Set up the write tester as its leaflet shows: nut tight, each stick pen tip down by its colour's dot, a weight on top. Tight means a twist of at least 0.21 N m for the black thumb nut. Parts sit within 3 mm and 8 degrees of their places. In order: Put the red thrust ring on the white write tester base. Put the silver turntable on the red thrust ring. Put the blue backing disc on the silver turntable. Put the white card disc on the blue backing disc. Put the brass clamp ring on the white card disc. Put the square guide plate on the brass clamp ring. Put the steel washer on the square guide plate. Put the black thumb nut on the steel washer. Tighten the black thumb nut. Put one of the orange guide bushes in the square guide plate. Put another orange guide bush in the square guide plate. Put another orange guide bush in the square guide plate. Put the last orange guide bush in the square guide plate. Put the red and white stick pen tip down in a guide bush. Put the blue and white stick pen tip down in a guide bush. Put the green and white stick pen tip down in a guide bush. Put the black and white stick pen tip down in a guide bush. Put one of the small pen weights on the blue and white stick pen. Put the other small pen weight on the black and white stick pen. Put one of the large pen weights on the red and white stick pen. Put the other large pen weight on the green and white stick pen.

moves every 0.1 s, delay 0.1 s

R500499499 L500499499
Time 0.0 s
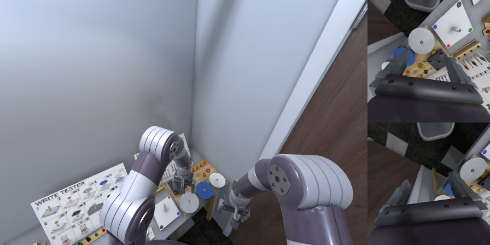C533 R558676313500600500404500527094e558555284 L503677347500600501404500527094e487561314

B500499502
B499498508
B497496516
B495493524
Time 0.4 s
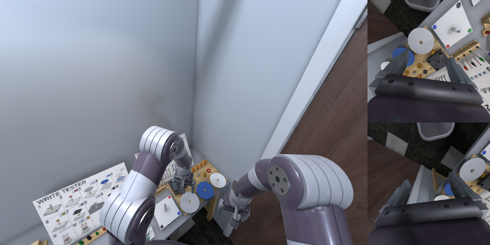C533 R558676313500600499404500527094e558555284 L503677347500600500404500527094e487561313

B494491531
L500499498 B493489539
B492487546
B491485552
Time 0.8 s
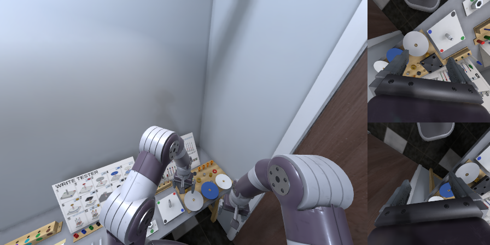C533 R558676313500600500404500527094e558555284 L503677347500600501404500527094e487561314

B489483558
B488481565
B488480570
B488479574
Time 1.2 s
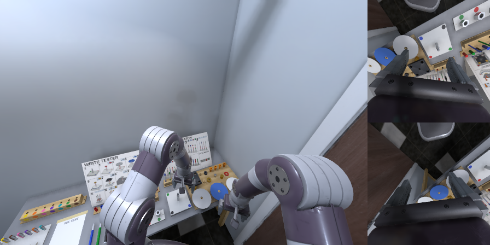C533 R558676313500600500404500527094e558555284 L503677347500600501404500527094e487561314

B487477578
B486476581
B486476582
B486476584
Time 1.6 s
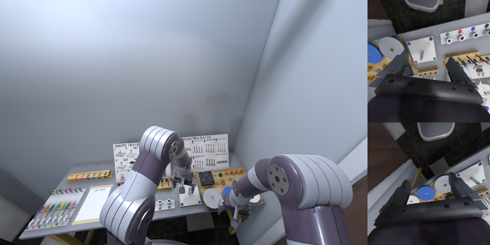C533 R558676313500600499404500527094e558555284 L503677347500600500404500527094e487561314

B485476585
B485475585
B486475584
B486476582
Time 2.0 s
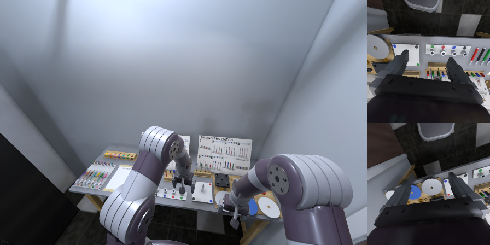C533 R559676314500600499404500527094e558555284 L503677348500600500404500527094e487561314

B486477580
B487478577
B488479573
B488480568
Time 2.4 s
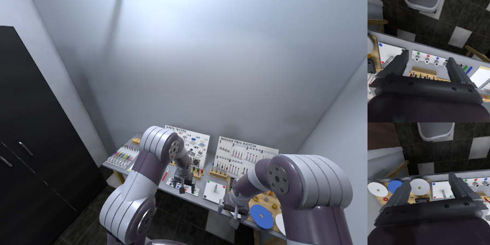C533 R559676314500600499404500527094e558555285 L503677348500600501404500527094e487561314

B489482563
B490483558
B491485552
B492487544
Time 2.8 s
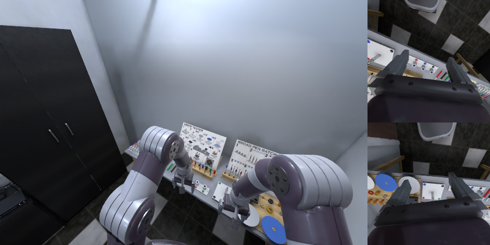C533 R558676314500600500404500527094e558555285 L503677348500600501404500527094e487561314

B493490537
B495492530
B496494522
B497496514
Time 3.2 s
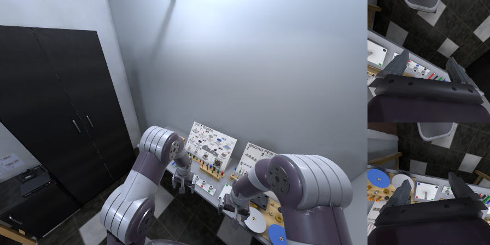C533 R558676314500600500404500527094e558555284 L503677348500600501404500527094e487561314

hold
hold
hold
R508501500501501500462 L503500505500511501500
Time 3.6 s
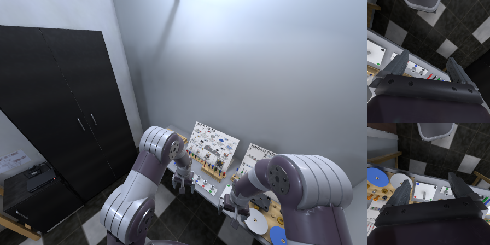C533 R558676313500600500404500527094e558555284 L503677347500600500404500527094e487561314

R518503500502502499500 L506500511499523502500
R534506501503502499500 L511500518498536502500
R546509503504503499500 L514500522498545503500
R554511504505504498500 L515500525499549504500
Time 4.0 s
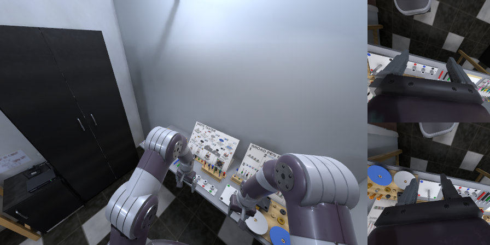C533 R571678315500600503405499530056e566557286 L508677355496600499428498570094e490565318

R556511503505505497500 L514500526499550504500
R556510503505505497500 L514500526500550504500
R556510503505505497500 L514500526501549504500
R556510502506505496500 L514500527502549503500
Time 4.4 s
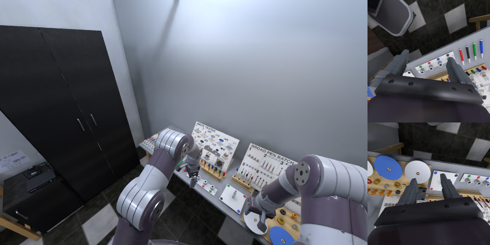C533 R594683316503599510407499537056e579562286 L514677366490599503494496600094e495571323

R557511502506505496500 L514500527503550503500
R557511503505504496500 L515500527504550503500
R556511503505504496500 L516500527504550502500
R555511503505505496500 L516500528505550501500
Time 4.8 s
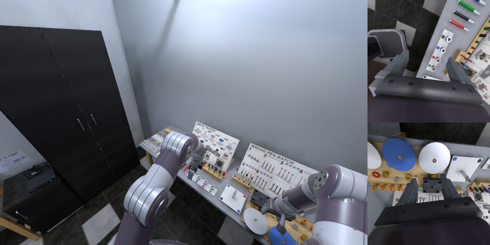C533 R618688318508598518410499543056e592570284 L520678378491599514563495577094e498575326

R555510502505505497500 L516500528505549500500
R554509503505505497500 L516500527505549500500
R551509503504504496500 L517499526506548499500
R539506502503503496500 L514499522505540498500
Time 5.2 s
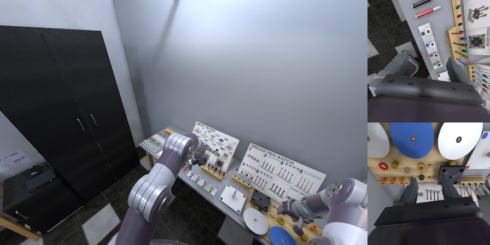C533 R641693320512596523413499549056e604580282 L528678390504597522599492515094e498579329

R525504501503502497500 L509500516504530498500
R512501500 L504499508502516499500
L500498502501505499500
hold
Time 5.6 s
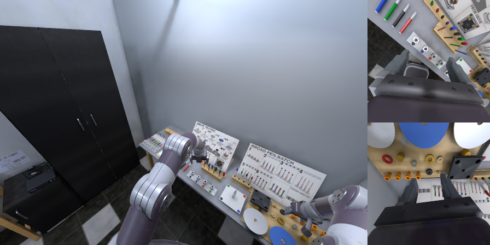C533 R648695320515596525413500550056e607583281 L531678394511597523599492487094e497582331

R499498500500501500500
hold
hold
R499499499
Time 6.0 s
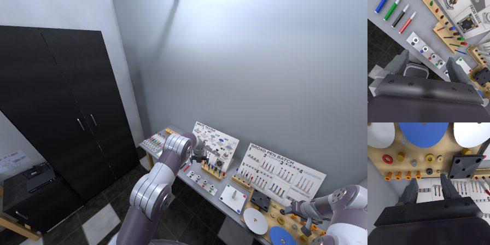C533 R648695320515596525414500551056e607583281 L531678394512597523599491487094e497582331

hold
L498499498
L497498498
hold
L498499499
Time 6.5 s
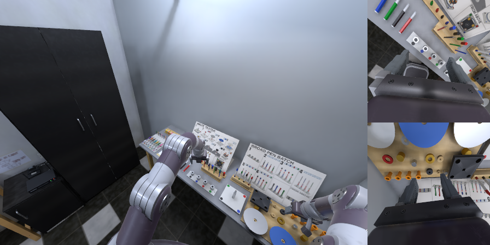C533 R648695320515596525414500551056e607583281 L530678394512597523599491487094e497581331

hold
hold
R504499495499503500494
R511499490498506501500
R522500483496511503500
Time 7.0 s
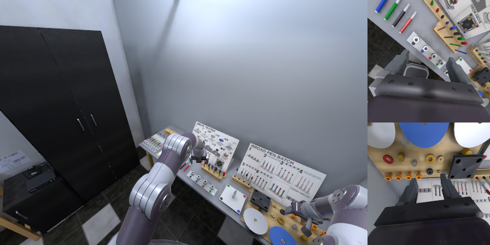C533 R650695319515596524415500553050e608583281 L530678394512597523599491487094e497581331

R531502476494516505500
R537506472493519506500
R538510471493519506500
R536516472494519506500
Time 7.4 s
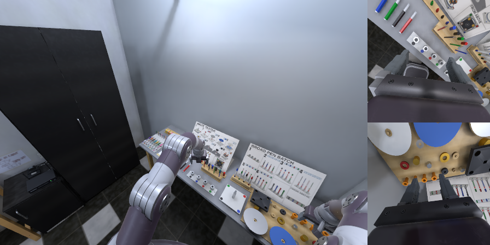C533 R663697310511599513430499571050e618590278 L530678394512597523599491487094e497581331

R532522474494519506500
R525530479495519506500
R518533485496517505500
R510528491497512504500
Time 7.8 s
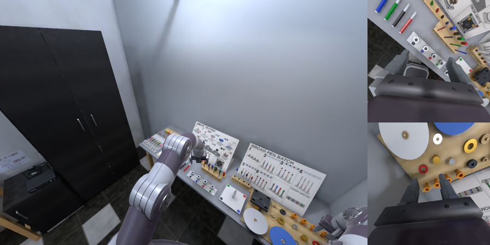C533 R676708300503600502452499588050e626608276 L530678394512597523599491487094e497581331

R504518495498507502500
R500508498
hold
hold
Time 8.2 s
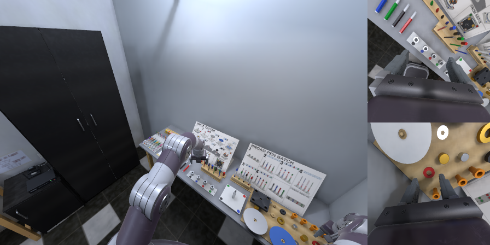C533 R678715298500600500460500592050e627615276 L530678394512597523599491487094e497581331

hold
hold
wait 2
R498497499
hold
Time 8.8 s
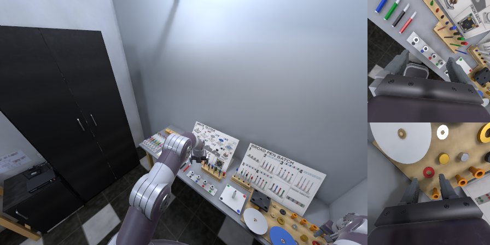C533 R678715298500600500460500592050e627615276 L530678394512597523599491487094e497581331

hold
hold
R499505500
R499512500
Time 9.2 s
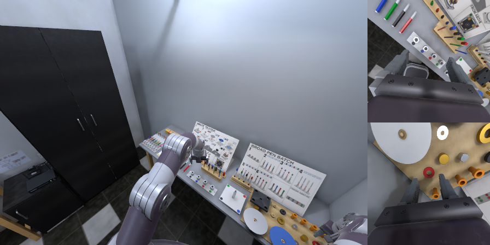C533 R678714298500600500460500592050e628615276 L530678394512597523599491487094e497581331

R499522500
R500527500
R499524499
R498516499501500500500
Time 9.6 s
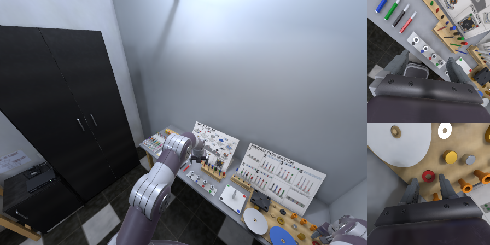C533 R678725298500600500460500592050e628626276 L530678394512597523599491487094e497581331

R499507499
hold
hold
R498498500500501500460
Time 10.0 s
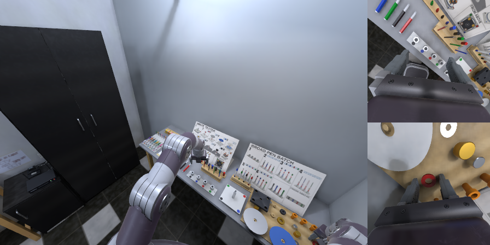C533 R679728298500600500460500592050e628628276 L530678394512597523599491487094e497581331

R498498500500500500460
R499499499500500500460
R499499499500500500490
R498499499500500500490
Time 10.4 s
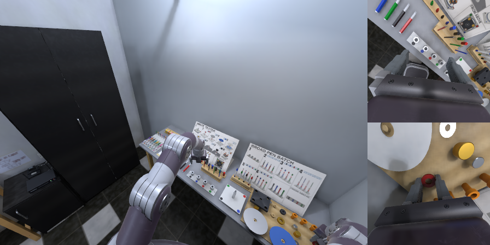C533 R679728298500600500461500592034e628629276 L530678394512597523599491487094e497581331

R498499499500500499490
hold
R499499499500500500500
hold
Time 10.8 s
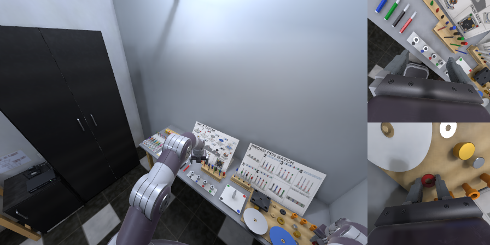C533 R678728298500600500461500592034e628628276 L530678394512597523599491487094e497581331

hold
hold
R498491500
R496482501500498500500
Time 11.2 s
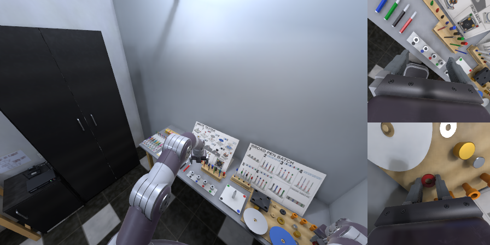C533 R678728298500600500461500592034e628627276 L530678394512597523599491487094e497581331

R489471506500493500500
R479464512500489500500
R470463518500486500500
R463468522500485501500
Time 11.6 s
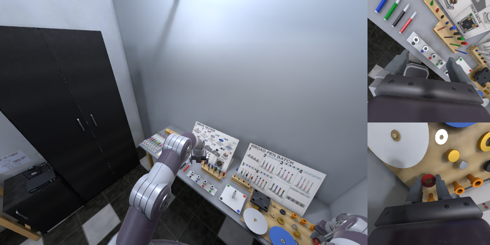C533 R673716302501600501450500587034e624609279 L530678394512597523599491487094e496581331

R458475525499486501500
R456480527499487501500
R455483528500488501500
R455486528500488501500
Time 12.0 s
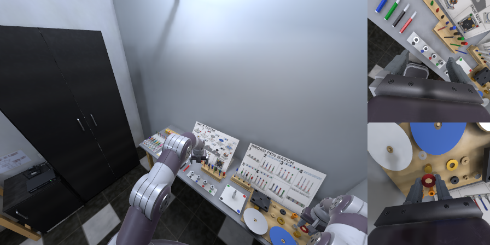C533 R656706313501600500434501575034e615596287 L530678394512597523599491487094e497581331

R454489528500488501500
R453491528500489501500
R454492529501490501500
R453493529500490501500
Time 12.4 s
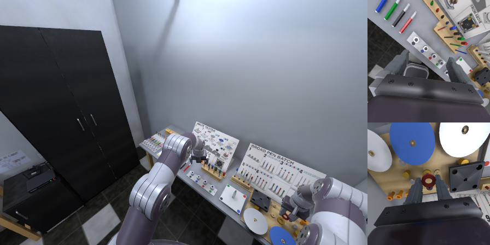C533 R637702325501600500423501563034e604589295 L530678394512597523599491487094e497581331

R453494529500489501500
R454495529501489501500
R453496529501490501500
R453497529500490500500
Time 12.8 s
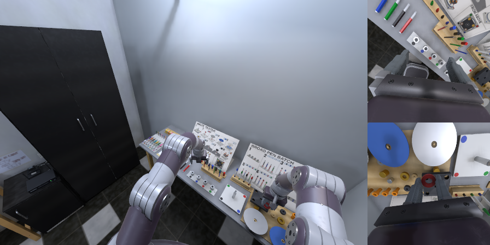C533 R618700337500600500414500551034e593587302 L530678393512597523599491487094e497581331

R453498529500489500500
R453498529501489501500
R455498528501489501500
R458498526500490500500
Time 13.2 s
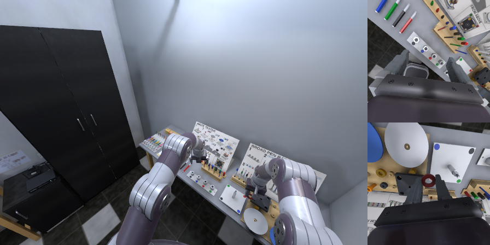C533 R599699349500600500407500537034e581588309 L530678393512597523599491487094e497581331

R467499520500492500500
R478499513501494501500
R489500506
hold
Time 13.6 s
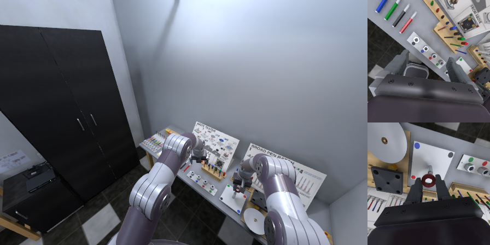C533 R587699357500600500404500526034e575589312 L531678393512597523599491487094e498581331

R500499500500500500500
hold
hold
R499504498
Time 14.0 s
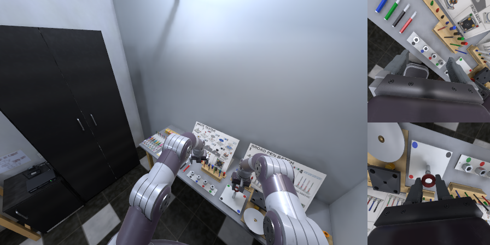C533 R587699357500600500404500526034e575590312 L530678393512597523599491487094e497581331

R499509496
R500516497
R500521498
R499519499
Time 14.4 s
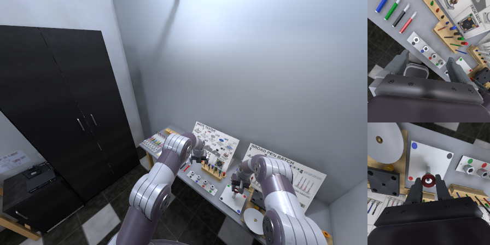C533 R587705356500600500404500526034e575594314 L530678393512597523599491487094e497581331

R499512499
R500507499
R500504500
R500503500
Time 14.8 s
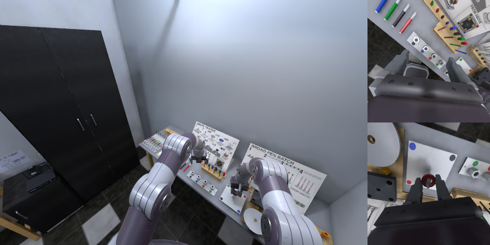C533 R587710356500600500404500526034e576598315 L530678393512597523599491487094e497581331

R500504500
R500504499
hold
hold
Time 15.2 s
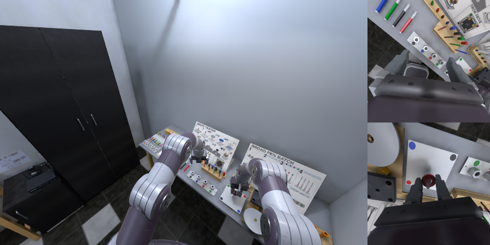C533 R587710357500600500404500526034e576599316 L531678394512597523599491487094e498581331

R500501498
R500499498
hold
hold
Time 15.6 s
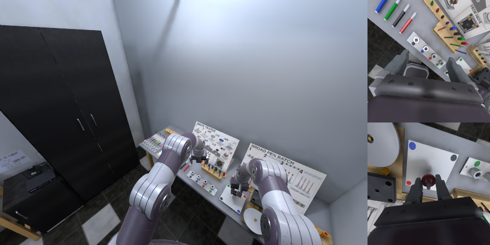C533 R587711356500600500404500526034e576598315 L530678393512597523599491487094e497581331

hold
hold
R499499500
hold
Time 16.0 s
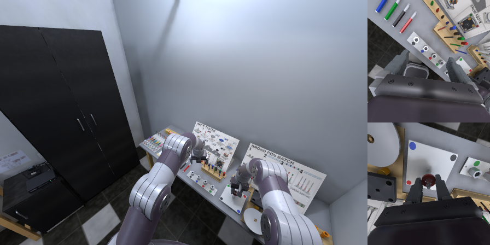C533 R587710357500600500404500526034e576598315 L530678393512597523599491487094e497581331

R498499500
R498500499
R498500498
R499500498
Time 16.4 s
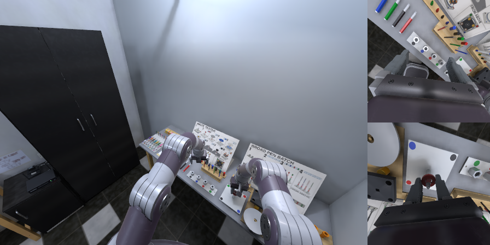C533 R587710357500600500404500526034e575598315 L530678393512597523599491487094e497581331

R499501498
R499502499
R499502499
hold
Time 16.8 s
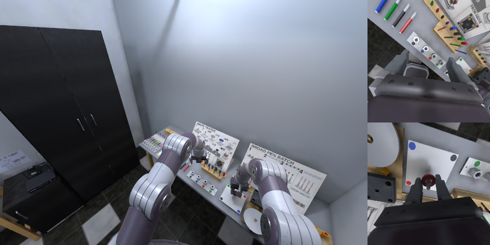C533 R587711357500600500404500526034e576599315 L530678393512597523599491487094e497581331

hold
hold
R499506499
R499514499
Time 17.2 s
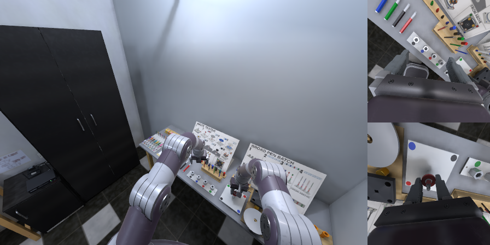C533 R587713357500600500404500526034e576600315 L530678393512597523599491487094e497581331

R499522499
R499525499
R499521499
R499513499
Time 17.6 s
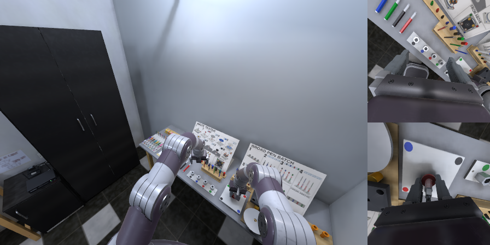C533 R587722356500600500404500526034e576608317 L530678393512597523599491487094e497581331

R499506499
R499501499501500500516
hold
R499499499500500500500
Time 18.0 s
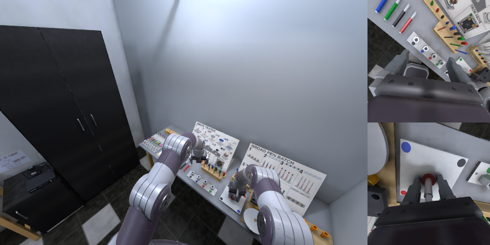C533 R587724356500600500404500526050e576609317 L530678393512597523599491487094e497581331

hold
hold
R500499499
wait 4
R499491499
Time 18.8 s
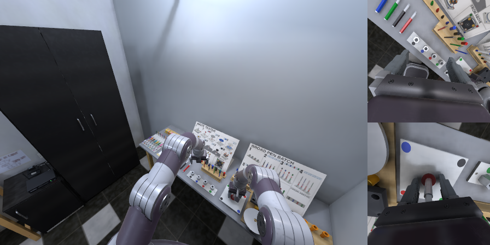C533 R587724356500600500404500526050e576610317 L530678393512597523599491487094e497581331

R499481499
R500466500
R500457499500501500472
R500458498502506500500
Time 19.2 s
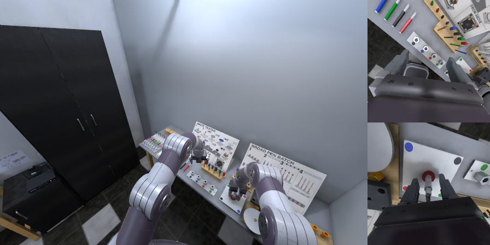C533 R587714356500600501404500526050e576599315 L530678393512597523599491487094e497581331

R500466496505512501500
R502477493509521501500
R503487491512529501500
R504493490514533502500
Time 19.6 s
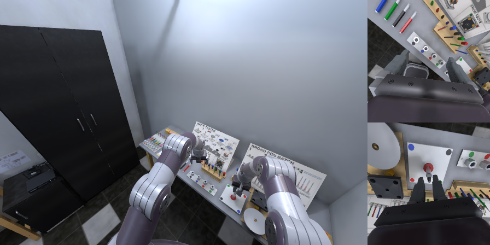C533 R588702355501599511412495548022e576587309 L530678393512597523599491487094e497581331

R504495489515534502500 L500499498
R504496489514530501500 L504499495500501500500
R505496489514524500500 L508499491500503500500
R505497489513518499500 L510499489500503500500
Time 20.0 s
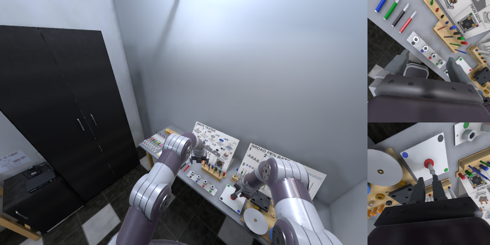C533 R589700351508595530443480580022e574584300 L532678392512597523599491486094e498581330

R504497488512510498500 L512498487500504500500
R504499486510505497500 L514499486500504500500
R504500487509502497500e491516466 L515500486500504500500e505499497
R503500488509502497500e496509479 L515499486500504500500
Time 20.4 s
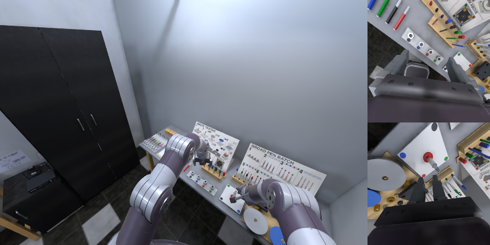C533 R592699347516588544454467583022e569591283 L537678387513597522598491481094e501580328

R502500489510502497500e499501491 L516499485500505500500e505500497
R505499483516503494500e503499497 L525500476500508500500e513499488
R508496477522504491500e506503500 L535499467500510499500e518498484
R510494473525505489500e509512504 L541498461500511499500e520498482
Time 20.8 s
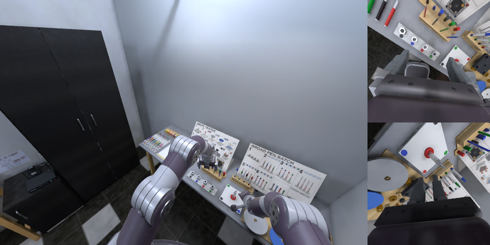C533 R594699341524576560454454576022e570592280 L547678379515597521595492471094e507579322

R510494472526506488500 L542499461500512500500e522500483
R510495472526507488500 L542500462500512500500
R510497471525506489500 L541500463499512500500
R509506468524503499500e537553503 L540499463499512499500e512504491
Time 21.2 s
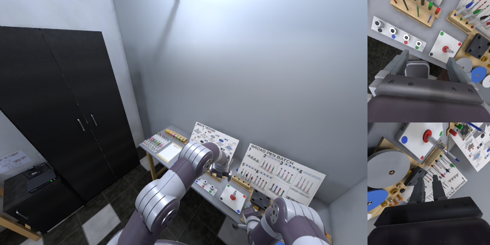C533 R598697331539545580451436560022e577605284 L565679363518597519589492455094e516580315

R507517465523500511500e556558484 L538499464500511499500e510503491
R507526463524497521500e570563458 L529499471500508500500e510503492
R507529461525494526500 L519499481500505500500
R506530460525493527500 L509499491
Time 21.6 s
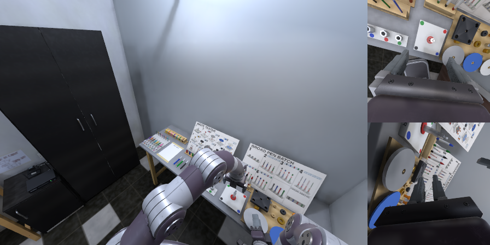C533 R601704316532522592467412533022e602629268 L579678350521597515582492443094e522581309

R504528461522492525500 L501499497
R501522470516493519500
R500515481510496513500
R500508491505498506500
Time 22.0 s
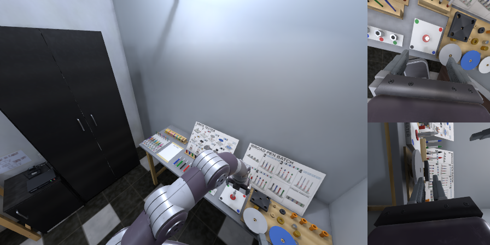C533 R603714304519502598496400502022e606647245 L580678349521597515581491442094e522581310

R500503497 L499499500500501500500
R500501500499500500500
L499499499
R499499499
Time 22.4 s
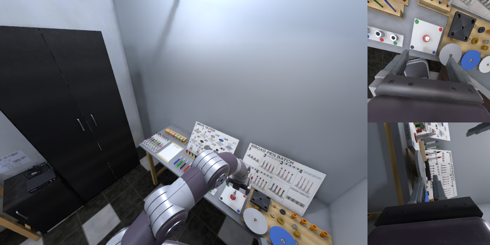C533 R603715302518500598500400500022e607649244 L580678349521597515581491442094e522581310

R499500500
R500505505
R501511510
R502513516
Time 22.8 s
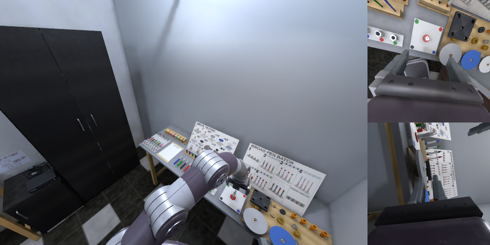C533 R604717304518500598500400500022e606651247 L580678349521597515581491442094e522581310

R502511520
R502506520
R502501516
R500499508 L499499499
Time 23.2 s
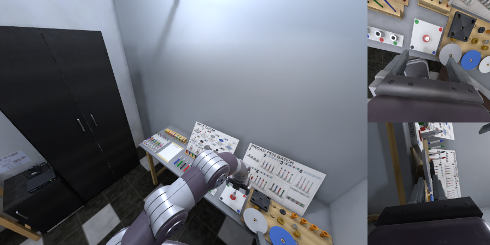C533 R605721312518500598500400500022e605654257 L580678349521597515581491442094e522581309

R499499502
hold
hold
R499499499500500500478
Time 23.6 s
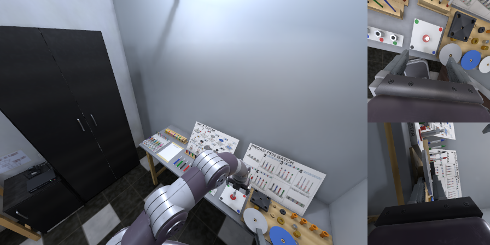C533 R605721313518500598500400500022e605654258 L580678349521597515581491442094e522581310

hold
hold
hold
hold
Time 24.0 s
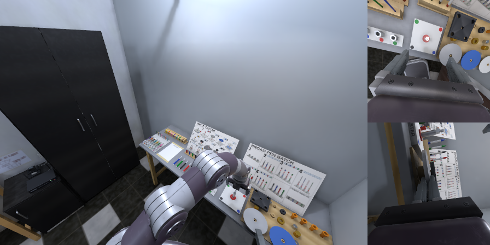C533 R605721313518500598500400500008e605654257 L580678349521597515581491442094e522581309

hold
R499491500
R500481503501502500500
R500468512501508500500
R498461521501514500500
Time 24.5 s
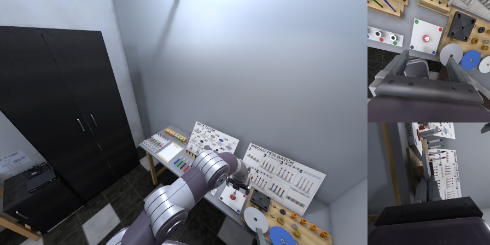C533 R606717314521501598501400501008e605647263 L580678349521597515581491442094e522581310

R491463529501516499500
R485468533502517499500e439475570 Le501502500
R480474535502517499500e418478560 Le499501500
R475479535502517498500e412482546
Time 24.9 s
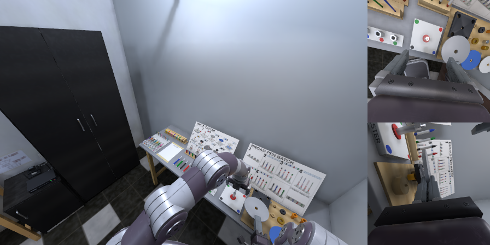C533 R603703326545502589501400502007e581634290 L580678349521597515581491442094e522581309

R471484535502517499500
R467489536502518500500
R463495535502518500500
R460499532501518500500
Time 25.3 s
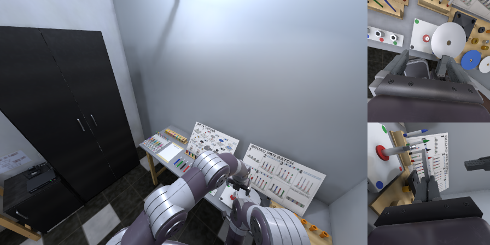C533 R592699341567500574500400501008e549630301 L581679348521597515581491442094e523582309

R463502526501516500500
R472502518501511501500
R483501510500506501500
R493499504500502500500
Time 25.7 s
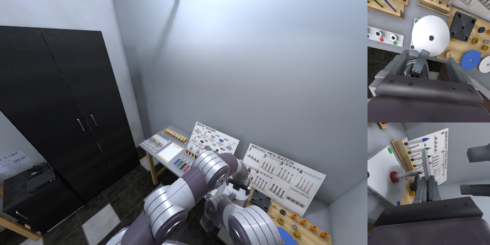C533 R579700350582500558500400500008e536632303 L581679348521597515581491442094e523582309

hold
R499499499501500499500
R499499499
hold
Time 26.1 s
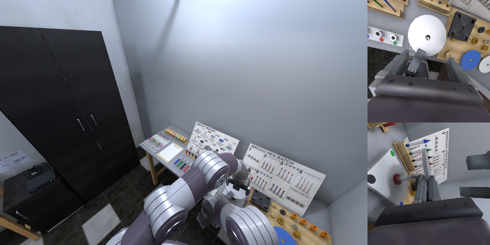C533 R578700351582500557500400501008e535633303 L581679348521597515581491442094e522582309

R500499499
R501502496
R501508495
R500514497501500499500
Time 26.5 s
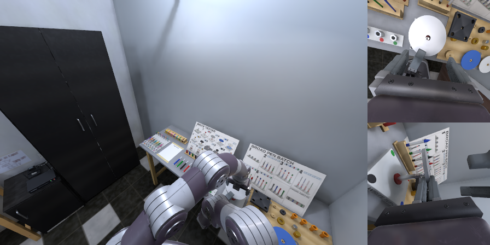C533 R579701350582500557500400500008e535635303 L581679348521597515581491442094e523582309

R500517499
R500515499
R499510499
R499504498
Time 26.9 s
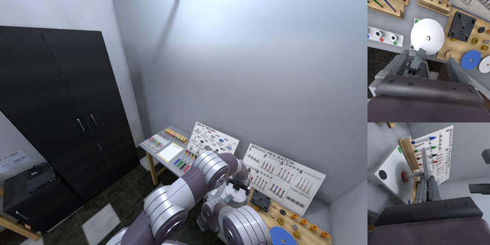C533 R579708350582500557500400500008e536642302 L581679348521597515581491442094e523582309

hold
hold
hold
R499500500
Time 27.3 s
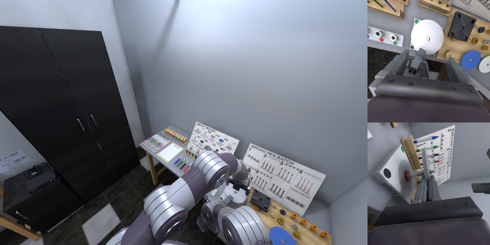C533 R579709350582500557500400500008e536642302 L581679348521597515581491442094e523582309

R499503500
R499505499
R500505499
hold
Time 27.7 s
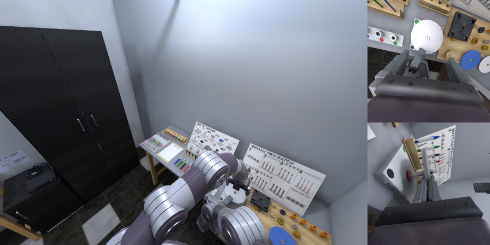C533 R579711350582498557498400499008e536645302 L581679349521597515581491442094e523582309

hold
hold
R500501498
R500499498
R499499498
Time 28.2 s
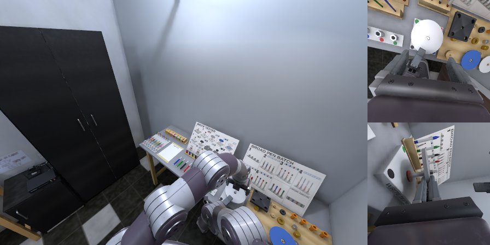C533 R579711350582498557498400499008e536645302 L581679349521597515581491442094e523582309

R498499498
R499499498
R501499498
R501499499
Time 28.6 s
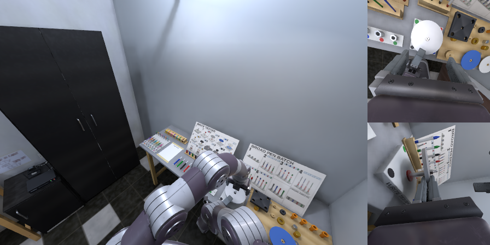C533 R579710350582499557499400500008e536644302 L581679348521597515581491442094e523582309

R501499501
R500498501
R498499501
R499500500
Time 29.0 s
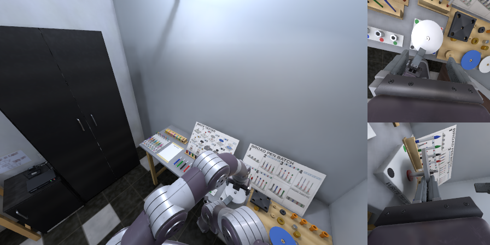C533 R579711350582500557500400500008e536644302 L581679348521597515581491442094e523582309

R499501499
hold
hold
hold
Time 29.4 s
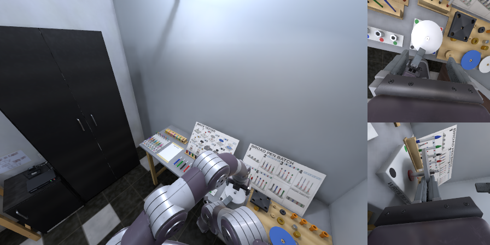C533 R579711350582500557500400500008e536645302 L581679348521597515581491442094e523582309

hold
hold
R500499498
hold
hold
R499498499
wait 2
R499502499
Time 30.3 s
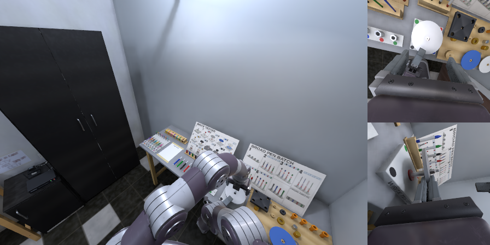C533 R579712350582500557500400500008e536645302 L581679348521597515581491442094e523582309

R499507499
R500513499
R500517499
R499515499
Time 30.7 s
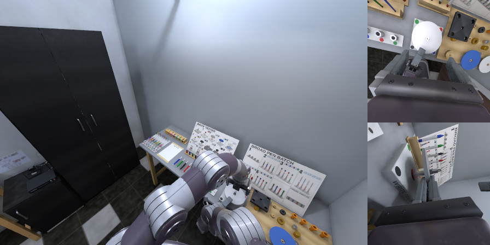C533 R579716350582500557500400500008e536651301 L581679348521597515581491442094e523582309

R499509499
R499503499
R499500499500500500510
R499499499500500500506
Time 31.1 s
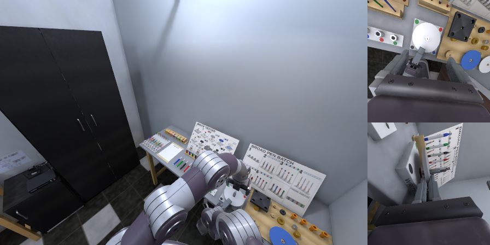C533 R579720350582500557500400500008e536654300 L581679348521597515581491442094e522582309

hold
R500499499
hold
hold
R494499495
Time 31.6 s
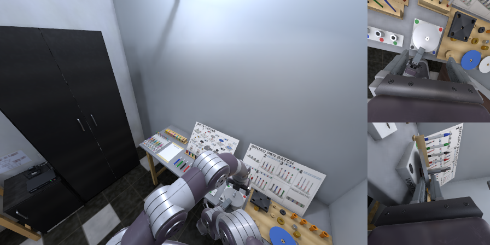C533 R579720350582500557500400500014e536654300 L581679348521597515581491442094e523582309

R488499491
R483498488
R482496488
R488488491
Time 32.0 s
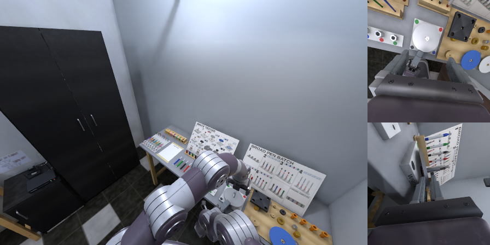C533 R574720346582500557500400500014e531653298 L581679348521597515581491442094e522582309

R498482497500500500508
R513483503500498500500
R526488506500497500500
R538491502501495500500
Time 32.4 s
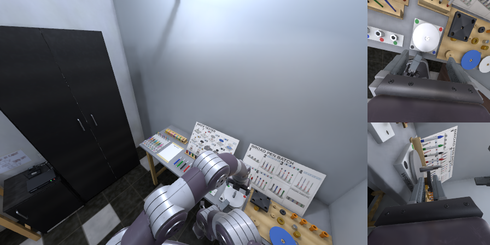C533 R576714346581500559500400500022e535646300 L581679349521597515581491442094e523582309

R546493494501494499500
R548495484500494499500
R545496475500494499500
R541496468500494500500
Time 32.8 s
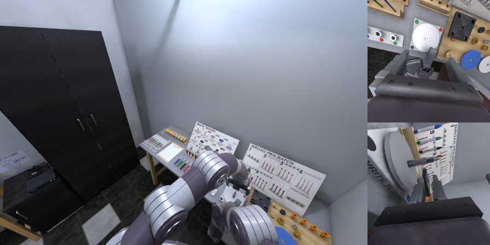C533 R594712342576500565500400500022e553643300 L581679348521597515581491442094e522582309

R538497465500495500500
R536499462501496499500
R533499459501495499500
R529500455500495500500e556504460 Le500502501
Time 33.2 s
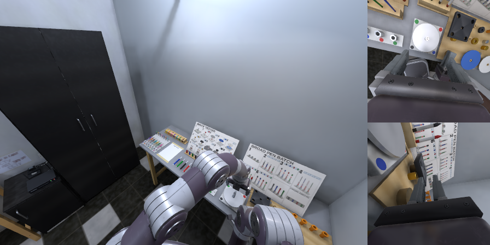C533 R611711328571500571500400500022e575644293 L581679348521597515581491442094e522582309

R526500454500495500500e555505450
R522500452500495499500e554506440
R517501450500495499500
R511501448500494499500
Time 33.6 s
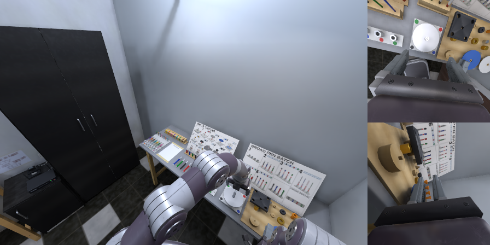C533 R621712308566501575501400501022e597645268 L580679349521597515581491442094e522582309

R505501449500494499500
R497503454500494499500
R493505462500495500500
R494508476500496500500
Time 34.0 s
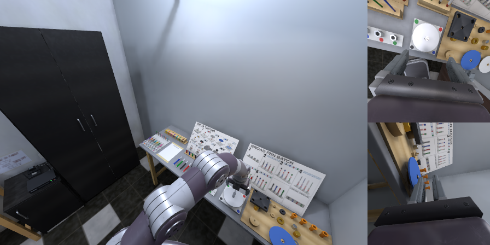C533 R622713289560500580500400500022e601647237 L580678349521597515581491442094e522582310

R497510489
R498508497
hold
hold
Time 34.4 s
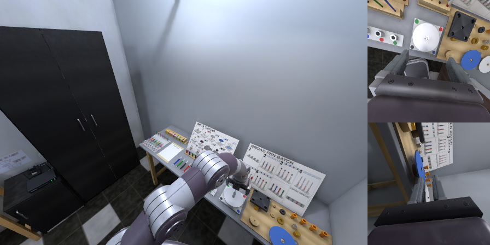C533 R621716284558500582500400500022e600649232 L580679349521597515581491442094e522582310

hold
R503505504
R507512509
R510514515
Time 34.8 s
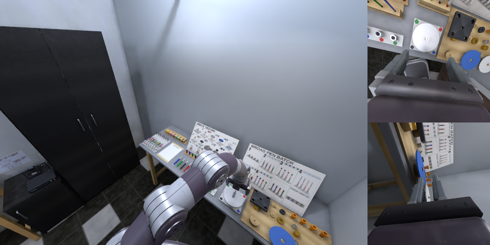C533 R622718285558500582500400500022e601652235 L581678349521597515581491442094e522582310

R511512517
R510507517
R508502514
R504499507
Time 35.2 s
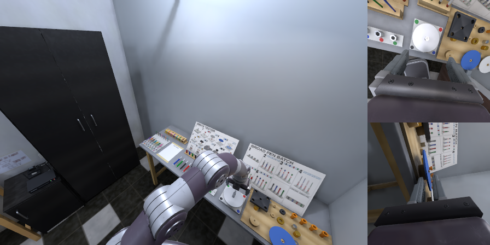C533 R627722292558500582500400500022e602655244 L580679349521597515581491442094e522582310

hold
hold
hold
R499499500500500500478
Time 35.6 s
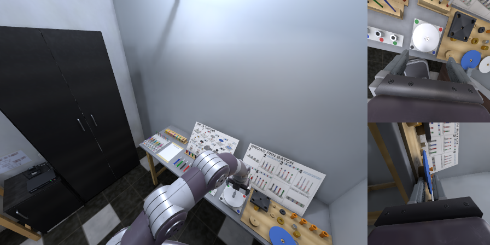C533 R628722293558500582500400500022e602655245 L580679349521597515581491442094e522582310

hold
hold
hold
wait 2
R499492500
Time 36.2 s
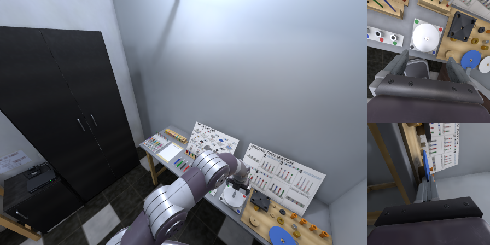C533 R628722293558500582500400500003e602655245 L580679349521597515581491442094e522582310

R498483502500501499500
R496473511500503499500
R491467522501504500500
R485468532501505500500
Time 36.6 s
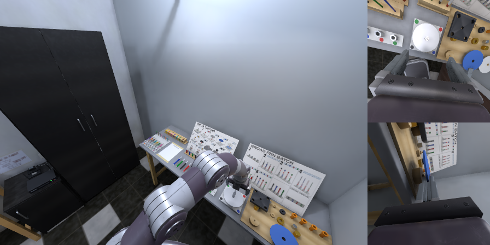C533 R627715297560501580501400501003e603645254 L580679349521597515581491442094e522582310

R479473537501506499500
R473478539501506499500
R469481539501505499500
R467484539501505499500
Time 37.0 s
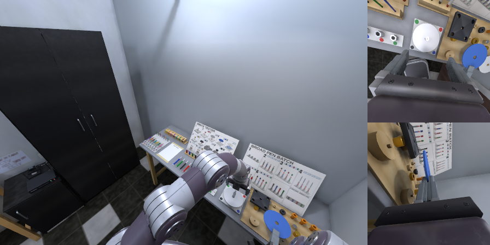C533 R618705311566502575501400501003e588637283 L580679349521597515581491442094e522582309

R467487539501506499500
R466489539501506499500
R465491538501505500500
R463493538501505501500
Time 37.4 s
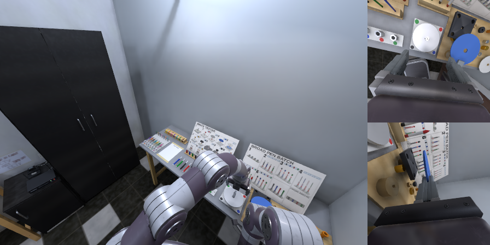C533 R605700328572500569499400501003e562632298 L581679349521597515581491442094e522582309

R462494537501505500500
R461495535500505500500
R462496533500506501500
R465498526500506501500
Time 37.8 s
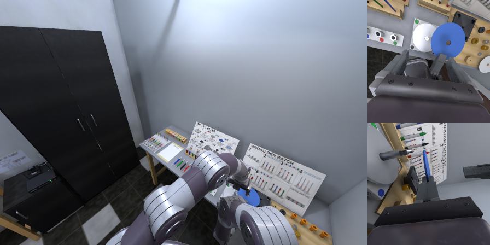C533 R590698343578500563499400500003e543630302 L581679349521597515581491442094e522582309

R470500518500506500500
R481505510500504500500
R492508504
R498506500
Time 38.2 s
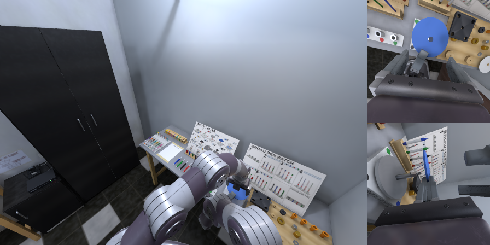C533 R579699350582500557500400500003e536633303 L581678348521597515581491442094e523582309

hold
hold
hold
R499503500
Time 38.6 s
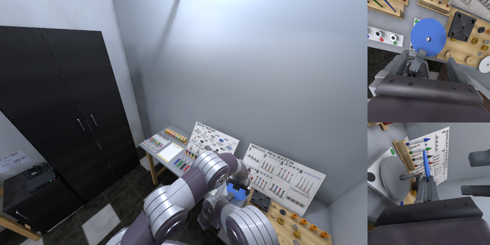C533 R579700350582500557500400500003e536634303 L581679348521597515581491442094e522582309

R499508501
R500513500
R500516500
R499515499
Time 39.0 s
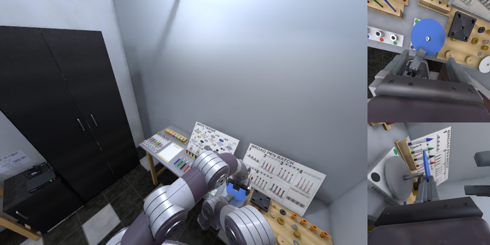C533 R579705351582500557500400500003e536639302 L581679348521597515581491442094e522582309

R499510499
R499505499
hold
hold
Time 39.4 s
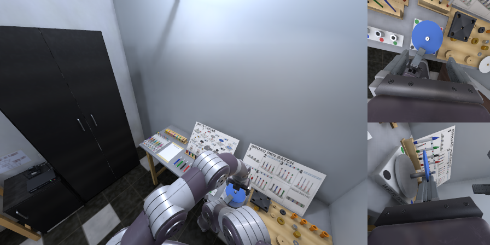C533 R579709351582500557500400500003e536643302 L581679348521597515581491442094e522582309

hold
R500501499
R500503499
R499505499
R499505499
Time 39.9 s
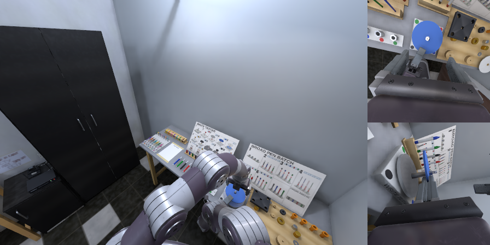C533 R579710351582500557500400500003e536644302 L581679348521597515581491442094e522582309

R499503499
hold
hold
hold
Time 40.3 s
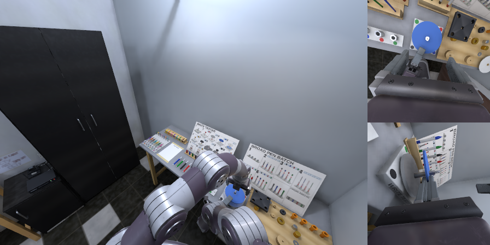C533 R579712351582500557500400500003e536645302 L581679348521597515581491442094e522582309

R500505499
R500511499
R499513499
R499511499
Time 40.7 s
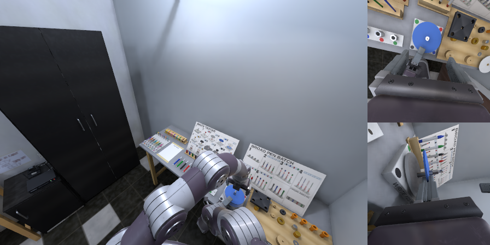C533 R579716351582500557500400500003e536650301 L581679348521597515581491442094e522582309

R499506499
R500501499500500500511
hold
hold
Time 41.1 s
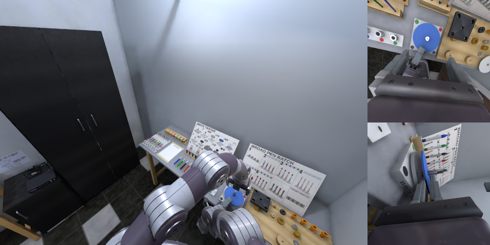C533 R579717351582500557500400500014e537651301 L581679348521597515581491442094e522582309

hold
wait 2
R493499495
R486499491
R482498488
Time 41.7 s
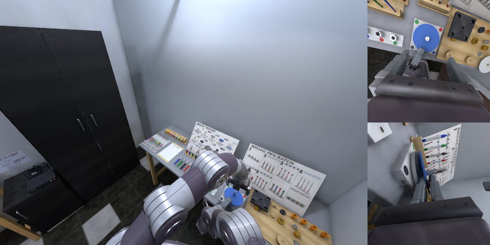C533 R576717349582500557500400500014e534651300 L581679348521597515581491442094e522582309

R483496488500500500508
R493492491
R508489495500499500500
R526489496500498500500
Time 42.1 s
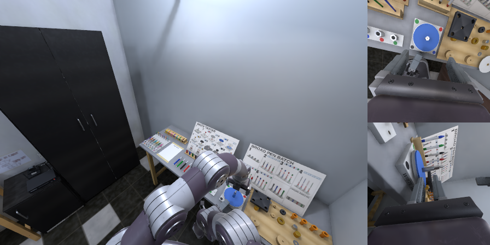C533 R574715345582500558500400500022e532648299 L581678349521597515581491442094e523582309

R540492492500497500500
R546494483501496499500
R547495474501496499500
R546496468500496499500
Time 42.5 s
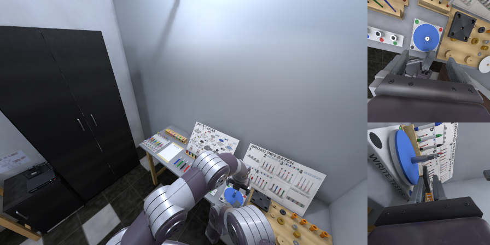C533 R592712339578500562500400500022e547644300 L581679348521597515581491442094e522582309

R544497465500497500500
R542497463500497500500
R540498461500497499500
R539499460501498499500
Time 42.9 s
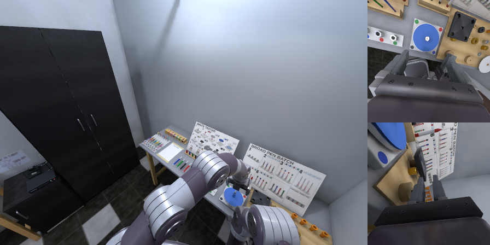C533 R611711324575501566500400501022e569643295 L581679349521597515581491442094e522582309

R538499458501498499500e561503459 Le500502501
R537498457500497499500e560502445
R535498456500497499500e556501437
R533499455500497500500e548501432
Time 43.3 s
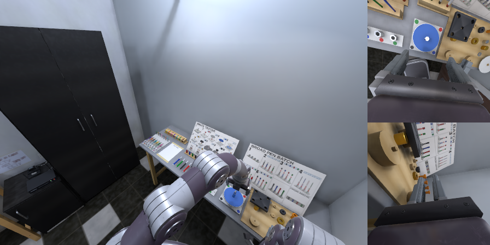C533 R626711307573500568500400500022e594644274 L581679349521597515581491442094e522582309

R532500454500497500500e537500429
R530499453500497499500e524499429
R527500451500496499500e514498433
R524501450499496500500e510500437 Le500501500
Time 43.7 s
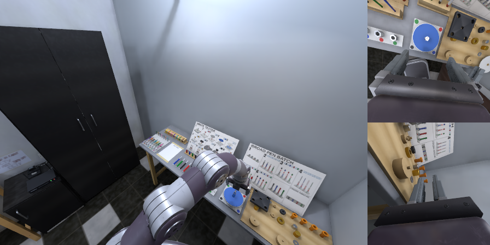C533 R639711287570499572500400499022e605643245 L580678349521597515581491442094e521581309

R521501449499496500500
R514503452499496500500
R506505458500496500500
R502508472
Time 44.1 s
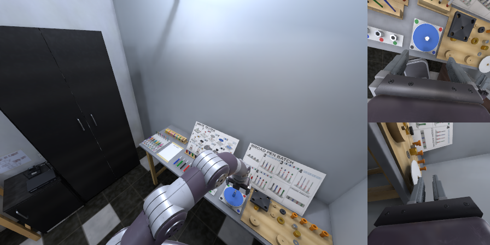C533 R645712268565499576500400499022e604644224 L580678349521597515581491442094e522581310

R501510487
R501507497499500500500
R500502500
hold
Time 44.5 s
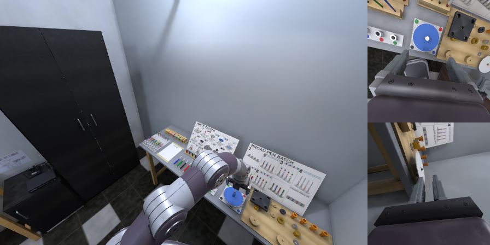C533 R646715264565500576500400500022e603647221 L580678349521597515581491442094e522581310

hold
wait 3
R499499501
hold
hold
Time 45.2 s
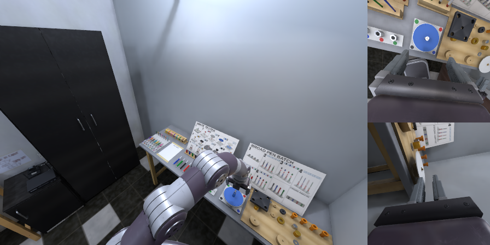C533 R646715264565500576500400500022e603647221 L580678349521597515581491442094e522581310

hold
R502506503
R506512508
R509514512
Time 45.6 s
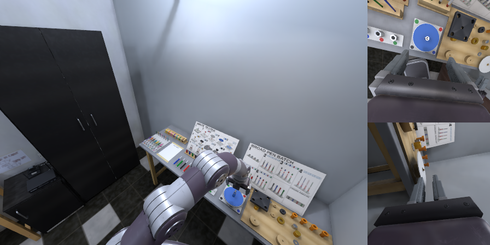C533 R647718266565500576500400500022e604650223 L580678349521597515581491442094e522581310

R511512515
R511507515
R509502512
R505499507
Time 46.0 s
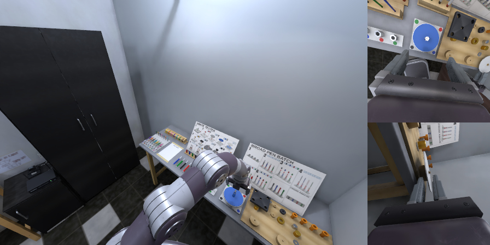C533 R652722272565500576500400500022e606654229 L580678349521597515581491442094e521581310

hold
hold
hold
R499499499500500500478
hold
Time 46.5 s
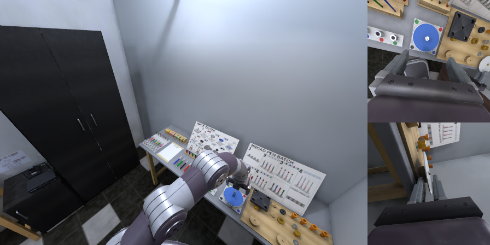C533 R652722273565500576500400500022e607654230 L580678349521597515581491442094e522581310

hold
hold
hold
hold
R499491501
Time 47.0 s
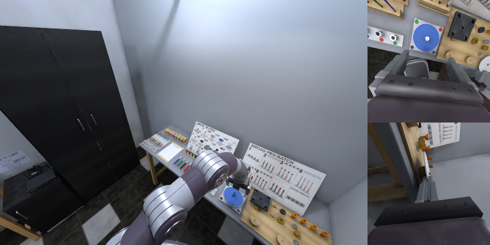C533 R652722273565500576500400500001e607654230 L580678349521597515581491442094e522581310

R497483504
R492474514500502500500
R486468525501503500500
R479470534501504499500
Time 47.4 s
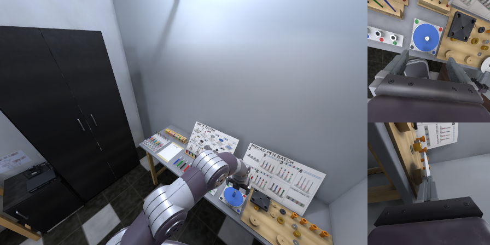C533 R650714277567501575500400500001e608644235 L580678349521597515581491442094e521581310

R473475539501503499500
R468480542501503499500
R466484542501503499500
R464487541501503500500
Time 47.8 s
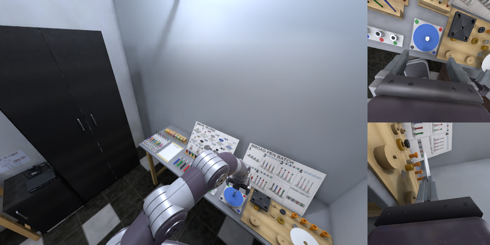C533 R639705293571501571500400500001e606636256 L580678349521597515581491442094e522581310

R463488541501503500500
R463489541501503499500e454495566
R462491541500502499500
R461492540500502499500
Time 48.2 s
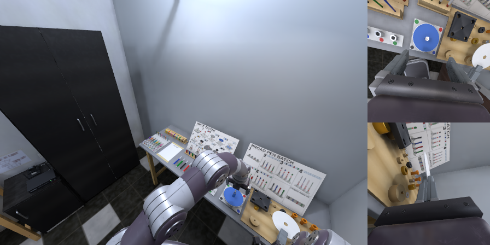C533 R625701310573501568501400500001e588633283 L580678349521597515581491442094e522581309

R460493540501503499500
R460493539501503500500
R460494538501503500500
R460496538500503500500
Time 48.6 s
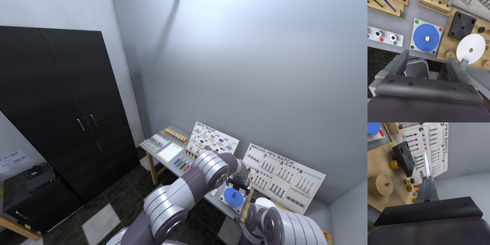C533 R609699327576500565500400500001e563631297 L581678349521597515581491442094e522582309

R459497537500503500500
R458497536500504501500
R458497534500504501500
R461498529500504500500
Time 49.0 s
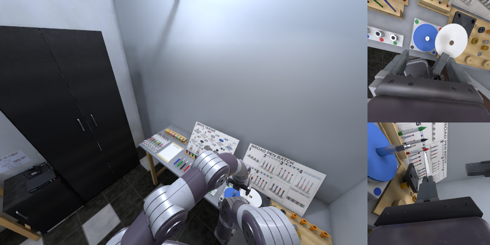C533 R592698343579500561500400500001e544630301 L581678349521597515581491442094e522582309

R467500522500504500500
R479505512
R490509505
R497506501500500500500
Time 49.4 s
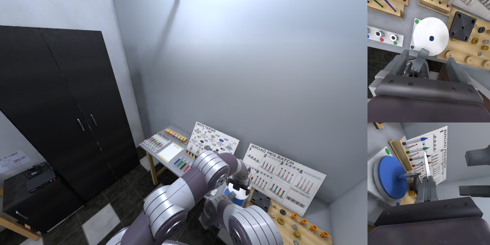C533 R580699350582500557500400500001e537634302 L581678348521597515581491442094e523582309

hold
R499499499
hold
hold
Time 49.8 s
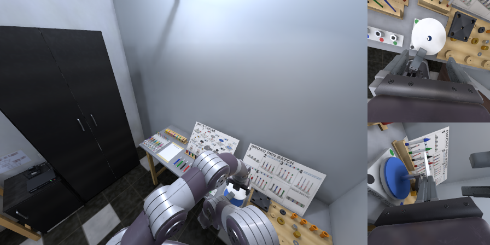C533 R579700351582500557500400500001e536634302 L581678348521597515581491442094e522582309

hold
R499504499
R498509499
R498514499
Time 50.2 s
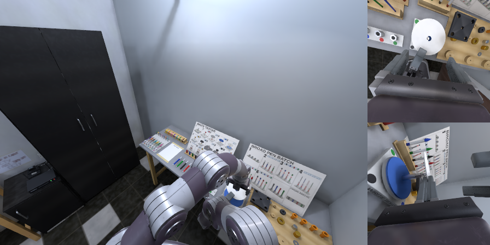C533 R579703351582500557500400500001e536637302 L581678349521597515581491442094e522582309

R499516500
R500515499
R500512499
R499506499
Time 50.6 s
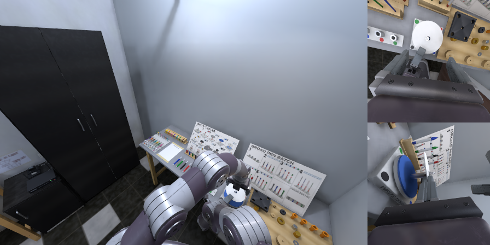C533 R579709351582499557500400500001e536643301 L581678348521597515581491442094e522582309

hold
R499499499
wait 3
R500501499
R499504499
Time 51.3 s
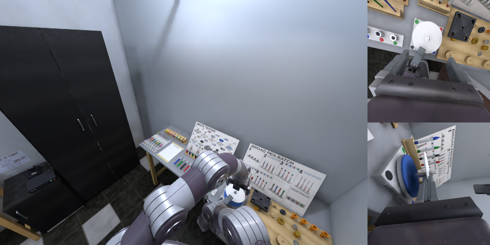C533 R579710351582500557500400500001e537644301 L581678348521597515581491442094e522582309

R499506499
R499506499
R500503500
hold
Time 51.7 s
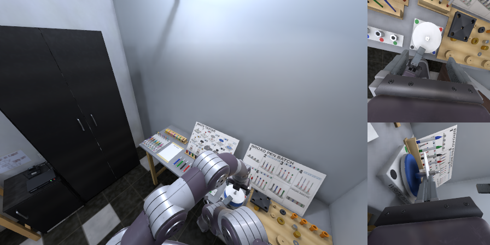C533 R579712351582499557500400500001e537647301 L581678348521597515581491442094e522582309

hold
R499499499
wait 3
R499499498
hold
hold
R499503499
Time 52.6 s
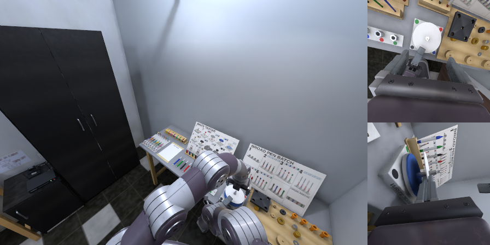C533 R579712351582500557500400500001e536647301 L581678348521597515581491442094e522582309

R499508499
R500510499
R500509499
R499505499
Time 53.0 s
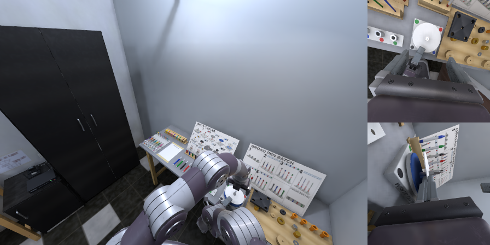C533 R579716351582499557500400500001e537651300 L581678348521597515581491442094e522582309

R499501499500500500513
hold
hold
hold
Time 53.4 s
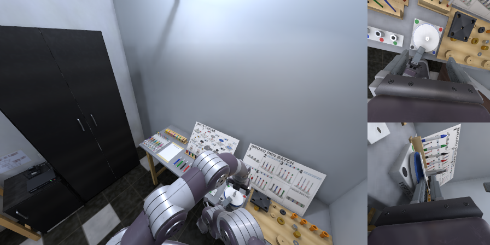C533 R579717351582499557500400500014e537651300 L581678348521597515581491442094e522582309

hold
hold
R493499495 L493499505500498500500
R487499491 L485499512500496500500
R483498488 L474499522500493500500
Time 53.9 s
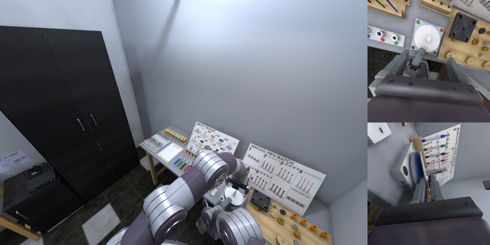C533 R576717349582500557500400500014e534651299 L578678351521597516582491444094e521581310

R482495488500500500536 L464499530500490500500
R489487492499499500500 L459498535500488500500
R500479496497496499500 L458499537500488500500
R516478498490488498500 L458500537500488500500
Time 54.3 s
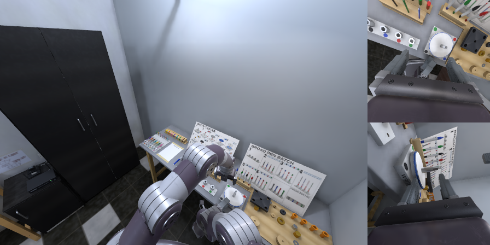C533 R573712346581501559500400502050e532645298 L562678366519597518590491458094e514579318

R529481498483479497500 L458499537500488501500
R536484496479473496500 L458499536501488501500
R538487493478472497500 L459499536501488501500
R537490491478475499500 L459499536501488500500
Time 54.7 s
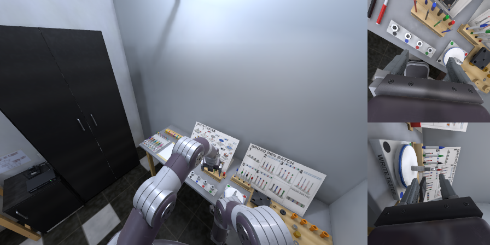C533 R586705345556519581490405529050e553626300 L544679382515597521596491474094e505580326

R535492491479480500500 L461499534501489500500
R532496491482491503500 L469499525500492501500
R530499490483501506500 L479499516500494501500
R529501491484506508500 L490499508501497500500
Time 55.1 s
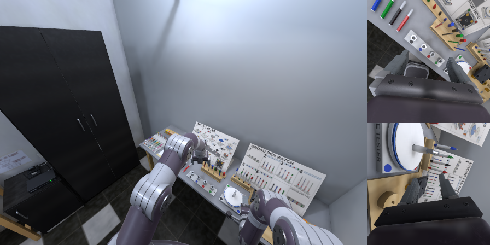C533 R599704341541544580489415552050e576610296 L531678393512597522599491487094e498582331

R528502491485508509500 L496499502
R528503490485508509500
R528503490485508509500
R527502491485508510500
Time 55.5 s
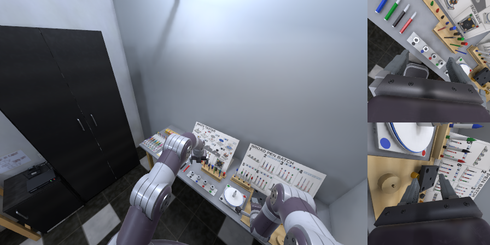C533 R612706337542565563506428570050e584599294 L531678394512597523599491487094e497582331

R526501490485508510500
R526501490486507510500
R526501490486507511500
R526501490486507512500
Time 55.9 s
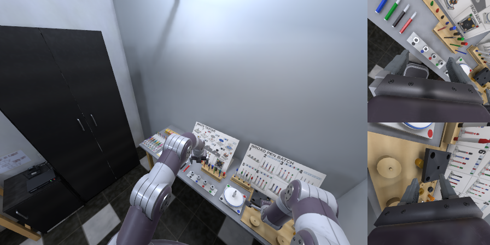C533 R623707333536582544524447581050e591593292 L531678394512597523599491487094e497582331

R525501490486507511500
R519501492489504509500
R513501495492501507500
R511502495494499505500
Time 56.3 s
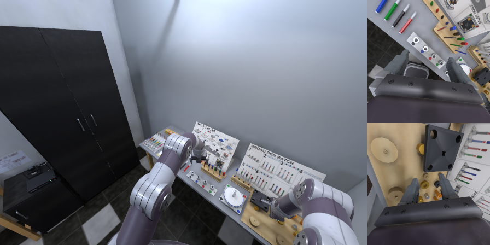C533 R632708330526593528535465587050e597592292 L530678394512597523599491487094e497582331

R511502495494499504500
R512502494494499505500
R513505493492496506500
R516508492491492506500
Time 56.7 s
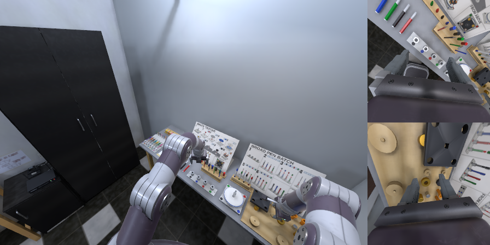C533 R637710329517597519534476591050e604593293 L531678394512597523599491487094e497582331

R517509492490490507500
R517508492490490507500
R517507493490490507500
R516506493491491506500
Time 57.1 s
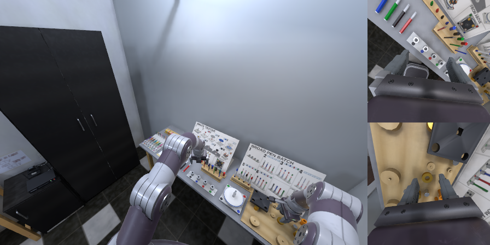C533 R645714326504600506522493597050e610601293 L530678394512597523599491487094e497582331

R511504495493493504500
R505501497497497502500
hold
hold
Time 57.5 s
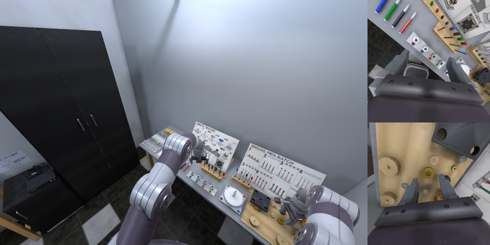C533 R648715324500600500516500599050e613606293 L530678394512597523599491487094e497581331

hold
hold
hold
L500499500
hold
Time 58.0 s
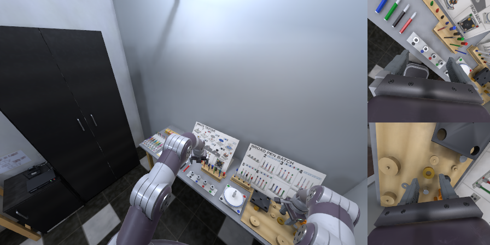C533 R648715324500600500516500599050e613606293 L530678394512597523599491487094e497582331

hold
hold
R499505499
R499512498
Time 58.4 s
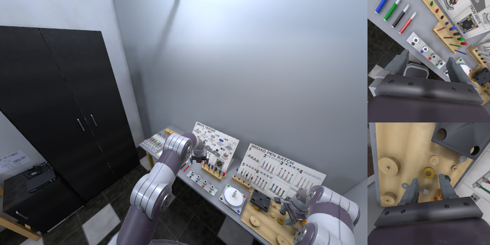C533 R648716324500600500516500599050e613606294 L531678394512597523599491487094e497582331

R499521498
R499526499
R499523499
R499514499
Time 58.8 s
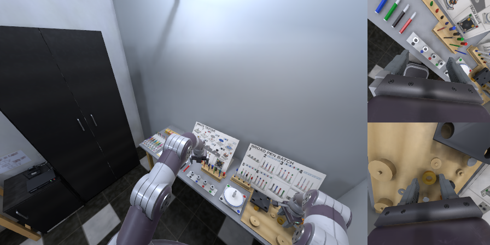C533 R648726324499600500516500599050e614615294 L531678394512597523599491487094e497582331

R499506499
hold
hold
R499498500500500500460
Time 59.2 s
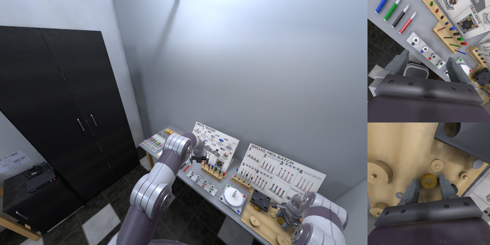C533 R648728324500600500516500599050e614617294 L531678394512597523599491487094e497582331

R499498500500500500460
R499499499500500500465
R498499499
hold
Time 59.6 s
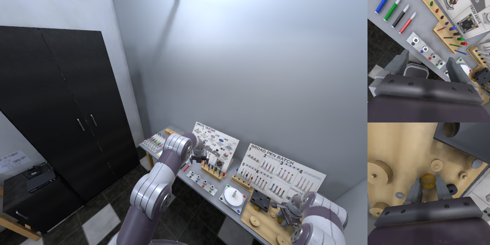C533 R648728324500600500516500599035e614617294 L531678394512597523599491487094e497582331

hold
hold
R499492500
R498483500500497500500
R492470503500489499500
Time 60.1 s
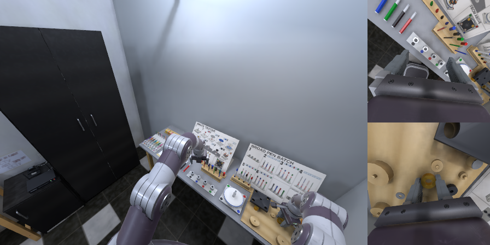C533 R648726324500600500516500599035e614614294 L531678394511597523599491487094e497582331

R484461507500480500500 L498499499
R475460512499474500500
R467464516499470500500
R461471520500470501500
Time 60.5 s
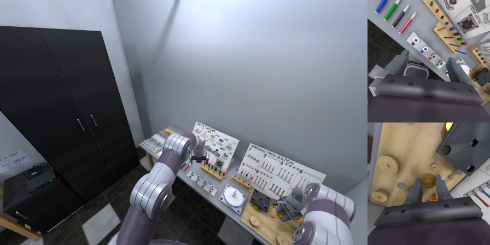C533 R640711328501600500485500599035e607599297 L531678394511597523599491487094e497582332

R457477522500471501500
R455483522499472501500
R454486523499473501500
R453489524500474501500
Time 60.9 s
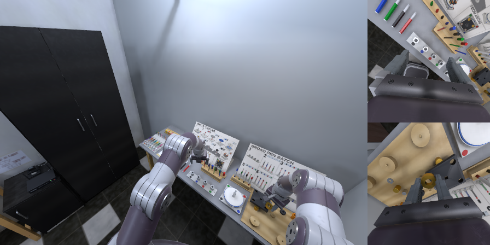C533 R623703337500600500446501584035e595591302 L531678394511597523599491487094e497582331

R452492524501475500500
R453494524501474500500
R453496523500474501500
R454497523500474501500
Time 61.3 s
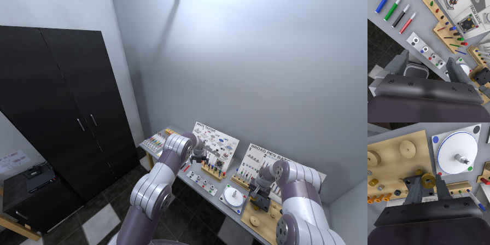C533 R604700348501600500419500558035e584589308 L531678394511597523599491487094e498582331

R457498522500475500500
R467498516500481500500
R479499510500487501500
R490499504
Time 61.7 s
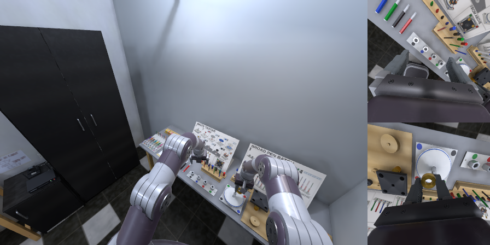C533 R589699355501600500405501530035e575590311 L531678394512597523599491487094e498582331

R496499501
hold
hold
R499504499
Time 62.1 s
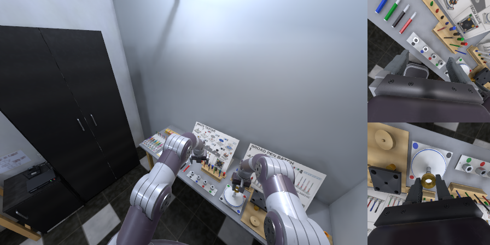C533 R587700356500600500404500527035e575590312 L531678394512597523599491487094e498582331

R500510499
R500517499
R500520499
R499517499
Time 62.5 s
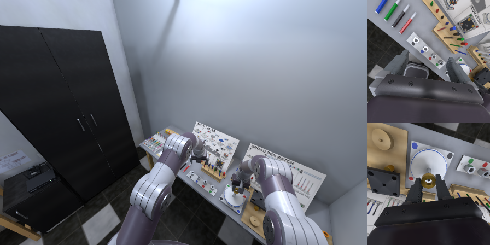C533 R587705356500600499404500527035e576595314 L531678394512597523599491487094e498582331

R499511499
R500506500
R500504500
R500503500
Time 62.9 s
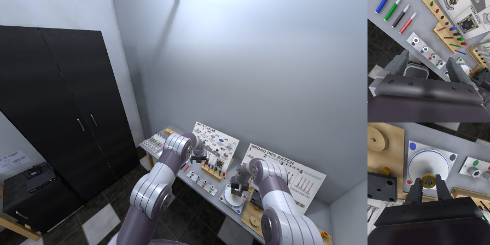C533 R587710357500600500404500527035e576599315 L531678394512597523599491487094e498582331

R499504499
R499503499
hold
hold
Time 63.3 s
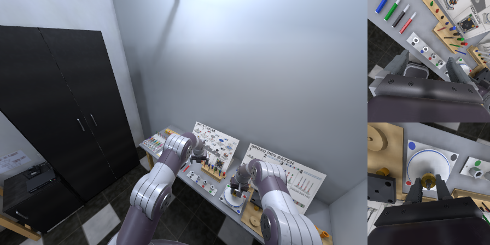C533 R587712357500600500404500527035e576600315 L531678394512597523599491487094e498582331

hold
R500503499
R500508499
R500513499
R499516499
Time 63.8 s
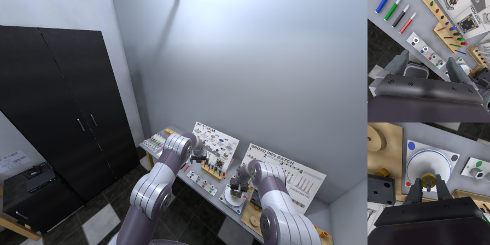C533 R587715357500600500404500527035e576603316 L531678394512597523599491487094e498582331

R499513499
R499508499
R500503499
R499501499500499500515
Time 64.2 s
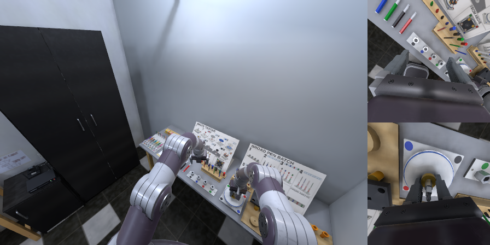C533 R587720357500600500404500527035e576607316 L531678394512597523599491487094e498582331

hold
hold
hold
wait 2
R500490499
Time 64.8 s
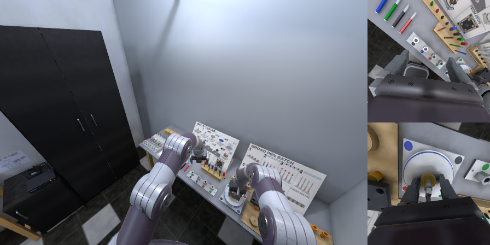C533 R587720357500600500404500526050e576607316 L531678394512597523599491487094e498582331

R500480499501501500500
R500466498501503500500
R502458496502506500492
R506460494506514500500
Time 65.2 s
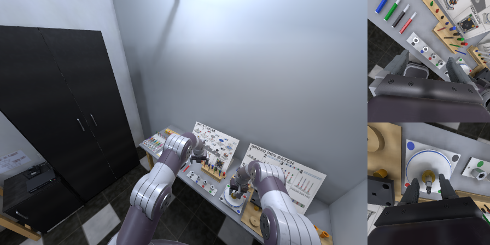C533 R587710356500600501404499529050e576596313 L531678394512597523599491487094e498582331

R510468492509523500500
R513476489512531501500
R515480488514535501500
R517481486515537501500
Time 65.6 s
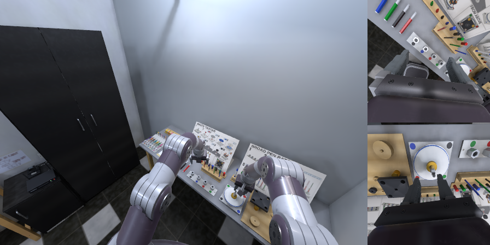C533 R592698353502599516421492561042e578583305 L531678394512597523599491487094e498582331

R516482487515535501500 L500499498
R514487489514525499500 L502499496500501500500
R512492491513514497500 L505499494500502500500
R512495491513509496500 L507499492500502500500
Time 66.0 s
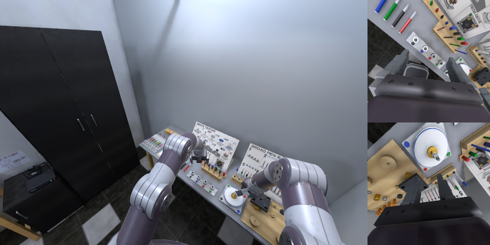C533 R599692349514593534454476585042e577577296 L532678393512597523599491486094e498582331

R512496490513507496500 L508499491500502500500
R511497490512505495500 L512499488500503500500
R511498491511504494500 L515499486500505500500
R510498493511503494500 L516499485500505500500
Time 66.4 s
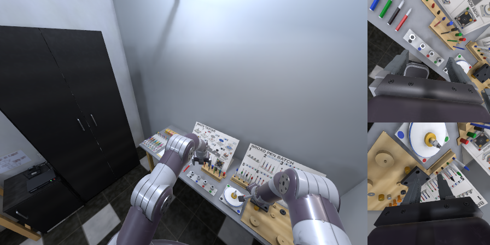C533 R604690345523584549460463584042e578579290 L536678389512597522598492482094e501581329

R509497493511503495500 L516499484500505500500
R511496491514504493500 L521499478500506499500
R516495487519505489500 L532499470500509499500
R521494483523507486500 L539499464500511500500
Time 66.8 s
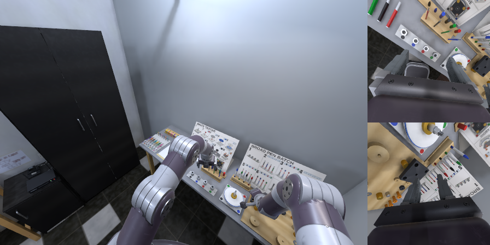C533 R609689342534571562460451577042e580583287 L545678381515597521596491474094e506579324

R522494481525508485500 L541499461500512500500
R521497482525507488500e497546470 L542499461500512500500e511499490
R517504483524506495500e504547473 L541500462499512500500e512500491
R512513484525503507500 L540499461499511500500
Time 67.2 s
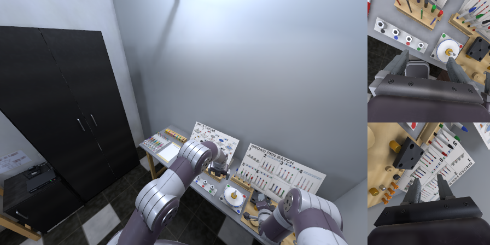C533 R617687335550539577457434561042e582599279 L563678365518597519590492457094e514579316

R510526487526500519500e545548502 L540499463500511499500e513502490
R509536489526497527500 L535501469500510499500
R509539489526496529500e542561485 L525500478500507500500e509504494
R507535490523496525500 L513499486499504500500
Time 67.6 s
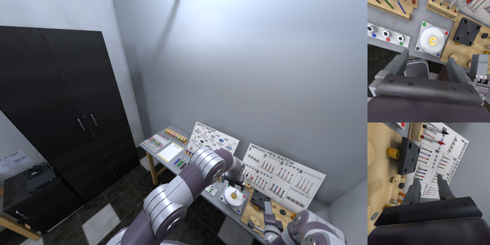C533 R622700330542521588481407531042e599622277 L578679351520597516582492444094e522581310

R504531494516497518500
R502526499509498510500
R501522503
R501515503500500502500
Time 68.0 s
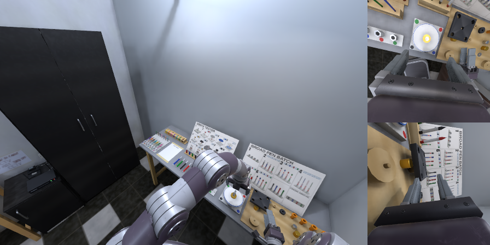C533 R624712329535510593503400509042e603639274 L580679349521597515581491442094e522581310

R500507501
hold
hold
hold
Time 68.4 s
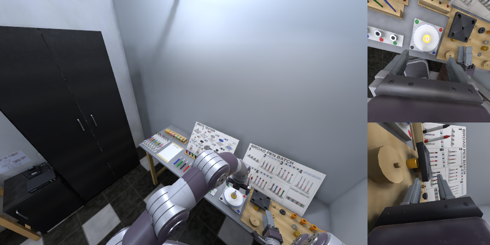C533 R625715330535510593504401510042e603641274 L581679349521597514581491442094e522581310

R500500505
R501501510
R502501513
R503501514
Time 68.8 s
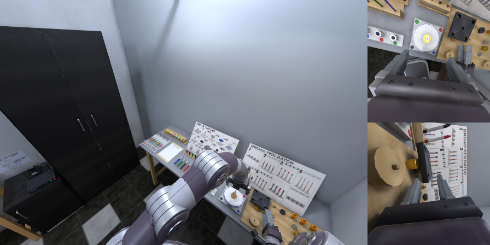C533 R625716333535511593504401510042e602641276 L581679349521597514581491442094e522581310

R505500514
R504501514
R504501512
R503500510
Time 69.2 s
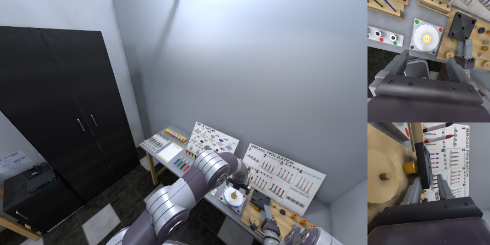C533 R628717339535511593504401510042e601643280 L581679349521597515581491442094e522581310

R501499505
hold
hold
hold
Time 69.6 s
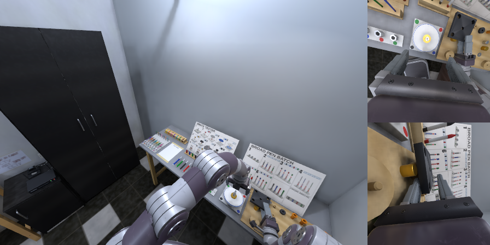C533 R628717341535511593504401510042e601643280 L581679349521597514581491442094e522581310

R499499500501500500460
R499499500501500500460
R499499499500500500460
R499498499500500499490
R499498499500500499490
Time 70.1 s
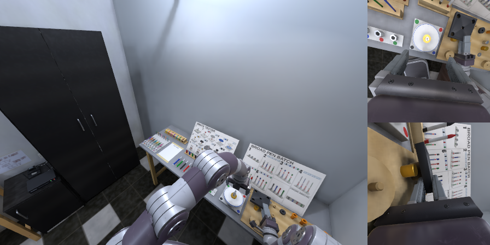C533 R628717341535510593504401510022e601643280 L581679349521597514581491442094e522581310

R499498500500500500490
hold
hold
hold
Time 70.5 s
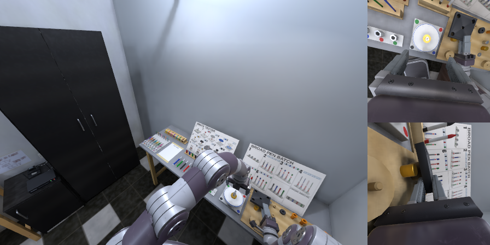C533 R628717341535511593504401510022e601643281 L581679349521597514581491442094e522581310

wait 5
R499491499
R497481499
R490467501502500499500
R481457503503500499500
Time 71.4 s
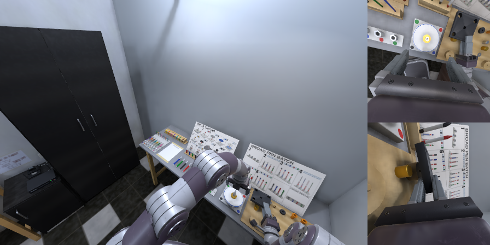C533 R627710341535511593504401510022e600636281 L580679349521597514581491442094e522581310

R468458505504500498500
R457467507505499498500
R449479508505499498500
R446489509505499499500
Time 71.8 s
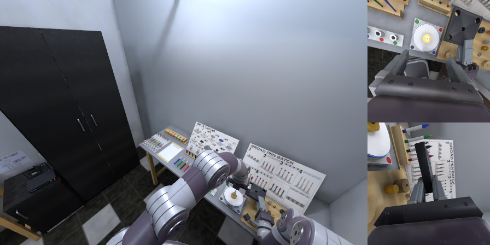C533 R611697344535506593502400506022e590625288 L581679349521597514581491442094e523581310

R445498508504500499500
R449504507503500499500
R461506505503499499500
R474505503503499499500
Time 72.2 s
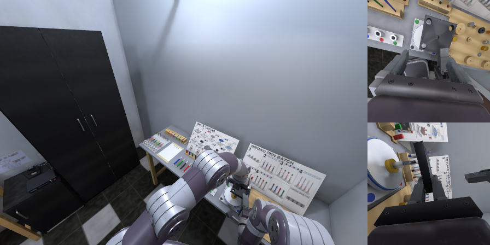C533 R591698347535501594501400501022e572629296 L581679349521597514581491442094e523581309

R487502501
hold
hold
hold
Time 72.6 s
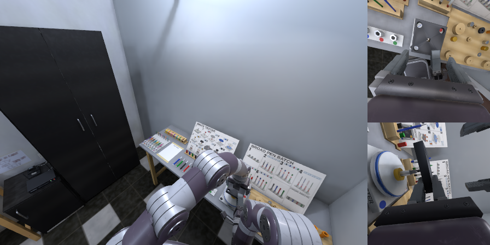C533 R588699347535500594500400500022e569631297 L581679349521597514581491442094e523581310

R499502499501503500500
R499506500501506500500
R498509500
R498509499
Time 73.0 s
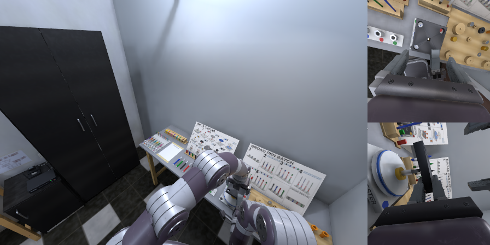C533 R588702347540499592500400499022e566634297 L581679349521597514581491442094e523581310

R499505499500500500500
hold
hold
hold
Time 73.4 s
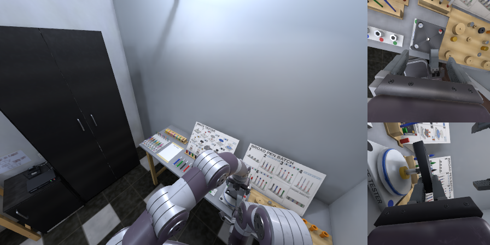C533 R588703347540500592500400500022e565635298 L581679349521597514581491442094e523581310

R499500499
R499501499501501500500
R499503499
R499504499
R499503499
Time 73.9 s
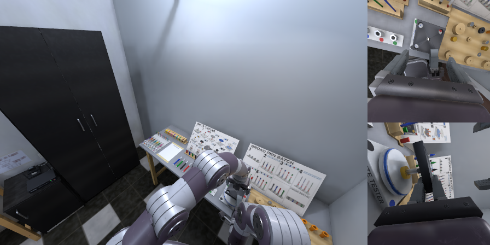C533 R588705347541500591500400499022e565637297 L581679349521597514581491442094e523581310

hold
R499499499
hold
hold
R499501499
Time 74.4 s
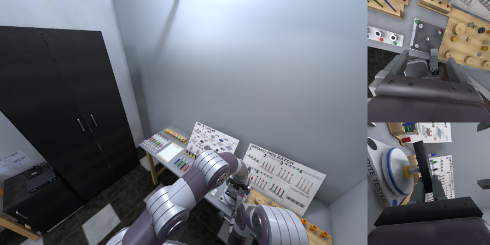C533 R588706347541500591500400500022e565638297 L581679349521597514581491442094e523581310

R499504499
R499506499
R499505499
R499503499
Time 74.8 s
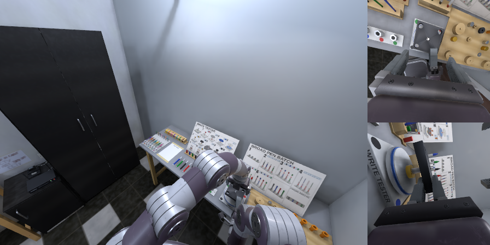C533 R588708347541500591500400499022e565640297 L581679349521597514581491442094e523581310

R499500499500501500510
R499499499499501500508
hold
hold
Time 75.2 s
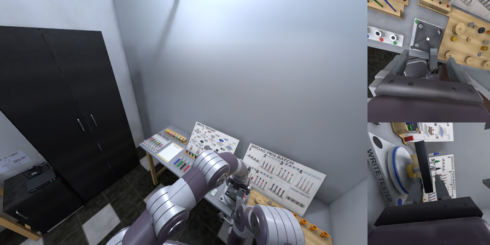C533 R588709347541500591500400500032e565640297 L581679349521597514581491442094e523582310

hold
hold
hold
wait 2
R495499492 L492500498502501498500
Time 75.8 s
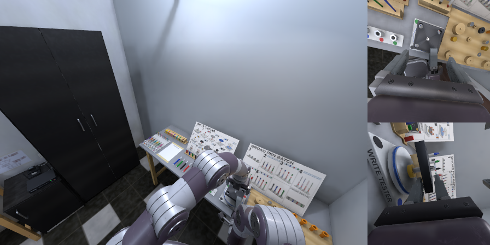C533 R588709347541500591500400500030e565640297 L581679349521597514581491442094e523582310

R493499486 L486502498503502497500
R494499489 L488501498
hold
L499499499500500499500
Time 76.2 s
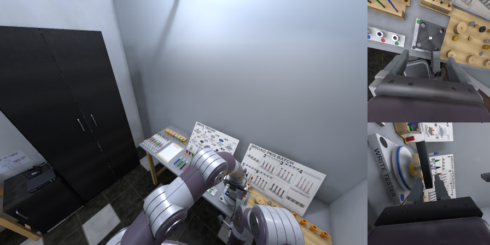C533 R587709344541500591500400500030e564641297 L577679349524596517580490441094e521579310

R500499500500500499510
R498499495 L494500499502501497500
R495498488499499498500 L485501498504502494500
R493498483 L480501497506502492500
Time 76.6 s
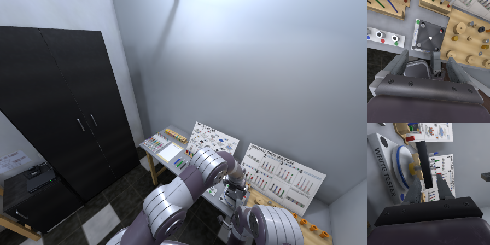C533 R586709342541500591499400500040e563641296 L576680348527595518579489440094e518576309

R496498486497500496500 L483500498507500492500
R500498491495500493500 L489499500507499494500
R503498494494499491500 L493498504506499494500
R505498494493499491500 L495499500504500492500
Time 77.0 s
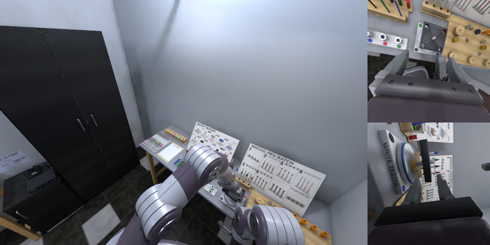C533 R586708337540502591492401506040e565639295 L570680348537589527577486438094e516573309

R504497494493499491500 L496499498503501491500
R503497494493499491500 L496498497503501492500
R504497493492499490500 L495497499505499492500
R509495489487499482500 L492497500509498487500
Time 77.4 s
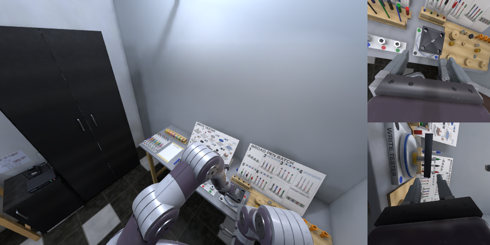C533 R588707335540507592478404517040e568636294 L569679348547582532575481437094e514572309

R514494484480498474500 L488496501514498481500
R516493481476497469500e526479498 L485495501516498478500
R517492481475497468500e525479498 L484493500517498477500
R518493481476497468500 L484494500517499477500
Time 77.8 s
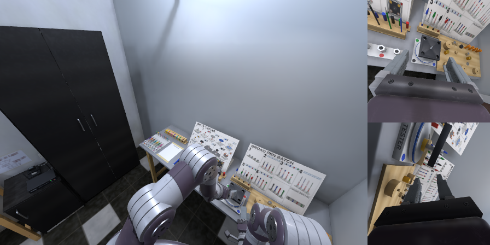C533 R594705328541519589444428541040e578628293 L564678349566559547571473435094e513579312

R518493481476497468500 L485495499517502478500
R518492480475498469500 L489500496516514481500
R519492479476499471500 L493504494515525486500
R515495484482500481500 L495504495510521491500
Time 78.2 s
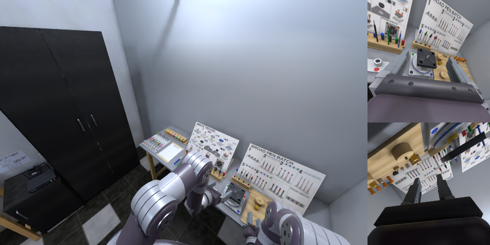C533 R601702320549530582420478556040e585619290 L559677348584526546553471420094e508596324

R510498489490502493500 L496502497505511495500
R508499490494503499500 Le505506517
R508499490495503500500 L499500498
R507500491495503500500 Le508500512
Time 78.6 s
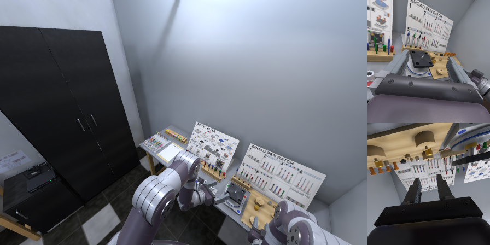C533 R606702315554537576419496559040e588615288 L558678347592518535539474412094e505600328

R506499493495502500500 Le510500512
R502499495497501500500 Le510500512
R500499498499501500500 Le510500512
hold
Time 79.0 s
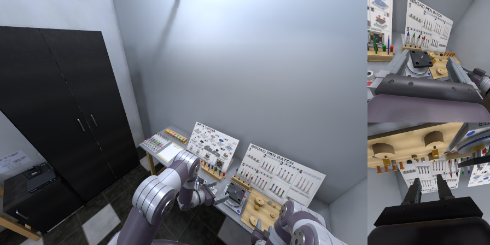C533 R608702313556541572421500561040e589613287 L558678347592518535539474412094e505600328

Le509499512
hold
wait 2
Re505503506
Re510506511
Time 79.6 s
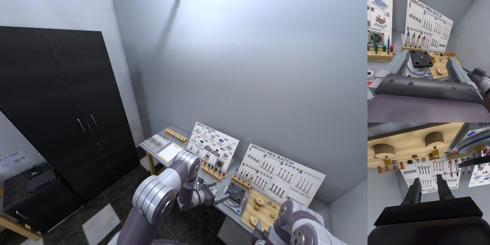C533 R608702313556541572421500561040e590614288 L558678347592518535539474412094e505600328

Re511507513
R501499498e511508512 L499499499500501500500
R506499491501503499500e511508503 L499500498498504498500
R514497483503508497500 L498501497497507496500
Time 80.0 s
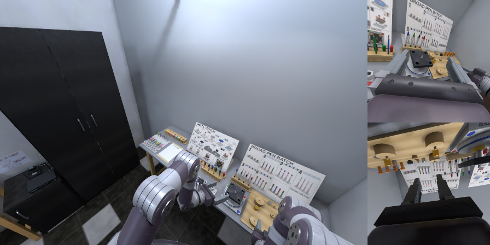C533 R609703312556541572421500562040e594617291 L558679347592518534538473411094e504601329

R526495472505513495500 L497502496497509496500
R533495464505516495500 L497502496497511496500
R530498466500515501500 L497502496498512495500
R523501472494513507500 L497503496500511495500
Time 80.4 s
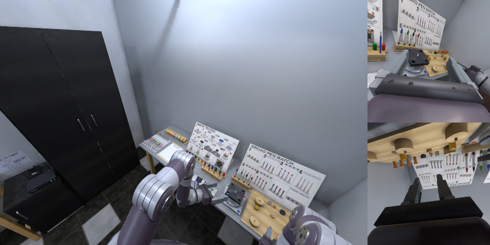C533 R620701300571534562434500575040e603619282 L558680346597514520523467408094e499605334

R517502478491510512500 L496502496501511496500
R513502481490509514500 L496502497502511496500
R512503481490508515500 L496502497503510496500
R511503481490508516500 L496502496504509496500
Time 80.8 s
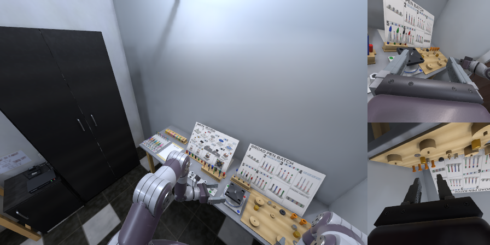C533 R627703291571554546446499584040e609606277 L557681344600507504506468405094e495610337

R511502481490507517500 L497501496506509497500
R511502481490507517500 L497501497507508497500
R511502481491507517500 L497501498507508497500
R510501481492508517500 L497501497507508497500
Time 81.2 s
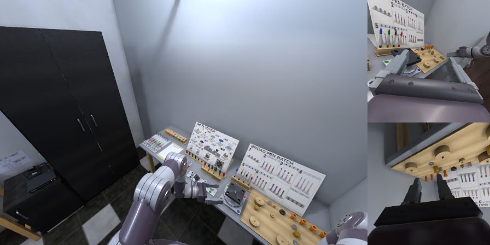C533 R633704283559574530455499589040e612592271 L556682343600503492492477403094e493614339

R510501481492507517500 L497501497508507498500
R510501482492507517500 L497501497508506498500
R510502482493507518500 L497501497508507498500
R509505482493507518500 L497501498508507497500
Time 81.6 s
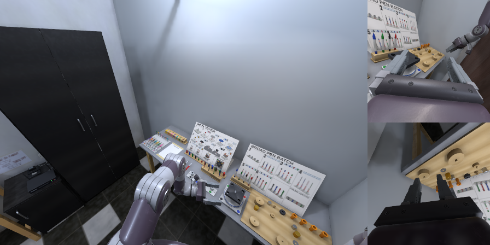C533 R637705276542590516465499594040e614584265 L555683342598501481482488402094e492616340

R509511482494506518500 L498501498507505498500
R510515483495506518500 L498501498505504499500
R510516482495506518500 L498500498504503499500
R509513484495505514500 L498500498503502499500
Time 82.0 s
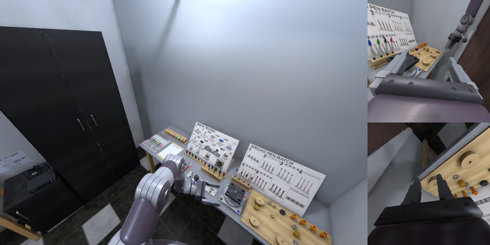C533 R642711268517598506474499597040e621587261 L554684342597501474474498403094e491618341

R506509488496504510500
R504507492498503508500
R502505493499502506500
hold
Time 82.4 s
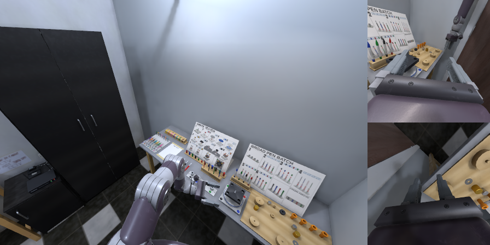C533 R644715264502600500479500598040e625591259 L554684341596501473473500404094e491618341

R499500498500501501500
hold
hold
hold
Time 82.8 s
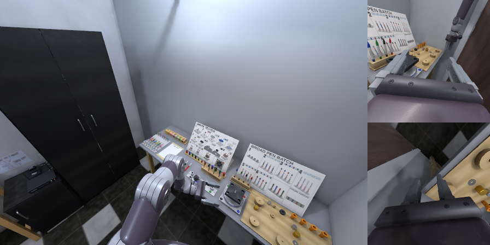C533 R644716263500600500480500598040e626591259 L554684341596501473473500404094e491618341

B502498504
B509493516
B519485533
B527479547
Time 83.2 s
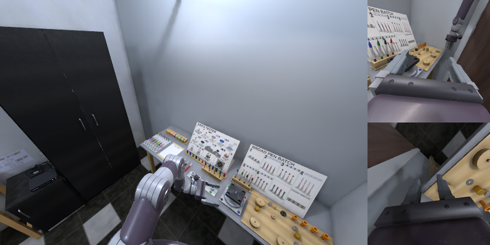C533 R645715264500600501480499598040e629591264 L555684342596500473473500404094e492618343

B530477552
B527479547
B519485534
hold
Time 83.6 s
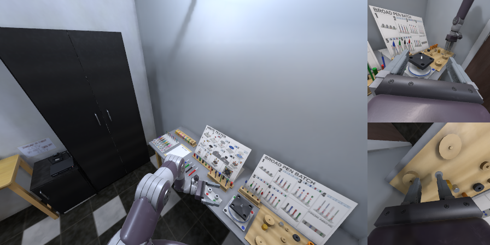C533 R643717263500600500480500598040e624591259 L553685341596501473473499404094e489618340

hold
hold
hold
hold
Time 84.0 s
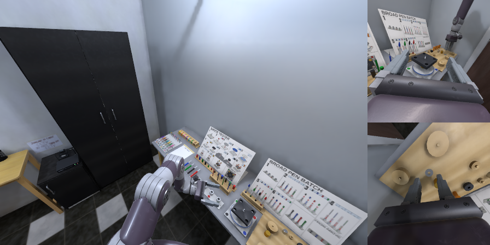C533 R644715263500600500480500598040e627591260 L554684342596500473473500404094e492618342

hold
hold
hold
hold
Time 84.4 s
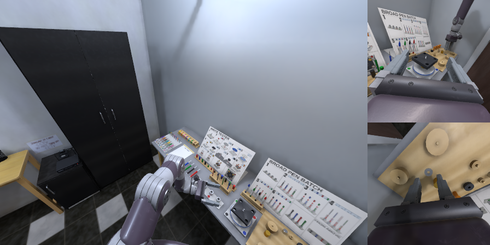C533 R644716263500600500480500598040e625591259 L554684341596501473473500404094e490618341

hold
R500501500
R500508500
R499516500
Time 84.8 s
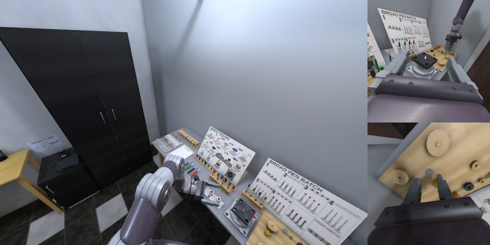C533 R644717263500600500480500598040e626593259 L554684341596501473473500404094e491618341

R499524499
R500527499
R499522499
R498513500
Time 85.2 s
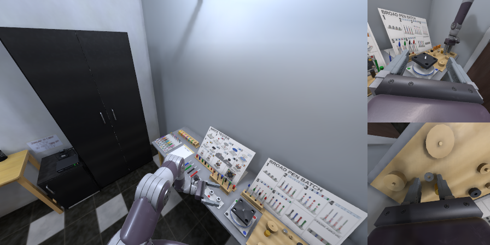C533 R644727263500600500480500598040e629603260 L554684341596501473473500404094e491618341

R498505500
hold
R499500499500500500460
hold
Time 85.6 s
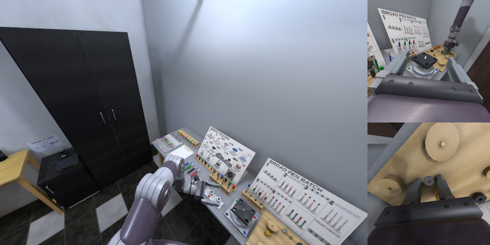C533 R645729263500600500480500598037e630604260 L554684341596501473473500404094e491618341

hold
hold
hold
hold
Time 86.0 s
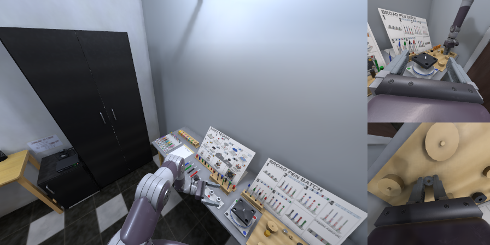C533 R645729263500600500480500598025e630604260 L554684341596501473473500404094e491618341

R498492500500499500500
R497483502500498500500
R492470508500492500500
R485462516500486500500
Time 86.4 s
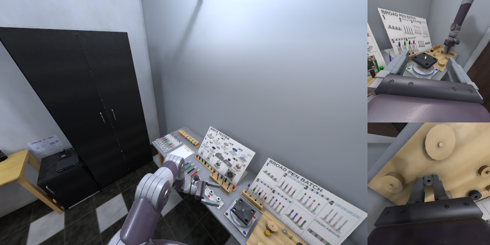C533 R643723265500600500475500597025e627597261 L554684341596501473473500404094e491618341

R478462526500482500500
R473468533500481501500
R469475537500482501500
R467480539500483501500
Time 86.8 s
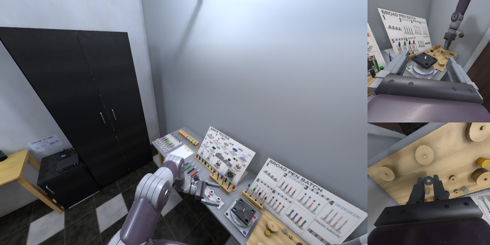C533 R633709278501600500451501587025e618584271 L554684341596501473473500404094e491618341

R466484541500483501500
R465488542501484501500
R464490542501485501500
R464492542501485500500
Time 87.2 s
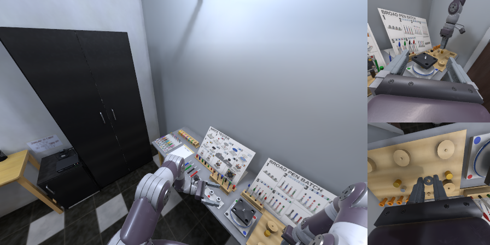C533 R619704295500600500432500573025e606579285 L554684341596501473473500404094e491618341

R464494543501485500500
R464495543500486501500
R464496543500486501500
R464497543501485501500
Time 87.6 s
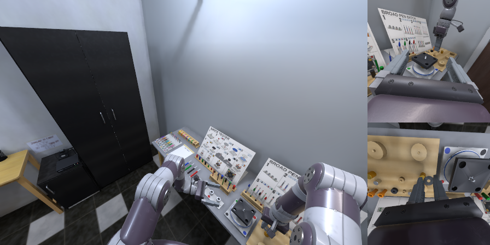C533 R605702313500600499418501557025e593578297 L554684341596501473473500404094e491618341

R465498541501485501500
R467498538501485501500
R475499530501489501500
R484499520501493500500
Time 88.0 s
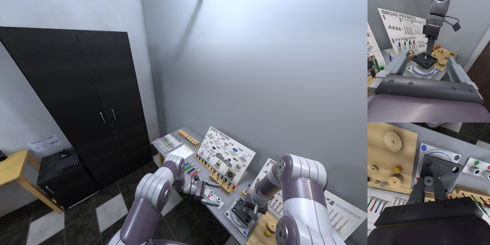C533 R592702329500600499408500540025e582579305 L554684341596501473473500404094e491618340

R492499509501496500500
hold
R499499499
hold
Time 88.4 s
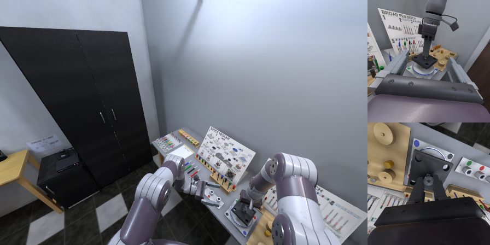C533 R590702331500600500407500537025e580580306 L554684341596501473473500404094e491618341

R499500499
R499502498
R499505497
R499506498
R500505500
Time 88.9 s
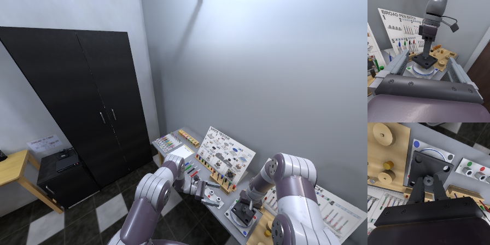C533 R590703331500600500407500537025e581581307 L554684341596501473473500404094e491618340

R500505500
R500506500
hold
hold
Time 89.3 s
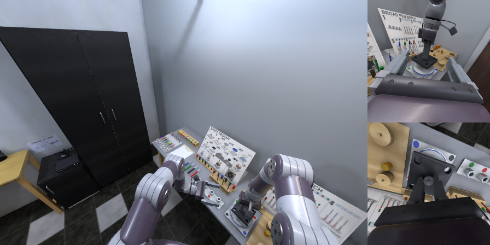C533 R590706331500600500407500537025e581583308 L554684341596501473473500404094e491618340

R499499499
hold
hold
R500502499
R500504499
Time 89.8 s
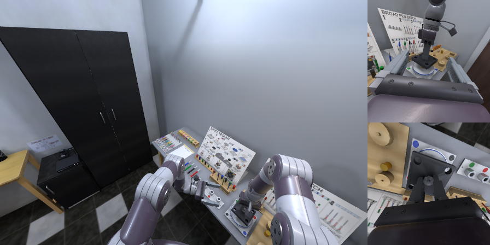C533 R590707331500600500407500537025e581584308 L554684341596501473473500404094e491618340

hold
R499500499500500500515
hold
hold
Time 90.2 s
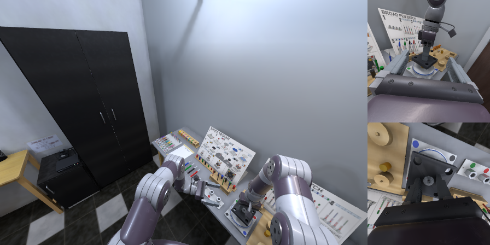C533 R590707331500600500407500537040e582584308 L554684341596501473473500404094e491618341

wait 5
R500500499
hold
hold
R500493499
R501486499500500500504
R502481498500499500500
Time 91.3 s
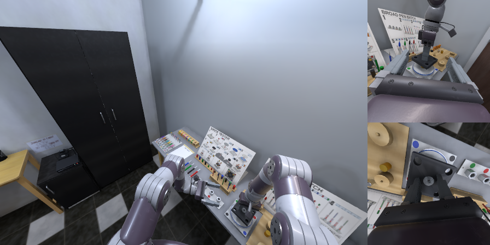C533 R590706331500600500407500537040e581582307 L554684341596501473473500404094e491618340

R505481497500497500500
R515487491500493500500
R527496485500488500500
R537500480500487500500
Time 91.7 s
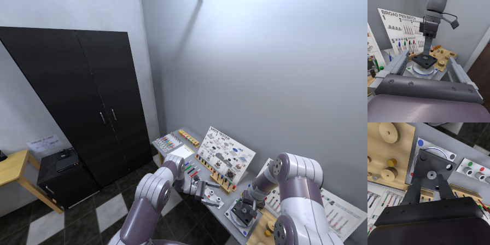C533 R595700328500600500404500530044e586578303 L554684341596500473473500404094e492618341

R543502476500487500500
R545502475500488499500
R546503475499489499500
R546504475499490499500
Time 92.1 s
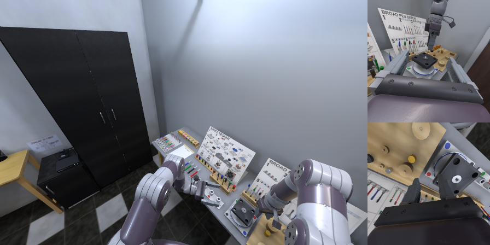C533 R613701319499600501401499511044e598580295 L554684341596501473473500404094e491618341

R545505475500490499500
R545507475500490499500
R545509475500490499500
R544511475499489499500
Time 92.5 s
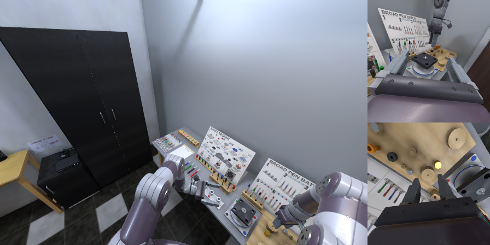C533 R632704309499600500400499496044e610585287 L554684341596501473473500404094e491618341

R543514476499489498500
R540519478500488498500
R535521481500487499500
R524519486500490499500
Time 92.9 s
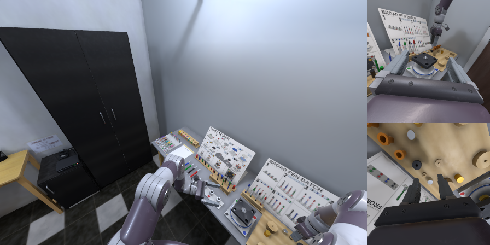C533 R650711300499600500402499479044e620595280 L554684341596501473473500404094e491618341

R513514492500493499500
R506507497
R501501499
hold
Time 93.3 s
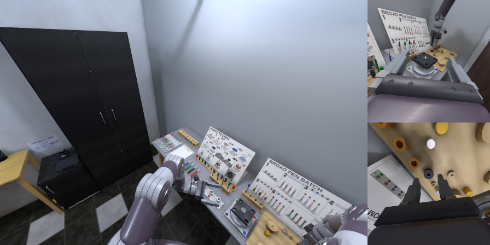C533 R656716297499600500404499471044e623600279 L554684341596501473473500404094e491618341

hold
hold
hold
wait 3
R498504500
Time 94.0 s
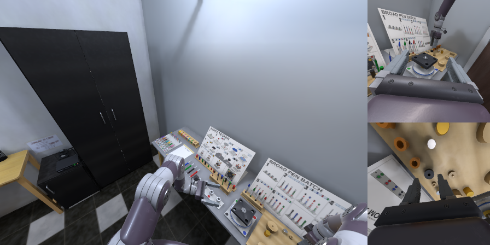C533 R656716297500600500404500471044e623600279 L554684341596501473473500404094e491618341

R498511499
R498520499
R498526499500500499500
R498523499
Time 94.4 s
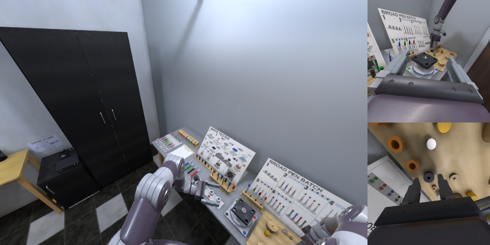C533 R655724297500600500404500471044e624607280 L554684341596501473473500404094e491618341

R499514500
R498506499
hold
R499499499
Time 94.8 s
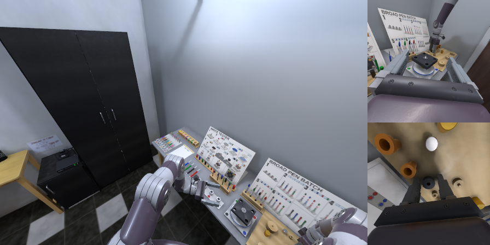C533 R655729297500600500404500471044e624610280 L554684341596501473473500404094e491618341

hold
hold
R499499500500500500460
R499499500500500500460
R498498499500500500460
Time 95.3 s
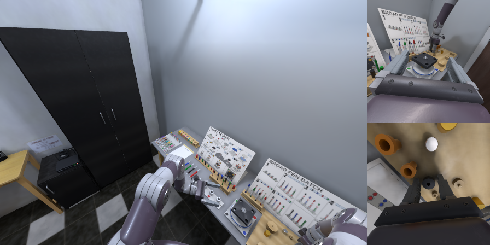C533 R655729297500600500404500471029e624611280 L554684341596501473473500404094e491618341

hold
hold
hold
R499492500500499500500
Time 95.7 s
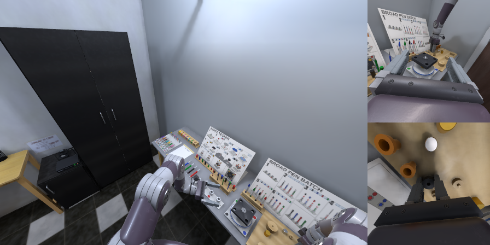C533 R655728297500600500404500471028e624610280 L554684341596501473473500404094e491618341

R497482501500495500500
R490469504500482500500
R482461508500468500500
R472461514500458500500
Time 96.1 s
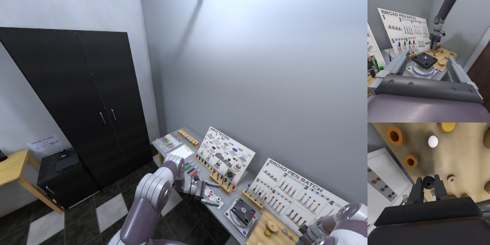C533 R651717299501600500415501448028e621599281 L554684341596501473473500404094e491618341

R464466518500454500500
R457473521499455501500
R455479523499457501500
R453484523500459501500
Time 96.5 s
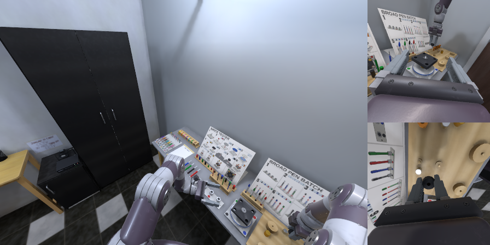C533 R635706307501600500464500407028e610586288 L554684341596501473473500404094e491618341

R452488523500461501500
R451491524500462501500
R450493525500462501500
R450494525500462501500
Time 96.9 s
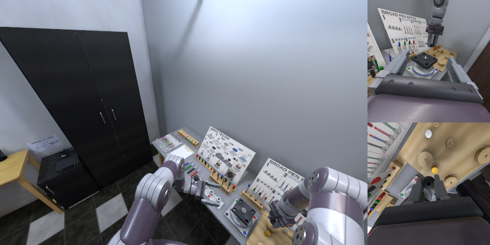C533 R615702318501600500520499402028e597580296 L554684341596501473473500404094e491618341

R451496524500462501500
R452498524501462501500
R455499522501463501500
R465499517500471501500
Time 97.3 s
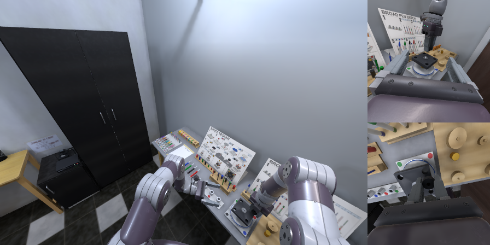C533 R596701328501600500568499427028e584579303 L554684341596501473473500404094e491618340

R477499511500481501500
R489499505500490501500
hold
R499499499
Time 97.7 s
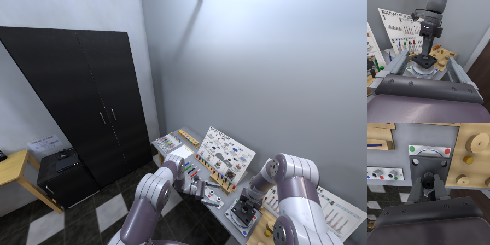C533 R590701331500600499580500441028e580579305 L554684341596501473473500404094e491618340

hold
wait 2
R500503500
R501507500
R500507499
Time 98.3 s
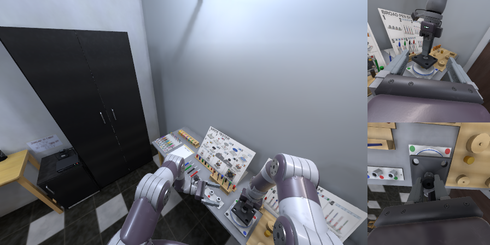C533 R590702331500600499580500440028e581581306 L554684341596501473473500404094e491618341

R499504498501500499500
R499504498
R499505498
R499504500
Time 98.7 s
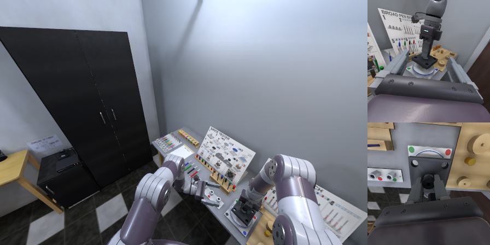C533 R590704331501600500580500441028e581582306 L554684341596501473473500404094e491618341

hold
hold
hold
R500500500500522500500
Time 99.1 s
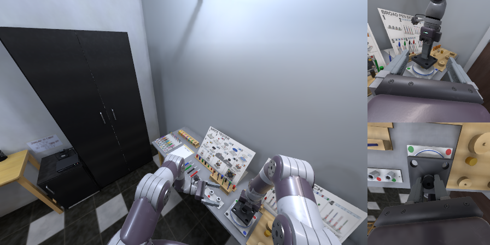C533 R590705331500600500580500440028e581583307 L554684341596501473473500404094e491618341

R500500500500545500500
R500500500500554500500
R500500500501555500500
R500500500501555500500
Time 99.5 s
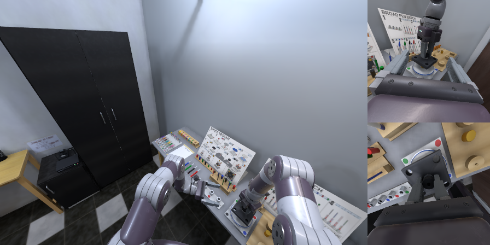C533 R590705331500600500521500402028e581583307 L554684341596501473473500404094e491618341

R500500500500554500500
R500500500501554500500
R500500500501555500500
R500500500501555500500
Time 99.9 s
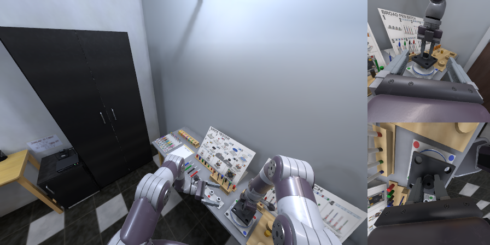C533 R590705331500600500445500417028e581583306 L554684341596501473473500404094e491618341

R500500499501555500500
R500500499501555500500
R500500499501555500500
R500500499501554500500
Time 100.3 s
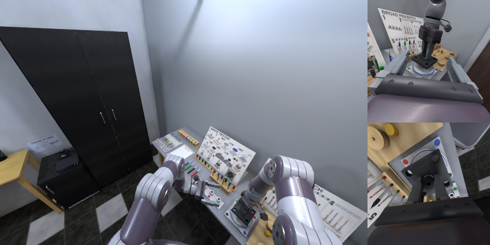C533 R590705331500600500402500482028e581583306 L554684341596501473473500404094e491618340

R499500499501554500500
R499500499500555500500
R499500499500555500500
R499500499501554500500
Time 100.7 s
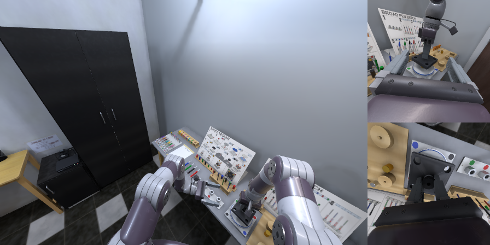C533 R590705331500600500419500559028e580583306 L554684341596501473473500404094e491618341

R499500499501554500500
R499499499500554500500
R499499499501554500500
R499499499501554500500
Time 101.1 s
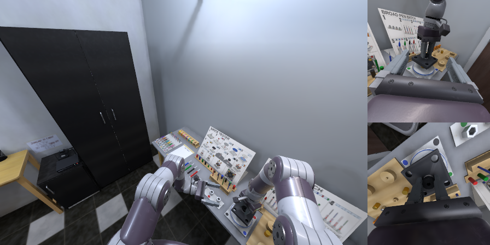C533 R590705331500600500486500599028e580583306 L554684341596501473473500404094e491618340

R499499500501554500500
R499499500501555500500
R499499500501555500500
R499499500501554500500
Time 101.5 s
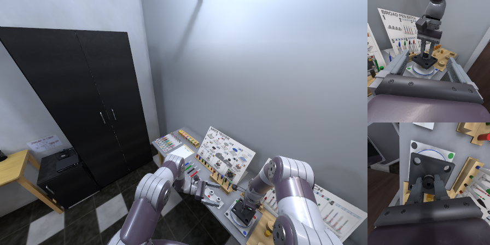C533 R590705331500600499562500579028e580583306 L554684341596501473473500404094e491618341

R499499500501554500500
R499499500501554500500
R499499500501550500500
R499499500501532500500
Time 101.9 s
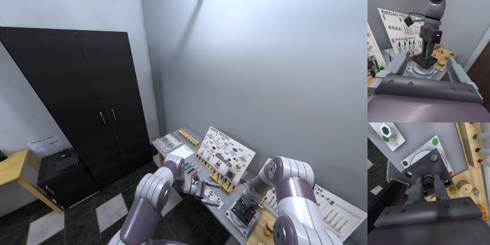C533 R590705331500600499599500513028e580583306 L554684341596501473473500404094e491618341

R500499500501512499500
hold
hold
R499499500500478500510
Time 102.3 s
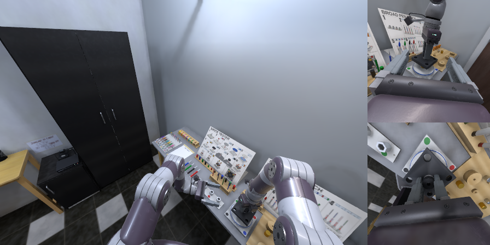C533 R590705331500600500600500502028e581583306 L554684341596501473473500404094e491618341

R499499500500456500509
R499499499500446499500
R500499498500445499500
R500499498500446500500
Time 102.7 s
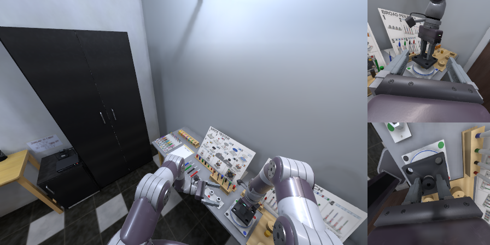C533 R590705331501600500573500568037e580583306 L554684341596501473473500404094e491618340

R500499499500446500500
R499499500500446500500
R499499499500446500500
R499499499500446500500
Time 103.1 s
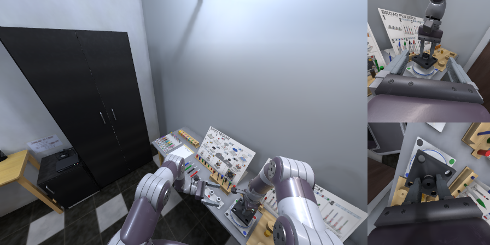C533 R590705331500600500503500600037e580583306 L554684341596501473473500404094e491618340

R500499499500446500500
R500499499500446500500
R500500499500446500500
R499500499500446499500
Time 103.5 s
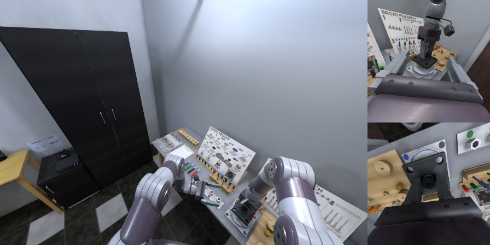C533 R590705331500600500430500571037e581583305 L554684341596501473473500404094e491618341

R499499499500446499500
R499499499499446500500
R500499499499445500500
R500499499500446500500
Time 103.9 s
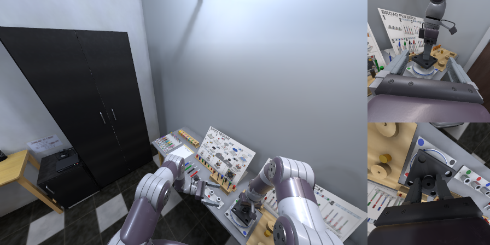C533 R590705331500600500400500499037e580583306 L554684341596501473473500404094e491618340

R499499499500446500500
R499499499500446499500
R499499500500446499500
R499499499500446500500
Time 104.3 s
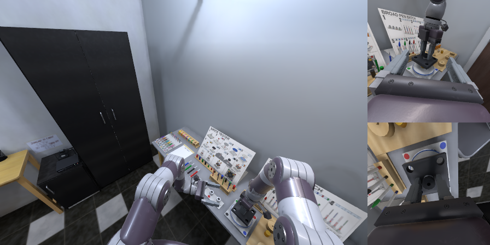C533 R590705331500600500431500428037e580583305 L554684341596501473473500404094e491618341

R500499499500445500500
R500499499500446500500
R500499499500446500500
R499499499500446500500
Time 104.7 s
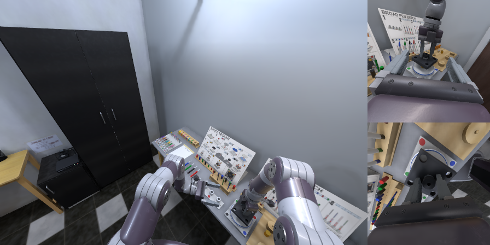C533 R590705331500600500505500400037e580583305 L554684341596501473473500404094e491618340

R499499499500446499500
R499499500500446499500
R500499499500450500500
R500499499500468500500
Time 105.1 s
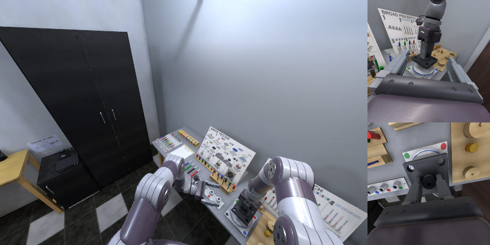C533 R590705331500600500574500432037e580583305 L554684341596501473473500404094e491618340

R500499499500488500500
hold
hold
hold
hold
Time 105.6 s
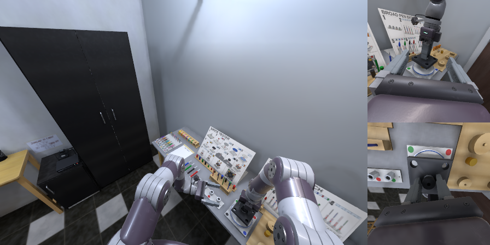C533 R590705331500600500580500440037e580583305 L554684341596501473473500404094e491618340

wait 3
R499500499500500500463
hold
hold
R500499499
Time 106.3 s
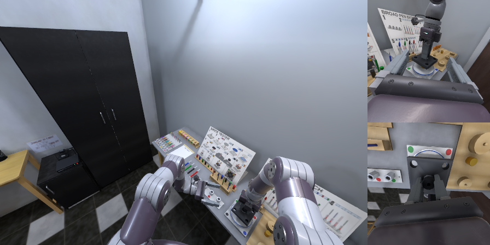C533 R590705331500600500580500440029e580584306 L554684341596501473473500404094e491618340

R500499499501512500500
R500499499501533500500
R500499499500549500500
R500499499500554500500
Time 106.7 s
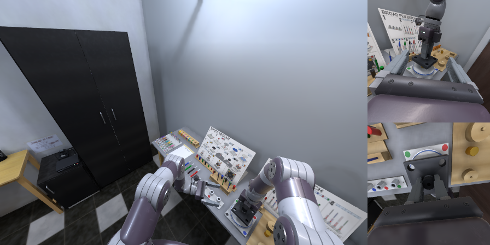C533 R590705330500600500549500413029e580584305 L554684341596501473473500404094e491618340

R500499499501554500500
R500499499501554500500
R500499499501554500500
R500499499501554500500
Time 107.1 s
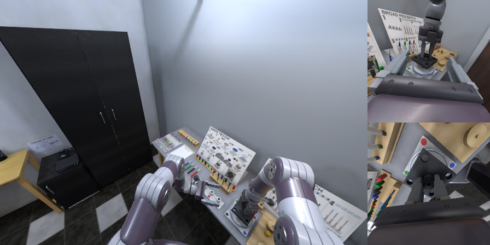C533 R590705330500600500471500404029e580584305 L554684341596501473473500404094e491618340

R500499499501554500500
R500499499501554500500
R500499499501554500500
R500499499501554500500
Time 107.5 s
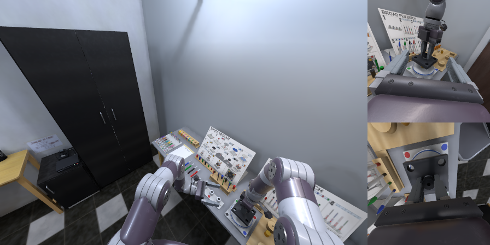C533 R590705330500600500411500454029e580584305 L554684341596501473473500404094e491618340

R500499499501555500500
R500498499501555500500
R500498499500554500500
R500498499500554500500
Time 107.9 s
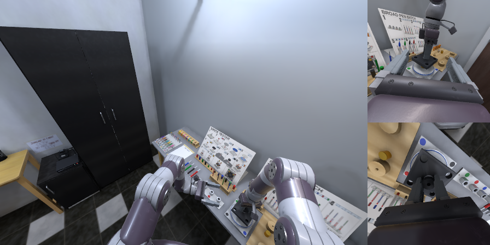C533 R590705330500600500405500532029e580584305 L554684341596501473473500404094e491618340

R500498499500554499500
R500498499500554500500
R500498499500554500500
R500498499500554499500
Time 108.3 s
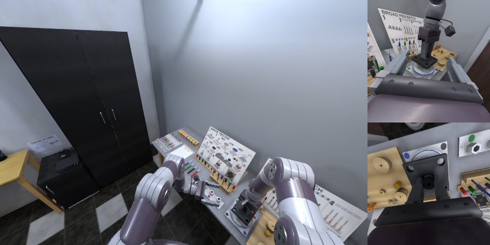C533 R590705330500600500457500590029e580584305 L554684341596501473473500404094e491618340

R500498499501555500500
R500498499500555500500
R500498499500554500500
R500498499500554500500
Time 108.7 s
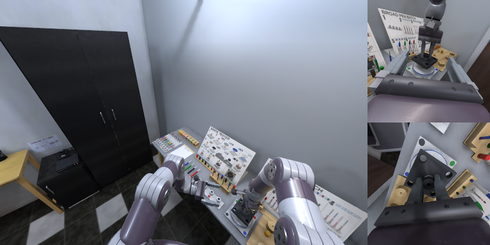C533 R590706330500600500535500594029e580584305 L554684341596501473473500404094e491618340

R500498499500554500500
R500498499500554500500
R500498499500554500500
R500498499500554500500
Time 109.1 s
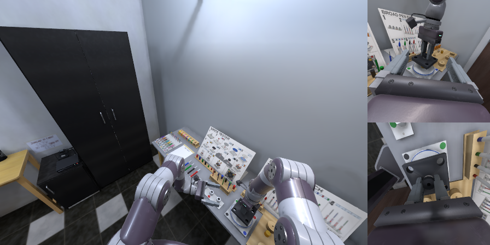C533 R590706330500600500592500540029e580584305 L554684341596501473473500404094e491618340

R500498499500542500500
R500498499500521500500
hold
hold
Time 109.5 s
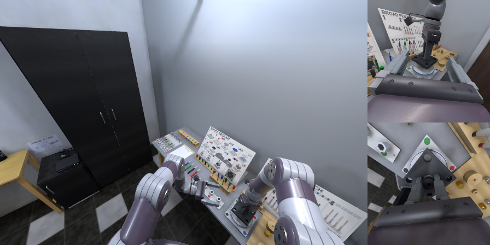C533 R590706331500600500600500502029e580584305 L554684341596501473473500404094e491618340

R500498499500477500510
R500498499500455500508
R500498498500446500500
R499499499500446500500
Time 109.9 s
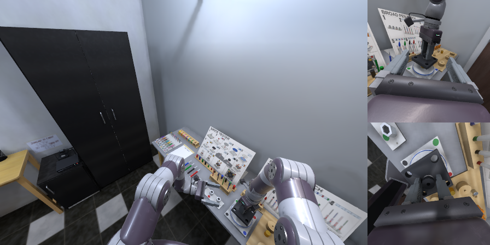C533 R590705331500600500586500551037e580584305 L554684341596501473473500404094e491618341

R499499499500446500500
R499499499500446500500
R500499499500446500500
R500499499500445500500
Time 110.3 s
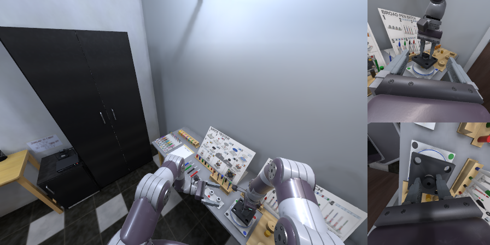C533 R590705330500600500523500597037e580584305 L554684341596501473473500404094e491618340

R499499499500445500500
R499499499500446500500
R499499499500446500500
R500499499500446500500
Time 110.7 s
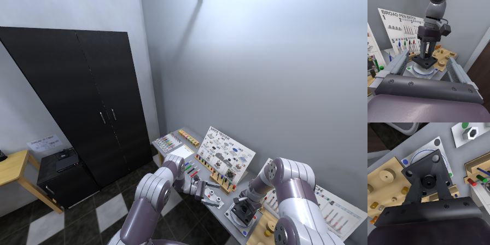C533 R590705330500600500445500584037e580584305 L554684341596501473473500404094e491618340

R500499499500446499500
R499499499500446499500
R499499499500446500500
R499499499500446500500
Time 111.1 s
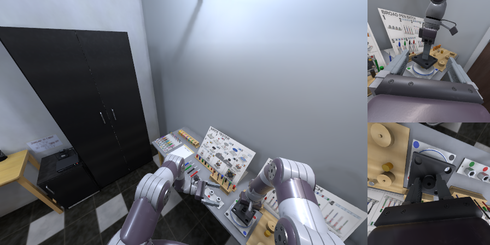C533 R590705330500600500402500519037e580584305 L554684341596501473473500404094e491618340

R500500499500446500500
R500500499500446499500
R500499499500446499500
R499498500499446500500
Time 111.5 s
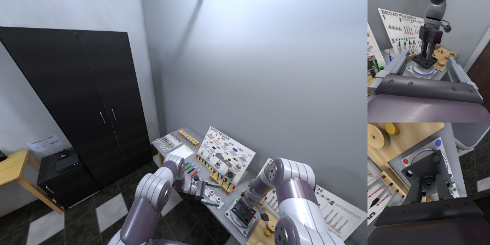C533 R590705330500600500418500443037e580584305 L554684341596501473473500404094e491618340

R499499500499446500500
R499499499500445500500
R499499499501445500500
R500499499501446500500
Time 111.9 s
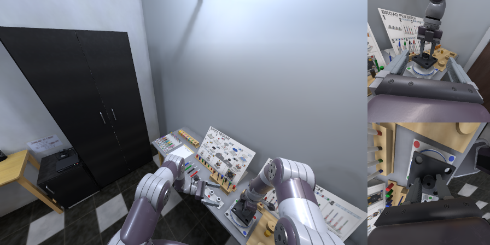C533 R590705331500600500485500401037e580584305 L554684341596501473473500404094e491618340

R500499499500446499500
R500499499500446499500
R499499499500446500500
R499499499500450500500
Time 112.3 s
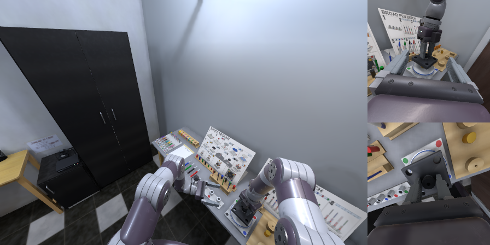C533 R590705330500600500560500420037e580584305 L554684341596501473473500404094e491618340

R499499499500468500500
hold
hold
hold
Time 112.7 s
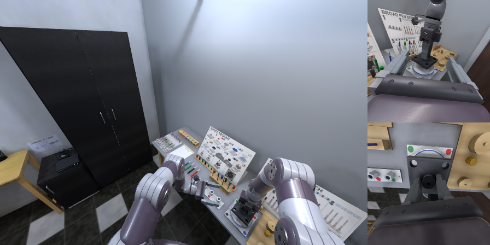C533 R590705330500600500580500440037e580584305 L554684341596501473473500404094e491618340

R500499499500500500463
hold
hold
hold
R500499499500512500500
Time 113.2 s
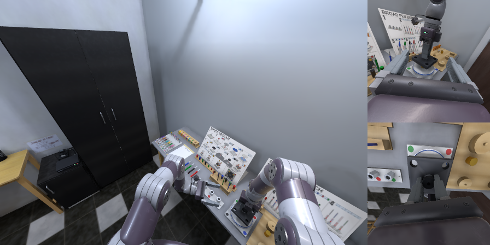C533 R590705330500600500580500441028e580584304 L554684341596501473473500404094e491618340

R500499499500534500500
R500499499500549500500
R500499499500553500500
R500499499501554500500
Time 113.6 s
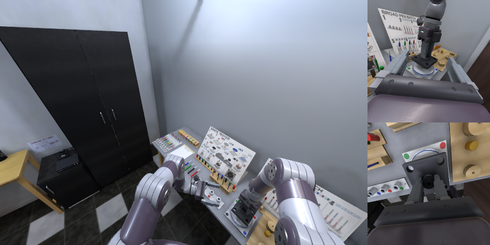C533 R590705330500600500540500408028e580584304 L554684341596501473473500404094e491618340

R500499499500554500500
R500499499500555500500
R500499499501555500500
R500499499500554500500
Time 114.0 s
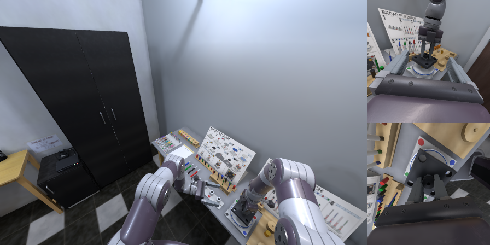C533 R590705331500600500462500408028e580584304 L554684341596501473473500404094e491618340

R500499499500554500500
R500499499501554500500
R500499498501554500500
R500499498500554500500
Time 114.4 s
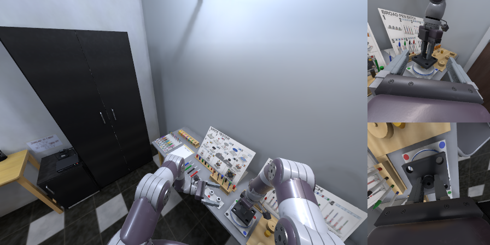C533 R590705331500600500407500463028e580584304 L554684341596501473473500404094e491618340

R500499498500554500500
R500499498500554500500
R500499498500554500500
R500499498500554500500
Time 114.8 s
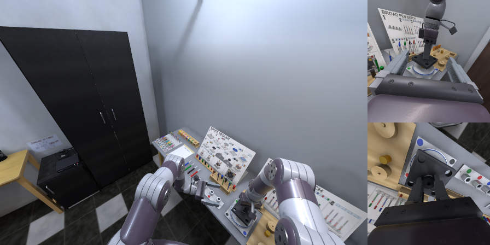C533 R590705330500600500409500541028e580584304 L554684341596501473473500404094e491618340

R500499498500554500500
R500499499500555500500
R500499499500555500500
R499499499500554500500
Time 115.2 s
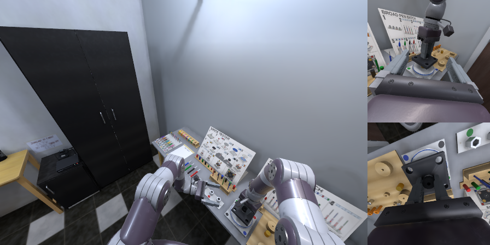C533 R590705331500600500466500594028e580584304 L554684341596501473473500404094e491618340

R499499499500554500500
R499499499500554500500
R499499499500554500500
R500499499500554500500
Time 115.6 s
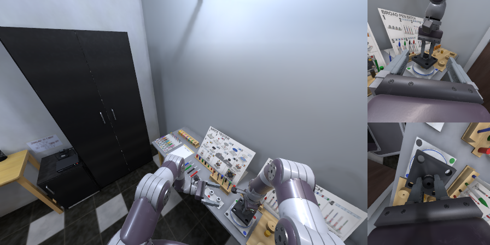C533 R590705331500600500544500590028e580584304 L554684341596501473473500404094e491618340

R500498499500554500500
R500498499500554500500
R500498499501555500500
R500498499501543500500
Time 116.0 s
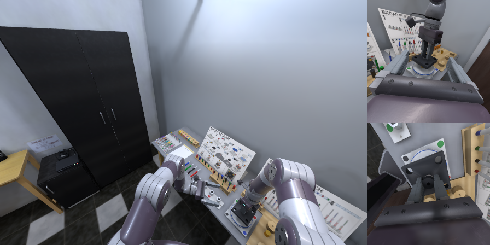C533 R590705330500600500595500531028e580584304 L554684341596501473473500404094e491618340

R500498499500521500500
hold
hold
R500498499500478500510
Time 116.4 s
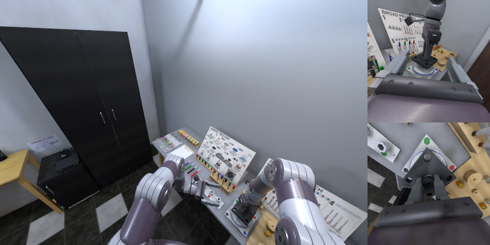C533 R590705330500600500600500502028e580584304 L554684341596501473473500404094e491618340

R500498499500455500509
R499499499500446500500
R499500499500446500500
R499499499500446500500
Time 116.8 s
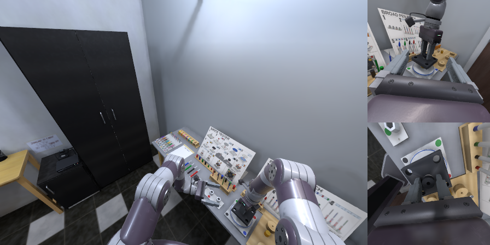C533 R590705331500600500580500560037e580584304 L554684341596501473473500404094e491618341

R500499499500445500500
R500499499500446499500
R499499499500446499500
R499499499500446500500
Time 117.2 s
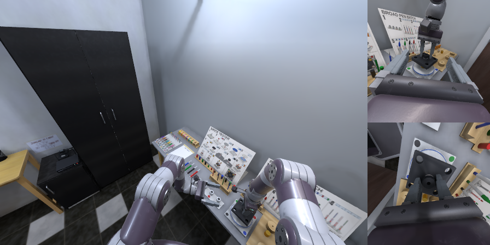C533 R590705330501600500513500599037e580584304 L554684341596501473473500404094e491618340

R499499499499446500500
R500499499499446500500
R500499500500446500500
R499499499500445500500
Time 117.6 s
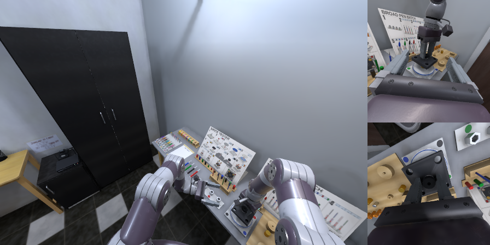C533 R590705330500600500438500578037e580584304 L554684341596501473473500404094e491618340

R499499499500445500500
R499499499500446500500
R500499499500446500500
R500499499500446499500
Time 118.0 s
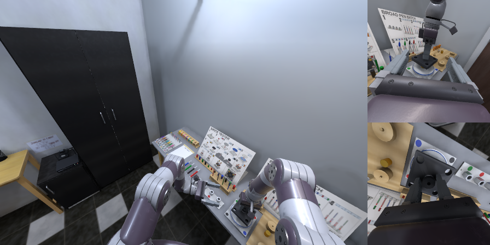C533 R590705331500600500400500509037e580584304 L554684341596501473473500404094e491618341

R500500499500446499500
R499500499500446500500
R499499499500446500500
R499499499500446500500
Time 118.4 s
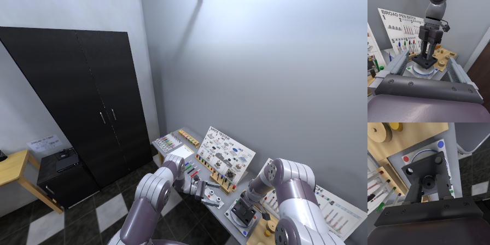C533 R590705330500600500424500435037e580584304 L554684341596501473473500404094e491618340

R500499499500446499500
R500499500500446499500
R499499500500446500500
R499499499500446500500
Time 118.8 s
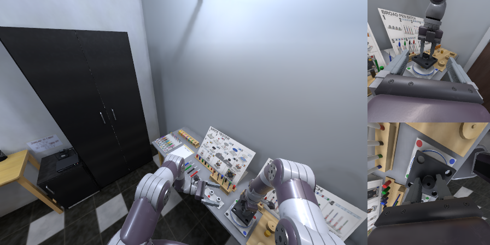C533 R590705331500600500494500400037e580584304 L554684341596501473473500404094e491618341

R500499499500446500500
R500499499500446500500
R499499499500449500500
R499499499500468500500
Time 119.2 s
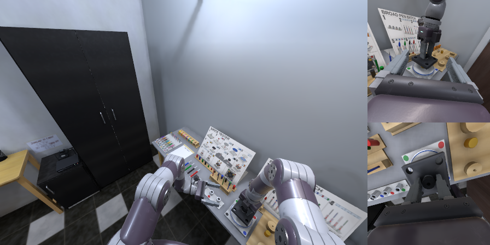C533 R590705331500600500568500426037e580584304 L554684341596501473473500404094e491618340

hold
hold
hold
R500499499500500500463
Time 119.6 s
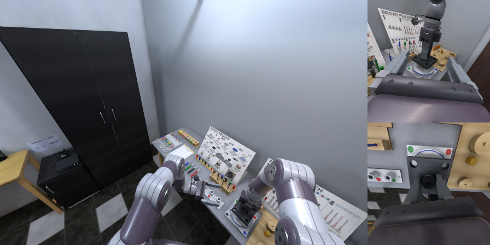C533 R590705331500600500580500440037e580584304 L554684341596501473473500404094e491618340

hold
hold
hold
R499499498500512500500
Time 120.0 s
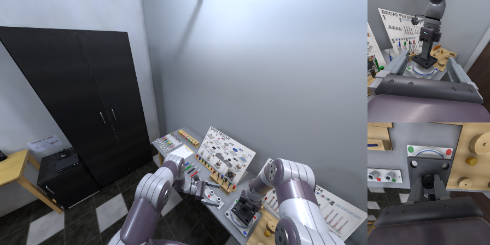C533 R590705331500600500580500440028e580584304 L554684341596501473473500404094e491618340

R499499498501533500500
R499499498501549500500
R499499498500554500500
R499499499500555500500
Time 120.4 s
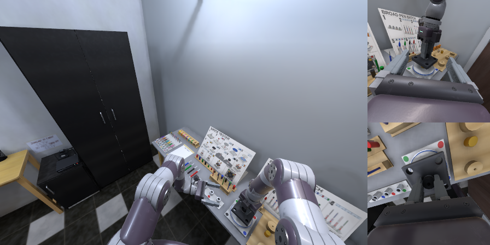C533 R590705330500600500531500405028e580584304 L554684341596501473473500404094e491618340

R499499499500555500500
R499499499500554500500
R499499499501554500500
R499499499501554500500
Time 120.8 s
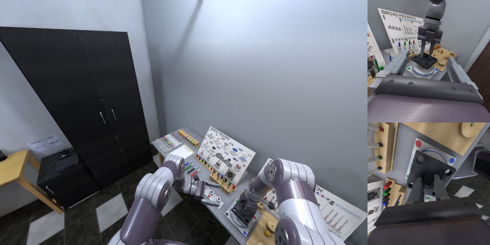C533 R590705330500600500453500412028e580584304 L554684341596501473473500404094e491618340

R499499499501554500500
R499499499501554500500
R500499499501555500500
R500499499500555500500
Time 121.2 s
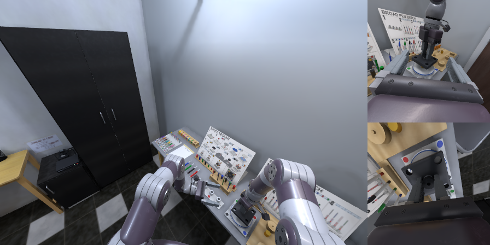C533 R590705330500600500404500473028e580584304 L554684341596501473473500404094e491618340

R500499500500554500500
R500499500500554500500
R500498500500554500500
R500498499500554500500
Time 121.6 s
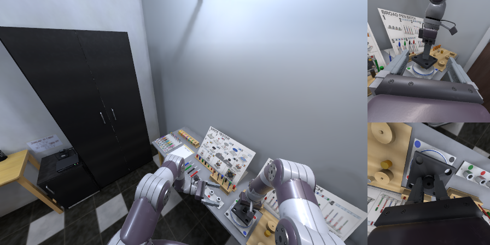C533 R590705331500600500413500550028e580584304 L554684341596501473473500404094e491618341

R500498499500554500500
R500498499500554500500
R500498499500554500500
R500498499500554500500
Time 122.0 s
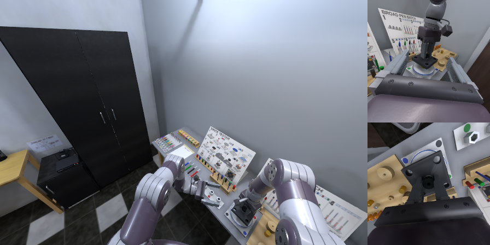C533 R590705330500600500476500597028e580584304 L554684341596501473473500404094e491618340

R501498499500554500500
R501498499500554500500
R501498499500554500500
R500498499500555500500
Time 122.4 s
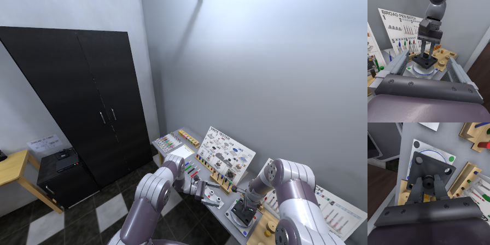C533 R590705330500600500553500585028e580584304 L554684341596501473473500404094e492618340

R500498499500555500500
R500498498500554500500
R500498498500554500500
R500498498500542500500
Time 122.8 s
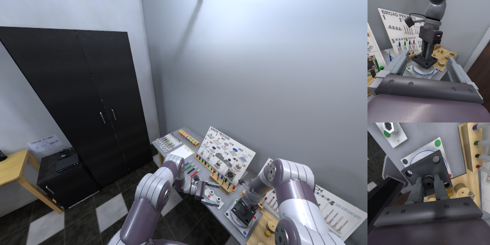C533 R590706330501600500598499521028e580584304 L554684341596501473473500404094e491618340

R500498498500521500500
hold
hold
hold
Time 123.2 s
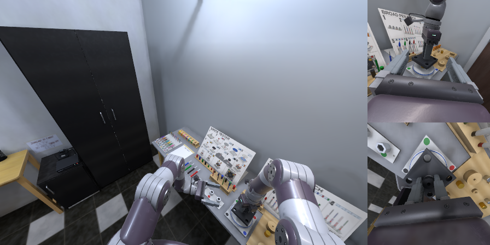C533 R590706330501600500600499502028e580584304 L554684341596501473473500404094e491618340

R500498498500477500510
R500498498500455500509
R500498498500445500500
R499499499500445500500
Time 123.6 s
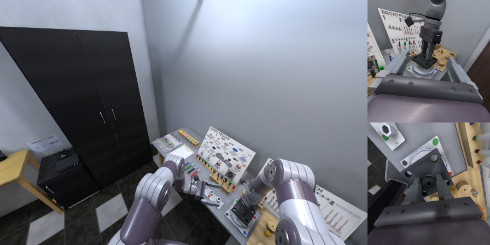C533 R590705330501600500586499551038e580584304 L554684341596501473473500404094e491618341

R499499500500446500500
R499499500499446500500
R500499499499446500500
R500499499500446500500
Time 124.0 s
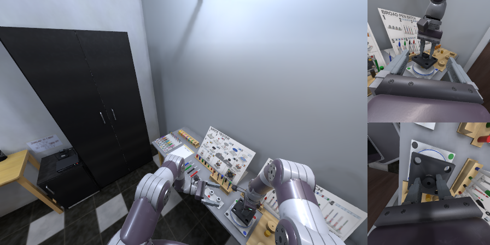C533 R590705331501600500523500597037e580584304 L554684341596501473473500404094e491618340

R499499499500446500500
R499499499500445500500
R499499499500445500500
R500499499500446500500
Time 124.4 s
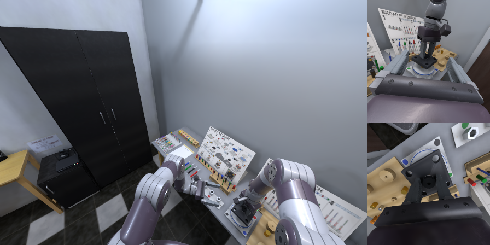C533 R590705330500600500445500584037e580584304 L554684341596501473473500404094e491618341

R500499499500446500500
R500499499500446500500
R499499499500446499500
R499499500500446499500
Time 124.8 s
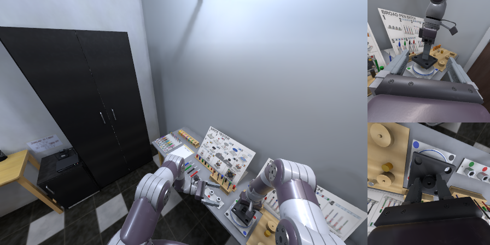C533 R590705330500600500402500519037e580584304 L554684341596501473473500404094e491618340

R499499500499446499500
R500499499499446500500
R500499499500446500500
R500500499500446500500
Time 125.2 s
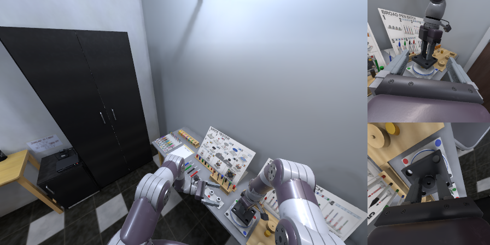C533 R590705331500600500418500443037e580584304 L554684341596501473473500404094e491618340

R499499499500446500500
R499499499500446500500
R499499499500446499500
R499499499500446499500
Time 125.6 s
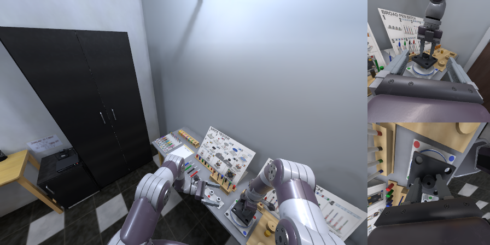C533 R590705331500600500484500401037e580584304 L554684341596501473473500404094e491618340

R500499499500446500500
R500499499500446500500
R500499499500446500500
R499499499500449500500
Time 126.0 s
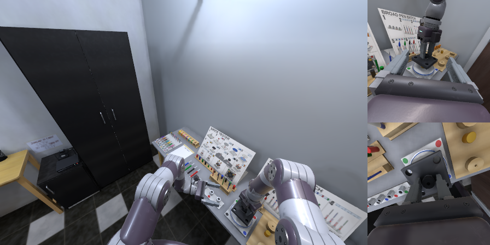C533 R590705330500600500560500420037e580584304 L554684341596501473473500404094e491618340

R499499499500468500500
R499499499500488500500
hold
hold
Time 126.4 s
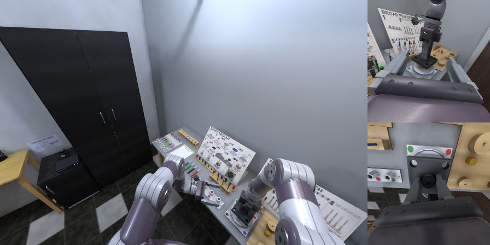C533 R590705330500600500581500441037e580584304 L554684341596501473473500404094e491618340

R500499500501501500463
hold
R499499499500500500500
hold
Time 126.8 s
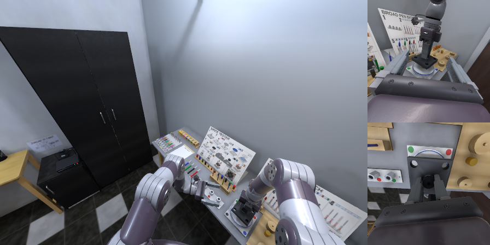C533 R590705331500600500580500440029e580584304 L554684341596501473473500404094e491618340

R500499499500504500500
R500499499500522500500
R500499499500542500500
R500499499500552500500
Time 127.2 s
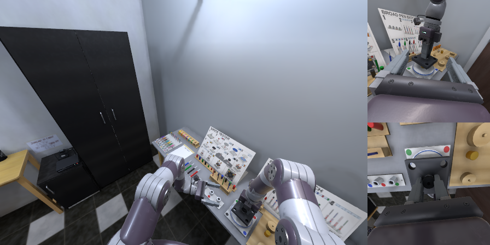C533 R590705331500600500558500418029e580584304 L554684341596501473473500404094e491618340

R500499499500554500500
R500499499500554500500
R500499499500554500500
R500499499501555500500
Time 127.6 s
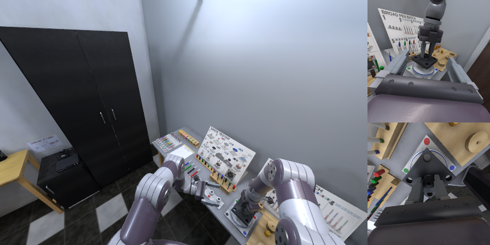C533 R590705331500600500482500402029e580584304 L554684341596501473473500404094e491618340

R500499499501554500500
R500499499501554500500
R500499499501554500500
R500499499501555500500
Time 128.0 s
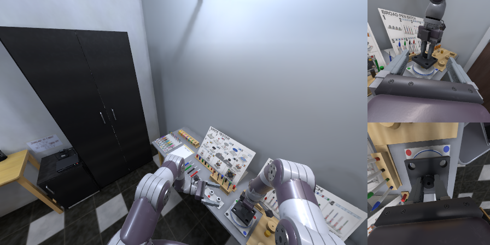C533 R590705330500600499417500445029e580584304 L554684341596501473473500404094e491618340

R500499499501555500500
R500499499501554500500
R500499499501554500500
R500499499501554500500
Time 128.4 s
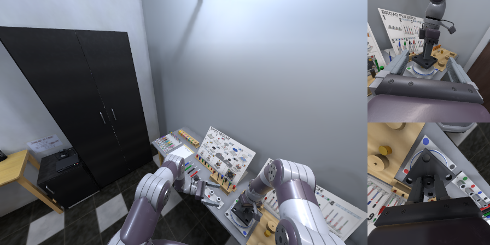C533 R590705330500600500402500522029e580584304 L554684341596501473473500404094e491618340

R500499499500554500500
R500499499500555500500
R500499499500556500500
R500499499501555500500
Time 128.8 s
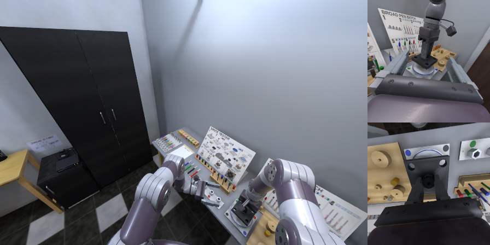C533 R590705331500600500447500585029e580584304 L554684341596501473473500404094e491618340

R500499499500556500500
R499499498500557500500
R499499499500556500500
R499499499500555500500
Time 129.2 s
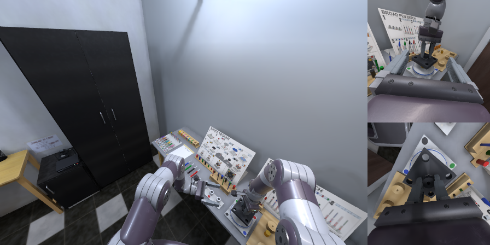C533 R590705331500600499524501597030e580584304 L554684341596501473473500404094e491618340

R500499499501556500500
R500499499501555500500
R499499499500555500500
R499499499500556500500
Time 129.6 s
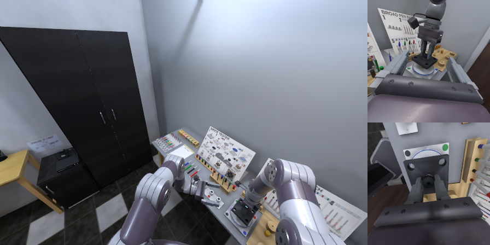C533 R590705330500600500587500550029e580584304 L554684341596501473473500404094e491618341

R500499500500552499500
R500499499500534500500
hold
hold
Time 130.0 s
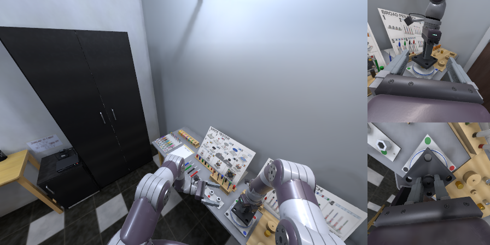C533 R590705330500600500600500503029e580584304 L554684341596501473473500404094e491618341

R500499499500501499500
hold
hold
R500499500500500500514
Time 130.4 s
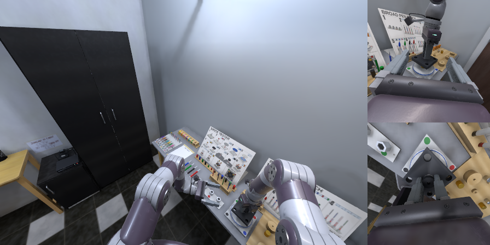C533 R590705330500600500600500503028e580584304 L554684341596501473473500404094e491618340

hold
hold
hold
R499498499
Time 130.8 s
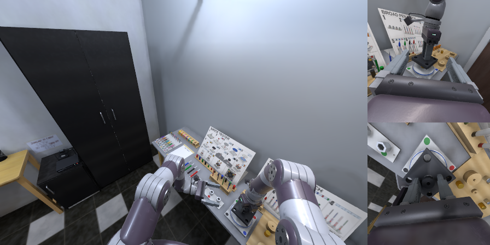C533 R590705331500600500600500503042e580584304 L554684341596501473473500404094e491618340

R499490499
R500483498501500500495
R503480496
R509483494
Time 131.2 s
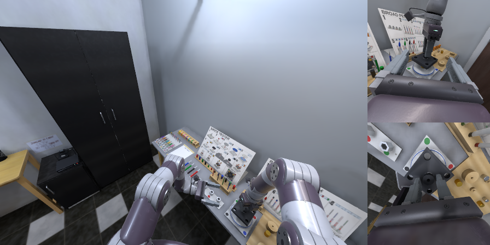C533 R591700330500600501600500503037e579580301 L554684341596501473473500404094e491618340

R522490487
R535497479
R544500474
R548502471
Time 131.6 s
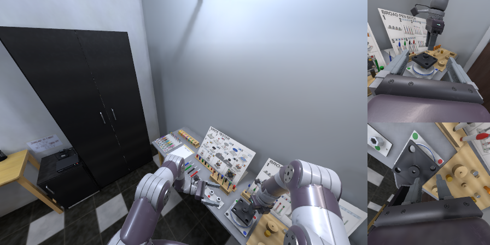C533 R604697323499600501600501503037e588578295 L554684341596501473473500404094e491618340

R550502470499501499500
R550503470
R550504471
R550505471
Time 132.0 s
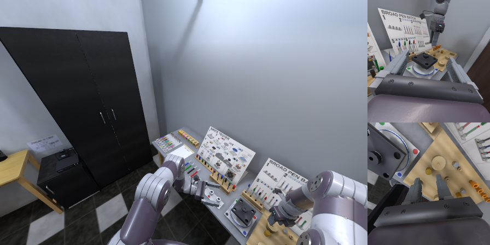C533 R625699311499600500600501502037e601581287 L554684341596501473473500404094e491618341

R549507470
R549509470
R548511471
R548513472
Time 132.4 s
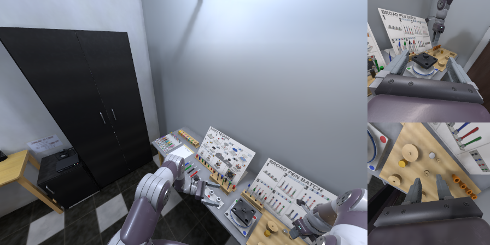C533 R646703299499600500600501502037e614587279 L554684341596501473473500404094e491618341

R545518473
R540522475
R529521482
R517516489
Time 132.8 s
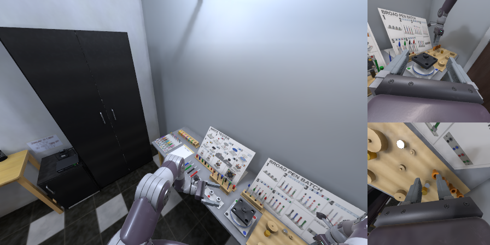C533 R662712289499600500600501502037e623600272 L554684341596501473473500404094e491618341

R507508495
hold
hold
R499499499
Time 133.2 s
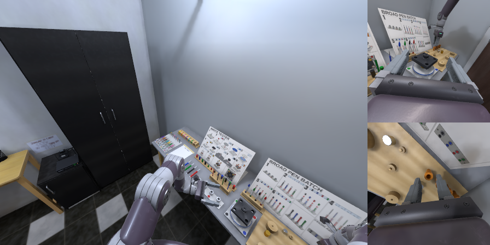C533 R665714288500600500600500502037e624602272 L554684341596501473473500404094e491618341

R499500499
R499507499
R499514499
R499517500
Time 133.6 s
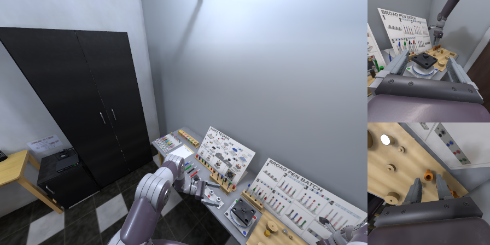C533 R665717288500600500600500502037e625605272 L554684341596501473473500404094e491618341

R500515500
R499508499
R499502499
hold
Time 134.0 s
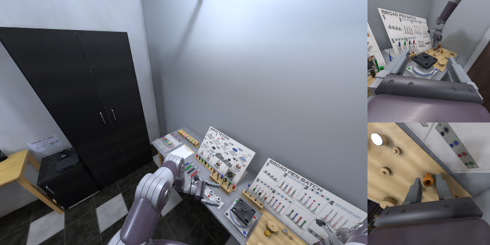C533 R665722288500600500600500502037e626609272 L554684341596501473473500404094e491618341

hold
R499498500500500500463
hold
hold
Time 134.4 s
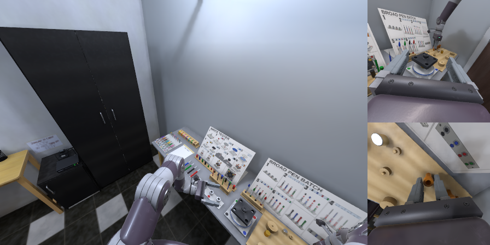C533 R665722288500600500600500502023e626609272 L554684341596501473473500404094e491618341

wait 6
R498498499
hold
hold
hold
R498491500500499500500
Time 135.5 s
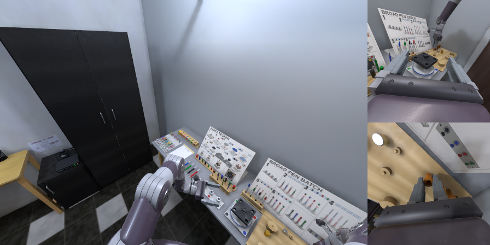C533 R665722288500600500600500502023e626609272 L554684341596501473473500404094e491618341

R496481501500498499500
R486469505500494500500
R473463509500489501500
R462465514500486500500
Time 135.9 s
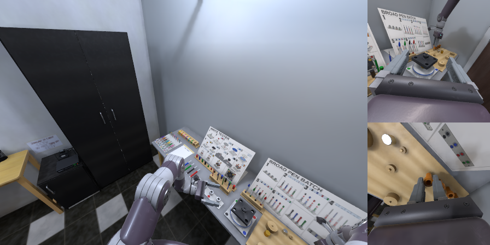C533 R661713290501600500600499508023e621597273 L554684341596501473473500404094e490618341

R454472517500486501500
R449479519500487501500
R448484519500488501500
R446488520500489501500
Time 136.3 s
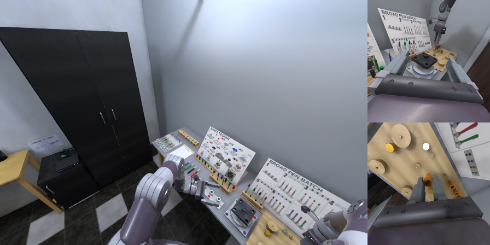C533 R642702297501600500596499528023e610583279 L554684341596501473473500404094e491618341

R446491520500490501500
R445493520500489501500
R445495520500489501500
R445496520500490501500
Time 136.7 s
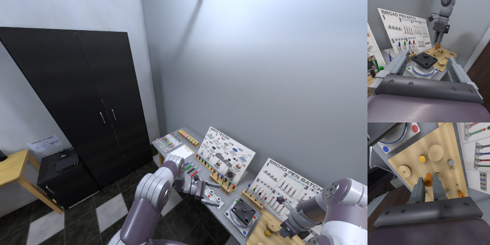C533 R620698306501600500590499543023e597577286 L554684341596501473473500404094e491618341

R445497520500490501500
R446498520500489501500
R449499519501490502500
R460499514501492502500
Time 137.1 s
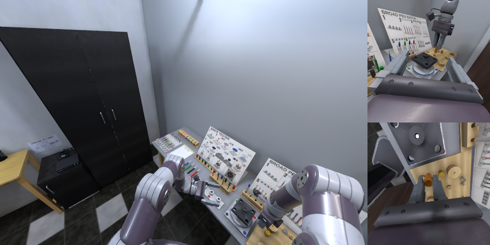C533 R598698314502600499583499556023e583575293 L554684341596501473473500404094e491618341

R474499509500494501500
R487500505
R495500502
hold
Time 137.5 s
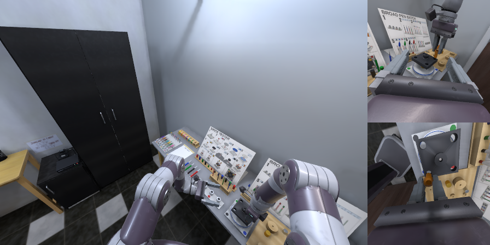C533 R589698318501600500579500562023e579575296 L554684341596501473473500404094e491618341

hold
hold
hold
R500499499
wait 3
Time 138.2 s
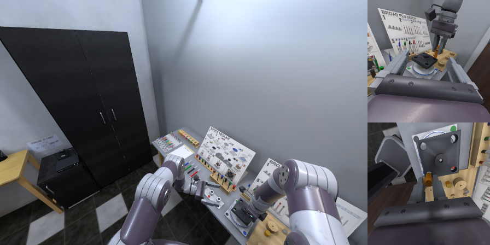C533 R589698318500600500579500561023e579575296 L554684341596501473473500404094e491618341

R500503500
R500506500
R500505499
R500503498
R500503498
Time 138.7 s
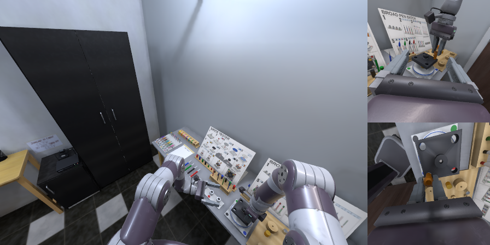C533 R589700318500600500579500561023e579577297 L554684341596501473473500404094e491618340

R499504499
R499503499
hold
hold
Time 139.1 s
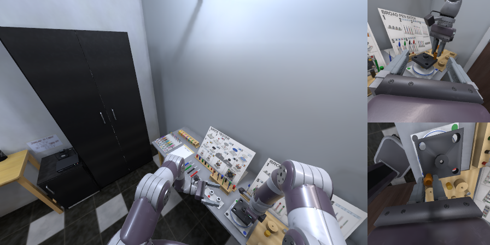C533 R589701318500600500579500562023e580578297 L554684341596501473473500404094e491618341

hold
R500506499
R500512499
R499514499
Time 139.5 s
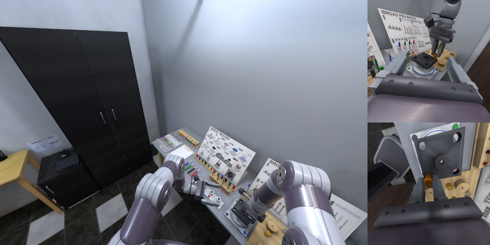C533 R589704318500600500579500561023e581580299 L554684341596501473473500404094e491618341

R499511499
R499506499
R499501499501500500515
hold
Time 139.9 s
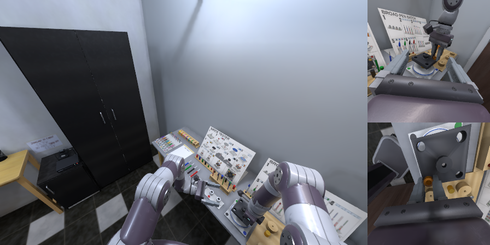C533 R589707318500600500579500561025e581583300 L554684341596501473473500404094e491618341

hold
hold
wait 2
R500492499
R500485499
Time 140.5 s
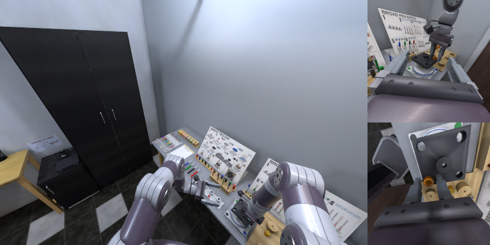C533 R589707318500600500579500562038e581582299 L554684341596501473473500404094e491618341

R503483497
R509486495
R522492489
R535498483
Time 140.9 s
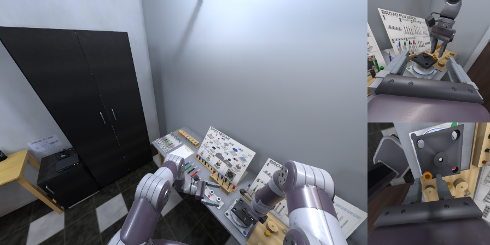C533 R592701316500600501579499562038e583577295 L554684341596501473473500404094e492618341

R543501479499501500500
R547501478
R548501477
R548501477
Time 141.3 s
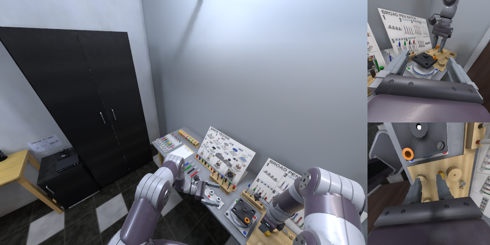C533 R610701308499600500579500561038e596579288 L554684341596501473473500404094e491618341

R547502476
R548502476
R548503476500501499500
R548504477
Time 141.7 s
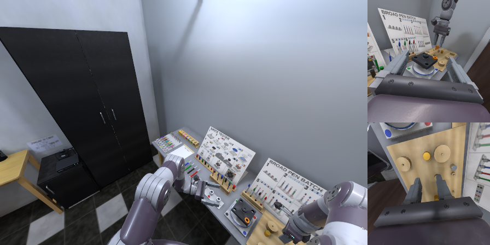C533 R630703299499600500579501561038e608583280 L554684341596501473473500404094e491618341

R548505477
R548506477
R547508477
R546510477
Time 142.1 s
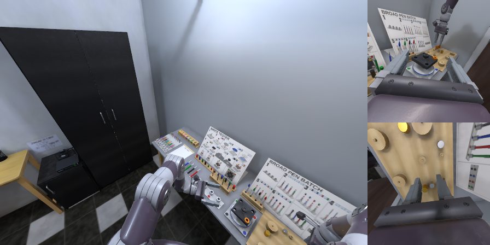C533 R651705289499600501580501560038e619591272 L554684341596501473473500404094e491618341

R543514478
R539516481499501498500
R529515486
R518511491
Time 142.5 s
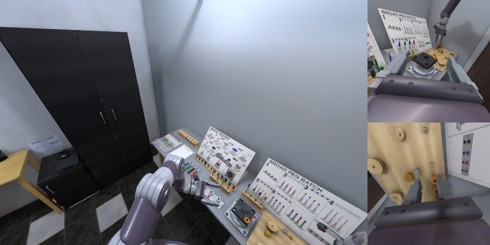C533 R668712281499600500580501559038e626602267 L554684341596501473473500404094e491618341

R508505495500500499500
hold
hold
hold
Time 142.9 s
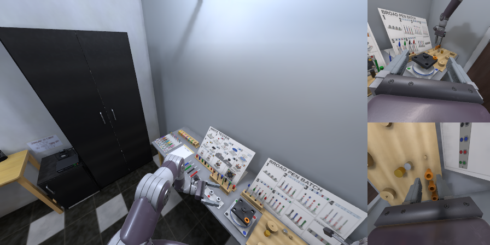C533 R672714279500600500580500559038e627605266 L554684341596501473473500404094e491618341

hold
R499507500
R499515500
R499518500
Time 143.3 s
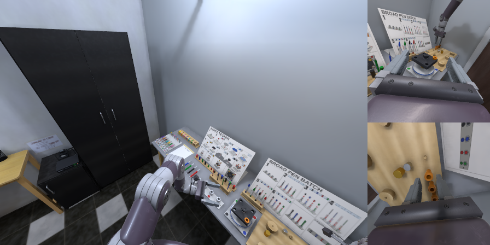C533 R672717280500600500580500559038e628608266 L554684341596501473473500404094e491618341

R499516500
R499509500
hold
hold
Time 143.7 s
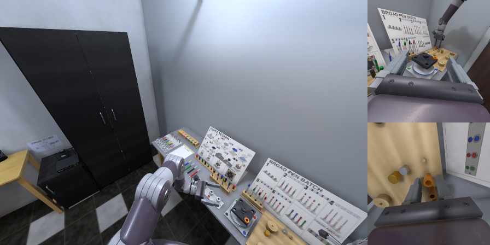C533 R672722280500600500580500559038e628612266 L554684341596501473473500404094e491618341

R499498499501500500462
R499499499
hold
hold
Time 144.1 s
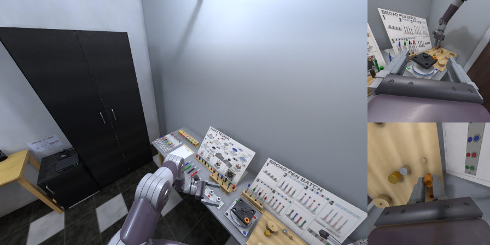C533 R672722280500600500580500559023e629612266 L554684341596501473473500404094e491618341

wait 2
R498492500
R496483501500497499500
R490472506500488500500
R481465512499478500500
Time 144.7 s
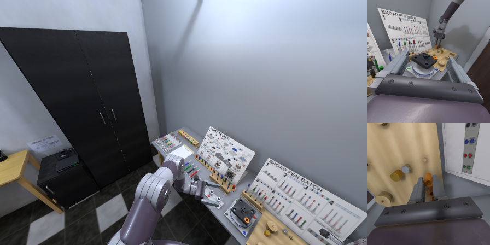C533 R670716281501600501576499565023e627605267 L554684341596501473473500404094e490618341

R471466519499473500500
R463472525500471501500
R459478528500472501500
R458483529500474501500
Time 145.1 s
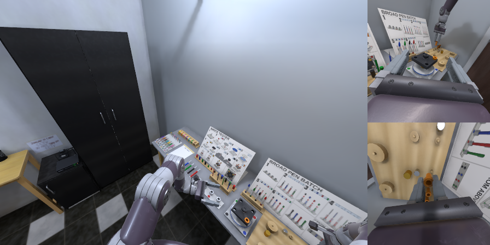C533 R657704291501600500544499590023e618590273 L554684341596501473473500404094e491618341

R457487529500476501500
R456490529500477501500
R455492530500478501500
R456493531500478501500
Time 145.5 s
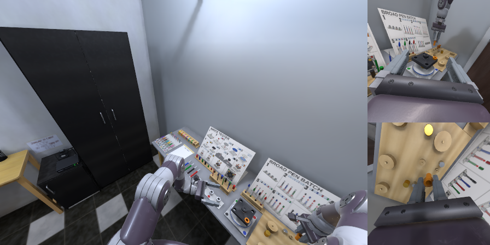C533 R639700303501600500511500599023e608583282 L554684341596501473473500404094e491618341

R456495531500478501500
R455496530500479501500
R455497530501479501500
R455497530501478501500
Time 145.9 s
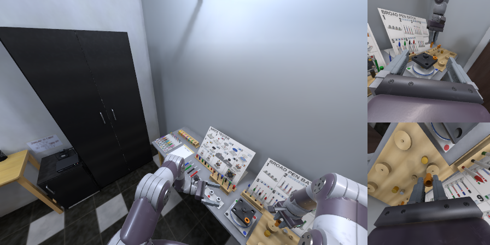C533 R621698316501600500480500598023e597580290 L554684341596501473473500404094e491618341

R456498529500478501500
R460498528500479501500
R469499522501484501500
R480499514501489501500
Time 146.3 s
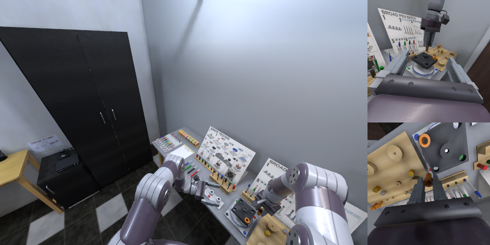C533 R605698327501600500453501588023e587580297 L554684341596501473473500404094e491618340

R490499506
R497499501500498500500
hold
R499499499
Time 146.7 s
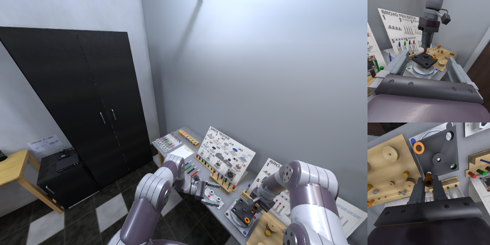C533 R603698329500600500448500586023e586580298 L554684341596501473473500404094e491618341

hold
R499502500
R499505500
R500505500
R500504499
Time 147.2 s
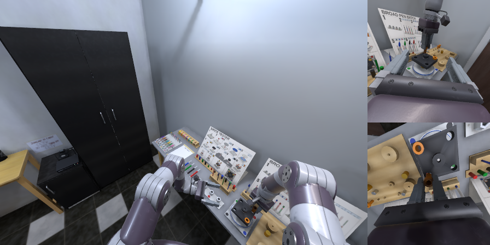C533 R603700329500600500448500586023e586581299 L554684341596501473473500404094e491618341

R500504499
R500504499
hold
R499500499
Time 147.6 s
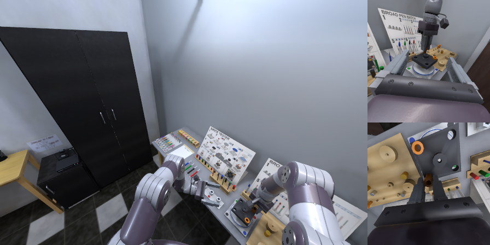C533 R603701329500600500448500586023e587583300 L554684341596501473473500404094e491618340

hold
hold
R499506499
R499512499
R499514499
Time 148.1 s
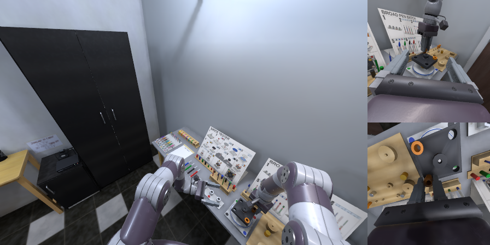C533 R603704329500600500448500586023e587585301 L554684341596501473473500404094e491618341

R499511499
R499506499
R499501499500500500515
hold
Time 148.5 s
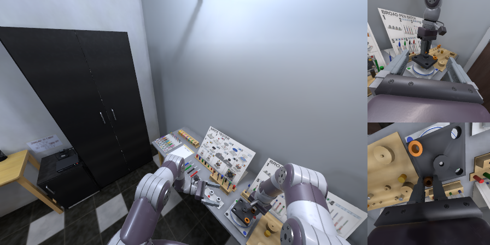C533 R603707329500600500448500586025e588588302 L554684341596501473473500404094e491618341

hold
hold
hold
hold
R499492499
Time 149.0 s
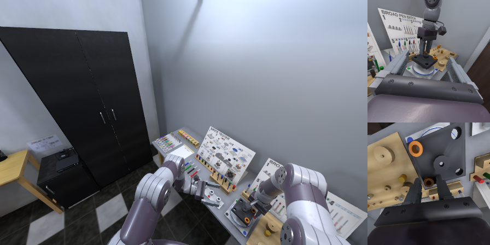C533 R603707329500600500448500586038e588588302 L554684341596501473473500404094e491618341

R500485499
R504483496501502500500
R510486492501505500500
R521492483500509500500
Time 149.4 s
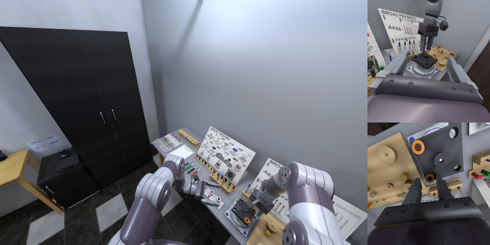C533 R605702328500600501451499587038e588583299 L554684341596501473473500404094e491618340

R532497474499511500500
R539500469500512500500
R542501466500511500500
R543501465499510499500
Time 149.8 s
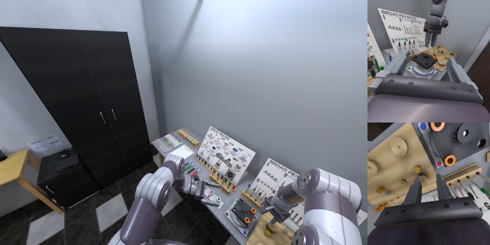C533 R620701316499600501466499594038e598583291 L554684341596501473473500404094e491618341

R543501465499509499500
R543502466500509499500
R544502466500508499500
R543503465499508499500
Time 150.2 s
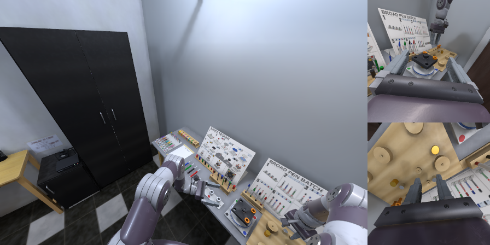C533 R639703302499600501479499598038e610585281 L554684341596501473473500404094e491618341

R543504466499508499500
R543505466500509499500
R543506466500509499500
R543507465499509499500
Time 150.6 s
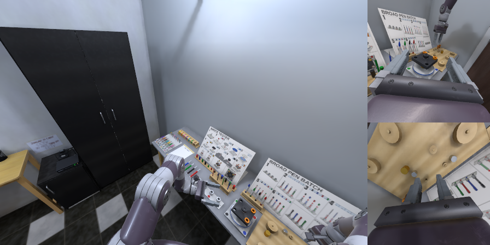C533 R657705288499600501491499600038e620591271 L554684341596501473473500404094e491618341

R542509466499510499500
R540513468500511499500
R536516471500512499500
R526515478499510499500
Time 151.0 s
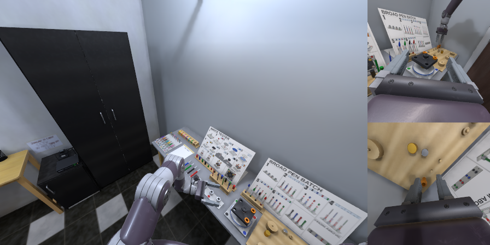C533 R674711275499600501507499600038e628603262 L554684341596501473473500404094e491618341

R516511486499507499500
R507506494
R502501498500501498500
hold
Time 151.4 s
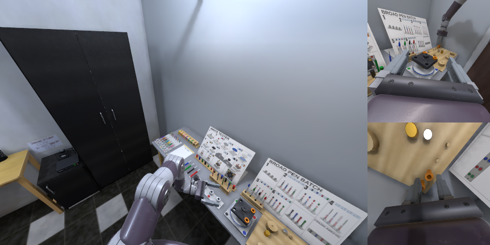C533 R679714271500600500514500599038e630608260 L554684341596501473473500404094e491618341

hold
R499507499
R499514500
R499517500
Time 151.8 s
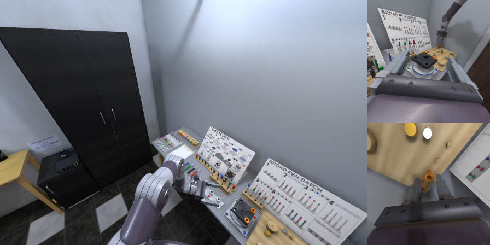C533 R679717271500600500514500599038e630611260 L554684341596501473473500404094e491618341

R498515500
R498508499
R499502499
R499499499
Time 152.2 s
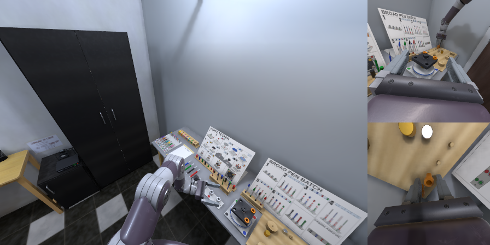C533 R679722271500600500514500599038e631615261 L554684341596501473473500404094e491618341

hold
R499498499500500500462
hold
hold
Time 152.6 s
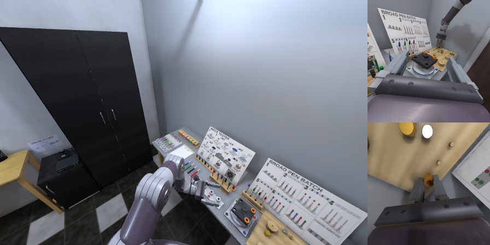C533 R679722271500600500514500599022e631615260 L554684341596501473473500404094e491618341

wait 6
R498498500
hold
hold
hold
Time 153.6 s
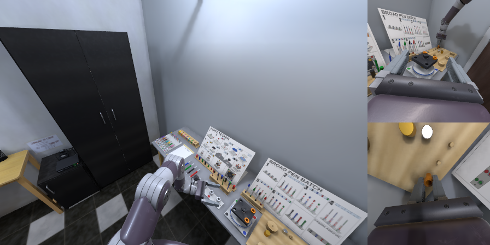C533 R679721271500600500514500599022e631614261 L554684341596501473473500404094e491618341

R498492499
R496483501500498500500
R488471508500491500500
R479464515500485500500
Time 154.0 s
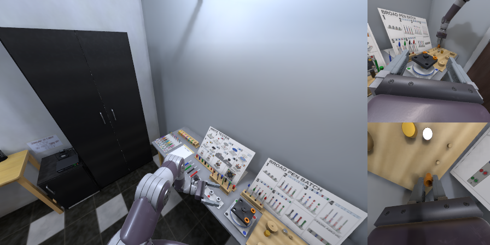C533 R676715273501600500508500600022e629607262 L554684341596501473473500404094e490618341

R471464523500482501500
R464470528500481501500
R461476531500481501500
R460480532500483501500
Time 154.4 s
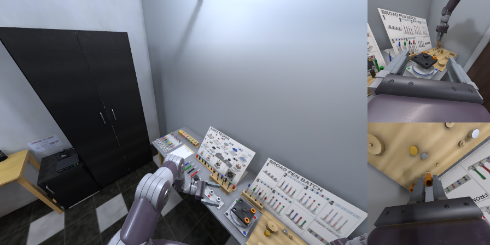C533 R663703284501600500482500598022e621591268 L554684341596501473473500404094e491618341

R459483533500484501500
R458486534500485501500
R457488534500485501500
R457490534501485501500
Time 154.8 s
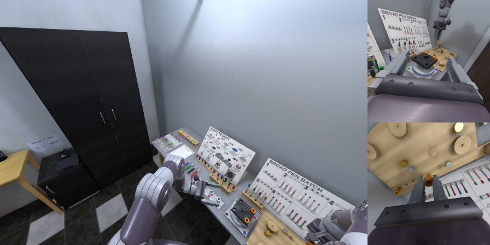C533 R646697298501600499460501592022e611583277 L554684341596501473473500404094e491618341

R457491534501486501500
R456492535500486501500
R456492535500486500500
R456493535501486500500
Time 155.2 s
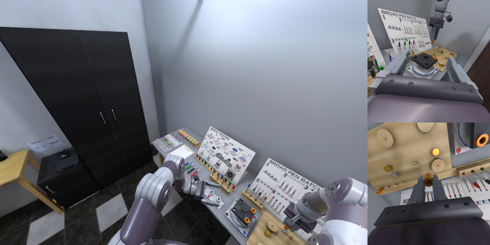C533 R628694313501600499442501582022e600578286 L554684341596501473473500404094e491618341

R456494534501485501500
R456495535500484501500
R456496535500484501500
R457497535501483501500
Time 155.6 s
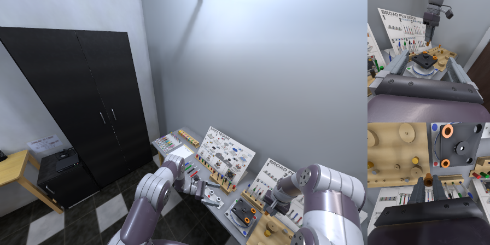C533 R610692327501600499426501567022e589577295 L554684341596501473473500404094e491618341

R457497535501480501500
R459498533501479501500
R466503526501480501500
R476507519501483500500
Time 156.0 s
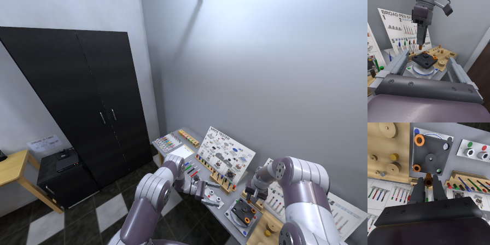C533 R595692340500600500410500543022e579579302 L554684341596501473473500404094e491618340

R487512510501489500500
R495514504
R499510500
hold
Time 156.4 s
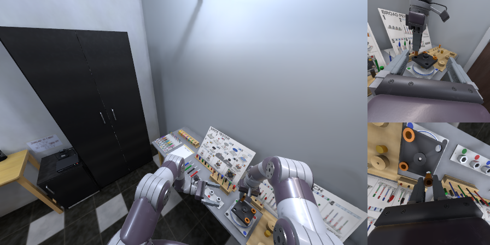C533 R591697343500600500406500534022e578583305 L554684341596501473473500404094e491618340

R499500499500500500500
hold
hold
R499502499
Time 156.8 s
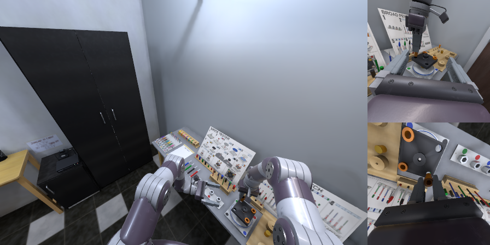C533 R591697343500600500406500534022e578583305 L554684341596501473473500404094e491618340

R499505499
R500505500
R500503500
R500504500
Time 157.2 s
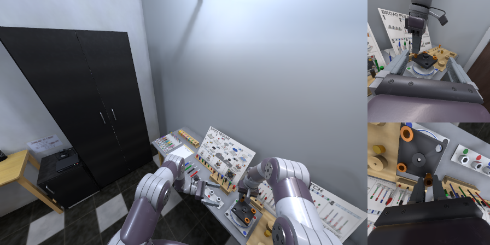C533 R591700343500600500406500534022e578585306 L554684341596501473473500404094e491618340

R500504499
R499503499
hold
hold
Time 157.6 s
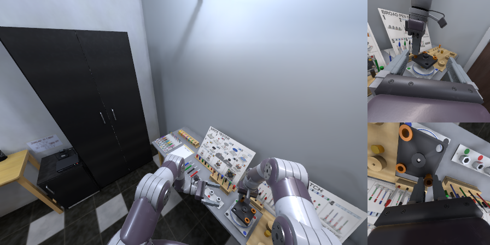C533 R591701343500600500406500534022e578586306 L554684341596501473473500404094e491618340

hold
R500505499
R500512499
R500514499
R499511499
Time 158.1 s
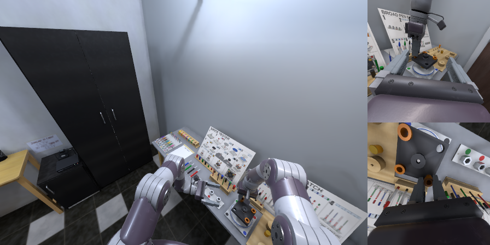C533 R591705343500600500406500534022e579589308 L554684341596501473473500404094e491618341

R499506499
R499501499500500500516
hold
hold
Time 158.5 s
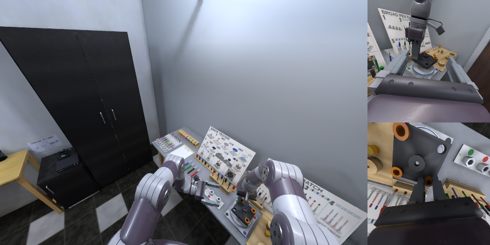C533 R591707343500600500406500534038e579590308 L554684341596501473473500404094e491618340

hold
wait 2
R500491499
R500482499
R503477496500501500500
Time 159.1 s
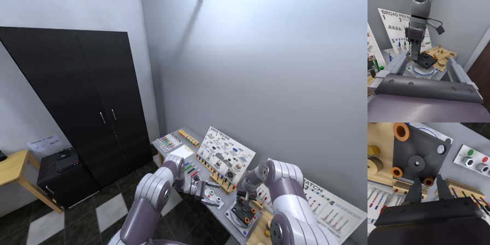C533 R591705343500600500406500534038e579588307 L554684341596501473473500404094e491618340

R508477491500503500500
R520485482500506500500
R531495472500508500500
R539500465500509500500
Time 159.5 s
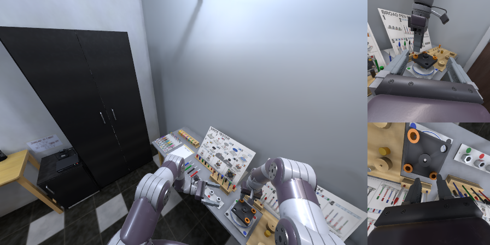C533 R598698338500600500408500540038e584582301 L554684341596500473473500404094e492618340

R543501463500508499500
R544501462499507499500
R543501461499506499500
R543501461499506500500
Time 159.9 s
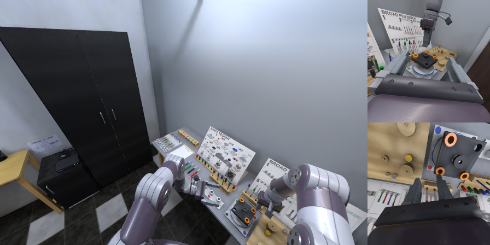C533 R615698323500600501413500550038e595581293 L554684341596501473473500404094e491618341

R544502461500506500500
R544502461500506499500
R544502462499506499500
R543503462499505499500
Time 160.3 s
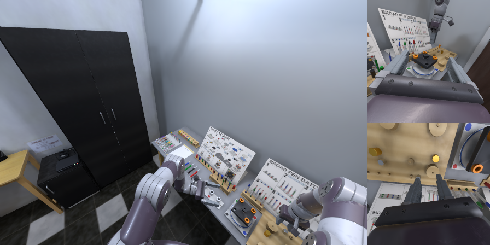C533 R634699307499600501418499557038e607583282 L554684341596501473473500404094e491618341

R543504461499505499500
R543505461499506499500
R543505462499506499500
R543506462500506499500
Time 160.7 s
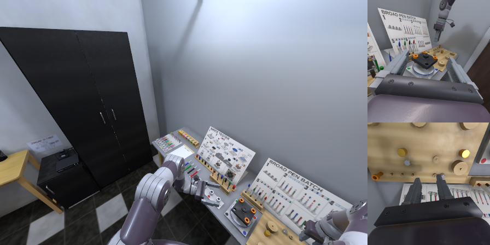C533 R652701291499600500423499564038e617588272 L554684341596501473473500404094e491618341

R543508462500506498500
R543510462499507498500
R542512462499507499500
R540516464499508499500
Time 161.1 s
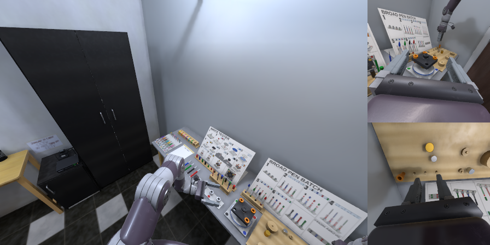C533 R670705276499600500430499571038e626598262 L554684341596501473473500404094e491618341

R537519467500509499500
R527517475500507499500
R517512484500505498500
R508506492499503498500
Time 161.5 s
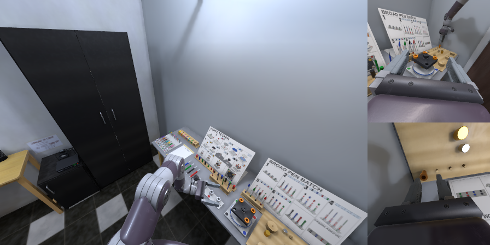C533 R684713264499600501438499578038e631611255 L554684342596501473473500404094e490618341

hold
hold
hold
R499507500
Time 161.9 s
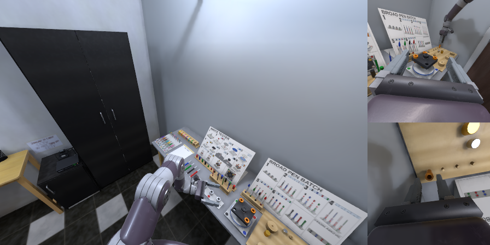C533 R686714263500600500439500579038e632612255 L554684341596501473473500404094e491618341

R499515500
R499518500
R499516500
R499509500
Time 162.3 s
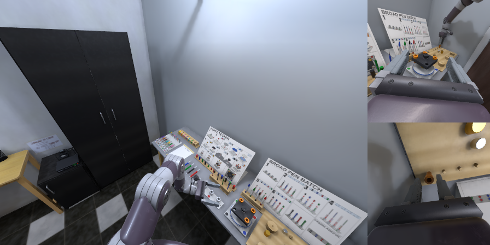C533 R685720263500600500439500579038e632619255 L554684341596501473473500404094e491618341

hold
hold
hold
hold
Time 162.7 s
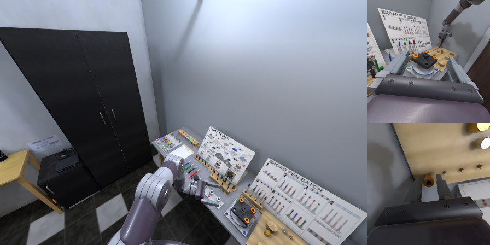C533 R686722263500600500439500579038e633620255 L554684341596501473473500404094e491618341

R499498499500500500462
hold
hold
hold
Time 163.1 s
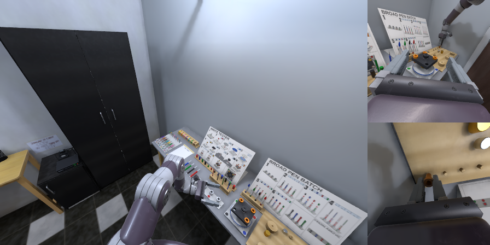C533 R686722263500600500439500579023e633620255 L554684341596501473473500404094e491618341

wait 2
R498491500501499500500
R495481502500497500500
R486470507500489500500
R475463514500481500500
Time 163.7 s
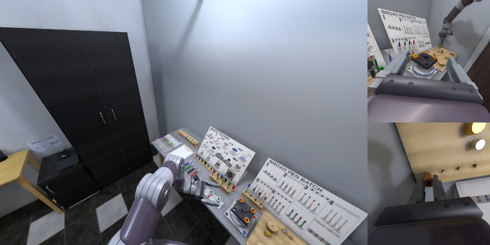C533 R683715265501600500433500575023e631611256 L554684341596501473473500404094e490618341

R465463521500478501500
R458468525500477501500
R455474527500478501500
R454479528500480502500
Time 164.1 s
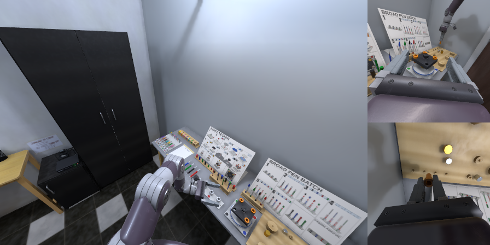C533 R668702274502600500413501549023e623591262 L554684341596501473473500404094e491618341

R453482529500481502500
R451485529500482501500
R450487529500483501500
R450489530500483501500
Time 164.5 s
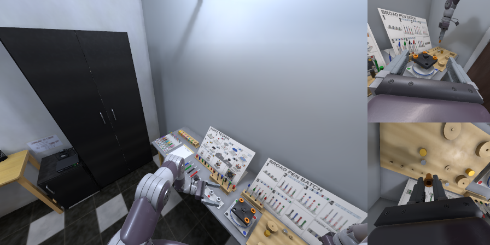C533 R648695287501600500403501525023e612580270 L554684341596501473473500404094e491618341

R450490531500483501500
R451491530500484501500
R450492530500484501500
R450493530501484501500
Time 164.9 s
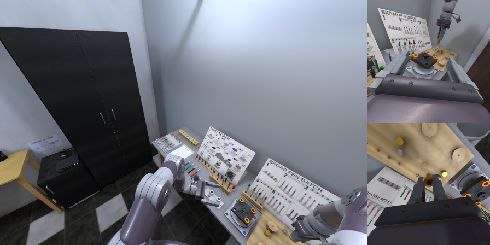C533 R628692300501600499400501501023e600574279 L554684341596501473473500404094e491618341

R450494530501483501500
R450495531500483501500
R450495531500482501500
R450496531501481502500
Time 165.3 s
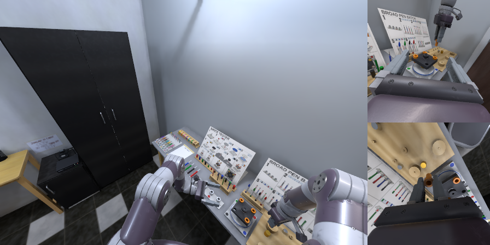C533 R608690313502600499403501476023e587571287 L554684341596501473473500404094e491618341

R449497530501480502500
R450497530500479501500
R451497530500475501500
R455500527500473501500
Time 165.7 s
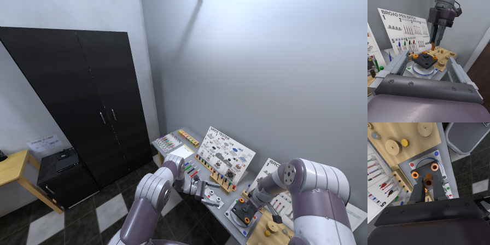C533 R587689326501600499415501447023e575570294 L554684341596501473473500404094e491618341

R466508520501478501500
R479516512501484501500
R490520505
R497519501
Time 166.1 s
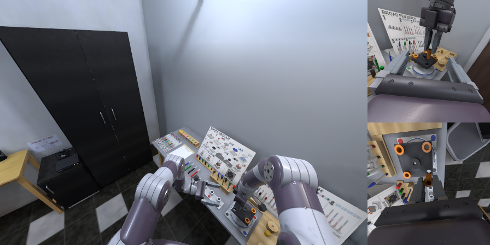C533 R578694332500600500430500428023e570575300 L554684341596501473473500404094e492618340

R500512500500499500500
hold
R499499499
hold
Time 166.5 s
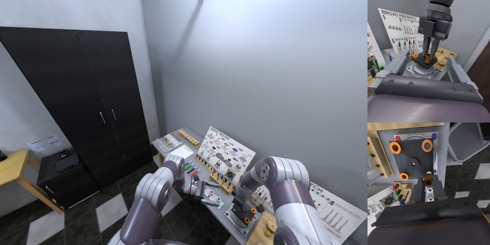C533 R578698332500600500431500428023e570578301 L554684341596501473473500404094e491618340

R499500499
R500503498
R501505498
R500504499
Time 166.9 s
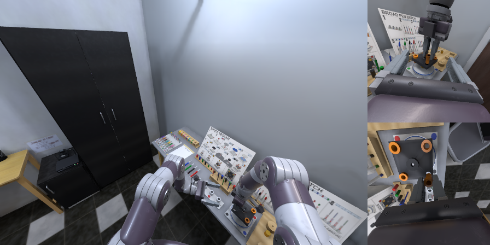C533 R578699332500600500431500428023e570579302 L554684341596501473473500404094e491618341

R499503500
R499503500
R499504499
hold
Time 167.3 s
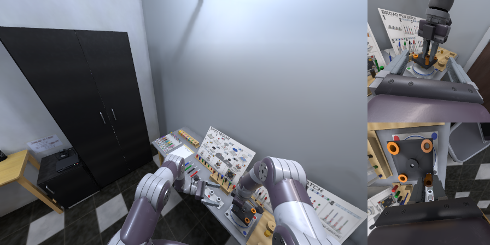C533 R578701332500600500431500428023e570580303 L554684341596501473473500404094e491618341

R500501499
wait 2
R499499499
hold
R499503499
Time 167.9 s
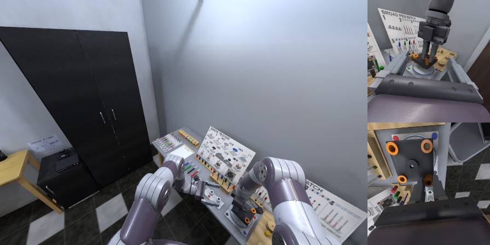C533 R578701332500600500431500428023e570580303 L554684341596501473473500404094e491618341

R500509499
R500513499
R499513499
R499509499501500500500
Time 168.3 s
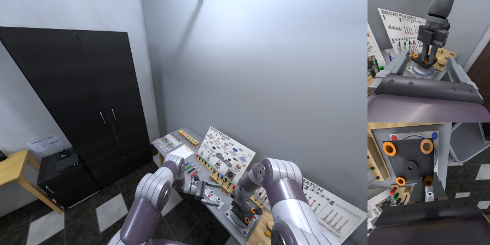C533 R578705332500600499431500428023e571584305 L554684341596501473473500404094e491618340

hold
R499500499500500500515
hold
hold
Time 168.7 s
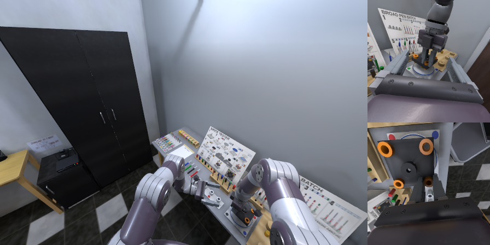C533 R577707332500600500431500428038e571585306 L554684341596501473473500404094e491618340

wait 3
R500499499
hold
R501499499
hold
hold
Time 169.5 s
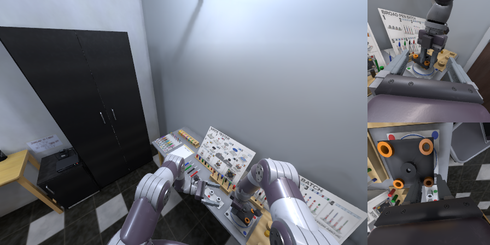C533 R578707332500600500431500428038e571585306 L554684341596501473473500404094e491618340

hold
R501491499500498500482 L499498499489500503460
R505482500500492500500 L499497499476500506460
R518473504500475498500 L499496499463500510460
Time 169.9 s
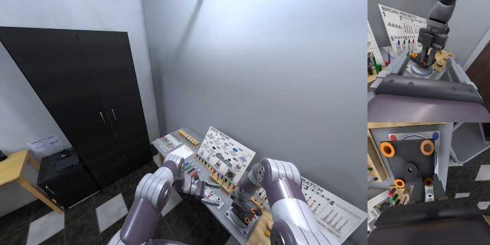C533 R579704331500600499435499424023e572583304 L554684341596500473473482405061e491618341

R534469508500459497500 L499496500455500512475
R550471515500454496500 L499496500451500514500
R551483510499458496500 L500496500453500513500
R533492506500474497500 L499497500471500508500
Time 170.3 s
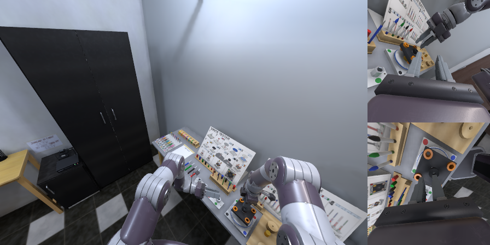C533 R596694336504600500489500401020e579578301 L554682341596501472483422439036e491616342

hold
R500498499 L498499498499500500500
hold
hold
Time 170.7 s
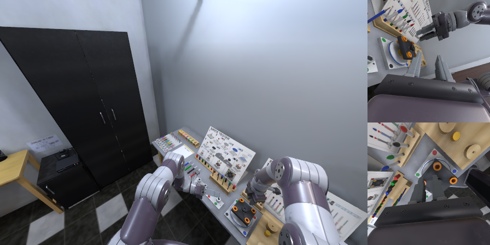C533 R599693336505600500498501400020e580578300 L554682341596500472485417447036e491616342

hold
R507498501500492499500 L499498499490500503500
R516496503500484499500 L499496499479500506500
R530496506500477499500 L499495500467500509500
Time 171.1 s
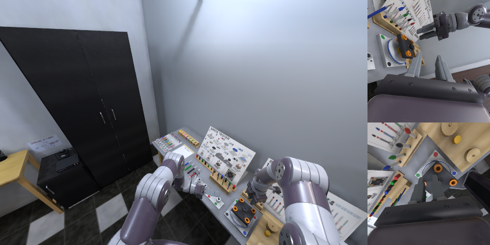C533 R602692337506600501509500400020e582578300 L553682341596500472489409460036e491615342

R541496509500473498500 L500494500459500511500
R547497510501472497500 L502495499455500512500
R546498510501473497500 L504496498454500513500
R535499508501476498500 L504497497453500513500
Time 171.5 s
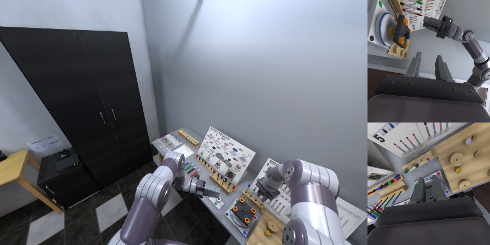C533 R620692342507600504547500412020e591582300 L554680341596500472507403522036e492614342

R522498505501480498500 L504497497453500513500
R510498502501488498500 L504498498453500513500
L503497498454500513500
L503497498454499513500
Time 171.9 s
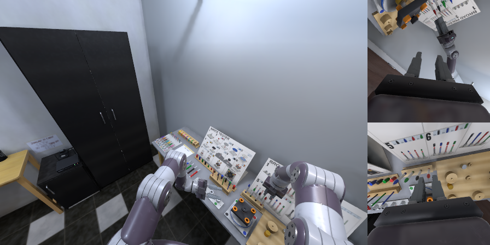C533 R626692343508599506563500423020e594584299 L556679340596500472523442578036e494613342

L504497498455499512500
L503498499463500510500
L502498499473500507500
L500499498485500504500
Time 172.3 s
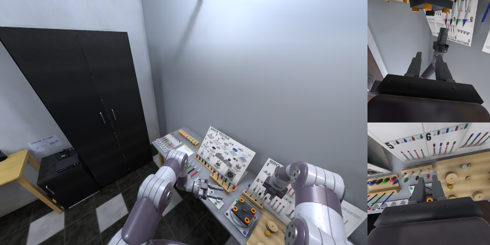C533 R626692343508599507563500422020e594584299 L558678340596500473527496596036e495612342

hold
hold
L499499500
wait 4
R498499499
hold
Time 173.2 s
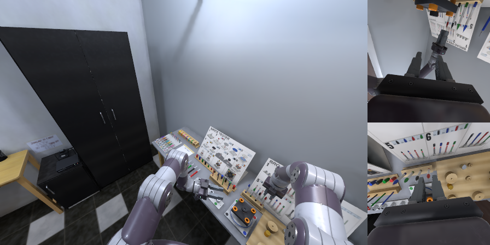C533 R626692343508599507563500422020e594584299 L558678340596500473527500596036e495612342

hold
hold
R500507500
R500517501
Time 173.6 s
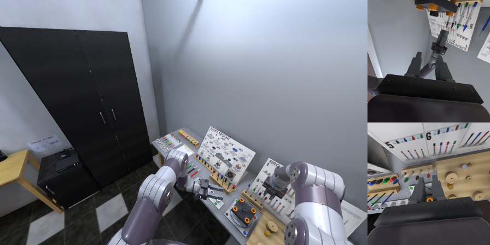C533 R626693343508599507563500422020e594585300 L558678340596500473527500596036e495612342

R500526501
R500531500
R499529499
R499521499
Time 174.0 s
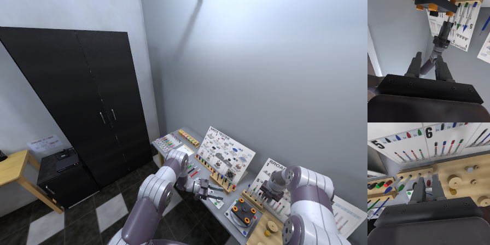C533 R626705344508600506563500422020e596595303 L558679340596500473527500596036e495612342

R499510499
R499503499
hold
hold
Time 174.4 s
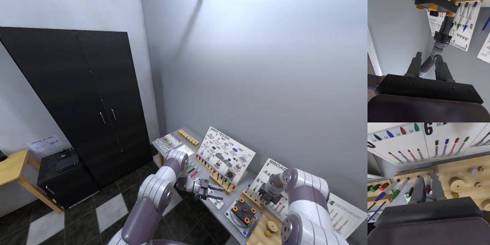C533 R627708344508599506563500422020e597597304 L558678340596500473527500596036e495612342

R499498499500500500480
hold
hold
hold
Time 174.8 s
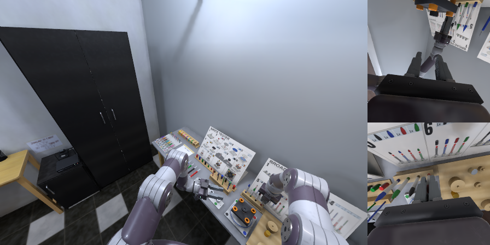C533 R627708344508599506563500422009e597597304 L558678340596500473527500596036e495612342

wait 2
R499491499
R499483499
R499475499
R499468499
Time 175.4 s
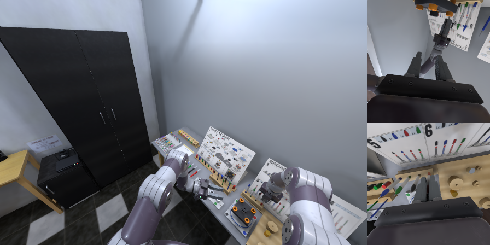C533 R626702344508599507563500422009e596592302 L558678340596500473527500596036e495612342

R497460499
R494454499
R486452499
R477453498
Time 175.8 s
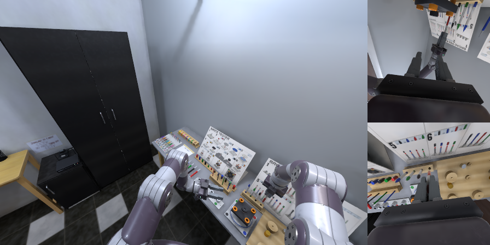C533 R624684343509599507563500422009e591579297 L558678340596500473527500596036e495612342

R467457497
R460463496
R454471495
R450477495
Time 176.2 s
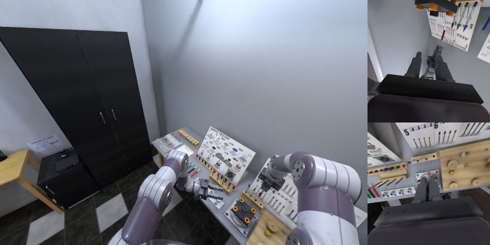C533 R609669342509599507563500422009e580565292 L558678340596500473527500596036e495612342

R448483495
R446487495
R446491495
R445494495
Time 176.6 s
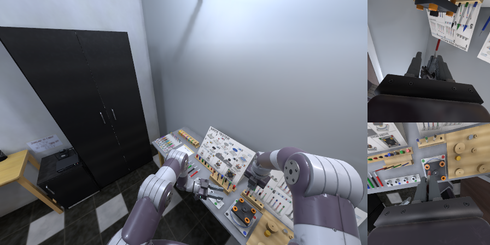C533 R587663341509599507563499422009e568559287 L558678340596500473527500596036e495612342

R446496495
R450498495
R462499496
R475500496
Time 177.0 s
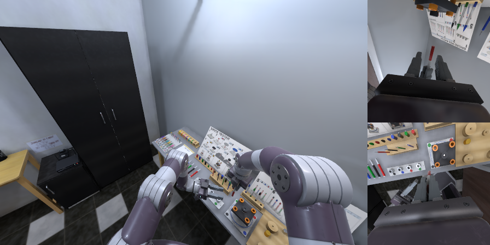C533 R568662339509599507563499422009e559557285 L558678340596500473527500596036e496612342

R487500497
hold
hold
hold
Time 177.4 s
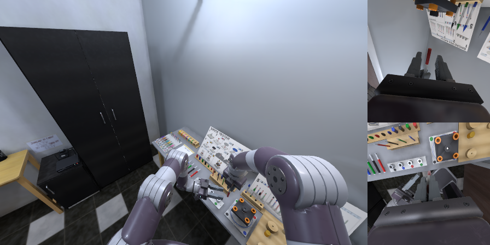C533 R564662338508599506563500422009e558557285 L558678340596500473527500596036e495612342

hold
L505498498
L511497497
L516496495
L519497494
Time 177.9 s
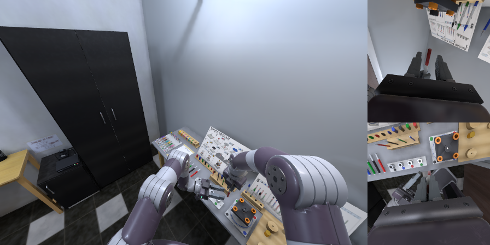C533 R564662338508599506563500422009e558557285 L561678340596500473527500596036e499612340

L517498495
L513499495
L507499497
hold
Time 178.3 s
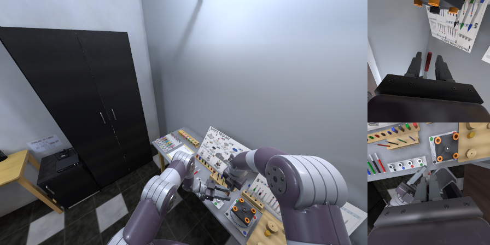C533 R564662339508599506563500422009e557557285 L568677338596500472528500596036e503612338

hold
L499500499500500500464
hold
hold
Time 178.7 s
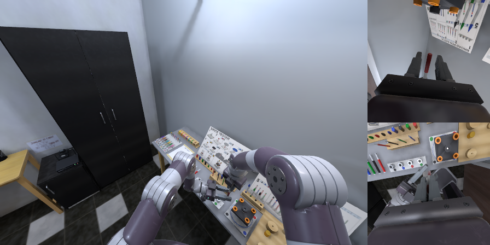C533 R564662338508599506563500422009e558557285 L568677338596500473527500596021e503612338

hold
hold
hold
R499499499500500500511
hold
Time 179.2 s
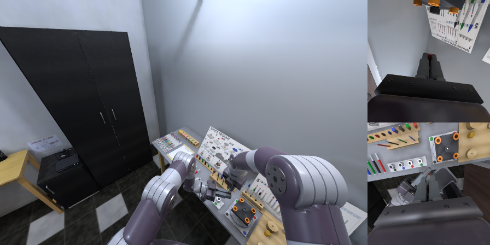C533 R564662339508599506563500422017e558557285 L568677338596500473527500596008e503612338

hold
R500499499
R504499502
R510499507
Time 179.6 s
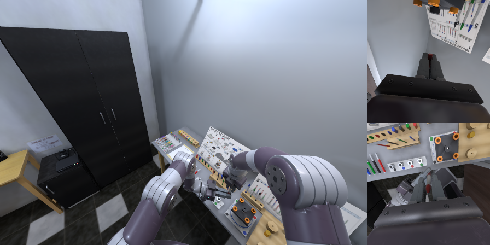C533 R565662339508599506563500422020e558557285 L568677338596500473527500596008e503612338

R520500514 L500498499506500498500
R533500522 L500497499517500495500
R544501525 L500495499529500492500
R549503525 L500494499540500489500
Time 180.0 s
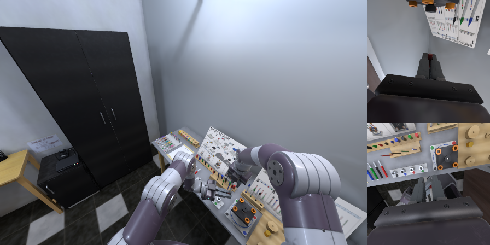C533 R578662348508600506563500422020e564561291 L568677338596500473526476593008e503611338

R550508523 L499493499546500487500
R549514522 L499493499548501487500
R545523520 L500493499548501487500
R540532518 L501493499548500487500
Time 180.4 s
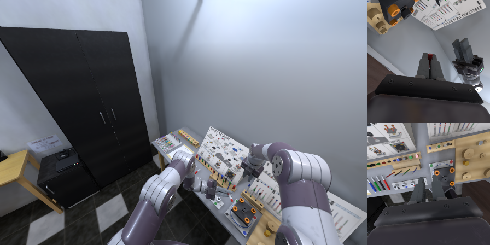C533 R598669357507600506563500422020e575571301 L568674338596500472516418555008e502609337

R532540515 L502492499547500486500e502495499
R524545511 L503492498547500486500e503495499
R515542507 L505492497548500486500
R508531503 L506491497548500486500
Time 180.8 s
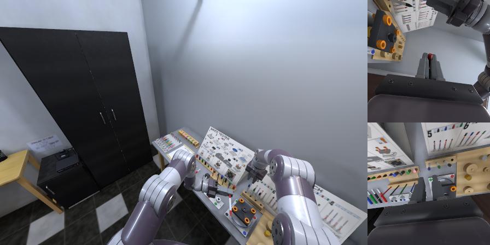C533 R609687362507600505563500422020e583587308 L570671337596500473496401488008e503606335

R503516501 L507490497548500487500
R500507499 L507491497548500487500
L511493496547501487500
L518495495545501487500
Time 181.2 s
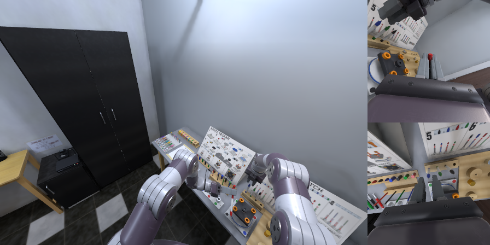C533 R610691363508599506563500422020e584590310 L574668336596500472479435427008e505604333

L528496493542500488500
L538497490540500489500
L545499488533500491500
L548501487523500494500
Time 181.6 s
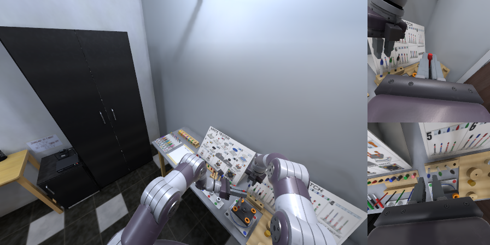C533 R610691363508599506563500422020e584590310 L590667333596500471471489405008e513606327

L545503488512499497500
L537503491505499498500
L523507494
L510514497
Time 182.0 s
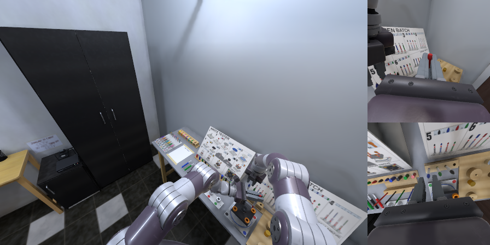C533 R610691363508599506563500422020e584590310 L606669329596500471471501404008e521612321

L502517499
L498515500
L498510499
hold
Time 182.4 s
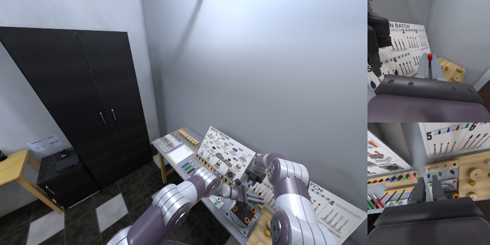C533 R610691363508599506563500422020e584590310 L607675329596500472472501404008e522618321

hold
hold
hold
R499507500 L498505500
R500517501 L498511500
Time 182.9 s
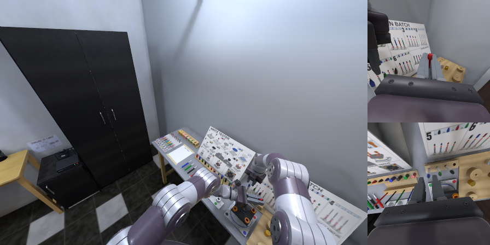C533 R610692363508599506563500422020e584591310 L607676329596500472472501404008e522619321

R500527501 L499518500
R500531500 L499523499
R499528499 L498524499
R499521499 L498521499
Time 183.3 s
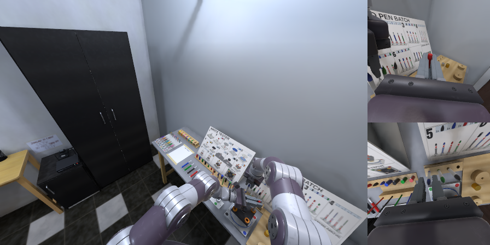C533 R610704363508600506563500422020e585600313 L607684329596499471471501404008e522629321

R498511499 L498516499
L498510499
R499499499 L498504499
hold
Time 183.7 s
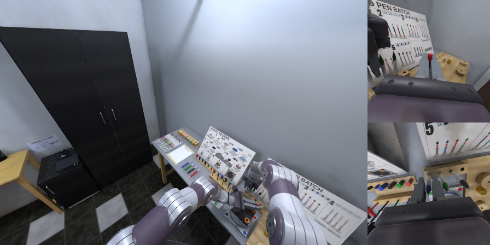C533 R610708363508599506563500422020e586603313 L607691329596499472472501404008e522634320

hold
R499499500501500500480
hold
R499498499500500500500
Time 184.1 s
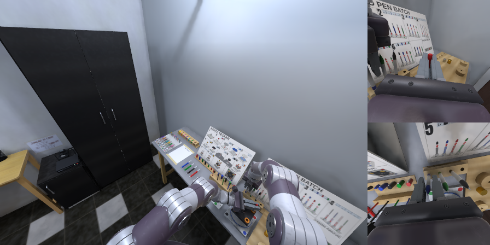C533 R610708364508599507563501422009e586603313 L607691329596499472472501404008e522634320

hold
L498500499500500501515
hold
hold
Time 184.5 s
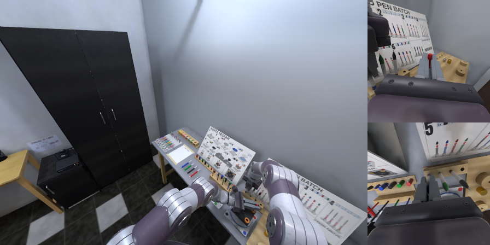C533 R610708364508599507563500422009e586603313 L606691329596500472472500404023e522634320

L499498500
hold
hold
hold
L491498501
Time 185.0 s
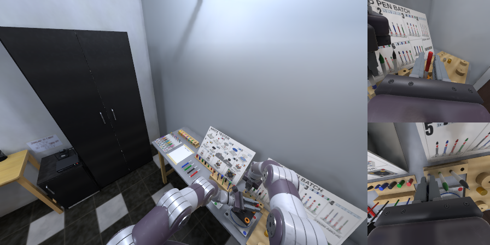C533 R611708363508599507563500422009e586603313 L606691329596500472472500404023e522634320

L482498504500500500512
R498499499 L472496507
R498498499 L464493507
R499491499e500500500 L458484507e483476519
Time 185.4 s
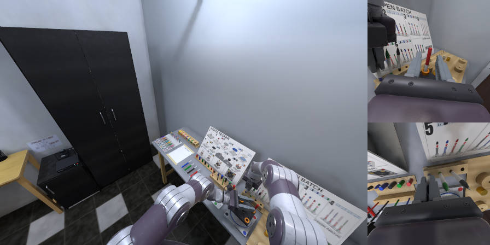C533 R610708363508599507563500422009e586603313 L596690331596501472472500404035e517629325

R499482499 L455478506498500500500
R499473499 L460479505491501502500
R498467498 L468485504481501504500
R497459498 L475490504467501508500
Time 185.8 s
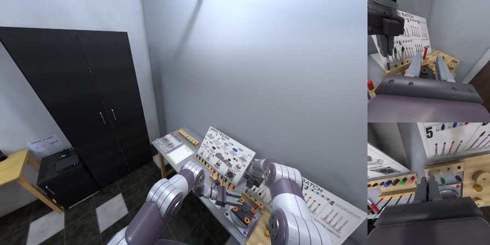C533 R611698363508599507563501422009e585595311 L580683334596500472473486405035e509619332

R495453497 L478493504456500512500
R488450493 L480495504450500514500
R480451489 L481496504449500514500
R471455485 L481496504449500513500
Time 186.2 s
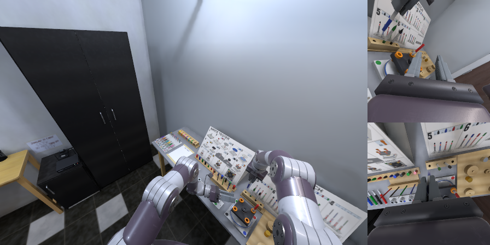C533 R606678361508599508563501422009e580580304 L571681336596500472482424438035e504616335

R464461481 L482497504449500514500
R458470478 L485497504449500514500
R455478475 L487497503448500514500
R453484474 L490497502449500514500
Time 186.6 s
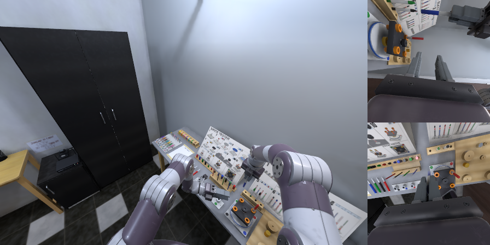C533 R590665352509599508563500422009e570566295 L565680338596500472502400508035e500614338

R451489473 L491497502449500514500
R452493474 L491497501449500514500
R455496475 L491497501449500514500
R465498481 L491497502449500514500
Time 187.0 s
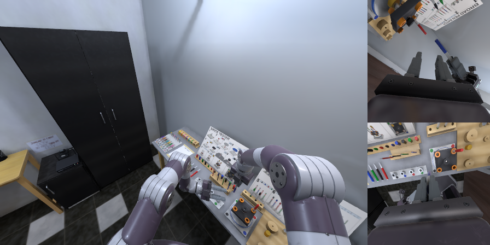C533 R571662342509599507563500422009e560558286 L561679339596500473521436574035e498613340

R477500487 L492497502450500514500
R488500494 L494498501458501512500
L495498500469501509500
L497498500483500504500
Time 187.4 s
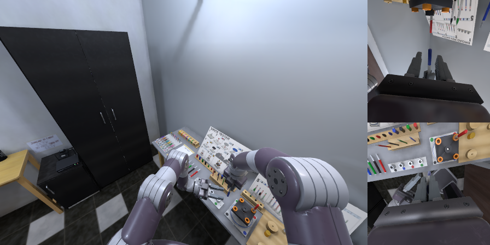C533 R565662339508599507563500422009e558557284 L558678340596500472528494596035e495612342

R500499498 L499499500494500501500
hold
hold
hold
hold
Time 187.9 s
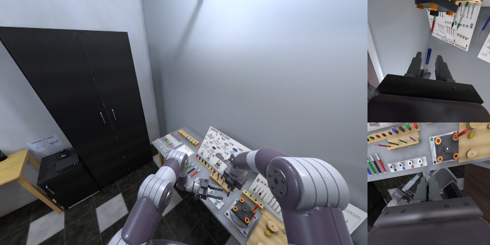C533 R565662339508599507563500422009e558557284 L558678340596500472528500596035e495612342

L500499498
L501499498
hold
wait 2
L505498498
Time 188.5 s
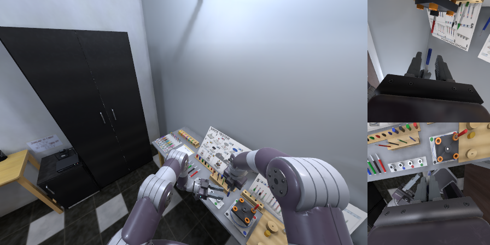C533 R565662339508599507563500422009e558557284 L558678340596500472528500596035e496612342

L511496497
L516496496
L519497495
L518498495
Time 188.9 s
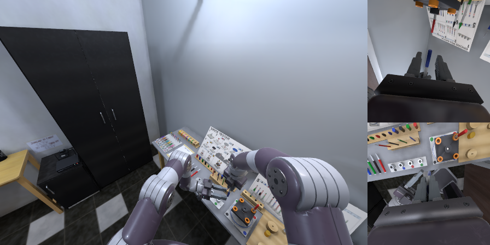C533 R565662339508599507563500422009e558557284 L565677339596500472528500596035e500612340

L514499495
hold
L501499499
hold
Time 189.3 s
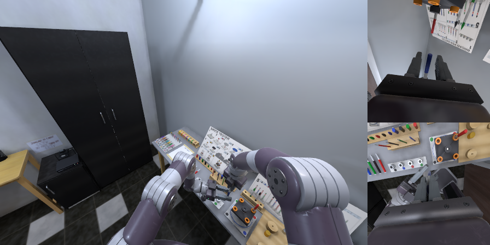C533 R565662339508599507563500422009e558557284 L568677338596500472528500596035e503612338

L499499499500500500464
hold
hold
L500499499
hold
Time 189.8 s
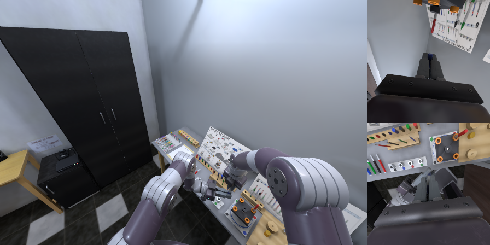C533 R565662339508599507563500422009e558557284 L568677338596500472528500596008e503612338

hold
R499499499500500500511
hold
hold
hold
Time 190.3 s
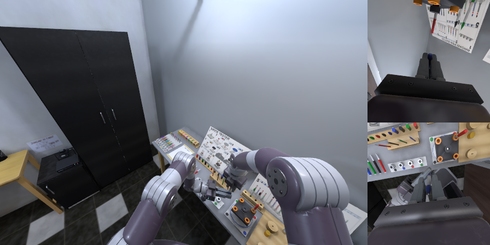C533 R565662339508599507563500422020e558557284 L569677338596500472528500596008e503612338

R502500502
R507500506
R517499511 L499499499506500499500
R529499517 L500498500516500496500
R539500518 L500496500528500492500
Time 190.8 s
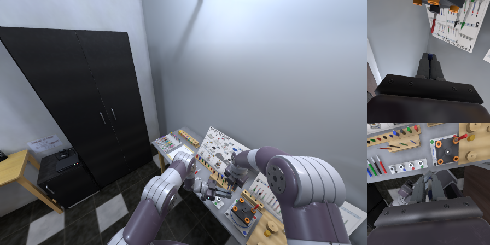C533 R570662343508599507563500422020e561559288 L568677338596500472528493596008e503611338

R546501516 L500494499539500489500
R548504513 L500493499545500487500
R548507511e514509508 L500493498547500487500e501494501
R547512511 L500493498547500487500
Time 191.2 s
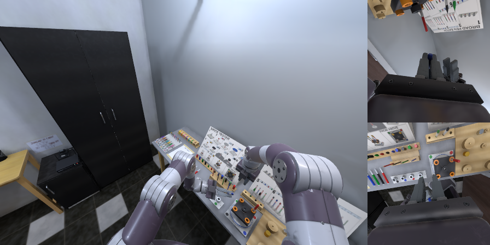C533 R589664349507600506563500422020e571564293 L568675338596500472522438575008e503609338

R545519511 L500493498547500487500
R540527510 L500493498547500486500
R534533508 L501493497547500486500
R527538506 L503492496547500487500
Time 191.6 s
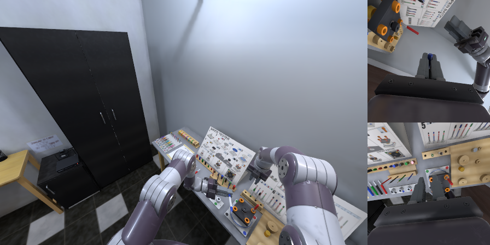C533 R607673354507600506563500422020e581576300 L569673337596500473505402517008e503607336

R520541505 L504492496547500487500
R513536503 L504492495547501487500
R507526501 L504492495547501487500
R502514500 L506492493546500487500
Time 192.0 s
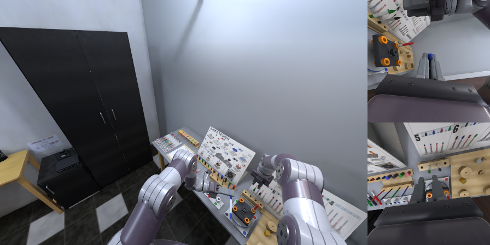C533 R615689356507600506563500422020e587588305 L571670336596500472486415450008e503604334

L510493490545500487500
R499500499 L515495485543501488500
L522498479541501489500
L528499476535500490500
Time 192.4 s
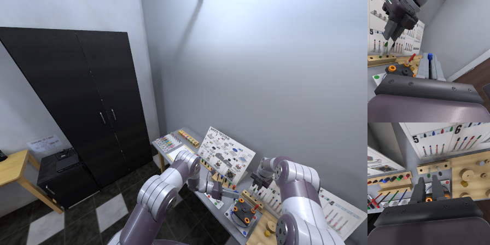C533 R616692356508599507563500422020e587589306 L577667331596500472474466410008e509603329

L531501473526500493500
L529502474515500496500
L525503477506500498500
L516508484
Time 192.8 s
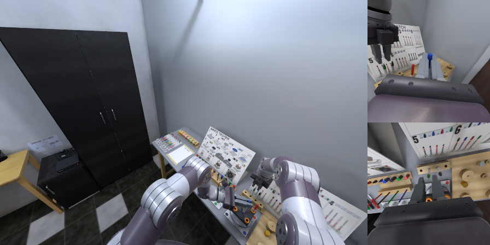C533 R615692357508599507563500422020e587589306 L589668320596500472472500404008e517605320

L507514492
L500517497
L498515499
L498510500
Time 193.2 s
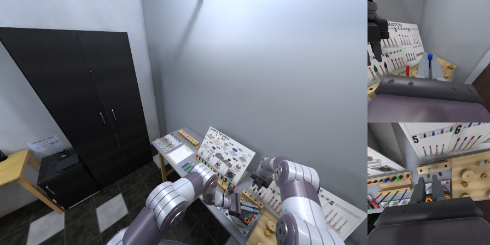C533 R615692357508599507563500422020e587589306 L593674317596500471471500404008e520611319

hold
hold
L499499499501500500500
hold
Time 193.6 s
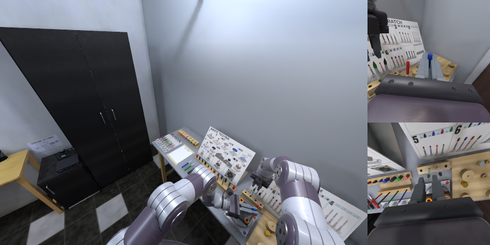C533 R615692357508599507563500422020e587589306 L593676317596500472472500404008e520612319

hold
R499507500 L498505499
R500517501 L498511499
R500527500 L499518500
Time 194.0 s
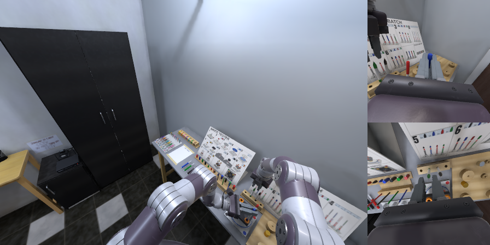C533 R616694357508599507563500422020e588592307 L593678317596500471471501404008e520614320

R500531500 L499523500
R499529499 L498524499
R499521499 L498521499
R499510499 L498515499
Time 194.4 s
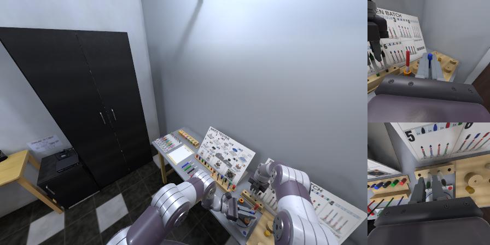C533 R616707357507600506563500422020e589601309 L593688317596500471471501404008e520624320

L498510499
R498499499
L499501499
L499500499500499501500
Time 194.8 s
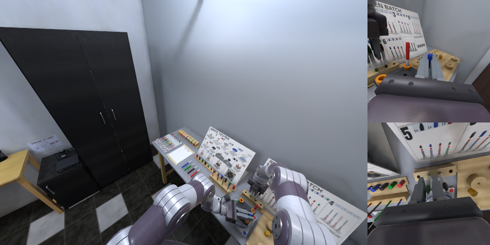C533 R616709357508599507563500422020e589601310 L593691317596500472472501404008e520627320

R499499499500500500480
hold
hold
hold
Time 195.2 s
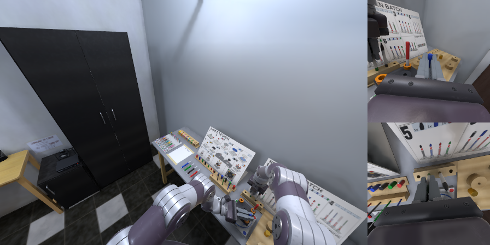C533 R616709357508599507563500422009e589601310 L593692317596501472472501404008e521626320

L499499500500500500515
hold
hold
L499499499
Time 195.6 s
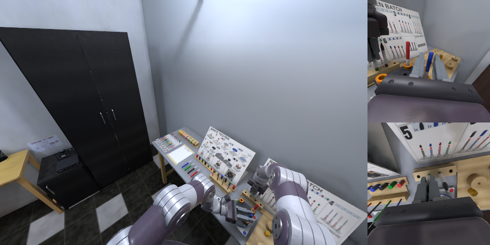C533 R616709357508599507563500422009e589601310 L593692317596501472472501404023e520627320

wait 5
L498498500
hold
L498499500
hold
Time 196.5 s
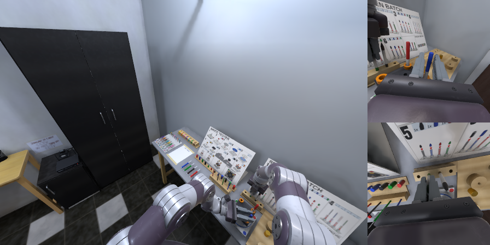C533 R616709357508599507563500422009e589601310 L593692318596501472472501404023e520626320

hold
L491499501
L483498504500500500512
L476495510
R499497500 L473491517
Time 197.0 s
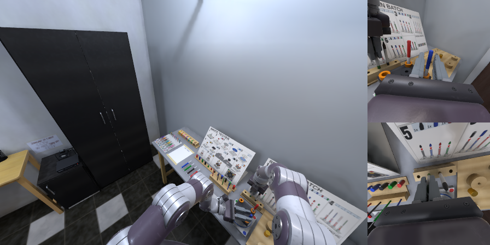C533 R616709357508599507563500422009e589601310 L588691319596501473473501404035e517625323

R499490500 L477484526498501500500e477490516
R499482499e501495500 L483478532495501501500e478487516
R499474499 L486480528487500503500
R499466499 L486486519477500506500
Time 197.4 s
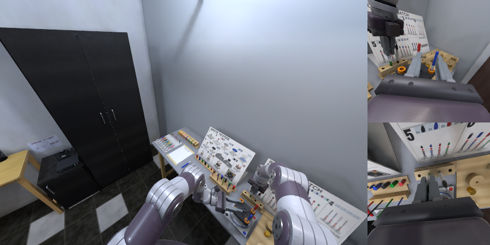C533 R616704357508599507563500422009e589597308 L580685331596501472472495404035e509620329

R497456498 L485490512464500509500
R493451497 L483494507455500512500
R485449494 L481496505451500513500
R476450491 L481496505450499514500
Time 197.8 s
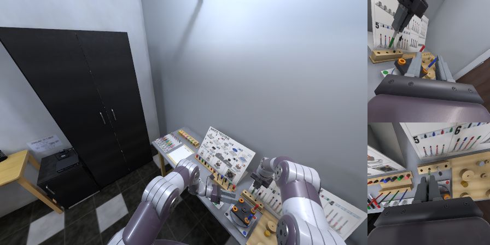C533 R614686356508599507563501422009e584582303 L573682336596500472477441423035e504617334

R466456488 L482497504450499514500
R459463485499500500500 L484496503450500513500
R454472483 L486497502450500513500
R450478482 L488497503450500514500
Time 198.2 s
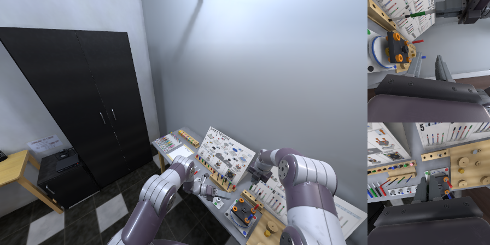C533 R600669351509599508563500422009e574567294 L566680338596500473495401484035e500615337

R448485481 L490497502450500514500
R447490481 L491497502450500514500
R447494481 L491498502450500514500
R450496482 L492498501450500514500
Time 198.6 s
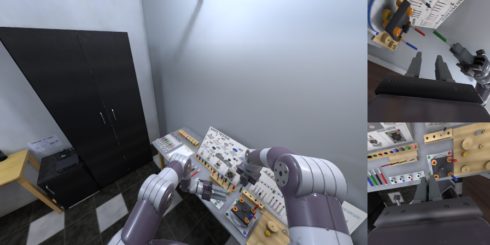C533 R579663344509599507563500422009e563560287 L562680339596500473516418555035e498614339

R461498486 L492497501450500514500
R474499490 L492497502451500513500
R487499495 L493498501459500511500
L495498500470500508500
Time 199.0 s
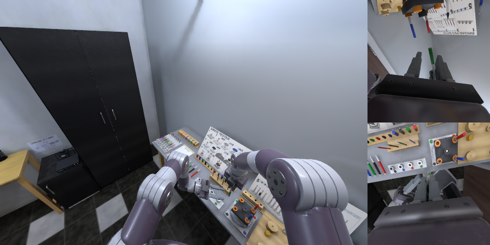C533 R565662339509599507563500422009e558558284 L559679340596500473527479594035e496613341

L498498500484500504500
hold
hold
L499499499500500500500
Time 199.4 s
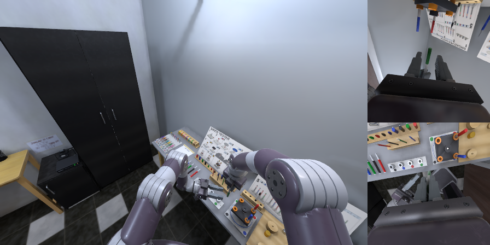C533 R564662339508599507563500422009e558558284 L558679340596500473527500596035e495613341

hold
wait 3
L501499498
hold
hold
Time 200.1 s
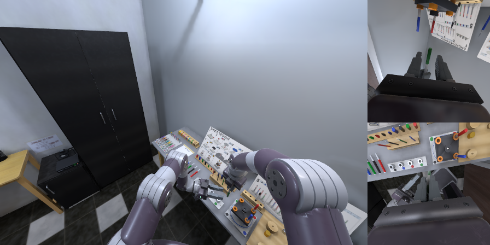C533 R564662339508599507563500422009e558558284 L558679340596500473527500596035e495613341

hold
Re500504498 L505499498
L511498497
L517497496
L520497495
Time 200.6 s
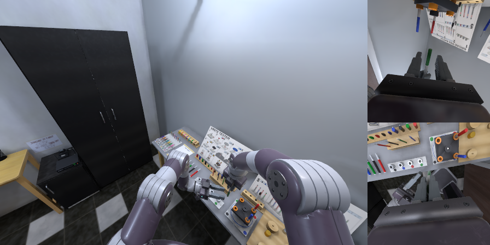C533 R564661339508599507563500422009e558557283 L561677340596500473527500596035e498611339

L517499495
L512499496
L506499497
L502499498
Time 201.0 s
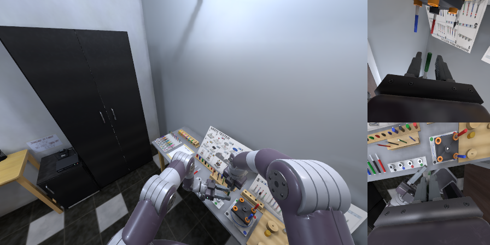C533 R564661339508599507563500422009e557558283 L568676338596500473527500596035e502611338

hold
hold
L499499499500500500464
hold
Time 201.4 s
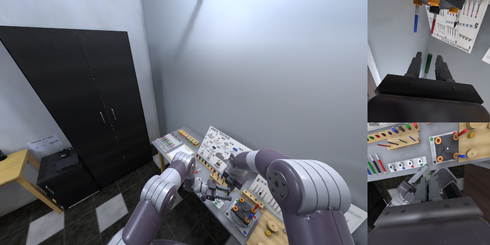C533 R564661339508599507563500422009e557558283 L568676338596500473527500596033e503611337

hold
hold
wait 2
R500499499500500500511
hold
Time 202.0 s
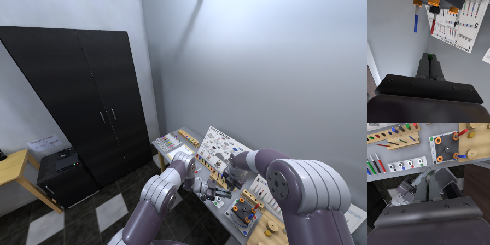C533 R564661339508599507563500422012e558558283 L568676338596500473527500596008e503611337

hold
hold
R502500501
R508500506
R518499511 L500499499506500498500
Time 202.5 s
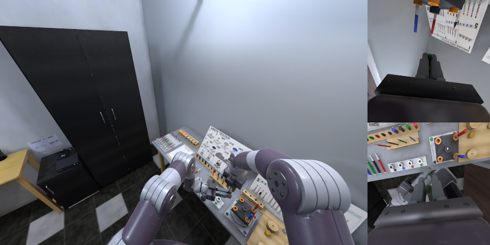C533 R565661339508599506563500422020e558558284 L568676338596500473527500596008e503611338

R530499516 L500497500516500496500
R541500515 L500495500528500493500
R549501510 L500494499539500489500
R552503506 L500494498545501487500
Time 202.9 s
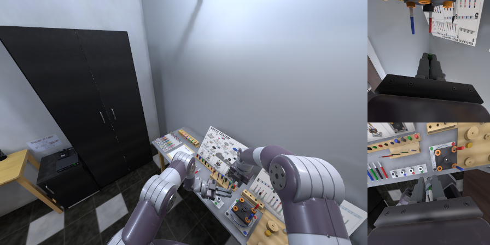C533 R579661346508600506563500422020e566561289 L568675338596500473526469592008e502610337

R552506504 L499493498546501487500
R551511504 L499493499546500487500
R549517504 L500493500546500487500
R545525504 L501493500546500487500
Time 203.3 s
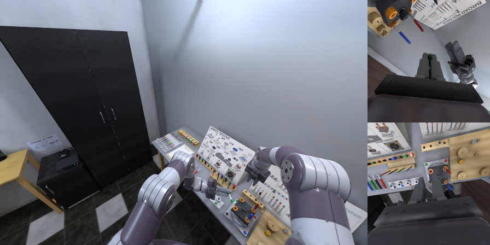C533 R601665348507600506563500422020e577568294 L568673338596500472514415550008e501608336

R540532503 L502493499547500487500
R533538502 L503492500547500487500
R525542501 L504491500546500487500
R516538501 L504491500546500487500
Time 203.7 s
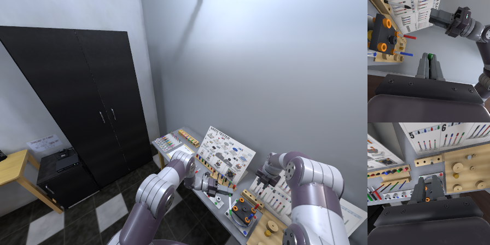C533 R617680350507600506563500422020e587580300 L569670338596500473496401484008e501606333

R508527500 L504492500547500487500
R503515499 L506493500546500487500
L510493501545501487500
R499500499 L516495502543501488500
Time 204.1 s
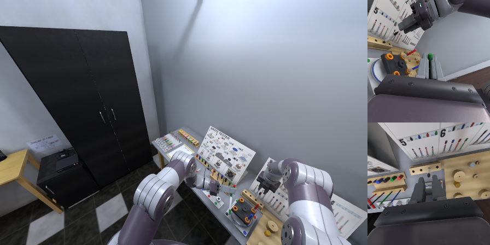C533 R621690350508600506563500422020e590586302 L573667338596500473479436426008e502605331

L523496504541500488500
L529499505535500489500e515509496
L534500505527500492500e519511497
L534502505517499495500
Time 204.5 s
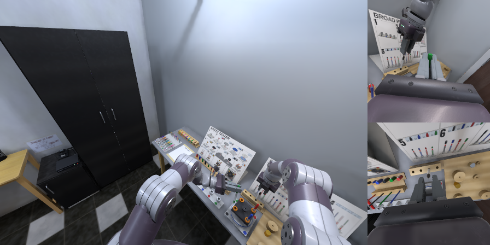C533 R621690350508599507563500422020e590586302 L584666341596499471471489405008e508608329

L530504505508499498500
L521508504
L509514502
L501517500
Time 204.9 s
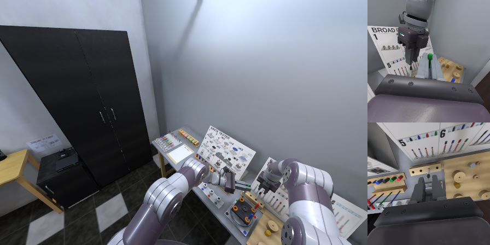C533 R621690350508599507563500422020e590586302 L595668342596499471471501404008e513615328

L498515499
L498510499
hold
hold
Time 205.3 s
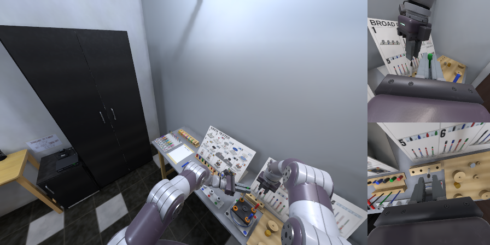C533 R621690350508599507563500422020e590586302 L595674342596500471471500404008e513619328

hold
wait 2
L498499500
hold
hold
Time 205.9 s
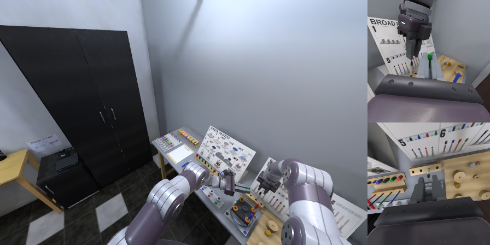C533 R621690350508599507563500422020e590586302 L595674343596500472472500404008e513619328

hold
R499507500 L499504499
R500517501 L499511499
R500527501 L498519499
R500532500 L498523500
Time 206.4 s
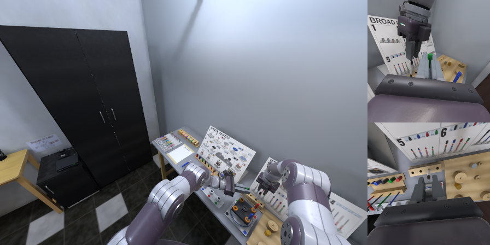C533 R621695350508599506563500422020e591591304 L595677343596500471471500404008e513624329

R499529499 L498524499
R499521499 L498521499
R498510499 L498516499
L498510499
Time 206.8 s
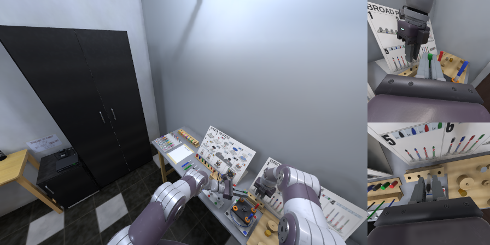C533 R621706350508600506563500422020e592598306 L595687343596499471471500404008e513634328

R499499499 L498504499
hold
hold
R499499500500500500480
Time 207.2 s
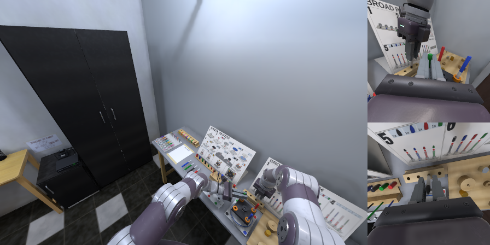C533 R621707350508599507563500422020e592598306 L595689343596499472472500404008e513635328

hold
R498498499
hold
L498499499500500500515
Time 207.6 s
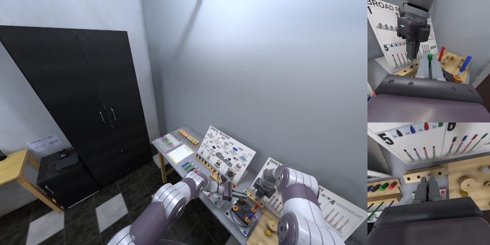C533 R621706350508599507563500422009e592598306 L595689343596499472472500404008e513635328

R499499499
L499499500
hold
hold
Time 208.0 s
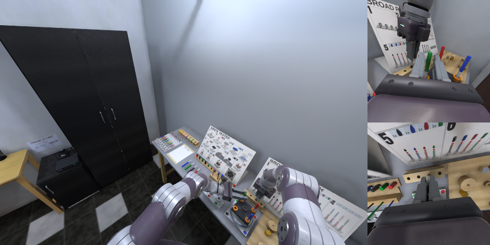C533 R621706350508599507563500422009e592598306 L595690343596499472472500404023e513635328

hold
R499491499 L490498501
R499483499 L481498504499500500512
R498474499 L474497505494500502500
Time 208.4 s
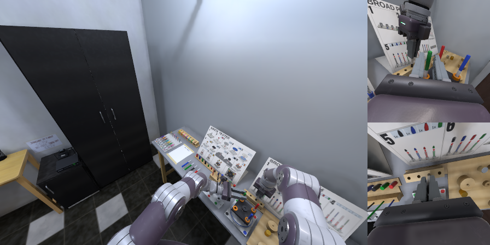C533 R621703350508599507563500422009e592595305 L591689344596499472472500404032e511634329

R498468499 L471496504485500504500
R498460499 L472494501469500509500
R496454498 L474492498456500512500
R490450497 L476490497450500514500
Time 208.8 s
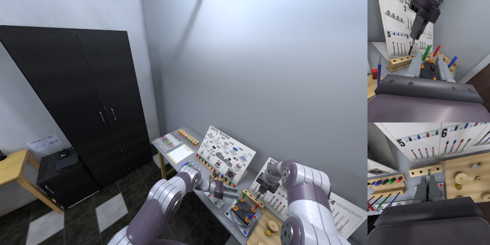C533 R621688350508599507563500422009e589584301 L580688345596500473475458413035e506628333

R483449496 L477489497447500514500
R474452495 L477490497447500514500
R467457494 L478490496448501514500
R461464492 L480491496448501514500
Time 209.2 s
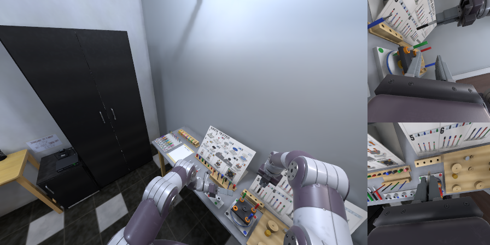C533 R611668348509599507563500422009e581569294 L571684344596500473491406468035e501621337

R456471490 L483491496448501514500
R451479489 L486492496448500514500
R448485489 L487491496448500515500
R447492489 L488492495448501514500
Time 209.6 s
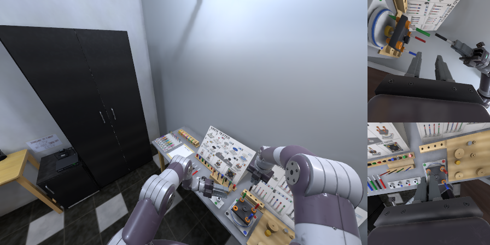C533 R592658344509599507563500422009e570560287 L565681343596500473512411543035e498616339

R446497489 L488492495448501514500
R448503489 L488493496448500514500
R452506490 L488492496450500514500
R463506492 L490494496458500511500
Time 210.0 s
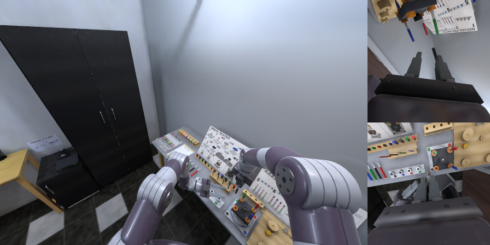C533 R571659340509599507563499422009e560557283 L560678341596500473526469592035e496612340

R476504494 L493495497468501509500
R488502497 L497497498482501505500
R496501498
L500499498
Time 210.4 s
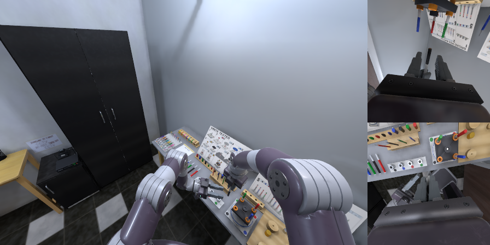C533 R565660339508599506563500422009e558557283 L558677340596500472528500596035e495611341

hold
R499499499 L500499499
L505498499
L511497497
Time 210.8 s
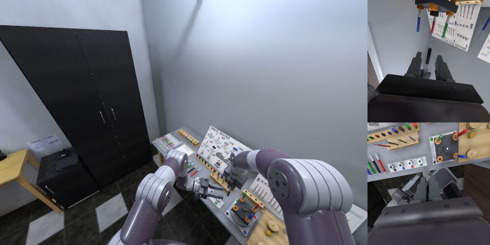C533 R565660339508599506563500422009e558557283 L559676340596500472528500596035e496611340

L517497495
L520497494
L518498495
L513499495
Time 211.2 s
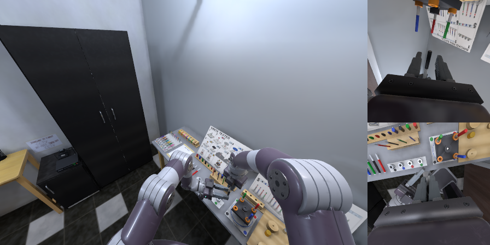C533 R564660339508599506563500422009e557557283 L566675339596500472528500596035e501610338

L506499497
L501499499
hold
L499499499500500500464
hold
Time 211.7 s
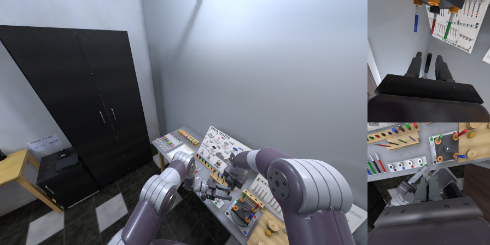C533 R564660339508599506563500422009e558557283 L568675338596500472528500596035e502610337

hold
hold
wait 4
L500500499
hold
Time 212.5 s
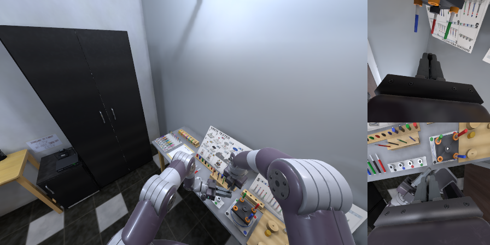C533 R565660339508599507563500422009e558557283 L568675338596500472528500596008e502610337

hold
hold
R499499499500500500511
hold
L500499499
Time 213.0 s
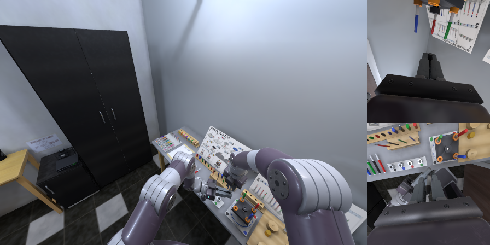C533 R564660339508599506563500422020e558557283 L568676338596500472528500596008e502610337

hold
R503499501
R509499506
R517499509500503500514 L500498499506500498500
R524499510501510500500 L500497500517500495500
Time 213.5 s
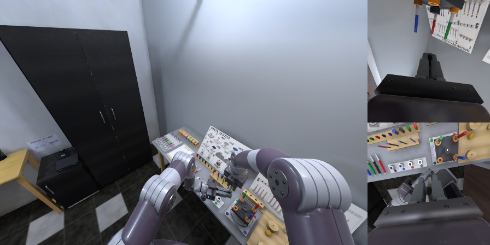C533 R567660341508599506562500422020e559558285 L568676338596500472528499596008e503610337

R528499501501522500500 L500496499530500492500
R529499488500537500500 L499494499541500489500
R530500478500547501500 L499493498547500487500
R530500474500551501500 L499492499548500486500e500496499
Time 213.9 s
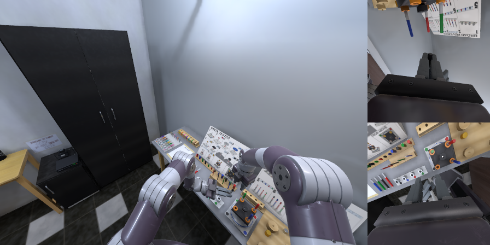C533 R579660339509600503527500404034e564558284 L568674338596500472524451584008e502608336

R531500473500552501500 L500493499548500486500e501495500
R531501473500552500500 L500493499549500486500
R531502472499552500500 L501493499549500487500
R531502471500552501500 L501492498548500487500
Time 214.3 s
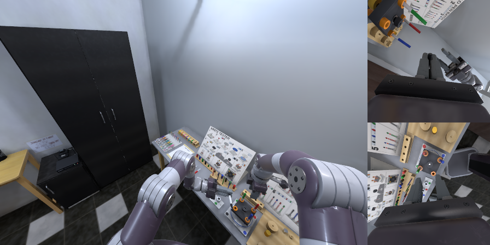C533 R592662329507600497453501412034e571558281 L568672338596500473508405529008e502607335

R532503471500552500500 L501492498548500486500
R533504471500552500500 L502492498549500486500
R532505472500552500500 L502492498549500486500
R532506473501552500500 L502492498548501487500
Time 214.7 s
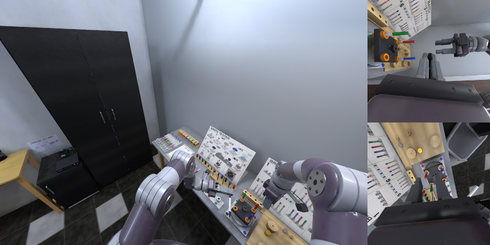C533 R606664317502600494405500469034e579559278 L569669338596500473488410459008e501605333

R532508473501552499500 L504493497547501487500
R532509473500552499500 L507494495546500487500
R531511473500552499500 L510496494543500488500
R531513474500552499500 L513498492541501489500
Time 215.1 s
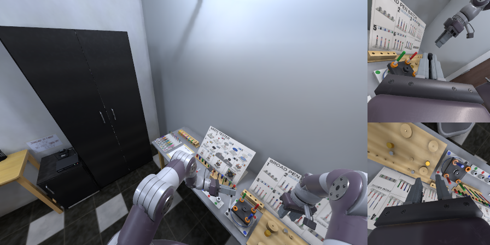C533 R620668306497600496410499544034e588561274 L572667336596500473475460412008e503603330

R530515475500552499500 L516500491533501491500
R529516476500552498500 L519503489519500494500
R528518476500551498500 L516509490508500498500
R527520477500552498500 L508515495
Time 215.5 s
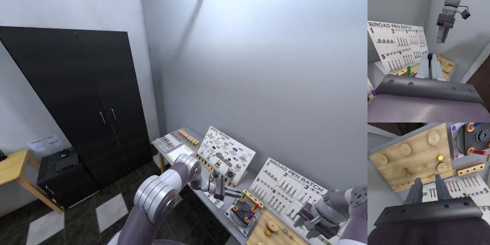C533 R633675296496600498465500594034e597566271 L580668332596500471471500404008e507606327

R525523479500552498500 L502517498
R524525480500552498500 L499515499
R523527481500552498500 L498510500
R521530482500552498500
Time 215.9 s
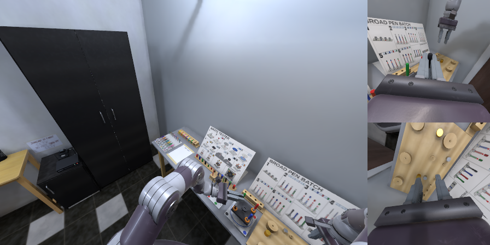C533 R644685288497600501539500592034e607575268 L581675332596501471471501404008e508612327

R519533484499552499500
R517536485499552499500
R514539487499551498500 L499499499501500499500
R512541489499551498500
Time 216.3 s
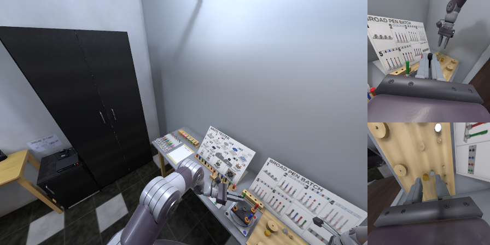C533 R652700281498600501592501539034e616587266 L581675332596501472472501404008e508612328

R509537492499545499500
R506527494499533499500
R503515496500519499500 L498499499
R500506498500508499500
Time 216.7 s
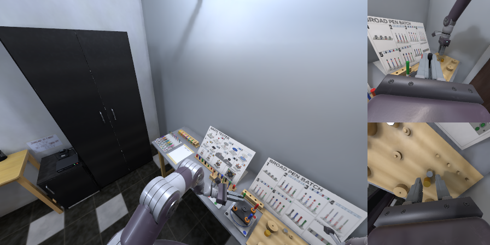C533 R656714278499600500599501483034e621598266 L581675332596500472472502404008e508612327

hold
R499499500500500499500
hold
R499502499 L499502499
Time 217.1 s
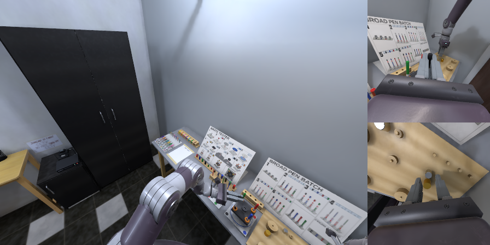C533 R656715278500600500598500479034e621598266 L581675332596500472472502404008e508612328

R499507499 L499508499
R499515499 L499515499
R498524499 L499521500
R498526499 L498524500
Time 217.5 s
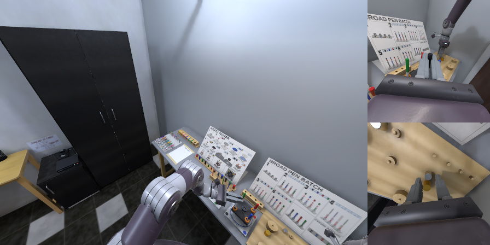C533 R656720278500600500598500479034e623604267 L581680332596500471471501404009e509619328

R499519499 L498523500
R499510499 L498518500
L498512500
L498507499
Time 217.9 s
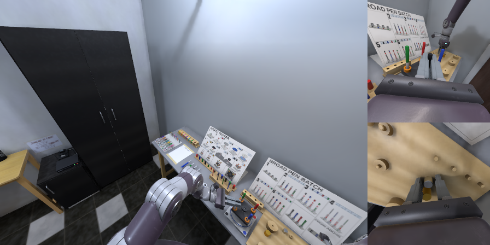C533 R656728278500600500598500479034e624609267 L581689332596500471471501404008e508627328

hold
R499499500
L499500500
R499499500500500500466 Le503498503
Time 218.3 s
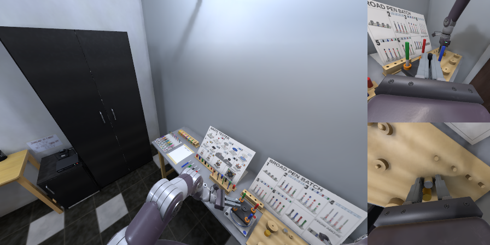C533 R656728278500600500598500479034e624609267 L581690332596500472472502404008e509627328

hold
hold
hold
L498499499500500500515
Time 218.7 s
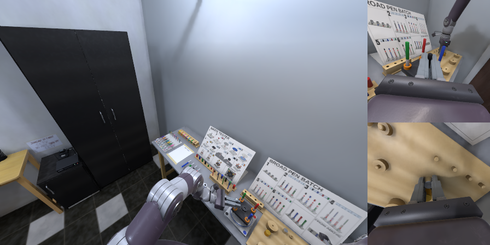C533 R656728278500600500598500479019e624609267 L581690332596500472472501404008e509627329

hold
hold
R499498499 L499499500
hold
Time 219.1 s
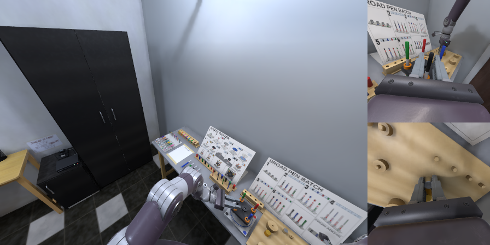C533 R656727278500600500598500479019e624609267 L581690332596500472472501404023e509627329

hold
L499499499
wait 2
R499490500 L492499501
R498480500500498499500 L484499503500500500536
R494465503500491500500 L476497506
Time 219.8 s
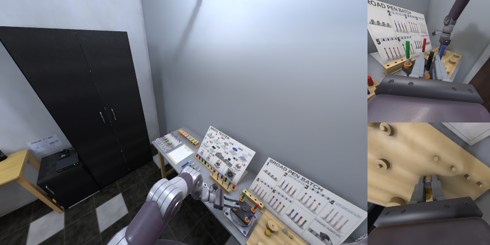C533 R656724278501600500598500480019e623605267 L578690333596500472472501404041e507626330

R489454505500484500500 L470494509
R483449508500479501500 L463489511
R478449511500476501500 L459483513
R473452515499474501500 L459480514
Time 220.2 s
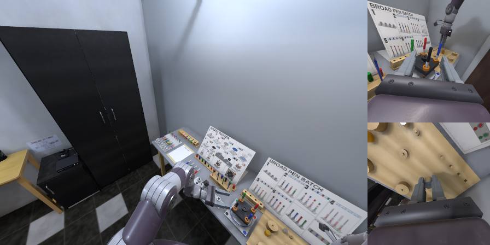C533 R650704281501600501600499508019e615587268 L564686337596500472472501404059e497621335

R468457519499473501500 L462480514
R463463522500472501500 L470484510
R459468523500471501500 L481489506
R456474525500471501500 L491494503
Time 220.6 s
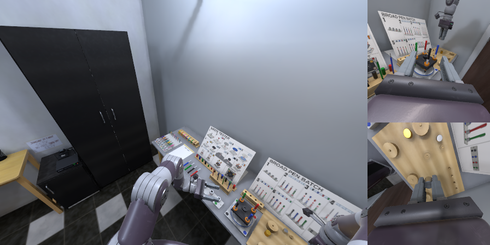C533 R636688290502600500588499547019e602572271 L551680342596501472472501404059e488615339

R454479527500472502500
R453484528500472502500
R452487528500472501500
R450490528500471501500
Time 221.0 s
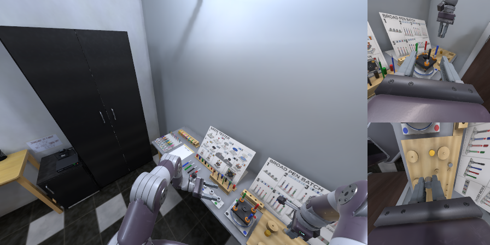C533 R617680302501600500562499579019e589565276 L551680343596500472472501404059e487615339

R450493528500471501500
R451496528500470501500
R454498527500471501500
R464498520500477502500
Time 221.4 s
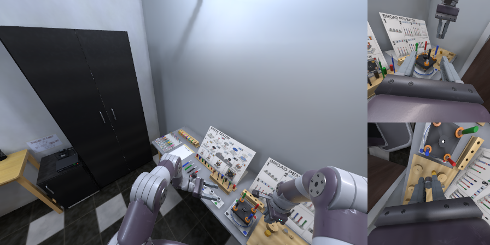C533 R597679314502600499524500597019e577563282 L551680342596500472472501404059e488615339

R476499513501485502500
R488499506501493501500
hold
hold
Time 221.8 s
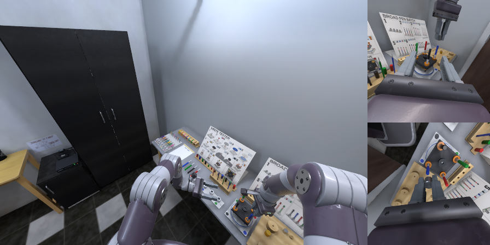C533 R591678318500600500510500599019e574563283 L551680342596500472472501404059e488615339

hold
R495503499
R490506500500499500500
R491509500
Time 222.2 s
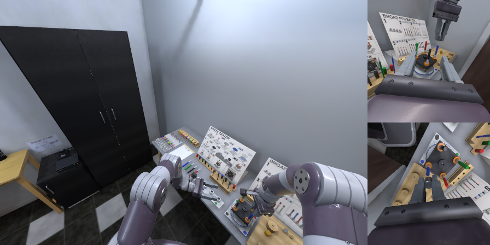C533 R589680318500600500510500600019e574563284 L551680342596500472472501404059e488615339

R496510499
R500509498
R502506498
R503504498
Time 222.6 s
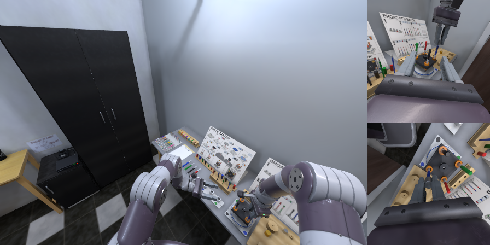C533 R589684318500600500509500600019e575566286 L551680342596500472472501404059e488615339

R502503498
R500503499
R499503500 L499499499
hold
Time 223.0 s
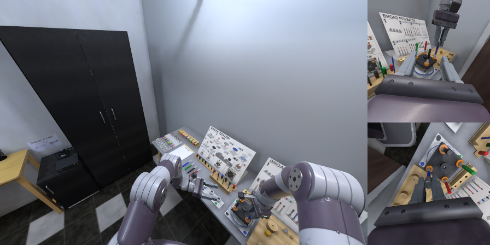C533 R589686318500600500509500600019e576567287 L551680342596500472472501404059e488615339

R500500499
hold
hold
R498501499
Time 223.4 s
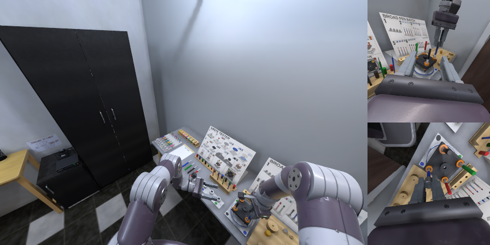C533 R590686318500600500509500600019e576567287 L551680342596500472472501404059e488615339

R498504499
R499504499
R499503499
hold
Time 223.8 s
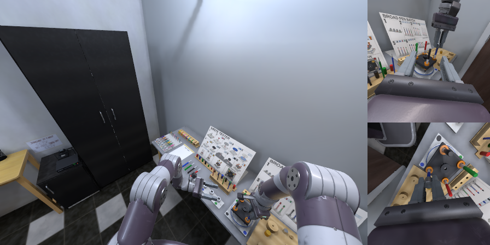C533 R589688317500600500509500600019e576568288 L551680342596500472472501404059e488615339

R499500499500500500515
R500499499
hold
hold
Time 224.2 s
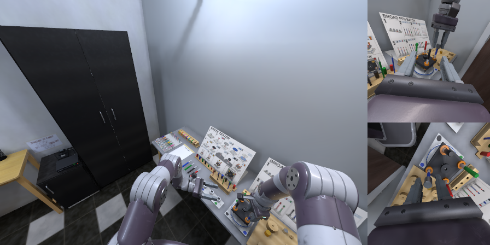C533 R589688317500600500509500600034e576569288 L551680342596500472472501404059e488615339

hold
hold
R499490499e496495494
R499481499e494490489
R501476498500497500500e494486487
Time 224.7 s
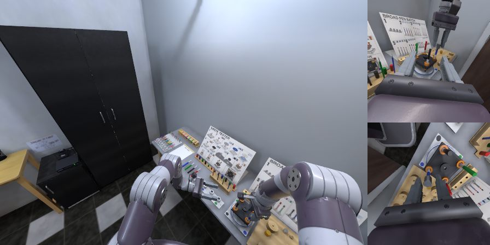C533 R589684317500600500509500600034e575566286 L551679342596500472472501404059e488614339

R505477498500491500500e497487488
R517486498500475500500e507495493
R530497497499460500500e515502499
R543504495499453500500e524509502
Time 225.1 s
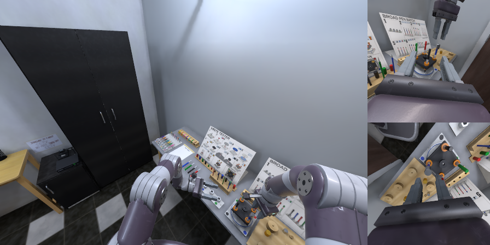C533 R596678317500600500475500597034e578564283 L551680343596500472472501404059e488615339

R552508495500452500500e530513503
R555512493500455499500e533517504
R555516493500458499500e534521504
R552522493500460499500
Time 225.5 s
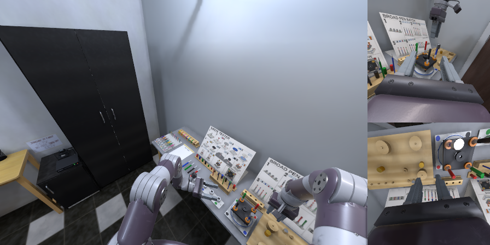C533 R618683315499600500421499561034e591570283 L551679342596500472472501404059e488614339

R549528494500461498500
R545534495500463498500
R539539495500463498500
R531545495500465498500
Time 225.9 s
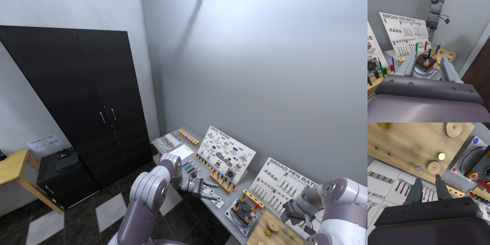C533 R638697313499600500400499509034e605585285 L551679342596501472472501404059e487614339

R523546496500468498500
R514537498501476499500
R507525499501485499500
R503512499501493498500
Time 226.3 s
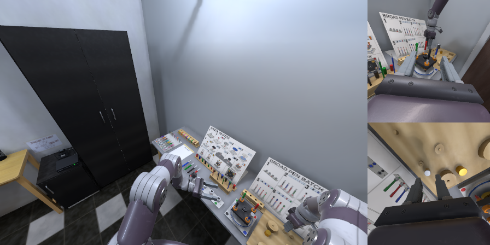C533 R645713312499600500404499473034e612599287 L551679342596501472472501404059e487614339

R500503499
R499499499500500499500
hold
hold
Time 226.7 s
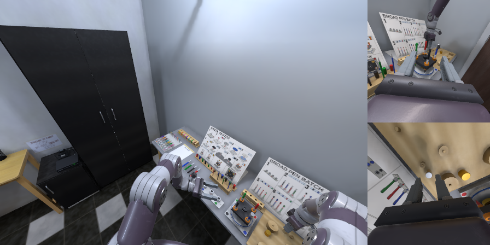C533 R645714312500600500404500471034e613600287 L551679342596500472472501404059e487614339

R499505500
R499512499
R498521499
R499526499
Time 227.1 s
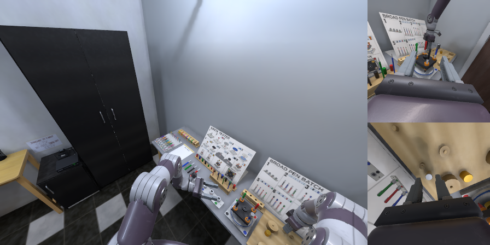C533 R645719312500600500404500471034e614605288 L551679342596500472472501404059e487614339

R499523499
R499515500
R499506500
hold
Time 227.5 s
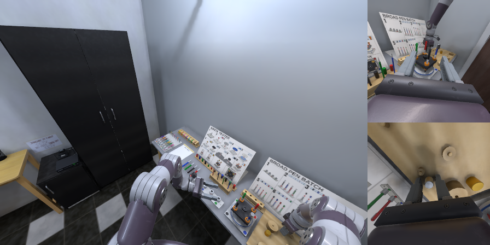C533 R645727312500600500404500471034e614611288 L551679342596500472472501404059e487614339

hold
hold
R499499499500500500466
hold
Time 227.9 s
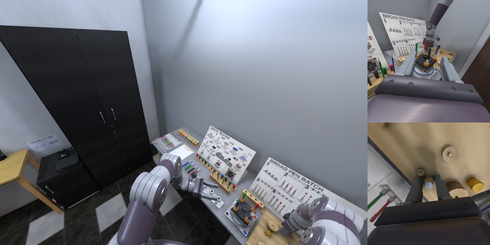C533 R645727312500600500404500471019e614611288 L551679342596500472472501404059e487614339

hold
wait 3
R499491500
R498481500
R494467501500502500500
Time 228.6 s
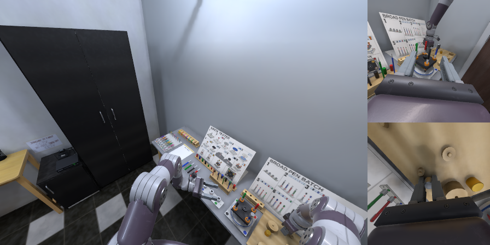C533 R645725312500600500404500471019e614608288 L551679342596500472472501404059e487614339

R489456502500503500500
R484450504500504501500
R480450506500505501500
R474453508499506501500
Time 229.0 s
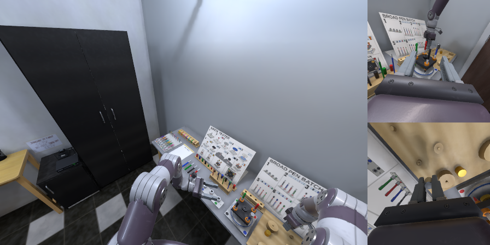C533 R641707314501600501403501476019e607590287 L551679342596500472472501404059e487614339

R468457509499507501500
R463462511500507501500
R458466513500506501500
R455472514500506501500
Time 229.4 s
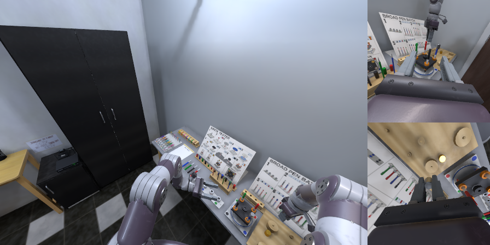C533 R627690318501600500401501486019e595576287 L551679342596500472472501404059e487614339

R452477515500507501500
R450482516500507501500
R449486516500507501500
R448491516500507501500
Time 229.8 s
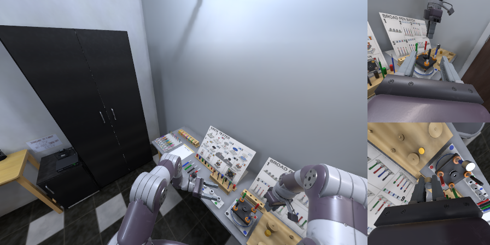C533 R607681325501600500400501495019e582568288 L551679342596500472472501404059e488614339

R447493516500507501500
R448495516500507501500
R452497515501506501500
R464499511501505502500
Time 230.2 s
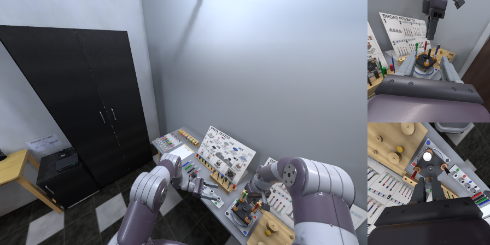C533 R586678331501600500400502506019e570566291 L551679342596500472472501404059e488614339

R476499507500504502500
R488499503500502501500
hold
hold
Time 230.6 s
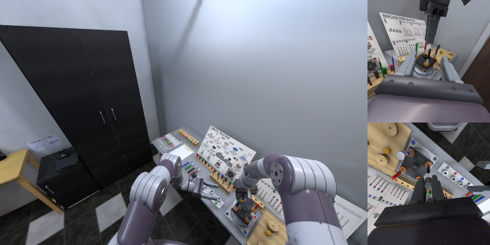C533 R578678334500600500400500510019e568566292 L551679342596500472472501404059e488614339

hold
hold
R499501496
R498502492
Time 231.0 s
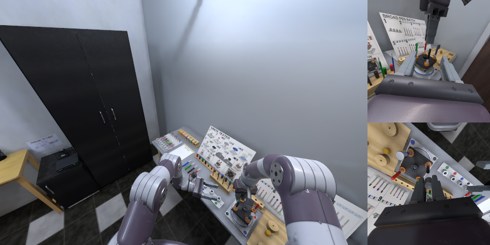C533 R578679334500600500400500510019e568566292 L551679342596500472472501404059e488614339

R498504489
R498506489
R498508492
R499508497
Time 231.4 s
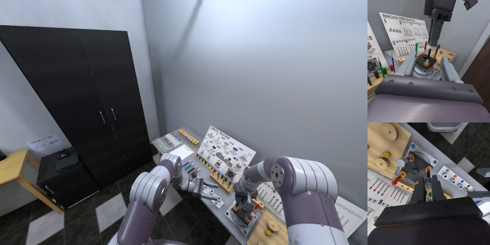C533 R577681330500600500401500510019e568567291 L551679342596500472472501404059e488614339

R500507501
R501505502
R501504502
R500503501
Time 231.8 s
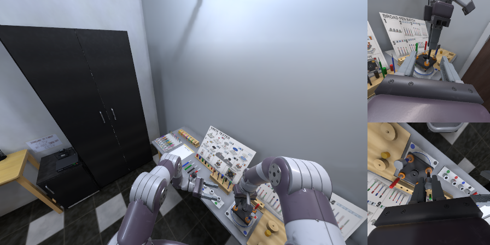C533 R577684331500600500400500510019e568569293 L551679342596500472472501404059e488614339

R500503500
R499503499
R499502499
hold
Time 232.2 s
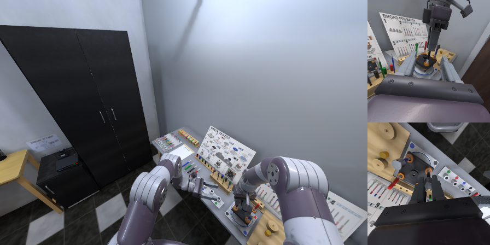C533 R577686331500600500400500510019e568570294 L551679342596500472472501404059e488614339

hold
R501500502
R502502504
R501502503
R500501500
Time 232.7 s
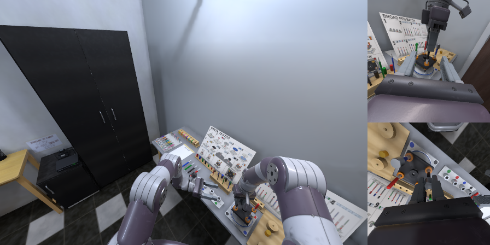C533 R578687332500600500401500510019e569571296 L551679342596500472472501404059e488614339

R499500496
R498500494
R498501495
hold
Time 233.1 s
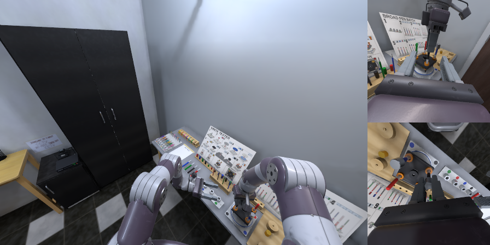C533 R577687331500600500400500510019e569571295 L551679342596500472472501404059e488614339

R500501499
hold
hold
R499499499500500500515
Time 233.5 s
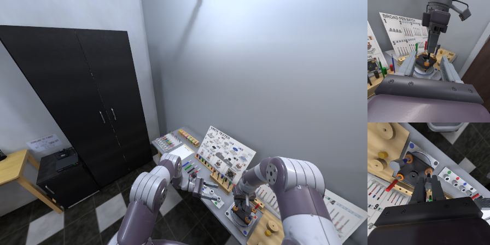C533 R577688331500600500400500510019e569571295 L551679342596500472472501404059e488614339

hold
hold
hold
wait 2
R500491499
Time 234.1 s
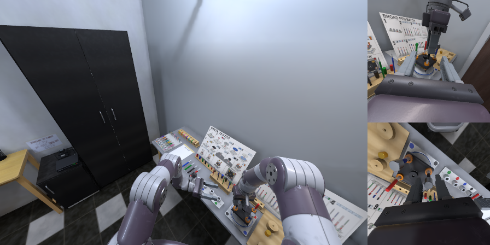C533 R577688331500600500400500510034e569571295 L551679342596500472472501404059e488614339

R501482498500500500505
R509477494500503500500
R520477489500506500500
R534482482500510500500
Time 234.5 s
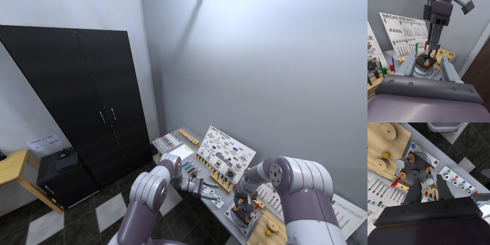C533 R580681330500600500401500513039e570566290 L551679342596500472472501404059e488614339

R544489476500513500500
R549499473500514500500
R550509474499514499500
R545523476499514499500
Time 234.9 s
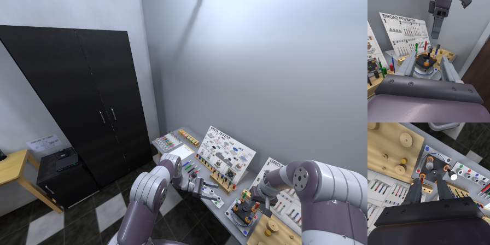C533 R598678320499600501405499531039e580565284 L551679342596500472472501404059e488614339

R539534478500513499500
R532543482500511499500
R526548486500510498500
R518551489500509498500
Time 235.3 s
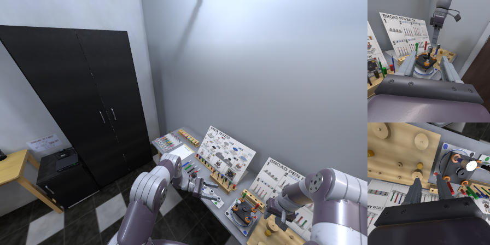C533 R614693313499600500412499547039e594577287 L551679342596500472472501404059e488614339

R512550492500508499500
R507540494500506499500
R504526497500504499500
R501512498
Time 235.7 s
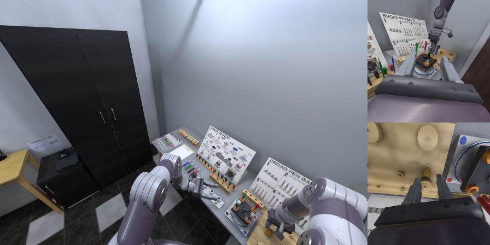C533 R619712310499600500417499556039e601591290 L551679342596501472472501404059e487614339

hold
R499500499
hold
hold
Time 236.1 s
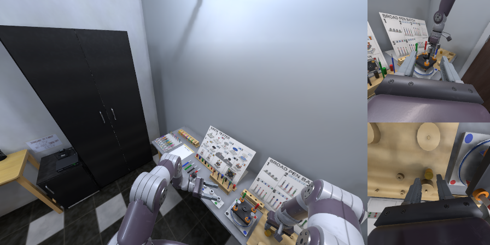C533 R619714310500600500418500557039e601592291 L551679342596500472472501404059e488614339

R499505500
R499512499
R499521499
R499526499
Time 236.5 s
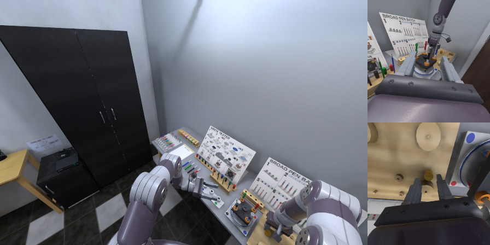C533 R619718310500600500418500557039e602597292 L551679342596500472472501404059e488614339

R499523499
R499515499
R499506499
R499501499
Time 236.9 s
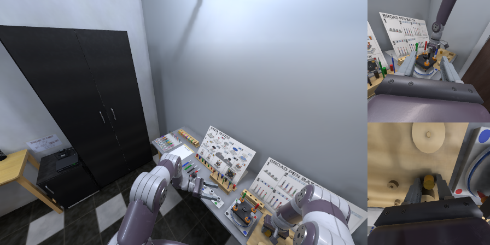C533 R619727309499600500418500557039e604603293 L551679342596500472472501404059e487614339

hold
R499499500501500499461
hold
R499499499500500500500
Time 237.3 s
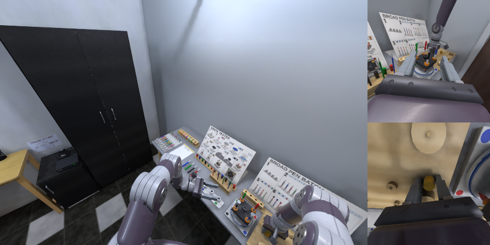C533 R619727310500600500418500557024e604603293 L551679342596500472472501404059e487614339

hold
hold
hold
R499491500
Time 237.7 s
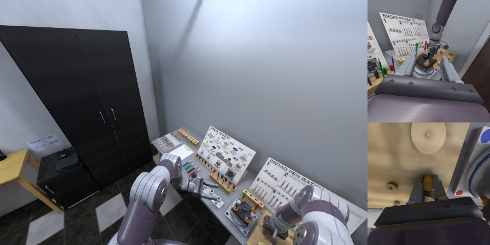C533 R619727310500600500418500557024e604603293 L551679342596500472472501404059e487614339

R499481500500499500500
R498467501500497500500
R497455502500496500500
R495448504500494500500
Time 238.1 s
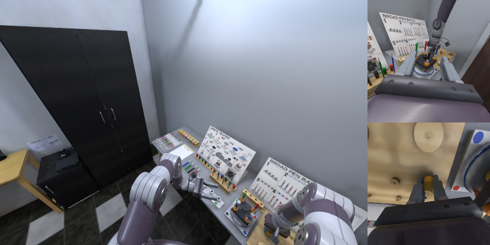C533 R619717310500600501416500554024e600592291 L551679342596500472472501404059e487614339

R494447506499493500500
R492448510499491501500
R489449514499490501500
R485452520500488501500
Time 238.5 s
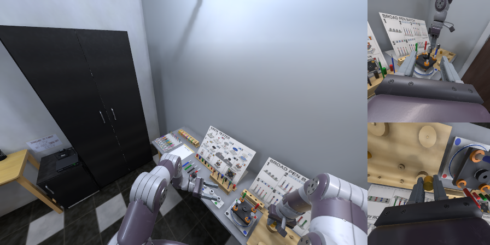C533 R616695314500600500410500544024e592575287 L551679342596500472472501404059e488614339

R480458526500485501500
R476468532500483500500
R474479535500482500500
R479489529500485501500
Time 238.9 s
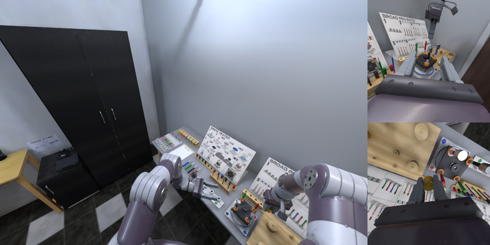C533 R608680325501600500403501524024e583568289 L551679342596500472472501404059e488614339

R486496519500489501500
R493498509
R497498502501498500500
hold
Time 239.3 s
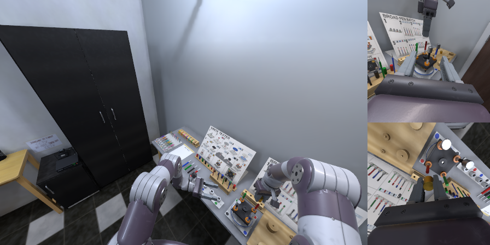C533 R603678332500600500401500511024e581569291 L551679342596500472472501404059e488614338

R499499499
hold
R499500496
R499502492
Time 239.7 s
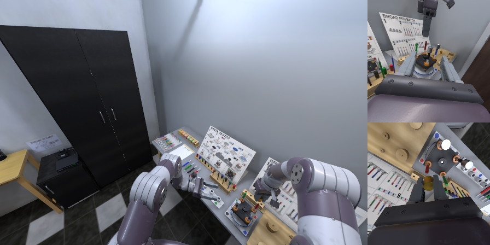C533 R603678332500600500401500510024e581569291 L551679342596500472472501404059e488614339

R499504489
R499506488
R499507492
R499507497
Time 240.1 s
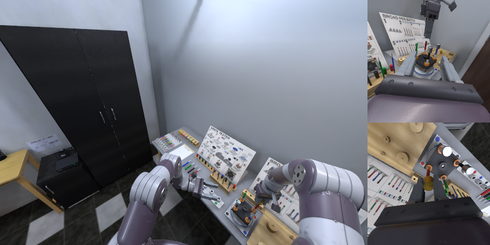C533 R603681328500600500401500510024e582569290 L551679342596500472472501404059e488614339

R500506501
R500505502
R501504502
R500503501
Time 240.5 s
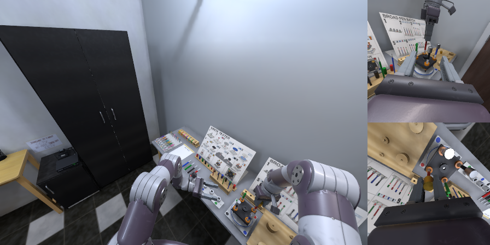C533 R603684329500600500401500510024e582571292 L551679342596500472472501404059e488614339

R500503500
R499503499
hold
hold
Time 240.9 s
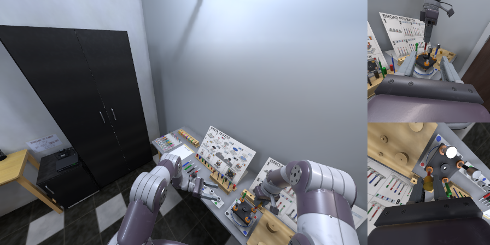C533 R603686329500600500401500510024e583572292 L551679342596500472472501404059e488614339

hold
R497501501
R495502502
R495501501
R498500499
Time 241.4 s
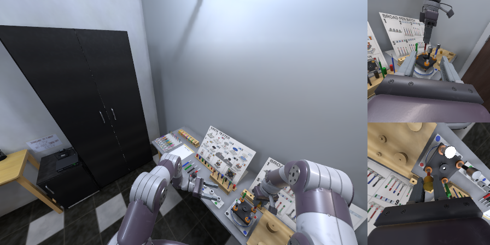C533 R602686330500600500401500510024e582573293 L551679342596500472472501404059e488614339

R501500497
R503501496
R502501497
R501500498
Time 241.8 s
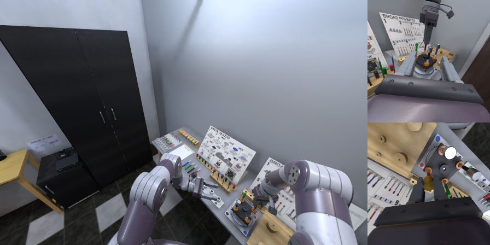C533 R603687329500600500401500510024e583573293 L551679342596500472472501404059e488614339

R500500499
R499500499
hold
R499499499500500500514
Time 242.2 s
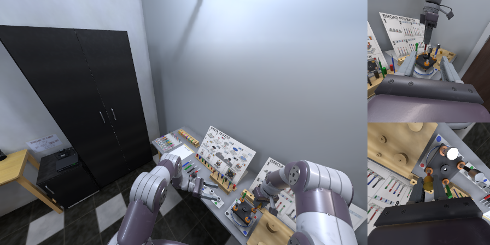C533 R603688329500600500401500510024e583574293 L551679342596500472472501404059e488614339

hold
hold
hold
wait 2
R499491499
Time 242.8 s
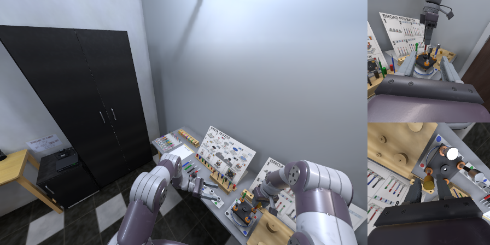C533 R603688329500600500401500510038e583574293 L551679342596500472472501404059e488614339

R499483499
R500477498500502500500
R502475496500507500500
R508483490500522500500
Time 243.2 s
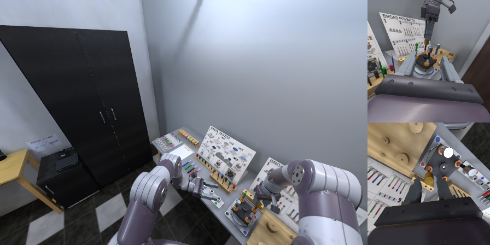C533 R604679329500600501401500515038e582568289 L551679342596500472472501404059e488614339

R515494481500538500500
R523501471500546500500
R530503463500548500500
R533505459500547500500
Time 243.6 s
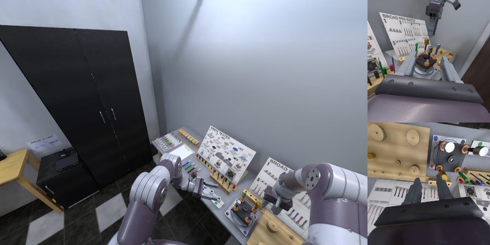C533 R613679317500600501428500570038e586566283 L551679342596500472472501404059e488614339

R534506457499544500500
R534509457499541500500
R534511458500539500500
R534514459500538499500
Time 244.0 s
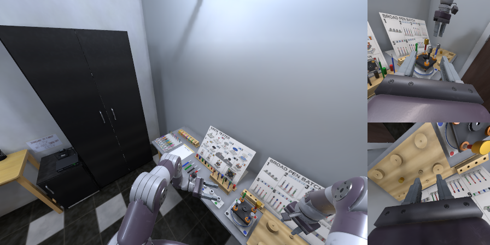C533 R627683300499600501483499599038e596568275 L551679342596500472472501404059e488614339

R533517459499538499500
R532521460499538499500
R531524462499538499500
R528530464499539499500
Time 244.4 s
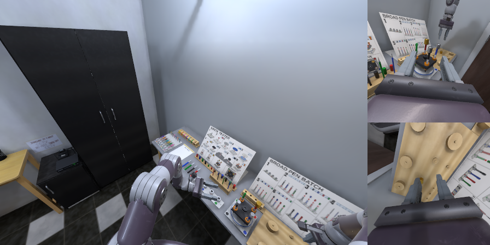C533 R641691284499600501539500592038e607575268 L551679343596500472472501404059e487614339

R525535468499540499500
R521540473500539499500
R516541479500537499500
R510533486500528499500
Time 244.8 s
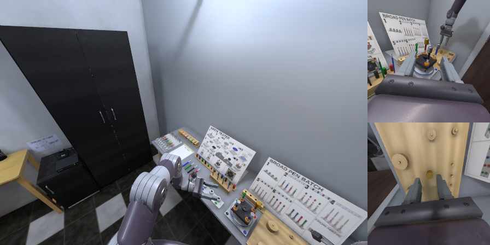C533 R650708272499600501583501556038e618590263 L551679343596501472472501404059e487614339

R506522492499518499500
R502510496499508498500
R500502498500502498500
hold
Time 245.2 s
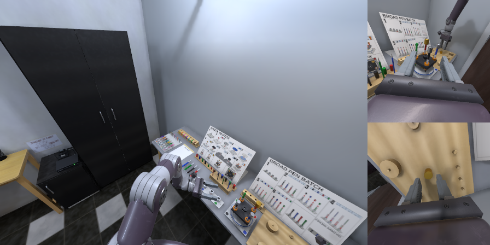C533 R652714270500600500591500541038e621595262 L551679343596500472472501404059e487614339

hold
R499505500500500500500
R499512500
R499521500
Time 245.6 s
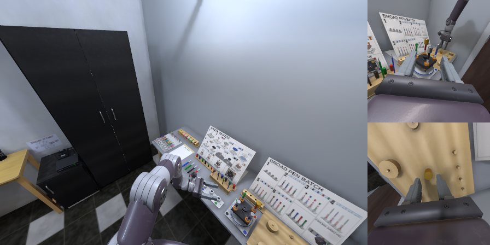C533 R652717270500600500591500541038e622597262 L551679343596500472472501404059e487614339

R499526499
R498523499
R498515499
R499506499
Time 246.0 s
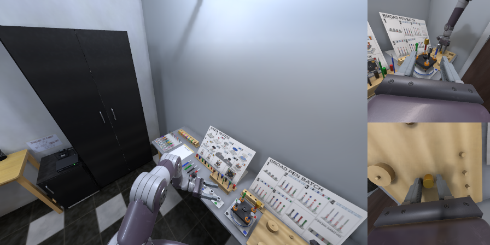C533 R652726270500600500591500541038e624605262 L551679343596501472472501404059e487614339

R498501499
hold
hold
R499499500500500500462
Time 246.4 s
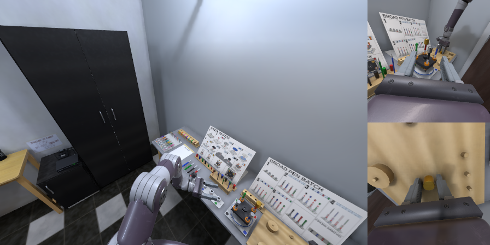C533 R652727270500600500591500541038e624606262 L551679343596500472472501404059e487614339

hold
hold
hold
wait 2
R499491500
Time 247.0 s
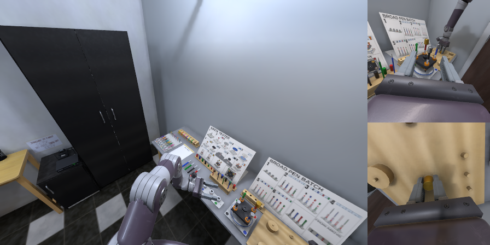C533 R652727270500600500591500541024e624606263 L551679343596500472472501404059e487614339

R498481501500499500500
R495467505500495500500e489473501
R491456510500492500500e482465503
R486451515500489500500
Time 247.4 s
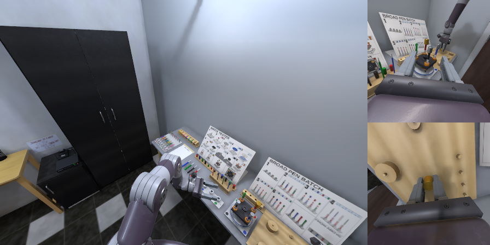C533 R650715273501600500588499547024e619596263 L550680343596500472472501404059e487615339

R482453520500488501500
R479457525500487501500
R476460529500487501500
R472465532500487501500
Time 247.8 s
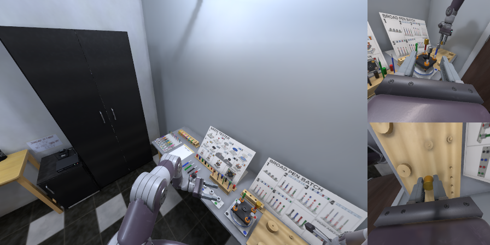C533 R642697283501600500578499562024e608580268 L551680343596500472472501404059e487615339

R470469535500487501500
R469473537500487501500
R468476539501488501500
R467479540501488501500
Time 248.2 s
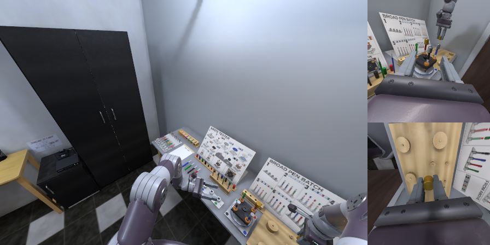C533 R630686298501600500565500576024e597571275 L551680342596500472472501404059e488615339

R467482540501487501500
R466485541500487501500
R465486542500487501500
R465489542501487501500
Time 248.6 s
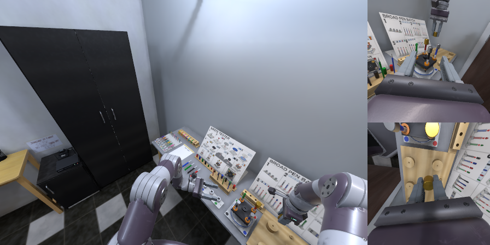C533 R616679316500600499550501587024e587568282 L551680342596500472472501404059e488615339

R465491542501486501500
R465492543501484500500
R465494542501483500500
R469496537501482501500
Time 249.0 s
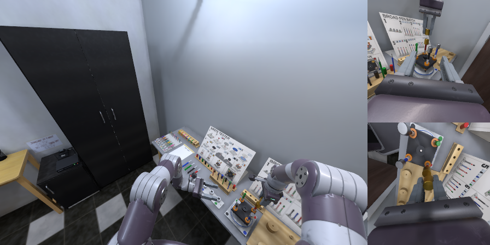C533 R602676333501600500530500596024e579569291 L551680342596500472472501404059e488615339

R474499531501482501500
R483504520501487500500
R492508509501493500500
R497506502
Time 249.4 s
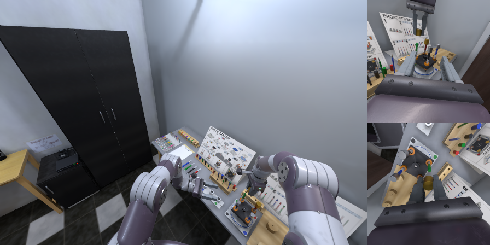C533 R595678342500600500511500599024e576572296 L551680342596500472472501404059e488615338

R499502500500499500500
hold
hold
R495502501
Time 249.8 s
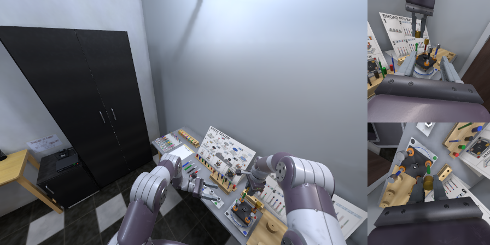C533 R594679343500600500510500599024e576573297 L551680342596500472472501404059e488615339

R491506502
R491508502
R493508501
R497507499
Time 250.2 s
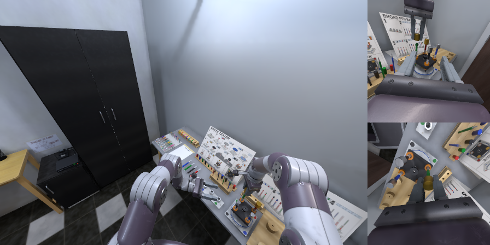C533 R591682344500600500510500599024e575575298 L551680342596500472472501404059e488615339

R501506498
R503504498
R502503499
R501503499
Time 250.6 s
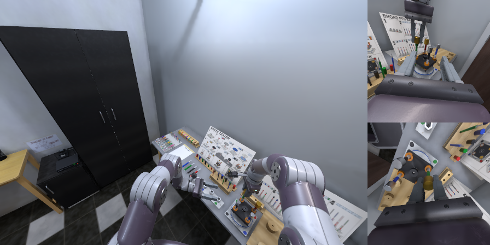C533 R592685344500600500510500599024e576576299 L551680342596500472472501404059e488615339

R499503499
R499501499
hold
hold
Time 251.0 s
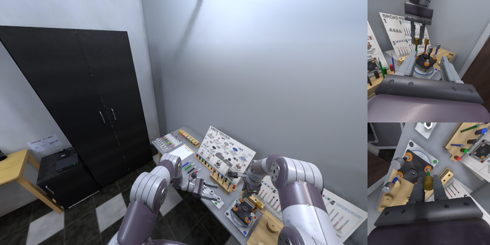C533 R592686344500600500510500599024e576577300 L551680342596500472472501404059e488615339

R497500497
R495502495
R496502495
hold
R501500501
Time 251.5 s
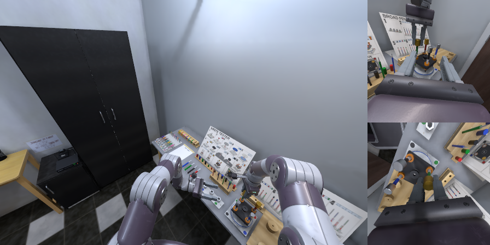C533 R591687342500600500510500599024e576577299 L551680342596500472472501404059e488615339

R503500503
R502501502
hold
R500500499
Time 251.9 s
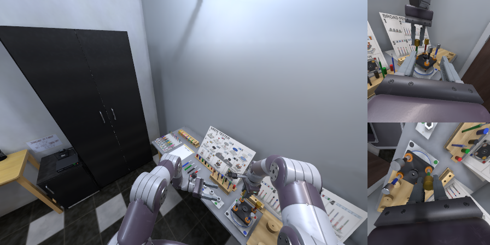C533 R592688343500600500510500599024e576578300 L551680342596500472472501404059e488615339

hold
hold
R499499499500500500515
hold
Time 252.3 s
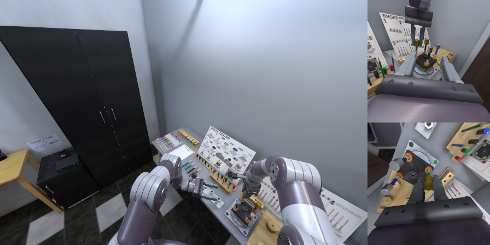C533 R592688343500600500510500599024e576578300 L551680342596500472472501404059e488615339

hold
hold
hold
hold
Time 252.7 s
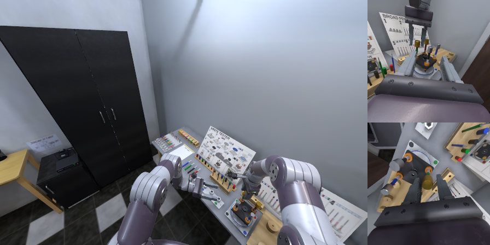C533 R592688343500600500510500599039e576578300 L551680342596500472472501404059e488615339

R500491499
R500481498500500500521
R500467491
R501458482
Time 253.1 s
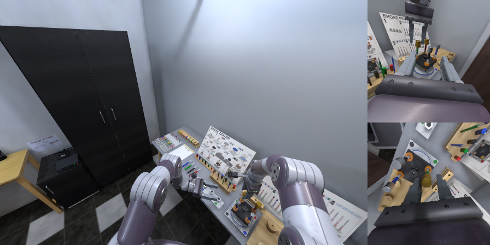C533 R592683343500600500510500599054e575573296 L551680342596500472472501404059e488615338

R502453475
R502455473
R501465478
R501477485
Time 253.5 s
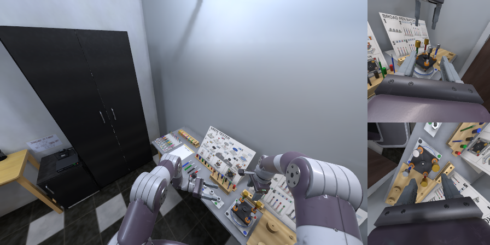C533 R593664334501600501510499599060e572560284 L551680342596500472472501404059e488615339

R500489493
hold
hold
hold
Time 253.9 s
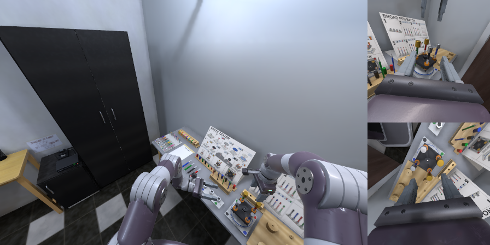C533 R593660331500600500510500599060e572559282 L551680342596500472472501404059e488615339

hold
hold
hold
R500499499
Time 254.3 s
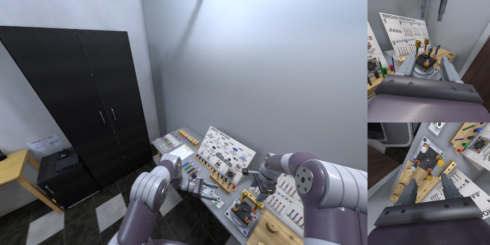C533 R593660331500600500510500599060e572559282 L551680342596500472472501404059e488615339

hold
hold
hold
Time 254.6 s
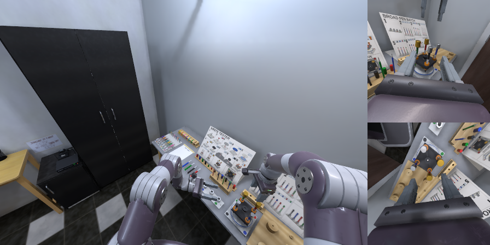C533 R593660331500600500510500599060e572559282 L551680342596500472472501404059e488615339

hold
R499499499
done
